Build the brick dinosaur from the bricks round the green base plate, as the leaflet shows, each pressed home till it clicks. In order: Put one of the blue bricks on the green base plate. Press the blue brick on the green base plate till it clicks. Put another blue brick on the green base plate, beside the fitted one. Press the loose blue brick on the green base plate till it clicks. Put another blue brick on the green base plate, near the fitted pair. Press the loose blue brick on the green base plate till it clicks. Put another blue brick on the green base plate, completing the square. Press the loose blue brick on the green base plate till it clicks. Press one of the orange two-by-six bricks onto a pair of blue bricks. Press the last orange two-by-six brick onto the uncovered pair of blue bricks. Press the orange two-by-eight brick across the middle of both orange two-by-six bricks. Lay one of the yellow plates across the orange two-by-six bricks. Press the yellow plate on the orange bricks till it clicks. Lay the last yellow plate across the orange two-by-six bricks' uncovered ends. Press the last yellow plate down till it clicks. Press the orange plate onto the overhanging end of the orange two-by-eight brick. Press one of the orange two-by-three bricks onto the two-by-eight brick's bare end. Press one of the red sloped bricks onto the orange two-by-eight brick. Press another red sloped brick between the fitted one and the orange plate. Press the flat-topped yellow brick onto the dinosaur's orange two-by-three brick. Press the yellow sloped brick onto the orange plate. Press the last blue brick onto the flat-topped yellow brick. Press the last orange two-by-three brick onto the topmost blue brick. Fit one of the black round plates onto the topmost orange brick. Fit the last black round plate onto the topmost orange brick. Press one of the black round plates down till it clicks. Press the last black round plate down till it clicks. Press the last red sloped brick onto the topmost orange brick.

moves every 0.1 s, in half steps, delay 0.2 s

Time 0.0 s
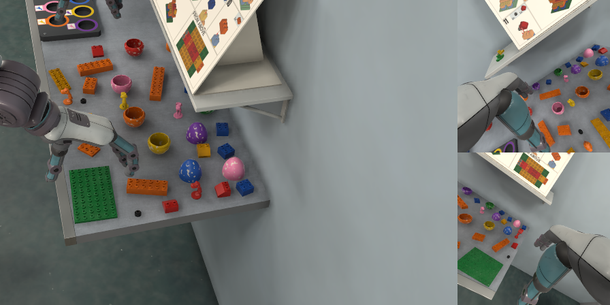C545 R457716446500600501595500530119t521486652i530630654m506630655e356580418 L433717581500600500405500470119t522514652i530370654m506370654e369673681

hold
E509490
E529466
E553438
E567422
E561428
E540453
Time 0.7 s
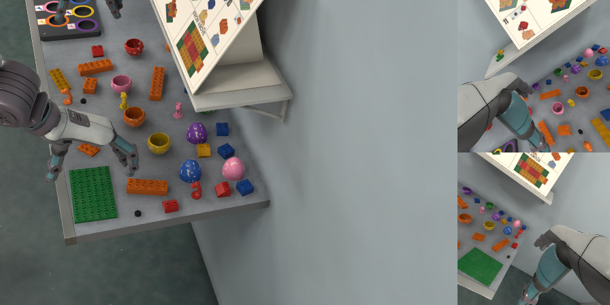C545 R457716446500600501595500530119t521486652i530630654m506630655e356580418 L433717581500600500405500470119t522514652i530370654m506370654e369673681

hold
hold
hold
hold
hold
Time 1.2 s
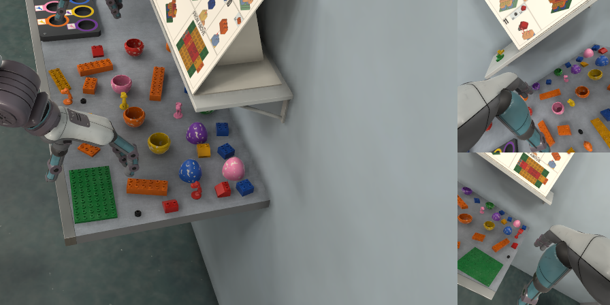C545 R457716446500600501595500530119t521486652i530630654m506630655e356580418 L433717581500600500405500470119t522514652i530370654m506370654e369673681

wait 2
B498497500
B495492500
B492486500
B490480500
B487476500
B485472500
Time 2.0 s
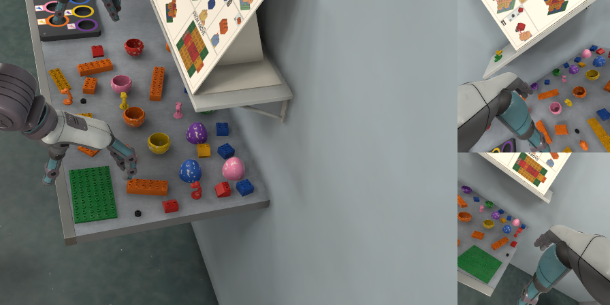C545 R456715440500600500595500530119t521486652i530630654m506630655e355580413 L432718575500600500405500470119t522514652i530370654m506370654e368673675

B483469500
B481466500
B480465500
B479463500
B479462499
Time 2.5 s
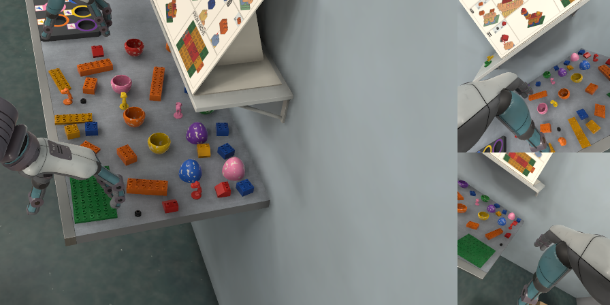C545 R452716421500600501595500530119t521486652i530630654m506630655e351580394 L428718556500600500405500470119t522514652i530370654m506370654e364673656

B480463499
B480464500
B481466500
B482468500
B484472500
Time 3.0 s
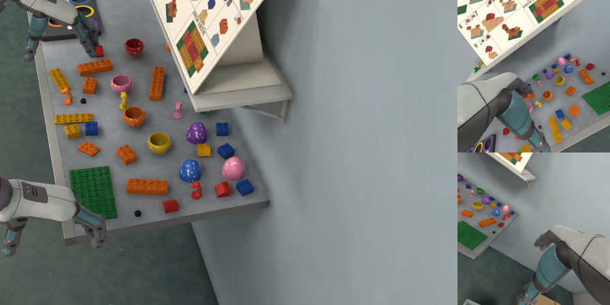C545 R448716399500600501595500530119t521486652i530630654m506630655e346580372 L424717534500600500405500470119t522514652i530370654m506370654e360673634

B486475500
B489480500
B492484500
B495490500
B497495500
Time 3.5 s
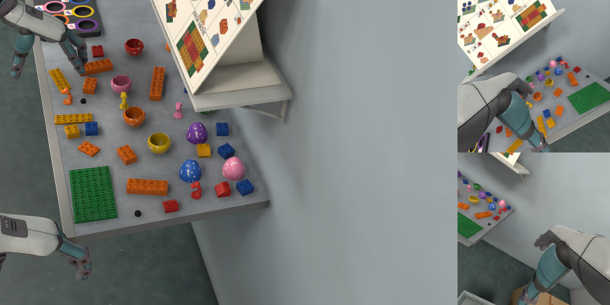C545 R445716384500600501595499530119t521486652i530630654m506630655e343580358 L421717520500600500405500470119t522514652i530370654m506370654e357673620

hold
hold
hold
hold
hold
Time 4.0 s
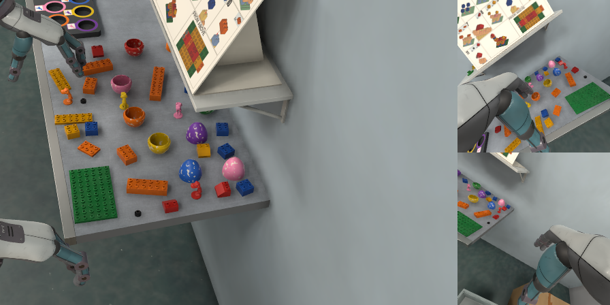C545 R445716384500600501595500530119t521486652i530630654m506630655e343580357 L421717519500600500405500470119t522514652i530370654m506370654e357673619

L518502512500494498500t500498501i500502501m500502500
L538504529500488498500t500495501i500506501m500506500
L559510547499482498500t500491501i500509501m500509500
L573516556497476497500t500490501i500510500m500511500e495508505
L580522562497472495500t500489500i500509500m500511500e498510501
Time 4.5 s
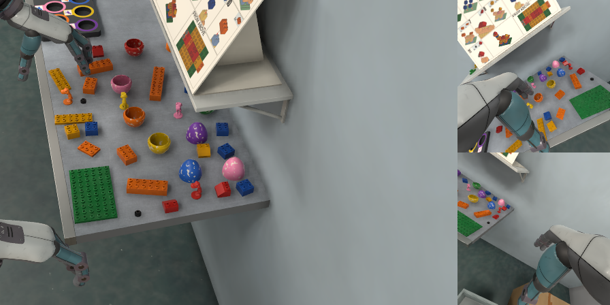C545 R444716383500600501595500530119t521486652i530630654m506630655e343580356 L428718524501600500407501462112t522508653i530377655m506375654e356675619

L582524564497472495500t500489500i500510500m500511500e500514498
L582530562497472493500t499489500i500510500m500511500e503520497
L582536562497472493500t499490500i500511500m500511500e508522494
L581540560498472491500t500489500i500511500m500511500e511524490
L578546561498472491500t500490500i500511500m500511500e513524487
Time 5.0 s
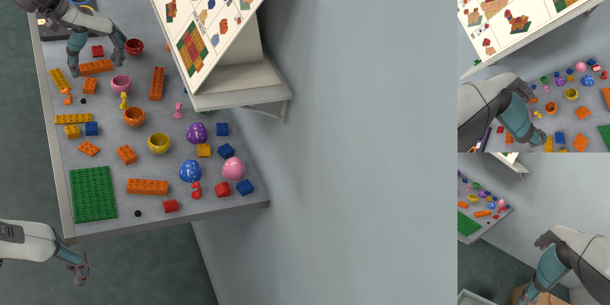C545 R445716383500600501595500530119t521486652i530630654m506630655e343580356 L450725541505600497420502440078t521491653i530393655m506393654e357679619

L577548559500474492500t500491500i500511500m500511500
L575552556500476492500t500491500i500511500m500511500
L574554554500476490500t500491500i500505500m500505500e520532478
L574556554501474488500t500502500i500501500m500501500e520526478
L572560552501474488500t501495499i500506499m500503499
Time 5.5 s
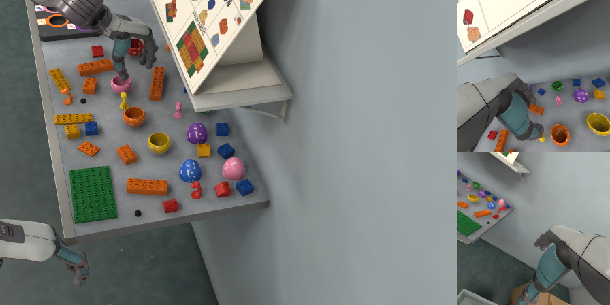C545 R445716383500600501595500530119t521486652i530630654m506630655e343580357 L470738557511599498437505423047t521477653i530409655m506409654e361686614

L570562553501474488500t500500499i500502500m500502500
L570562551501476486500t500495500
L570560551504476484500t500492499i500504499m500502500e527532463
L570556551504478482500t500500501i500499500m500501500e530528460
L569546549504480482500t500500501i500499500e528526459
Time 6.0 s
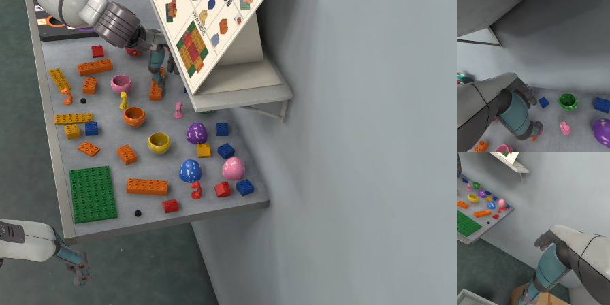C545 R445716384500600500595500530119t521486652i530630654m506630655e343580357 L489755572521598502457511410041t521473653i530412654m506411654e368695606

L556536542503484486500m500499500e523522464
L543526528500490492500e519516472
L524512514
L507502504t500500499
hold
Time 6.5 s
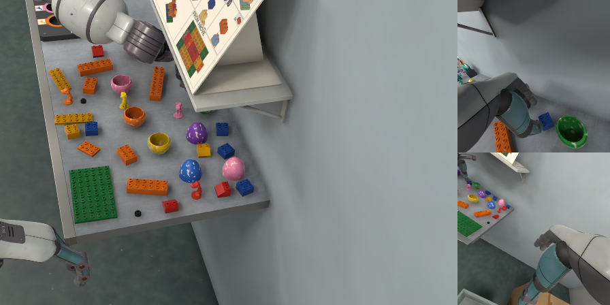C545 R445716383500600501595500530119t521486652i530630654m506630655e343580357 L502763582528596505469515406041t521473654i530411654m506411654e373700598

hold
L506498491504498501500
L514496483505498503500
L521502478507496512500
L522510485510494521500
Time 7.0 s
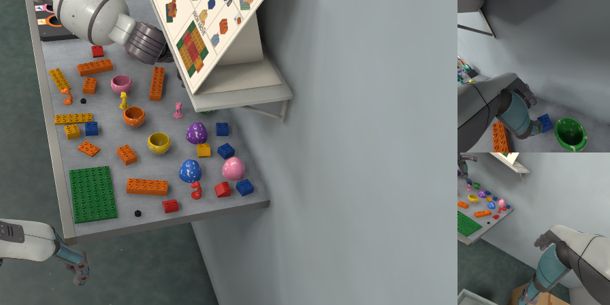C545 R445716384500600501595500530119t521486652i530630654m506630655e343580357 L504762580528596508470516406041t521473653i530411654m506411654e375699595

L514506483508494510500
L506496485505496497500
L498494491
L499496498501500496500
hold
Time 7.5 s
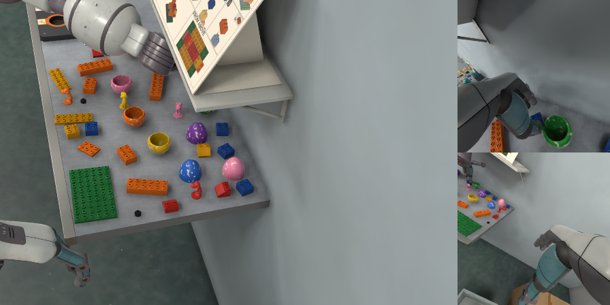C545 R445716383500600501595500530119t521486652i530630654m506630655e343580356 L507763576522597514472519406041t521473653i530411654m506411654e381699586

hold
hold
hold
L500500502
hold
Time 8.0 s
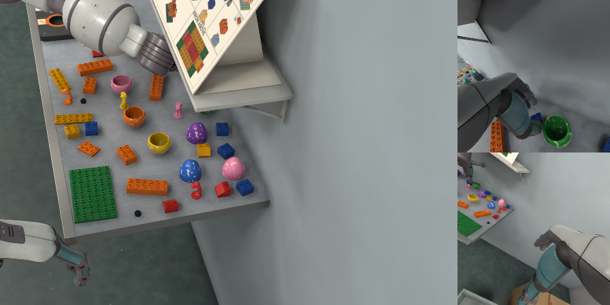C545 R445716383500600501595500530119t521486652i530630654m506630655e343580356 L507763576523596514472520406041t521473653i530411654m506411654e381699586

L500500502
hold
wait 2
L501514502487500503500
L501526504475502509500
L501532506473502510500e495506505
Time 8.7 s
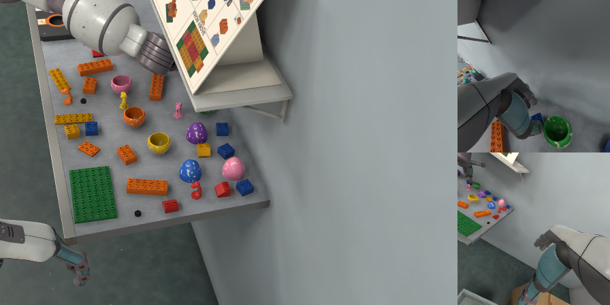C545 R445716383500600501595500530119t521486652i530630654m506630655e343580356 L507763576523597513472519406041t521473653i530411654m506411654e381700587

L501524504480500508500
L501514502489500504500
hold
hold
hold
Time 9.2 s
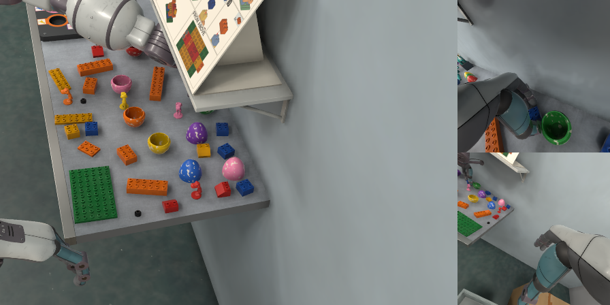C545 R445716384500600501595500530119t521486652i530630654m506630655e343580356 L507769577516599496471500404041t521473653i530411654m506411654e380701587

Lt500499500i500501500m500501500
Lt500496500i500504500m500505500
hold
Lt500496500i500504500m500505500
Lt500497500i500505500m500505500
Lt500497500m500505500
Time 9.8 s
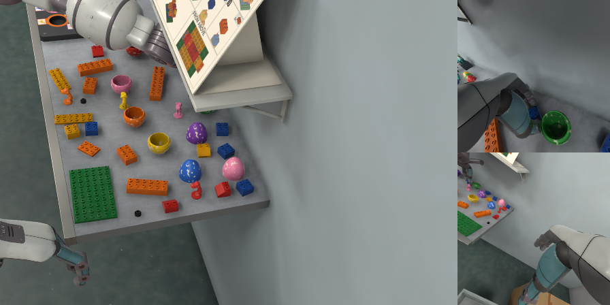C545 R445716383500600501595500530119t521486652i530630654m506630655e343580356 L507769577517599496471501404034t522469653i530415654m506415654e380701587

Lt500497500i500505500m500505500
Lt500499500i500501500m499500500
Lt500495499i500503499m500501499
Lt501490498i500505498m500502499
L500500500500500498500t501488497i500507498m500503499
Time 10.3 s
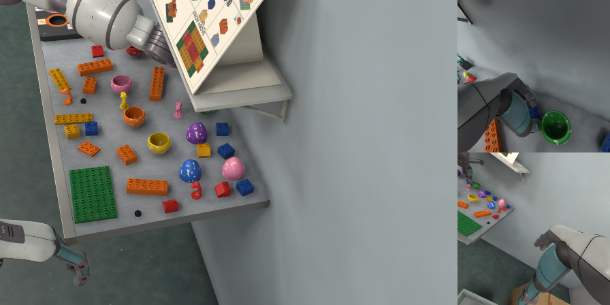C545 R445716383500600501595500530119t521486652i530630654m506630655e343580356 L507769577517599496471501404029t522468653i530419655m506419655e380701587

L496492499507500487500t501488497i500508498m500504499
L495480497516500477500
L490464489518502475500
L487450485515504479500e485484531
L478446470511508488500e485476531
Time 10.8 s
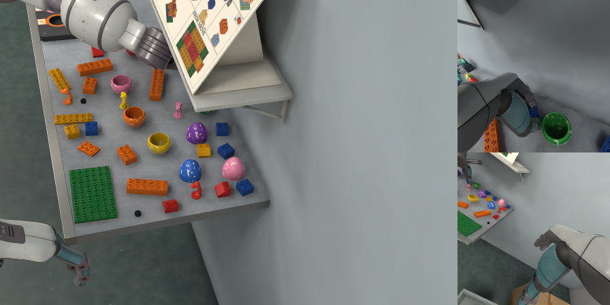C545 R445716384500600501595500530119t521486652i530630654m506630655e343580356 L506765576529596504471513405027t522466653i530419654m506419654e377701592

L467450455507514497500e485476529
L459460437503522507500e486478525
L452470425496526516500e486478524
L449480412494530519500e492484517
L449488408494532519500e493488513
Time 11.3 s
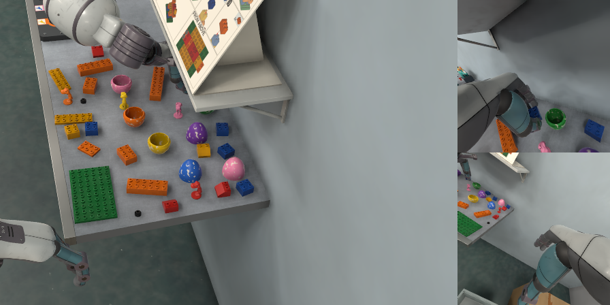C545 R445716383500600501595500530119t521486652i530630654m506630655e343580356 L497753563531595504458518411027t522466653i530419654m506419654e373695600

L450496406494532517500e494494509
L450502406495532513500e497496505
L448508406495532511500e497502503
L448508406496532509500e498504501
L448510408496532507500e498506500
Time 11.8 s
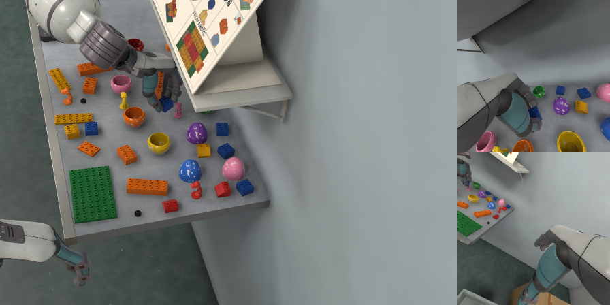C545 R445716383500600501595500530119t521486652i530630654m506630655e343580356 L483752538519598494433508427027t522466653i530419654m506419654e372694602

L448514408496534507500e501508496
L448516406497534505500e501510496
L448516408497532505500e504510493
L448516408497532503500e507510487
L447518410497532503500e507512487
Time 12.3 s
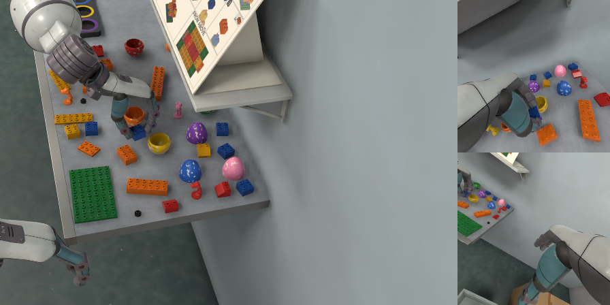C545 R445716383500600501595500530119t521486652i530630654m506630655e343580356 L469756513511599487414503450027t522466653i530419654m506419654e372696600

L449520412497530503500e510514482
L455522422497524503500e511516480
L466524443498516501500
L479526466500510502500
L491518486
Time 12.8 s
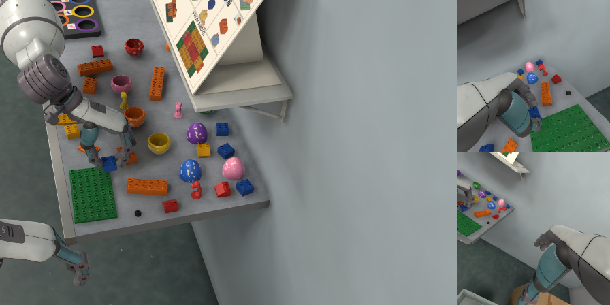C545 R445716383500600501595500530119t521486652i530630654m506630655e343580356 L456761492506599484404501471027t522466653i530419654m506419654e375700596

hold
L500500500498500501500
hold
hold
L502504500500502500500
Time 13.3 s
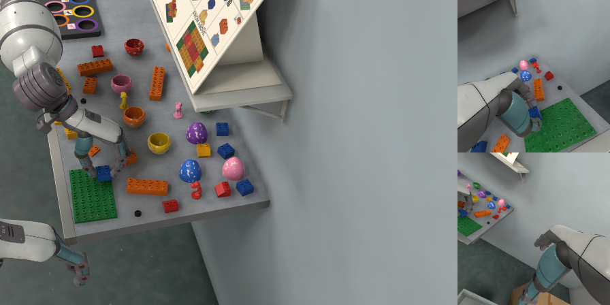C545 R445716383500600501595500530119t521486652i530630654m506630655e343580356 L455763490504598483404500473027t522466653i530419654m506419654e375701595

L504508501502504499500
L502512500t500489498m501505498
L500514500
L500512500
L500510500
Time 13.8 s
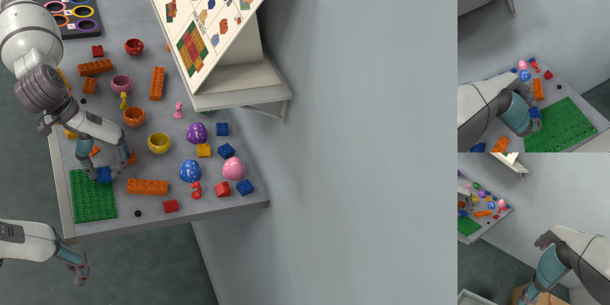C545 R445716383500600501595500530119t521486652i530630654m506630655e343580356 L455766490505599484403501475027t521467653i530420654m506419654e375702595

L500508500
L500508500
hold
hold
hold
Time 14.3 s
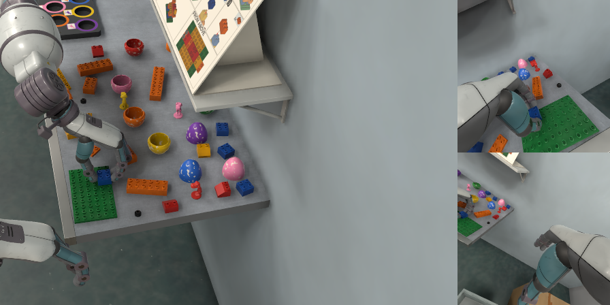C545 R444716383500600501595500530119t521486652i530630654m506630655e343580356 L456767490505599484403501475027t522467653i530420654m506420654e374703595

L500504500t500494499i500503500m500502500
L500502500t500499500i500499500m500500501
L500500500t500501500m500499500
L500498500
L500488500t500501500i500499500m500499499e503486503
L500478500t500501500m500499500
L500472500t500504500i500496500m500496500
L500474500i500496500m500495500
L508484502504500501500t500502500i500496500
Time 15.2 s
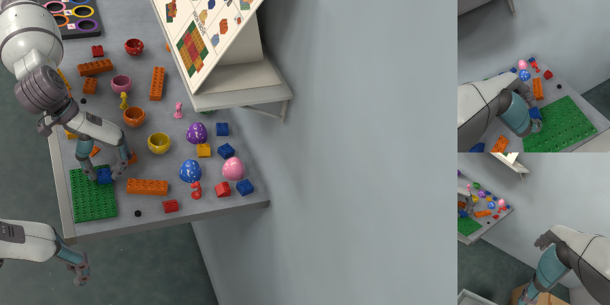C545 R445716383500600501595500530119t521486652i530630654m506630655e343580356 L455764490505599484403501475031t521469653i530417654m506417654e375701595

L516494504510500502500
L525500506515500506500
L531500507519500506500i500499500e528470468
L527500506518500504500m499499500
L519500505514500503500
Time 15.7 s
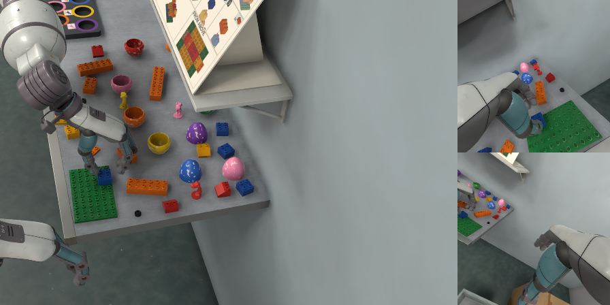C545 R445716383500600501595500530119t521486652i530630654m506630655e343580357 L459761491502600492403500475039t521472653i530413654m506413654e379696590

L510512502508500502500
L503518503
L500520502
L500518500
L500522500
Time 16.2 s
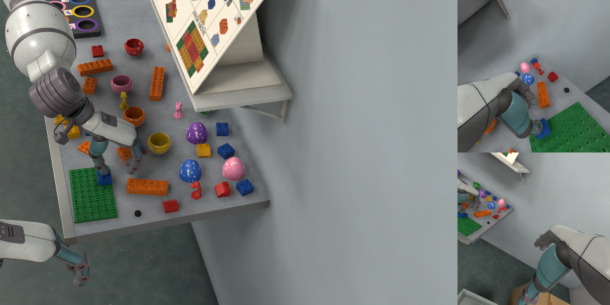C545 R445716383500600501595500530119t521486652i530630654m506630655e343580356 L463763492500600500403500475039t522472653i530412655m505412654e382695587

L500524502t500501500
L500524502
Lt501502501
hold
hold
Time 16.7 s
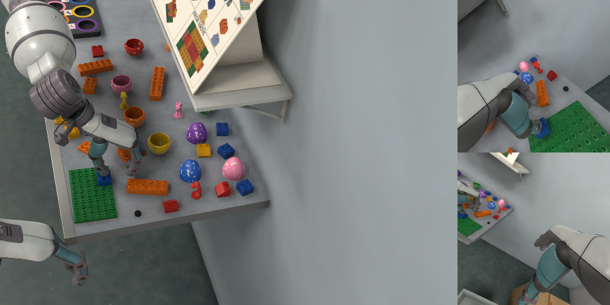C545 R444715383500600501595499530119t521486652i530630654m506630655e343580356 L462764492499600500403499475038t521471652i530412655m505412654e381696587

L501516502t501503501
L500508502e500496502
L500504500t501503501
L500500500t501503501
L500492500
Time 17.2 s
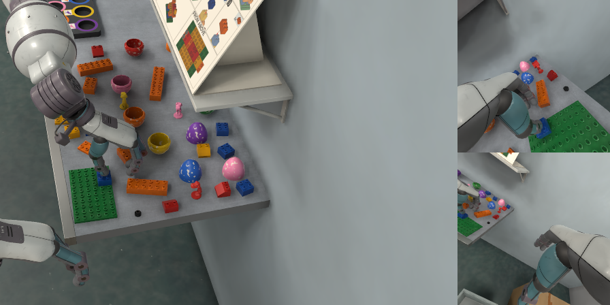C545 R445716383500600501595500530119t521486652i530630654m506630655e343580356 L463764492499600500403499475039t521472653i530412655m505412654e382695587

L500480500
L503466503
L509460504t500499499
L522468509t499498499e504478501
L532482514e504482499
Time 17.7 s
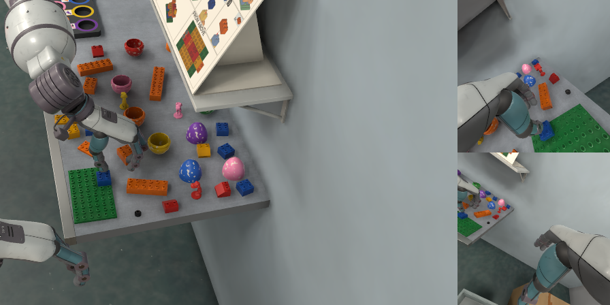C545 R445716383500600501595500530119t521486652i530630654m506630655e343580356 L464758493500600500403500475041t522474654i530412655m505412654e382693587

L539494517e502490500
L537498517
L524500512
L509500504
hold
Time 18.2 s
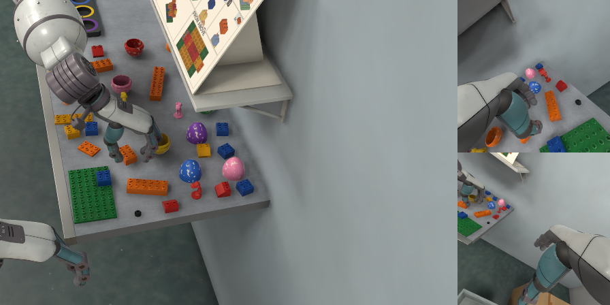C545 R445716383500600501595500530119t521486652i530630654m506630655e343580356 L472755497500600500403500475040t521472653i530412655m505412654e383690587

hold
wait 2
Lt500501501i500498501m500501500
Lt500510502i498488502m501510495
Lt500524502i495473502m502529472
Lt500533499i493469499m502530454
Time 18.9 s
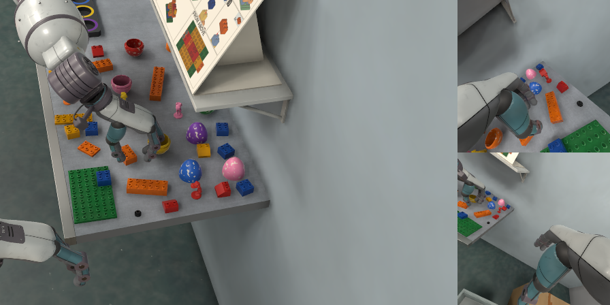C545 R445716383500600501595500530119t521486652i530630654m506630655e343580356 L472755497500600500403500475041t521473653i530411655m505412654e383690587

Lt501531497i494472496m503519453
Lt500520497i496484496m501506471
Lm500503488
Lt500503499m500501492
hold
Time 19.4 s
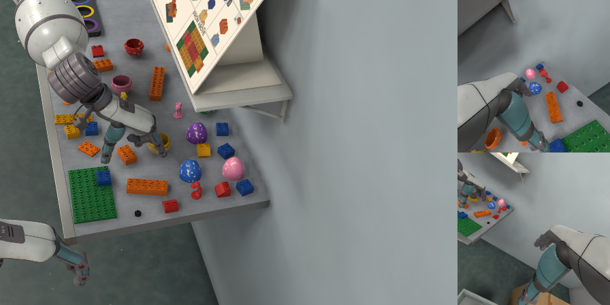C545 R445716383500600501595500530119t521486652i530630654m506630655e343580356 L472755497500600500403500475084t521512652i522372653m508445599e383690587

L505500503t500497501i500503501
L517498508499498498500t500494502i500506502
L529498515495496497500t500490501i500510501
L542500522491494496500t500489501i500511501
L550502530487490495500t500490500i500510500e497508503
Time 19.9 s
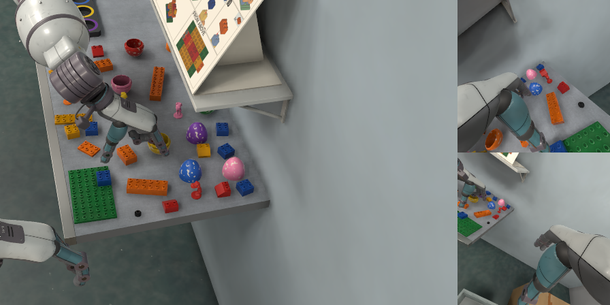C545 R445716383500600501595500530119t521486652i530630654m506630655e343580356 L474755498501600499403501474079t521510653i522375654m508445593e383691587

L558502534483486492500t500491500i500509500e494510507
L562500535482484490500t500490500i500510500e492518506
L562504535480482489500t500490500i500511500e493526503
L564504535480482487500t500491500i500511500e491526504
L561504537481484483500t500491500i500511500e490526506
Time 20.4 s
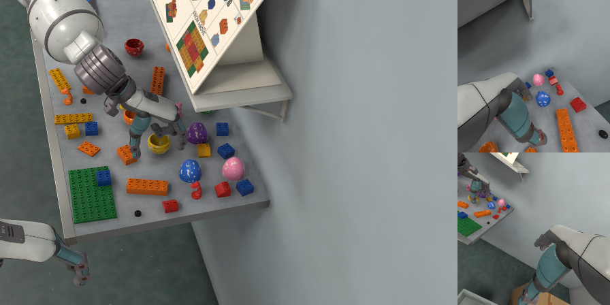C545 R445716383500600501595500530119t521486652i530630654m506630655e343580356 L489755505508599486407502463054t521493654i522393655m508445593e381695588

L561504537482484481500t500491500i500511500e491528504
L562504535482482479500t500491500i500506500e492532498
L560506532483482476500t500491500i500505500e493536496
L561508531486484472500t500501500e491540494
L559514528488486471500t500498499i501509499m500500499e492542490
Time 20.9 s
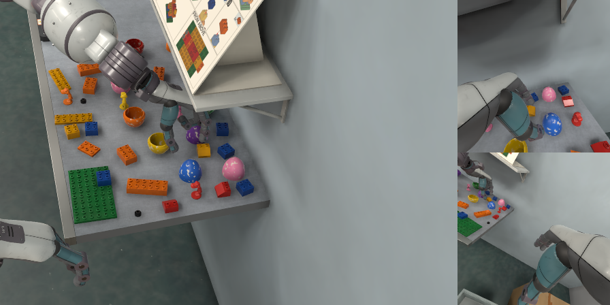C545 R445716384500600501595500530119t521486652i530630654m506630655e343580356 L507756515525593473415508448033t521480654i522407655m508446593e379702588

L560514524492490472500i500502500m501500500e498538481
L553520520498494475500t500495500i500501500m500500501e501536478
L545522517500496482500t500498500i500501500m500500501e504530474
L531524509499496487500t500494500i500506499m500500498e503524478
L519520505t500498500i500499500m500500499
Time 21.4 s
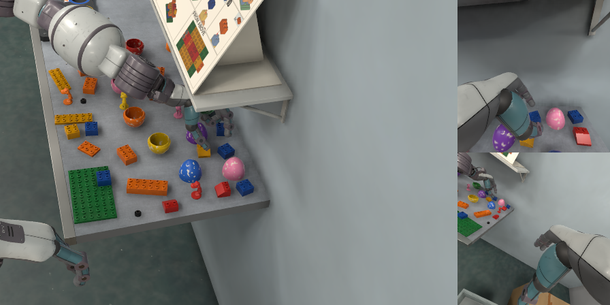C545 R445716383500600501595500530119t521486652i530630654m506630655e343580357 L523759522548583470423522440026t522475653i522411655m509446593e379711583

L508516502m500500501
L502508500500500500500m500500501
Lm500500501
hold
hold
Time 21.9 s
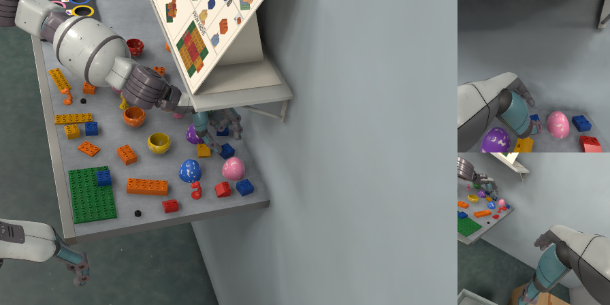C545 R445716383500600501595500530119t521486652i530630654m506630655e343580356 L527763523551581470425525439024t522473653i522411655m509446593e380713581

hold
L501508502496498509500
L504518507492498519500
L506520508488500524500
L505520505488500526500
L503516503491500522500
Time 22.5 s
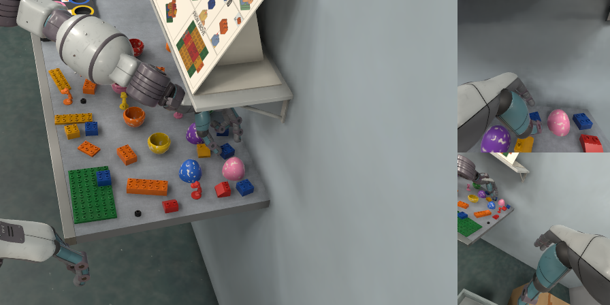C545 R445716383500600501595500530119t521486652i530630654m506630655e343580356 L527766524542584466423513437024t522473653i522411655m509446593e382711578

L502516500494500515500
L500510502498500508500
hold
hold
L500500500
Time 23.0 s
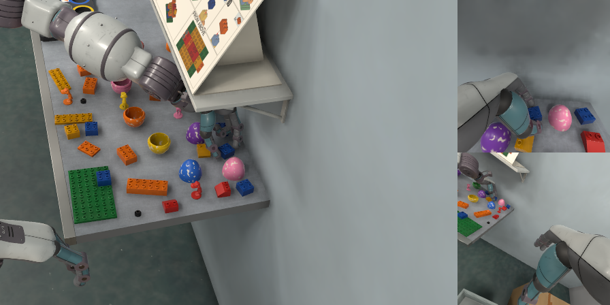C545 R445716383500600501595500530119t521486652i530630654m506630655e343580356 L527770524532587461422500437024t522473653i522411655m509446593e384709575

Lt500498500i500502500
Lt500495500i500505500
Lt500495500i500505500
Lt500495500i501505500
Lt500496500i501505500
Lt500496500i501505500
Lt500499500i500502500
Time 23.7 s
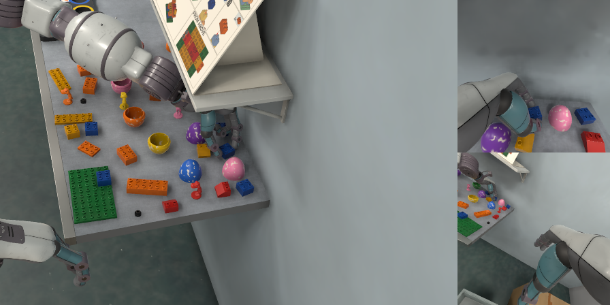C545 R445716383500600501595500530119t521486652i530630654m506630655e343580356 L527770524532587461422500437016t522467653i523416655m509446593e384709575

Lt500495498i500506498m500500498
Lt500490497i501510497m500501496
Lt501488497i502511497
Lt501488497i502511497m500500496
L498490500497500493500m500500496e494498515
L496478499495500485500m500500496e485502527
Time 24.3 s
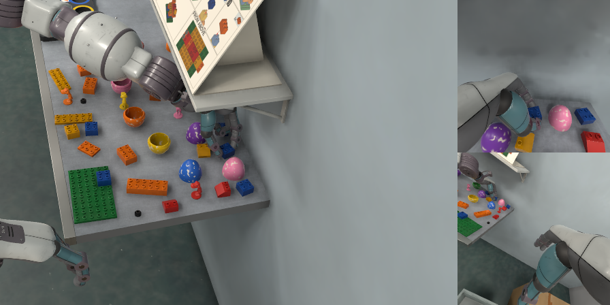C545 R445716383500600501595500530119t521486652i530630654m506630655e343580356 L527770524532587461422500437013t521466653i524419655m509447589e384709575

L492462500496504483500m500500496e481500537
L487448495495510487500e481494539
L476444486496522491500m500500496e481482547
L463446475497534495500e480470553
L447458465500550500500m500500497e479458555
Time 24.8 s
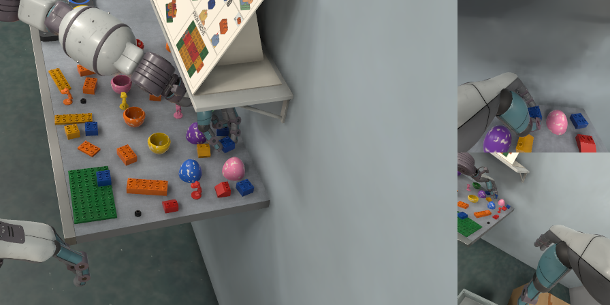C545 R445716384500600501595500530119t521486652i530630654m506630655e343580356 L525760523539581457420507441013t521466653i524419654m509446584e379708585

L437470454503562503500m500499498
L433484452505566503500
L434494450507564504500t502489498m500498498
L432500447507562504500
L428502440509562504500
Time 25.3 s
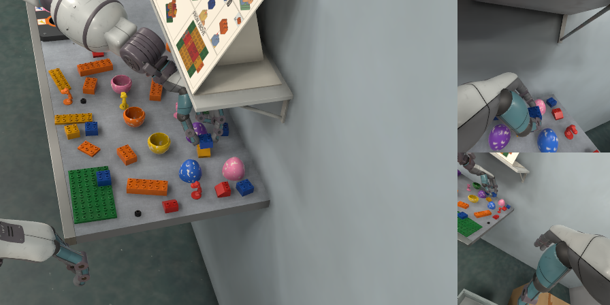C545 R444716383500600501595500530119t521486652i530630654m506630655e343580356 L509752512515583446401509485013t521466653i524419654m509445580e376698595

L422508437511564505500
L421508434509566506500e512522474
L421512434507568506500e519524463
L423514435505570505500
L427516436503572507500
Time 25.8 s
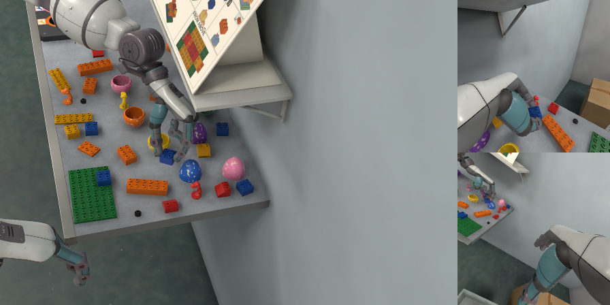C545 R445716383500600501595500530119t521486652i530630654m506630655e343580356 L488754496484588455409505541014t522466653i524419654m509444578e377702591

L430518439503572507500
L432522441501572506500e535516422
L432522441499568506500e535510420
L441524452499556506500
L461526466501536504500
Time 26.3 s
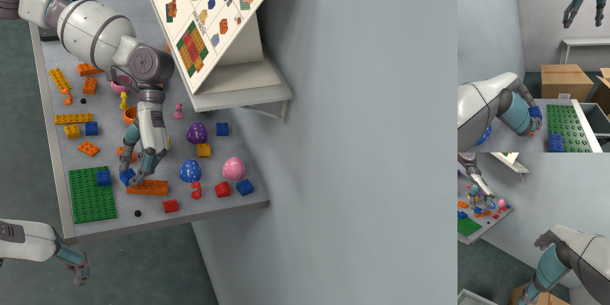C545 R445716383500600500595500530119t521486652i530630654m506630655e343580357 L468759481459588476451501587014t522466653i524419654m509444578e385708574

L479524483501520504500
L491512494
hold
hold
hold
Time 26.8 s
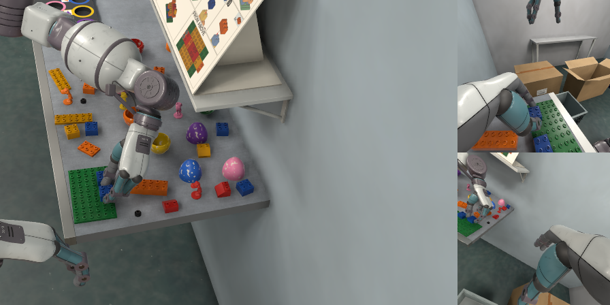C545 R445716383500600501595500530119t521486652i530630654m506630655e343580356 L460764475452587487473500596014t522466653i524419654m509444578e387710566

hold
L500506498500498500500
L503512497500496500500
L500516498500496500500
L500514500
L500512500
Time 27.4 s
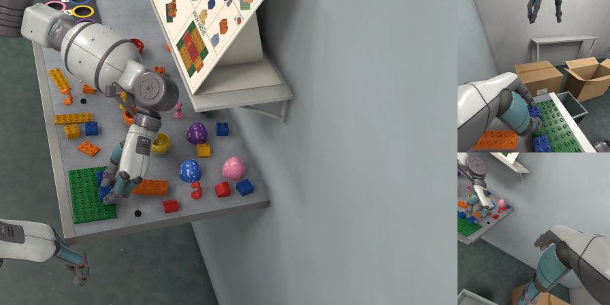C545 R445716383500600501595500530119t521486652i530630654m506630655e343580356 L461765475452587486471500596014t522466653i524419654m509444578e387711566

L500510500
L500510500
L500508500
L500508500
hold
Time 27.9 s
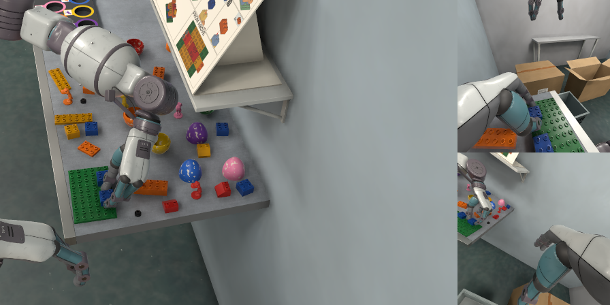C545 R444716383500600501595500530119t521486652i530630654m506630655e343580356 L461767475452587486471500596014t523466653i524419654m509444578e387712565

hold
L500498500
L500490500
L500490500
L500494500
hold
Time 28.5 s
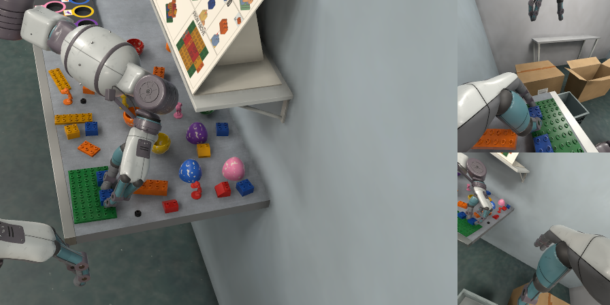C545 R445716383500600501595500530119t521486652i530630654m506630655e343580356 L461766475452587486471500596014t523466653i524419654m509444578e387711566

hold
hold
L500502500500502500500
L500504500
L500506500
L500508500
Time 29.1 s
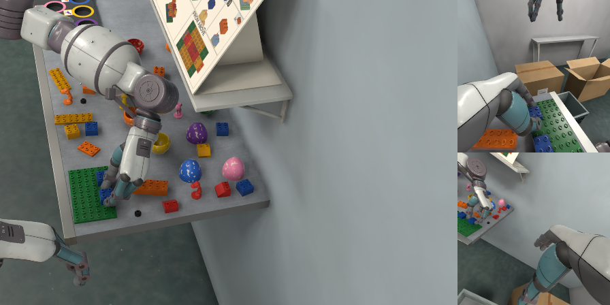C545 R445716383500600501595500530119t521486652i530630654m506630655e343580356 L461766475452587486472500596014t523466653i524419654m509444578e387712565

L500508500
L500508500
L500508500
hold
L500508500
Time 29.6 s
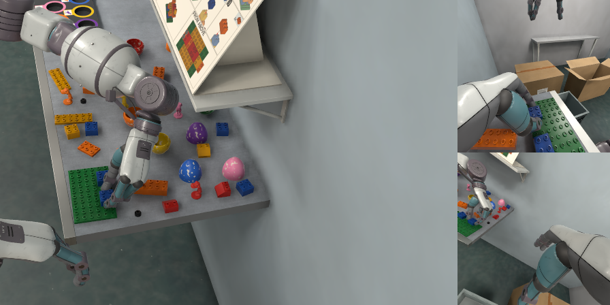C545 R444716383500600501595500530119t521486652i530630654m506630655e343580356 L461767475452587486471500596014t523466653i524419654m509444578e387712564

Le501496502
hold
hold
L500506500t500491498i501507499
L500502500t500497499i500503499
Lt500501500i500499500
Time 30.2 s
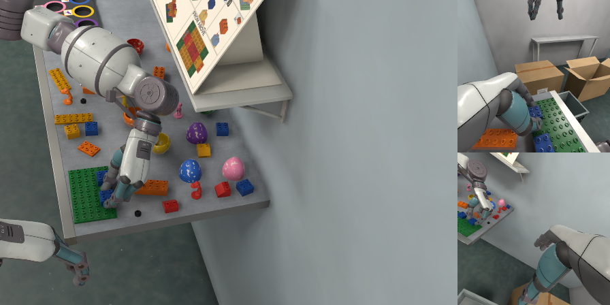C545 R444716383500600501595500530119t521486652i530630654m506630655e343580356 L461767475452587486472500596014t523466653i524419654m509444578e387711565

L500498498
L500486500t500501500i500499500
L500474500t500501500
L500468500t500503500i499497500
L500470500t500504500i499497500
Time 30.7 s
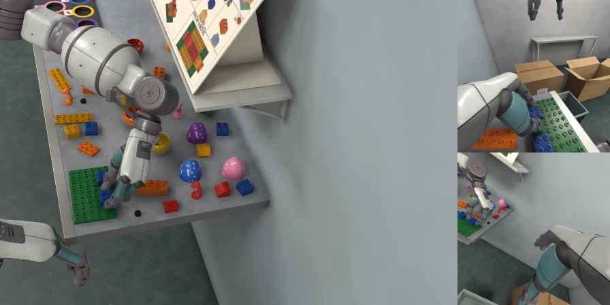C545 R445716383500600501595500530119t521486652i530630654m506630655e343580356 L461766475452587486472500596017t523468653i524417654m509444578e388710565

L500482498501500496500i500497500m500500502
L499494496502500492500i500498500m500501507
L498500491504502484500t499501500m500502509
L497498487505502479500i499498500m500502509e495486523
L498498483509500471500m500500507
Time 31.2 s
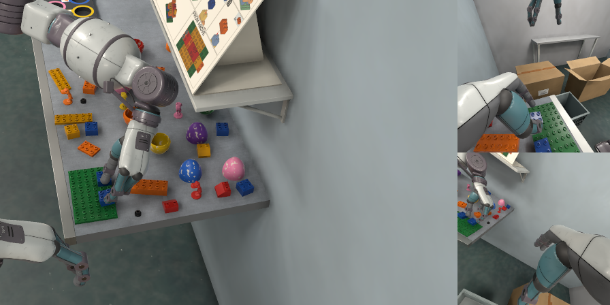C545 R445716383500600501595500530119t521486652i530630654m506630655e343580356 L461761474456589487471500596022t523472653i523414654m509445583e387708568

L498496483510498467500t499500500m500500505
L496498483508500465500
L496498483508500467500
L496500483507500471500m500500501e495480523
L498498483506500475500
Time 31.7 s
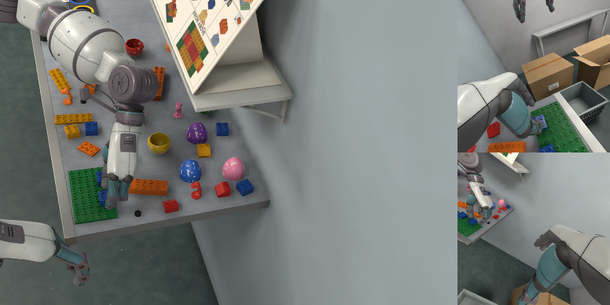C545 R445716383500600501595500530119t521486652i530630654m506630655e343580356 L461761470482598495472500596023t522472653i522412654m509446592e385704576

L498498489505500481500
L497502493503500488500
L500510498501502494500
L500518500
L500518500
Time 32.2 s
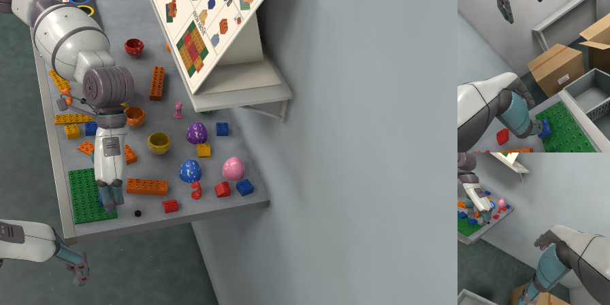C545 R445716383500600501595500530119t521486652i530630654m506630655e343580356 L462761467500600500472500596023t521472653i522412654m509446593e385701578

L500514500
L500514500
L498518500
L500522500
L500524500
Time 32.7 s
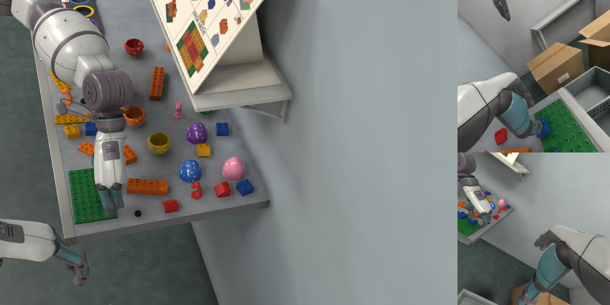C545 R444716383500600501595499530119t521486652i530630654m506630655e343580356 L462764467500600500472500596022t521472653i522412654m509446593e385703578

Lt502501501
L500524502
Lt503501501
hold
L500522502496498499500t504501501
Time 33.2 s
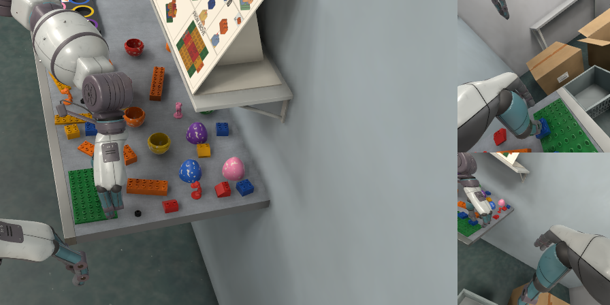C545 R444716383500600501595499530119t521486652i530630654m506630655e343580356 L462764467500600501473499596022t520471653i522412654m509446593e385702577

L500516502t504502501
L500508502
L500504502t504502501
L498500501t504503501i500499500
L498490501t504503501
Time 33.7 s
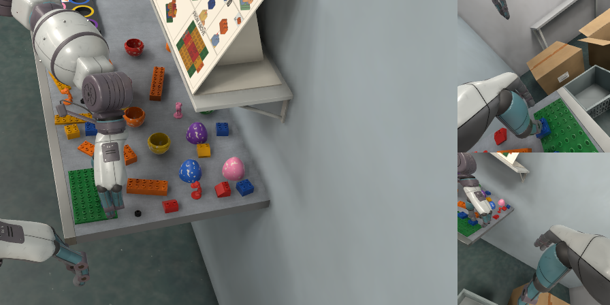C545 R445716383500600501595500530119t521486652i530630654m506630655e343580356 L462764467500600501472499596022t521472653i522412654m509446593e385703578

L500480502t502503500e501486506
L506472508500490500500t500501500
L514470518500478502500t498499499
L529476533497460505500t497499499
L540482548494444507500
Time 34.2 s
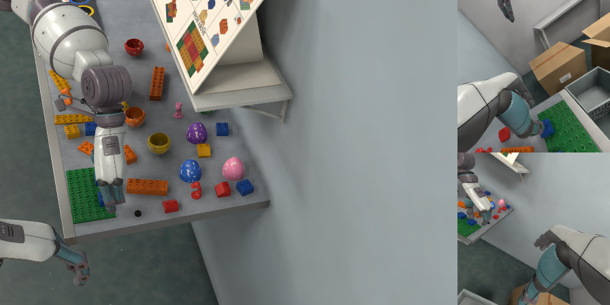C545 R445716383500600501595500530119t521486652i530630654m506630655e343580356 L463759469500600500465500594025t524474654i522411654m509446593e385699580

L545492556492436508500e486478536
L547494556492432506500
L548498558490430506500
L548500558488430506500
L549502563489430504500
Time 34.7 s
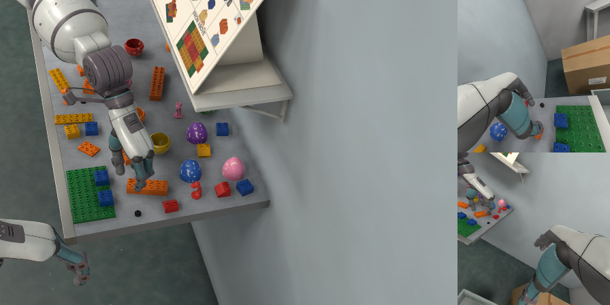C545 R445716383500600501595500530119t521486652i530630654m506630655e343580356 L474756482495599491419501559025t522474653i522411654m509446593e381694588

L549502563489430502500t500499500e488508516
L550504567487430501500e489512512
L554504568488430499500e493516504
L554506570488430497500e496522499
L554506568489430495500e500524492
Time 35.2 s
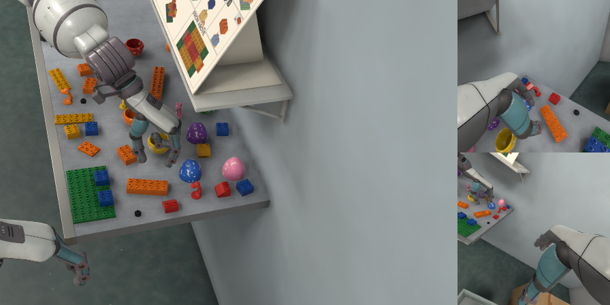C545 R445716383500600501595500530119t521486652i530630654m506630655e343580356 L488756499501597477400501499024t522473653i522411654m509446593e378698592

L552506568489430495500e504524484
L553504566489430493500e507522477
L549508563492430492500e514522468
L546506558492430490500e517520461
L545506554492430490500e522518452
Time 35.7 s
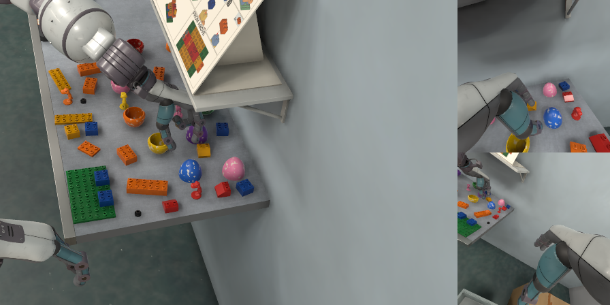C545 R445716383500600501595500530119t521486652i530630654m506630655e343580356 L502757517522594473421501439024t522473653i522411654m509446593e379703588

L543508553494430488500e526518442
L542510551497430487500e530516431
L542508549497428487500e535510420
L546512550497430487500e541504405
L546516550499434487500e541500393
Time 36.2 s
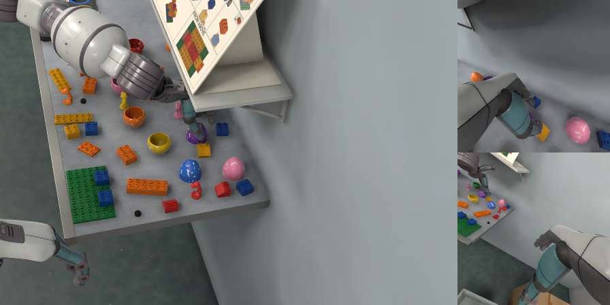C545 R445716384500600500595500530119t521486652i530630654m506630655e343580357 L515758532545588488473501404024t522473653i522411654m509446593e385707573

L538520540502450492500
L523524526503468497500
L509516512502484499500
hold
hold
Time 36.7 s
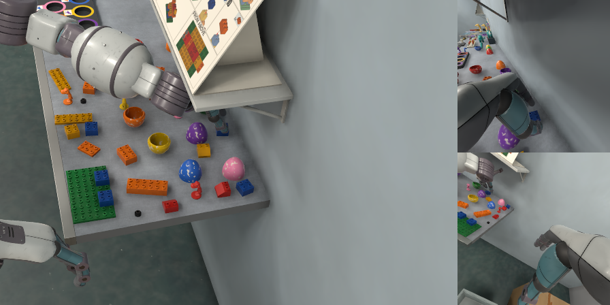C545 R445716383500600501595500530119t521486652i530630654m506630655e343580357 L524763542552585506511500401024t522473653i522411654m509446593e392707553

hold
hold
hold
L500502498
L500502500500498500500
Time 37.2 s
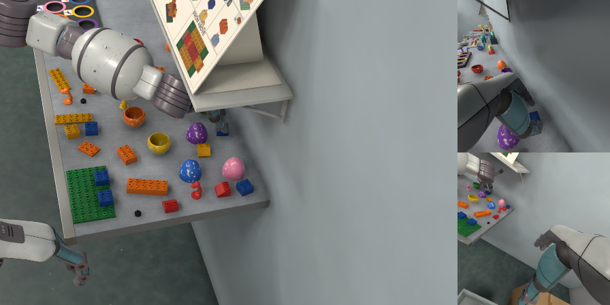C545 R445716383500600501595500530119t521486652i530630654m506630655e343580356 L523763542552585507511501401024t522473653i522411654m509446593e392707552

L500502500
hold
hold
hold
L499514504500502502500
L499528506499502504500
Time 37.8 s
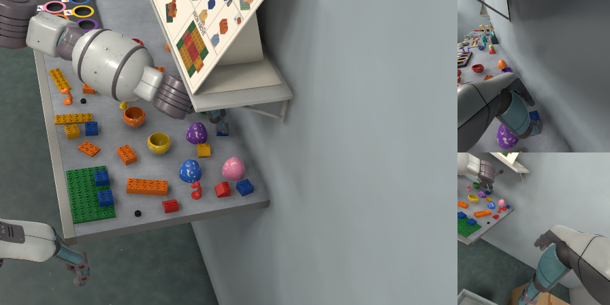C545 R445716383500600501595500530119t521486652i530630654m506630655e343580356 L523763542552585507512501401024t522473653i522411654m509446593e393707551

L499534506499500504500
L500528500
L498516500
hold
hold
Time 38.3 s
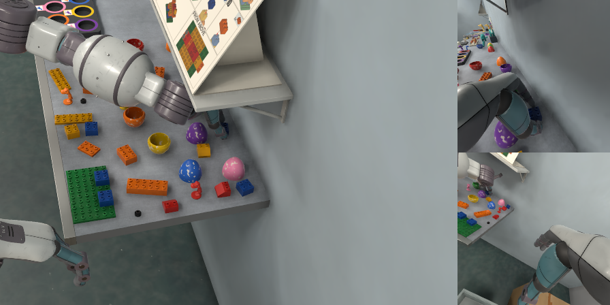C545 R445716383500600501595500530119t521486652i530630654m506630655e343580356 L523770543550587506512501401024t522473653i522411654m509446593e392710550

hold
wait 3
L502498500
hold
hold
hold
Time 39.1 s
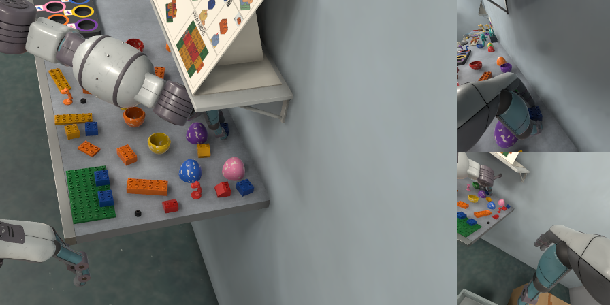C545 R445716383500600501595500530119t521486652i530630654m506630655e343580356 L523770543550587506512501401024t522473653i522411654m509446593e392710549

Lt500498500i500502500
Lt499496500i500504500
hold
Lt500496500i501504500
Lt500497500i500504500
Lt500497500i500504500
Lt500497500i500504500
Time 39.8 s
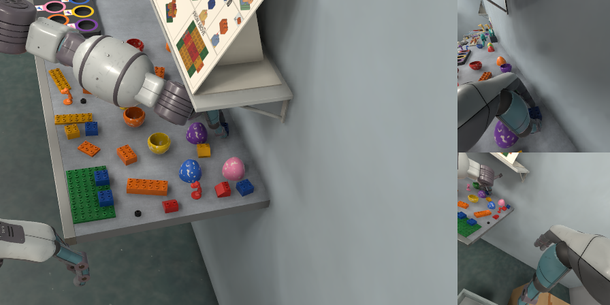C545 R445716383500600501595500530119t521486652i530630654m506630655e343580356 L523770543550587506512501401016t521468653i523416655m509446593e392710549

Lt500501500i500499500
Lt501497499i501504499m500500499
Lt501492498i501508498m500500496
Lt501488497i501512497
Lm500500496
L500494500500500498500m500500496
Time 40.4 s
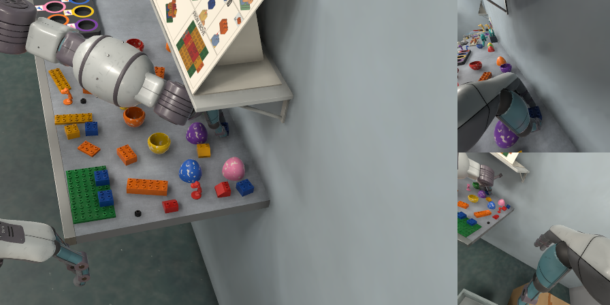C545 R445716383500600501595500530119t521486652i530630654m506630655e343580356 L523770543550587506512501401013t521466653i523419654m509446590e392710549

L498484500502500492500m500500496
L495468497505502489500m500500496
L491452496504504491500m500500496e494488542
L480440489504508493500e491482555
L465438482503514497500m500500496e481486572
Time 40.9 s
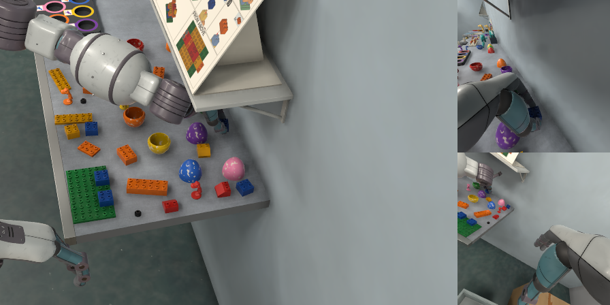C545 R445716383500600501595500530119t521486652i530630654m506630655e343580356 L522763542555583508510502401013t521466652i523419654m509446584e391709556

L446450469502524500500e472496586
L428460457501534504500e461498596
L415476450499542506500m500498498e457500597
L410486446498546508500e452502592
L408498444500546510500e453506579
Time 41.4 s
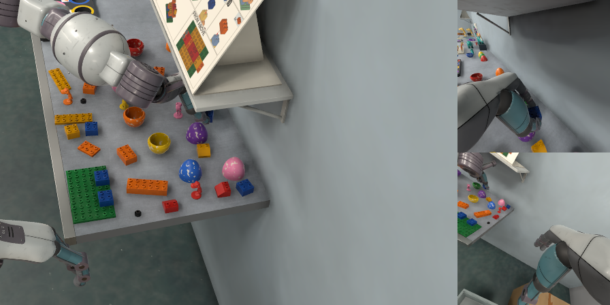C545 R445716383500600501595499530119t521486652i530630654m506630655e343580356 L507750533556583496486504401013t521466652i523419654m509445579e383707578

L409504442500546508500e455506570
L409510440498546508500e454506563
L409512442499546506500e455506559
L409512442499546506500e457504554
L409516442499546506500e458504550
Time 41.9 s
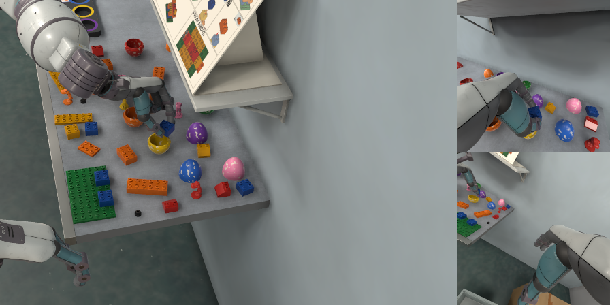C545 R445716383500600501595500530119t521486652i530630654m506630655e343580356 L483751517545586475448503415014t521466652i523419654m509444578e372709596

L411512440497548503500e461502544
L409518440499548504500e461504542
L409520442500548502500e465502537
L411520442498548501500e466502533
L413524443497544503500e471506526
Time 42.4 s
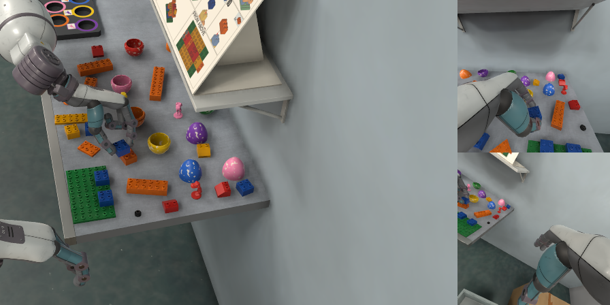C545 R445716383500600501595500530119t521486652i530630654m506630655e343580356 L458755500530587460417502444014t521466652i523419654m509444578e362709607

L419524444497538503500e480506516
L435528454500530502500
L458530470500518502500
L479526485500510502500
hold
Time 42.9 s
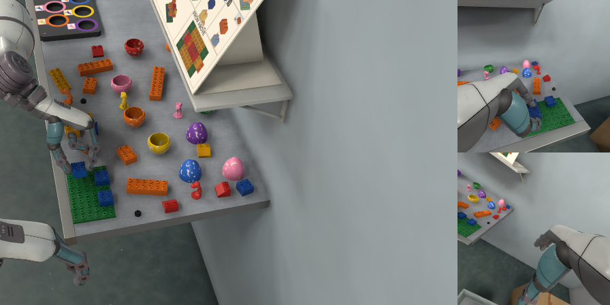C545 R445716383500600501595500530119t521486652i530630654m506630655e343580356 L439762488516587453405501470014t521466652i523419654m509444578e357712610

hold
hold
L496502499500496502500
L495504497499494504500
L495506497501496502500
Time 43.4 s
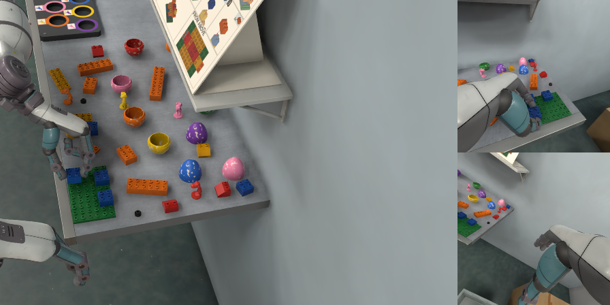C545 R445716383500600501595500530119t521486652i530630654m506630655e343580356 L438763487515587453404500471014t521466652i523419654m509444578e356713610

L499506498
L500508500
L500508500
L500508502
L500508500
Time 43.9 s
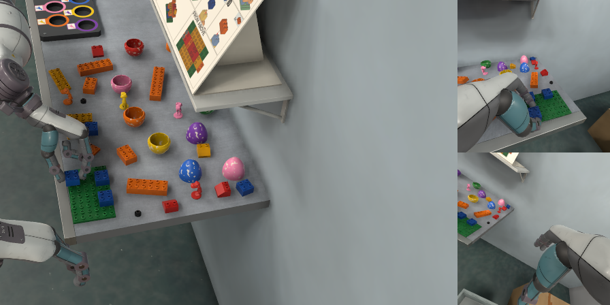C545 R445716383500600501595500530119t521486652i530630654m506630655e343580356 L437765486514587454405499469014t521466652i523419654m509444578e357714609

L500508500
L500508500
hold
hold
hold
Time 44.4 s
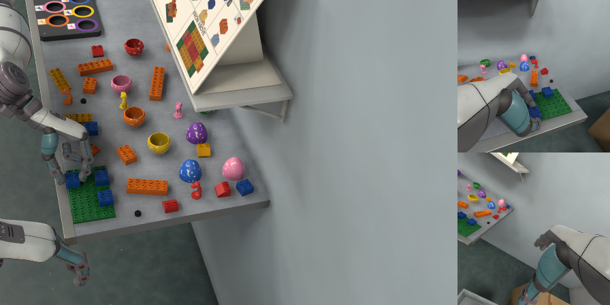C545 R445716383500600501595500530119t521486652i530630654m506630655e343580356 L437767487514587454405499469014t521466652i523419654m509444578e356716609

L500494500e503490503
L500488500
hold
L500496500
hold
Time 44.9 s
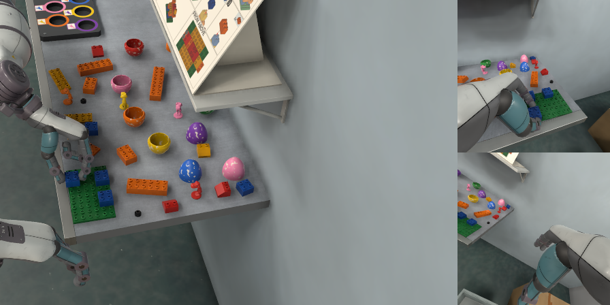C545 R445716383500600501595500530119t521486652i530630654m506630655e343580356 L437766487514587454405499469014t521466652i523419654m509444578e357714609

hold
L502500499500498500500
L504500499502496500500
hold
L502504500
L500508500
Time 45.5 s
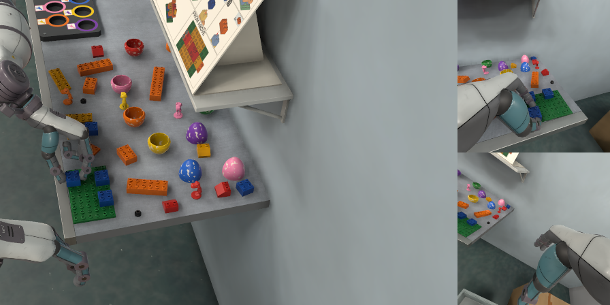C545 R445716383500600501595500530119t521486652i530630654m506630655e343580356 L438765486515588455405499468014t521466652i523419654m509444578e358714608

L500510500
L500510500
L500508500
hold
hold
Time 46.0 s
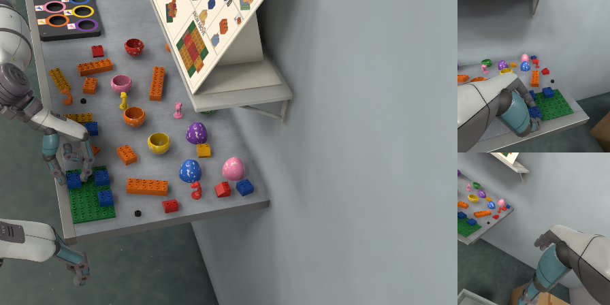C545 R445716383500600501595500530119t521486652i530630654m506630655e343580356 L438767487515588455405500468014t521466652i523419654m509444578e357715608

Lt501495499i501505499
L500502500t501500500i500501500
L500500500t500501500i500499500
L500496500
L500486500t500501500i500499500
L500474500i500499500e508480502
L500466500t500503500i500497500
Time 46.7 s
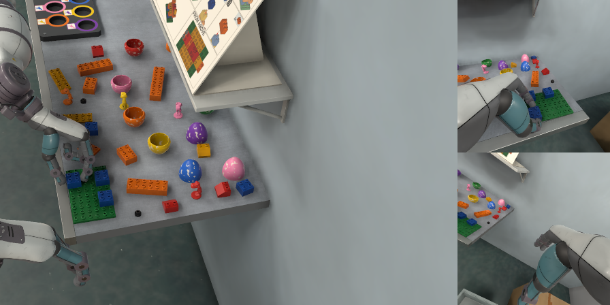C545 R445716383500600501595500530119t521486652i530630654m506630655e343580356 L438766487515588455405499468017t522468653i523417654m509444578e357715608

L500466500
L500480498504498501500m500501503
L504494499510498502500i499498500m500502508
L508498500516500502500t500501500m500502509
L513498499522500501500m500501509
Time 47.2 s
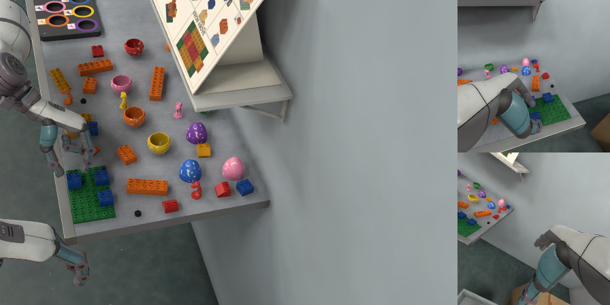C545 R445716384500600501595500530119t521486652i530630654m506630655e343580356 L438760487515589457406500467020t521470653i523414654m509445582e360711608

L515500497528498502500i500499500m499500507e550464462
L519498496534498504500m500500503
L521498499536498502500m500499503
L517498496534498502500
L515498497532498503500t500501500
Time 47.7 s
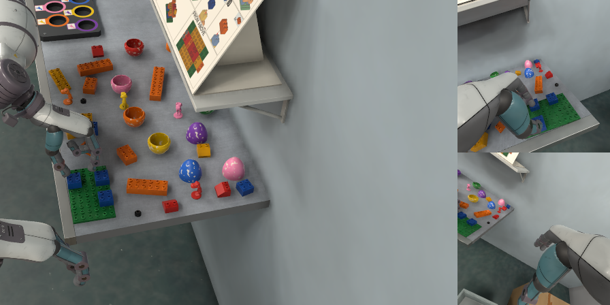C545 R445716383500600500595500530119t521486652i530630654m506630655e343580357 L442760487513597482406507467021t521471653i522412654m509446591e372703598

L515498499528498502500e537472457
L510500500520498501500e526478469
L506502499512500501500e518484477
L502510499506500501500
L500518500
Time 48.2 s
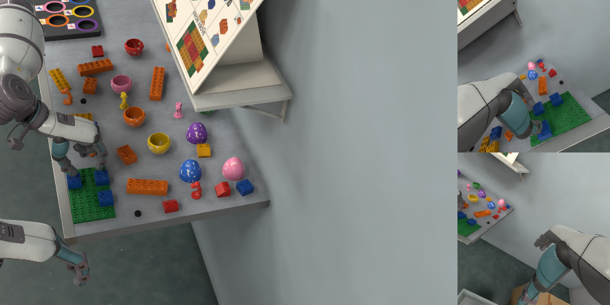C545 R445716383500600501595500530119t521486652i530630654m506630655e343580357 L445760488512599503406512467022t521472653i522412654m509445593e381697588

L500522500
L502518500
L500520500t500501501
L500522502
L501522502
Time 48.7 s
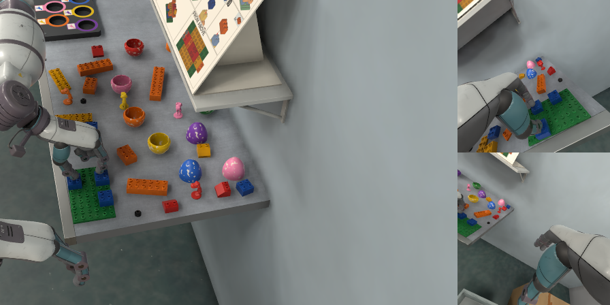C545 R444716383500600501595499530119t521486652i530630654m506630655e343580356 L445763488511599504406512467021t521470652i522412654m509445593e381699587

Lt501504501
Lt501504502
Lt502505502
L501520502
L501514502t502506501
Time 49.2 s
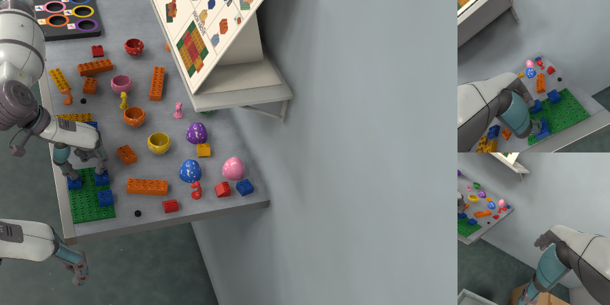C545 R444716383500600501595499530119t521486652i530630654m506630655e343580356 L445763488510599503406511467020t520470653i522412654m509445593e381699587

L501508502
L500504500t502507501
L500500500t501503501e502494499
L498492500e502490500
L498482501e501486502
L500472508500504498500t500499499
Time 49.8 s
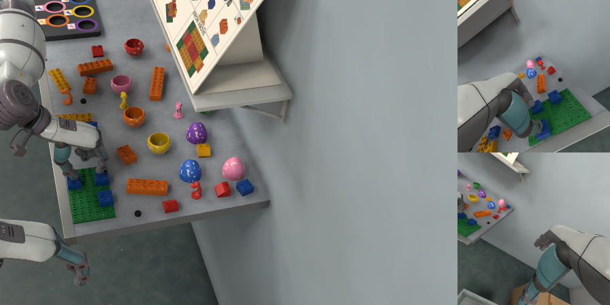C545 R445716383500600501595500530119t521486652i530630654m506630655e343580356 L446763488511599504406511467023t522473654i522412654m509445593e381698587

L499468520500510500500
L497474540500524502500t500498499
L495480558499540504500t499499500e442466591
L495488565499556504500e427460602
L497494559499566506500e422460597
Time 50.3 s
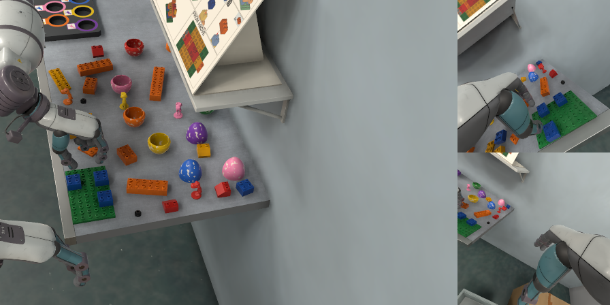C545 R445716383500600501595500530119t521486652i530630654m506630655e343580356 L445756494511599503403511480023t522472653i522412654m509445593e374691599

L496500552499570506500e428460580
L497502549499570506500e435458567
L495504546499568506500e449450550
L498504545499566506500e466434533
L499504541499558506500e482434516
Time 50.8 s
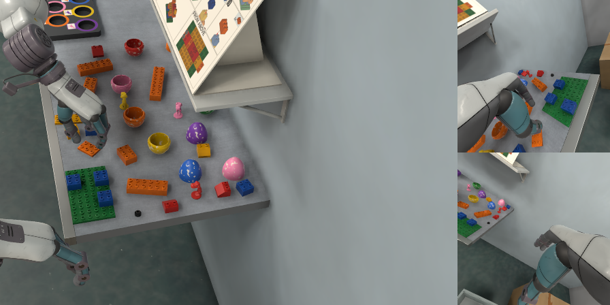C545 R445716383500600501595500530119t521486652i530630654m506630655e343580356 L443756508506600499408506538022t521471653i522412654m509445593e358680618

L500500535499550504500
L499502531501548504500
L501504531501546502500
L501506533501546502500e490548508
L500508537503548505500e488576507
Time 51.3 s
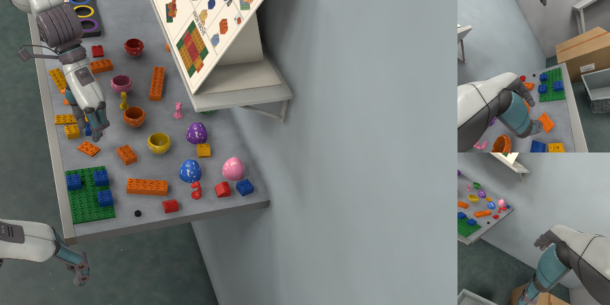C545 R445716383500600501595500530119t521486652i530630654m506630655e343580356 L443756518502600498437503578022t521471653i522412654m509445593e354670621

L496514552503550505500
L496518563501548502500
L496526552501534502500
L497528532501518502500
L499518514
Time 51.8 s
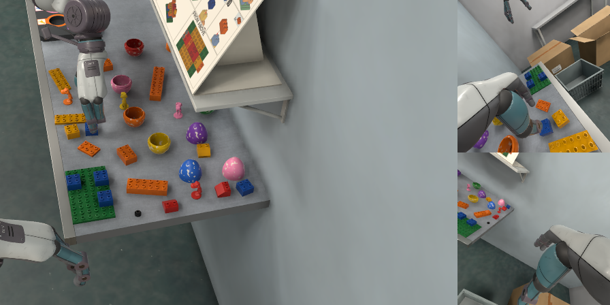C545 R445716384500600501595500530119t521486652i530630654m506630655e343580356 L442759530501600499475501597022t521471653i522412654m509445593e351685623

hold
hold
hold
L500516498
L500528498500500498500
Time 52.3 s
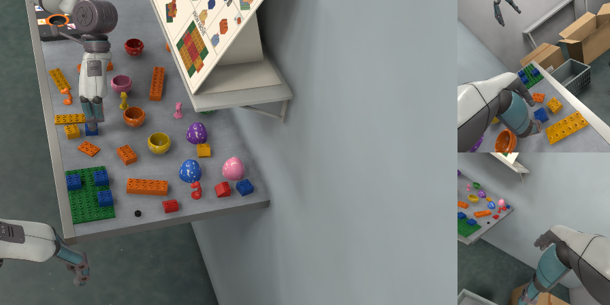C545 R445716383500600501595500530119t521486652i530630654m506630655e343580356 L441762533500600500480500598022t521471653i522412654m509445593e351687623

L500532498e500510498
L500524500e503508497
L500514500e500506498
Le500502500
L500504500
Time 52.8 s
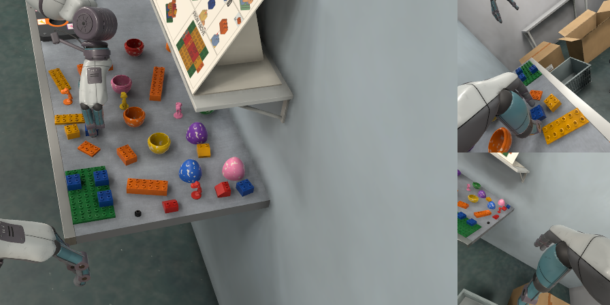C545 R445716383500600501595500530119t521486652i530630654m506630655e343580356 L442768533500600500480500598022t521471653i522412654m509445593e351689622

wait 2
L500500500
L500498500t500498500
Lt500495500i500504500
L500498500
Lt500495500
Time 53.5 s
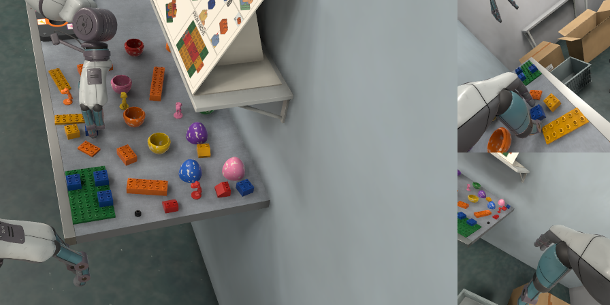C545 R445716383500600501595500530119t521486652i530630654m506630655e343580356 L442768533500600500480500598020t521470653i522413654m509445593e351689622

Lt500496500i500504500
Lt500496500
Lt500499500i500501500
Lt501495499i501505499m500500498
Lt501490497i501510497m500501496
Lt501489497i502511497
Lt501488497i502512498m500500496
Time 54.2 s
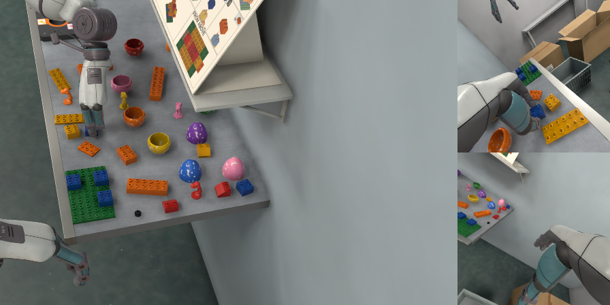C545 R445716383500600501595500530119t521486652i530630654m506630655e343580356 L442768533500600500480500598013t521465653i523417655m509445592e351689622

Lm500500496
Lm500500496
Li501511497m500500496
hold
Lm500500496
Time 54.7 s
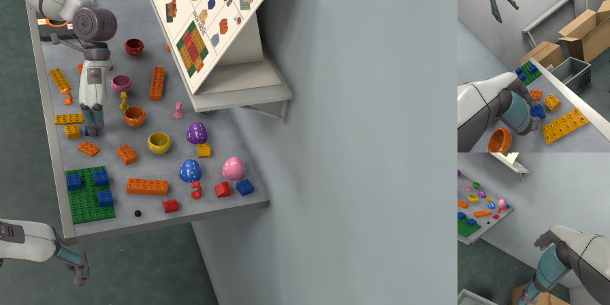C545 R445716383500600501595500530119t521486652i530630654m506630655e343580356 L442768533500600500480500598012t521465653i523418655m509446586e351689622

L500498500
L500490500t501487497m500500496
L500478498
L501464488500496500500m500499498
L500456475500488500500e504470501
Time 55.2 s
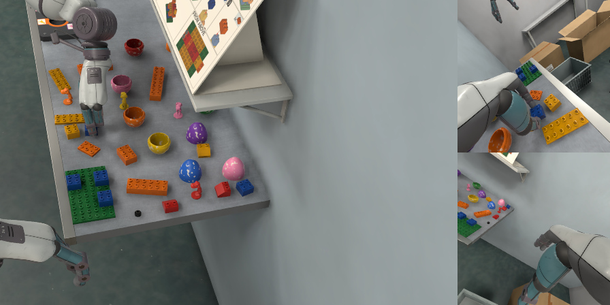C545 R445716383500600501595500530119t521486652i530630654m506630655e343580356 L442767533500600500480500598012t521465653i523418655m509446580e351688622

L499458451500472500500e511458496
L501468433500458500500e516452493
L500482430500452500500e519452490
L499490440500450500500
L499492444498450500500e518484486
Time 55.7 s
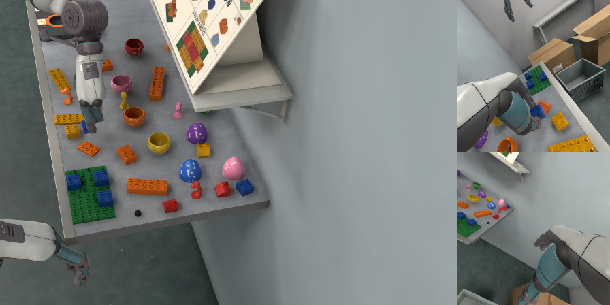C545 R445716383500600501595500530119t521486652i530630654m506630655e343580357 L442757522500600501458500591013t521464653i523418655m509445579e354678621

L499494442499450498500e516526485
L499498442500448498500e516560483
L502498439500444498500e526582469
L502496429500436498500e542576450
L504496423500430498500e556558435
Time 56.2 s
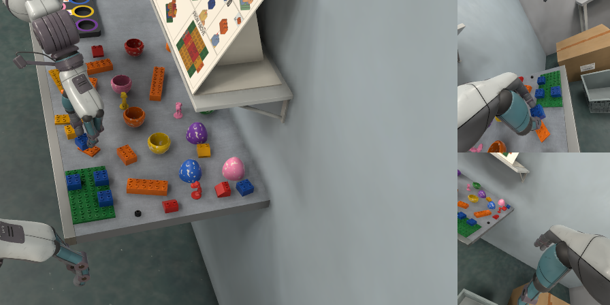C545 R445716384500600501595500530119t521486652i530630654m506630655e343580357 L442756506499600500421499562012t521464653i523418655m509445579e360685616

L504496421501428496500e568540419
L503500418501428496500e576534401
L501506416502428499500e581534381
L499518416502436500500e574538376
L502530422502452499500e557538388
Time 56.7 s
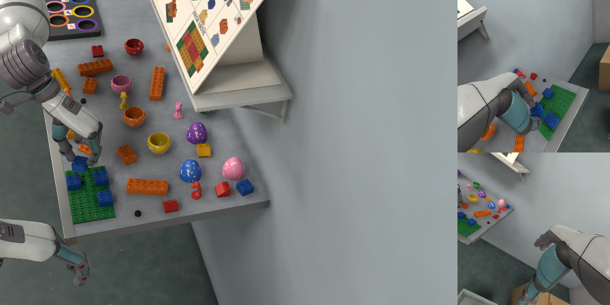C545 R445716383500600500595500530119t521486652i530630654m506630655e343580357 L442755486500600499400500503012t521464653i523418655m509445579e377697593

L501540441502470499500e536536414
L499538467502484499500e516530448
L497530487e505518477
L499516498
hold
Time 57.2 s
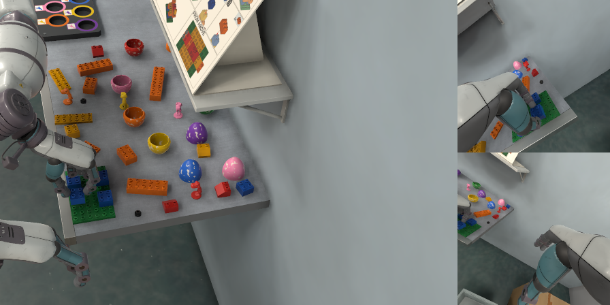C545 R445716383500600501595500530119t521486652i530630654m506630655e343580357 L443763471500600500404500471012t521464653i523418655m509445579e385705575

L500500500
hold
L500500500500498500500
L498502501500494502500
L498504501500492502500
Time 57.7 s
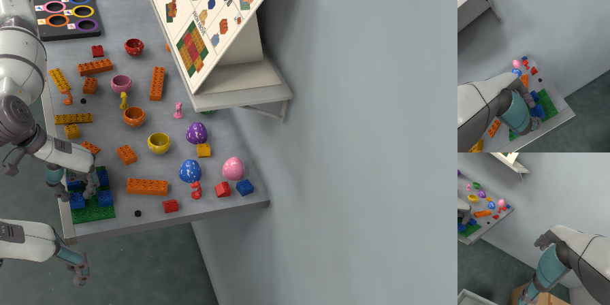C545 R445716383500600501595500530119t521486652i530630654m506630655e343580356 L442764471501600500404501471012t521464653i523418655m509445579e386705574

L500506500
L500508500
L500510500
L500510500
L500508500
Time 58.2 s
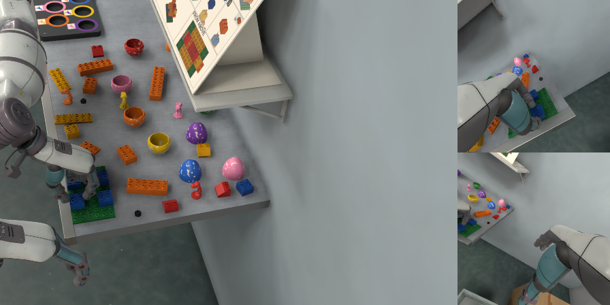C545 R445716383500600501595500530119t521486652i530630654m506630655e343580356 L442766471500600500405500467012t521464653i523418655m509445579e385707573

L500510500t503488497m500499500
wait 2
L500506500t502490498i501509498
L500504500t501496499i501503499
L500502500t500501500i500499500
L500500500
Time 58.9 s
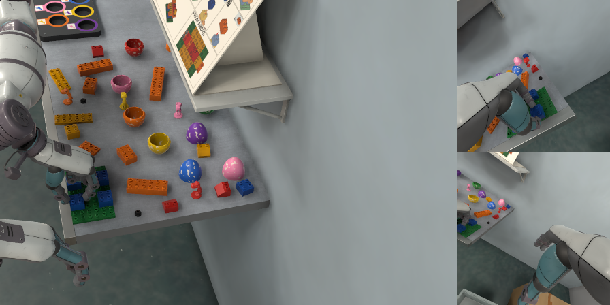C545 R445716383500600501595500530119t521486652i530630654m506630655e343580356 L442766471500600500405500467014t521465653i523416654m509444579e385707573

L500488500t500501500
L500476500t500501500i500499500
L500470500t500503500i499498500e506478501
L500472500t500506500i499496500m500502506
L508482502501500496500m500500507
L514494501504500493500m500500507
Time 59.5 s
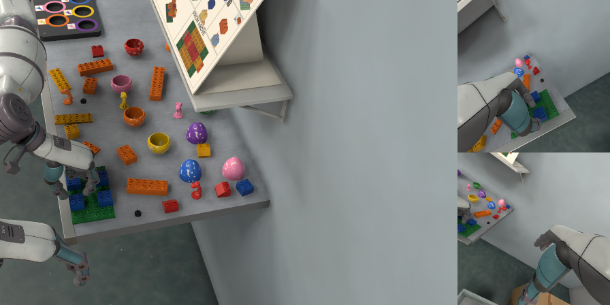C545 R445716383500600501595500530119t521486652i530630654m506630655e343580356 L442761471500600500406500467019t521468653i522414655m509444580e386704574

L524502503505500489500m500500507
L530500503505500487500m499501506
L526500504505500489500m500501505
L518502502502500490500
L510512502501500494500m500500502
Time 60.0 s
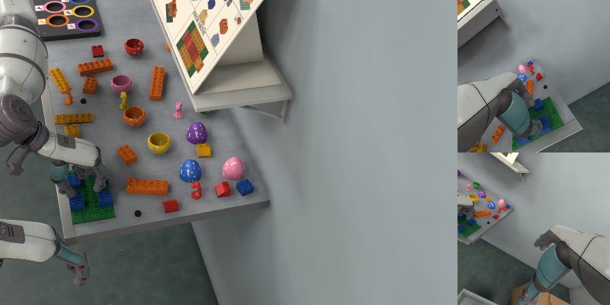C545 R445716383500600501595500530119t521486652i530630654m506630655e343580356 L448760472509600504406510467022t521472653i522412655m509446591e387703572

L504520501e500502500
L500520500
L500516500
L500520500
L500524502t500502501
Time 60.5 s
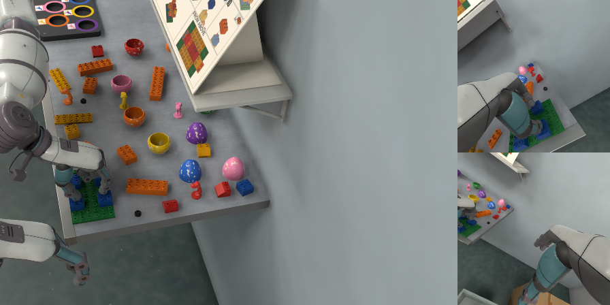C545 R444716383500600501595500530119t521486652i530630654m506630655e343580356 L450763472511599504406512468021t521471653i522412655m509446593e387703572

hold
L501522502
Lt501504501
Lt502505501
L502520500
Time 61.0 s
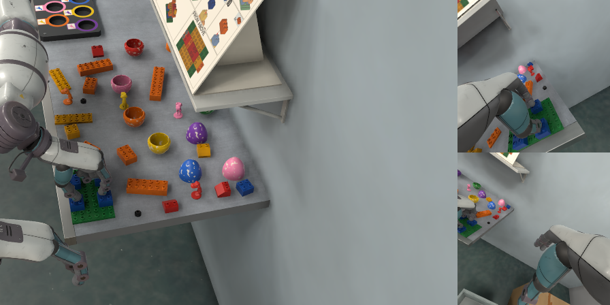C545 R444715383500600501595499530119t521486652i530630654m506630655e343580356 L449763472511599503406511468020t520469653i522412655m509446593e387704572

L502514500t502506501
L502508500
L502504500t502507502
L500500500
L498496500
L498490500t502505501
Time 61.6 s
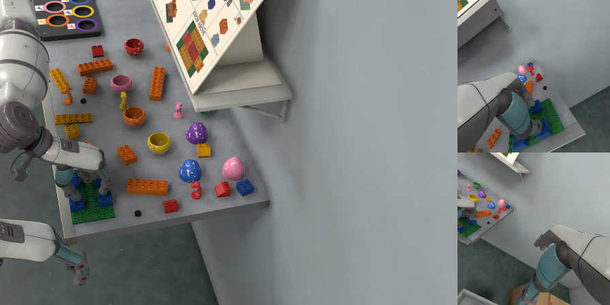C545 R445716384500600501595500530119t521486652i530630654m506630655e343580356 L450763472511599504406511468022t521472653i522412655m509446593e387704572

L500480500t501502500
L500470500t500498499e506476501
L500466500t499496499
L502470500
L502484500
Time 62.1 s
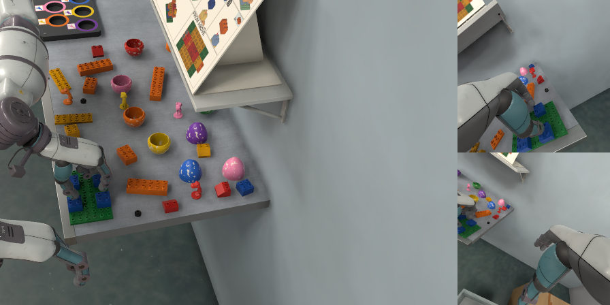C545 R445716383500600501595500530119t521486652i530630654m506630655e343580356 L450758472512599504406512468026t523475654i522412655m509446593e388700573

Lt499499500
hold
L500500500
hold
Lt500504500i500494501m500500505
Lt500516502i502481502m499495525
Lt500527501i505469501m497469551
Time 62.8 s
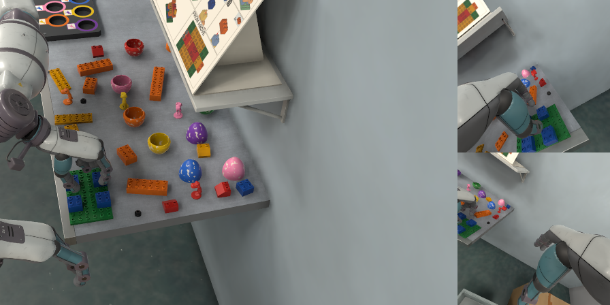C545 R445716383500600501595500530119t521486652i530630654m506630655e343580356 L450755472511599504406512468023t521473654i522412655m509446593e388699573

Lt500535498i505470499m497441553
Li506481498m498431534
Lt500516497i504489497
Lm501477501
hold
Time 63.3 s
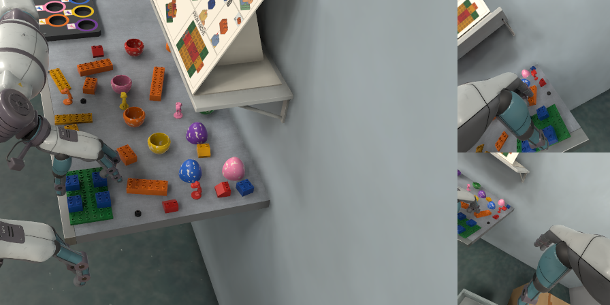C545 R445716383500600501595500530119t521486652i530630654m506630655e343580356 L450755472511599504406512468111t521510653i529374655m505383655e388699573

hold
L497500524498508500500t500495501i500497499m500501500
L492500552498518501500t500491502i500500499m500504500
L489500582496526501500t500489501i500504499m500508500e447484607
L485500599495532503500t500489500i500506499m500510500e427480629
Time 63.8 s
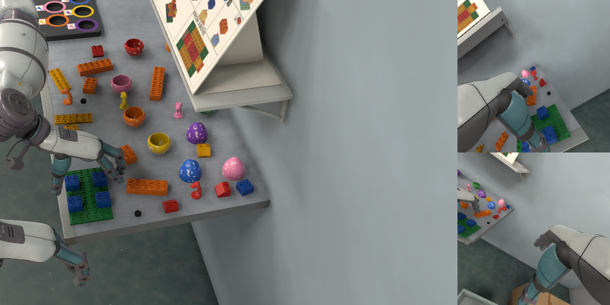C545 R445716383500600501595500530119t521486652i530630654m506630655e343580356 L450755475512599503405512471117t521511652i530376655m506371655e385699579

L484500611495538503500t500489500i500506499m500511500e411476635
L484500613493540503500t500490500i500506499m500511500e400476631
L484500613493538504500t500489500i500508500m500511500e394474621
L484502613495538505500t500489500i500510500m500511500e393472607
L484502613495538505500t500489500i500510500m500511500e396466593
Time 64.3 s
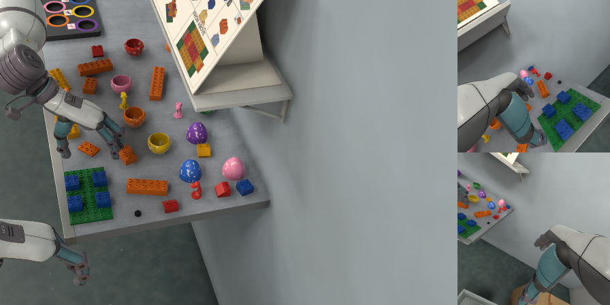C545 R445716384500600501595499530119t521486652i530630654m506630655e343580356 L446755502510599496401510502087t522494653i530386655m506386655e362693612

L486502614495536505500t500490500i500511500m500511500e401462580
L486502614494536507500t500491500i500511500m500511500e409460565
L486502612496536507500t500492500i500511500m500511500e420460551
L487502610497536505500t500493500i500506500m500505500e426468542
L487504608497534505500t500498500i500505500m500505500e437474535
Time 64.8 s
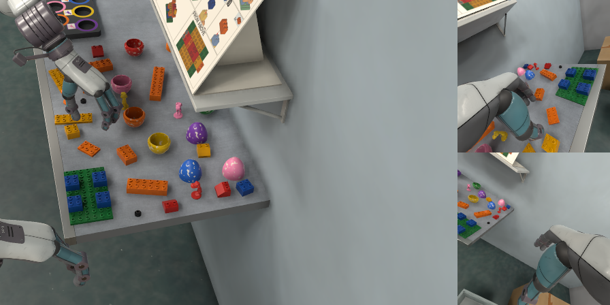C545 R445716384500600501595499530119t521486652i530630654m506630655e343580356 L441755531503600491407506535055t522479653i530403655m506404655e338683631

L489502608497534505500t500498500i500504500
L487504608496534507500
L487502608496536507500
L487504610498538508500
L487506610499538506500e487516503
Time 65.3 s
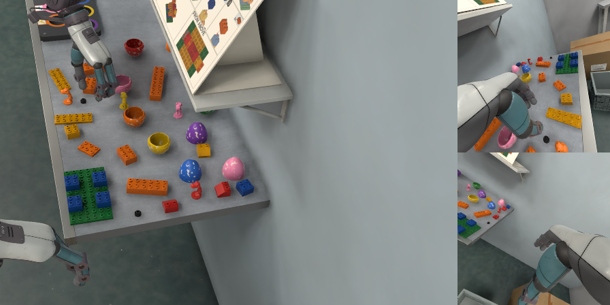C545 R445716383500600501595499530119t521486652i530630654m506630655e343580356 L437756559495599489422504562043t522474653i529410655m506410655e323682638

L487508608499538506500e498512500
L488510604500536508500e507512496
L488518598500532508500e514514493
L492522572501522506500e514510493
L496526544501512504500
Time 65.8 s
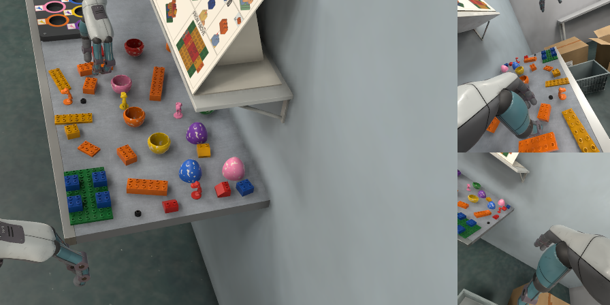C545 R445716383500600501595500530119t521486652i530630654m506630655e343580356 L433758588487599490447501585043t522474653i529411655m506411655e322686638

L497520520501506502500
hold
hold
hold
L499516498
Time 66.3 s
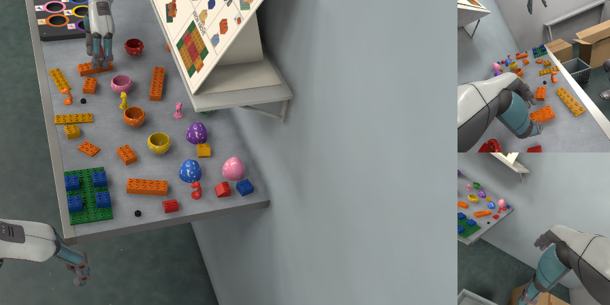C545 R445716383500600501595500530119t521486652i530630654m506630655e343580356 L432762596485598491454501589042t522474653i529411655m506411655e324688637

L499530498
L498534500
L500526500
L500516500
hold
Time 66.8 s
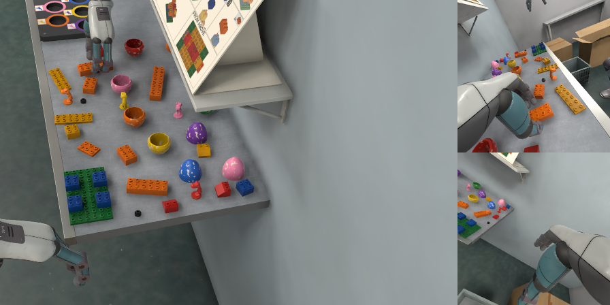C545 R445716383500600501595500530119t521486652i530630654m506630655e343580356 L431768596485598492454500589042t522474653i529411655m506411655e324691637

hold
hold
Lt500497500i500504500m499504500
Lt500495500i500506500m499505500
Li500506500m500505500
Lt500495500i500506500m500505500
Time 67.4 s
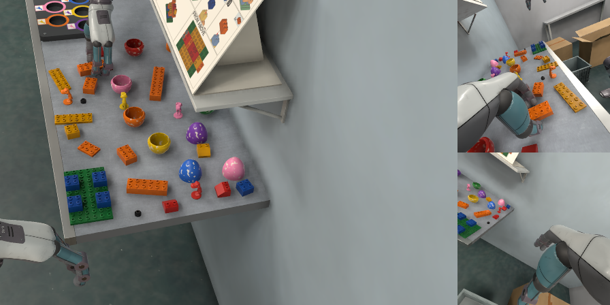C545 R445716383500600501595500530119t521486652i530630654m506630655e343580356 L432769596485598492454500589037t522471653i529414655m506414655e324691637

Lt500495500i500506500m500505500
Lt500495500i500506500m500505500
Lt500499500i500502500m500501500
Lt501489497i500507497m500503498
Lt501479494i500513495m500506497
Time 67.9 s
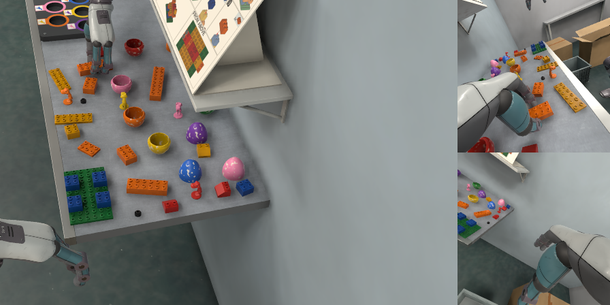C545 R445716383500600501595500530119t521486652i530630654m506630655e343580356 L432769596485598492454500589029t522468654i529420655m506419655e324691637

Lt502473491i500517494m501508496
L500494500t502474492m501508497
L500482500i500518495
L501466494m500509497e499480504
L501450486
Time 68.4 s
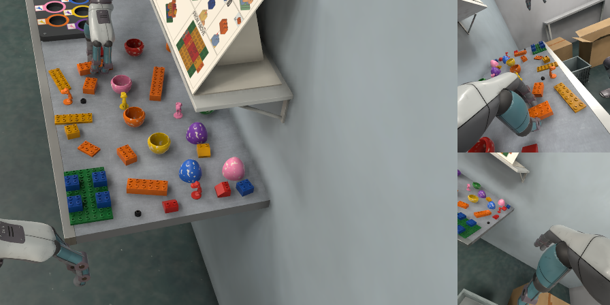C545 R445716383500600501595500530119t521486652i530630654m506630655e343580356 L431768596485598492454500589026t522466653i530420654m506419654e324691637

L503444468502502500500
L506448446500504500500
L510462422500504500500e522484493
L512476402500504500500e534486487
L514486388500506500500e543494481
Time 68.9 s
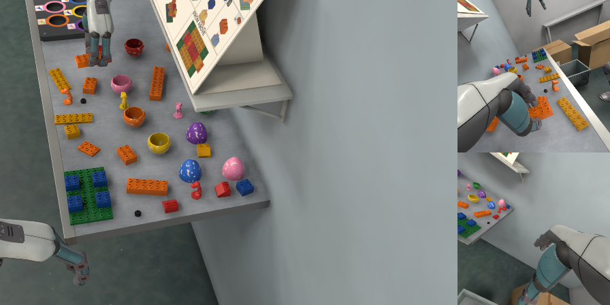C545 R444716383500600501595500530119t521486652i530630654m506630655e343580357 L433755585485599493456500590026t521466653i531421655m506419654e326685637

L512494386500506500500e544500479
L512498386498506500500e549502476
L512500386498506500500e551502473
L512500386e557500468
L514500386500504500500e558502464
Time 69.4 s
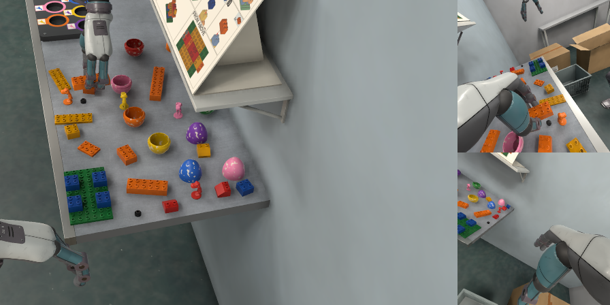C545 R445716383500600500595500530119t521486652i530630654m506630655e343580357 L436753555484598494461500592026t521466653i531421655m506419654e339684631

L512502386498506500500e560504461
L515502384498506500500e561504457
L514500386500506500500t503474492e562502453
L514498386e564504447
L512502386499504498500e562504445
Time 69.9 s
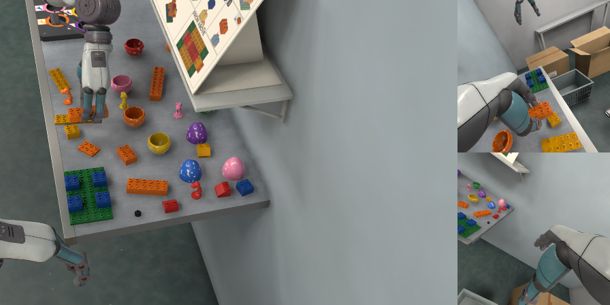C545 R445716383500600500595500530119t521486652i530630654m506630655e343580357 L440753524483598494465499594026t521466653i531421655m506419654e355685619

L512504386499506498500e561500442
L511508390498506500500e560504438
L512512394498504500500e556508437
L510520414
L506526446500502498500
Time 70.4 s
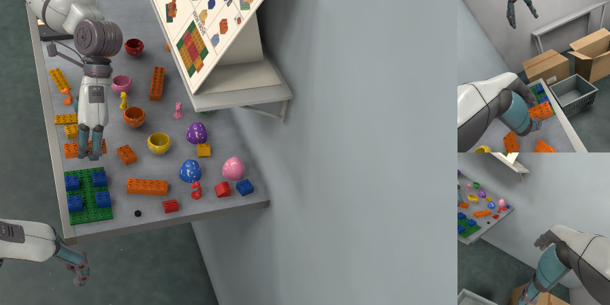C545 R445716383500600500595500530119t521486652i530630654m506630655e343580357 L444755494483598495470500595026t522466653i531420655m506419654e372686603

L504522474
hold
hold
hold
hold
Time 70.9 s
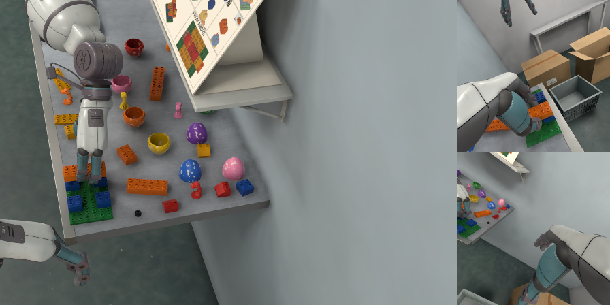C545 R445716384500600501595500530119t521486652i530630654m506630655e343580356 L445759487483599495470500596026t522466653i531420655m506419654e376688598

L500504498498498500500t504474492i499518494
L500506498498496501500
L500510500
L502510500
L500512500
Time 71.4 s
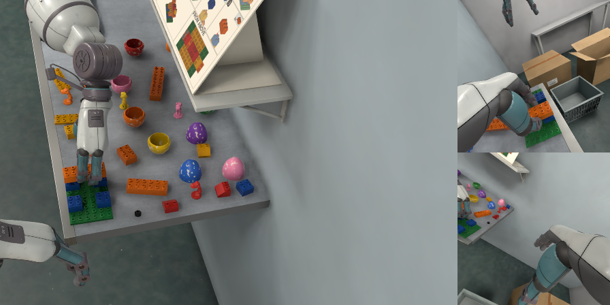C545 R445716383500600501595500530119t521486652i530630654m506630655e343580356 L445760486483598494469501595026t522466653i530420655m506420654e375689598

L500510500
L500510500
L500514500
L500518500
L500522500
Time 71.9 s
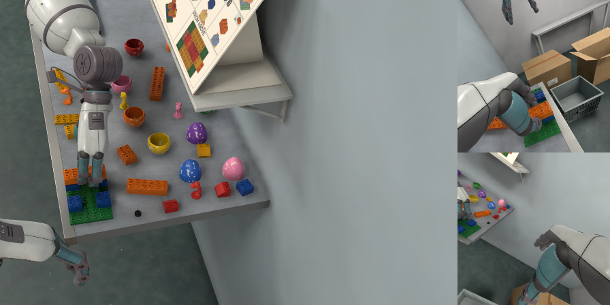C545 R444716383500600501595499530119t521486652i530630654m506630655e343580356 L445762486483598494469501595025t522466653i530421655m506420654e375691598

L500528500e500506498
L500532500t501474492i499517495
L500532500
hold
hold
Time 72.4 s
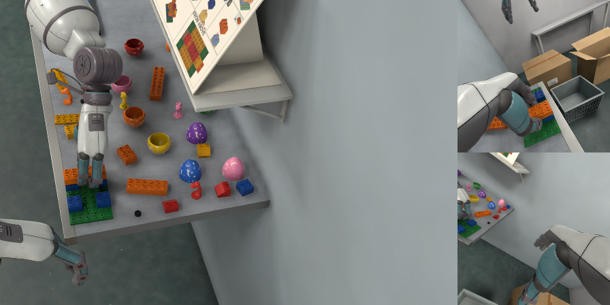C545 R444716383500600501595499530119t521486652i530630654m506630655e343580356 L445764486483598494469501595025t523467653i530421654m506421653e376691597

hold
L500510500
L500500500
L500494500
L500490500
L500490500
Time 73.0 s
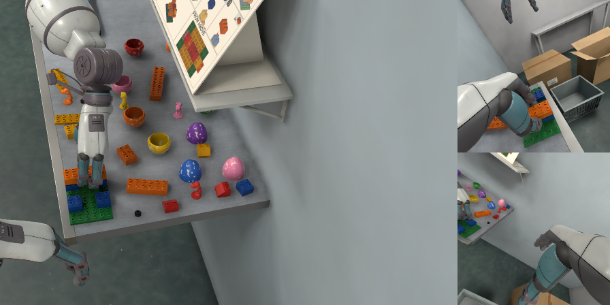C545 R445716383500600501595500530119t521486652i530630654m506630655e343580356 L445763486483598494469501595026t522467653i530421655m506420654e375691598

hold
hold
hold
hold
L500502500498502500500
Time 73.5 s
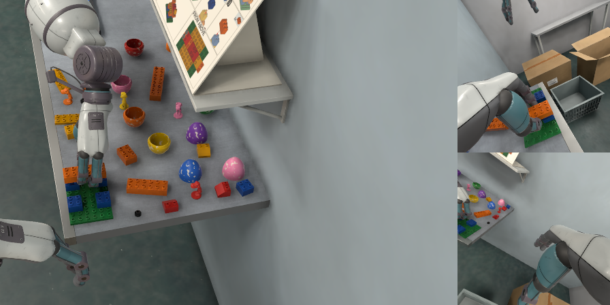C545 R445716383500600501595500530119t521486652i530630654m506630655e343580356 L445762486483598494469501595026t522467653i530421655m506420654e375690598

L500504500
L500506500
L500508500
L500510500
L500512500
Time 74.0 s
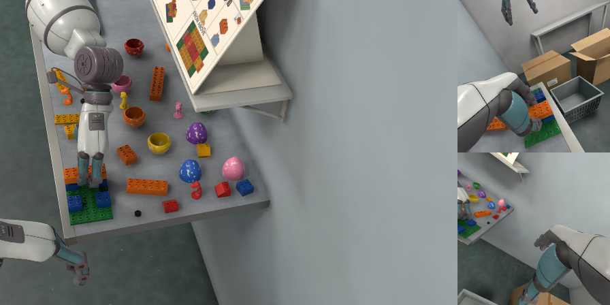C545 R445716383500600501595500530119t521486652i530630654m506630655e343580356 L445763486483598493470502595026t522467653i530421655m506420654e375691598

L500510500
L500510500
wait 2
L500514500t503474492i500517494
L500518500
L500520500e503502497
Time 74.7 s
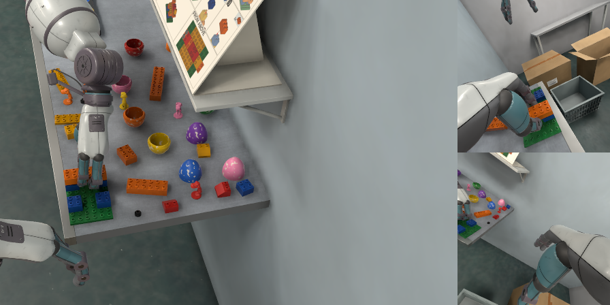C545 R444716383500600501595500530119t521486652i530630654m506630655e343580356 L445764486483598493469502595026t522467653i530421655m506420654e375692597

L500524500
L500528500
L498530501
hold
hold
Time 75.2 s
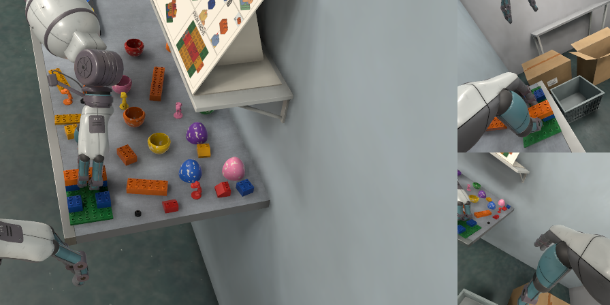C545 R444715383500600501595499530119t521486652i530630654m506630655e343580356 L445765486484598493469502595025t523468653i530422654m506421653e375692597

L500518500t500486497i499508498m500503499
L500512500t500501500i500501500m500501500
L500508500i500499500m500499500
L500502500
L500496500t500500499i500499500m500499500
L500492500t500499500
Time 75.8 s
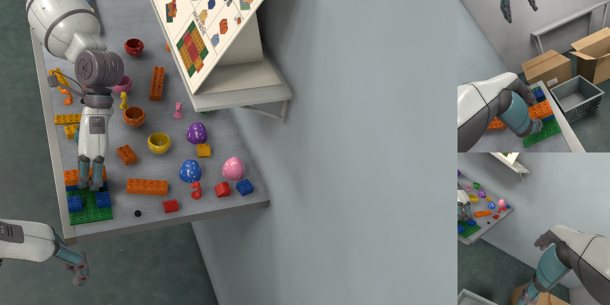C545 R445716383500600501595500530119t521486652i530630654m506630655e343580356 L445765486483598493470501595029t523470653i530421655m506420653e376692597

L500484500t500503500i500497500m500496500
L500476500t500505500i500491500m500493500
L508462500t499505500
L520454501500502498500t499502500m500496501e507472496
L543456502501508494500t499499500m500498501e520478478
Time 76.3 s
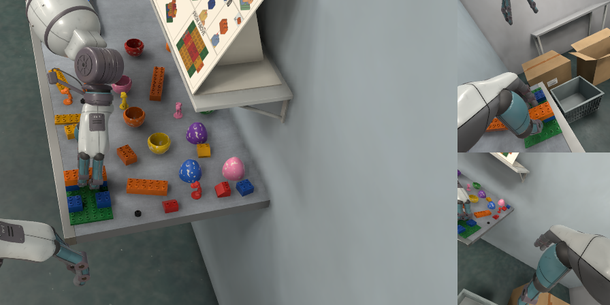C545 R445716383500600501595500530119t521486652i530630654m506630655e343580356 L445761486483598493470502595039t522473653i530414655m506414654e376690598

L562470500502514490500e527492463
L578496500502522484500e529510453
L588516502501528478500e531522446
L592532503499530471500e527536445
L590538502495526468500e520542451
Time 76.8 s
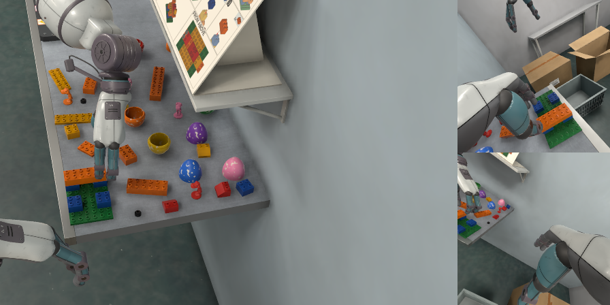C545 R445716383500600501595500530119t521486652i530630654m506630655e343580357 L461754486492600495482503598042t521473653i530411655m506411655e382690588

L571534502497516477500
L549528503499508487500
L526514502
L508506500501500496500
hold
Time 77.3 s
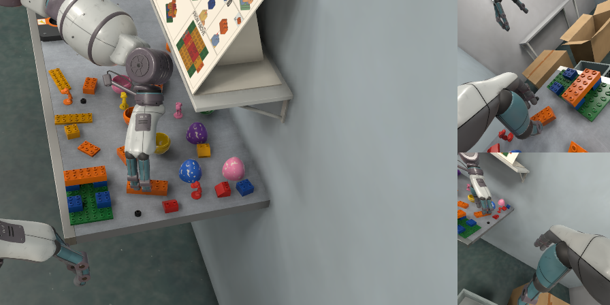C545 R445716383500600500595500530119t521486652i530630654m506630655e343580357 L480762487509599493500507600042t521473653i530411655m506411655e386698577

hold
hold
hold
L502516500506498510500
L504530501510498517500
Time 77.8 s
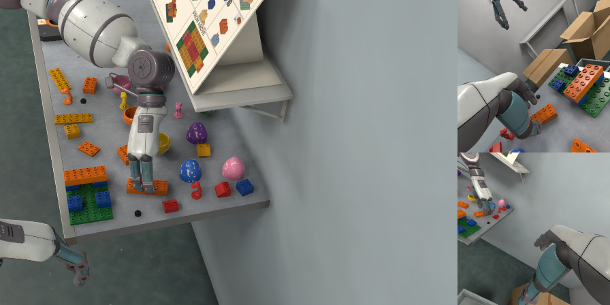C545 R445716383500600501595500530119t521486652i530630654m506630655e343580356 L480762487511599493500507600042t521473653i530411655m506411655e386697578

L504534499509498514500
L503528497506500510500
L500516498505500505500
L500504500501500502500
hold
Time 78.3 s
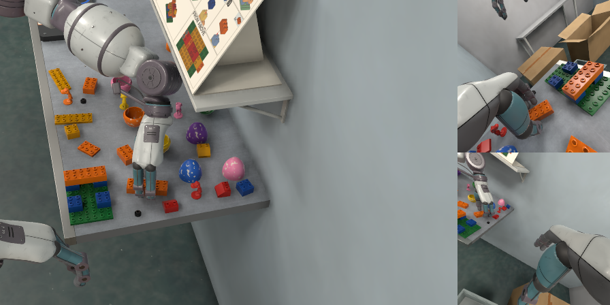C545 R445716383500600501595500530119t521486652i530630654m506630655e343580357 L480769487500600499499501600042t521473653i530411655m506411655e390699569

hold
Lt500498500i499502500m500502500
Lt500495500i499505500m500505500
Lm500505500
Lt500496500i500505500m500505500
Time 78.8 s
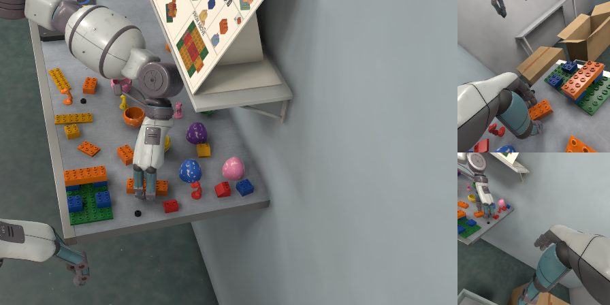C545 R445716383500600501595500530119t521486652i530630654m506630655e343580356 L480769487500600500498500600038t522472653i530413655m506413655e390699569

Lt500496500i500505500m500505500
Li500505500m500505500
Lt500501500i500505500m500501500
Lt500492498i500505498m500502498
Lt501481495i500510496m500505497
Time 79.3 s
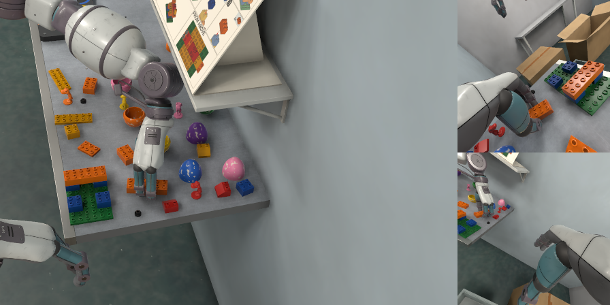C545 R445716383500600501595500530119t521486652i530630654m506630655e343580356 L480769487500600500498500600029t522469653i529419655m506419655e390699569

Lt502473492i500514495m500508497
L500498500
L498490500495500495500i500515496
L496478501492500490500m501509497e486492536
L488462499491498488500
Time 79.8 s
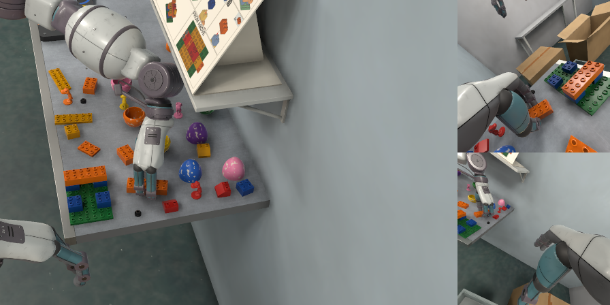C545 R445716383500600501595500530119t521486652i530630654m506630655e343580356 L480768487501600499498501600026t521466652i530420654m505419654e389699570

L476450488492498492500
L456450476496494499500
L439454463502486509500e490460535
L422468455506476512500e489446537
L412480453508470510500e490444535
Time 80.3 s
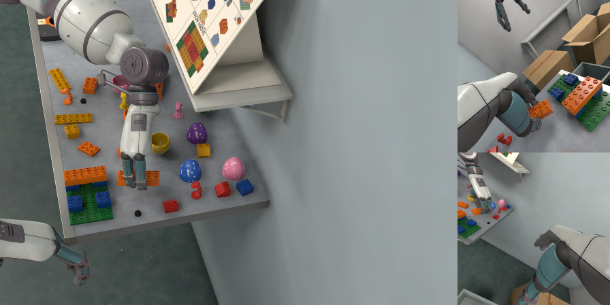C545 R445716384500600501595500530119t521486652i530630654m506630655e343580356 L472757482505600495493505600026t521466653i530420654m506419654e385693581

L408498456506474508500e489454530
L416510462503480505500e491468522
L441522472500488502500e492488515
L467528484e497502505
L487520495500498502500
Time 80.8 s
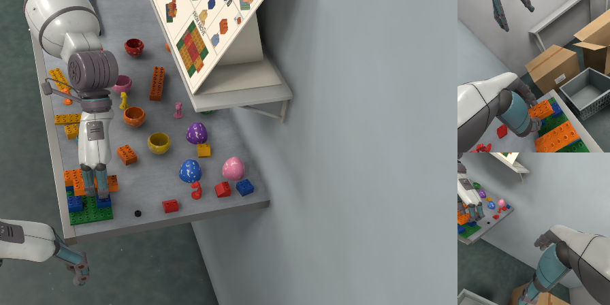C545 R444716383500600501595500530119t521486652i530630654m506630655e343580356 L450757472501600500472500596026t521466653i530420654m506419654e383682588

hold
Lt503476493i499515495
L500500500
hold
L502504499498500500500
L503506497498498500500
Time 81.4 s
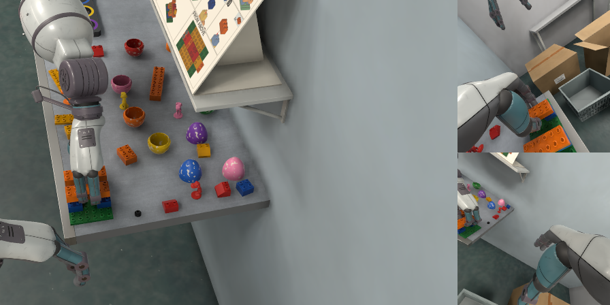C545 R445716383500600501595500530119t521486652i530630654m506630655e343580356 L449759471500600500471500596026t522466653i530420654m506420654e383682588

L503510497
L500510498
L500510500
L500508500
L500510500
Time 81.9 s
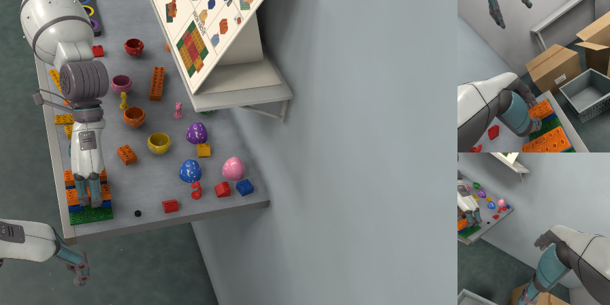C545 R445716383500600501595500530119t521486652i530630654m506630655e343580356 L449761471500600499471501596026t522466653i529420654m506420654e383684588

L500514500
L500518502
L500522502
L500528502
L500532502
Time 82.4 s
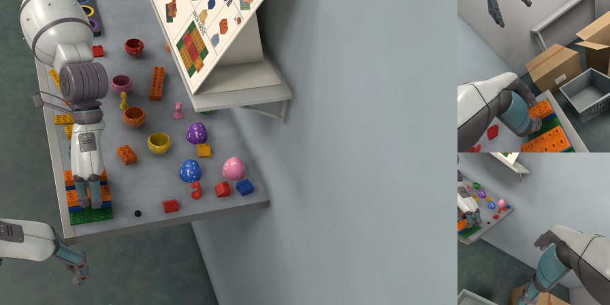C545 R444715383500600501595499530119t521486652i530630654m506630655e343580356 L449762471500600499470501596025t522466653i529420654m506420654e383685588

L500532502
hold
hold
hold
L500512500
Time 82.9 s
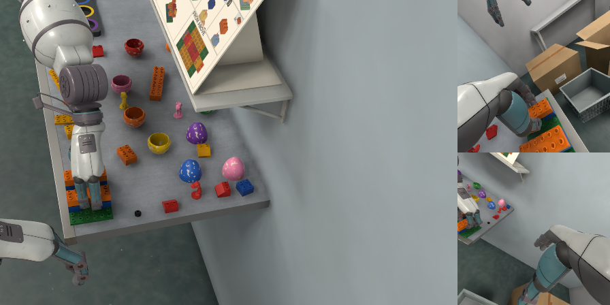C545 R444716384500600501595499530119t521486652i530630654m506630655e343580356 L449763470501600499471501596025t522466653i529421654m506420653e383686588

L500500498
L500494498e502488499
L500490500
L500490500
hold
hold
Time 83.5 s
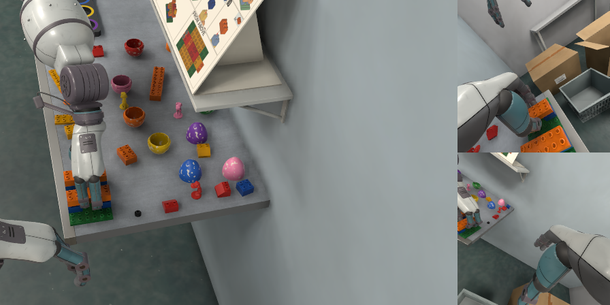C545 R445716383500600501595500530119t521486652i530630654m506630655e343580356 L449762470500600499471501596026t522466653i529420654m506420654e383684588

hold
L500502502500502500500
L500502502498504500500
L500502500
L500504500
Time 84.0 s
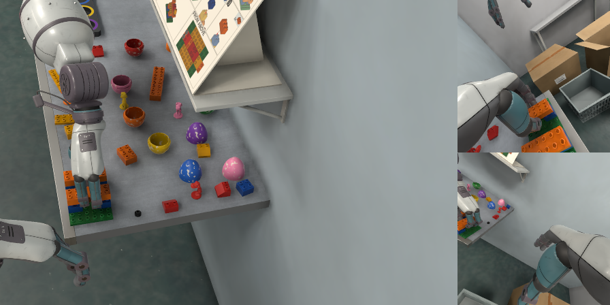C545 R445716383500600501595500530119t521486652i530630654m506630655e343580356 L449762470500600499472501596026t522466653i529420654m506420654e383684588

L500508500
L500512500
L500510500
L500510500
hold
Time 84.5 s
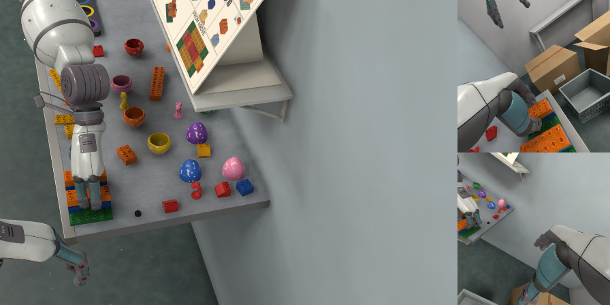C545 R445716383500600501595500530119t521486652i530630654m506630655e343580356 L449763470500600498472502596026t522466653i529420654m506420654e383686588

hold
hold
L500514500
L500518500
L500520500
L500524500
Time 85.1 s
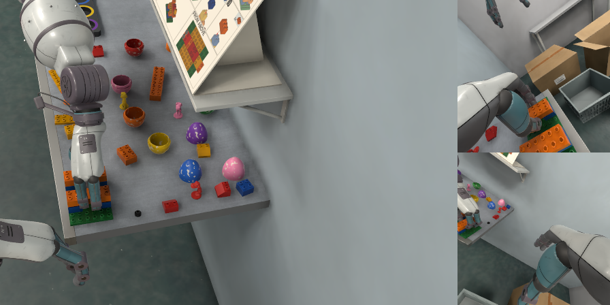C545 R444715384500600501595499530119t521486652i530630654m506630655e343580356 L449763470501600498472502596025t522466653i529421654m506420654e383686588

L500528500
L500530500
hold
hold
L500518500t501487497i500507498m500504499
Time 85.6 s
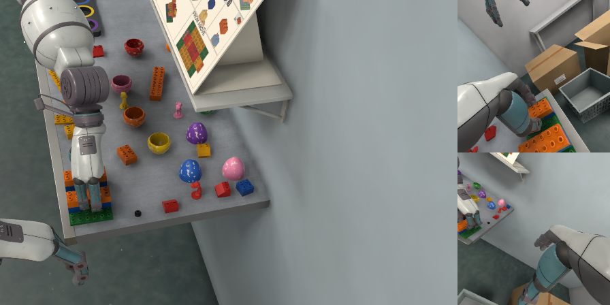C545 R444715384500600501595499530119t521486652i530630654m506630655e343580356 L449764470501600498472502596025t522467653i529421654m506421653e383687588

L500512500t501500500i500501500m500501500
L500508500t500501500i500499500m500499500
L500502500
L500496500t500500499i500499500m500499500
L500492500t500499500
L500484500t500502500i500497500m500496500e502482500
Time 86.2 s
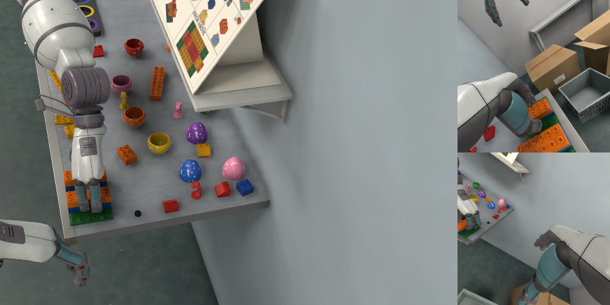C545 R445716383500600501595500530119t521486652i530630654m506630655e343580356 L449765470500600499472501596030t522469653i529419654m506419654e383687588

L500474502t500505500i500493500m500493500
L502462511500498498500i500493500
L505458524500494498500t500502500
L512458546500484498500i500498501m500498501
L517470570500476498500e471464547
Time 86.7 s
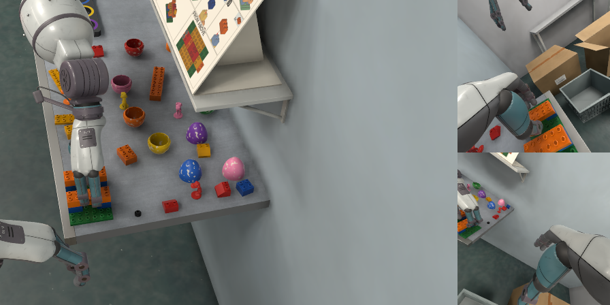C545 R445716383500600501595500530119t521486652i530630654m506630655e343580356 L450757473501600499470502595041t522474653i529412654m506412654e382682590

L523480594503470497500e463462555
L525488606503466497500e455468561
L525498613503462497500e453474559
L527500613503462497500e452478555
L530498612503464495500e456482547
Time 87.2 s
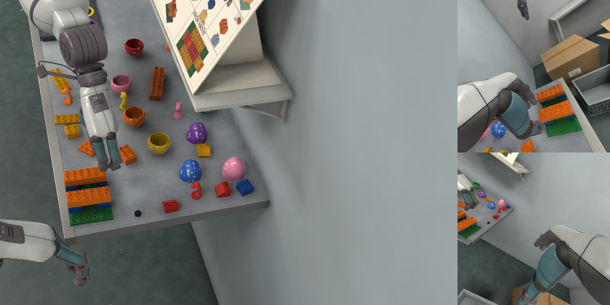C545 R445716383500600501595500530119t521486652i530630654m506630655e343580356 L456752497504600501445501583042t522473653i529411655m506411655e371673605

L528502609505464497500e457486543
L526504611505464497500e460492538
L530500612505464497500e458490538
L528502611505466497500e467496529
L530502610505466497500e469494526
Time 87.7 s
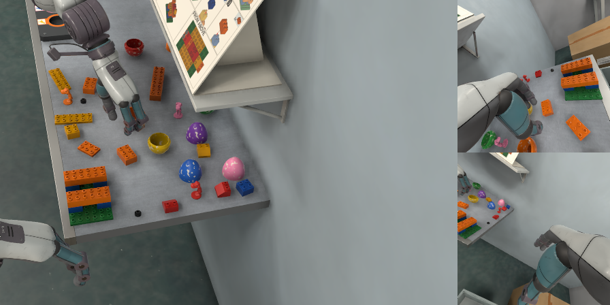C545 R445716383500600501595500530119t521486652i530630654m506630655e343580356 L463752527506600506420501560042t522473653i529411655m506411655e360670616

L530502612507464497500
L528504611507464497500
L528504609507464497500
L530506612507462497500e485498511
L530508612506462499500
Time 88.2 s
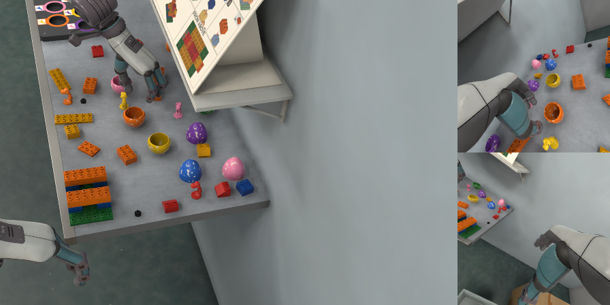C545 R445716383500600501595500530119t521486652i530630654m506630655e343580356 L470753557504599512405501531042t522473653i529411655m506411655e352670623

L528512607506466499500
L525526594506472499500
L521532577504478499500e500514500
L513538548504486499500e507516496
L507536522e507516496
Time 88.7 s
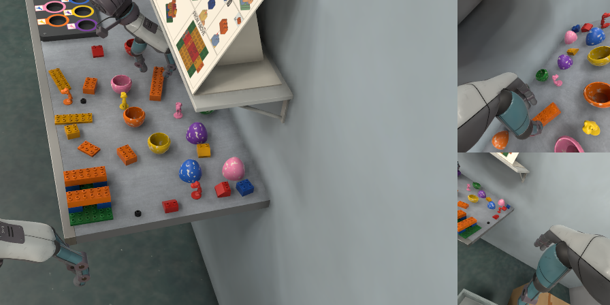C545 R445716383500600501595500530119t521486652i530630654m506630655e343580356 L477758584501599516400500503042t522473653i529411655m506411655e351673624

L501524504e505510497
L500508500500500500500
hold
hold
L498514500
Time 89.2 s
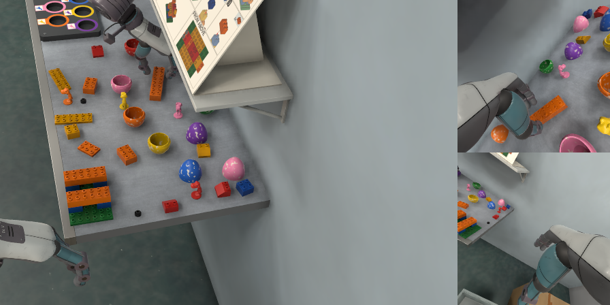C545 R445716383500600501595500530119t521486652i530630654m506630655e343580356 L478762587500599517400500500042t522473653i529411655m506411655e351675623

L498528501502498500500
L498532501
L500526500
L500516500
hold
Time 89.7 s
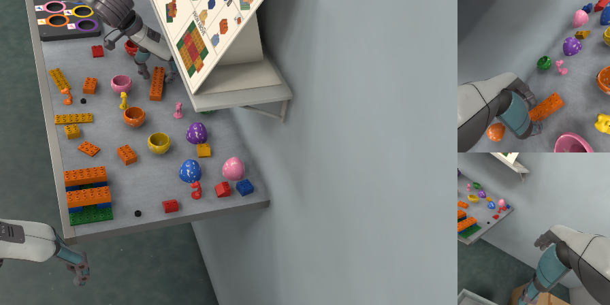C545 R445716383500600501595500530119t521486652i530630654m506630655e343580356 L477768587500598518400500499042t522473653i529411655m506411655e352678623

hold
Lt500499501i500503500m500502500
Lt500496501i500506500m500505500
Lt500495500i500506500m500505500
Lt500494500i500506500m500506500
Lt500494500i500506500m500506500
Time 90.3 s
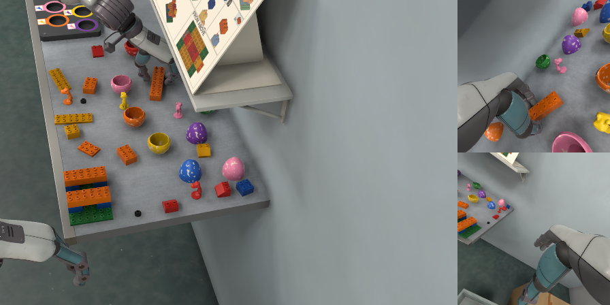C545 R445716383500600501595500530119t521486652i530630654m506630655e343580356 L477769587500598518400500499036t522471654i529415655m506414655e352678623

Li500506500m500506500
Lt500499499i500503499m500501499
Lt500489497i500507497m500503498
Lt501479494i500513496m500505497
Lt502472492i500516495m500508497
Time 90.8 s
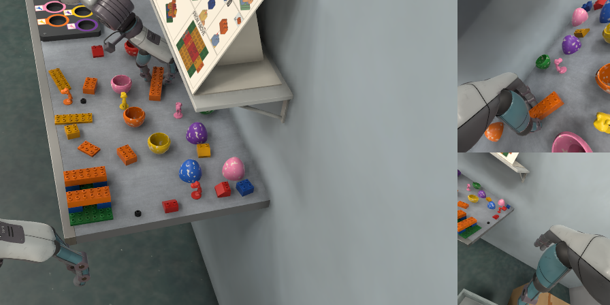C545 R445716383500600501595500530119t521486652i530630654m506630655e343580356 L477769587500598518400500499029t522469654i529420655m506419655e352678623

L500498500t503474492i500516495
L500488500t503474492i500517494
L500476498m500509497
L497460493e493476504
L495448485e493470504
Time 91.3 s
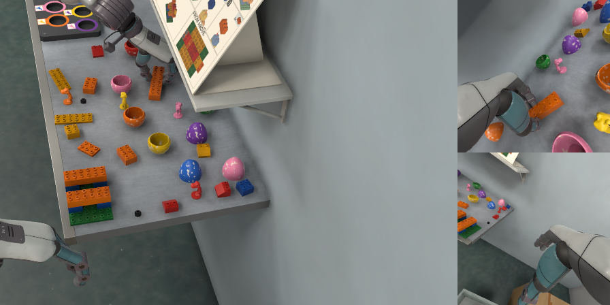C545 R445716383500600501595500530119t521486652i530630654m506630655e343580356 L477767587500598518400500499026t521466653i530420654m506419654e352677623

L492446465500498500500e500470500
L484456443500496500500e507476496
L481462424500494500500e512480491
L476472408500492500500e523486483
L473482397500492500500e530490476
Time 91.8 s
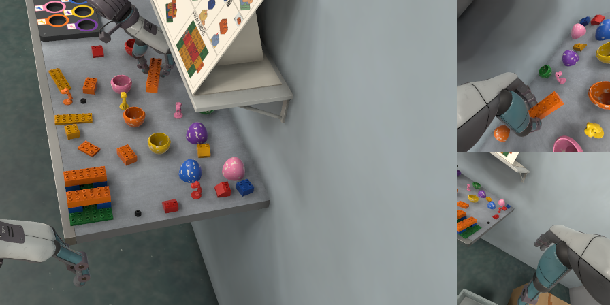C545 R445716383500600501595500530119t521486652i530630654m506630655e343580356 L475755578500598518400501497026t521466653i530421654m506419654e352671623

L471490395500492500500e535494471
L471492395500492500500e538498468
L471494397500492502500e542496462
L471496395500492502500e547496456
L473494395500492500500e548496454
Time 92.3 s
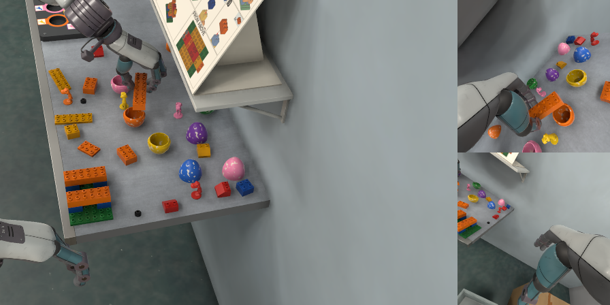C545 R445716383500600501595500530119t521486652i530630654m506630655e343580357 L467751551499598518401501490026t521466653i530421654m506419654e361669615

L471498395500492500500e549500450
L473492395500492500500e550500444
L471494395500492502500e551502440
L471498395500492502500e549502438
L471498395500494500500e552502428
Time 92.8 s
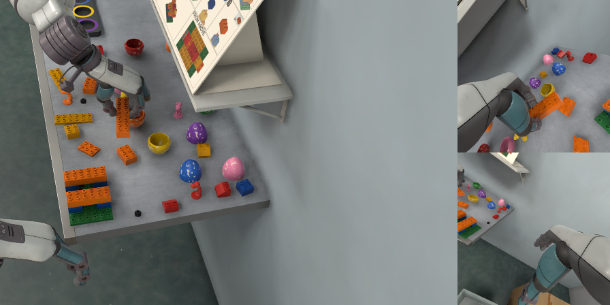C545 R445716383500600500595500530119t521486652i530630654m506630655e343580357 L460750523498598517402501482026t521466653i530421654m506419654e374669601

L473498395500492500500e550502425
L471502395501492502500e549508421
L473502397502492500500e545510420
L474508401500494500500e542512417
L475516412500494500500e533516428
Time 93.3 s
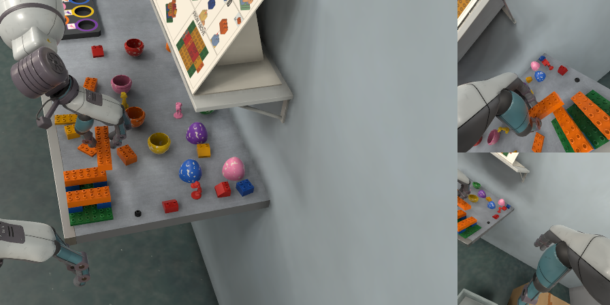C545 R445716383500600500595500530119t521486652i530630654m506630655e343580357 L452749495496598517403500475026t521466653i530421654m506419654e387670581

L483520439e522518448
L492524465500498500500t504474492i499517495e514516466
L495518487
hold
hold
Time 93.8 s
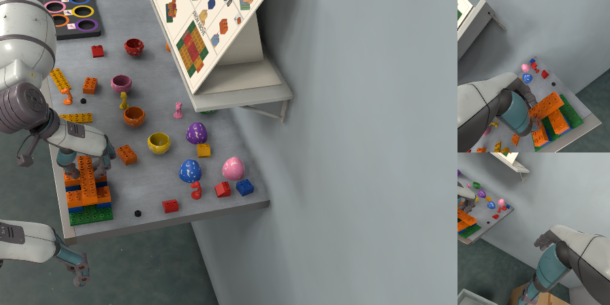C545 R445716383500600501595500530119t521486652i530630654m506630655e343580357 L448755478495598517404500471026t522466653i530420655m506420654e393674568

hold
L502504500498502500500
L502506500498504501500
L500510500
L500510500
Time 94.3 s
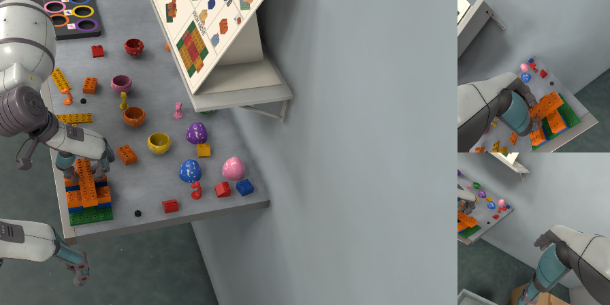C545 R445716383500600501595500530119t521486652i530630654m506630655e343580356 L448755477496599516404500472026t522466653i529420655m506420654e392675569

L500512500
L500510500
L500512500
L500512500
L500516500
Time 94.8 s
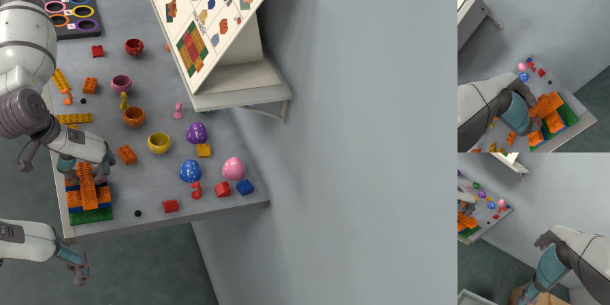C545 R445716383500600501595500530119t521486652i530630654m506630655e343580356 L448757478495599516404500473026t522466653i529420655m506420654e392676569

L500520500500500500500
L500526500
L500530500t502475492
hold
hold
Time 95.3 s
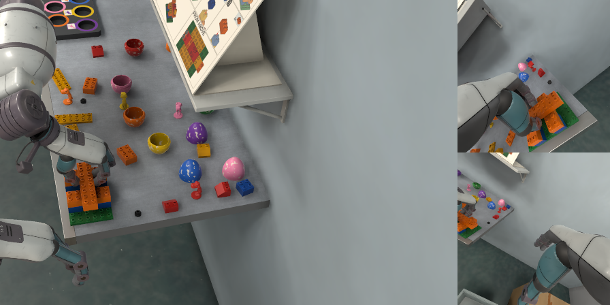C545 R444716383500600501595499530119t521486652i530630654m506630655e343580356 L448758477496599516404500473025t522466653i529420655m506420654e392678569

hold
L500518500t501487497i500509498m500504499
L500512500t501500500i500501500m500501500
L500506500t500501500i500499500m500499500
L500500500e500492500
L500496500t500500499i500499500m500499500
L500494500t500501500i500499500m500499500
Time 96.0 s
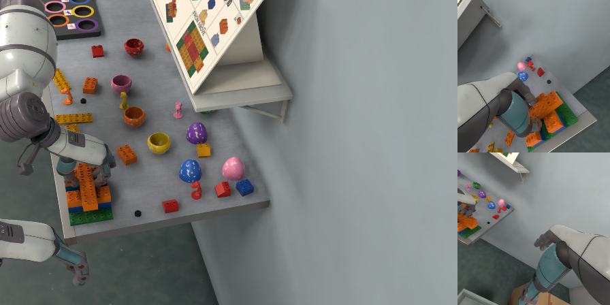C545 R445716383500600501595500530119t521486652i530630654m506630655e343580356 L448759477495599516404500473029t521468653i529419655m505419654e393677569

L500490502t500504500i500495500m500495500
L500484500t500506501i500492500m500493500
L500478500t500504500i501494499m500495500
L500472500t500501500
L500466502i501500500
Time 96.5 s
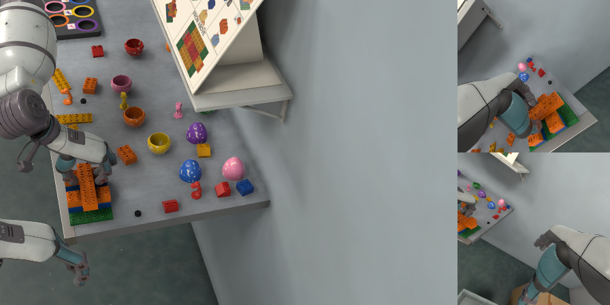C545 R445716383500600501595500530119t521486652i530630654m506630655e343580356 L448756477495599516404500473040t521473653i529412655m505413654e392675569

L500470502e500478500
L500482502
L500494500
L500500500
hold
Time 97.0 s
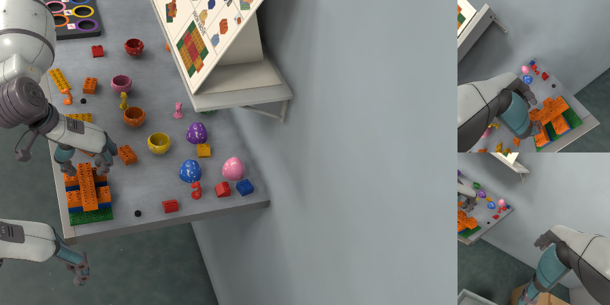C545 R445716383500600501595500530119t521486652i530630654m506630655e343580356 L448750478496599516404500473041t521473653i530411655m505412654e392672570

hold
Lt500504501i499494501m501504498
Lt500516502i497481502m501520484
Lt500530501i494472501m502531463
Lt501534499i493467497m502528452
Lt501526497m502513462
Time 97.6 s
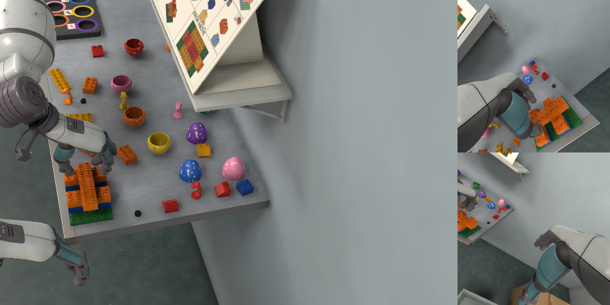C545 R445716383500600501595500530119t521486652i530630654m506630655e343580356 L448750478495599516404500473055t521488655i527393657m506433637e392672570

Lm501503476
Li499497499
Lm500500494
L499500504t500499500i500502500
L491500522500498500500t500496501i500505501
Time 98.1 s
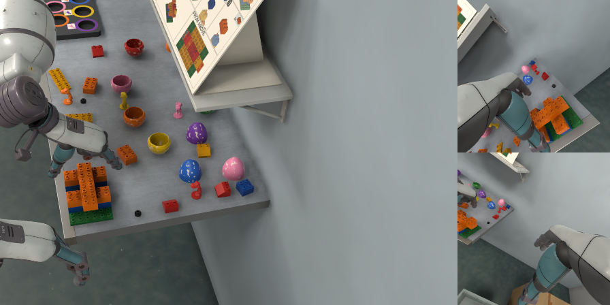C545 R445716383500600501595500530119t521486652i530630654m506630655e343580356 L448750478495599516404500473085t522513652i522371653m508446594e392672570

L483502547498496500500t500492501i500508501
L474502576496494499500t500490501i500509501e467496572
L466502595494494499500t499489500i499510500e455496588
L461504606494492499500t499490500i499510500e444498598
L461508608496492499500t500490500i500511500e438504599
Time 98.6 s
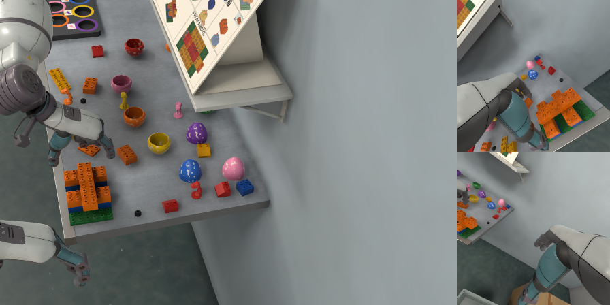C545 R445716383500600501595499530119t521486652i530630654m506630655e343580356 L443750492496599514405500469067t522502653i522383654m508446593e385671584

L463508608496492499500t500489500i500511498e433500593
L461510606496490499500t501490496i501511492e427504592
L461512606496490499500t501489490i502510487e422506589
L461514606496492499500t502490485i503509484e414506589
L461516606496492499500t501493487i502509489e408506585
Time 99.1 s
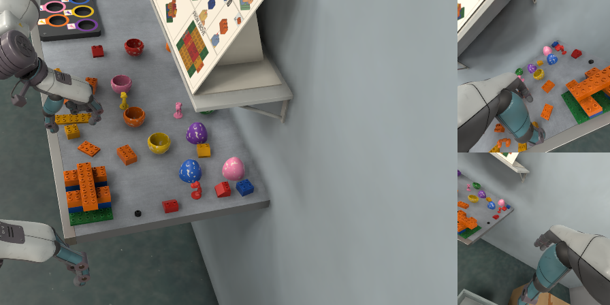C545 R445716383500600501595499530119t521486652i530630654m506630655e343580356 L432752520497600509408501462041t522485649i522402647m508446593e367672610

L461514606496492499500t501495490i501504494e403502580
L461516606496492499500t501494494i501503498e401504572
L461516606496492499500e396506566
L461518606496492499500i500501500e391510561
L463520606496492499500e388506556
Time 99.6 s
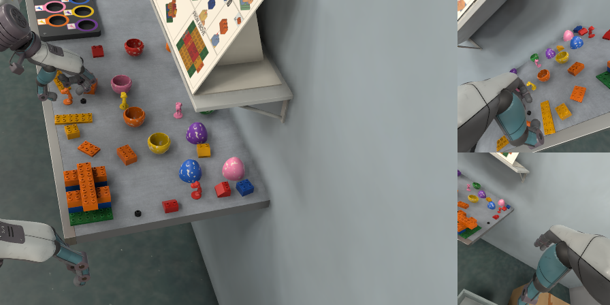C545 R445716383500600501595500530119t521486652i530630654m506630655e343580356 L422757549498600505410500455026t524474634i525410635m508446593e340674630

L461524604497492497500t500499499i500503499m500500499e391508546
L462528600497492497500t500499500i500501500m501500500e392510541
L467534589497492497500m500500501e407512530
L475540574496494499500m500500501e428516518
L483542545i500499500e459514509
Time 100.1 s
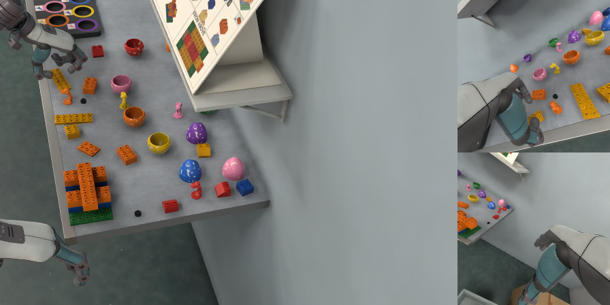C545 R444716384500600501595499530119t521486652i530630654m506630655e343580356 L412763575500600501414500449023t524472633i525412635m509446593e312676642

L493536521
L499522506
hold
hold
hold
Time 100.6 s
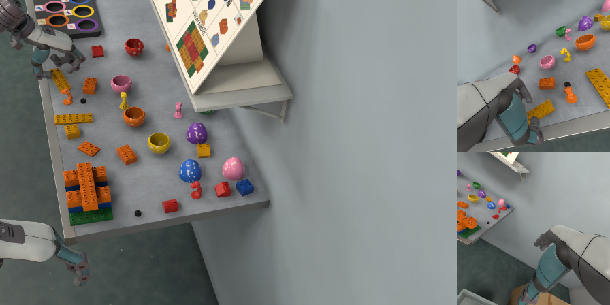C545 R445716383500600501595500530119t521486652i530630654m506630655e343580356 L409771582500600500414500448023t524472633i525411635m509446593e306679643

hold
L500512498
L499524498
L499526498
L500520500
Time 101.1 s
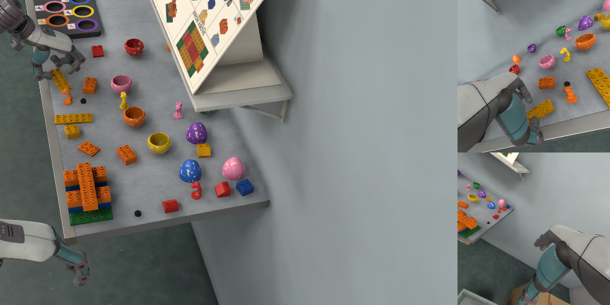C545 R445716383500600501595500530119t521486652i530630654m506630655e343580356 L409773582500600500415500448023t524472633i525411635m509446593e307680643

L500510500500500498500
hold
hold
Li500500501
hold
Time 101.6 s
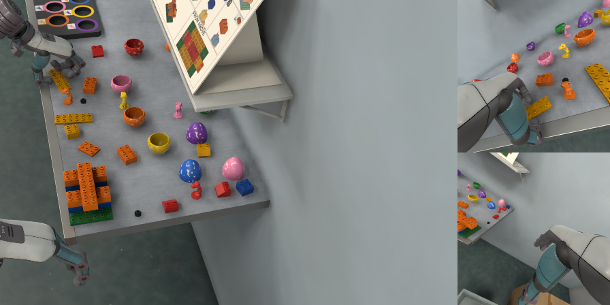C545 R445716383500600501595500530119t521486652i530630654m506630655e343580356 L409775582501600500415501448023t524472633i525411635m509446593e307682643

hold
L500504500t500498500i500501501
Lt500495500i501505500
hold
Li501505500
Lt500498500i500504501
Li500504501
Lt500498500i500504501
Lt500502500i499500500
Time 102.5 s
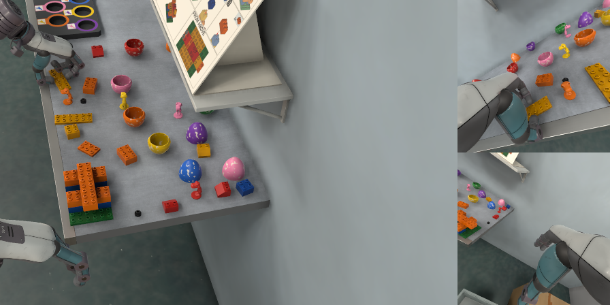C545 R445716383500600501595500530119t521486652i530630654m506630655e343580356 L409775582501600500415501448015t524467633i526418635m509446593e307682643

Lt500500499i500501499m500500498
Lt500498499i500502499m500501496
hold
L500498500i500503500m500500496
L500494500t500497499m500500496
L500488500i501504499m500500496
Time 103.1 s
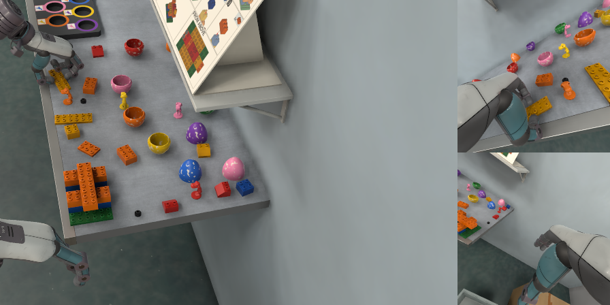C545 R445716383500600501595500530119t521486652i530630654m506630655e343580356 L409775582501600500415501448013t524466633i526420635m509446589e307682643

L500480498t500496499i501504499m500500496
L501462496i501505498m500500496e500476502
L504446491500504500500m500500496
L510434476502512500500
L516432458501520502500t500495498m500499497
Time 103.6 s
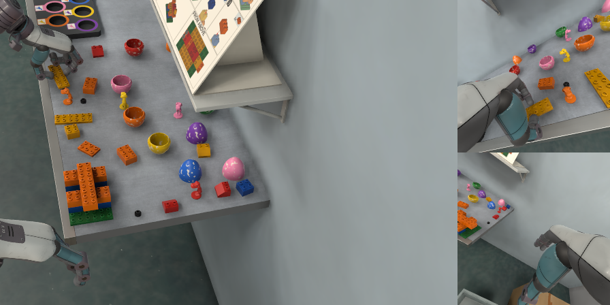C545 R445716384500600501595500530119t521486652i530630654m506630655e343580356 L410768581501600500414501449012t524466634i526420635m509446583e307678644

L525442436500532502500
L534460416500544500500e546478488
L538476400500554500500m500499498e559478483
L541488395498558500500e564482480
L541496393498558500500e572490474
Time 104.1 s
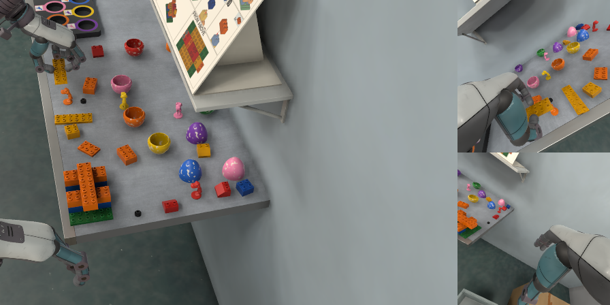C545 R445716383500600500595500530119t521486652i530630654m506630655e343580357 L417754562500600501402501480013t524466634i526420635m509445579e316672641

L541500393498558500500e577490469
L542500391498558500500e580486465
L542502391498556501500e586484456
L542504391498556501500e590482449
L542504391498556500500e589480445
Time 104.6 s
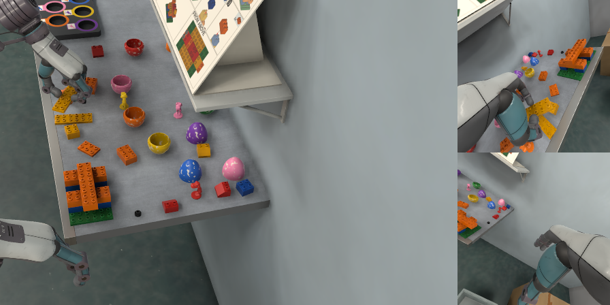C545 R445716384500600500595500530119t521486652i530630654m506630655e343579357 L428754534500600501405500532013t524466634i526420635m509444578e338668632

L539504392498556500500e588480438
L541500393498558500500e591478427
L542504391498558500500e590490422
L544504391498558500500e587504418
L541506393498556501500
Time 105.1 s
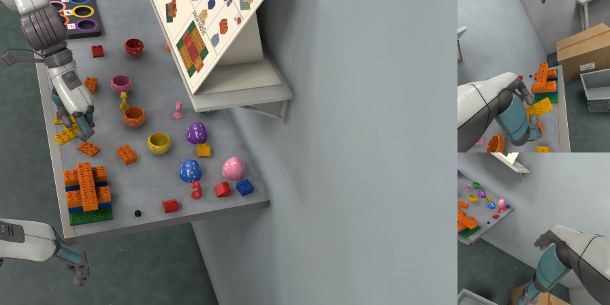C545 R445715383500600500595500530119t521486652i530630654m506630655e343579357 L439754505501600501434500575013t524466634i526420635m509444578e362662614

L542498397498552500500
L530504415498540500500
L523500438498526500500e538532449
L512500468498512500500
hold
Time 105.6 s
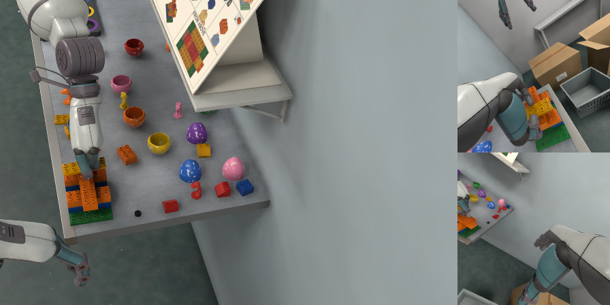C545 R445716383500600500595500530119t521486652i530630654m506630655e343580357 L448755480500600500469500595013t524466634i526420635m509444578e379672595

hold
L500500502
hold
hold
L501502496501496504500
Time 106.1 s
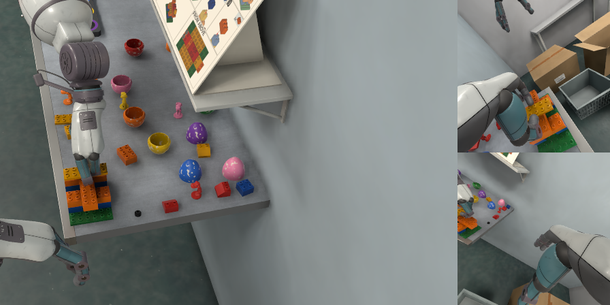C545 R445716384500600501595500530119t521486652i530630654m506630655e343580356 L448755479500600499471501596013t524466634i526420635m509444578e380673594

L501504496500494508500
L501504496500496508500
L502506499
L502504500
L500504502
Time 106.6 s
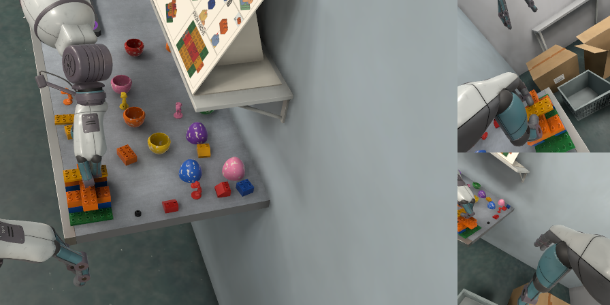C545 R445716383500600501595500530119t521486652i530630654m506630655e343580356 L449756478495600499468499595013t524466634i526420635m509444578e381673592

L500506500
L500508500
L500508500
L500506500
hold
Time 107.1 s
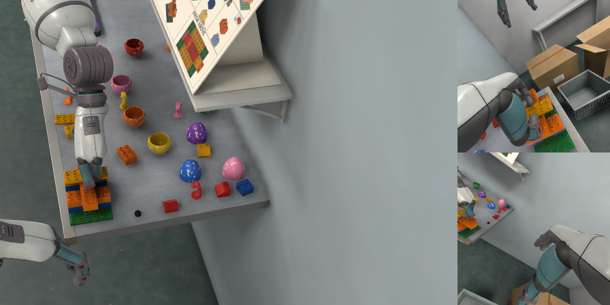C545 R445716383500600501595500530119t521486652i530630654m506630655e343580356 L448757479495600499468499595013t524466634i526420635m509444578e381674592

hold
Lt501497499
Lt500499500i500501500
Lt500501500i500499500
hold
Lt500501500i500498500
Lt500502500i500496500m500501503
Li499497500m500501508
Lm500501510
Lm500501509
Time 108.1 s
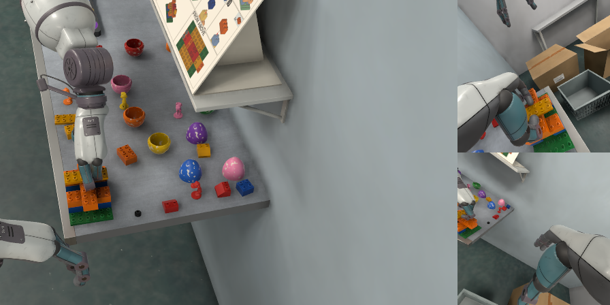C545 R445716383500600501595500530119t521486652i530630654m506630655e343580356 L448758478495600499468499595016t524468634i526417635m509445580e381675592

Lm500500507
L500498500
L500494500
L500488500m500500501
L500480500
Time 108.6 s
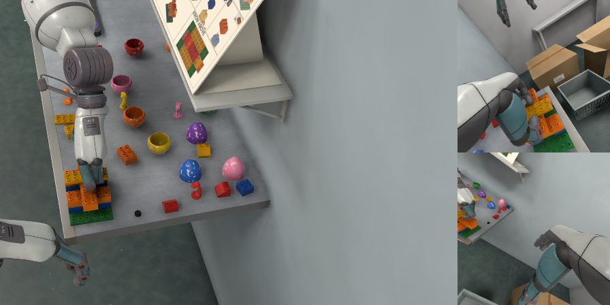C545 R445716383500600501595500530119t521486652i530630654m506630655e343580356 L448758478495600499468499595017t524469634i525416635m509446592e381674592

L500472500500496500500t500501500i500498500e497474503
L500468502500482498500t500504500i499495500e494454507
L498470501500468498500t500508501i499491500e492434506
L496478499500458500500t497510506i498490506e494422499
L498484500500452498500t497511511i497490511e496420491
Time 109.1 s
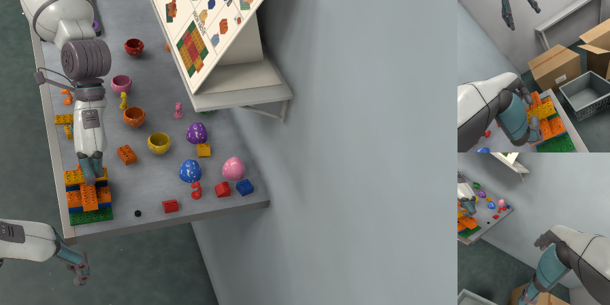C545 R445716383500600501595500530119t521486652i530630654m506630655e343580356 L449751479496600499460499592021t524471634i525413635m509446593e380665593

L498492500500452498500t497510515i497490516e499434487
L498494500500452498500t499509513i498490513
L498498501502450499500t501508508i500493507
L500496500502450499500t502511504i500490503
L500496500500450498500t503512502i500489501e508508492
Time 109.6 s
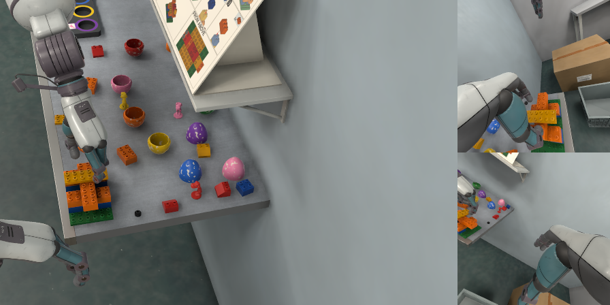C545 R445716383500600501595500530119t521486652i530630654m506630655e343580356 L448748479497600498425499566047t521488651i521395653m509446593e379651591

L500496500500450498500t503512500i500488500
L500496500502450499500t498510500i500492500
L499498498502450499500e518502473
L500496498502452499500
L498498500502452499500
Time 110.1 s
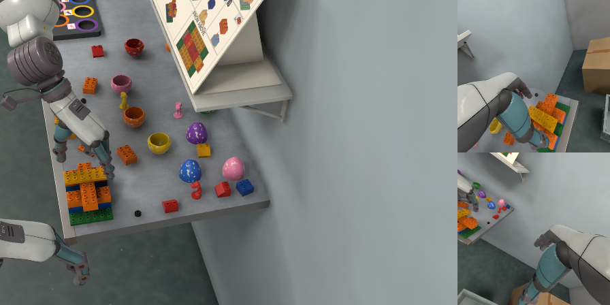C545 R445716384500600501595500530119t521486652i530630654m506630655e343580356 L448747479499600498404500526072t523504654i521379655m509446593e382653587

L498500500504450499500e524500458
L498504500504452501500
L499508498504458501500
L500512500502466500500e519508463
Re503498497 L498510501502482500500
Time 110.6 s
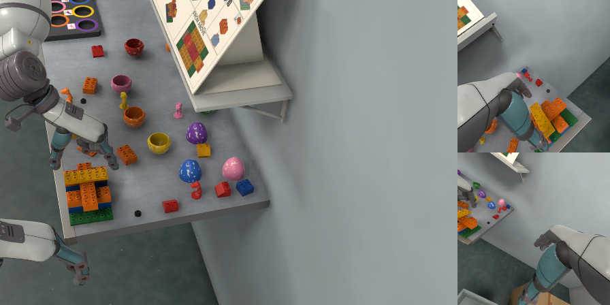C545 R445716383500600501595500530119t521486652i530630654m506630655e343580357 L448747479500600499401500483073t521506654i521378655m509446593e387654577

L498504501502494500500
hold
hold
hold
hold
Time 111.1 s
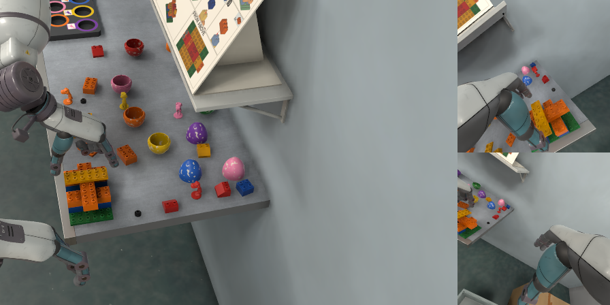C545 R444716383500600501595500530119t521486652i530630654m506630655e343580356 L447749479500600500404500471073t521506654i521378655m509446593e389654574

L500514498
L500528498500500502500
L500532500
L502524500
L500514500
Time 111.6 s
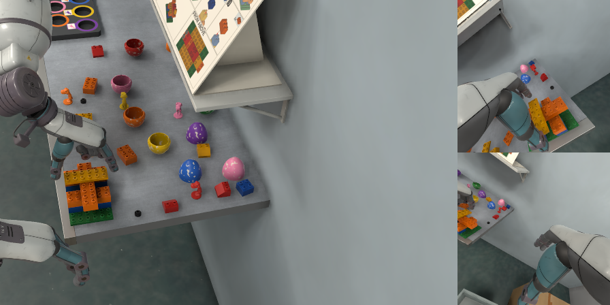C545 R445716383500600501595500530119t521486652i530630654m506630655e343580356 L447753479499600500404500471073t521506654i521378655m509446593e389657574

hold
hold
hold
Lt500496500i500504500
Lt500493500i500507500
Lt500490499i500510499
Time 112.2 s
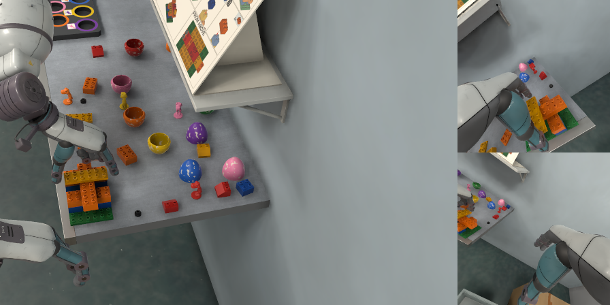C545 R445716383500600501595500530119t521486652i530630654m506630655e343580356 L447755479500600500404500471073t521506654i521379655m509446593e390658574

Lt500491499i500509499
Lt500498501i500502501
Lt500488502i501512502m500500497
Lt501476502i502524502m500501496
Lt501473500i502527500
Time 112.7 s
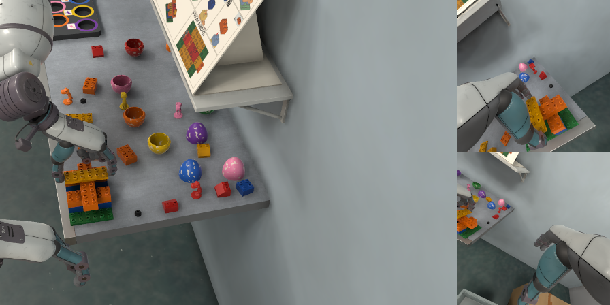C545 R445716383500600501595500530119t521486652i530630654m506630655e343580356 L447755479500600500404500472063t521499654i521386655m509446593e390658574

L500490500t501473499i502527499m500500496
L502480500500504500500m500500496
L508468502500520500500m500500496
L511466505500538500500m500500496e480474534
L513476505500554500500e472474549
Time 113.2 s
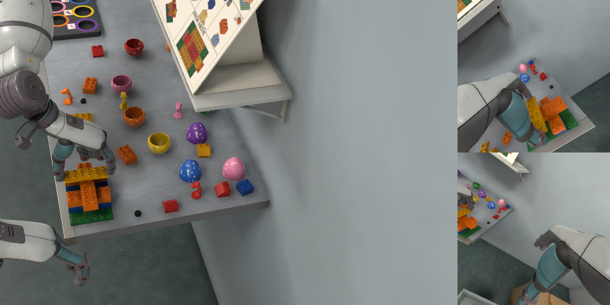C545 R445716383500600501595500530119t521486652i530630654m506630655e343580356 L448752479500600500403500474060t521498654i521388655m509446586e389656576

L513490505500566500500t501472500m500500496e472488551
L513502505498572500500e472496551
L511508507498574501500m500499497e476498544
L511506505498572501500e481490530
Re504496501 L509508504498570501500e488472507
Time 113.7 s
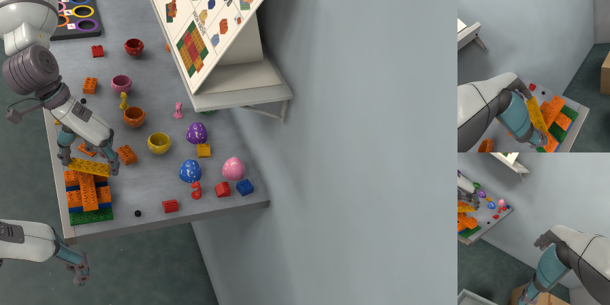C545 R445716384500600501595500530119t521486652i530630654m506630655e343580356 L451749480500600501404500529060t521498654i521388655m509446581e382652587

L509508504498560500500m500499499e495466495
L510506502498550500500e498492500
L510504502498546501500e499534514
L512508503498546501500e500584527
L511512505498548501500e499624531
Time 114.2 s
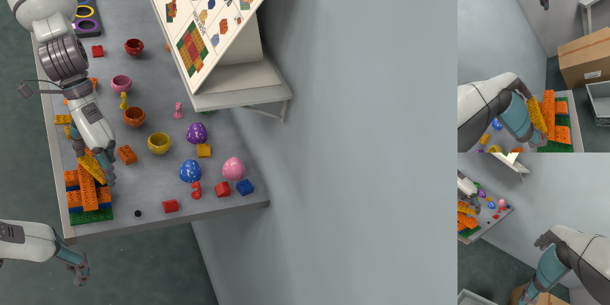C545 R445716383500600501595500530119t521486652i530630654m506630655e343580356 L453750480501600501434500575061t521498654i521388655m509445579e381650588

L511518505500550500500e499636520
L511524505500540500500e501606504
L510534502500526500500e504568493
L506524499500514500500e504532491
L502510499
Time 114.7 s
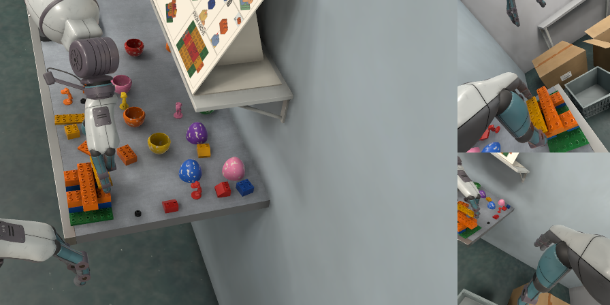C545 R445716384500600501595500530119t521486652i530630654m506630655e343580357 L456755482500600500468500595061t521498654i521388655m509445579e381677592

L500502500500500500500
hold
hold
hold
L496502499
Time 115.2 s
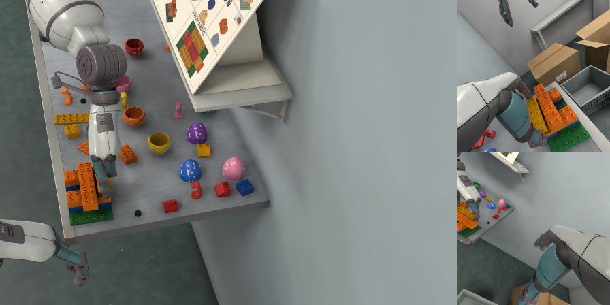C545 R445716384500600501595500530119t521486652i530630654m506630655e343580356 L457757481500600500472500596061t521498654i521388655m509445579e381679591

L491504496
L493504496
L498506500
L500506500
L498508500
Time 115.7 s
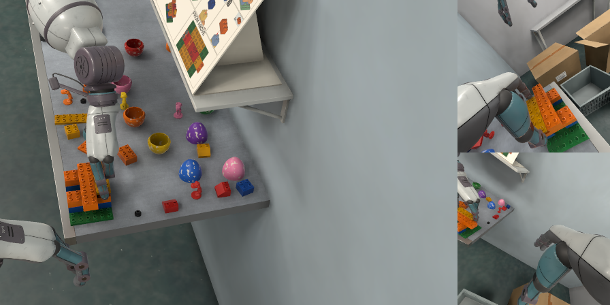C545 R445716383500600501595500530119t521486652i530630654m506630655e343580356 L456758481500600500472500596061t521498654i521388655m509445579e381679591

L498508500
L500510500
hold
hold
hold
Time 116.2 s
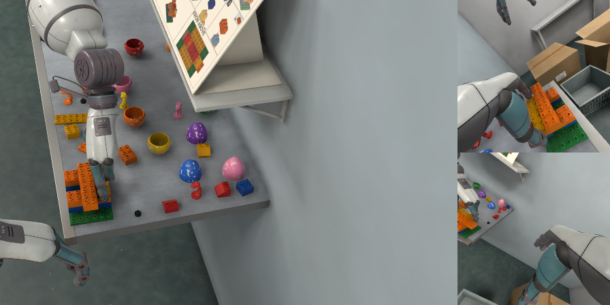C545 R445716383500600501595500530119t521486652i530630654m506630655e343580356 L455760481500600500472500596062t521499654i521387655m509445579e381681591

Lt500479500i502520500
Lt500493501i501507501
Lt500501500i500499500
hold
Lt500501500
L500500500i500499500
Lt500502500i500498500
Lt500502500i500498500
hold
Lt500501500i500497500m500501506
Lt500501500m500500507
Li500497500m500500507
L500498500t500501500m500500507
Lm500500506
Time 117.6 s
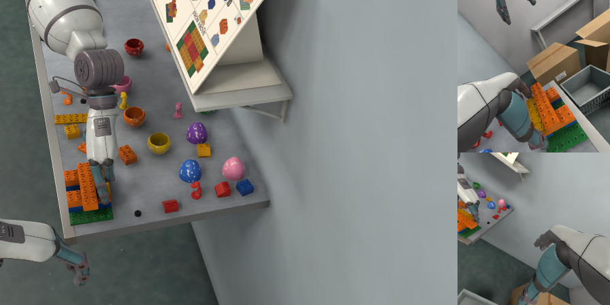C545 R445716383500600501595500530119t521486652i530630654m506630655e343580356 L455760481500600500472500596069t521503654i521381655m509445584e381680591

L500494500m500501505
L500484500m500500503
L500472500
L500468500e499476504
L500470498
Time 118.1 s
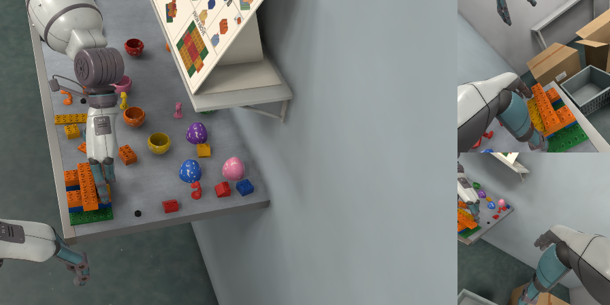C545 R445716383500600501595500530119t521486652i530630654m506630655e343580356 L456757481500600500472500596070t521504654i521380655m509446592e381679591

L502482492498500500500
L506492483496500499500
L509500471492500498500
L511500460490500498500
L513502454488500497500e511518480
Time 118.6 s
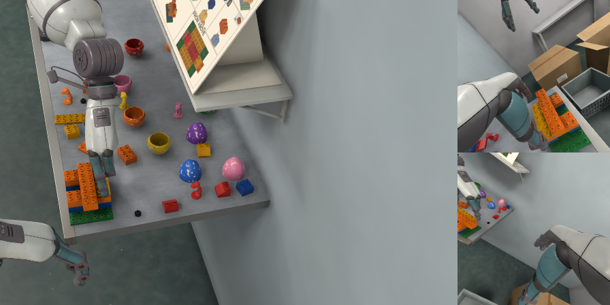C545 R445716383500600501595500530119t521486652i530630654m506630655e343580356 L456752478501600498472502596070t521504654i521380655m509445592e382678590

L513502454489500495500
L510500465491500496500
L505502477
L503510488496500499500
L501518496
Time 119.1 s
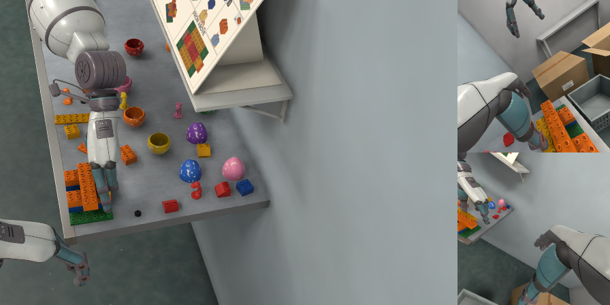C545 R445716383500600501595500530119t521486652i530630654m506630655e343580356 L459752467504599489472511595070t521504654i521380655m509445593e384682585

L500520502
L501520502
L501526502
L501530502
L501534504t501500500
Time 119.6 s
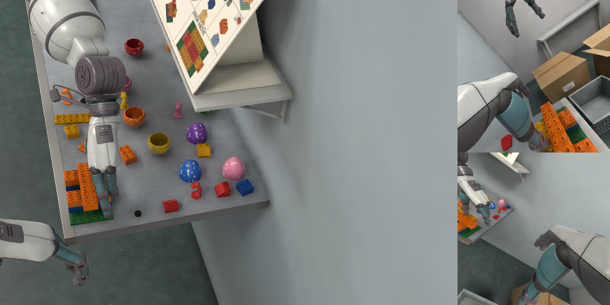C545 R444715383500600501595499530119t521486652i530630654m506630655e343580356 L460754466504599489472511595071t521504654i521380655m509445593e385684584

L501538504
L501536504
Lt501499500
L499534506
Le488530516
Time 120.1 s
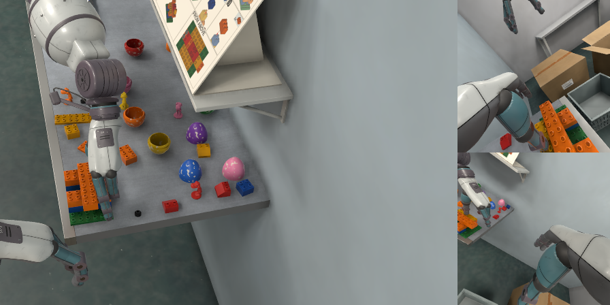C545 R444715383500600501595499530119t521486652i530630654m506630655e343580356 L460755466503600493471508596071t521505653i521380655m509445593e386683582

hold
hold
L499524504
L499516504
L499508504488500497500
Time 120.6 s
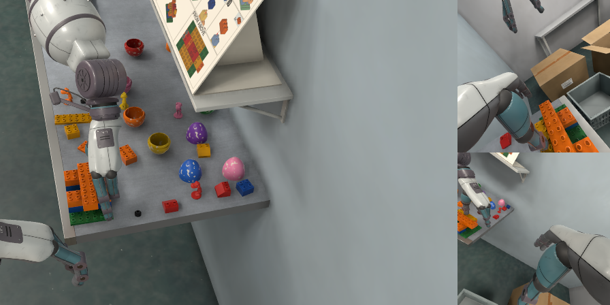C545 R444716383500600501595499530119t521486652i530630654m506630655e343580356 L460755466503600493471507596070t521504653i521380655m509445593e386681582

L499502504
L500498502
L500496502t500499500
L500488502t500495500i501504500
L500480502t500491500i501507500
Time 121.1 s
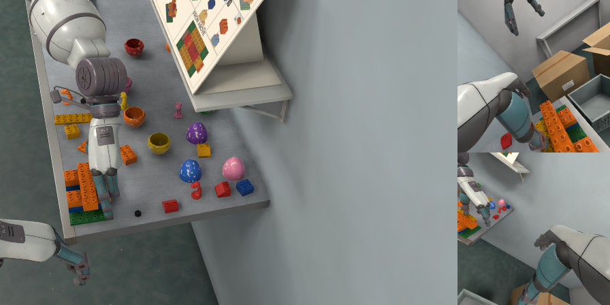C545 R445716384500600501595500530119t521486652i530630654m506630655e343580356 L460755467503599490472511595070t522503653i521380655m509445593e385683585

L496472507t499489500i500510500
L492470519498498500500t500490500i500510500
L485474540498494500500t500490496i500510497e479476538
L478484559498490500500t501490489i501510491e464478559
L472494578496486499500t502490485i502510486e450486575
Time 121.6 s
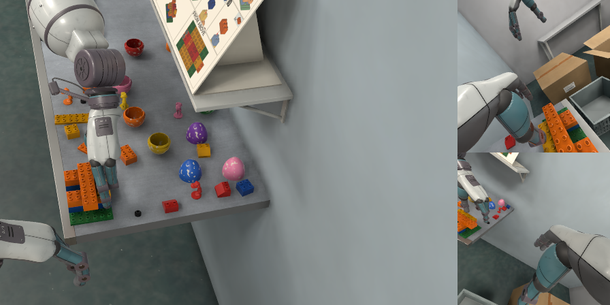C545 R445716383500600501595500530119t521486652i530630654m506630655e343580356 L459749469504599488471513595051t522490653i521392655m509445593e382680590

L465506590494484499500t502492485i503509484e437492584
L463512598494482499500t501495490i502509489e429494586
L463518598494480499500t500494494i501503494e423500583
L463524596494480499500t500498498i499497503e420502578
L464528594494480499500t500494498i500501500m500500499e423504568
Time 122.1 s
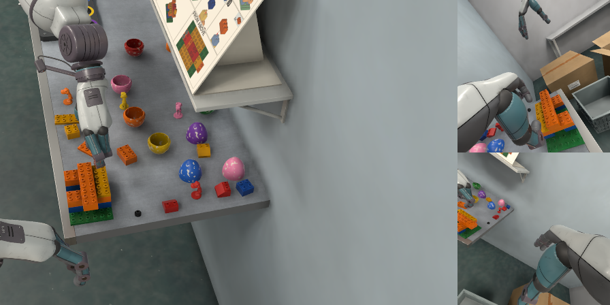C545 R445716384500600501595499530119t521486652i530630654m506630655e343580356 L450749492508598485457517589029t524476635i525409636m509445593e365677611

L464534594494482499500t500503500m500500501e419508565
L464536594495482497500t500499500
L464536594497480497500t500496499i500502498m500501500
L465536590497482497500t500499500i500500499e419514547
L467534587497484497500e423510542
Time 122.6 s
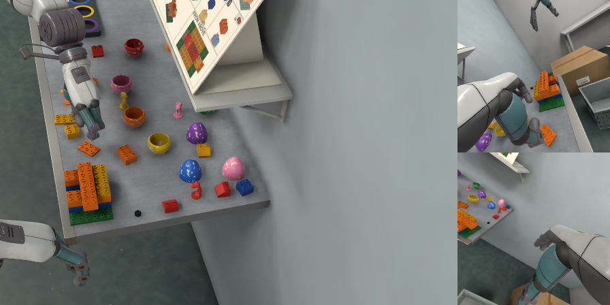C545 R445716383500600501595500530119t521486652i530630654m506630655e343580356 L441757517514597481443523579025t524474633i525411635m509445593e343680629

L472536578498488500500e433510534
L479534555498492500500m500499501
L488528532
L497518514
hold
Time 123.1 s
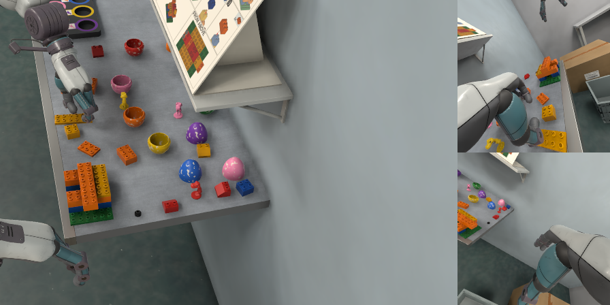C545 R444716384500600501595499530119t521486652i530630654m506630655e343580356 L434766536518596481435527571024t524473633i525411635m509446593e327683636

hold
hold
L498510500
L496522499
L498524500
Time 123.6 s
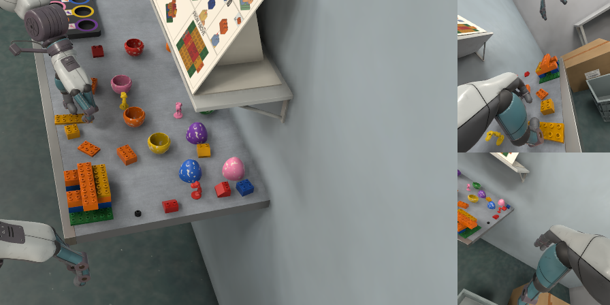C545 R445716383500600501595500530119t521486652i530630654m506630655e343580356 L433767537518596481435526571024t524473633i525411635m509445593e327684636

L500516500
L500510500
L500512500
hold
hold
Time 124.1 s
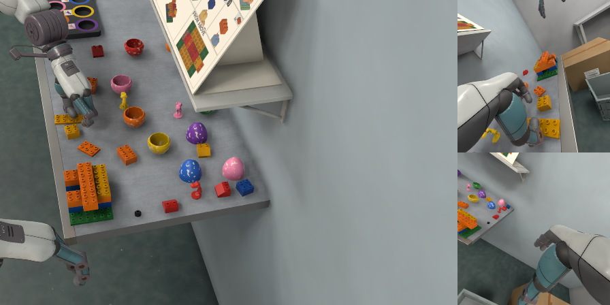C545 R444716383500600501595500530119t521486652i530630654m506630655e343580356 L433771537518597481434526571024t524473633i525411635m509445593e328686636

hold
L500508498t500501501
L500506498t500501502
L506506499
L513506499
L519508496
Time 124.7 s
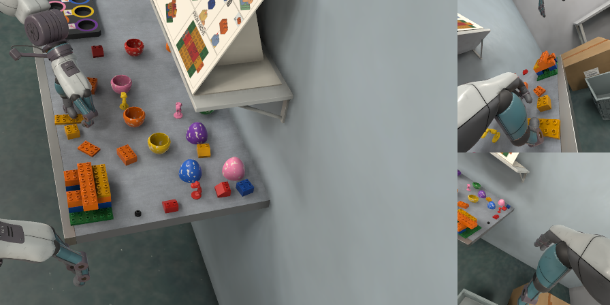C545 R444716383500600501595500530119t521486652i530630654m506630655e343580356 L433771537517597482434525571024t524473633i525411635m509445593e328685636

L526508494e523500489
L532508495
L532508495
L524508495
L517508498
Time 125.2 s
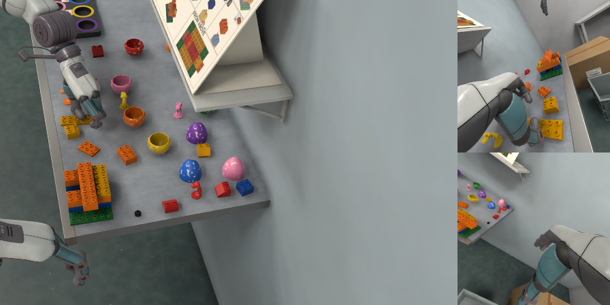C545 R444716383500600501595500530119t521486652i530630654m506630655e343580356 L440771536517597481434525571024t525473633i525411635m509445593e333685633

hold
hold
hold
L502502500t498500501
L502496500
L502488500t498501500
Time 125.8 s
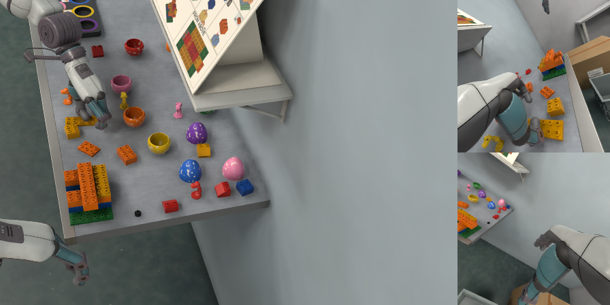C545 R444716383500600501595500530119t521486652i530630654m506630655e343580356 L442771536517597481434525571024t525473634i525411635m509445593e335686633

L500482500500502500500t500500499
L495476505505512503500
L487476511510524509500
L486482515518542512500
L487494513521554515500e540500478
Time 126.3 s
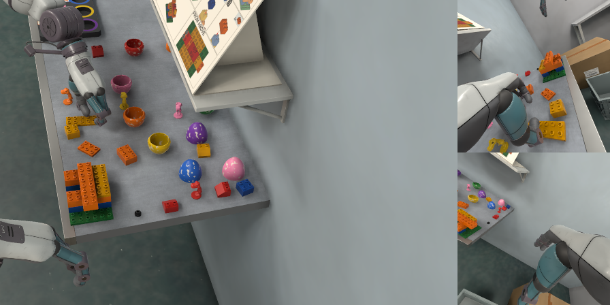C545 R444716383500600501595500530119t521486652i530630654m506630655e343580356 L441766537514598484440521577024t524473633i525411635m509445593e334685633

L487504511524556514500e551492473
L487512513522548509500
L487522511515532506500
L492526506507514504500
L495522503503504503500
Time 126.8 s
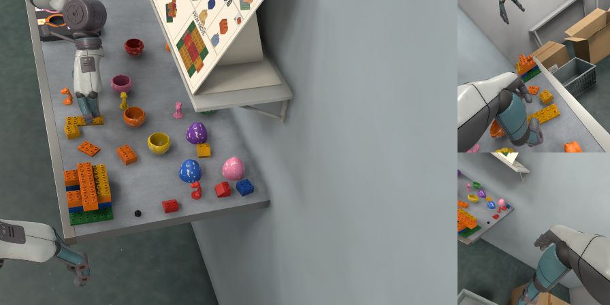C545 R445716383500600501595500530119t521486652i530630654m506630655e343580357 L436768541501600498477502597024t524473633i525411635m509445593e343685628

hold
hold
hold
L502514500
L504524501500502500500
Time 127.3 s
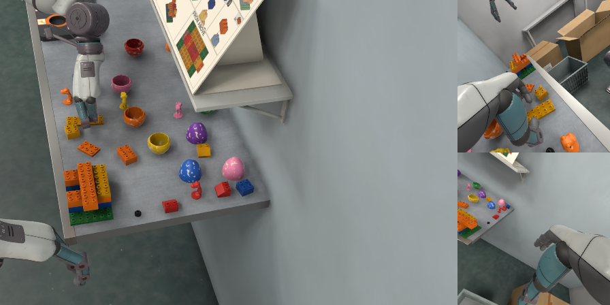C545 R445716383500600501595500530119t521486652i530630654m506630655e343580357 L436770542500600500478500598024t524473633i525411635m509445593e344686627

L502526500
L502518500
L500510500
hold
Li500500501
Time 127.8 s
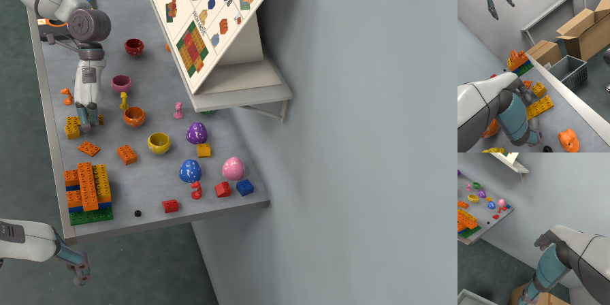C545 R445716383500600501595500530119t521486652i530630654m506630655e343580357 L436775542500600500479500598024t524473633i525411634m509445593e345689626

hold
Lt501498500i500501501
Lt500495500i500504501
hold
Lt500496500i500505500
Li500505500
Li500505500
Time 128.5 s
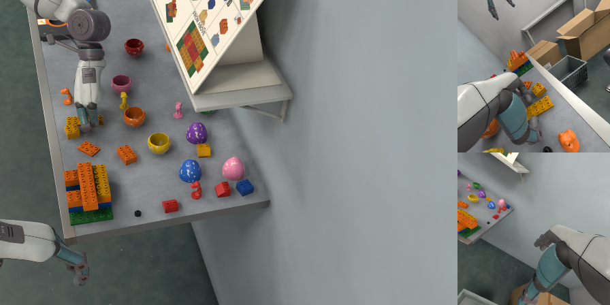C545 R445716383500600501595500530119t521486652i530630654m506630655e343580356 L436775542500600500479500598018t524469633i525414635m509445593e345689626

Lt500498500i500504501
Lt500498500i500504501
Lt500501500i500501500m500500499
Lt500499499i500502499m500500497
Lm500501496
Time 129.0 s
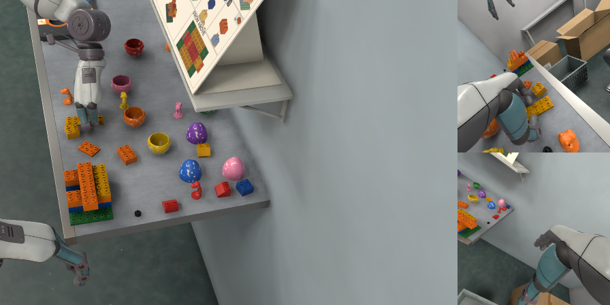C545 R445716383500600501595500530119t521486652i530630654m506630655e343580356 L436775542500600500479500598014t524467634i526420635m509445593e345689626

L500500500t501496499i501503499m500501496
L500494500m500500496e502488500
L500490500m500500496
L500484498i500504499m500500496
L501470496t500496499i500505499m500500496
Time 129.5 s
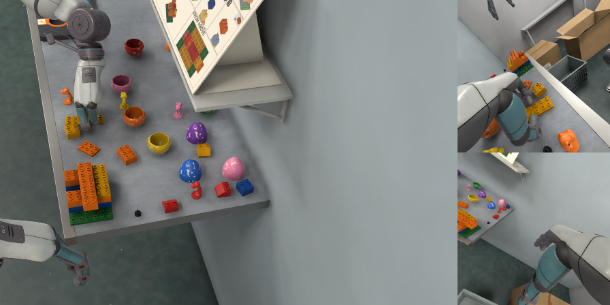C545 R445716384500600501595500530119t521486652i530630654m506630655e343580357 L436774542500600500479500598013t524466633i527420635m509446587e345688627

L504456491
L506446473500498500500t500495498m500500496
L509444451e526470485
L515446427500498500500e541466475
L520454412500496500500i501505498m500499498e551470465
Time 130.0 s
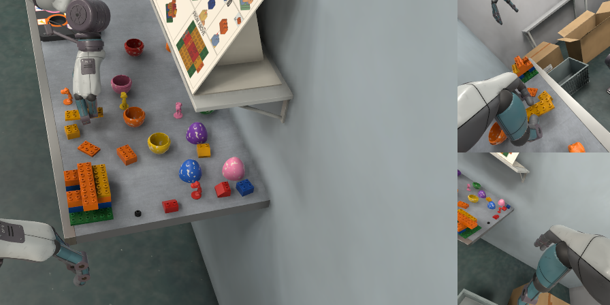C545 R445716384500600501595500530119t521486652i530630654m506630655e343580357 L437763536500600500478500598013t524466634i526420636m509446581e347683626

L521464402500496500500e557474458
L521468400500496500500e558476454
L520474398500496500500e562478447
L520476396500496500500e558480446
L521482394498496500500e559482440
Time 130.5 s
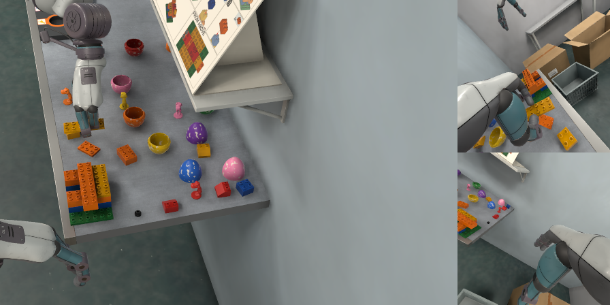C545 R445716383500600500595500530119t521486652i530630654m506630655e343580357 L443753511500600500475499597013t524466634i526420636m509445579e363675614

L522488396499496498500e558484435
L521500402e554492435
L518510412500498498500e547500439
L510522439500498500500e533510454
L508526467e518512473
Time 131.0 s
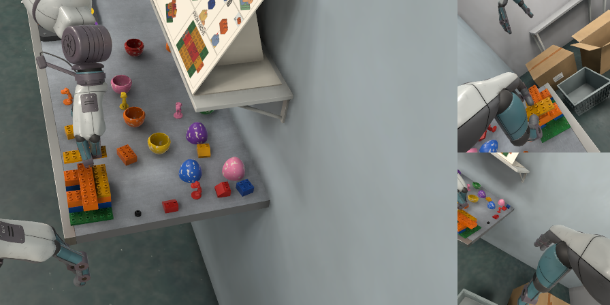C545 R445716383500600500595500530119t521486652i530630654m506630655e343580357 L448751484500600501472499596013t524466634i526420636m509445579e378672597

L503516488
hold
L500498500
hold
L500500498498500500500
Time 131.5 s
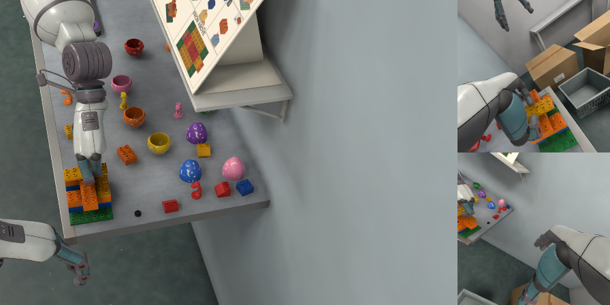C545 R445716384500600501595500530119t521486652i530630654m506630655e343580356 L449755479500600500472500596013t524466634i526420636m509445579e380674593

L502502499497498505500
L502504499493496513500
L502504499
L500506500
L500504500
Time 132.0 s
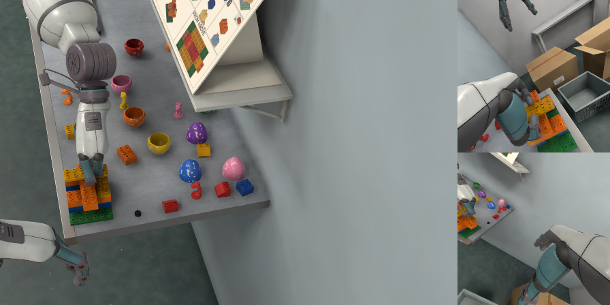C545 R445716383500600501595500530119t521486652i530630654m506630655e343580356 L449755479494600497470501595013t524466634i526420636m509445579e380677593

L500506500
L500506500
L500508500
L500508500
L500506500
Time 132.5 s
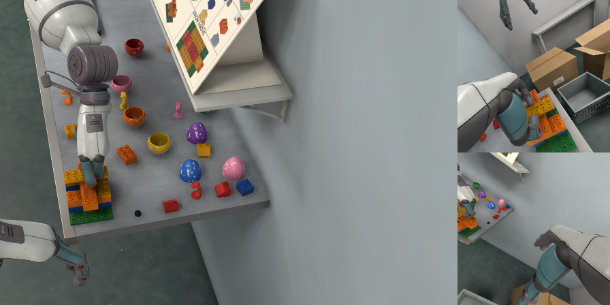C545 R445716383500600501595500530119t521486652i530630654m506630655e343580356 L449757479494600497470501595013t524466634i526420636m509445579e380678593

hold
hold
Lt500497499i501504498
Lt500499499i500501499
Lt500501500i500499500
hold
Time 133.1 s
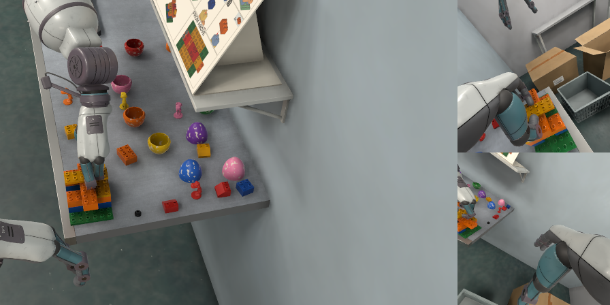C545 R445716383500600501595500530119t521486652i530630654m506630655e343580356 L449758479494600497470501595013t524466634i526420636m509445579e380679593

Lt500502500i500499500
Lt500503500i499495500m500501505
Lt500502500i499496500m500501508
Lt500500499m500502509
Lt500499500m500500508
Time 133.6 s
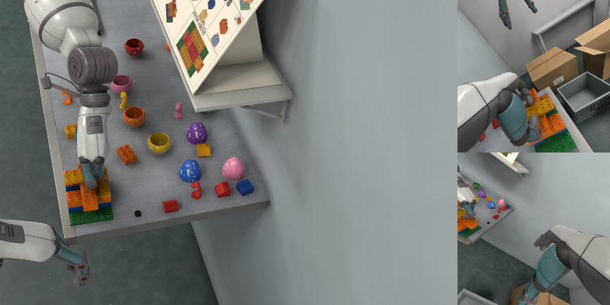C545 R445716383500600501595500530119t521486652i530630654m506630655e343580356 L449758479494600497470502595017t524469634i526417636m509446582e380679593

hold
L500498500m500499504
L500494500
L500488500
L500480500e500482502
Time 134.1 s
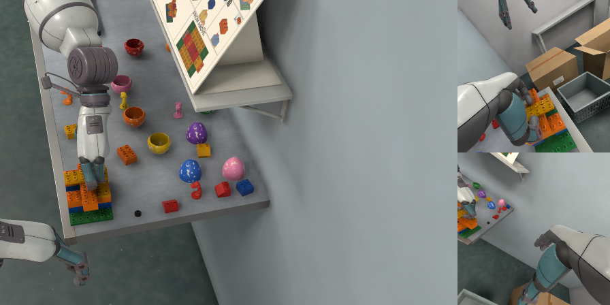C545 R445716383500600501595500530119t521486652i530630654m506630655e343580356 L449757479494600497470501595017t524468633i525415636m509446592e380678593

L500472500500496500500t500502500i500498500
L500468500500482500500t500505500i499495500
L498470500500466500500t500508501i499492500
L496478501502456499500t497510507i498490506e493418504
L496486501502452499500t496511512i497490511e494418499
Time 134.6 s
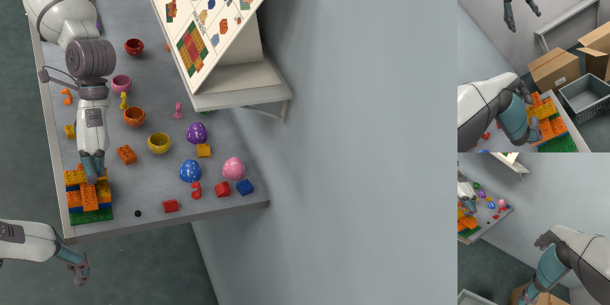C545 R445716383500600501595500530119t521486652i530630654m506630655e343580356 L449751479495600496462501592022t524471633i525412636m509446593e379670594

L496492499502450499500t497511515i497490516e493452503
L496496499502450499500t500510513i499494512e495482505
L498496500500450498500t502509508i500492507
L498496500500450498500t502509503i500490502
L498496500502450499500t503512501i500487501
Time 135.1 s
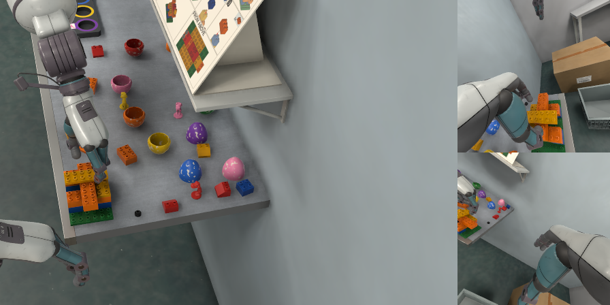C545 R445716383500600501595500530119t521486652i530630654m506630655e343580356 L449748479497600496426500567047t521488651i521396653m509446593e378659594

L498496500503450497500t502513500i500488500e512508482
L500496498503450497500t499511500i500491500
L500496498504450499500
L499498498504450501500t498502500e523498462
L496500499504450501500
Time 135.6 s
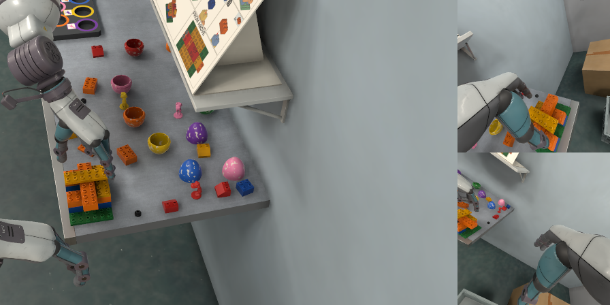C545 R445716383500600501595500530119t521486652i530630654m506630655e343580357 L448747479501600497404501527072t523505653i521379654m509446593e381661590

L497500497504450501500
L496504499504452501500e525502454
L498508500504458501500
L498514500504466501500
L496512499502480500500
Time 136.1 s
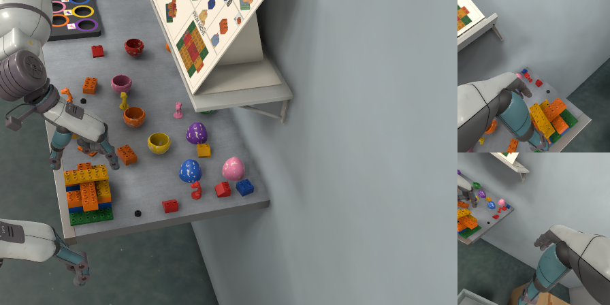C545 R445716383500600501595500530119t521486652i530630654m506630655e343580357 L448747479501600499401501483074t522506653i521378654m509446593e387661580

L498504500502494500500
hold
hold
hold
hold
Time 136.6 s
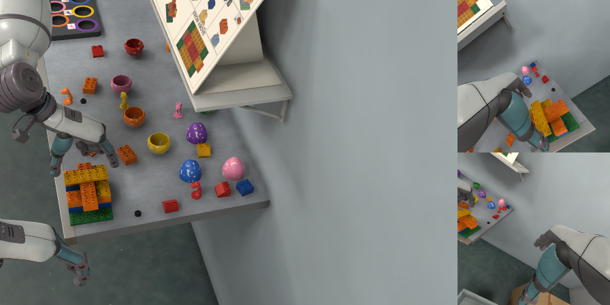C545 R445716384500600501595500530119t521486652i530630654m506630655e343580356 L447749479501600500404501471074t522506653i521378655m509446593e389663577

L500516500
L500528500
L500532500e503512495
L500524498e503508495
L500512498
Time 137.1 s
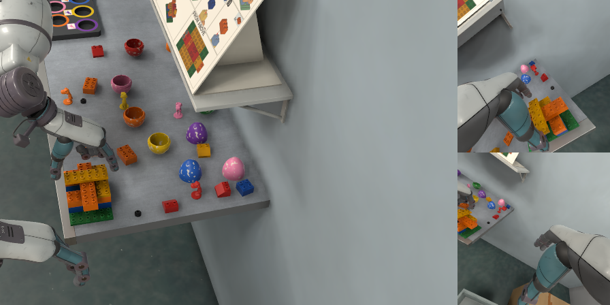C545 R445716383500600501595500530119t521486652i530630654m506630655e343580356 L447753479500600500404500471074t522506653i521378655m509446593e389665577

L498506500
hold
hold
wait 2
Lt499497500i500504500
Lt499494500i500507500
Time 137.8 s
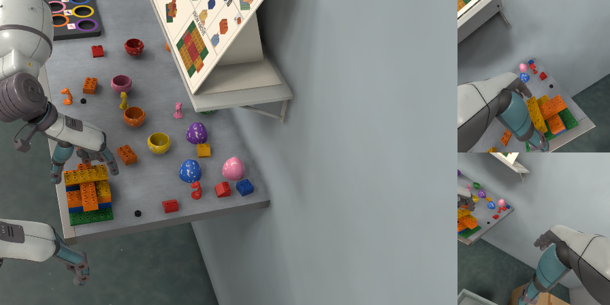C545 R445716383500600501595500530119t521486652i530630654m506630655e343580356 L447755479501600500404501471074t522506653i521378655m509446593e389666576

Lt500491500i500510500
Lt500490500i500505500
Lt500499500i500501500
Lt500492501i501510501m500500498
Lt501482501i502523501m500501496
Lt501471500i502530500
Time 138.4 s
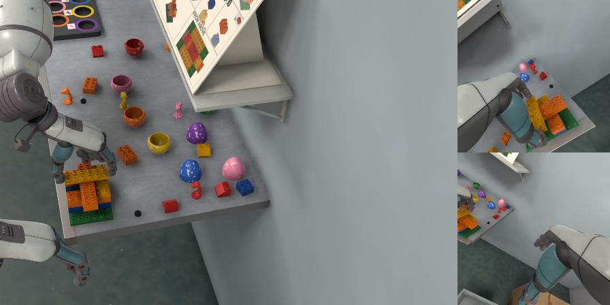C545 R445716383500600501595500530119t521486652i530630654m506630655e343580356 L447755479501600500404501471063t521499653i521385654m509446593e389666576

L500494500m500500496
L500486500t501470499i502529499m500500496
L496474499500508500500m500500496
L490466498500524502500m500500496
L488468497500542502500m500500496e480474534
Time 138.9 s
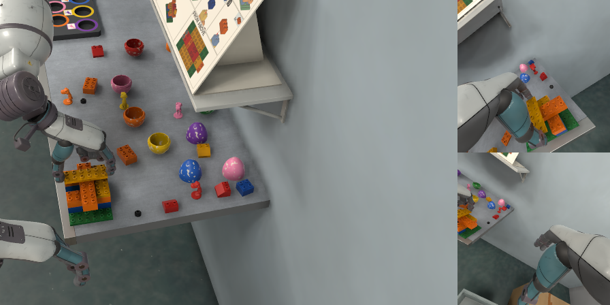C545 R445716383500600501595500530119t521486652i530630654m506630655e343580356 L447753479501600500404501472060t521498654i521389655m509446587e389664577

L488480499500556500500e473476547
L488492499500566500500m500500496e470484550
L490498498500568502500e470490550
L490500498498568501500e471490547
L490500500498568501500m500498499e475488535
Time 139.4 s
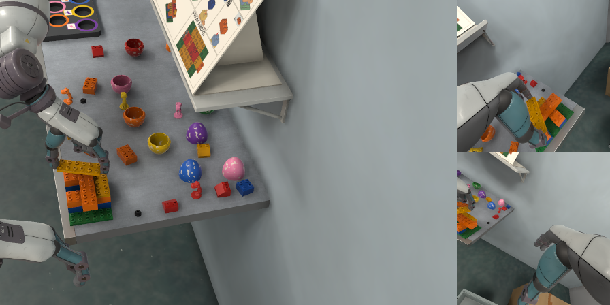C545 R445716383500600501595500530119t521486652i530630654m506630655e343580356 L444747478500600501402500517060t521498654i521389655m509446581e382659588

L490502500498568501500e480478526
L490500500498568501500e487472511
Re500498500 L492500498498564501500e494462499
L492504498498556501500
L497504497498552501500e501524506
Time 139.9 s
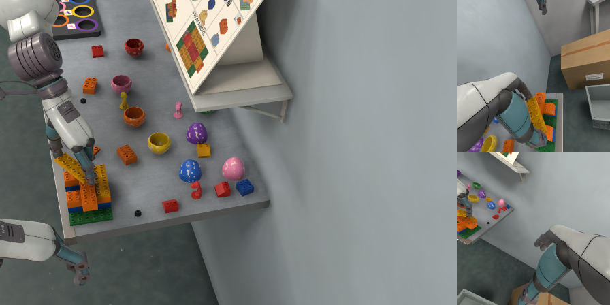C545 R445716384500600501595500530119t521486652i530630654m506630655e343580356 L441747477500600501430500571061t521498654i521389655m509444579e378652593

L491520496498550501500
L488536497500546502500
L490544500500532502500
L494538499
L497524497500504500500
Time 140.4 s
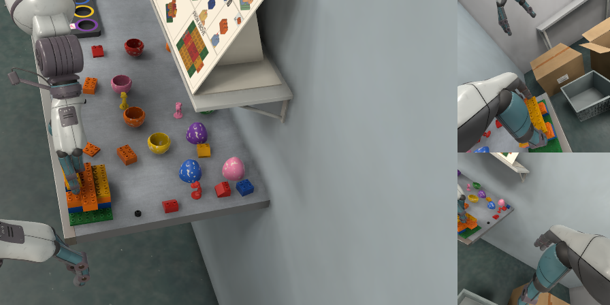C545 R445716384500600501595500530119t521486652i530630654m506630655e343580356 L439752476500600500468500595061t521498654i521389655m509444579e379665594

hold
L500500500
hold
hold
hold
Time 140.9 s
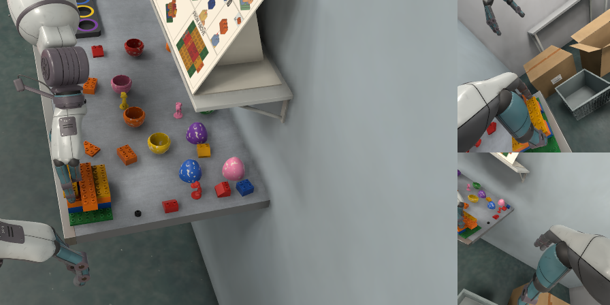C545 R445716383500600501595500530119t521486652i530630654m506630655e343580356 L438757476500600500472500596061t521498654i521389655m509444579e379668594

L506502499
L511504498
L509506498
L502506499
L500508500
L500508500
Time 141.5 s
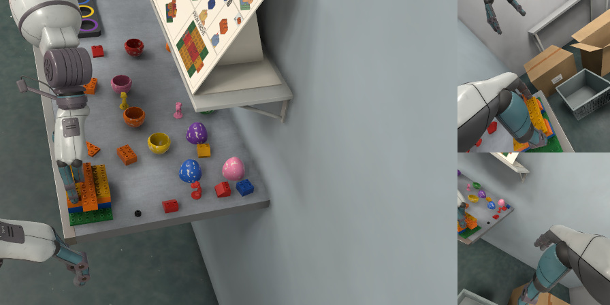C545 R445716383500600501595500530119t521486652i530630654m506630655e343580356 L440758476500600500472500596061t522498654i521389655m509444579e380669593

L500510500
L500510500
hold
hold
Lt500478500i502522500
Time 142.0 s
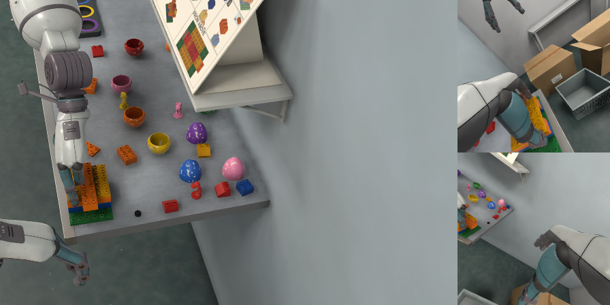C545 R445716383500600501595500530119t521486652i530630654m506630655e343580356 L440760476500600500472500596061t522498654i521389655m509444579e380670593

Lt500493501i501507501
Lt500501500i500499500
L500502500
Lt500501500i500499500
hold
Lt500502500i500498500
Lt500504500i500497500
Lt500503500
Lt500501500i500497500m500501506
Li500498500m500502509
Li500498500m500502509
L500498500m500500507
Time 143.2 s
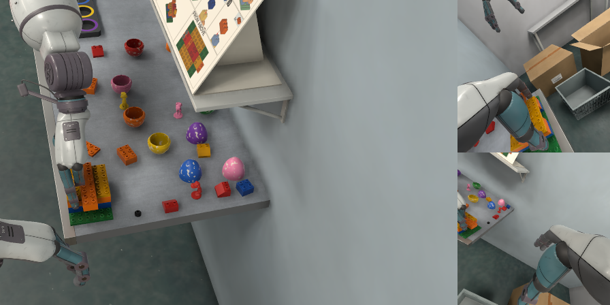C545 R445716383500600501595500530119t521486652i530630654m506630655e343580356 L440760476500600500472500596070t521504653i521382655m509445582e380670593

L500496500t500501500m500499505
L500494500
L500484500m500500502
L500474500
L500468500e498476501
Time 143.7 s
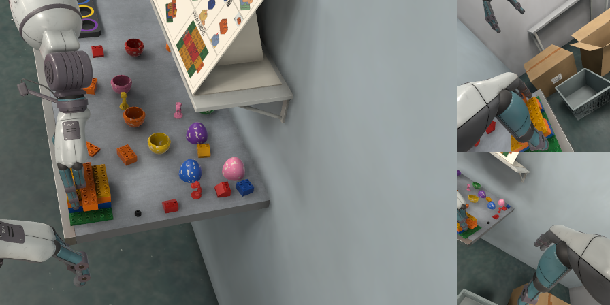C545 R445716383500600501595500530119t521486652i530630654m506630655e343580356 L440759476500600500472500596071t521504653i521380655m509445592e380669593

L500470500
L502480492498500500500
L504494482496500499500
L509502469492500498500
L513500460490500498500
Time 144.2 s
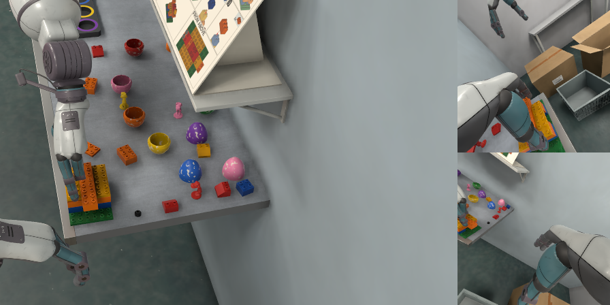C545 R444716383500600501595500530119t521486652i530630654m506630655e343580356 L440752475501600499471501596071t521504653i521380655m509446593e380666593

L514500456488500497500e512520482
L514500456489500495500e513518480
L510502465491500496500e509516486
L505502477492500498500
L502510490
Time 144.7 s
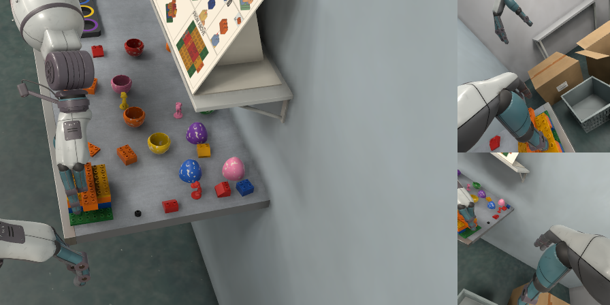C545 R445716383500600501595500530119t521486652i530630654m506630655e343580356 L444752464503600491472510595071t521504653i521380655m509446593e383671588

L501518496
L500520500
L501520502t500499500
L501526502
L501532502
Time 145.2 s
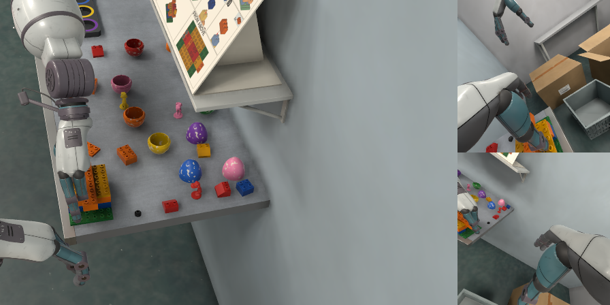C545 R444715383500600501595499530119t521486652i530630654m506630655e343580356 L444754461503599489472512595071t521505653i521380655m509446593e384674587

L500534502t500498500
L499538504
L499536504
Lt500497501
Lt500497501
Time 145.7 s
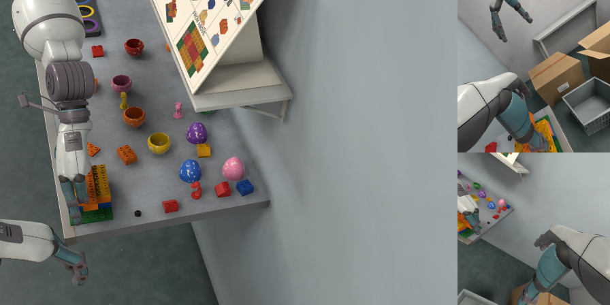C545 R444715383500600501595499530119t521486652i530630654m506630655e343580356 L445755461503600492471508595072t521506653i521380655m509446593e385673585

hold
L499532506t500496501
L499524506e487528522
L499516506t501496501e487524522
L499508504e486526524
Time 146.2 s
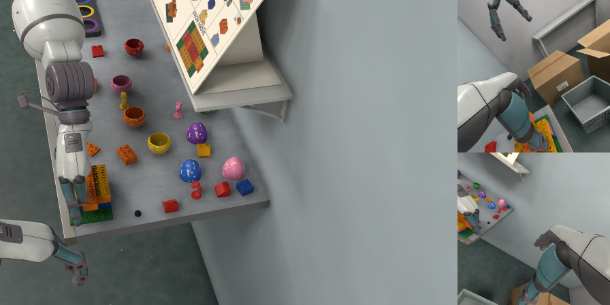C545 R444716383500600501595499530119t521486652i530630654m506630655e343580356 L444756461502600494471507596071t521505653i521380655m509446593e385671585

L500502502e489526520
L500500502e490520518
L500496500t500498500e493514511
L498490500t499496500i500504500e493504511
L498482501t499494500i500508500e493494511
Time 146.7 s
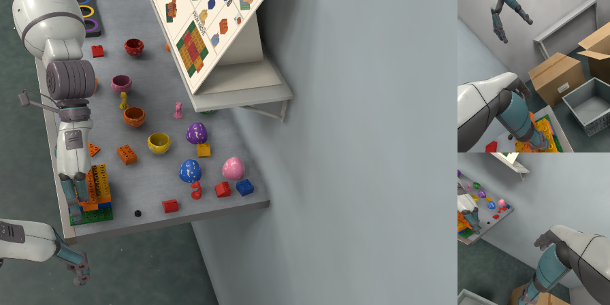C545 R445716384500600501595500530119t521486652i530630654m506630655e343580356 L445755462503599490471511595069t522503654i521380655m509446593e384673587

L500472510499494498500t499492500i500510500e493478511
L499468520500486500500t500491500i500510500
L496476534502474500500t500491499i500510496
L495484546502462500500t500492496i501510491
L493494548502454500500t501491490i502509486e474464533
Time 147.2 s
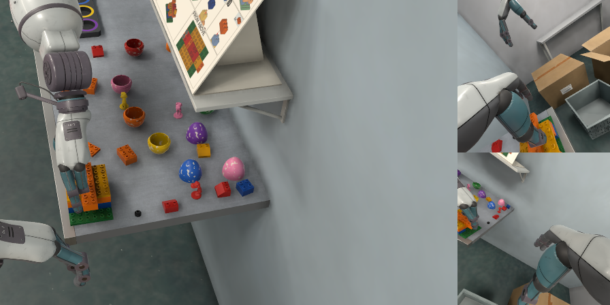C545 R445716383500600501595500530119t521486652i530630654m506630655e343580356 L444749465504599489465512593052t521492654i521393655m509446593e381665591

L492500541501452502500t502491484i503509484e474528541
L495506538501450502500t502492483i502509489e476566542
L499506541502444500500t501496490i501504495
L498510543504436501500t500495495i500503499
L498512543503430503500t500498500i500502499e494546509
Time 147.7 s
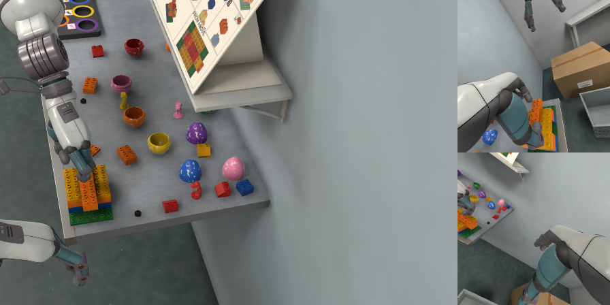C545 R445716383500600501595500530119t521486652i530630654m506630655e343580356 L443748476507600493429510570029t524478636i525410636m509446593e375669601

L498518543503428503500t500501501i500501500e503536497
L498522543503430503500t500499499e509530488
L496524544503430503500t500499500i500502500e512532484
L497526547501430502500t501494499i501506498m500500497e516530477
L495528546501430504500t501498500i500499500m499500500e519526472
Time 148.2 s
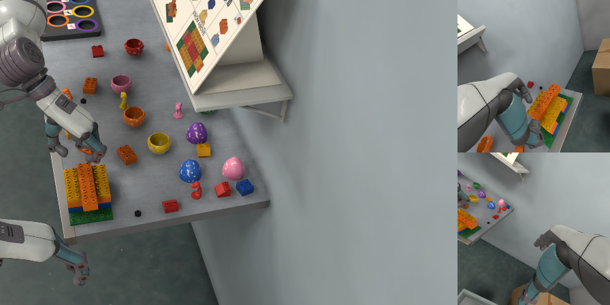C545 R445716383500600501595500530119t521486652i530630654m506630655e343580356 L442752489506600498401506515026t524475634i525411635m509446593e374679601

L496530544503430505500t500499499m500500501e519532470
L496532544503430505500e523524464
L495534546503430505500i500499500e522518466
L496534551501430504500e517522471
L495536558501432504500
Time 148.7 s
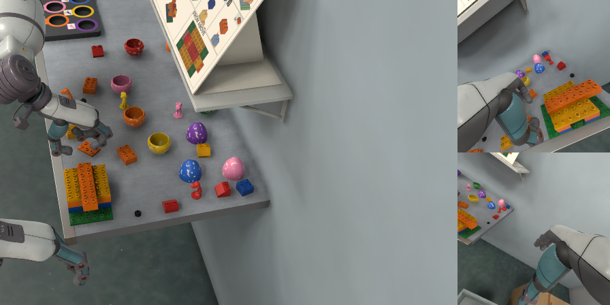C545 R445716383500600501595500530119t521486652i530630654m506630655e343580356 L441759501504600500412503452024t524473633i525411635m509446593e378686595

L492538568501438504500e497530497
L493538558501454504500e500500500
L497534540501474502500e502490500
L497524520501488502500
hold
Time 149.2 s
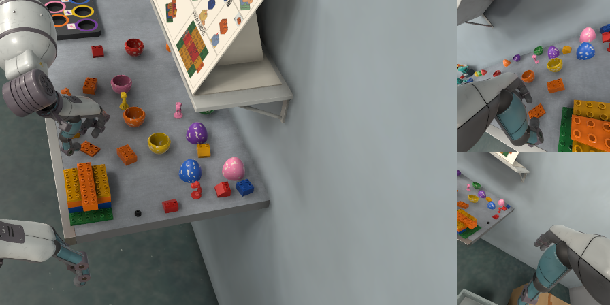C545 R445716384500600501595500530119t521486652i530630654m506630655e343580356 L440768516501600500447501415024t524473633i525411635m509446593e378690594

hold
hold
hold
hold
L498514500
L498526500
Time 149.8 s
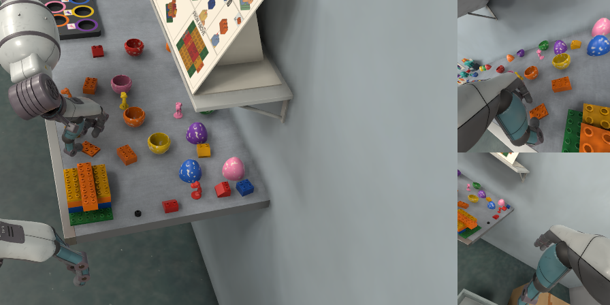C545 R445716383500600501595500530119t521486652i530630654m506630655e343580356 L440771518500600501450501413024t524473633i525411635m509446593e378690594

L498526500
L500518500
hold
hold
hold
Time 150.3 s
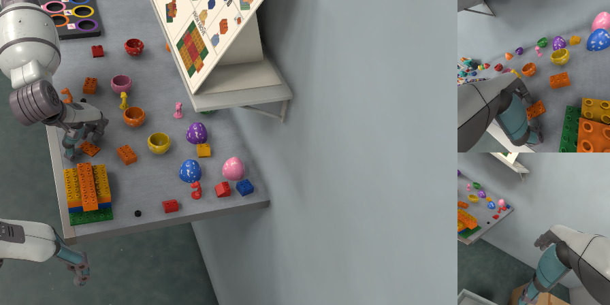C545 R445716383500600501595500530119t521486652i530630654m506630655e343580356 L439776518500600501450501413024t524473633i525411634m509446593e378694593

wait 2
L500502500t500497500i500503501
Lt500495500i500504501
Li500504500
Lt500497500i500505500
Lt500498500i500505500
hold
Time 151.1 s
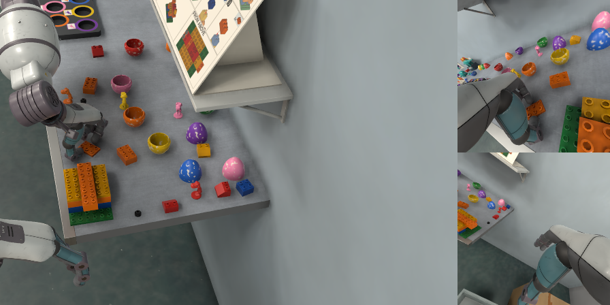C545 R445716383500600501595500530119t521486652i530630654m506630655e343580356 L439776518500600501450501413017t524468633i525415635m509446593e378694593

Lt500498500i500504501
Lt500502500i500500501
Lt500500499i500501499m500500498
Lt500498499i500502499m500501496
L500500500i500503499
L500496500m500500496
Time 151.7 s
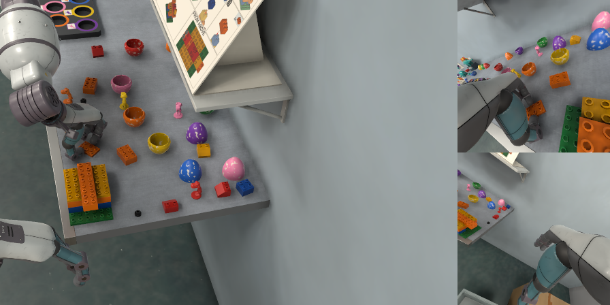C545 R445716383500600501595500530119t521486652i530630654m506630655e343580356 L439776518500600501450501413015t524468633i526419635m509446592e378694593

L500490500t500497499i500504499m500500496
L500484500m500500496e501486502
L500472498t501496499i501505499m500500496e501480504
L501454494e503472503
L506436483500504502500m500500496e509458496
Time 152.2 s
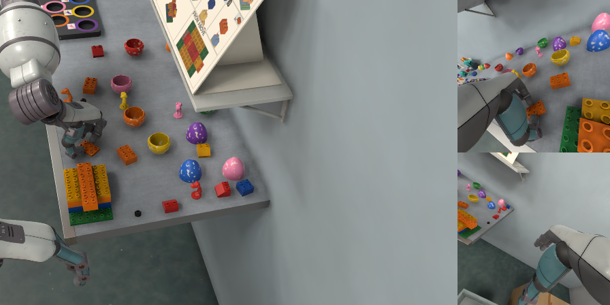C545 R445716383500600501595500530119t521486652i530630654m506630655e343580356 L439773517500600501450501413012t524466633i526420635m509446586e378691594

L508426467500508502500e521428482
L513428445500518500500t500496498m500499497e528422468
L518442422500530500500e531442456
L522462405500540500500e530468451
L525474393500550500500m500499498e528476449
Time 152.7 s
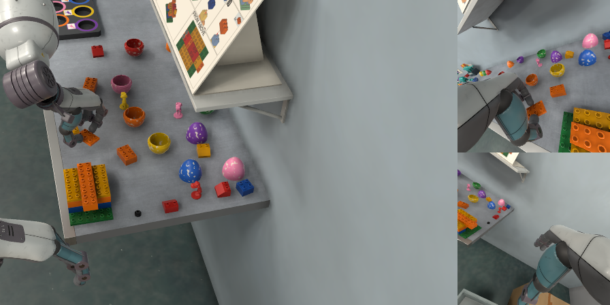C545 R445716384500600501595500530119t521486652i530630654m506630655e343580357 L441756508500600500442500419013t525466634i526420636m509446581e384676588

L526486389500556500500e526498451
L526492387500558500500
L525500391498552500500
L526504395496542499500e523506444
L520518414498530500500e520510449
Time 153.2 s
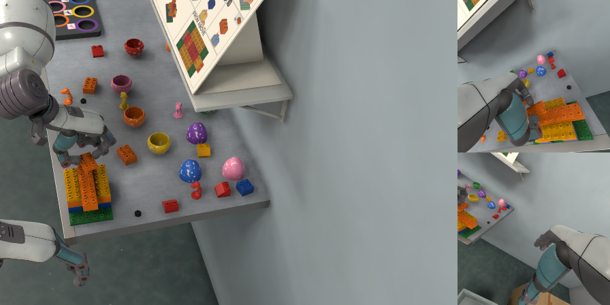C545 R445716383500600500595500530119t521486652i530630654m506630655e343580357 L448751480499600502411500454013t525466633i526420636m509444578e391674573

L511528443498516500500e512516464
L506524473497506497500
L502514492
L502504500498500500500
L500500502
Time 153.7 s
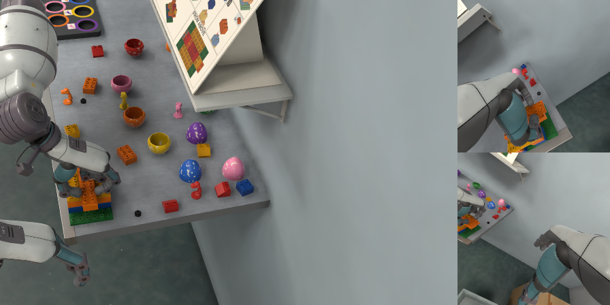C545 R445716383500600501595500530119t521486652i530630654m506630655e343580356 L452755463500600501404500472013t525466633i526420636m509444578e394677564

hold
hold
L502504500495498495500
L501506502492498492500
L500508502493498494500
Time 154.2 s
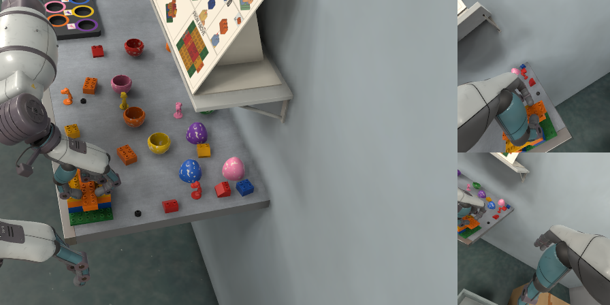C545 R445716383500600501595500530119t521486652i530630654m506630655e343580356 L452756464500600500404500471013t525466633i526420636m509444578e394678565

L500508500
L500510500
L500510500
hold
L500504500
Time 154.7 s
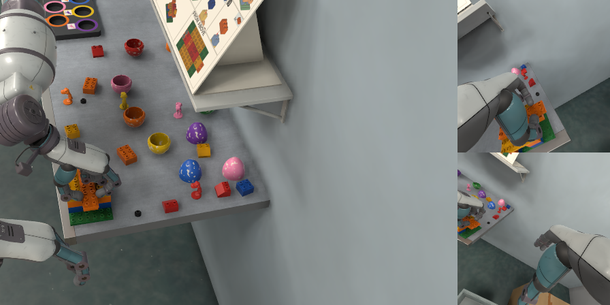C545 R445716383500600501595500530119t521486652i530630654m506630655e343580356 L452758464504600496405502470013t525466633i526420636m509444578e393680567

hold
hold
L500508502t500495498i501507497m500500501
L500512502t500491497i502510495
L499516504t500488496i502513494
L499520504
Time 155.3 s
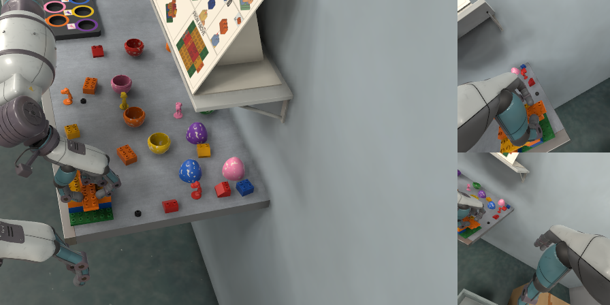C545 R444716383500600501595500530119t521486652i530630654m506630655e343580356 L452758464504600496405503470013t525466633i526420635m509444579e393681567

L499522504
L499522506m500500499
L499522506
hold
hold
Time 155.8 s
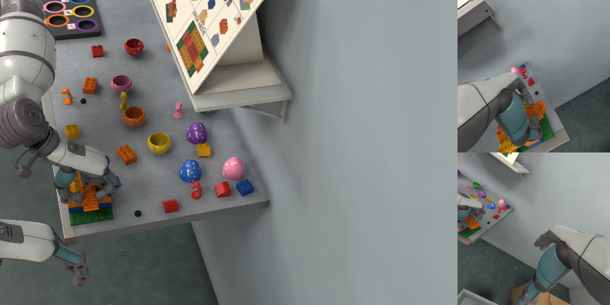C545 R444716383500600501595499530119t521486652i530630654m506630655e343580356 L452759464504600496405503470013t525466633i526420635m509444579e393682567

L499516504t500494498i501507498e500500498
L500510502t500499500i500501500
L500506500t500501500i500499500
L502500500
L502498500t500502500i500499500
L500496500t500502500i500498500
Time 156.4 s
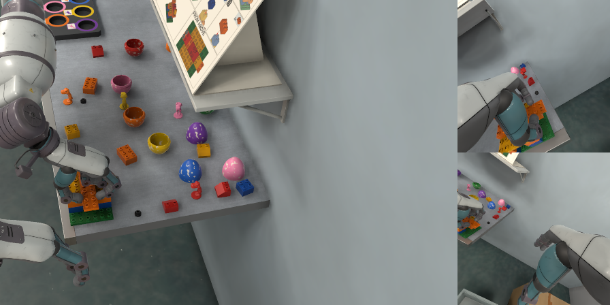C545 R445716384500600501595500530119t521486652i530630654m506630655e343580356 L452759464504600496405502470014t525466633i526419635m509444578e393681567

L500492500t500504501i500497500
L500486500t500502500i499496500m500501504
L500478500m500500507
L500470500m500500507e502476500
L500466500m500500508
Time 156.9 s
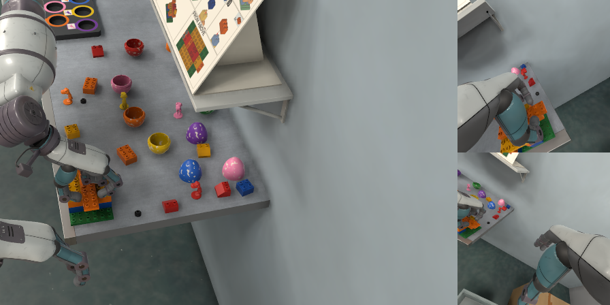C545 R445716383500600501595500530119t521486652i530630654m506630655e343580356 L452757464504600496405502470019t525470633i526415635m509445581e393680567

L500468500m500500507
L500478500m500501506
hold
hold
hold
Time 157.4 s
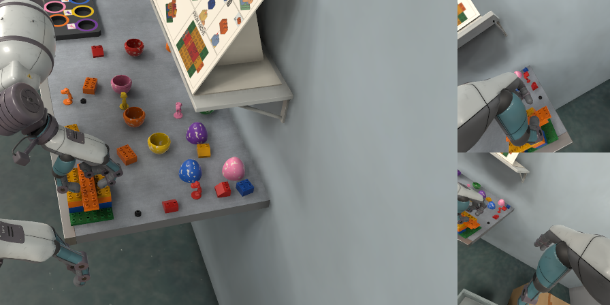C545 R445716383500600501595500530119t521486652i530630654m506630655e343580356 L452750464504600496405502470019t525470633i525414635m509446592e393675568

hold
Li500500501
Lt500502505i499495507
Lt500514515i497482516
Lt501530520i496467518
Lt498536514i498468511
Lt497530504i500476501
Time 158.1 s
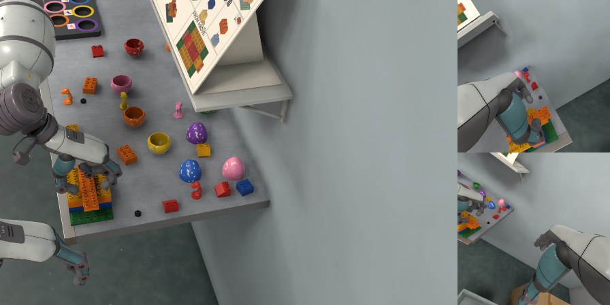C545 R445716383500600501595500530119t521486652i530630654m506630655e343580356 L452750464504600496405502470043t525484648i522394652m509446592e393676567

Lt497516498
hold
hold
hold
L497500524502502500500t500494501i500501500
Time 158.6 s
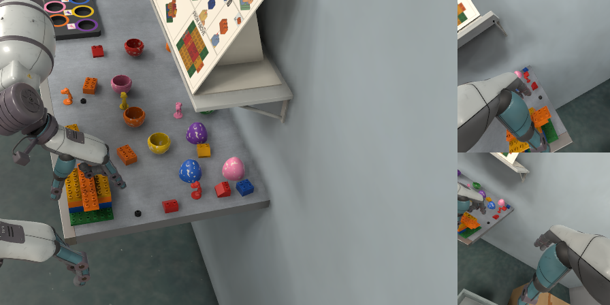C545 R445716383500600501595500530119t521486652i530630654m506630655e343580356 L452750464504600496405502470084t522513652i522372653m509446592e393676567

L492500552503504503500t499490501i499504501
L487500581503506503500t499488501i499507501e469486571
L483502599503508503500t499488501i499507500e460480585
L479502608506510501500t500489500i500508499e452480593
L479502610508510502500t500489500e445484594
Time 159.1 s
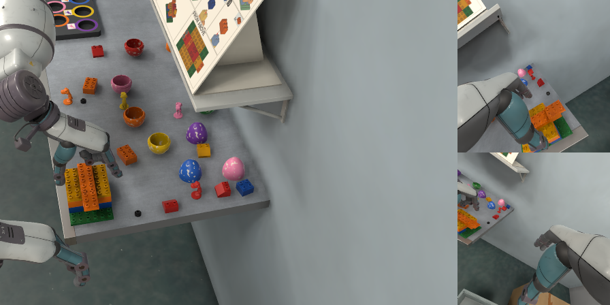C545 R445716383500600501595499530119t521486652i530630654m506630655e343580356 L450750479502600499403502474066t521501653i521382656m509446592e387673581

L481500609507510504500t500489500i500506499e442484589
L481502609507510504500t500489500i500507500e439484584
L479506610507510504500t500489500i500510500e433486585
L482500611506510501500t500490500i500511500e428484582
L481502610505510503500t500491500i500511500e425488577
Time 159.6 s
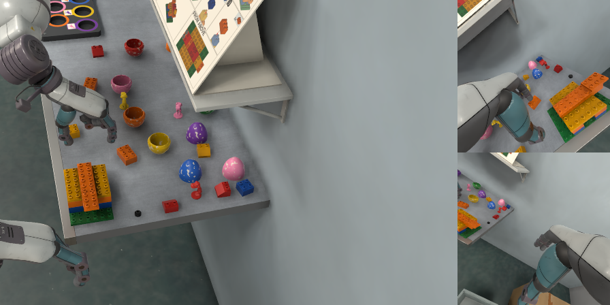C545 R445716383500600501595499530119t521486652i530630654m506630655e343580356 L444751509501600505401502484043t521484653i521394655m509446592e371669605

L479504610505508503500t500492500i500511500e421488574
L481504610506508501500t500499500i500506500e418490569
L481504610508510502500t500499500i500505500e418492563
L481506610508510502500t500501500i500502500e419494555
L481508609508510502500t501493499i501509499m500500498e416496554
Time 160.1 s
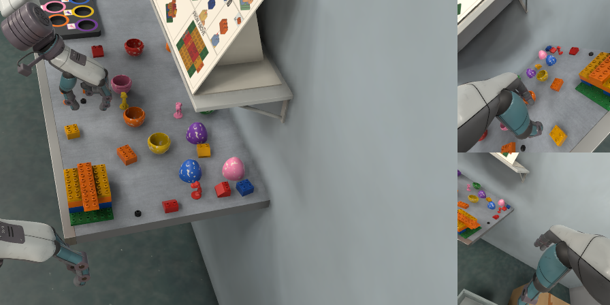C545 R445716383500600501595499530119t521486652i530630654m506630655e343580356 L438752539500599511400501493028t521476653i522407655m509446592e350666624

L481510610506510501500t500499500i500502500m500500501e415498548
L481514607506508501500t500496500i500504500m500499500e421498541
L483528592506506501500t500501500i500498500m500500501e433508534
L487534573504506499500i500499500e447512525
L491538547t500501500
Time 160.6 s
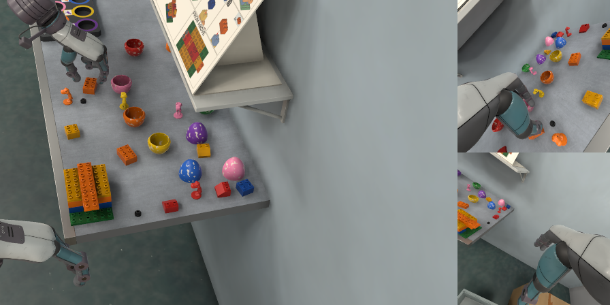C545 R444716384500600501595499530119t521486652i530630654m506630655e343580356 L433756567500599516400500501022t521472653i522413655m509446592e329666636

L495536521
L499522506
hold
hold
hold
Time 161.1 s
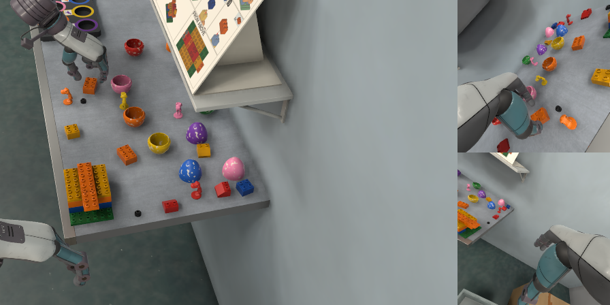C545 R445716383500600501595500530119t521486652i530630654m506630655e343580356 L432762573501598517400501503024t521473653i522411655m509446593e325669638

hold
L500516500
L500530498
L500534498501498502500
L500526500
L500516500500500500500
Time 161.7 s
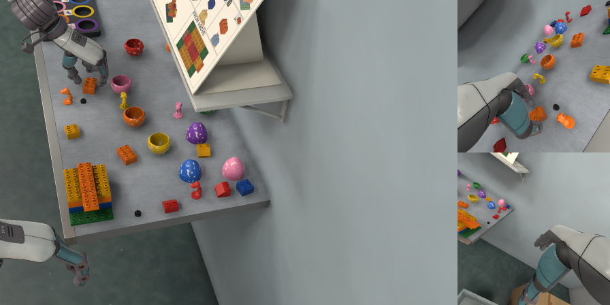C545 R445716383500600501595500530119t521486652i530630654m506630655e343580356 L432767573500598518400500502024t521473653i522411655m509446593e326672637

hold
hold
hold
Lt500499500i500501500
Lt500495500i500504500
hold
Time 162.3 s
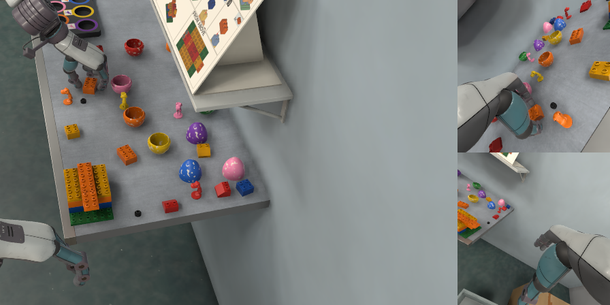C545 R445716383500600501595500530119t521486652i530630654m506630655e343580356 L432769573500598518400500502024t521473653i522411655m509446593e326673637

Lt500496500i500505500
Lt500497500i501505500
Lt500497500i501505500
Lt500497500i501505500
Lt500497499i500504499
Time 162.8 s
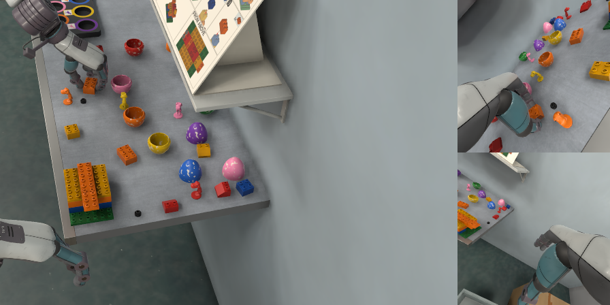C545 R445716383500600501595500530119t521486652i530630654m506630655e343580356 L432769573500598518400500502015t522467653i523418655m509446592e326673637

Lt501488497i502512497m500500497
Lt502480495i503519494m500501496
L500498500t502478494i503521493
L500490500t502478494i503522493m500500496
L500478498t502478494m500500496e498482501
L499462494m500500496e500472500
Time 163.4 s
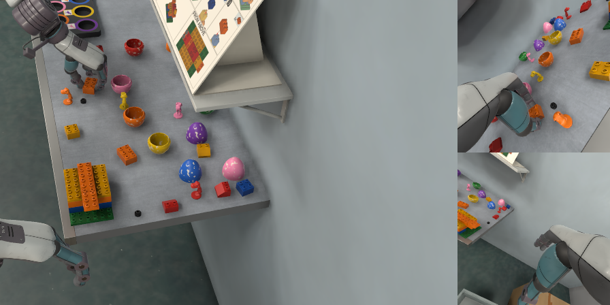C545 R445716383500600501595500530119t521486652i530630654m506630655e343580356 L432769573500598518400500502012t521466653i523420654m509447589e326673637

L502448484m500500496
L504446464500498500500
L511448445500494500500m500500496
L514458423500492500500e560482471
L515466407500490500500e580478457
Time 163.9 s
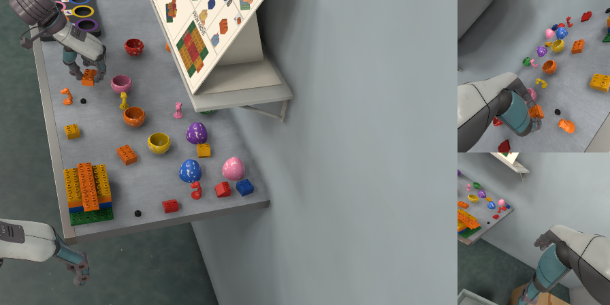C545 R444716384500600501595500530119t521486652i530630654m506630655e343580357 L433757568501598517400500501012t521466653i523420654m509446583e329667636

L516472397502490500500m500498498
L516478395502490500500
L516482395500488500500e590494439
L516484397500488500500e590490431
L516484395500490500500e587492426
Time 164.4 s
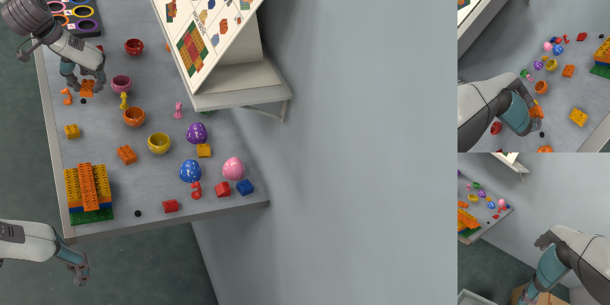C545 R445716383500600500595500530119t521486652i530630654m506630655e343580357 L437749543499598518400500492013t521466653i523420654m509445579e352664622

L518486395500490500500e584494421
L516490395500488500500e581498416
L517490393500488500500e579500409
L517492393500488500500e573502408
L516498395500490500500e568508403
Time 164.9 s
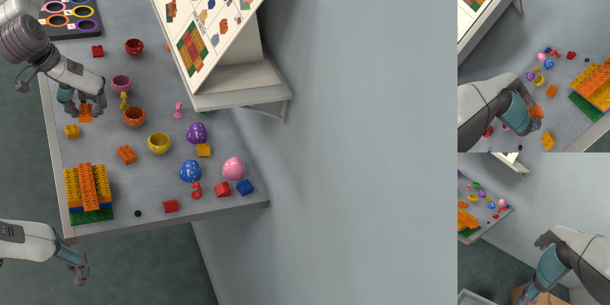C545 R445716383500600500595500530119t521486652i530630654m506630655e343580357 L441746515497599517402500481013t521466653i523420654m509445579e374662601

L515504401500492500500e559510407
L512514412500494500500e548514417
L508522440500496498500
L506524466500498498500
L503516488t503478493
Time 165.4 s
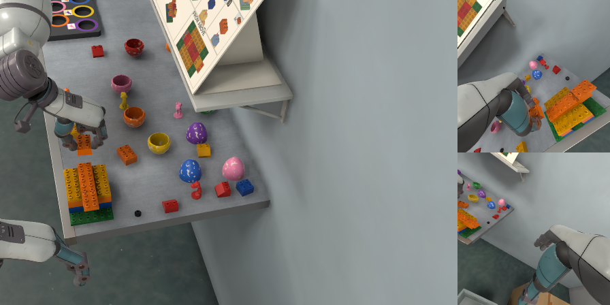C545 R445716383500600500595500530119t521486652i530630654m506630655e343580357 L445747489495598517404500473013t521466653i523420654m509445579e388666578

L500506498
hold
hold
L499504498500496500500
L499506498500492500500
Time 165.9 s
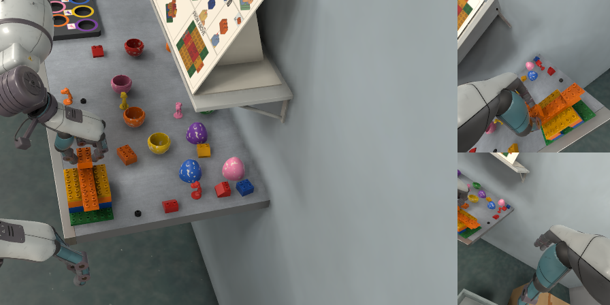C545 R445716384500600501595500530119t521486652i530630654m506630655e343580356 L445750486495598517404500472013t521465653i523420655m509445579e389667577

L498508500
L500510500
L500512502
L500510500
L500510500
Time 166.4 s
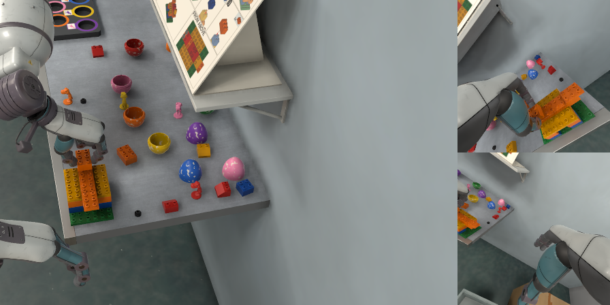C545 R445716383500600501595500530119t521486652i530630654m506630655e343580356 L445752486495598517405500469013t521465653i523420655m509445579e390669575

L500512500
L500516500
L500518500
L500518500
Le500502500
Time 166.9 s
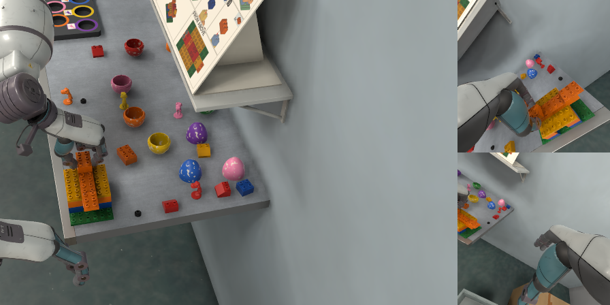C545 R444716383500600501595499530119t521486652i530630654m506630655e343580356 L445754486495598517405501469012t521465652i523420654m509445579e390671575

L500516500t505478494
Lt503479494
hold
hold
L500512500t502489497i502511497
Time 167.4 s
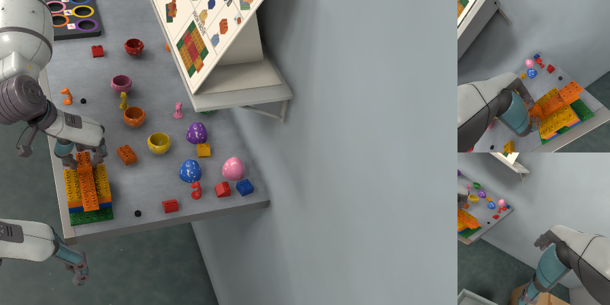C545 R444716383500600501595499530119t521486652i530630654m506630655e343580356 L445754486495598517405501469013t521465652i523419655m509445579e390670575

L500508500t501500500i500501500
L500506500t500501500i500499500
L500500498
L500496500t500501500
L500492500t500499500
L500486500t500503500i499497500
L502478499t500506500i499493500m500501505
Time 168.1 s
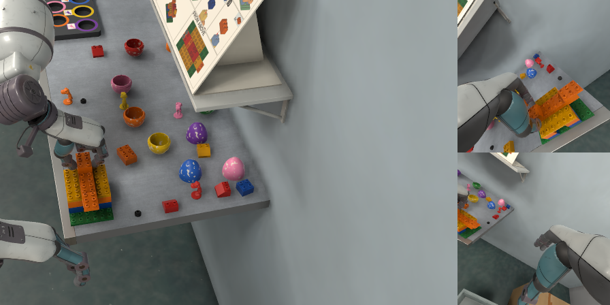C545 R445716383500600501595500530119t521486652i530630654m506630655e343580356 L445753486495598517405500469016t521468653i523417655m509445579e390670575

L509466498t501507501i499493500m500502509e500476498
L517456498t501504501i500496500m500502509e501474496
L537458492498500500500t501501500m500500508e502476492
L558468487496500499500t500499500i500501500m499499505
L578488483492498498500m499499504
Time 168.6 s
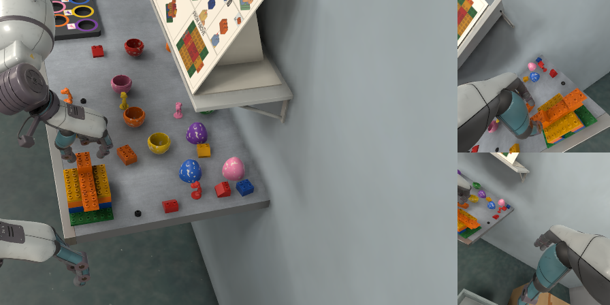C545 R444716383500600501595500530119t521486652i530630654m506630655e343580356 L449744485495599516405500469025t521474653i522410655m509447589e390665574

L589510480490498498500e512520474
L595528479489500495500m500500501e513528470
L595540479487500495500e514542466
L593550479487500495500e515550460
L591554480489498493500e514550456
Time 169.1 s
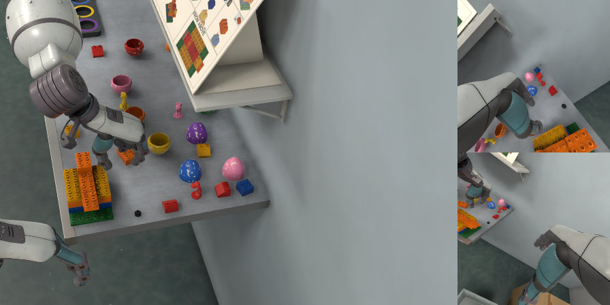C545 R445716383500600501595500530119t521486652i530630654m506630655e343580356 L472747480496600508405499468024t521473653i522411655m508446592e394670566

L588554482491498494500e513548452
L583546480491500494500e511542451
L561540485e507534463
L535534492e504526474
L513520497
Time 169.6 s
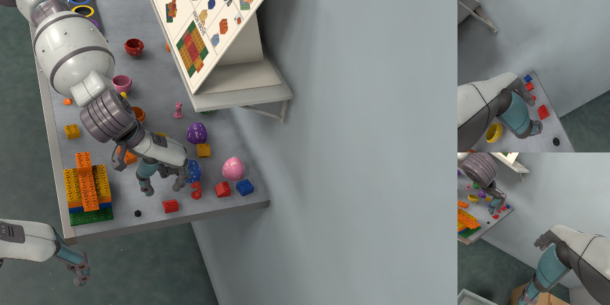C545 R445716383500600501595500530119t521486652i530630654m506630655e343580357 L494760475498600500406499467024t521473653i522411655m508446592e397681553

L502508499
hold
hold
L501516502
L501532504498498500500
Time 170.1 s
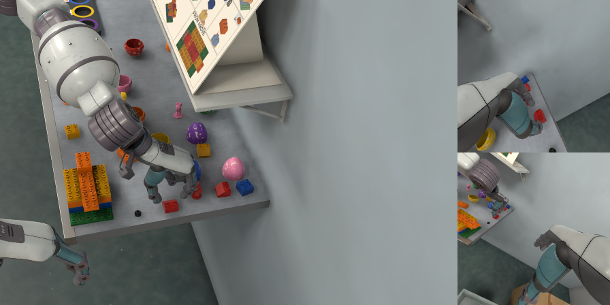C545 R445716384500600501595500530119t521486652i530630654m506630655e343580356 L496762474500600500406500467024t521473653i522411655m508446592e397683552

L500538502
L500528500
L500516500
L500506500
hold
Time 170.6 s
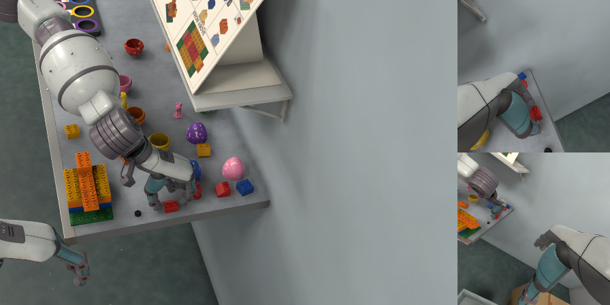C545 R445716383500600501595500530119t521486652i530630654m506630655e343580356 L496769475500600499406500466024t521473653i522411655m508446592e397688551

hold
Lt500498500i500502500
Lt500495500i500505500
Li500505500
Lt500495500i501506500
Lt500496500i501506500
Lt500496500i501506500
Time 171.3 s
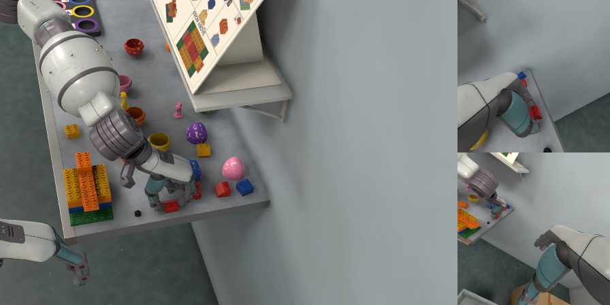C545 R445716383500600501595500530119t521486652i530630654m506630655e343580356 L496770475500600499406500466018t521469653i522415655m508446592e397688551

Lt500497499i500504499
Lt501488497i502512497m500500497
Lt502480494i503519494m500501496
Lt502478493i503521493
L500498500t502477494i503523493m500500496
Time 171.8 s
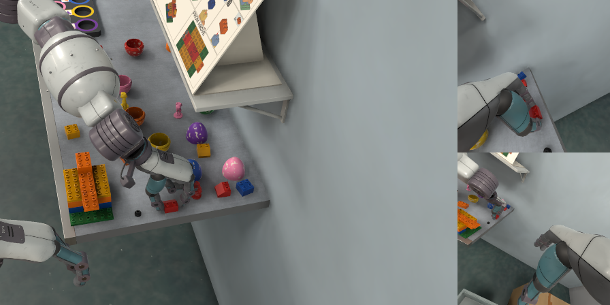C545 R445716383500600501595500530119t521486652i530630654m506630655e343580356 L496770475500600499406500466013t521466653i523419655m508446591e397688551

L500488500t502478494m500500496e502486500
L496478501m500500496
L481470502m500500496
L461468501
L442458503502502500500m500500496
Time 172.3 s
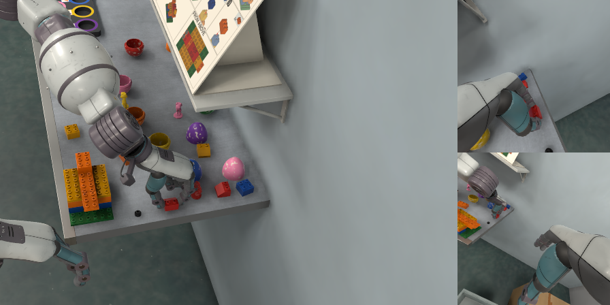C545 R445716383500600501595500530119t521486652i530630654m506630655e343580356 L495766475500600499406500466012t521465653i523419655m509446585e397685553

L423450505e488460551
L411442504500504500500m500499497e484454558
L407436503e483454558
L403442504501504502500e481460553
L400452506m500499499e483466545
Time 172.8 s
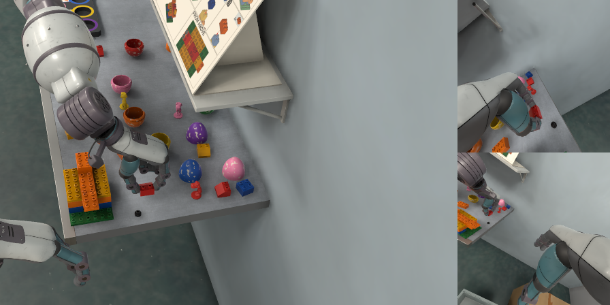C545 R445716383500600501595500530119t521486652i530630654m506630655e343580356 L477754475502600500405501468012t521465653i523420655m509446580e393675567

L399476503501502504500e485480538
L407500503499502504500e486494532
L432518503
L460528503
L482522500
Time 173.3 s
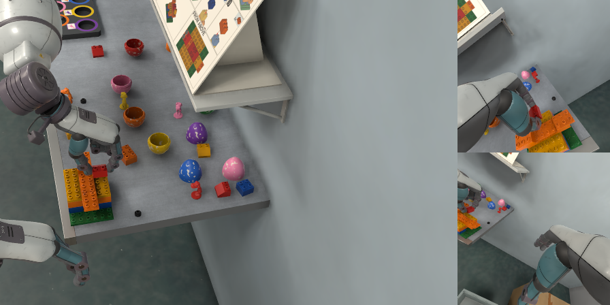C545 R445716383500600501595499530119t521486652i530630654m506630655e343580356 L452746476501600500404501470013t521465653i523420655m509445579e389671577

hold
hold
hold
L499502504500498500500
L498504508500494500500
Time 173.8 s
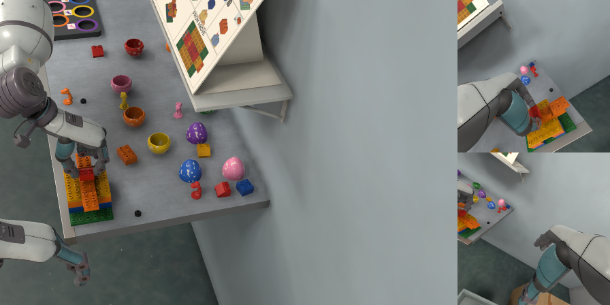C545 R445716383500600501595500530119t521486652i530630654m506630655e343580356 L448750477500600500404500470013t521465653i523420655m509444579e389673577

L496506507
L499506504
L500508502
L500510500
L500510500
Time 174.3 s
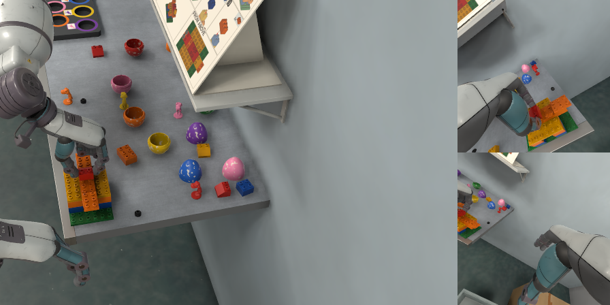C545 R445716383500600501595500530119t521486652i530630654m506630655e343580356 L448751478500600500405500468013t521465653i523420655m509444579e389674578

L500510500
L500510500
L500510500500500498500
hold
hold
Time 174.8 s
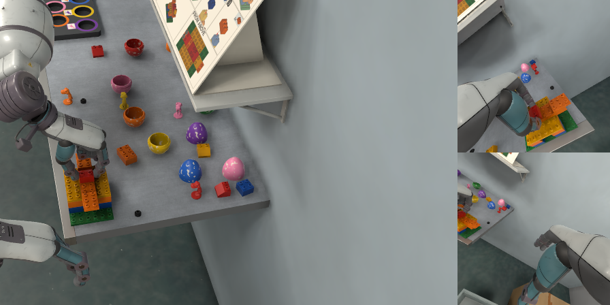C545 R445716383500600501595500530119t521486652i530630654m506630655e343580356 L448753478501600500405500468013t521465653i523420655m509444579e389676578

hold
L500512500e500498498
L500516500t504478494
L500518502
L500520502
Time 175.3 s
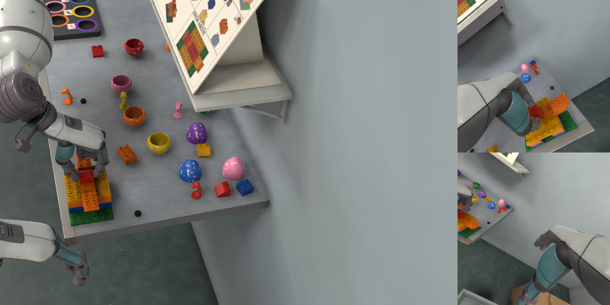C545 R444716383500600501595500530119t521486652i530630654m506630655e343580356 L448753478501600500405501468013t521465653i523420655m509444579e389675577

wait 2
L500512500t503483496i503517495
L500508500t501494499i501506499
L500504500t500501500i500499500
L500500500
L500500500t500501500
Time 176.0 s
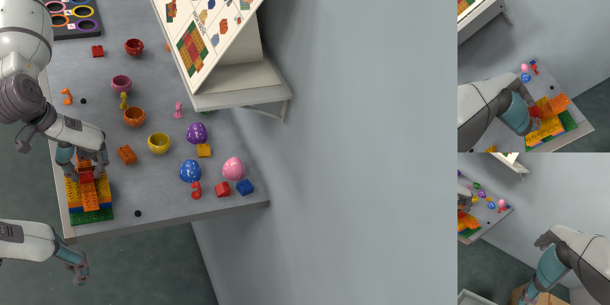C545 R444716383500600501595500530119t521486652i530630654m506630655e343580356 L448754478501600500405501468014t521466653i523419655m509444579e389675577

L500496500t500499500
L500488500t501501500i500499500
L502476500500500502500t500505500i499494500m500500501
L508464502501504502500t501508499i499492499m500501507e500474502
L520456503501508502500t500506500i499495500m500500507e500466500
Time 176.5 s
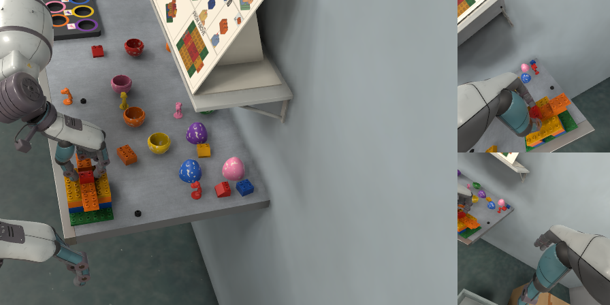C545 R445716383500600501595500530119t521486652i530630654m506630655e343580356 L448752478501600500405501468017t521468653i523417655m509444579e389674578

L542460504505520503500t500502500m500500507e497466503
L565470505509532504500m500500507e498470501
L586486508514548503500m500501506e501478496
L598502510516560500500t500499500e500486498
L602512511517568496500m500500503
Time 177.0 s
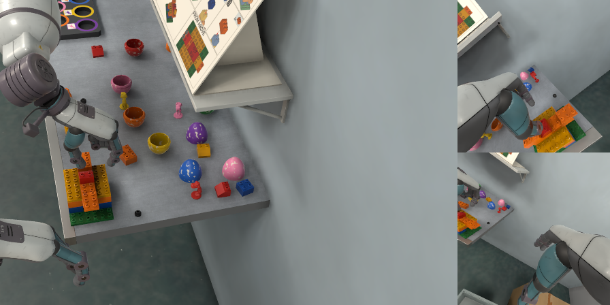C545 R444716383500600501595499530119t521486652i530630654m506630655e343580356 L458743479498600506401499486026t522474653i522410655m509446589e389666577

L600516511518570492500
L598528510517570490500e507512487
L598532510516570485500
L598534512515570479500
L593540515514566476500e508520483
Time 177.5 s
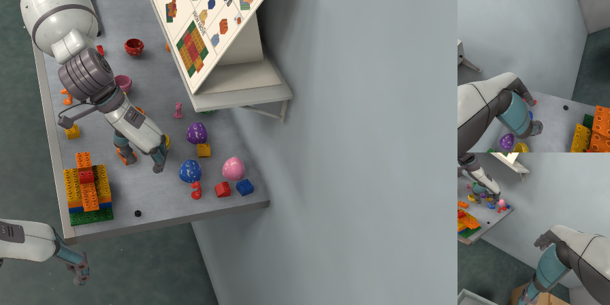C545 R445716384500600500595500530119t521486652i530630654m506630655e343580357 L485747482511597521411500546025t522473653i522410655m509446593e391667574

L581538515511556478500e509516479
L569530512509548478500e508524481
L561530512507544479500e505538487
L560526514506536481500
L560526514506530483500
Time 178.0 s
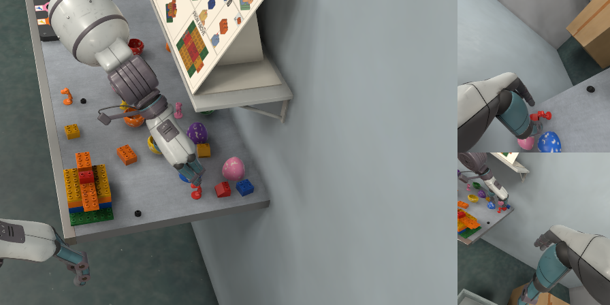C545 R445716383500600501595500530119t521486652i530630654m506630655e343580356 L508755486540590519447506585025t522473653i522410655m509446593e393674569

L559520512506528485500
L553522512505524489500
L545524510506516493500
L527520506505510495500
hold
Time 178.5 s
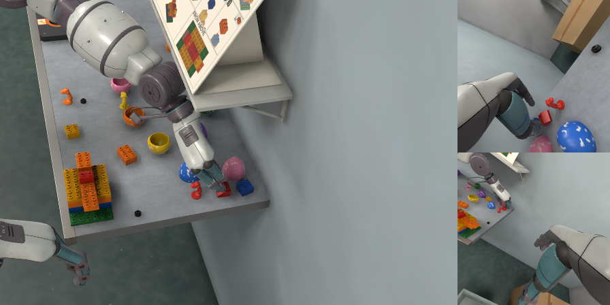C545 R445716384500600501595500530119t521486652i530630654m506630655e343580356 L524761489554583511471506595025t522473653i522410655m509446593e394692561

L502500500500500498500
hold
hold
L501510502501500504500
L503524505504498511500
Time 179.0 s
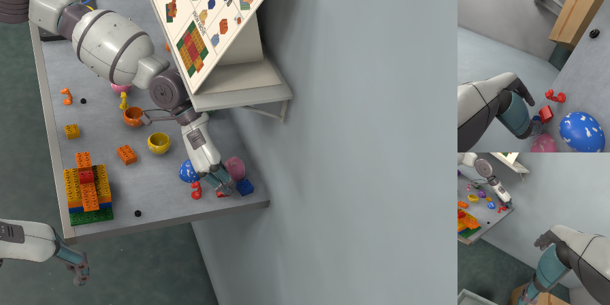C545 R444716384500600501595500530119t521486652i530630654m506630655e343580356 L526762490556582511473505596025t522473653i522410655m509446593e394694559

L503532503505498513500
L502530499504500509500
L500520500503500505500
L500508500
hold
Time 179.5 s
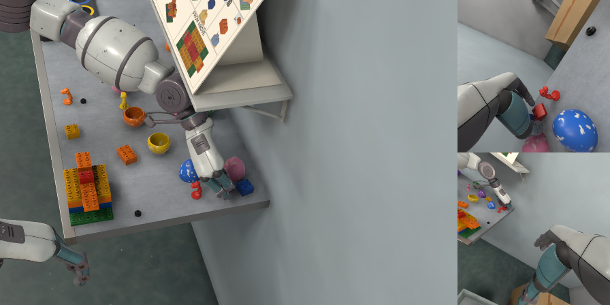C545 R445716383500600501595500530119t521486652i530630654m506630655e343580356 L526769490549586513473501596025t522473653i522410655m509446593e395697552

hold
Li501503499
Lt500496500i501506500
hold
Lt500496500i500504500
Lt499496500i500506500
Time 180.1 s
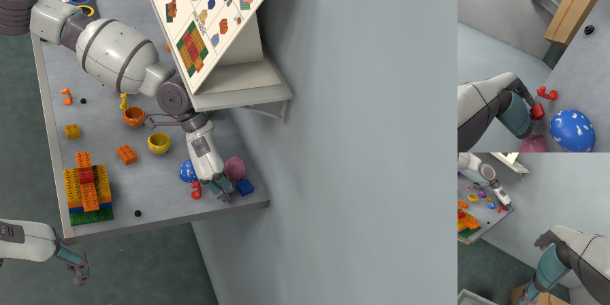C545 R445716383500600501595500530119t521486652i530630654m506630655e343580356 L526769490549586514473500596021t522471653i523414655m509446593e395697552

Li500506500
Lt500496500i501505500
Lt501495499i501506498m500500499
Lt502486497i502513496m500500496
Lt502478494i503521493
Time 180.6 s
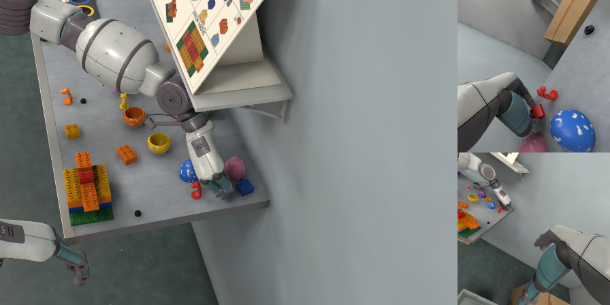C545 R445716383500600501595500530119t521486652i530630654m506630655e343580356 L526769490549586514473500596015t521468653i523419655m509446593e395697552

Lt502478494i503521493m500500496
L498492500499500494500t503477494i504522493m500500496
L498482500499500485500m500500496
L492462500498498481500m500500496
L483446494498496483500m500500496e490448559
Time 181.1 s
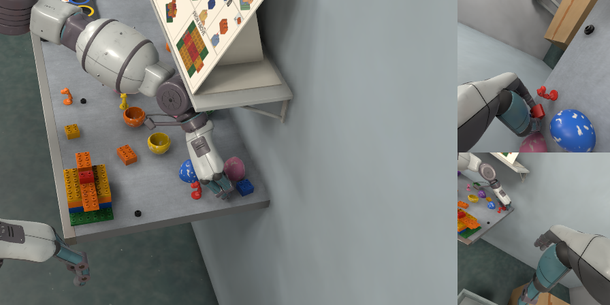C545 R445716383500600501595500530119t521486652i530630654m506630655e343580356 L526768490551585514472501596013t521466653i524421655m509446587e394696555

L472442489496490489500
L459452482495486495500m500500496e494438544
L450458478494482501500e485474546
L434462474493474511500e482516543
L420464473492462519500m500499498e484532533
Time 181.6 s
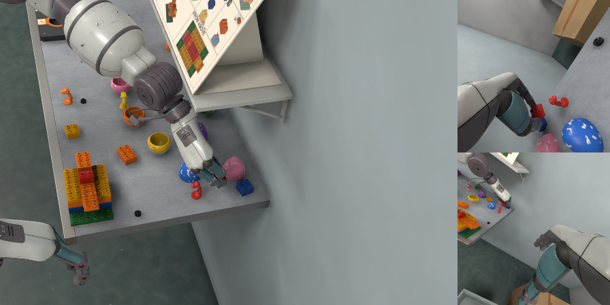C545 R444716383500600501595500530119t521486652i530630654m506630655e343580356 L520755488559579517465507593013t521466653i524420655m509445581e392683569

L408466472493452521500
L402470471495444521500
L399478468497436520500
L397486468500430516500e517488461
L402488469504426511500e523486444
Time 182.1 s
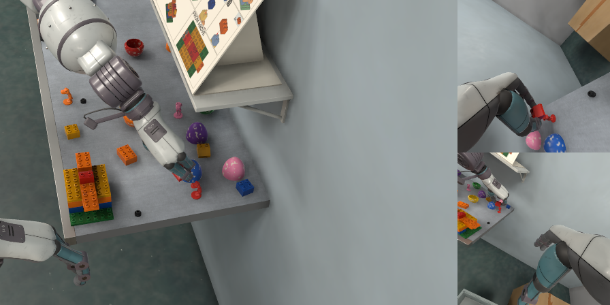C545 R445716384500600501595500530119t521486652i530630654m506630655e343580356 L496747481536588530430504572013t521466653i524420655m509444579e390687573

L408490470506426508500e527490428
L410496471509424506500e528496416
L414498474509424504500e527488410
L412504473510428500500e522496413
L411512475511436498500e515518419
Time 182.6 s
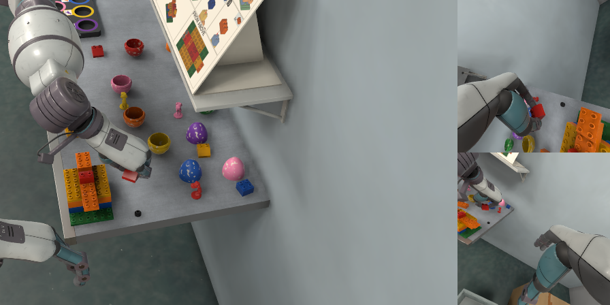C545 R445716384500600501595500530119t521486652i530630654m506630655e343580357 L469744474504589545401497513013t521466653i524420655m509444579e396685557

L427522479509454498500e508528438
L454526487506474499500
L477522495506488501500t504478494
L490512498
hold
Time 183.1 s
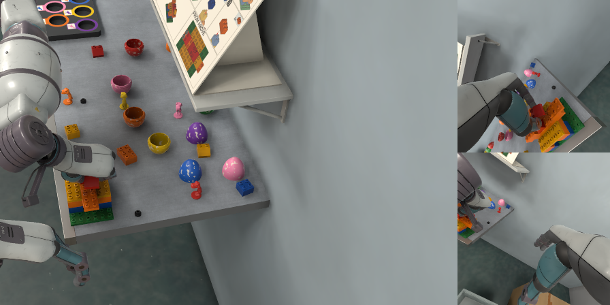C545 R445716383500600501595500530119t521486652i530630654m506630655e343580356 L451748469487587547404501472013t521466653i524420655m509444579e398690545

L500500500
hold
L498504508500498500500
L496508516500494500500
L497510514
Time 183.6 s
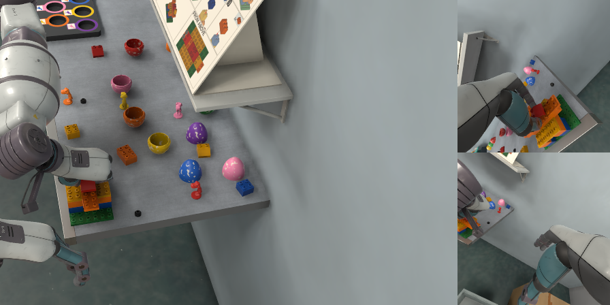C545 R445716383500600501595500530119t521486652i530630654m506630655e343580356 L450749469486587548404500471013t522466653i524420655m509444579e398690544

L499508506
L500508502
L500510500
L500510500
L500510500
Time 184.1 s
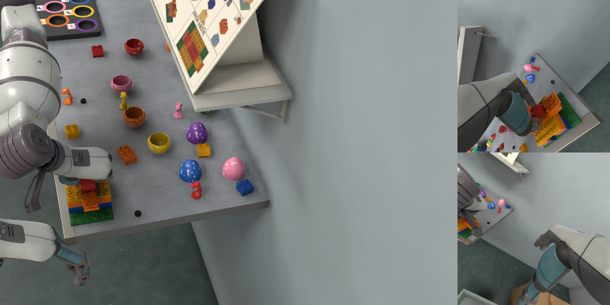C545 R445716383500600501595500530119t521486652i530630654m506630655e343580356 L450751472485587548405500468013t522466653i524420655m509444579e397692546

L500510500
L500510500
L500510500
Lt505477493
hold
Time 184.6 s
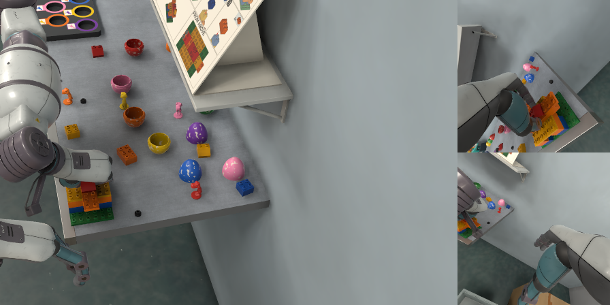C545 R444716383500600501595500530119t521486652i530630654m506630655e343580356 L450753471485587548405501468013t522466653i524420655m509444579e397693545

hold
L500512500
L500516500
L500518500
L500518500
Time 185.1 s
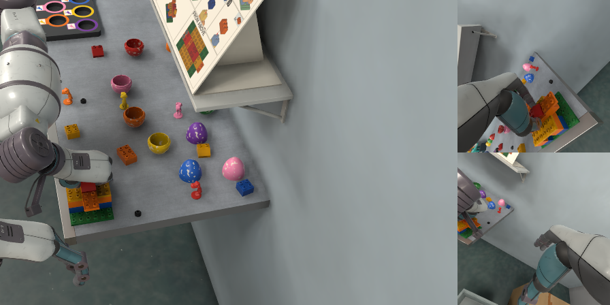C545 R444716384500600501595500530119t521486652i530630654m506630655e343580356 L450754471485587548405501468013t522466653i524420655m509444579e397693545

L500518502
Lt502479494i503523493
hold
hold
L500512502t503484496i503518495
L500508502t501495499i501506499e501494502
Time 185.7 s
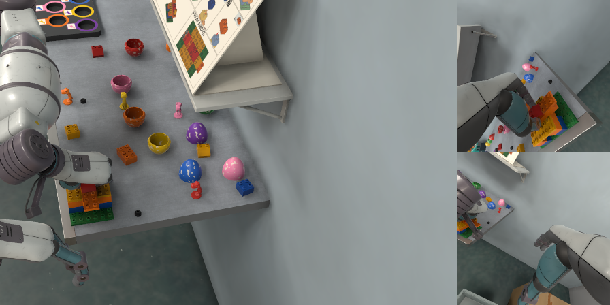C545 R444716383500600501595499530119t521486652i530630654m506630655e343580356 L450754471485587548405501468013t520465653i523420655m509444579e397694545

L500504500t500501500i500501500e501494502
L500500500i500499500
L500498500t501501500
L500496502498500500500t500499500i500501500
L500486502490500500500t501500500i500500499
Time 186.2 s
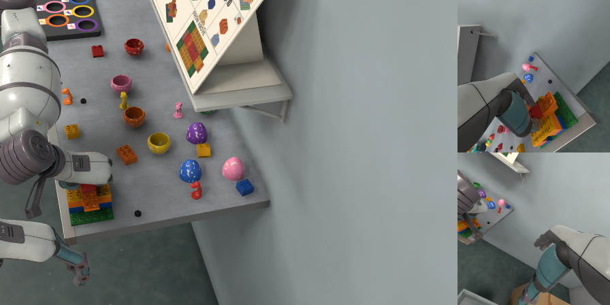C545 R445716383500600501595500530119t521486652i530630654m506630655e343580356 L450754471485587548405501468016t520467653i523418655m509444579e397693545

L499476506482500500500t500504500i499496499m500500501
L495470519471500500500t501507500i499492499m500501506e489484565
L490470535467498499500t501506500m500502509e484466587
L483474558476496497500t501502500i500497500m500502509e480446594
L474484576488496497500m500500507e474454593
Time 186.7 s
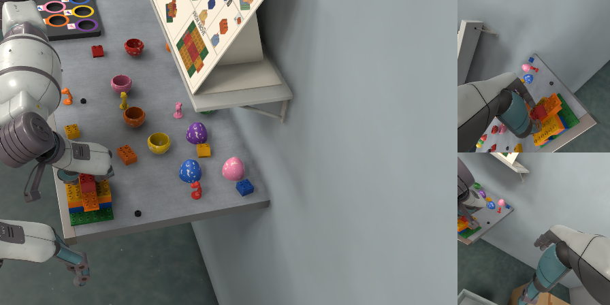C545 R445716383500600501595500530119t521486652i530630654m506630655e343580356 L449749473485593534405496468023t521472653i522412654m509445582e395689558

L469498591491494494500m500499505e465478599
L464510602489492493500e449508611
L461520608487490493500m500500502e437522621
L460526610484490490500m500500501e424526622
L459536607480492489500e409532625
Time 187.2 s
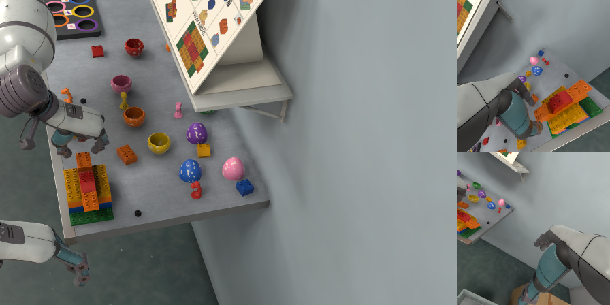C545 R445716383500600501595499530119t521486652i530630654m506630655e343580356 L442748495490597521407498464024t521473653i522411654m509446592e384685586

L461536604478492491500e398530622
L463538598479494491500e392538610
L467536591483496492500e395542591
L474536566491496496500
L485530538496498499500
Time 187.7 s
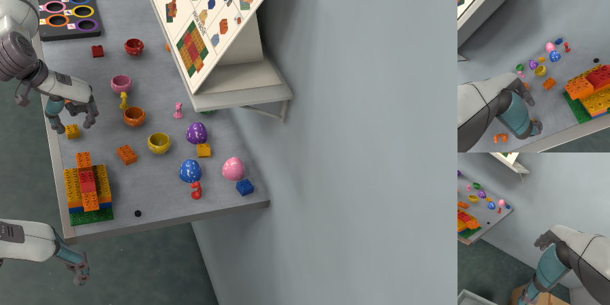C545 R445716384500600501595499530119t521486652i530630654m506630655e343580356 L431757522498600503409500458024t521473653i522411654m509446592e357695616

L494520515
L499508504500500500500
hold
L500500500
L500502500
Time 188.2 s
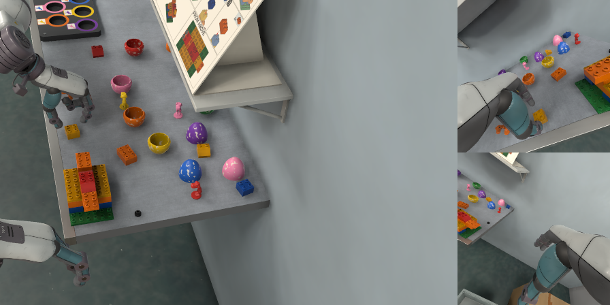C545 R445716383500600501595500530119t521486652i530630654m506630655e343580356 L429762529500600499410500457024t521473653i522411654m509446592e351698620

L500516500
L500530500
L500534500502498499500
L500528500
L498516500500500500500e500502500
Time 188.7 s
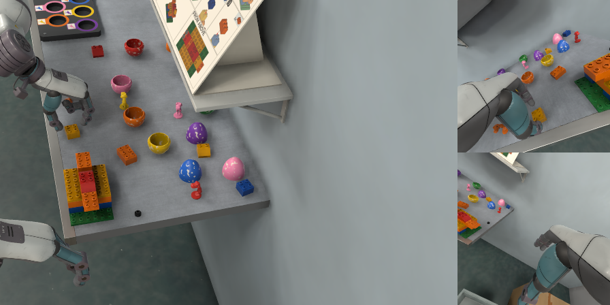C545 R445716383500600501595500530119t521486652i530630654m506630655e343580356 L429766529500600500410500457024t521473653i522411654m509446592e351701619

L498506500
hold
hold
Lt500498500i500502500
Lt500496500i500504500
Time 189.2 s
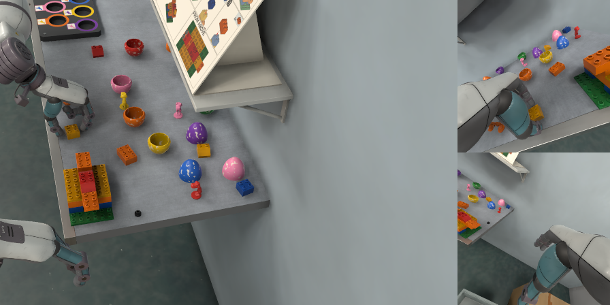C545 R445716383500600501595500530119t521486652i530630654m506630655e343580356 L428769529500600500410500456024t521473653i522411654m509446592e351701619

hold
Lt500497500i500504500
Lt500497500i500503500
Li500503500
Lt500497500i500503500
Lt500497500i500504500
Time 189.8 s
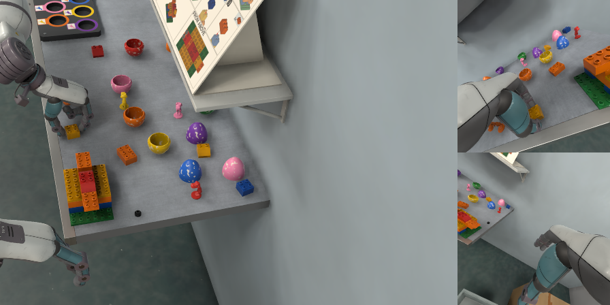C545 R445716383500600501595500530119t521486652i530630654m506630655e343580356 L428769529500600500410500456016t521468653i523417655m509446592e351701619

Lt500501500i500499500
Lt501493498i501507498m500500499
Lt501485496i502515496m500500496
Lt502478494i503521494
L500494500m500500496
L500484500t502479494i503520494m500500496
L504474491m500500496
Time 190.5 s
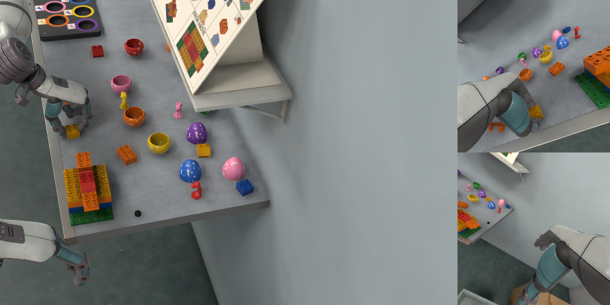C545 R445716383500600501595500530119t521486652i530630654m506630655e343580356 L428769529500600500410500456012t521465652i523419654m509446589e351701619

L510466476500502500500m500500496
L518458457500504500500m500500496e539482472
L524448440502506500500e554476461
L528434431502508500500m500500496e560470454
L529424429500510500500e558464452
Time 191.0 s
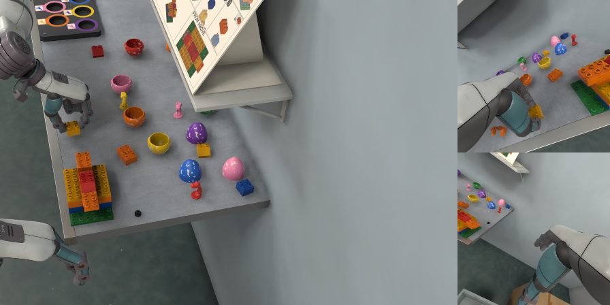C545 R445716384500600501595500530119t521486652i530630654m506630655e343580356 L431761523500600500409500458012t521465652i523419654m509446583e359697614

L529424427500512500500e556462452
L530432423500512500500m500499499e556468445
L531454421500510500500e555478439
L531482421498508500500e549492438
L526510434500506500500e539506445
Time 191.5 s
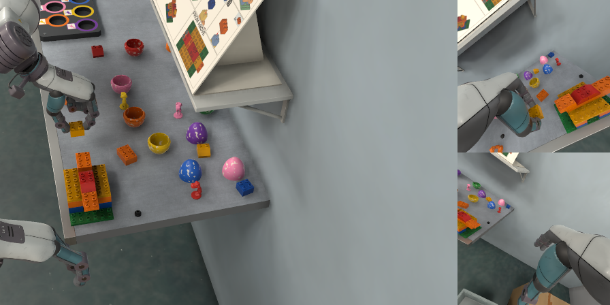C545 R445716384500600500595500530119t521486652i530630654m506630655e343580357 L439742503500600500406500467012t521465652i523419654m509445579e374688600

L518522457
L509524478
hold
hold
hold
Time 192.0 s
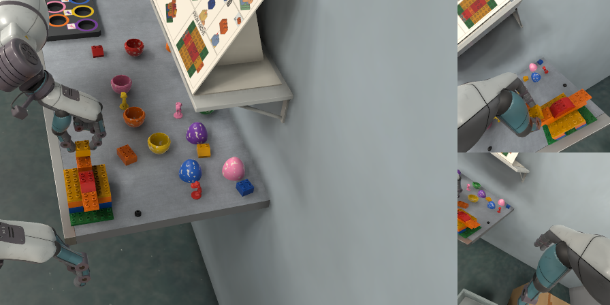C545 R445716383500600501595500530119t521486652i530630654m506630655e343580356 L444745490500600501405500470013t521465652i523419654m509445579e380691591

L498500500498502500500
hold
L500500500500500500500
L500502500500498500500
L500504500500494498500
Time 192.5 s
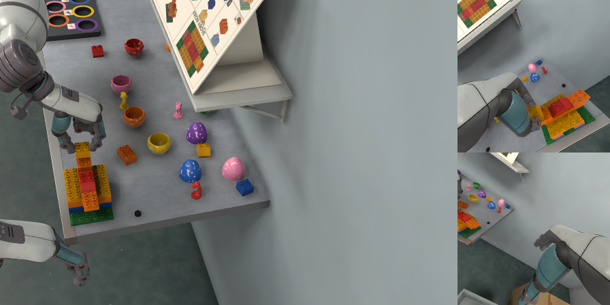C545 R445716383500600501595500530119t521486652i530630654m506630655e343580356 L444745490500600500404500471013t521465652i523419654m509445579e380691592

L498508501
L498512500
L500512500
L500512500
L500510500
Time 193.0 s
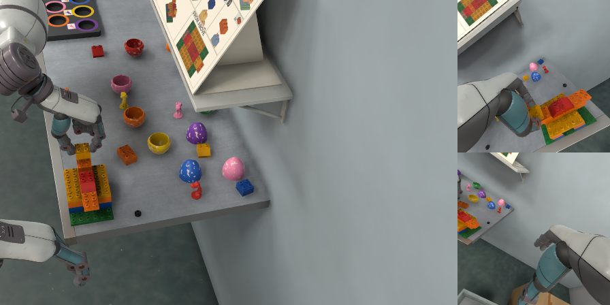C545 R445716383500600501595500530119t521486652i530630654m506630655e343580356 L444747490501600500405501468013t521465652i523419654m509445579e380693591

L500510498
L500510498
hold
hold
L502512499t503480495
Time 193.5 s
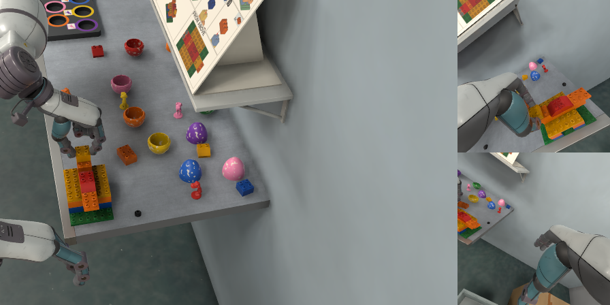C545 R444716384500600501595499530119t521486652i530630654m506630655e343580356 L444748490501600500405501468012t521465652i523419654m509445579e380693591

L502516499
L500518498
L501518496e501502496
L501518496
hold
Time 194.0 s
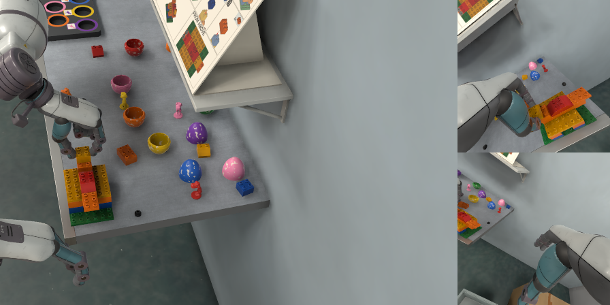C545 R444715384500600501595499530119t521486652i530630654m506630655e343580356 L444749490501600500405501468012t521465652i523419654m509445579e380694590

hold
hold
L500512498t502485496i502516496
L500508498t501495499i501505499
L502504500t500501500i500499500
L500502500
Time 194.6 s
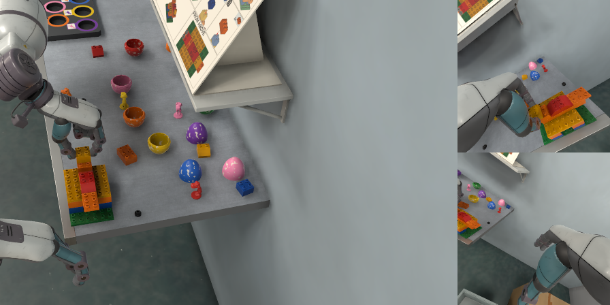C545 R444716384500600501595500530119t521486652i530630654m506630655e343580356 L444749490501600500405501468013t520465652i523419654m509445579e380693590

L500498500t500501500
L500496500t500499500
L500488500t501501500i500499500
L501478502t501505500i500495500m500500502
L507464504t501506500i499494500m500501507
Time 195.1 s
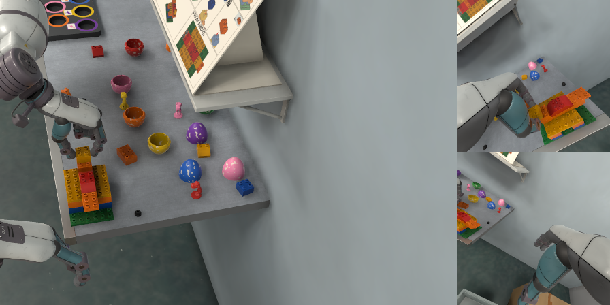C545 R445716383500600501595500530119t521486652i530630654m506630655e343580356 L444748490501600500405501468016t520467653i523417654m509445579e380693590

L517456508m500500507e503470503
L535458516m500500508e503468505
L556470525500502502500m500500507e501476506
L576486536500504502500m500501506e499486506
L590500544500504500500m499500503e497496505
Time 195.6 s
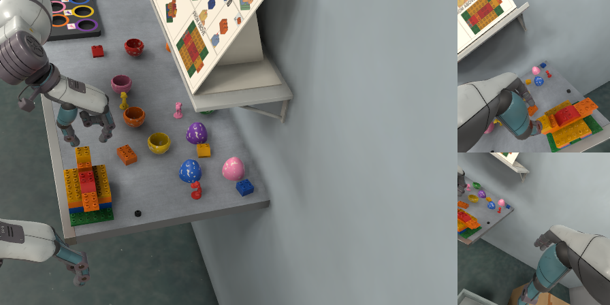C545 R444716383500600501595500530119t521486652i530630654m506630655e343580356 L451738493500600500405500469024t521473653i522411654m509445589e380687591

L596514545500504498500m499500502e497502503
L596524545500506498500e501508496
L595532543499506498500m500500501e504514491
L595536543499504496500e505516489
L592544544499504494500e508520485
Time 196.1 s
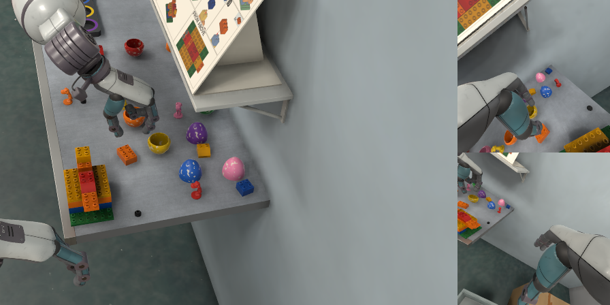C545 R445716383500600501595500530119t521486652i530630654m506630655e343580356 L476742505500600500404500473024t521473653i522411655m508446593e381687591

L590546544501506494500e508522481
L589548541502506492500e509524478
L587546539503504486500e510524476
L581548539505504481500e507528479
L574546534505504477500e502530484
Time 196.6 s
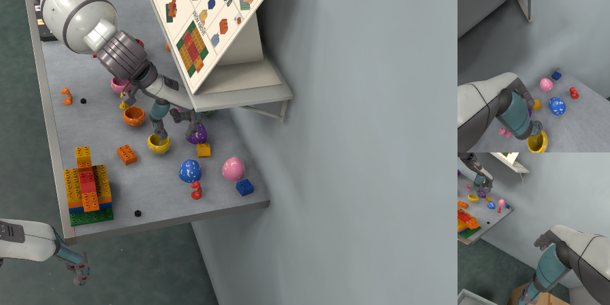C545 R445716383500600500595500530119t521486652i530630654m506630655e343580357 L500753516505600502403505478024t521473653i522411655m508446593e384692585

L553538527505502479500
L530534513504500484500
L513522505
hold
hold
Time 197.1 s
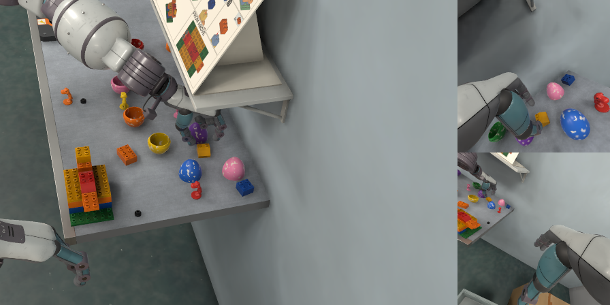C545 R445716384500600501595500530119t521486652i530630654m506630655e343580356 L513762523518598505404519479025t521473653i522411655m508446593e384698581

hold
L500510500499500506500
L502520500497502514500
L504526499495502521500
L504524501495500523500
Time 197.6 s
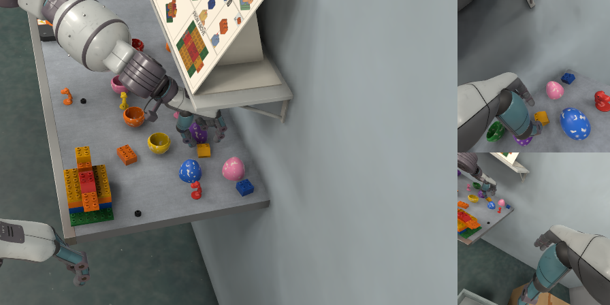C545 R445716384500600501595500530119t521486652i530630654m506630655e343580356 L513764522514599504403515480025t521473653i522411655m508446593e385698580

L502520499494500517500
L500516500497500512500
hold
L500502500
hold
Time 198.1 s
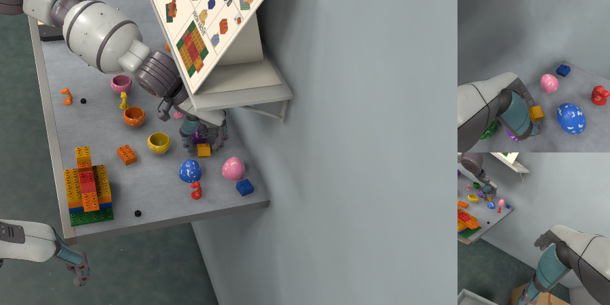C545 R445716383500600501595500530119t521486652i530630654m506630655e343580356 L513769522500600500402500480025t521473653i522411655m508446593e387699574

hold
Li500501500
Lt500496500i500504500
hold
Li500504500
Lt500497500i500504500
Li500504500
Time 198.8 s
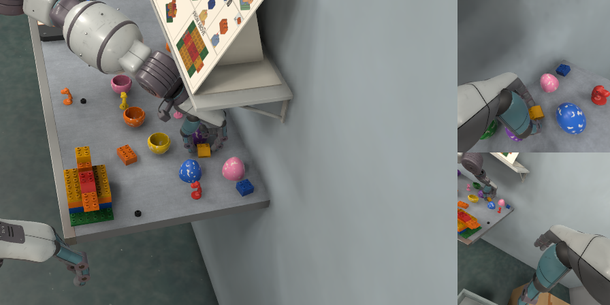C545 R445716383500600501595500530119t521486652i530630654m506630655e343580356 L513769522500600500402500480019t521470653i522414655m508446593e387699574

Li500504500
Lt500497500i500505500
hold
Lt500498500
Lt501490498i502511497m500500497
L500500500t502481495i503519494m500501496
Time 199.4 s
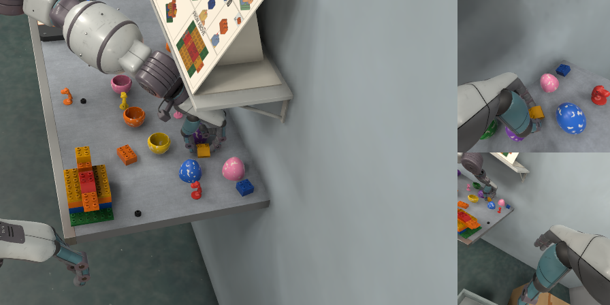C545 R445716383500600501595500530119t521486652i530630654m506630655e343580356 L513769522500600500402500480015t521468653i523418655m508446593e387699574

L500498500500500498500t502479494i503521493
L498488500500500490500t502477494i503522493m500500496
L496476499502500482500m500500496e489490530
L487460493502500482500m500500496
L479448485501500486500m500500496
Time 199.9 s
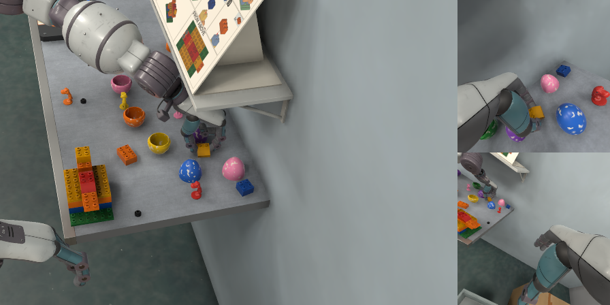C545 R445716383500600501595500530119t521486652i530630654m506630655e343580356 L513768522505600501402505480012t521466653i523420655m508446588e386698578

L463448467501498496500
L448452451499498504500m500500496e499476512
L435456434498498510500e506472501
L428462428499496512500m500499497e507476496
L424468423499496512500e509482490
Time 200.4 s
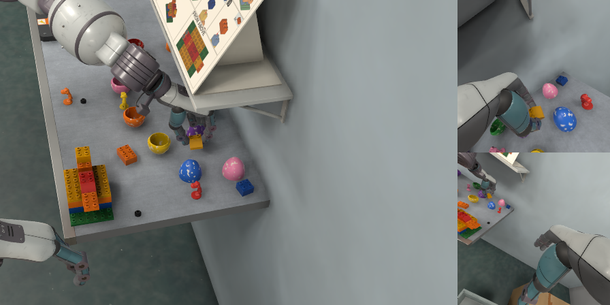C545 R445716383500600501595500530119t521486652i530630654m506630655e343580356 L504755514512599501403512479012t521466653i523420655m509446582e384693583

L422472422498496510500e509486486
L422474422498496508500m500499498e510490484
L420478422498496508500e513492478
L418482421e514494475
L420482420501496506500e515494469
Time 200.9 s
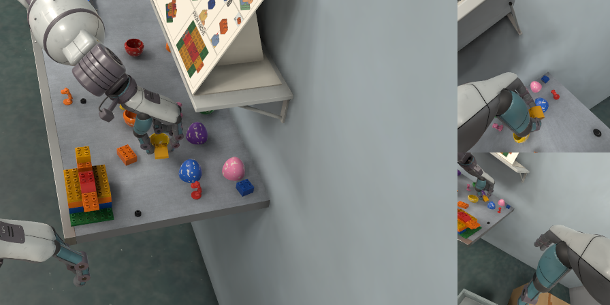C545 R445716383500600501595500530119t521486652i530630654m506630655e343580356 L483747494505600500403505475013t521466653i523420655m509445579e386690580

L418488419e516500465
L418494419501496504500e518502459
L422502422e518506457
L430508430499498504500e516512457
L448520451e510516467
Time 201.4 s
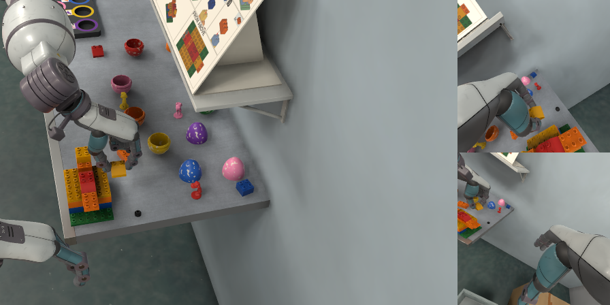C545 R445716383500600501595500530119t521486652i530630654m506630655e343580356 L462744473502600500404502472013t521466653i523420655m509444578e390690571

L472524471
L487520487
hold
hold
hold
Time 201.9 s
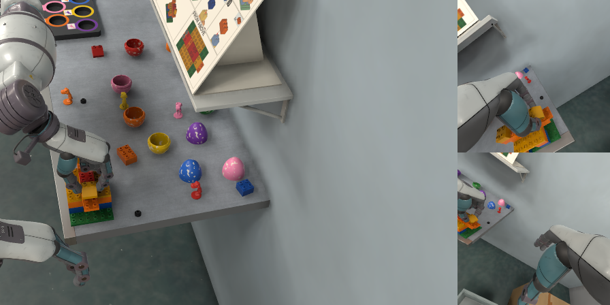C545 R445716383500600501595500530119t521486652i530630654m506630655e343580356 L452748464501600500404501471013t521466653i523420655m509444578e391693567

L502502500500496500500
L502506500502492500500t504478494
L502510500
L500512500
L500512500
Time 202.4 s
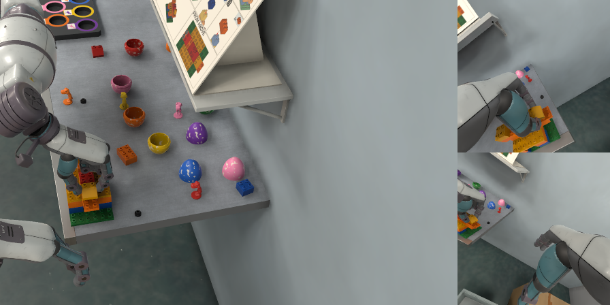C545 R445716383500600501595500530119t521486652i530630654m506630655e343580356 L452749464500600501405501468013t522466653i523420655m509444578e392694565

L500512500
L500510500
L498510501
hold
hold
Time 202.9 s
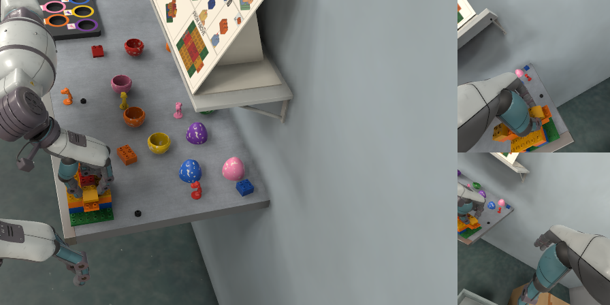C545 R444716383500600501595500530119t521486652i530630654m506630655e343580356 L452751464501600500405501468013t522466653i523420655m509444578e392695565

L500508500
hold
hold
L500512502
L499516504
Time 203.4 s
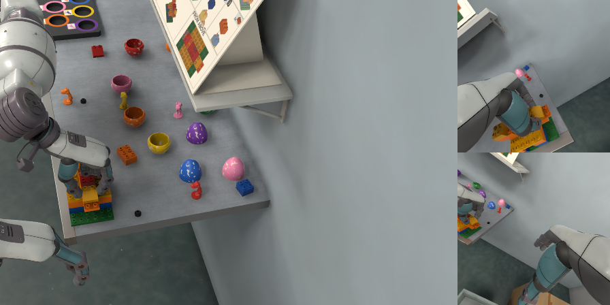C545 R444716383500600501595500530119t521486652i530630654m506630655e343580356 L452751464501600500405501468013t521466653i523420655m509444578e391696565

L499518504
L499518504
L499518504
hold
hold
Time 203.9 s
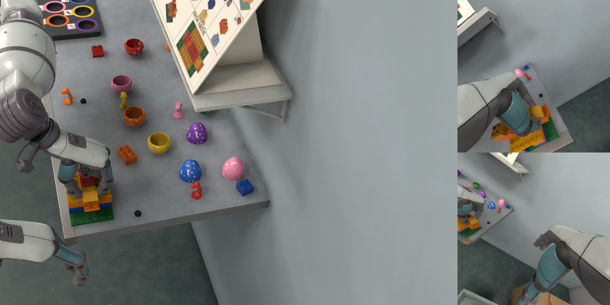C545 R444716383500600501595499530119t521486652i530630654m506630655e343580356 L452752464501600500405501468013t522466653i523420655m509444578e391696566

L499512504t501489497i502511497
L500508502t499500500i500501500
L500504500t500501500i500499500
L500500500e502494499
L500498500t500501500i500499500e502492500
L500494500t500499500i500501500
L500486500t500503500i499497500
L500478500t500507500i499493500m500501505
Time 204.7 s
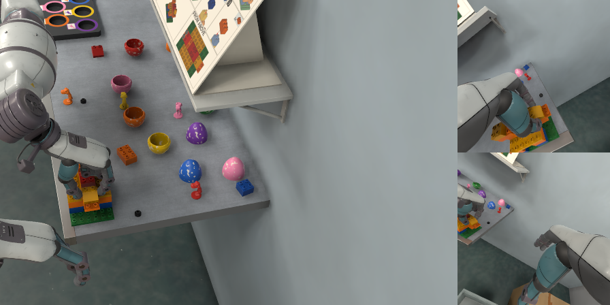C545 R445716384500600501595500530119t521486652i530630654m506630655e343580356 L452752464500600501405501468017t522468653i523418655m509444578e392695566

L506466501498498500500i499491499m500502509
L516458504498496500500t500503500i499495499m500502509
L537460511496492499500i500499500m500500508e504478501
L556468517492488498500m500499506e502484500
L575482522487480495500m500500503e500498500
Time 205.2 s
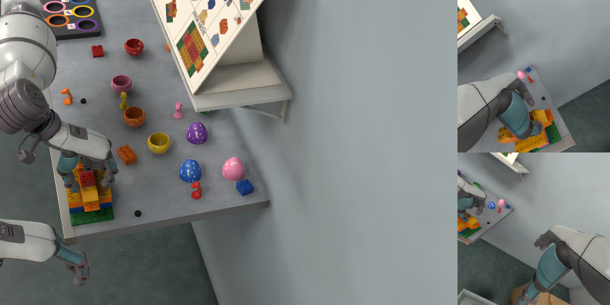C545 R445716383500600501595500530119t521486652i530630654m506630655e343580356 L454744465501600499406501466026t521474653i522410654m509447587e392691565

L590494527483474492500m500500503e499512498
L598508529484472490500e500518490
L600514529482472488500e501520486
L598520527483472486500e503524480
L596524528485470486500e502528476
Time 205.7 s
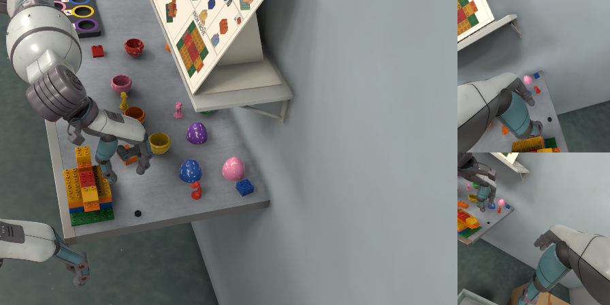C545 R445716384500600501595500530119t521486652i530630654m506630655e343580356 L477742471507599487415499447025t521474653i522410655m509446593e393694563

L596528528485472486500e506526466
L597530527485472484500e504522464
L596532528488472483500e506522456
L595536526488472483500e507518450
L593538526490472483500e513498444
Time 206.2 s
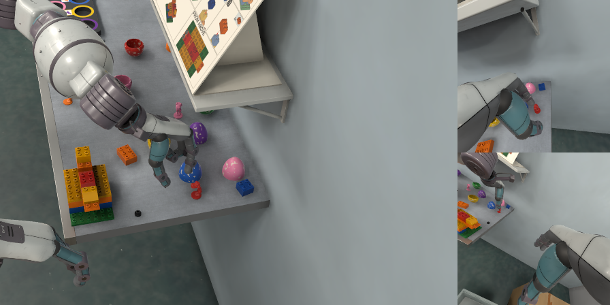C545 R445716384500600501595500530119t521486652i530630654m506630655e343580356 L503748478522595477431499427025t521474653i522410655m509446593e394699554

L593536524490472481500e513494433
L589532523492476482500e512502423
L579534520493480486500e507510415
L558532516496486489500
L533530508
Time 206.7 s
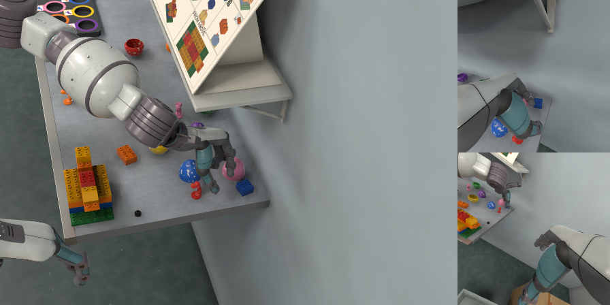C545 R445716383500600500595500530119t521486652i530630654m506630655e343580357 L528757485540589476450499413025t521474653i522410655m509446593e397700535

L514518503
L504506501500498498500
hold
hold
hold
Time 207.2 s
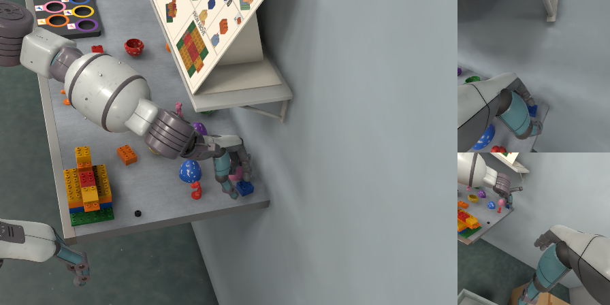C545 R445716384500600501595500530119t521486652i530630654m506630655e343580356 L535762487544587477455499411025t521474653i522410655m509446593e397701528

hold
L500512500
L498522500
L498524500500502498500
L500516500
L502510500
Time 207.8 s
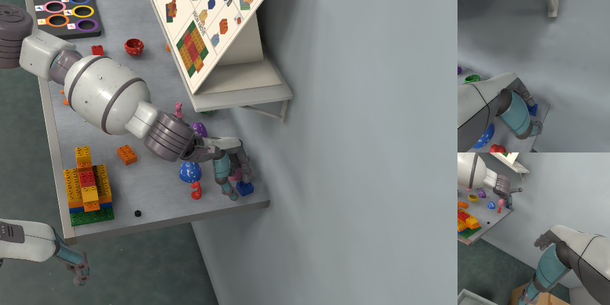C545 R445716383500600501595500530119t521486652i530630654m506630655e343580356 L535765487544587477454500411025t521474653i522410655m509446593e396703527

L500512500
hold
Li499499500
hold
hold
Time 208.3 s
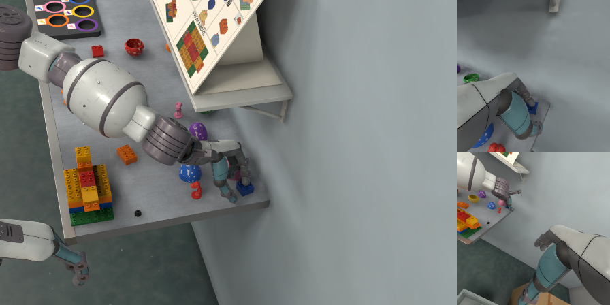C545 R444716383500600501595499530119t521486652i530630654m506630655e343580356 L535766487546586478454501411024t521474653i523411655m509446593e396704528

L502508499
hold
L497508497
L489508495
L481506494
L473506492i499500500
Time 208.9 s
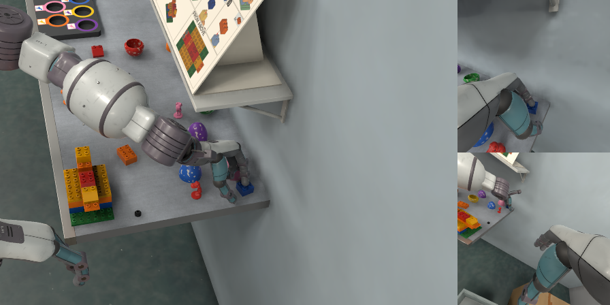C545 R444716383500600501595500530119t521486652i530630654m506630655e343580356 L534766486545586478454501411025t521474653i522410655m509446593e396704529

L467506490e499502533
L469506491
L477506495i499501500
L482506496
hold
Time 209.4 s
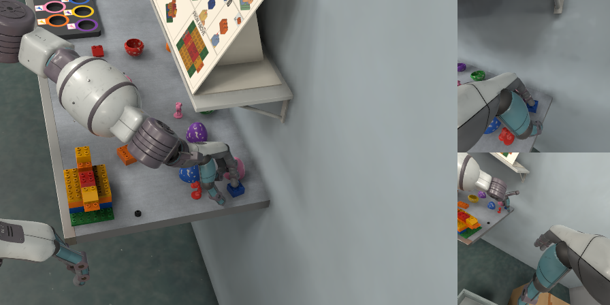C545 R444716383500600501595500530119t521486652i530630654m506630655e343580356 L527766484546586477454501411025t521474653i522409655m509446593e395705537

Li499502500
hold
hold
L499502498500498502500i499502500
L499498498
L500490500i499502500
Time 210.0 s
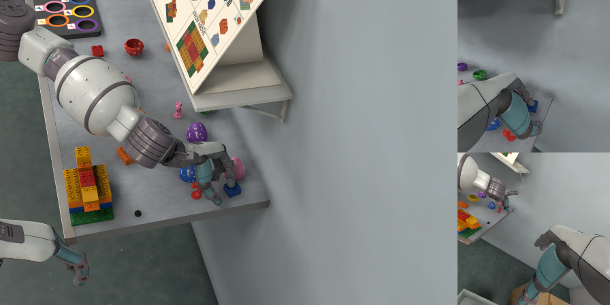C545 R444716383500600501595500530119t521486652i530630654m506630655e343580356 L526766484545586478454501411025t521474653i522410655m509446593e395705538

L501480502i499502500
L503470505498504501500i500500499
L504466507499512504500
L511478515506530510500i500499500
L516496520513546513500e501478533
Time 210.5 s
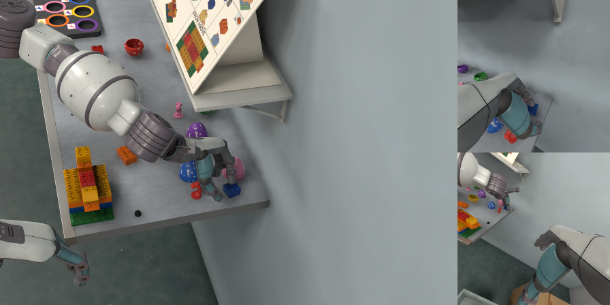C545 R445716383500600501595500530119t521486652i530630654m506630655e343580356 L526760484543587476451500413024t521474653i522412654m509446593e396703540

L519508523521554509500e501482533
L518510521524554502500e499488533
L519512523518542502500
L519512523509526504500
L511510513503512503500
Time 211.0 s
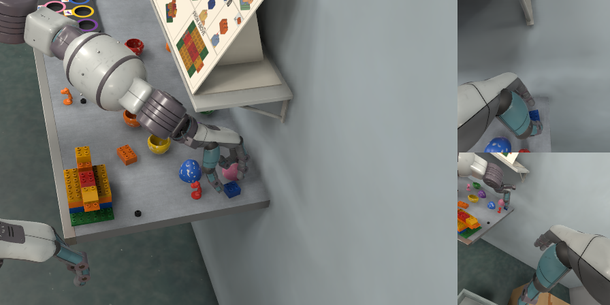C545 R445716384500600501595500530119t521486652i530630654m506630655e343580356 L530761490526594477419508441025t521474653i522410655m509446593e396699547

hold
hold
hold
hold
L504516499507502512500
L505530497513502522500
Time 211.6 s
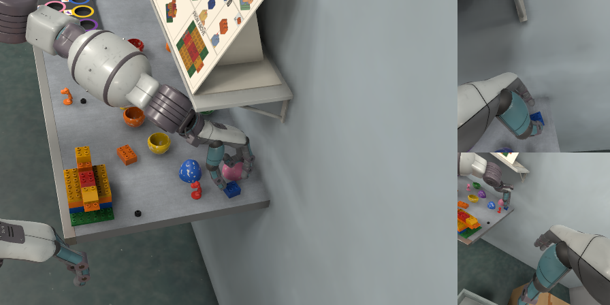C545 R445716383500600501595500530119t521486652i530630654m506630655e343580356 L531762492524594477416508446025t521474653i522410655m509446593e396699547

L504532491513500522500
L503528495511500515500
L500516498
hold
hold
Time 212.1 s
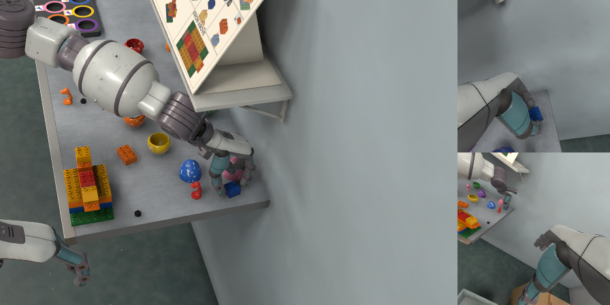C545 R445716383500600501595500530119t521486652i530630654m506630655e343580356 L532769491509598485415500447025t521474653i522410655m509446593e398699529

hold
Lt500499500i500503500
Lt500496500i501506500
L500500500i501506500
Lt500496500i501506500
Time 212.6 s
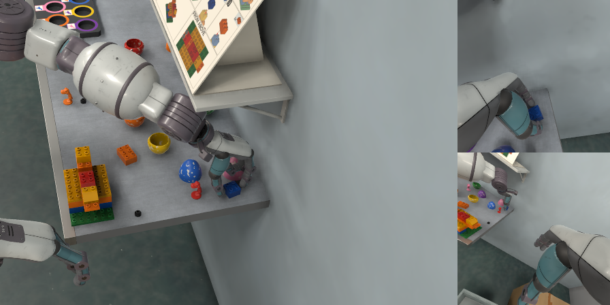C545 R445716383500600501595500530119t521486652i530630654m506630655e343580356 L531769491510598485415500447024t522473653i522412655m509446593e398699529

Lt500496500i501506500
Li500506500
Lt499500500i500503500
Lt500493499i501508498m500500498
Lt501484496i502516495m500500496
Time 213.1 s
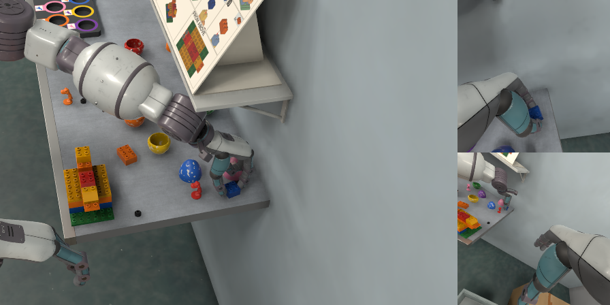C545 R445716384500600501595500530119t521486652i530630654m506630655e343580356 L531769491510598485415500447015t522469653i523420655m509446593e398699530

Lt502477493i503522492
L500498500m500500496
L498490500500500490500t503477494i504522493m500500496
L496478501503500480500m500500496
L487462503503502478500m500500496e493488583
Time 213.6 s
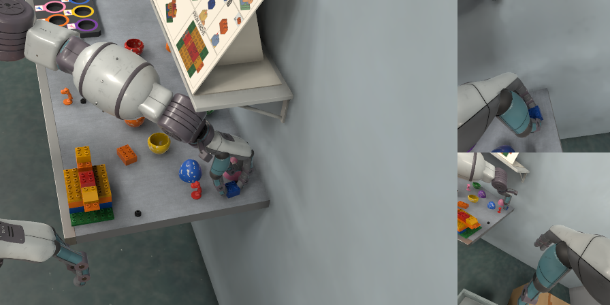C545 R445716383500600501595500530119t521486652i530630654m506630655e343580356 L531769491510598485415501447013t521467652i523422655m509446588e397699532

L477446503502506482500e492478586
L458442505503514488500i503523492m500500496e487472600
L439442504503526497500e481470610
L424446507504544507500m500500496e475464615
L417448505505560515500e470458610
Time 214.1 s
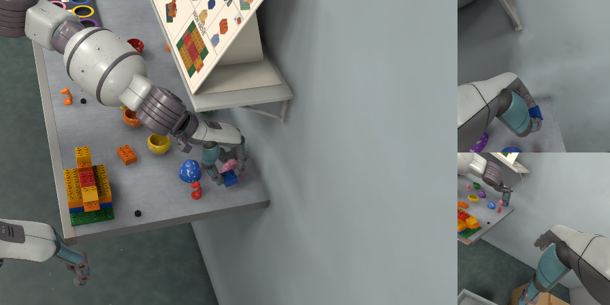C545 R445716383500600501595500530119t521486652i530630654m506630655e343580356 L525757492525596487413517454013t521467653i524421655m509446582e395693557

L411454504504568519500m500499498e466460601
L410456500502570519500e468466585
L406462499502570517500e466476576
L402462496501570513500e466482568
L398466497500570508500e465492562
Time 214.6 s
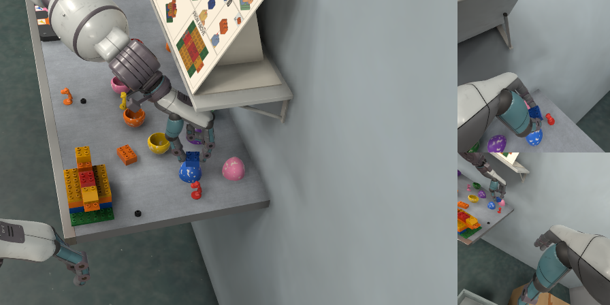C545 R445716384500600501595500530119t521486652i530630654m506630655e343580356 L502745492506599484400507507013t521467653i524421655m509445579e386684582

L398468497499568506500e467502554
L396474498501568506500e472510543
L394480496501570506500e476518533
L395482494499572506500e480522524
L397490494499570506500e484526517
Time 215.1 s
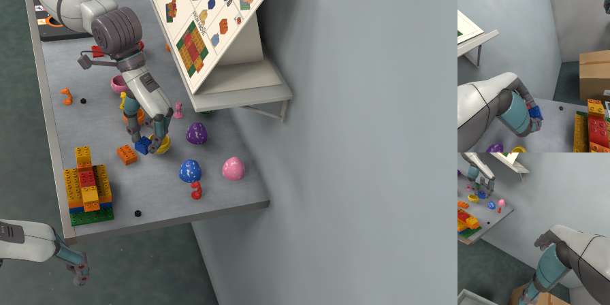C545 R445716384500600501595500530119t521486652i530630654m506630655e343580356 L474737491492599488423502563013t521467653i524421655m509445579e377684596

L402498496499562506500e487526511
L411512496499550506500e487526511
L437520498499532504500
L464524498499516504500
L486518499
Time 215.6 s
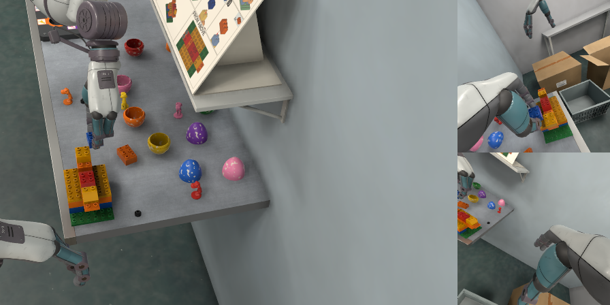C545 R445716383500600501595500530119t521486652i530630654m506630655e343580356 L448737490485599494466500594013t521467653i524421655m509445579e373690601

L498506500500502502500
hold
L500500498
hold
L499502496500496500500t504478494m500499500
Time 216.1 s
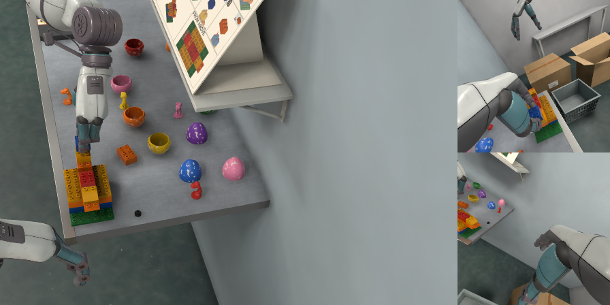C545 R445716383500600501595500530119t521486652i530630654m506630655e343580356 L445740490484599495470500595013t521467653i524421655m509445579e373692601

L499504494500494500500
L499506496500496500500
L498506500
L500508500
L500508500
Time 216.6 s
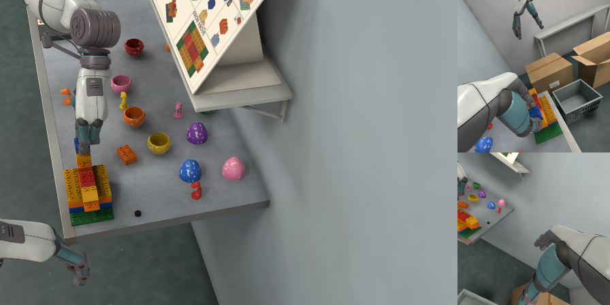C545 R445716383500600501595500530119t521486652i530630654m506630655e343580356 L445741489484599494467500594014t522467653i524421655m509444579e372693601

L500510500
L500510500
L500510498
L500510498
hold
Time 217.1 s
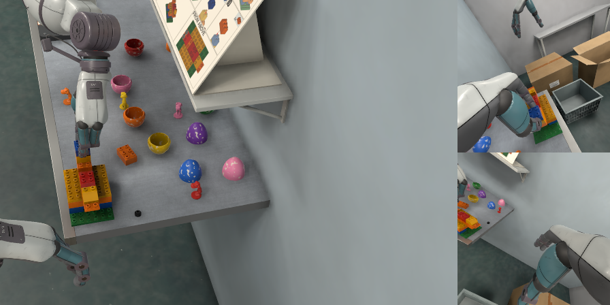C545 R445716383500600501595500530119t521486652i530630654m506630655e343580356 L445743489484598494467500594014t522467653i524421655m509444579e372694601

hold
L500512498
L501516496
L501518494
L501518494
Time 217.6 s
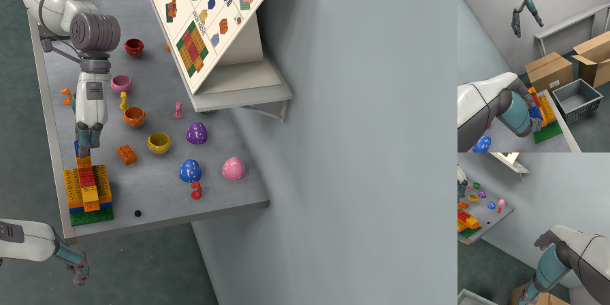C545 R444716384500600501595500530119t521486652i530630654m506630655e343580356 L445744489484599494467500594014t522467653i524422655m509444579e372694601

Li503520493
Lt501476494i503521493
hold
hold
L500512498t501487497i502510497
L500508498t500499500i500499500
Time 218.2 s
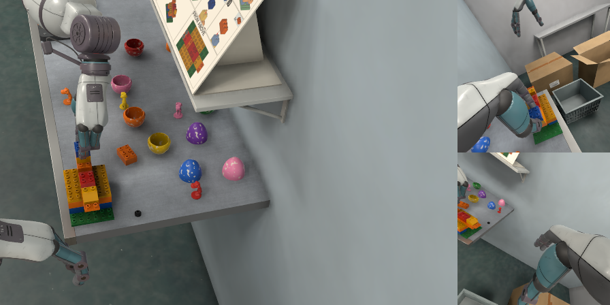C545 R444716384500600501595499530119t521486652i530630654m506630655e343580356 L445744489484599494467500594015t521469653i524423654m509444579e373695600

L500504500t501500500e497496503
L500500500t501500500i500499500e497494503
L500496500t501500500i500499500e500496502
L500494500t500499500i500501500e500498502
L500486500t500503500i499497500e500492502
L502478500500498500500t500505500i499491500m500501505
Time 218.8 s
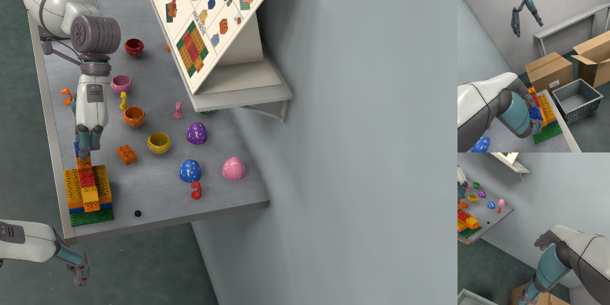C545 R445716383500600501595500530119t521486652i530630654m506630655e343580356 L445744489484598494467500594018t522471653i524421654m509444579e373694600

L505472505500492500500i498489500m500500507
L511470513500484498500t500502500i499493500m500500507
L521474525501466496500t500499500m500500507
L527486533501448496500t500498500m500501506e475466537
L527500533503436495500m500501505
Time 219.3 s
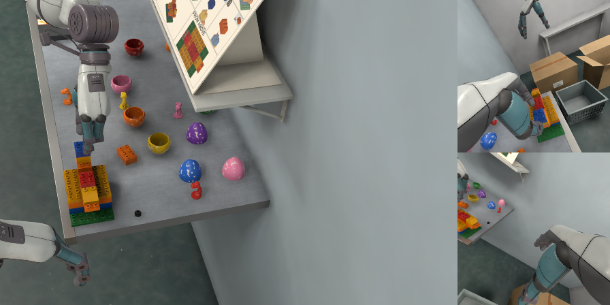C545 R445716383500600501595500530119t521486652i530630654m506630655e343580356 L447737491486599493455500589027t522475653i522411654m509445587e371689604

L523510526506432493500
L518518519506430493500m500500502
L518524519505430495500
L518530519505430495500
L520534519507430496500e514512483
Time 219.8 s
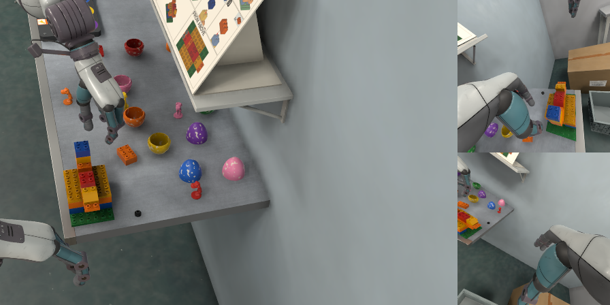C545 R445716383500600501595500530119t521486652i530630654m506630655e343580356 L454740498495599491411500546025t522474653i522411654m509446592e367683609

L518540519509430498500e523518472
L520542519509430498500e532520460
L520544519508430500500e538524451
L522544520508430500500e539526445
L527548527510432502500e541526440
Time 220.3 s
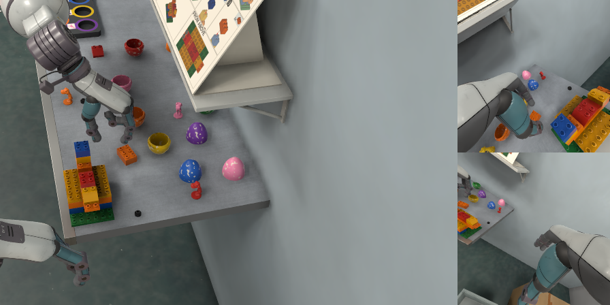C545 R445716383500600501595500530119t521486652i530630654m506630655e343580357 L459750504500600494401500484025t522474653i522411654m509446593e372688602

L532548532510438502500e536528443
L529546527508456502500e524526458
L519538517504476501500
L508520508
hold
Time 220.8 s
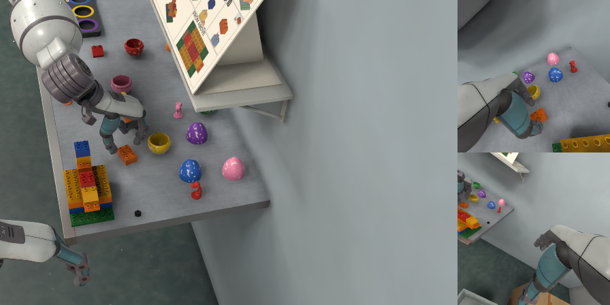C545 R445716383500600501595500530119t521486652i530630654m506630655e343580357 L466761511500600499418499442025t522474653i522411654m509446593e379695591

hold
L500502500
hold
hold
hold
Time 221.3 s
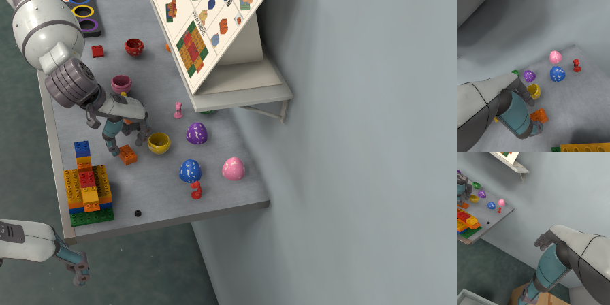C545 R445716383500600501595500530119t521486652i530630654m506630655e343580356 L466762511500600500419500442025t522474653i522411654m509446593e379695590

L498502501
hold
hold
hold
L502516500
L502530500502498500500
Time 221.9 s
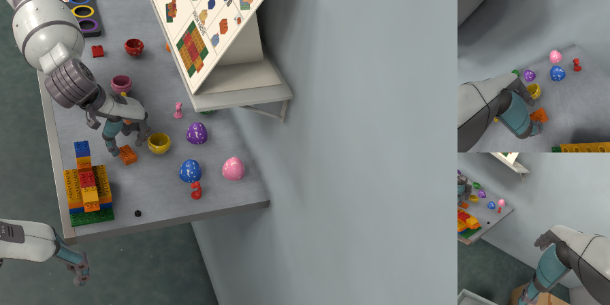C545 R445716383500600501595500530119t521486652i530630654m506630655e343580356 L466763511500600500419500442025t522474653i522411654m509446593e379695591

L500534500
L500526500
L500516500
hold
hold
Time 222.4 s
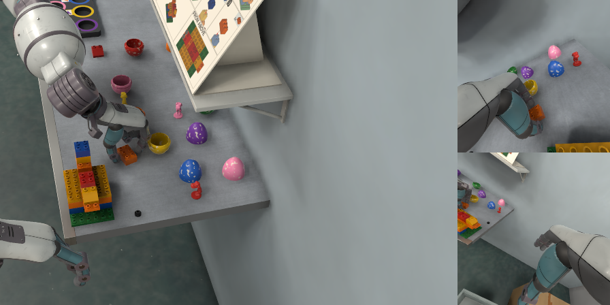C545 R445716383500600501595500530119t521486652i530630654m506630655e343580356 L466770511500600501419500441025t522474653i522411654m509446593e379699589

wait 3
L500498500
Le502490500
hold
L500500500
hold
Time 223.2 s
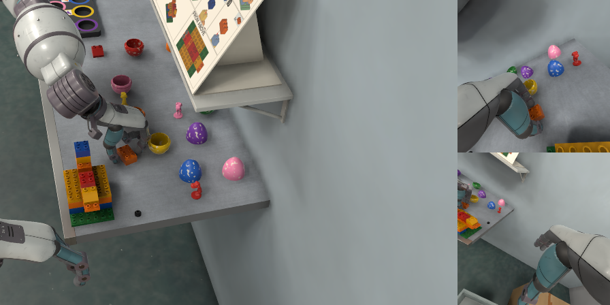C545 R445716383500600501595500530119t521486652i530630654m506630655e343580356 L466769511500600501419500441025t522474653i522411654m509446593e379698589

Lt499496500i500503500
Lt499495500i500504500
Lt500495500
Lt500495500i500504500
Lt500496500i500504500
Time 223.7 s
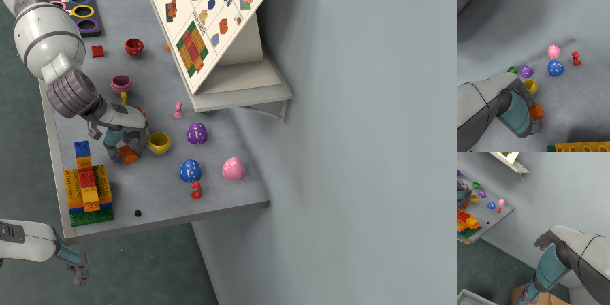C545 R445716383500600501595500530119t521486652i530630654m506630655e343580356 L466769511500600501419500441019t521469653i522414655m509446593e379698589

Lt500496500i501504500
Lt500496500i501504500
Lt501493498i501507498m500500499
Lt501485496i502515496m500500496
Lt502478493i503521493
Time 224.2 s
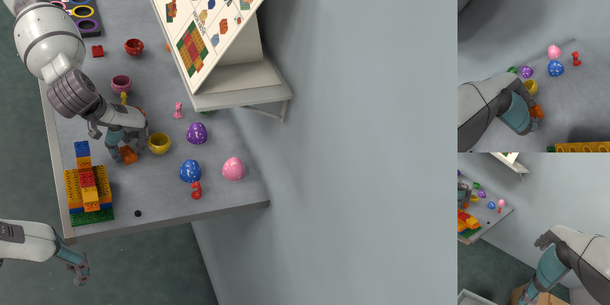C545 R445716383500600501595500530119t521486652i530630654m506630655e343580356 L466769511500600501419500441014t522465654i523417655m509446592e379698589

L500494500m500500496
L500482500t502478494i503521494m500500496
L497464497m500500496
L493446494m500500496
L483428484500504500500e502464509
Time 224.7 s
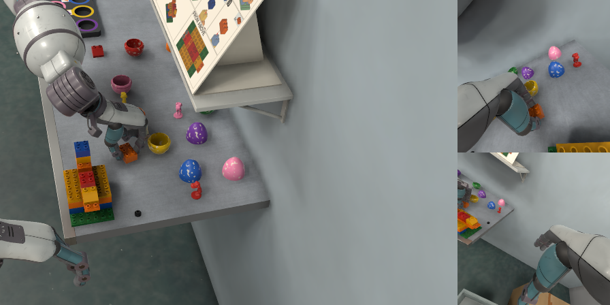C545 R445716383500600501595500530119t521486652i530630654m506630655e343580356 L466766511500600501419500441012t521464653i523418654m509445586e379697590

L468418470500510500500m500500496e504454507
L458408461500516500500e502452511
L454406459500522502500m500500496e499454512
L454410459500526502500e500452510
L453422456500528502500e501456506
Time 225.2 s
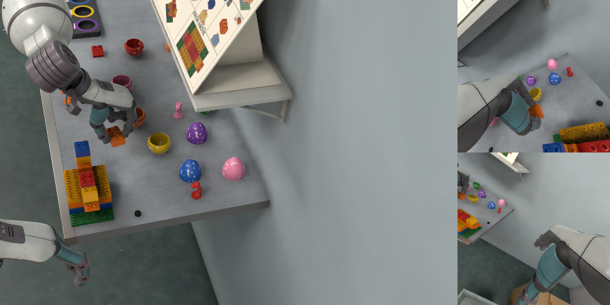C545 R445716383500600501595500530119t521486652i530630654m506630655e343580356 L458743503501600500413501450012t521464653i523418654m509445581e380686592

L451446456500524502500m500499499e502468500
L453476456500520502500
L462506462500514502500
L475524474
L487524487
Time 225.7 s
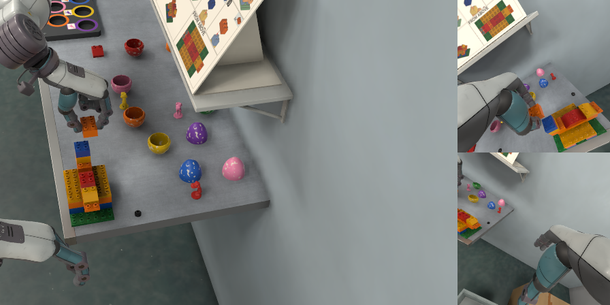C545 R444716383500600501595500530119t521486652i530630654m506630655e343580356 L445732492501600500405501468012t521464653i523418654m509444578e380680592

hold
L498502500500502500500
hold
hold
L500502498500498500500
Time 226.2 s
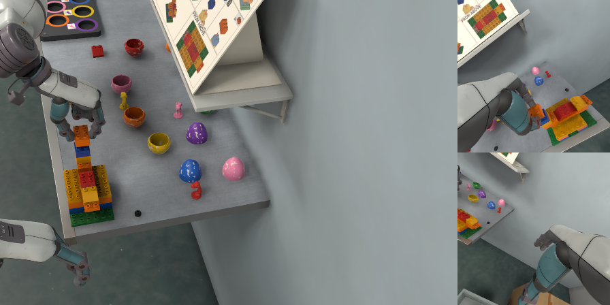C545 R445716383500600501595500530119t521486652i530630654m506630655e343580356 L443735491500600500405500470012t521464653i523418654m509444578e381682592

L499506498500496500500
L499510498
L498510500
L500510502
L500510500t503479493
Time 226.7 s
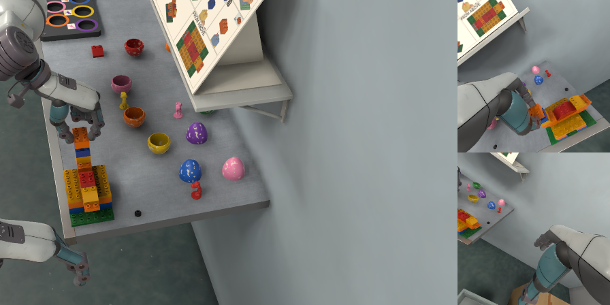C545 R445716383500600501595500530119t521486652i530630654m506630655e343580356 L443737490500600500405500468012t521464653i523418654m509444578e381683591

L500510498
L500510498
L500508498
hold
hold
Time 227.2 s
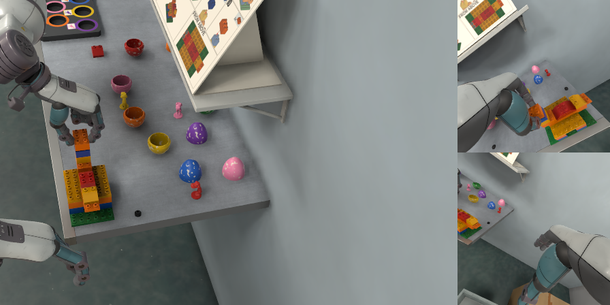C545 R444716384500600501595500530119t521486652i530630654m506630655e343580356 L443738490501600500405501468012t521463653i523418654m509444578e381684591

L500512498
L501516496e503500495
L501518494
L501516494
L501516496
L501516496
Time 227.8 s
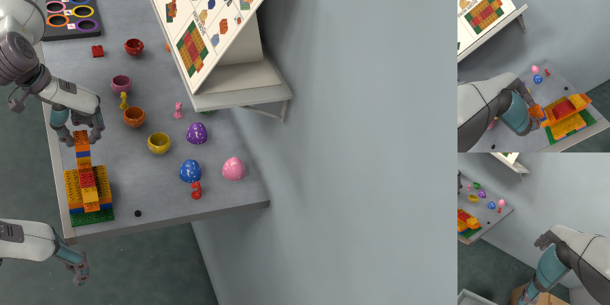C545 R444716384500600501595499530119t521486652i530630654m506630655e343580356 L443739490501600501405501468012t521463652i523418654m509444578e381684590

L501516496500500502500t505480494
hold
Lt504484496i503517496
L500512498t501495499i501506499
L500508498t500501500i500499500
L500504498
L500500500t500501500
L500496502i500499500
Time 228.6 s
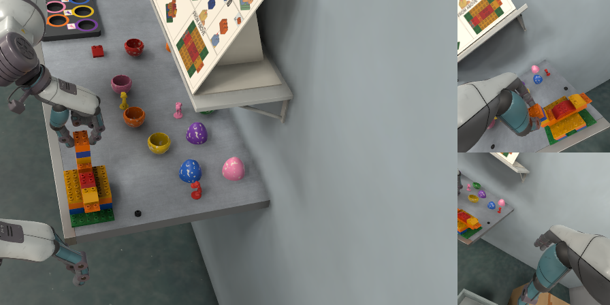C545 R444716383500600501595500530119t521486652i530630654m506630655e343580356 L444740489500600500405501468014t520465653i523416655m509444578e381684590

L500494502t500502500i499497500
L500490500t500504500i499496500
L500486500
L500478500t501504500i500499500m500501505
L500470500m500500507
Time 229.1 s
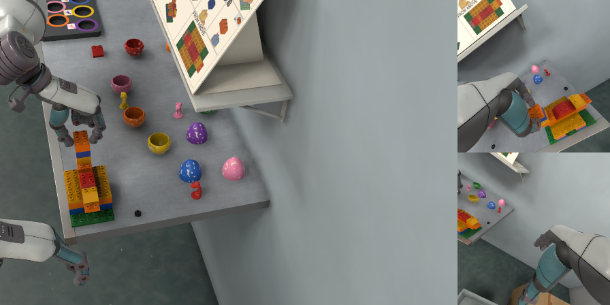C545 R445716383500600501595500530119t521486652i530630654m506630655e343580356 L443738490500600500405500468019t520468653i522413655m509444578e381683591

L500466500t501502500m500500507
L500468500m499500508e502478499
L500480500m499500507e500484502
Lm500501505e500492500
Li500499500m500500502
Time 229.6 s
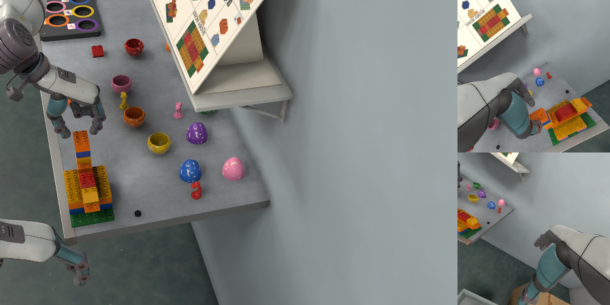C545 R445716383500600501595500530119t521486652i530630654m506630655e343580356 L443730490500600500405500468022t521472653i522412655m509445588e382679591

Lm500500502
Lt500501501
Lt500505501i499494501
Lt500517503i499483502
Lt500529501i499468500
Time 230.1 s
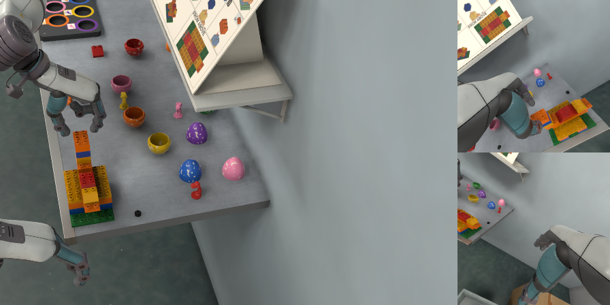C545 R445716383500600501595500530119t521486652i530630654m506630655e343580356 L443730490500600500405500468025t521473653i522410655m508446593e382679591

Lt501532499i500468497
Lt501526496i501478496
hold
Li500495498
hold
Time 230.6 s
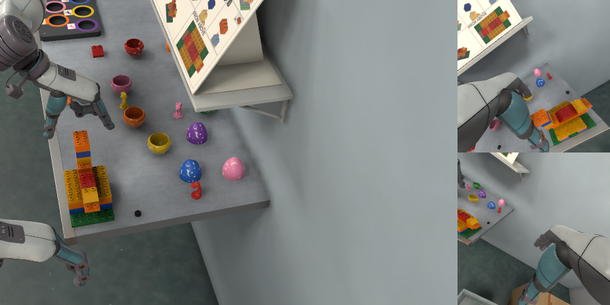C545 R445716383500600501595500530119t521486652i530630654m506630655e343580356 L443730490500600500405500468082t522512652i522373654m508445593e382679591

hold
L505492497t500495501i500501500
L510482494500504500500t500490501i500503500
L519478488498508500500t500488501i500505500
L529482482498514500500t499488501i499506499
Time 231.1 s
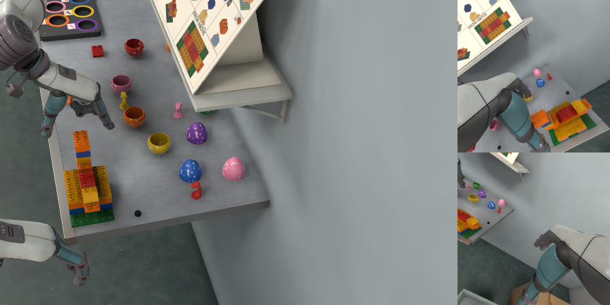C545 R445716383500600501595500530119t521486652i530630654m506630655e343580356 L444728489500600500405500469076t522509653i522380656m508445593e382678590

L538492478496524499500t499489500i499505498
L543502475496534499500t500489500
L542514477494540499500t500490499i500504499e494512509
L540522477492544498500t501490494i500506500e491518512
L538534478492548500500t502488486i500509496e491528510
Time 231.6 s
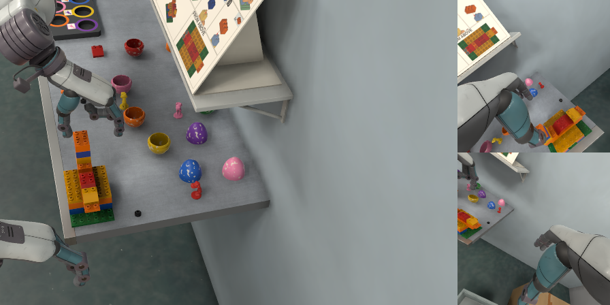C545 R445716383500600501595500530119t521486652i530630654m506630655e343580356 L454727483500600498400500493054t521491653i521389655m508445593e382678589

L540544478492548500500t502489483i501510490e492536508
L540554478492548500500i502510485e496540501
L540558478491548502500t501494493i503509485e499540494
L538562478491546502500t500493497i502509490e504542484
L538562478491544502500t500490498i502509495
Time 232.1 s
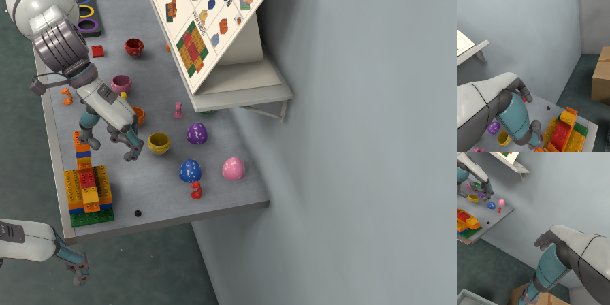C545 R445716383500600501595500530119t521486652i530630654m506630655e343580356 L464739477496600493407499536030t524476635i524406640m508445593e382686589

L538564478493538503500i501510499
L538562478496530501500i500505500
L536562478496522501500t500499500i500505500
L531564481496516501500i500502500e511538460
L524562485498510500500t501500500e508532467
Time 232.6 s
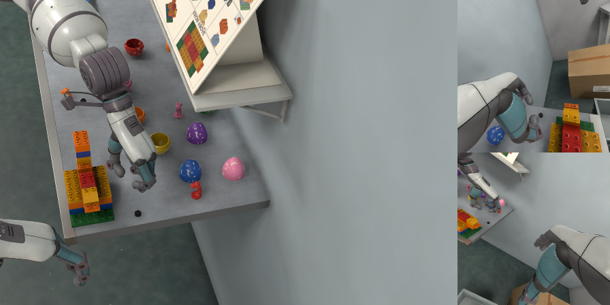C545 R445716383500600500595500530119t521486652i530630654m506630655e343580357 L474755471491599490423499563015t524466633i526417635m508445593e385697580

L515558489t500502500e503530476
L507546496t501499499i501504499m500500499e499526487
L502534499t500499500i500501500m500501500e497518493
L502522500i500501500m500500499
L500516500500502500500t500499501i500498501m500500501
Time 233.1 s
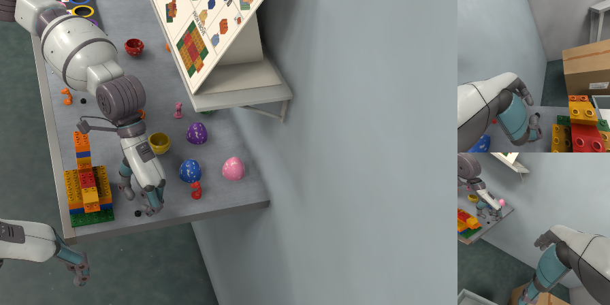C545 R445716383500600501595500530119t521486652i530630654m506630655e343580356 L478768469491599490426500567012t524466633i526421635m508446593e386704574

L500510500t500499500i500499500
hold
hold
hold
L500512500
L500522502
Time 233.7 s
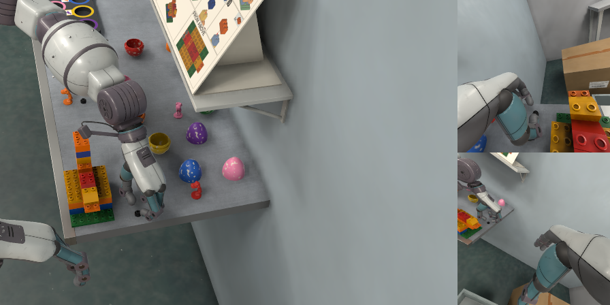C545 R445716383500600501595500530119t521486652i530630654m506630655e343580356 L478771469490599490426500567012t524465633i526419635m508446593e386706573

L500526502
L502518500499498498500
hold
L498502500500500500500
hold
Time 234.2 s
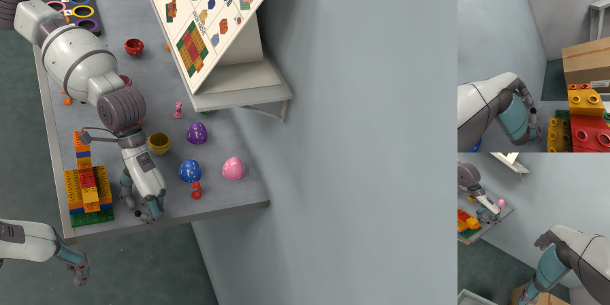C545 R445716383500600501595500530119t521486652i530630654m506630655e343580356 L478775469491599489426501567012t524465633i526419635m508446593e385709573

hold
L502502500
L502504500t500499500i500501500
Lt499495500i500505500
hold
Li501505500
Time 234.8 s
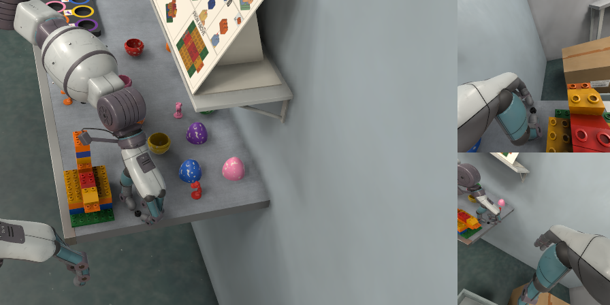C545 R445716383500600501595500530119t521486652i530630654m506630655e343580356 L478776469491599489426500567011t524464633i526420635m508446593e385709572

Lt500499500i500505500
Lt500499500
Lt500498500i500504500
Lt500497500i500502500
Lt501500500m500500499
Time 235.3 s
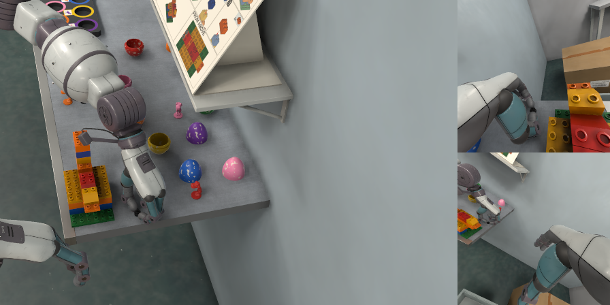C545 R445716383500600501595500530119t521486652i530630654m506630655e343580356 L478776469491599489426500567002t524459633i527428635m508446593e385709572

Lt501498499i501502499m500500496
hold
L498500500t500497499i500504499m500500496
L498494500m500500496
L500490500m500500496
L500486502t501497499m500500496
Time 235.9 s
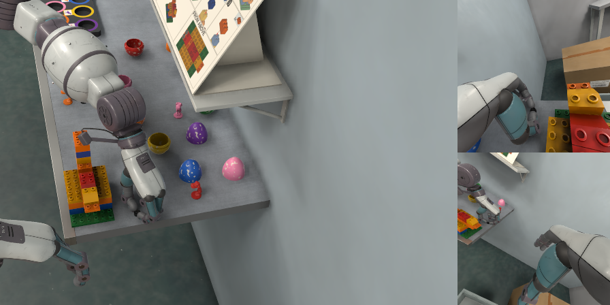C545 R445716383500600501595500530119t521486652i530630654m506630655e343580356 L478775469491599489426500567001t524459632i527429635m508446588e385709573

L495474505500502500500m500500496
L489460510500506500500t500498500e500476518
L475448519500516500500m500500499e495472532
L460440530500528500500m500500501e489474540
L453430536500544500500t500497499i500502499m500500502
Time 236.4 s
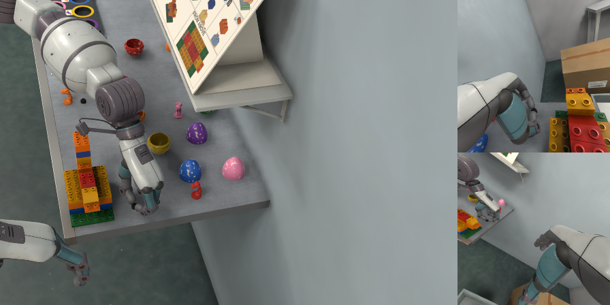C545 R445716383500600501595500530119t521486652i530630654m506630655e343580356 L476767471491599490430500571001t524459633i527429635m509445583e385704577

L452418538500556500500
L455414535500564500500
L455412533501570502500
L455418533503572503500t501496499i501503499m500500499e512466491
L455426533504570501500t501496498i501504498m500500498e515464487
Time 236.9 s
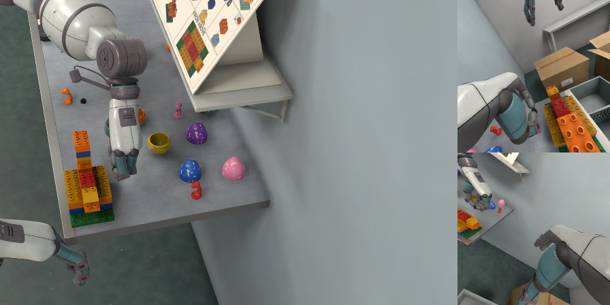C545 R445716384500600501595500530119t521486652i530630654m506630655e343580356 L463746481489599496473501596001t524459633i527429635m509445585e383698584

L453442532502570500500m500499497e514470485
L453458534503568503500e515476481
L452480540503558505500e508486492
L453500543503548507500
L465516535501530506500
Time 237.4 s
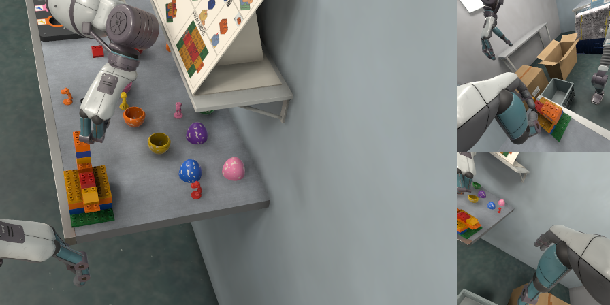C545 R445716383500600501595500530119t521486652i530630654m506630655e343580356 L451733490490599504532499595001t524458633i527429635m509445582e385692582

L479524520501516506500
L490520508i500503499m500500499
L498508501t500497499m500501501
Lm500501502
Lm500501503
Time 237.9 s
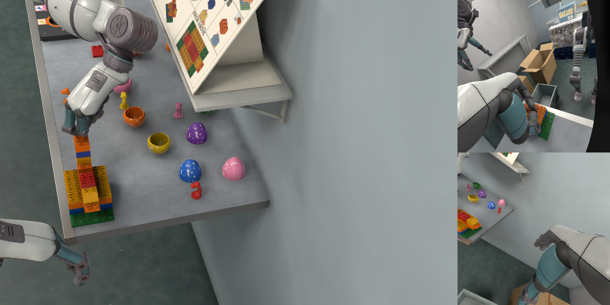C545 R445716384500600501595500530119t521486652i530630654m506630655e343580356 L445736495488599506546500589001t524458633i527429636m509445581e384694583

Lt500496498
L499502498t501495498i501504498m500499500
L497506493m500499497
L497508493i501505498
L500508498m500500497
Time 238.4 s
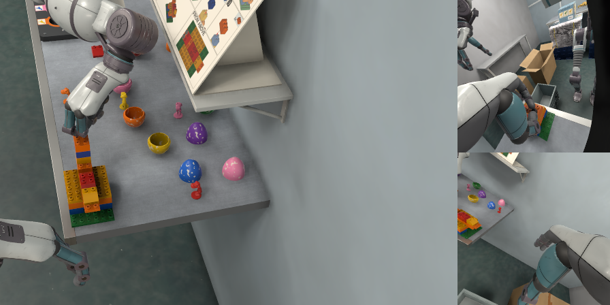C545 R445716384500600501595500530119t521486652i530630654m506630655e343580356 L445737495488599506546500589001t524458633i527429636m509445583e384695583

L500508500
L500508500
hold
L500502500
Lt500495498m500499499
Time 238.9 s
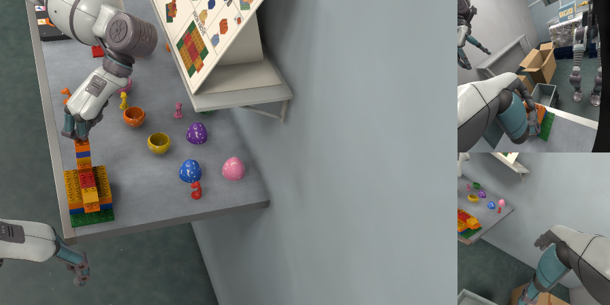C545 R445716383500600501595500530119t521486652i530630654m506630655e343580356 L445738494488599506546500589001t524458633i527429636m509445580e384696583

hold
Lt500493498i501506497
L500504500t501494498i501505497m500500499
Li501506496
L500506498t501493497i501507496
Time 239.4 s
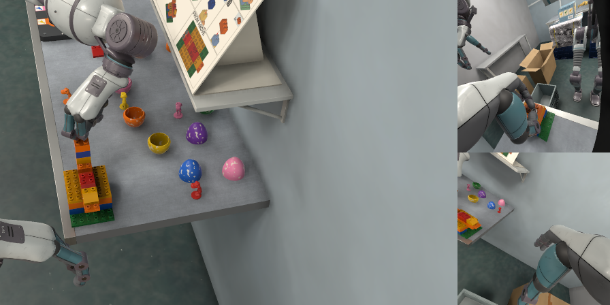C545 R445716383500600501595500530119t521486652i530630654m506630655e343580356 L445739494488599506546500589001t524458634i527429636m509444579e384696583

L500508498t501492496i502508496
L500508498t501490496
Lt501490495i502509495
hold
hold
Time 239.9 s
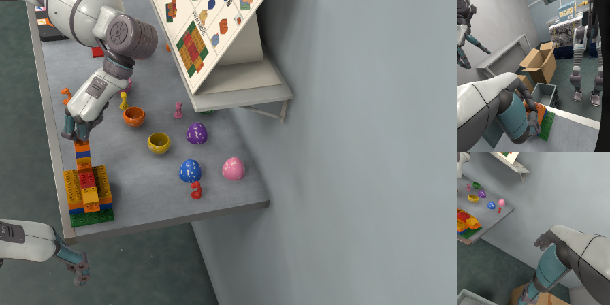C545 R445716383500600501595500530119t521486652i530630654m506630655e343580356 L445739494488599506546500589001t524458634i528430635m509444579e384696583

Lt500495498i500505498
Lt501500500i501500500
L500502498t500501500i500499500
L500500498
L500498500t500502500i500498500
L500496500i500497500
L500488500t500505500i500494500m500500501
L500478502t500503500i499494500m500501507
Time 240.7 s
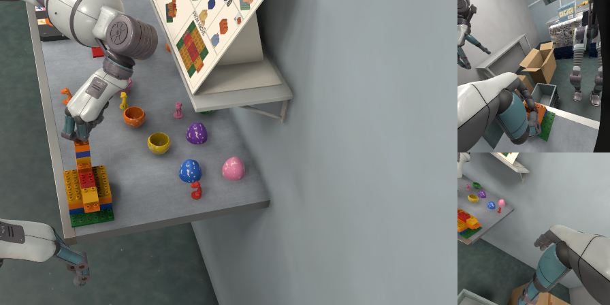C545 R445716383500600501595500530119t521486652i530630654m506630655e343580356 L445739494488599506546500589003t524460634i528428635m509444579e384696583

L498470510500498500500t500501500m500502509e497482512
L495470521500494500500i499498500m500502509e490480524
L492476545500488500500t500502500i499497500m500500507e477488544
L487488567500482502500i499497500m500500505e461498563
L482504588498474501500e442508583
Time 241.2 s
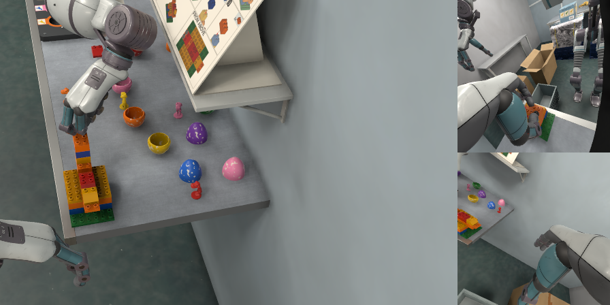C545 R445716383500600501595500530119t521486652i530630654m506630655e343580356 L444733497488599506543500590008t524463634i527422635m509446588e382692588

L479518598498466500500m500500502e427514592
L479536600500462500500e420522590
L480546596500462500500e419522582
L481556592500464502500e417526573
L481558590500466500500e419524565
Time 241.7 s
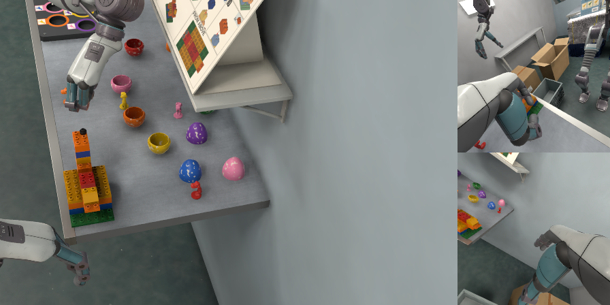C545 R445716384500600501595499530119t521486652i530630654m506630655e343580356 L439737521487599502516500599012t524465634i526419635m509446593e363696610

L482564588500468500500e419524559
L482568586500468500500e420520553
L482566584500470500500
L481566582500472500500
L484564576500478500500
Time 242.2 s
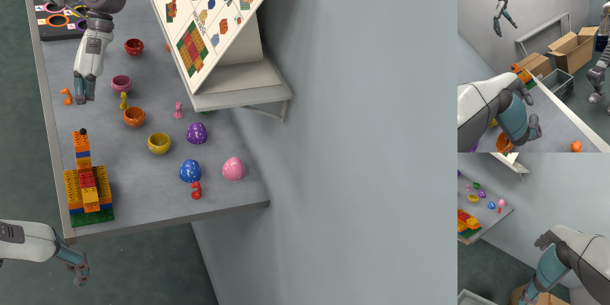C545 R445716384500600501595499530119t521486652i530630654m506630655e343580356 L434754544486599498485500599012t524465634i526419635m509446593e342702625

L487558567500484500500
L492548543500490500500e468510513
L495538519e485506505
L499520504
L500508500
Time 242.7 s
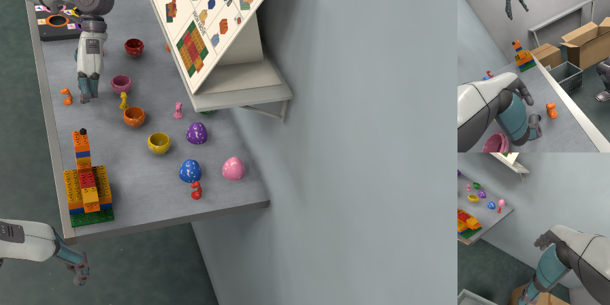C545 R445716384500600501595500530119t521486652i530630654m506630655e343580356 L431769561486599495469501595012t524465634i526419635m509446593e331706630

hold
hold
L500510502
L500522502500500498500
L498524500
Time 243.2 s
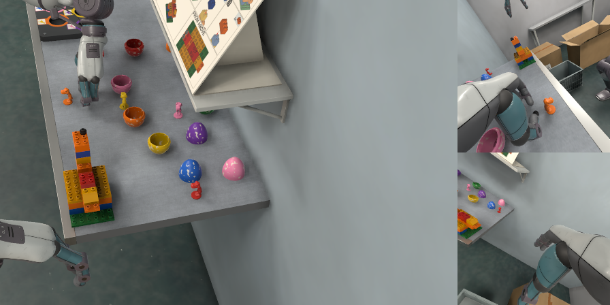C545 R445716383500600501595500530119t521486652i530630654m506630655e343580356 L431771561486599495470500595012t524465634i526419635m509446593e331707630

L500518500
L500510500
hold
hold
L500502500
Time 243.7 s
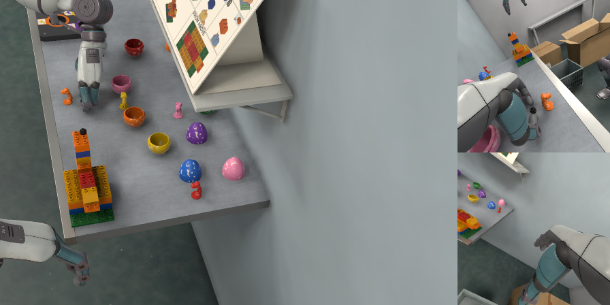C545 R445716383500600501595500530119t521486652i530630654m506630655e343580356 L430775561487599495470500595012t524465634i526419635m509446593e330709629

Lt500498500i500502500
Lt500495500i500505500
L500502500
Li501505500
Li501505500
Lt500498500i501505500
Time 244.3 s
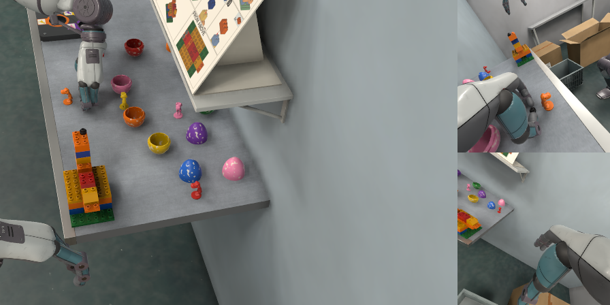C545 R445716383500600501595500530119t521486652i530630654m506630655e343580356 L430775561487599496470500595005t524460633i526424635m509446593e330709629

Lt500498500i501505500
Lt500501500i500501500
Lt500499499i500502499m500500499
Lt500498498i500502498m500501496
hold
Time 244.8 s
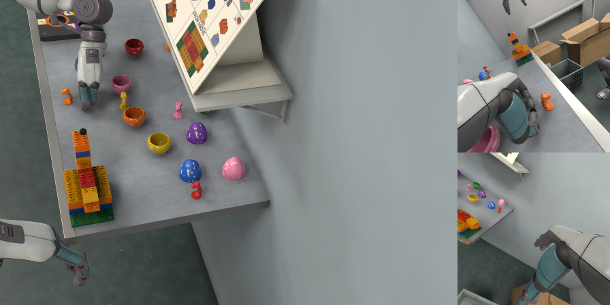C545 R445716383500600501595500530119t521486652i530630654m506630655e343580356 L430775561487599496470500595002t524460633i527428636m509446593e330709629

L500498500t500496499i500504499m500500496
L500494500m500500496
L502490500m500500496
L500484500m500500496
L501472496m500500497
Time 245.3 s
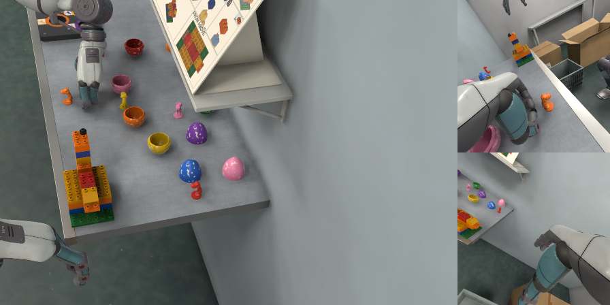C545 R445716383500600501595500530119t521486652i530630654m506630655e343580356 L431774561487599496470500595000t524459633i527429636m509447586e330709629

L502458490t500498500i500502499m500499498
L504444472m500499500e514476501
L507436454m500499501e523474497
L511432435e533476491
L512434423e540480485
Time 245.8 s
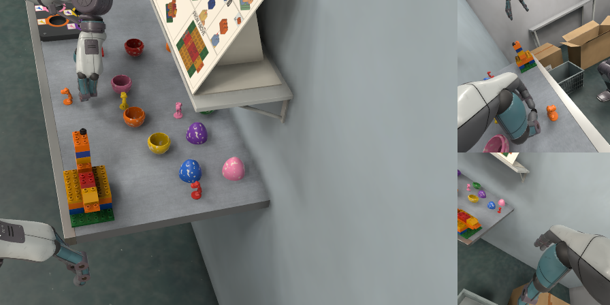C545 R445716384500600501595500530119t521486652i530630654m506630655e343580356 L431762556487599496470500595001t524459634i527429636m509446584e333704630

L513434417t501497499i501503499m500500501e546480480
L513434417e549478476
L514436413e551478473
L515440411e554480469
L515444409e555480466
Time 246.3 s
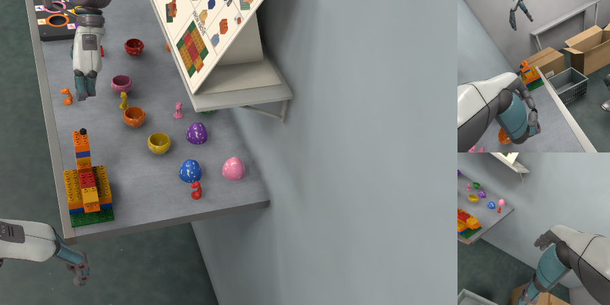C545 R445716383500600501595500530119t521486652i530630654m506630655e343580357 L435745534487599496470500595001t524459634i528429636m509445585e345698624

L513450407e556482462
L514458403e557484456
L515472401e558488452
L516486405e554494451
L514506415e546504453
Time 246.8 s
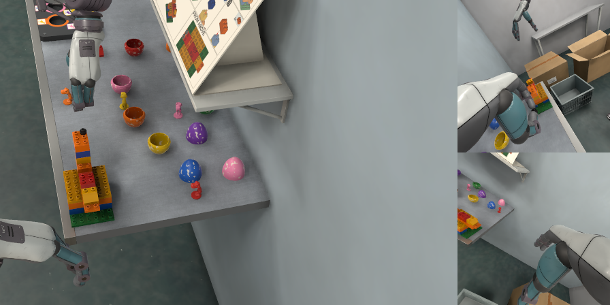C545 R445716383500600500595500530119t521486652i530630654m506630655e343580357 L439733508487599496470500595001t524459634i528429636m509445585e361693613

L510518441e528510468
L506522466
L501518488t500496498
Lt500497499
hold
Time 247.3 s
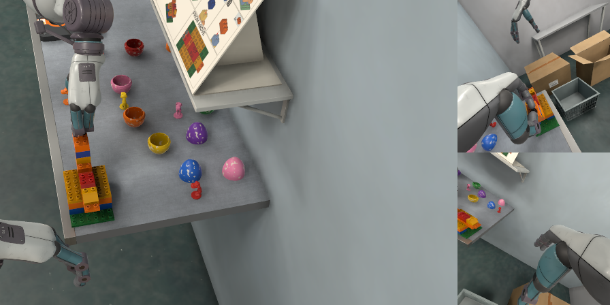C545 R445716383500600501595500530119t521486652i530630654m506630655e343580356 L441736494487599496470500595001t524459634i528429636m509445585e369695605

hold
L500502498t501496498
L499506496t501495498i500504498m500500498
L499508496m500500497
L500508498i501505498m500500496
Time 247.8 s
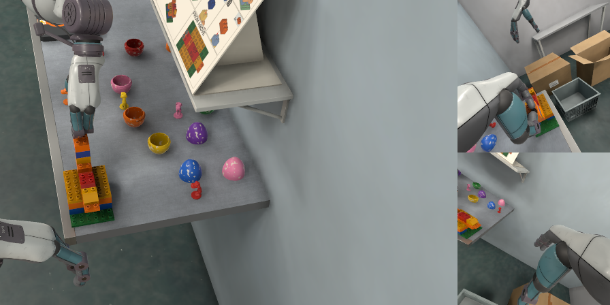C545 R445716383500600501595500530119t521486652i530630654m506630655e343580356 L441737494487599495470500595001t524458634i527429636m509445585e368695605

L502506500
Lm500499497
L502502500
L502504500
hold
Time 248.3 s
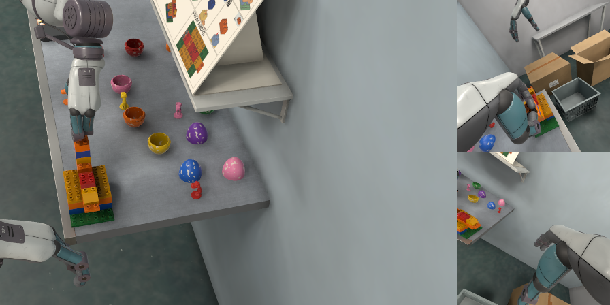C545 R445716383500600501595500530119t521486652i530630654m506630655e343580356 L441738494487599495470500595001t524458634i528430636m509444579e368696605

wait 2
L500502500
L500504500
L500506500t501494498i500505497
L500508498t501493497i500506496
L500510498t501492497i501507496
L500508498t501491496i501508496
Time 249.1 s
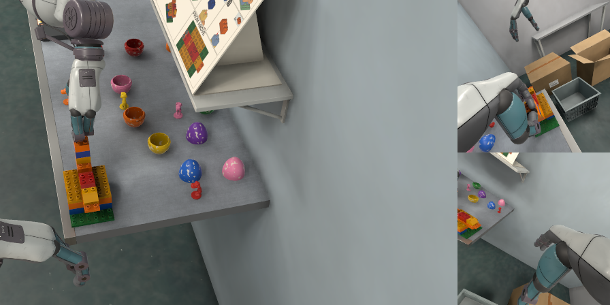C545 R444716383500600501595500530119t521486652i530630654m506630655e343580356 L441739494487599495470501595001t524459634i527430636m509444579e368697604

Lt501490495
Lt502489495i502509496
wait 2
L500508498t501489495
L499510498
hold
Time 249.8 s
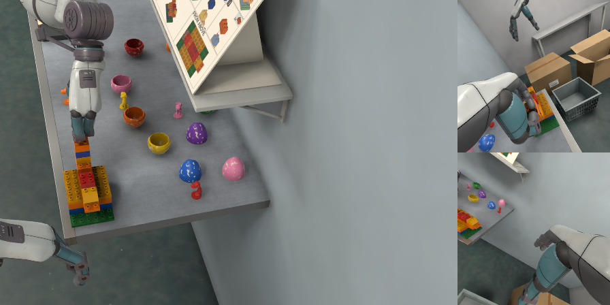C545 R445716384500600501595500530119t521486652i530630654m506630655e343580356 L442739494487599495470501595001t525459634i528430635m509444579e369697604

hold
hold
L500500498t501491496i501507497m500500499
L500490498t501492496
L508476502i500506497
L515466506t500495498i500504498
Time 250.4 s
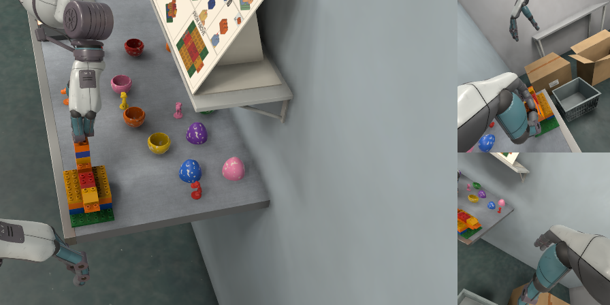C545 R445716383500600501595500530119t521486652i530630654m506630655e343580356 L442739494487599495470501595001t525459634i528430636m509444579e369697604

L526476510t500497499i500503499m500500502e512482491
L536498512m500501504e513490489
L540524513m500501505
L538548513t501496498i501503498
L537570511
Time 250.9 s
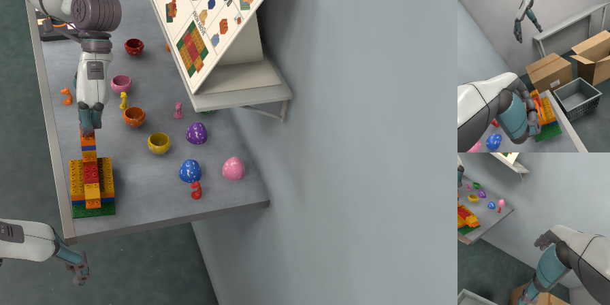C545 R444716383500600501595500530119t521486652i530630654m506630655e343580357 L448735496487599495470501595001t524459634i527430636m509445581e371695602

L535588510e503540480
L534622514t500492498i499501502m500500499e501550478
L539660517e500564473
L516512500500500502500t501490497m500500498
L512510501500500502500i499497506
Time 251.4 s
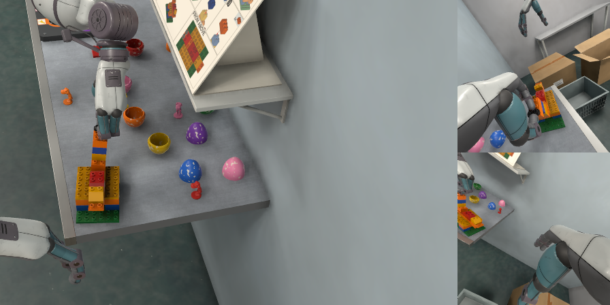C545 R442715383501600501595499530119t521486652i530630654m506630655e343580356 L455741498489599491470505595003t523464635i529436628m509445583e372699599

hold
hold
hold
hold
L502514499
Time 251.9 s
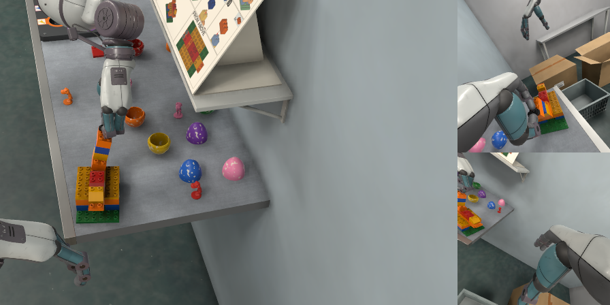C545 R444715384500600501595499530119t521486652i530630654m506630655e343580356 L457740498488599490470506595002t522463635i529435631m509445581e372700599

L502512500
L500510500
hold
L498510500
L497510497
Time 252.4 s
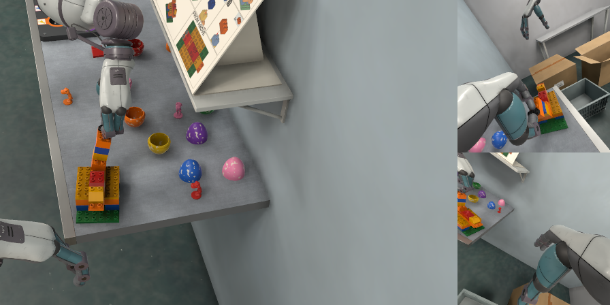C545 R444716383500600501595500530119t521486652i530630654m506630655e343580356 L457740498488599490470506595002t522462635i528434632m509445581e372699599

L495510497
L493510496
L493510494
L491508494
L491508494e497496503
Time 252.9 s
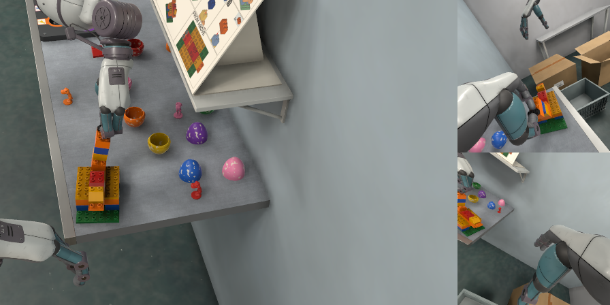C545 R444716384500600501595500530119t521486652i530630654m506630655e343580356 L456740498489599490470506595002t522462635i528434632m509445581e372699599

hold
L497510497
L497510497
hold
Lt503493497i500501500m500499499
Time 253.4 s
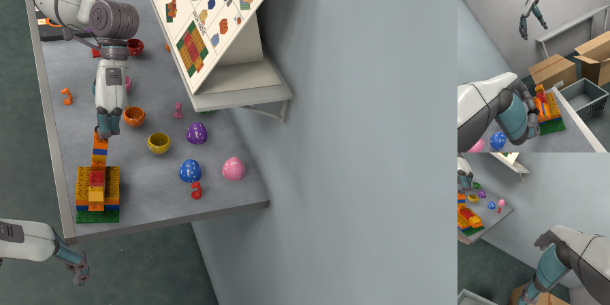C545 R444716384500600501595500530119t521486652i530630654m506630655e343580356 L455740497489599491470506595001t522462635i528434633m509445581e372698600

hold
L497510497
L495510497
L493510496
L491510496
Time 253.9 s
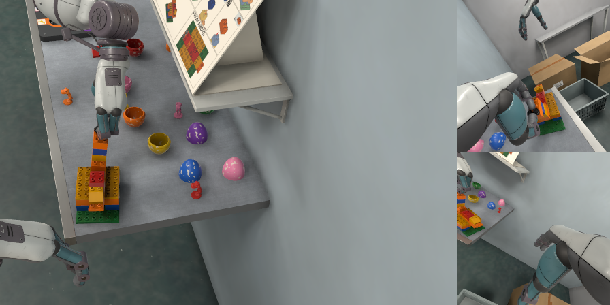C545 R444716384500600501595500530119t521486652i530630654m506630655e343580356 L454740497489599491470506595002t522462635i528434632m509444581e372699600

L491510496
L491510496
L491510494
L493510494
hold
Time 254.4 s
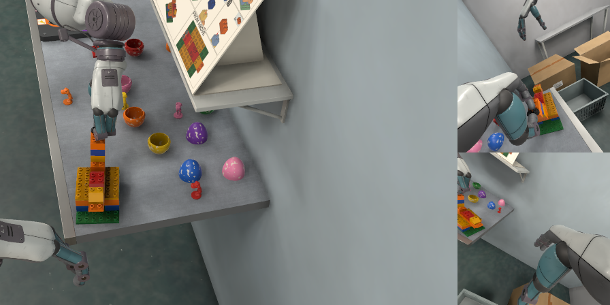C545 R444716384500600501595500530119t521486652i530630654m506630655e343580356 L452740496489599491470506595002t522462635i528434632m509444581e371699600

L499512498
hold
hold
L499510498t502495499
L499506498t501499500
L498504500t500501500i500499500
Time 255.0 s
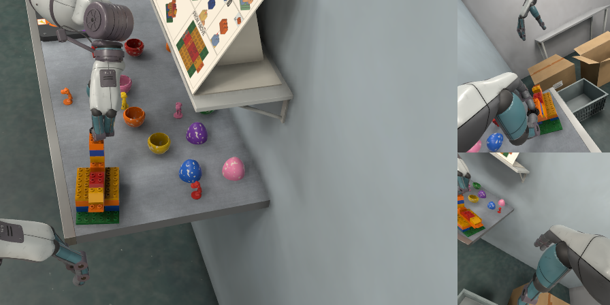C545 R444716384500600501595499530119t521486652i530630654m506630655e343580356 L452740496489599491470506595002t522462635i528434632m509444581e371699601

L498502501
L500500502t500501500i500498500
L500496502t500499500i500500501
L500492502t500502500i499498501
L498490500t501505499i499492501m500500502
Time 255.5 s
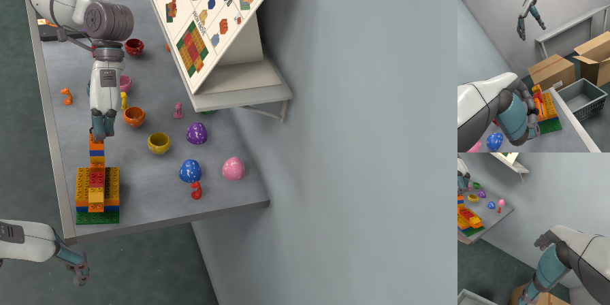C545 R445716383500600501595500530119t521486652i530630654m506630655e343580356 L452740496488599491470505595004t522463635i528433632m509444581e371699601

R500500500 L498492500502502499500t502507500i498485501m500501506
L500494500502506499500t502508501i498484502m500500507
L500496500505512497500t501509501i498486502m500500507
L500500500505514495500t500509501i498489501m500501506
L500500500507516496500t500505499m500501505
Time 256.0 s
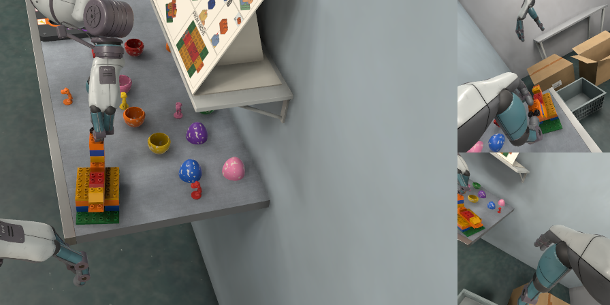C545 R445716383500600501595500530119t521486652i530630654m506630655e343579356 L452738497489599493474504597022t524472636i526415634m509445588e372698600

L500500500507516496500t500501497i499496500
L500500500505512495500t501499498e510486494
L500500500505508497500
L500498500502504499500
hold
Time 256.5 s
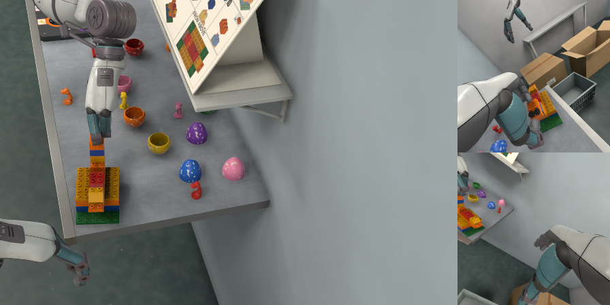C545 R445716383500600501595500530119t521486652i530630654m506630655e343580356 L452738497493600500486499599029t524476633i524408635m509446592e374695598

L500502500
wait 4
L498502500
hold
hold
hold
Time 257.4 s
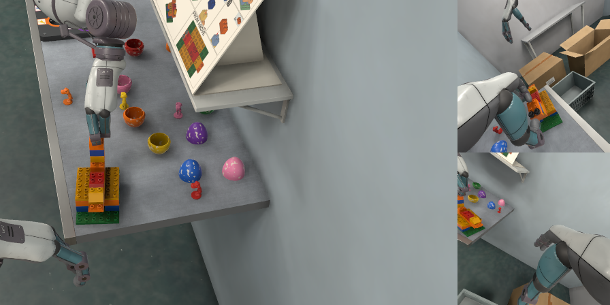C545 R445716383500600501595500530119t521486652i530630654m506630655e343580356 L452739497493600500487499599028t524476634i524408635m509446592e374695598

L501498502
L503496507
L503498505
L501504502
L500508500
L500508500
L500508498
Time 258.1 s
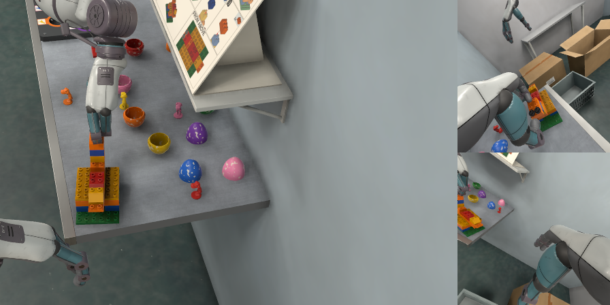C545 R445716383500600501595500530119t521486652i530630654m506630655e343580356 L452739498493600500487499599028t524476634i524408635m509446593e374696598

L499508496
L499512496i500499501
L499514494
L499516494
L499518494i499496503
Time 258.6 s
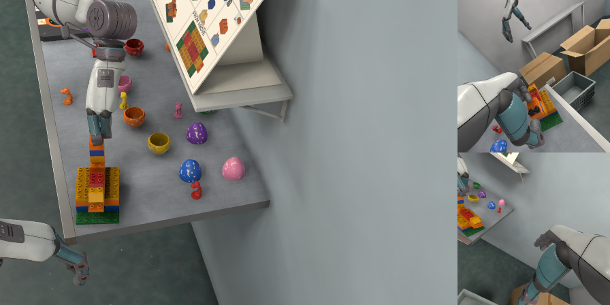C545 R444716384500600501595500530119t521486652i530630654m506630655e343580356 L452740497494600499486500599028t524476634i525410633m509446593e374697598

L499518498
Li499495504
Li499494505
Li499493505
hold
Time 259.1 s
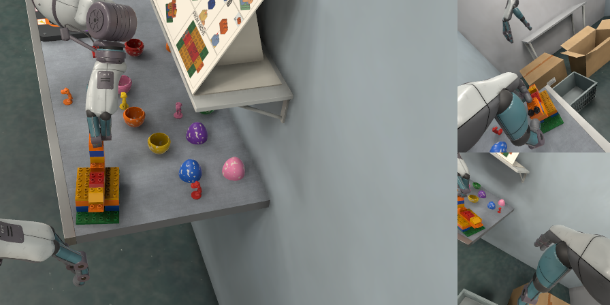C545 R444716384500600501595500530119t521486652i530630654m506630655e343580356 L452740496494600498486501599027t524476634i525410633m509446593e374697598

L500514500i499492505
L500510500i498492506
L500506500
L502502500i498491505
L502500499
L503498497
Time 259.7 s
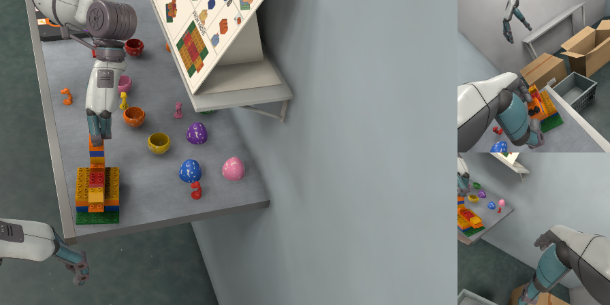C545 R444715384500600501595500530119t521486652i530630654m506630655e343580356 L452739497494600498486501599028t524476634i524409636m509446593e374697598

L500496498i499494501
L500492500
L501486504i500499499
L502484509i501504498
L502490519i501506497
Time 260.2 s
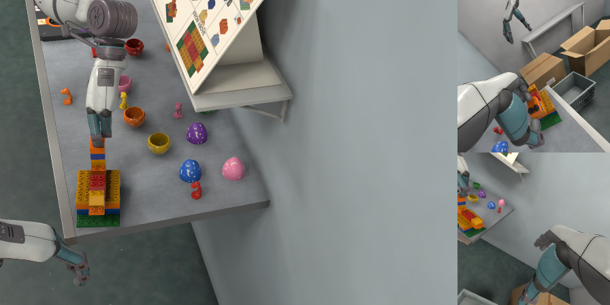C545 R445716383500600501595500530119t521486652i530630654m506630655e343580356 L453737496493600500487500599032t525476634i523401638m509446593e375695597

L500496525i501505498e491492514
L501500529e488492516
L501502529
L501502523
L501502513
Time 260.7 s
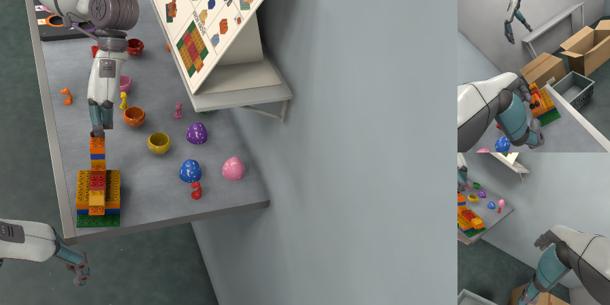C545 R445716383500600501595500530119t521486652i530630654m506630655e343579356 L453735502494600500487499599029t524476634i524407635m509446593e372694601

L501502504
hold
hold
hold
L503500497
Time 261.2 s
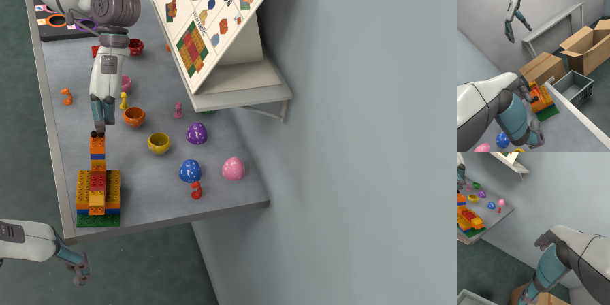C545 R445716383500600501595500530119t521486652i530630654m506630655e343579356 L453736505493600500487499599029t524476634i524407635m509446593e372694601

L503500495
L504500493
L504502493
L501504494
L500508498
L500508500
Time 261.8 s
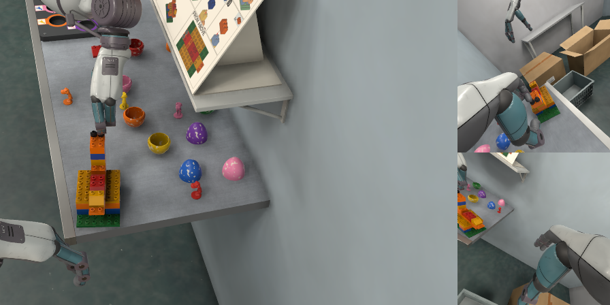C545 R445716383500600501595500530119t521486652i530630654m506630655e343579356 L454736503493600500487499599029t524476634i524407635m509446593e373694600

L500506500
L500508500
L500510498
hold
hold
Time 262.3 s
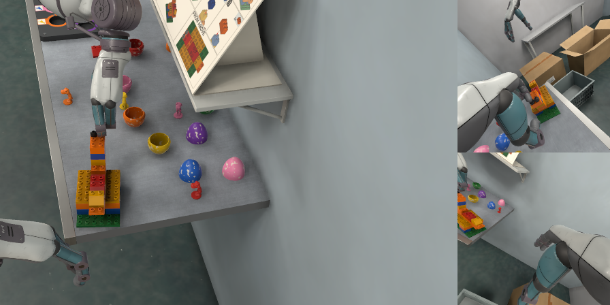C545 R444716383500600501595500530119t521486652i530630654m506630655e343579356 L454737503493600500487500599028t524476634i525408634m509446593e373695600

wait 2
L500506500
L500508498i499498502
Li499497502
L500510498
L500510498i499496502
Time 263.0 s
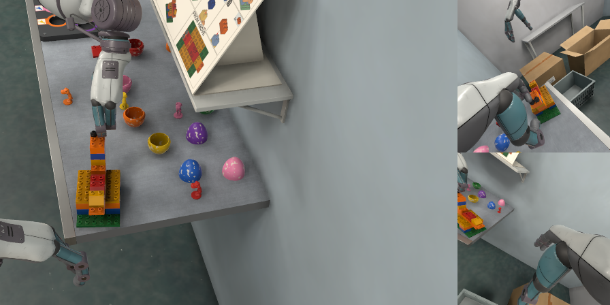C545 R444716383500600501595500530119t521486652i530630654m506630655e343579356 L454738502493600499486500599028t524476634i525409634m509446593e373696599

Li499495502
Li499495503
Li499494503
hold
L500506500i499493503
L500502502
L500500502i499493503
L500498502i499494503
L500496500i499496502
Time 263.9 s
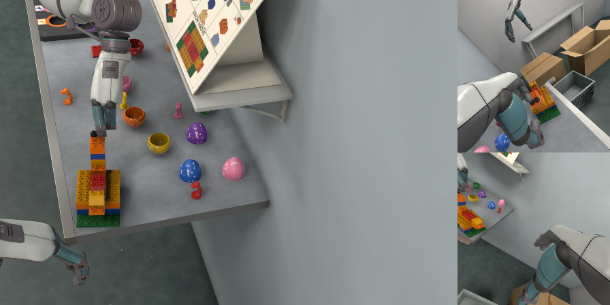C545 R444716384500600501595500530119t521486652i530630654m506630655e343580356 L454737503493600499487500599029t524476634i525407635m509446593e373695600

L498494500i499498501
L496494499i499500500
L494494499i501504498
L488498497i501505498
L486500497
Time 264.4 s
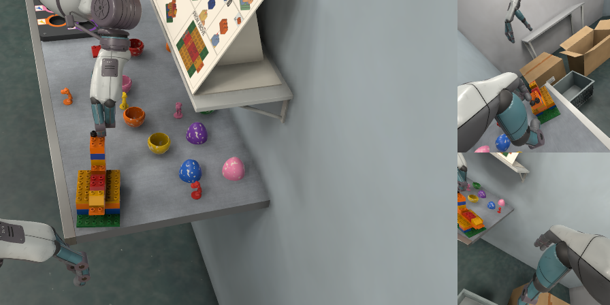C545 R445716383500600501595500530119t521486652i530630654m506630655e343579356 L453736502493600500487499599031t525476634i523403637m509446593e372695600

L486502497
L490502498
hold
hold
hold
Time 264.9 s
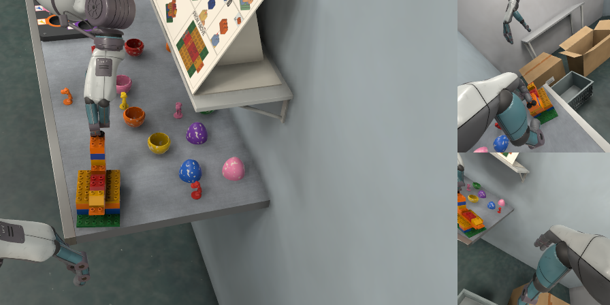C545 R445716383500600501595500530119t521486652i530630654m506630655e343579356 L451736502493600500487499599029t524476634i524407635m509446593e371695601

L498506500e500496502
L498512500
L498510500
L500508498
L500508498
L500510498
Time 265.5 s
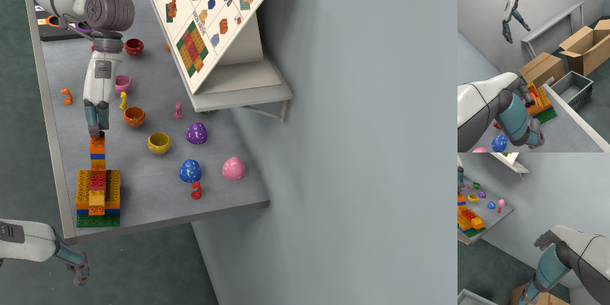C545 R445716383500600501595500530119t521486652i530630654m506630655e343579356 L450737502493600500486499599028t524476634i524408635m509446593e371695601

L500510498
L500512498i500498501
hold
Li499496503
hold
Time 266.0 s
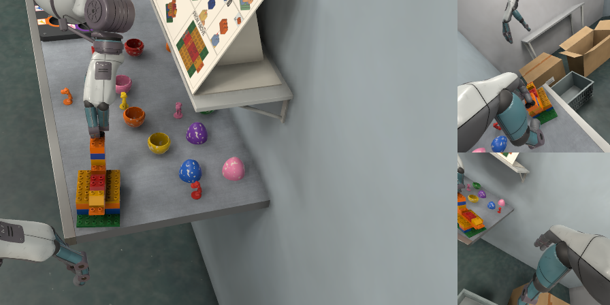C545 R444716384500600501595500530119t521486652i530630654m506630655e343579356 L450738501493600499486500599027t524476634i525410633m509446593e371696601

Li499495503
L500508500i499494504
L500506500
L500502502i499493504
L500500502
L500496502t500499500i500499502
L500490500t499500500i499500500
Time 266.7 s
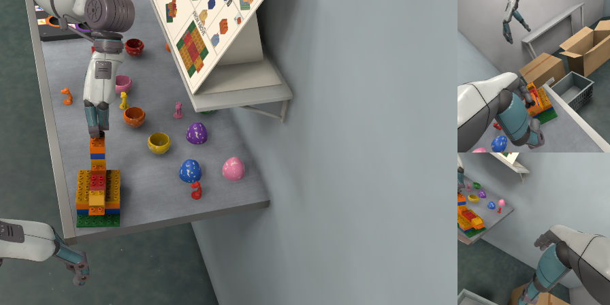C545 R444716384500600501595500530119t521486652i530630654m506630655e343580356 L450737502493600499486500599028t524476634i525408635m509446593e371696601

L500480502t500497499i500504498m500500498
L497470512500496500500t500497499i501505497m500501496
L496470526500488500500
L490478551500478498500t500499500i500501500m500500502e462480547
L487488575500468498500i500500501e444484563
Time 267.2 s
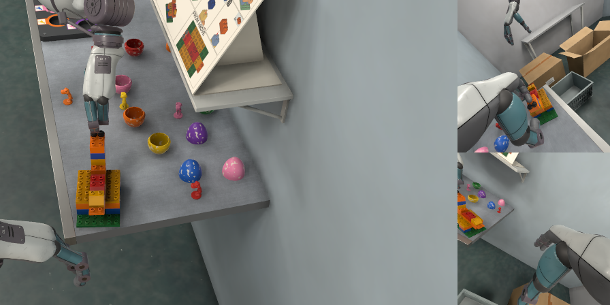C545 R445716383500600501595500530119t521486652i530630654m506630655e343580356 L450733503493600499484500599024t524473633i525411634m509446590e370693604

L484498595500458498500e425488577
L482508605500452500500e412492580
L481512610500450498500e404492576
L480518610500450498500e404496568
L481526609500450498500e406498560
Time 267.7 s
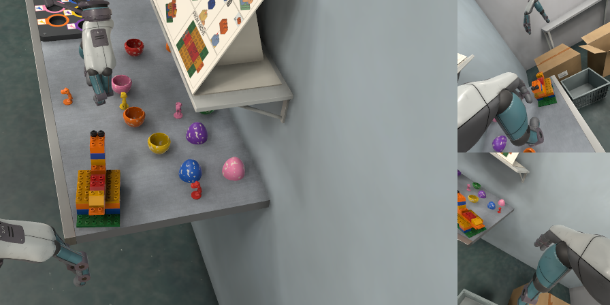C545 R445716384500600501595499530119t521486652i530630654m506630655e343580356 L446731526495600498451499587024t524473633i525411635m509446593e350690623

L481530607500452498500e408500552
L481532607502452499500e411498545
L479536606502454499500e417498538
L480538604502454499500e421500533
L482538603502454499500e428500526
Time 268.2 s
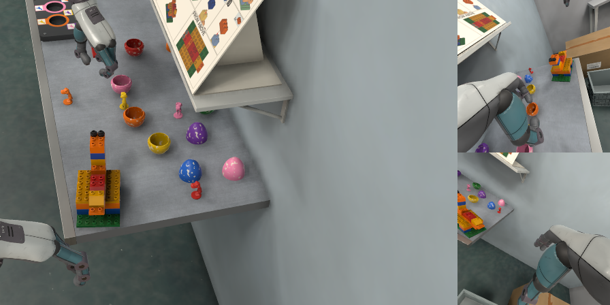C545 R445716383500600501595499530119t521486652i530630654m506630655e343580356 L441739555498600497418500557024t524473633i525411635m509446593e326689636

L482540603502456499500
L482546603502456499500
L484546603502454499500
L483548601502454499500
L483548601504454501500e457502508
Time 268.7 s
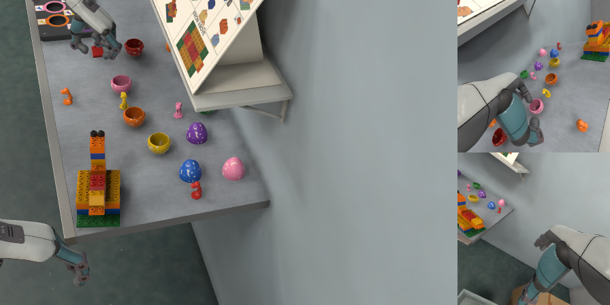C545 R445716383500600501595500530119t521486652i530630654m506630655e343580356 L436750583500600497402500518024t524473633i525411635m509446593e308691642

L483546599504454501500e466500506
L484544597504456499500
L485544589504462499500
L490538568502474500500
L495534540502486500500
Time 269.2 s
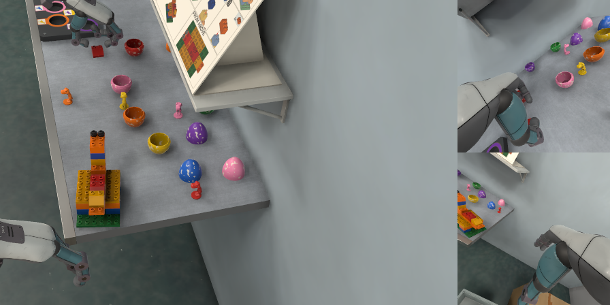C545 R445716383500600501595500530119t521486652i530630654m506630655e343580356 L431762609501600499403500477024t524473633i525411635m509446593e298692644

L498522516
hold
hold
hold
L498514500
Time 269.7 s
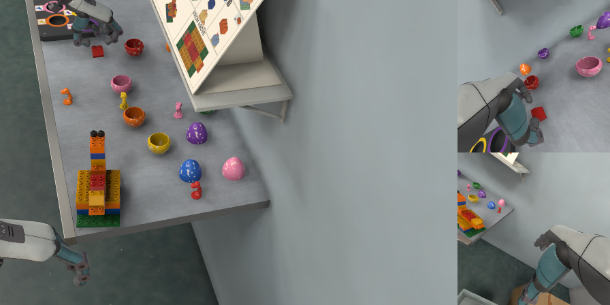C545 R445716383500600501595500530119t521486652i530630654m506630655e343580356 L430767617500600500405500468024t524473633i525411635m509446593e297694643

L496528501
L498532500
L500524500
L500514500
hold
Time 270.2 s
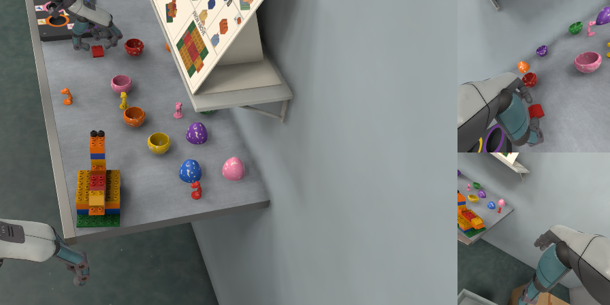C545 R445716384500600501595500530119t521486652i530630654m506630655e343580356 L430772617500600500405500468024t524473633i525411635m509446593e297696643

hold
hold
Lt500497500i500503500
Lt500495500i500505500
hold
Li501505500
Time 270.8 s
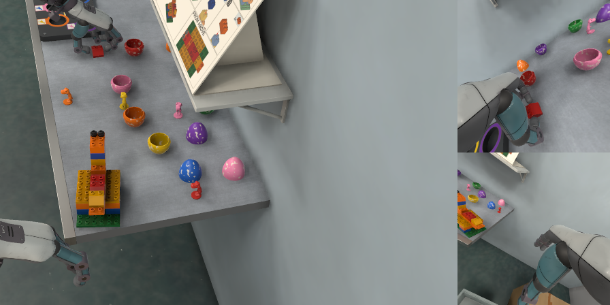C545 R445716383500600501595500530119t521486652i530630654m506630655e343580356 L430774617500600500405500468020t524470633i525414635m509446593e297696643

Li501505500
Lt500499500i501505500
Lt500501500i500501500
Lt501495498i501505497m500500497
Lt501489496i501509495m500501496
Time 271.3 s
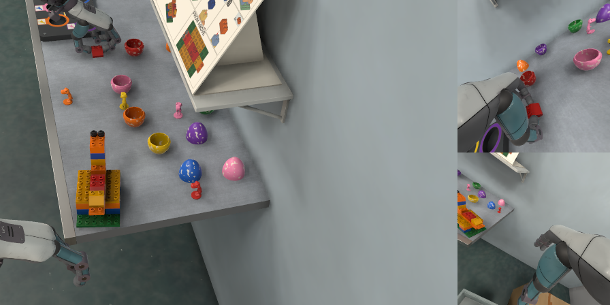C545 R445716383500600501595500530119t521486652i530630654m506630655e343580356 L430774617500600500405500468015t524468633i526419635m509446593e297696643

Lt501488496i502511495
L500494500t501487496i502513495m500500496
L500484500m500500496e501488502
L502474490m500500496
L504468474m500500496
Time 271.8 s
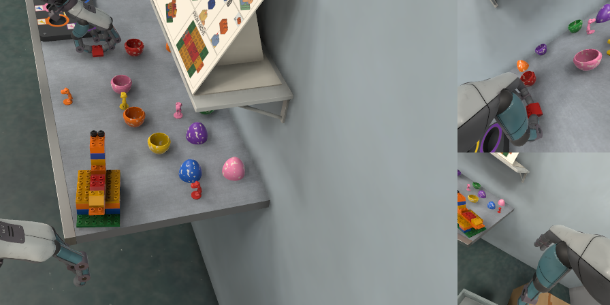C545 R445716384500600501595500530119t521486652i530630654m506630655e343580356 L430772617500600500405500468013t525466633i526419635m509446587e297695643

L509468453500502502500
L513464433500504502500m500500496
L518462416500504500500
L518458406500506500500e547498490
L517454399500506500500m500498498e554496488
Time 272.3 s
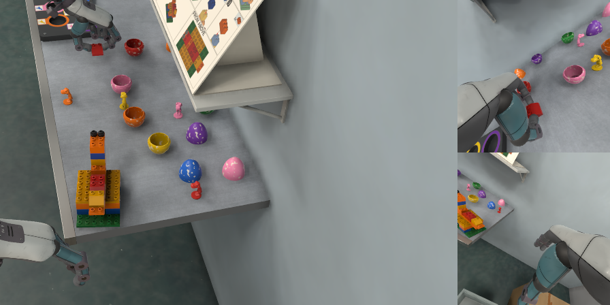C545 R445716384500600501595500530119t521486652i530630654m506630655e343580356 L432763603500600500405500470012t525466633i526419635m509446581e302695642

L517452399500504500500e559498485
L517456399500504500500e564502482
L519456400500506500500e569500479
L519456400500506502500e571500476
L518456397500504502500e577498471
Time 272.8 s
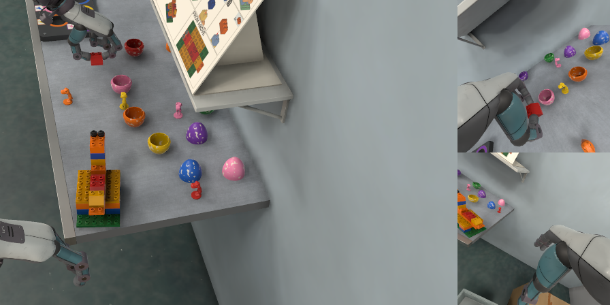C545 R445716383500600500595500530119t521486652i530630654m506630655e343580356 L437751576501600500403501474013t525466633i526419635m509444579e318694638

L518460397500504500500e578498467
L518462395500506500500e578498463
L518462395500506500500e579498459
L518466395e583496453
L521468394500504500500e584494448
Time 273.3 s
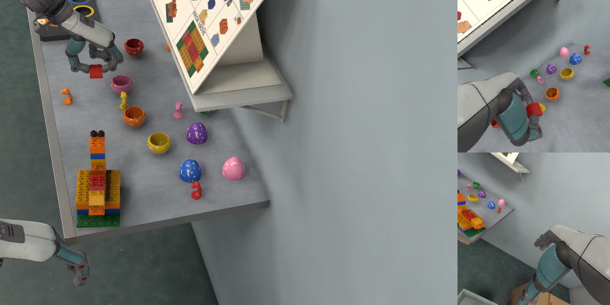C545 R445716383500600500595500530119t521486652i530630654m506630655e343579356 L442740549500600500402500479013t525466633i526419635m509444579e339694629

L521470394500506500500e583494441
L519474391500506500500e580494439
L519478391498506500500e577496436
L519482391498506500500e576494429
L519488391500506500500e573498426
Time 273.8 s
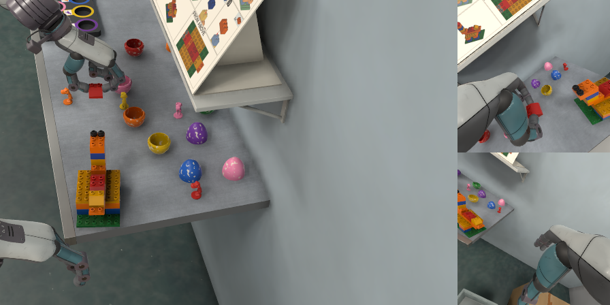C545 R445716383500600500595500530119t521486652i530630654m506630655e344579357 L447733520500600500401500483013t525466633i526419635m509444579e360692613

L519492393e569498424
L517502399500504500500e561502424
L515512419500504500500e546508437
L510522449e526512459
L503522476
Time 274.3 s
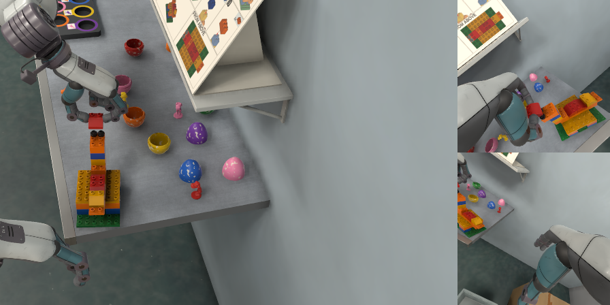C545 R445716383500600501595500530119t521486652i530630654m506630655e343579357 L452732493499600501401499487013t525466633i526419635m509444579e377692594

L500510492
hold
L500500500
hold
L500502502498500500500
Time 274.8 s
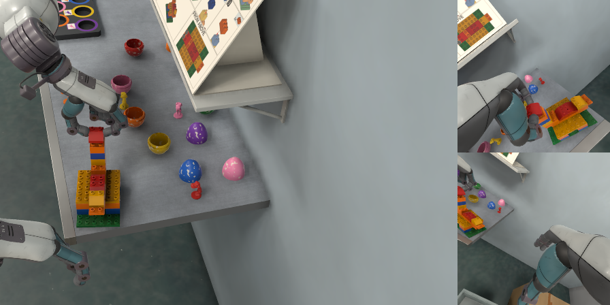C545 R445716384500600501595500530119t521486652i530630654m506630655e343580356 L453735490500600500401500488013t525466633i526419635m509444579e379694591

L501504504497500497500
L501506504497498497500
L500510502
L500510500
L500508500
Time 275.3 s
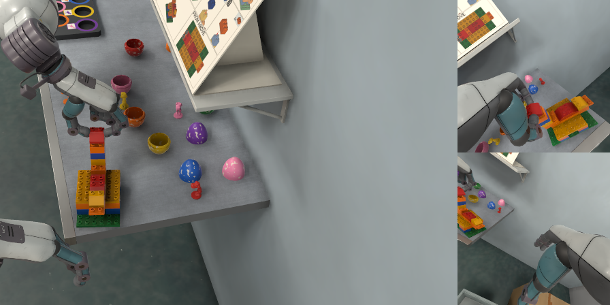C545 R445716384500600501595500530119t521486652i530630654m506630655e343580356 L453736491501600498401501487013t525466633i526419635m509444579e378696593

L500506500
L500506502
L500506500
L500508498
L500510498
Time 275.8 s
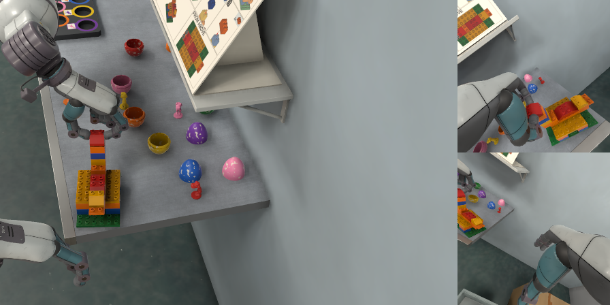C545 R445716383500600501595500530119t521486652i530630654m506630655e343580356 L453738491501600498401501487013t525466633i526419635m509444579e377697593

hold
hold
L500512498
L500516498
L499518496
L501516496
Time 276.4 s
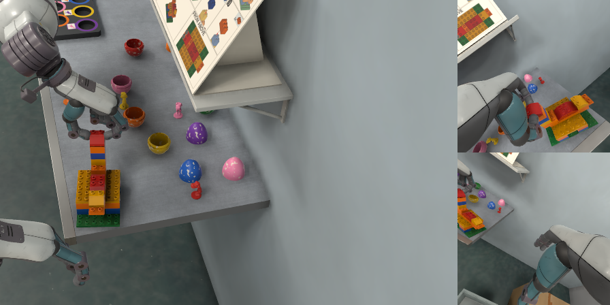C545 R444716384500600501595500530119t521486652i530630654m506630655e343580356 L453738490501600498401501487013t524466633i526419635m509444579e377697592

L501518496
L501522496
hold
hold
hold
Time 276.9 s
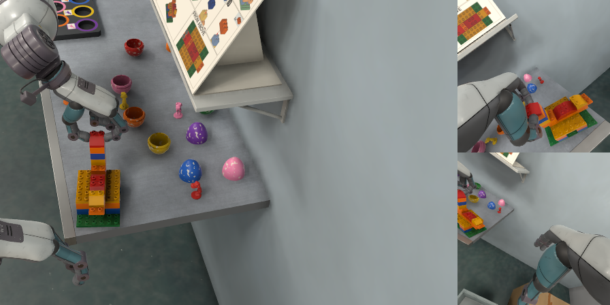C545 R444716384500600501595500530119t521486652i530630654m506630655e343580356 L453740490501600498401501487013t524466632i526419635m509444579e377699592

hold
L500506500t500494499i501507498
L500504500t500501500i500501500
L500502500i500499500
L502502500t500501500
L502500500t500501500i500499500
L500496500t500502500i500499500
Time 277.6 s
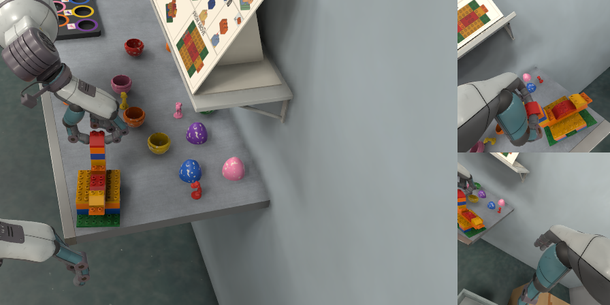C545 R445716383500600501595500530119t521486652i530630654m506630655e343580356 L453741490501600498401501487015t524466632i526418635m509444579e377699592

L500490500t500506500i499495500m500500501
L500480500t500507501i499493500m500501506e504482501
L498466501t500504501i499495500m500500507
L491456502t500500501m500500507
L477454509t500502500i500497500m500500507
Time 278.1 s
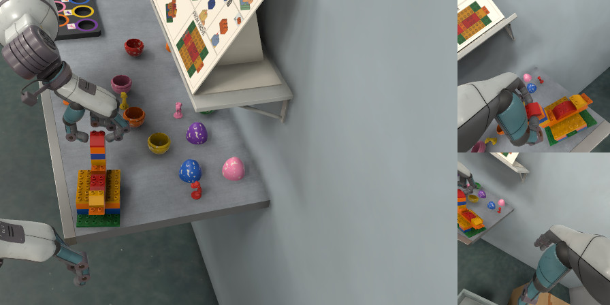C545 R445716383500600501595500530119t521486652i530630654m506630655e343580356 L453738490501600498401501487024t524473633i525412635m509445582e378696592

L465452519t499506505i499494505m500501506
L449452527t497509511i498492510m500501505e482472533
L435456534501500502500t496510515i497490515e477468538
L426464536503500503500t498508513i498494513m500500501
L426474536t502509509i499491509
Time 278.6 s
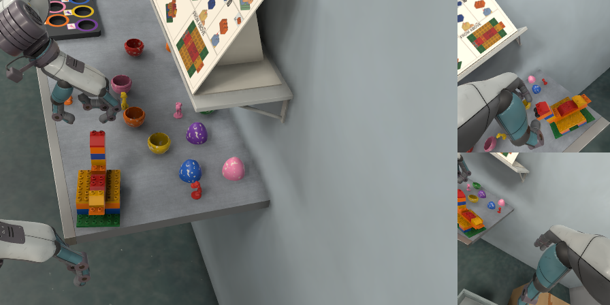C545 R445716383500600501595500530119t521486652i530630654m506630655e343580356 L444725494501600498401501487035t522480641i523403643m509446592e374689599

L438488529
L454496522
L474500513t500502500
L493502504t500502500
Lt498502500
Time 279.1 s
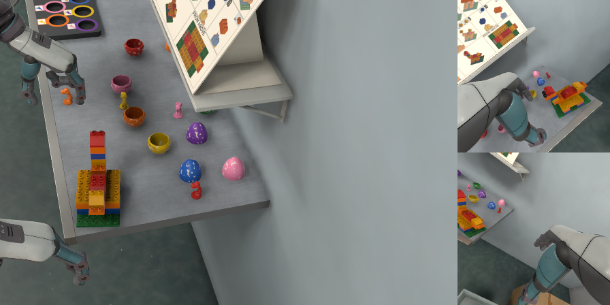C545 R445716384500600501595500530119t521486652i530630654m506630655e343580356 L428720502501600500401501487051t523491653i521392655m509446593e367688607

hold
Lt499500500
hold
hold
hold
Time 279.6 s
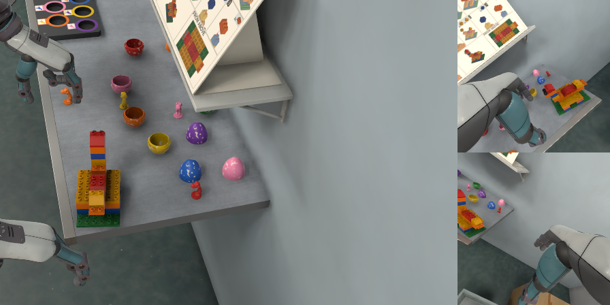C545 R445716383500600501595500530119t521486652i530630654m506630655e343580356 L427721502500600500401500487053t522493653i521392655m509446593e368688607

hold
hold
hold
hold
hold
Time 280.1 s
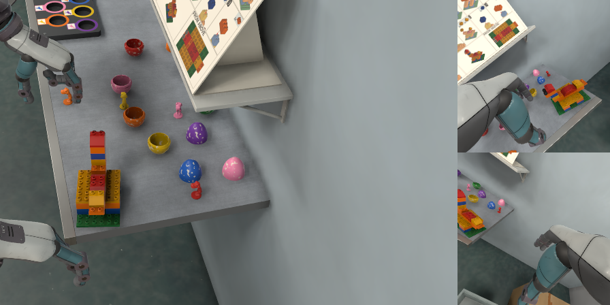C545 R445716383500600501595500530119t521486652i530630654m506630655e343580356 L427721502500600500401500487053t522492653i521392655m509446593e368688607

done
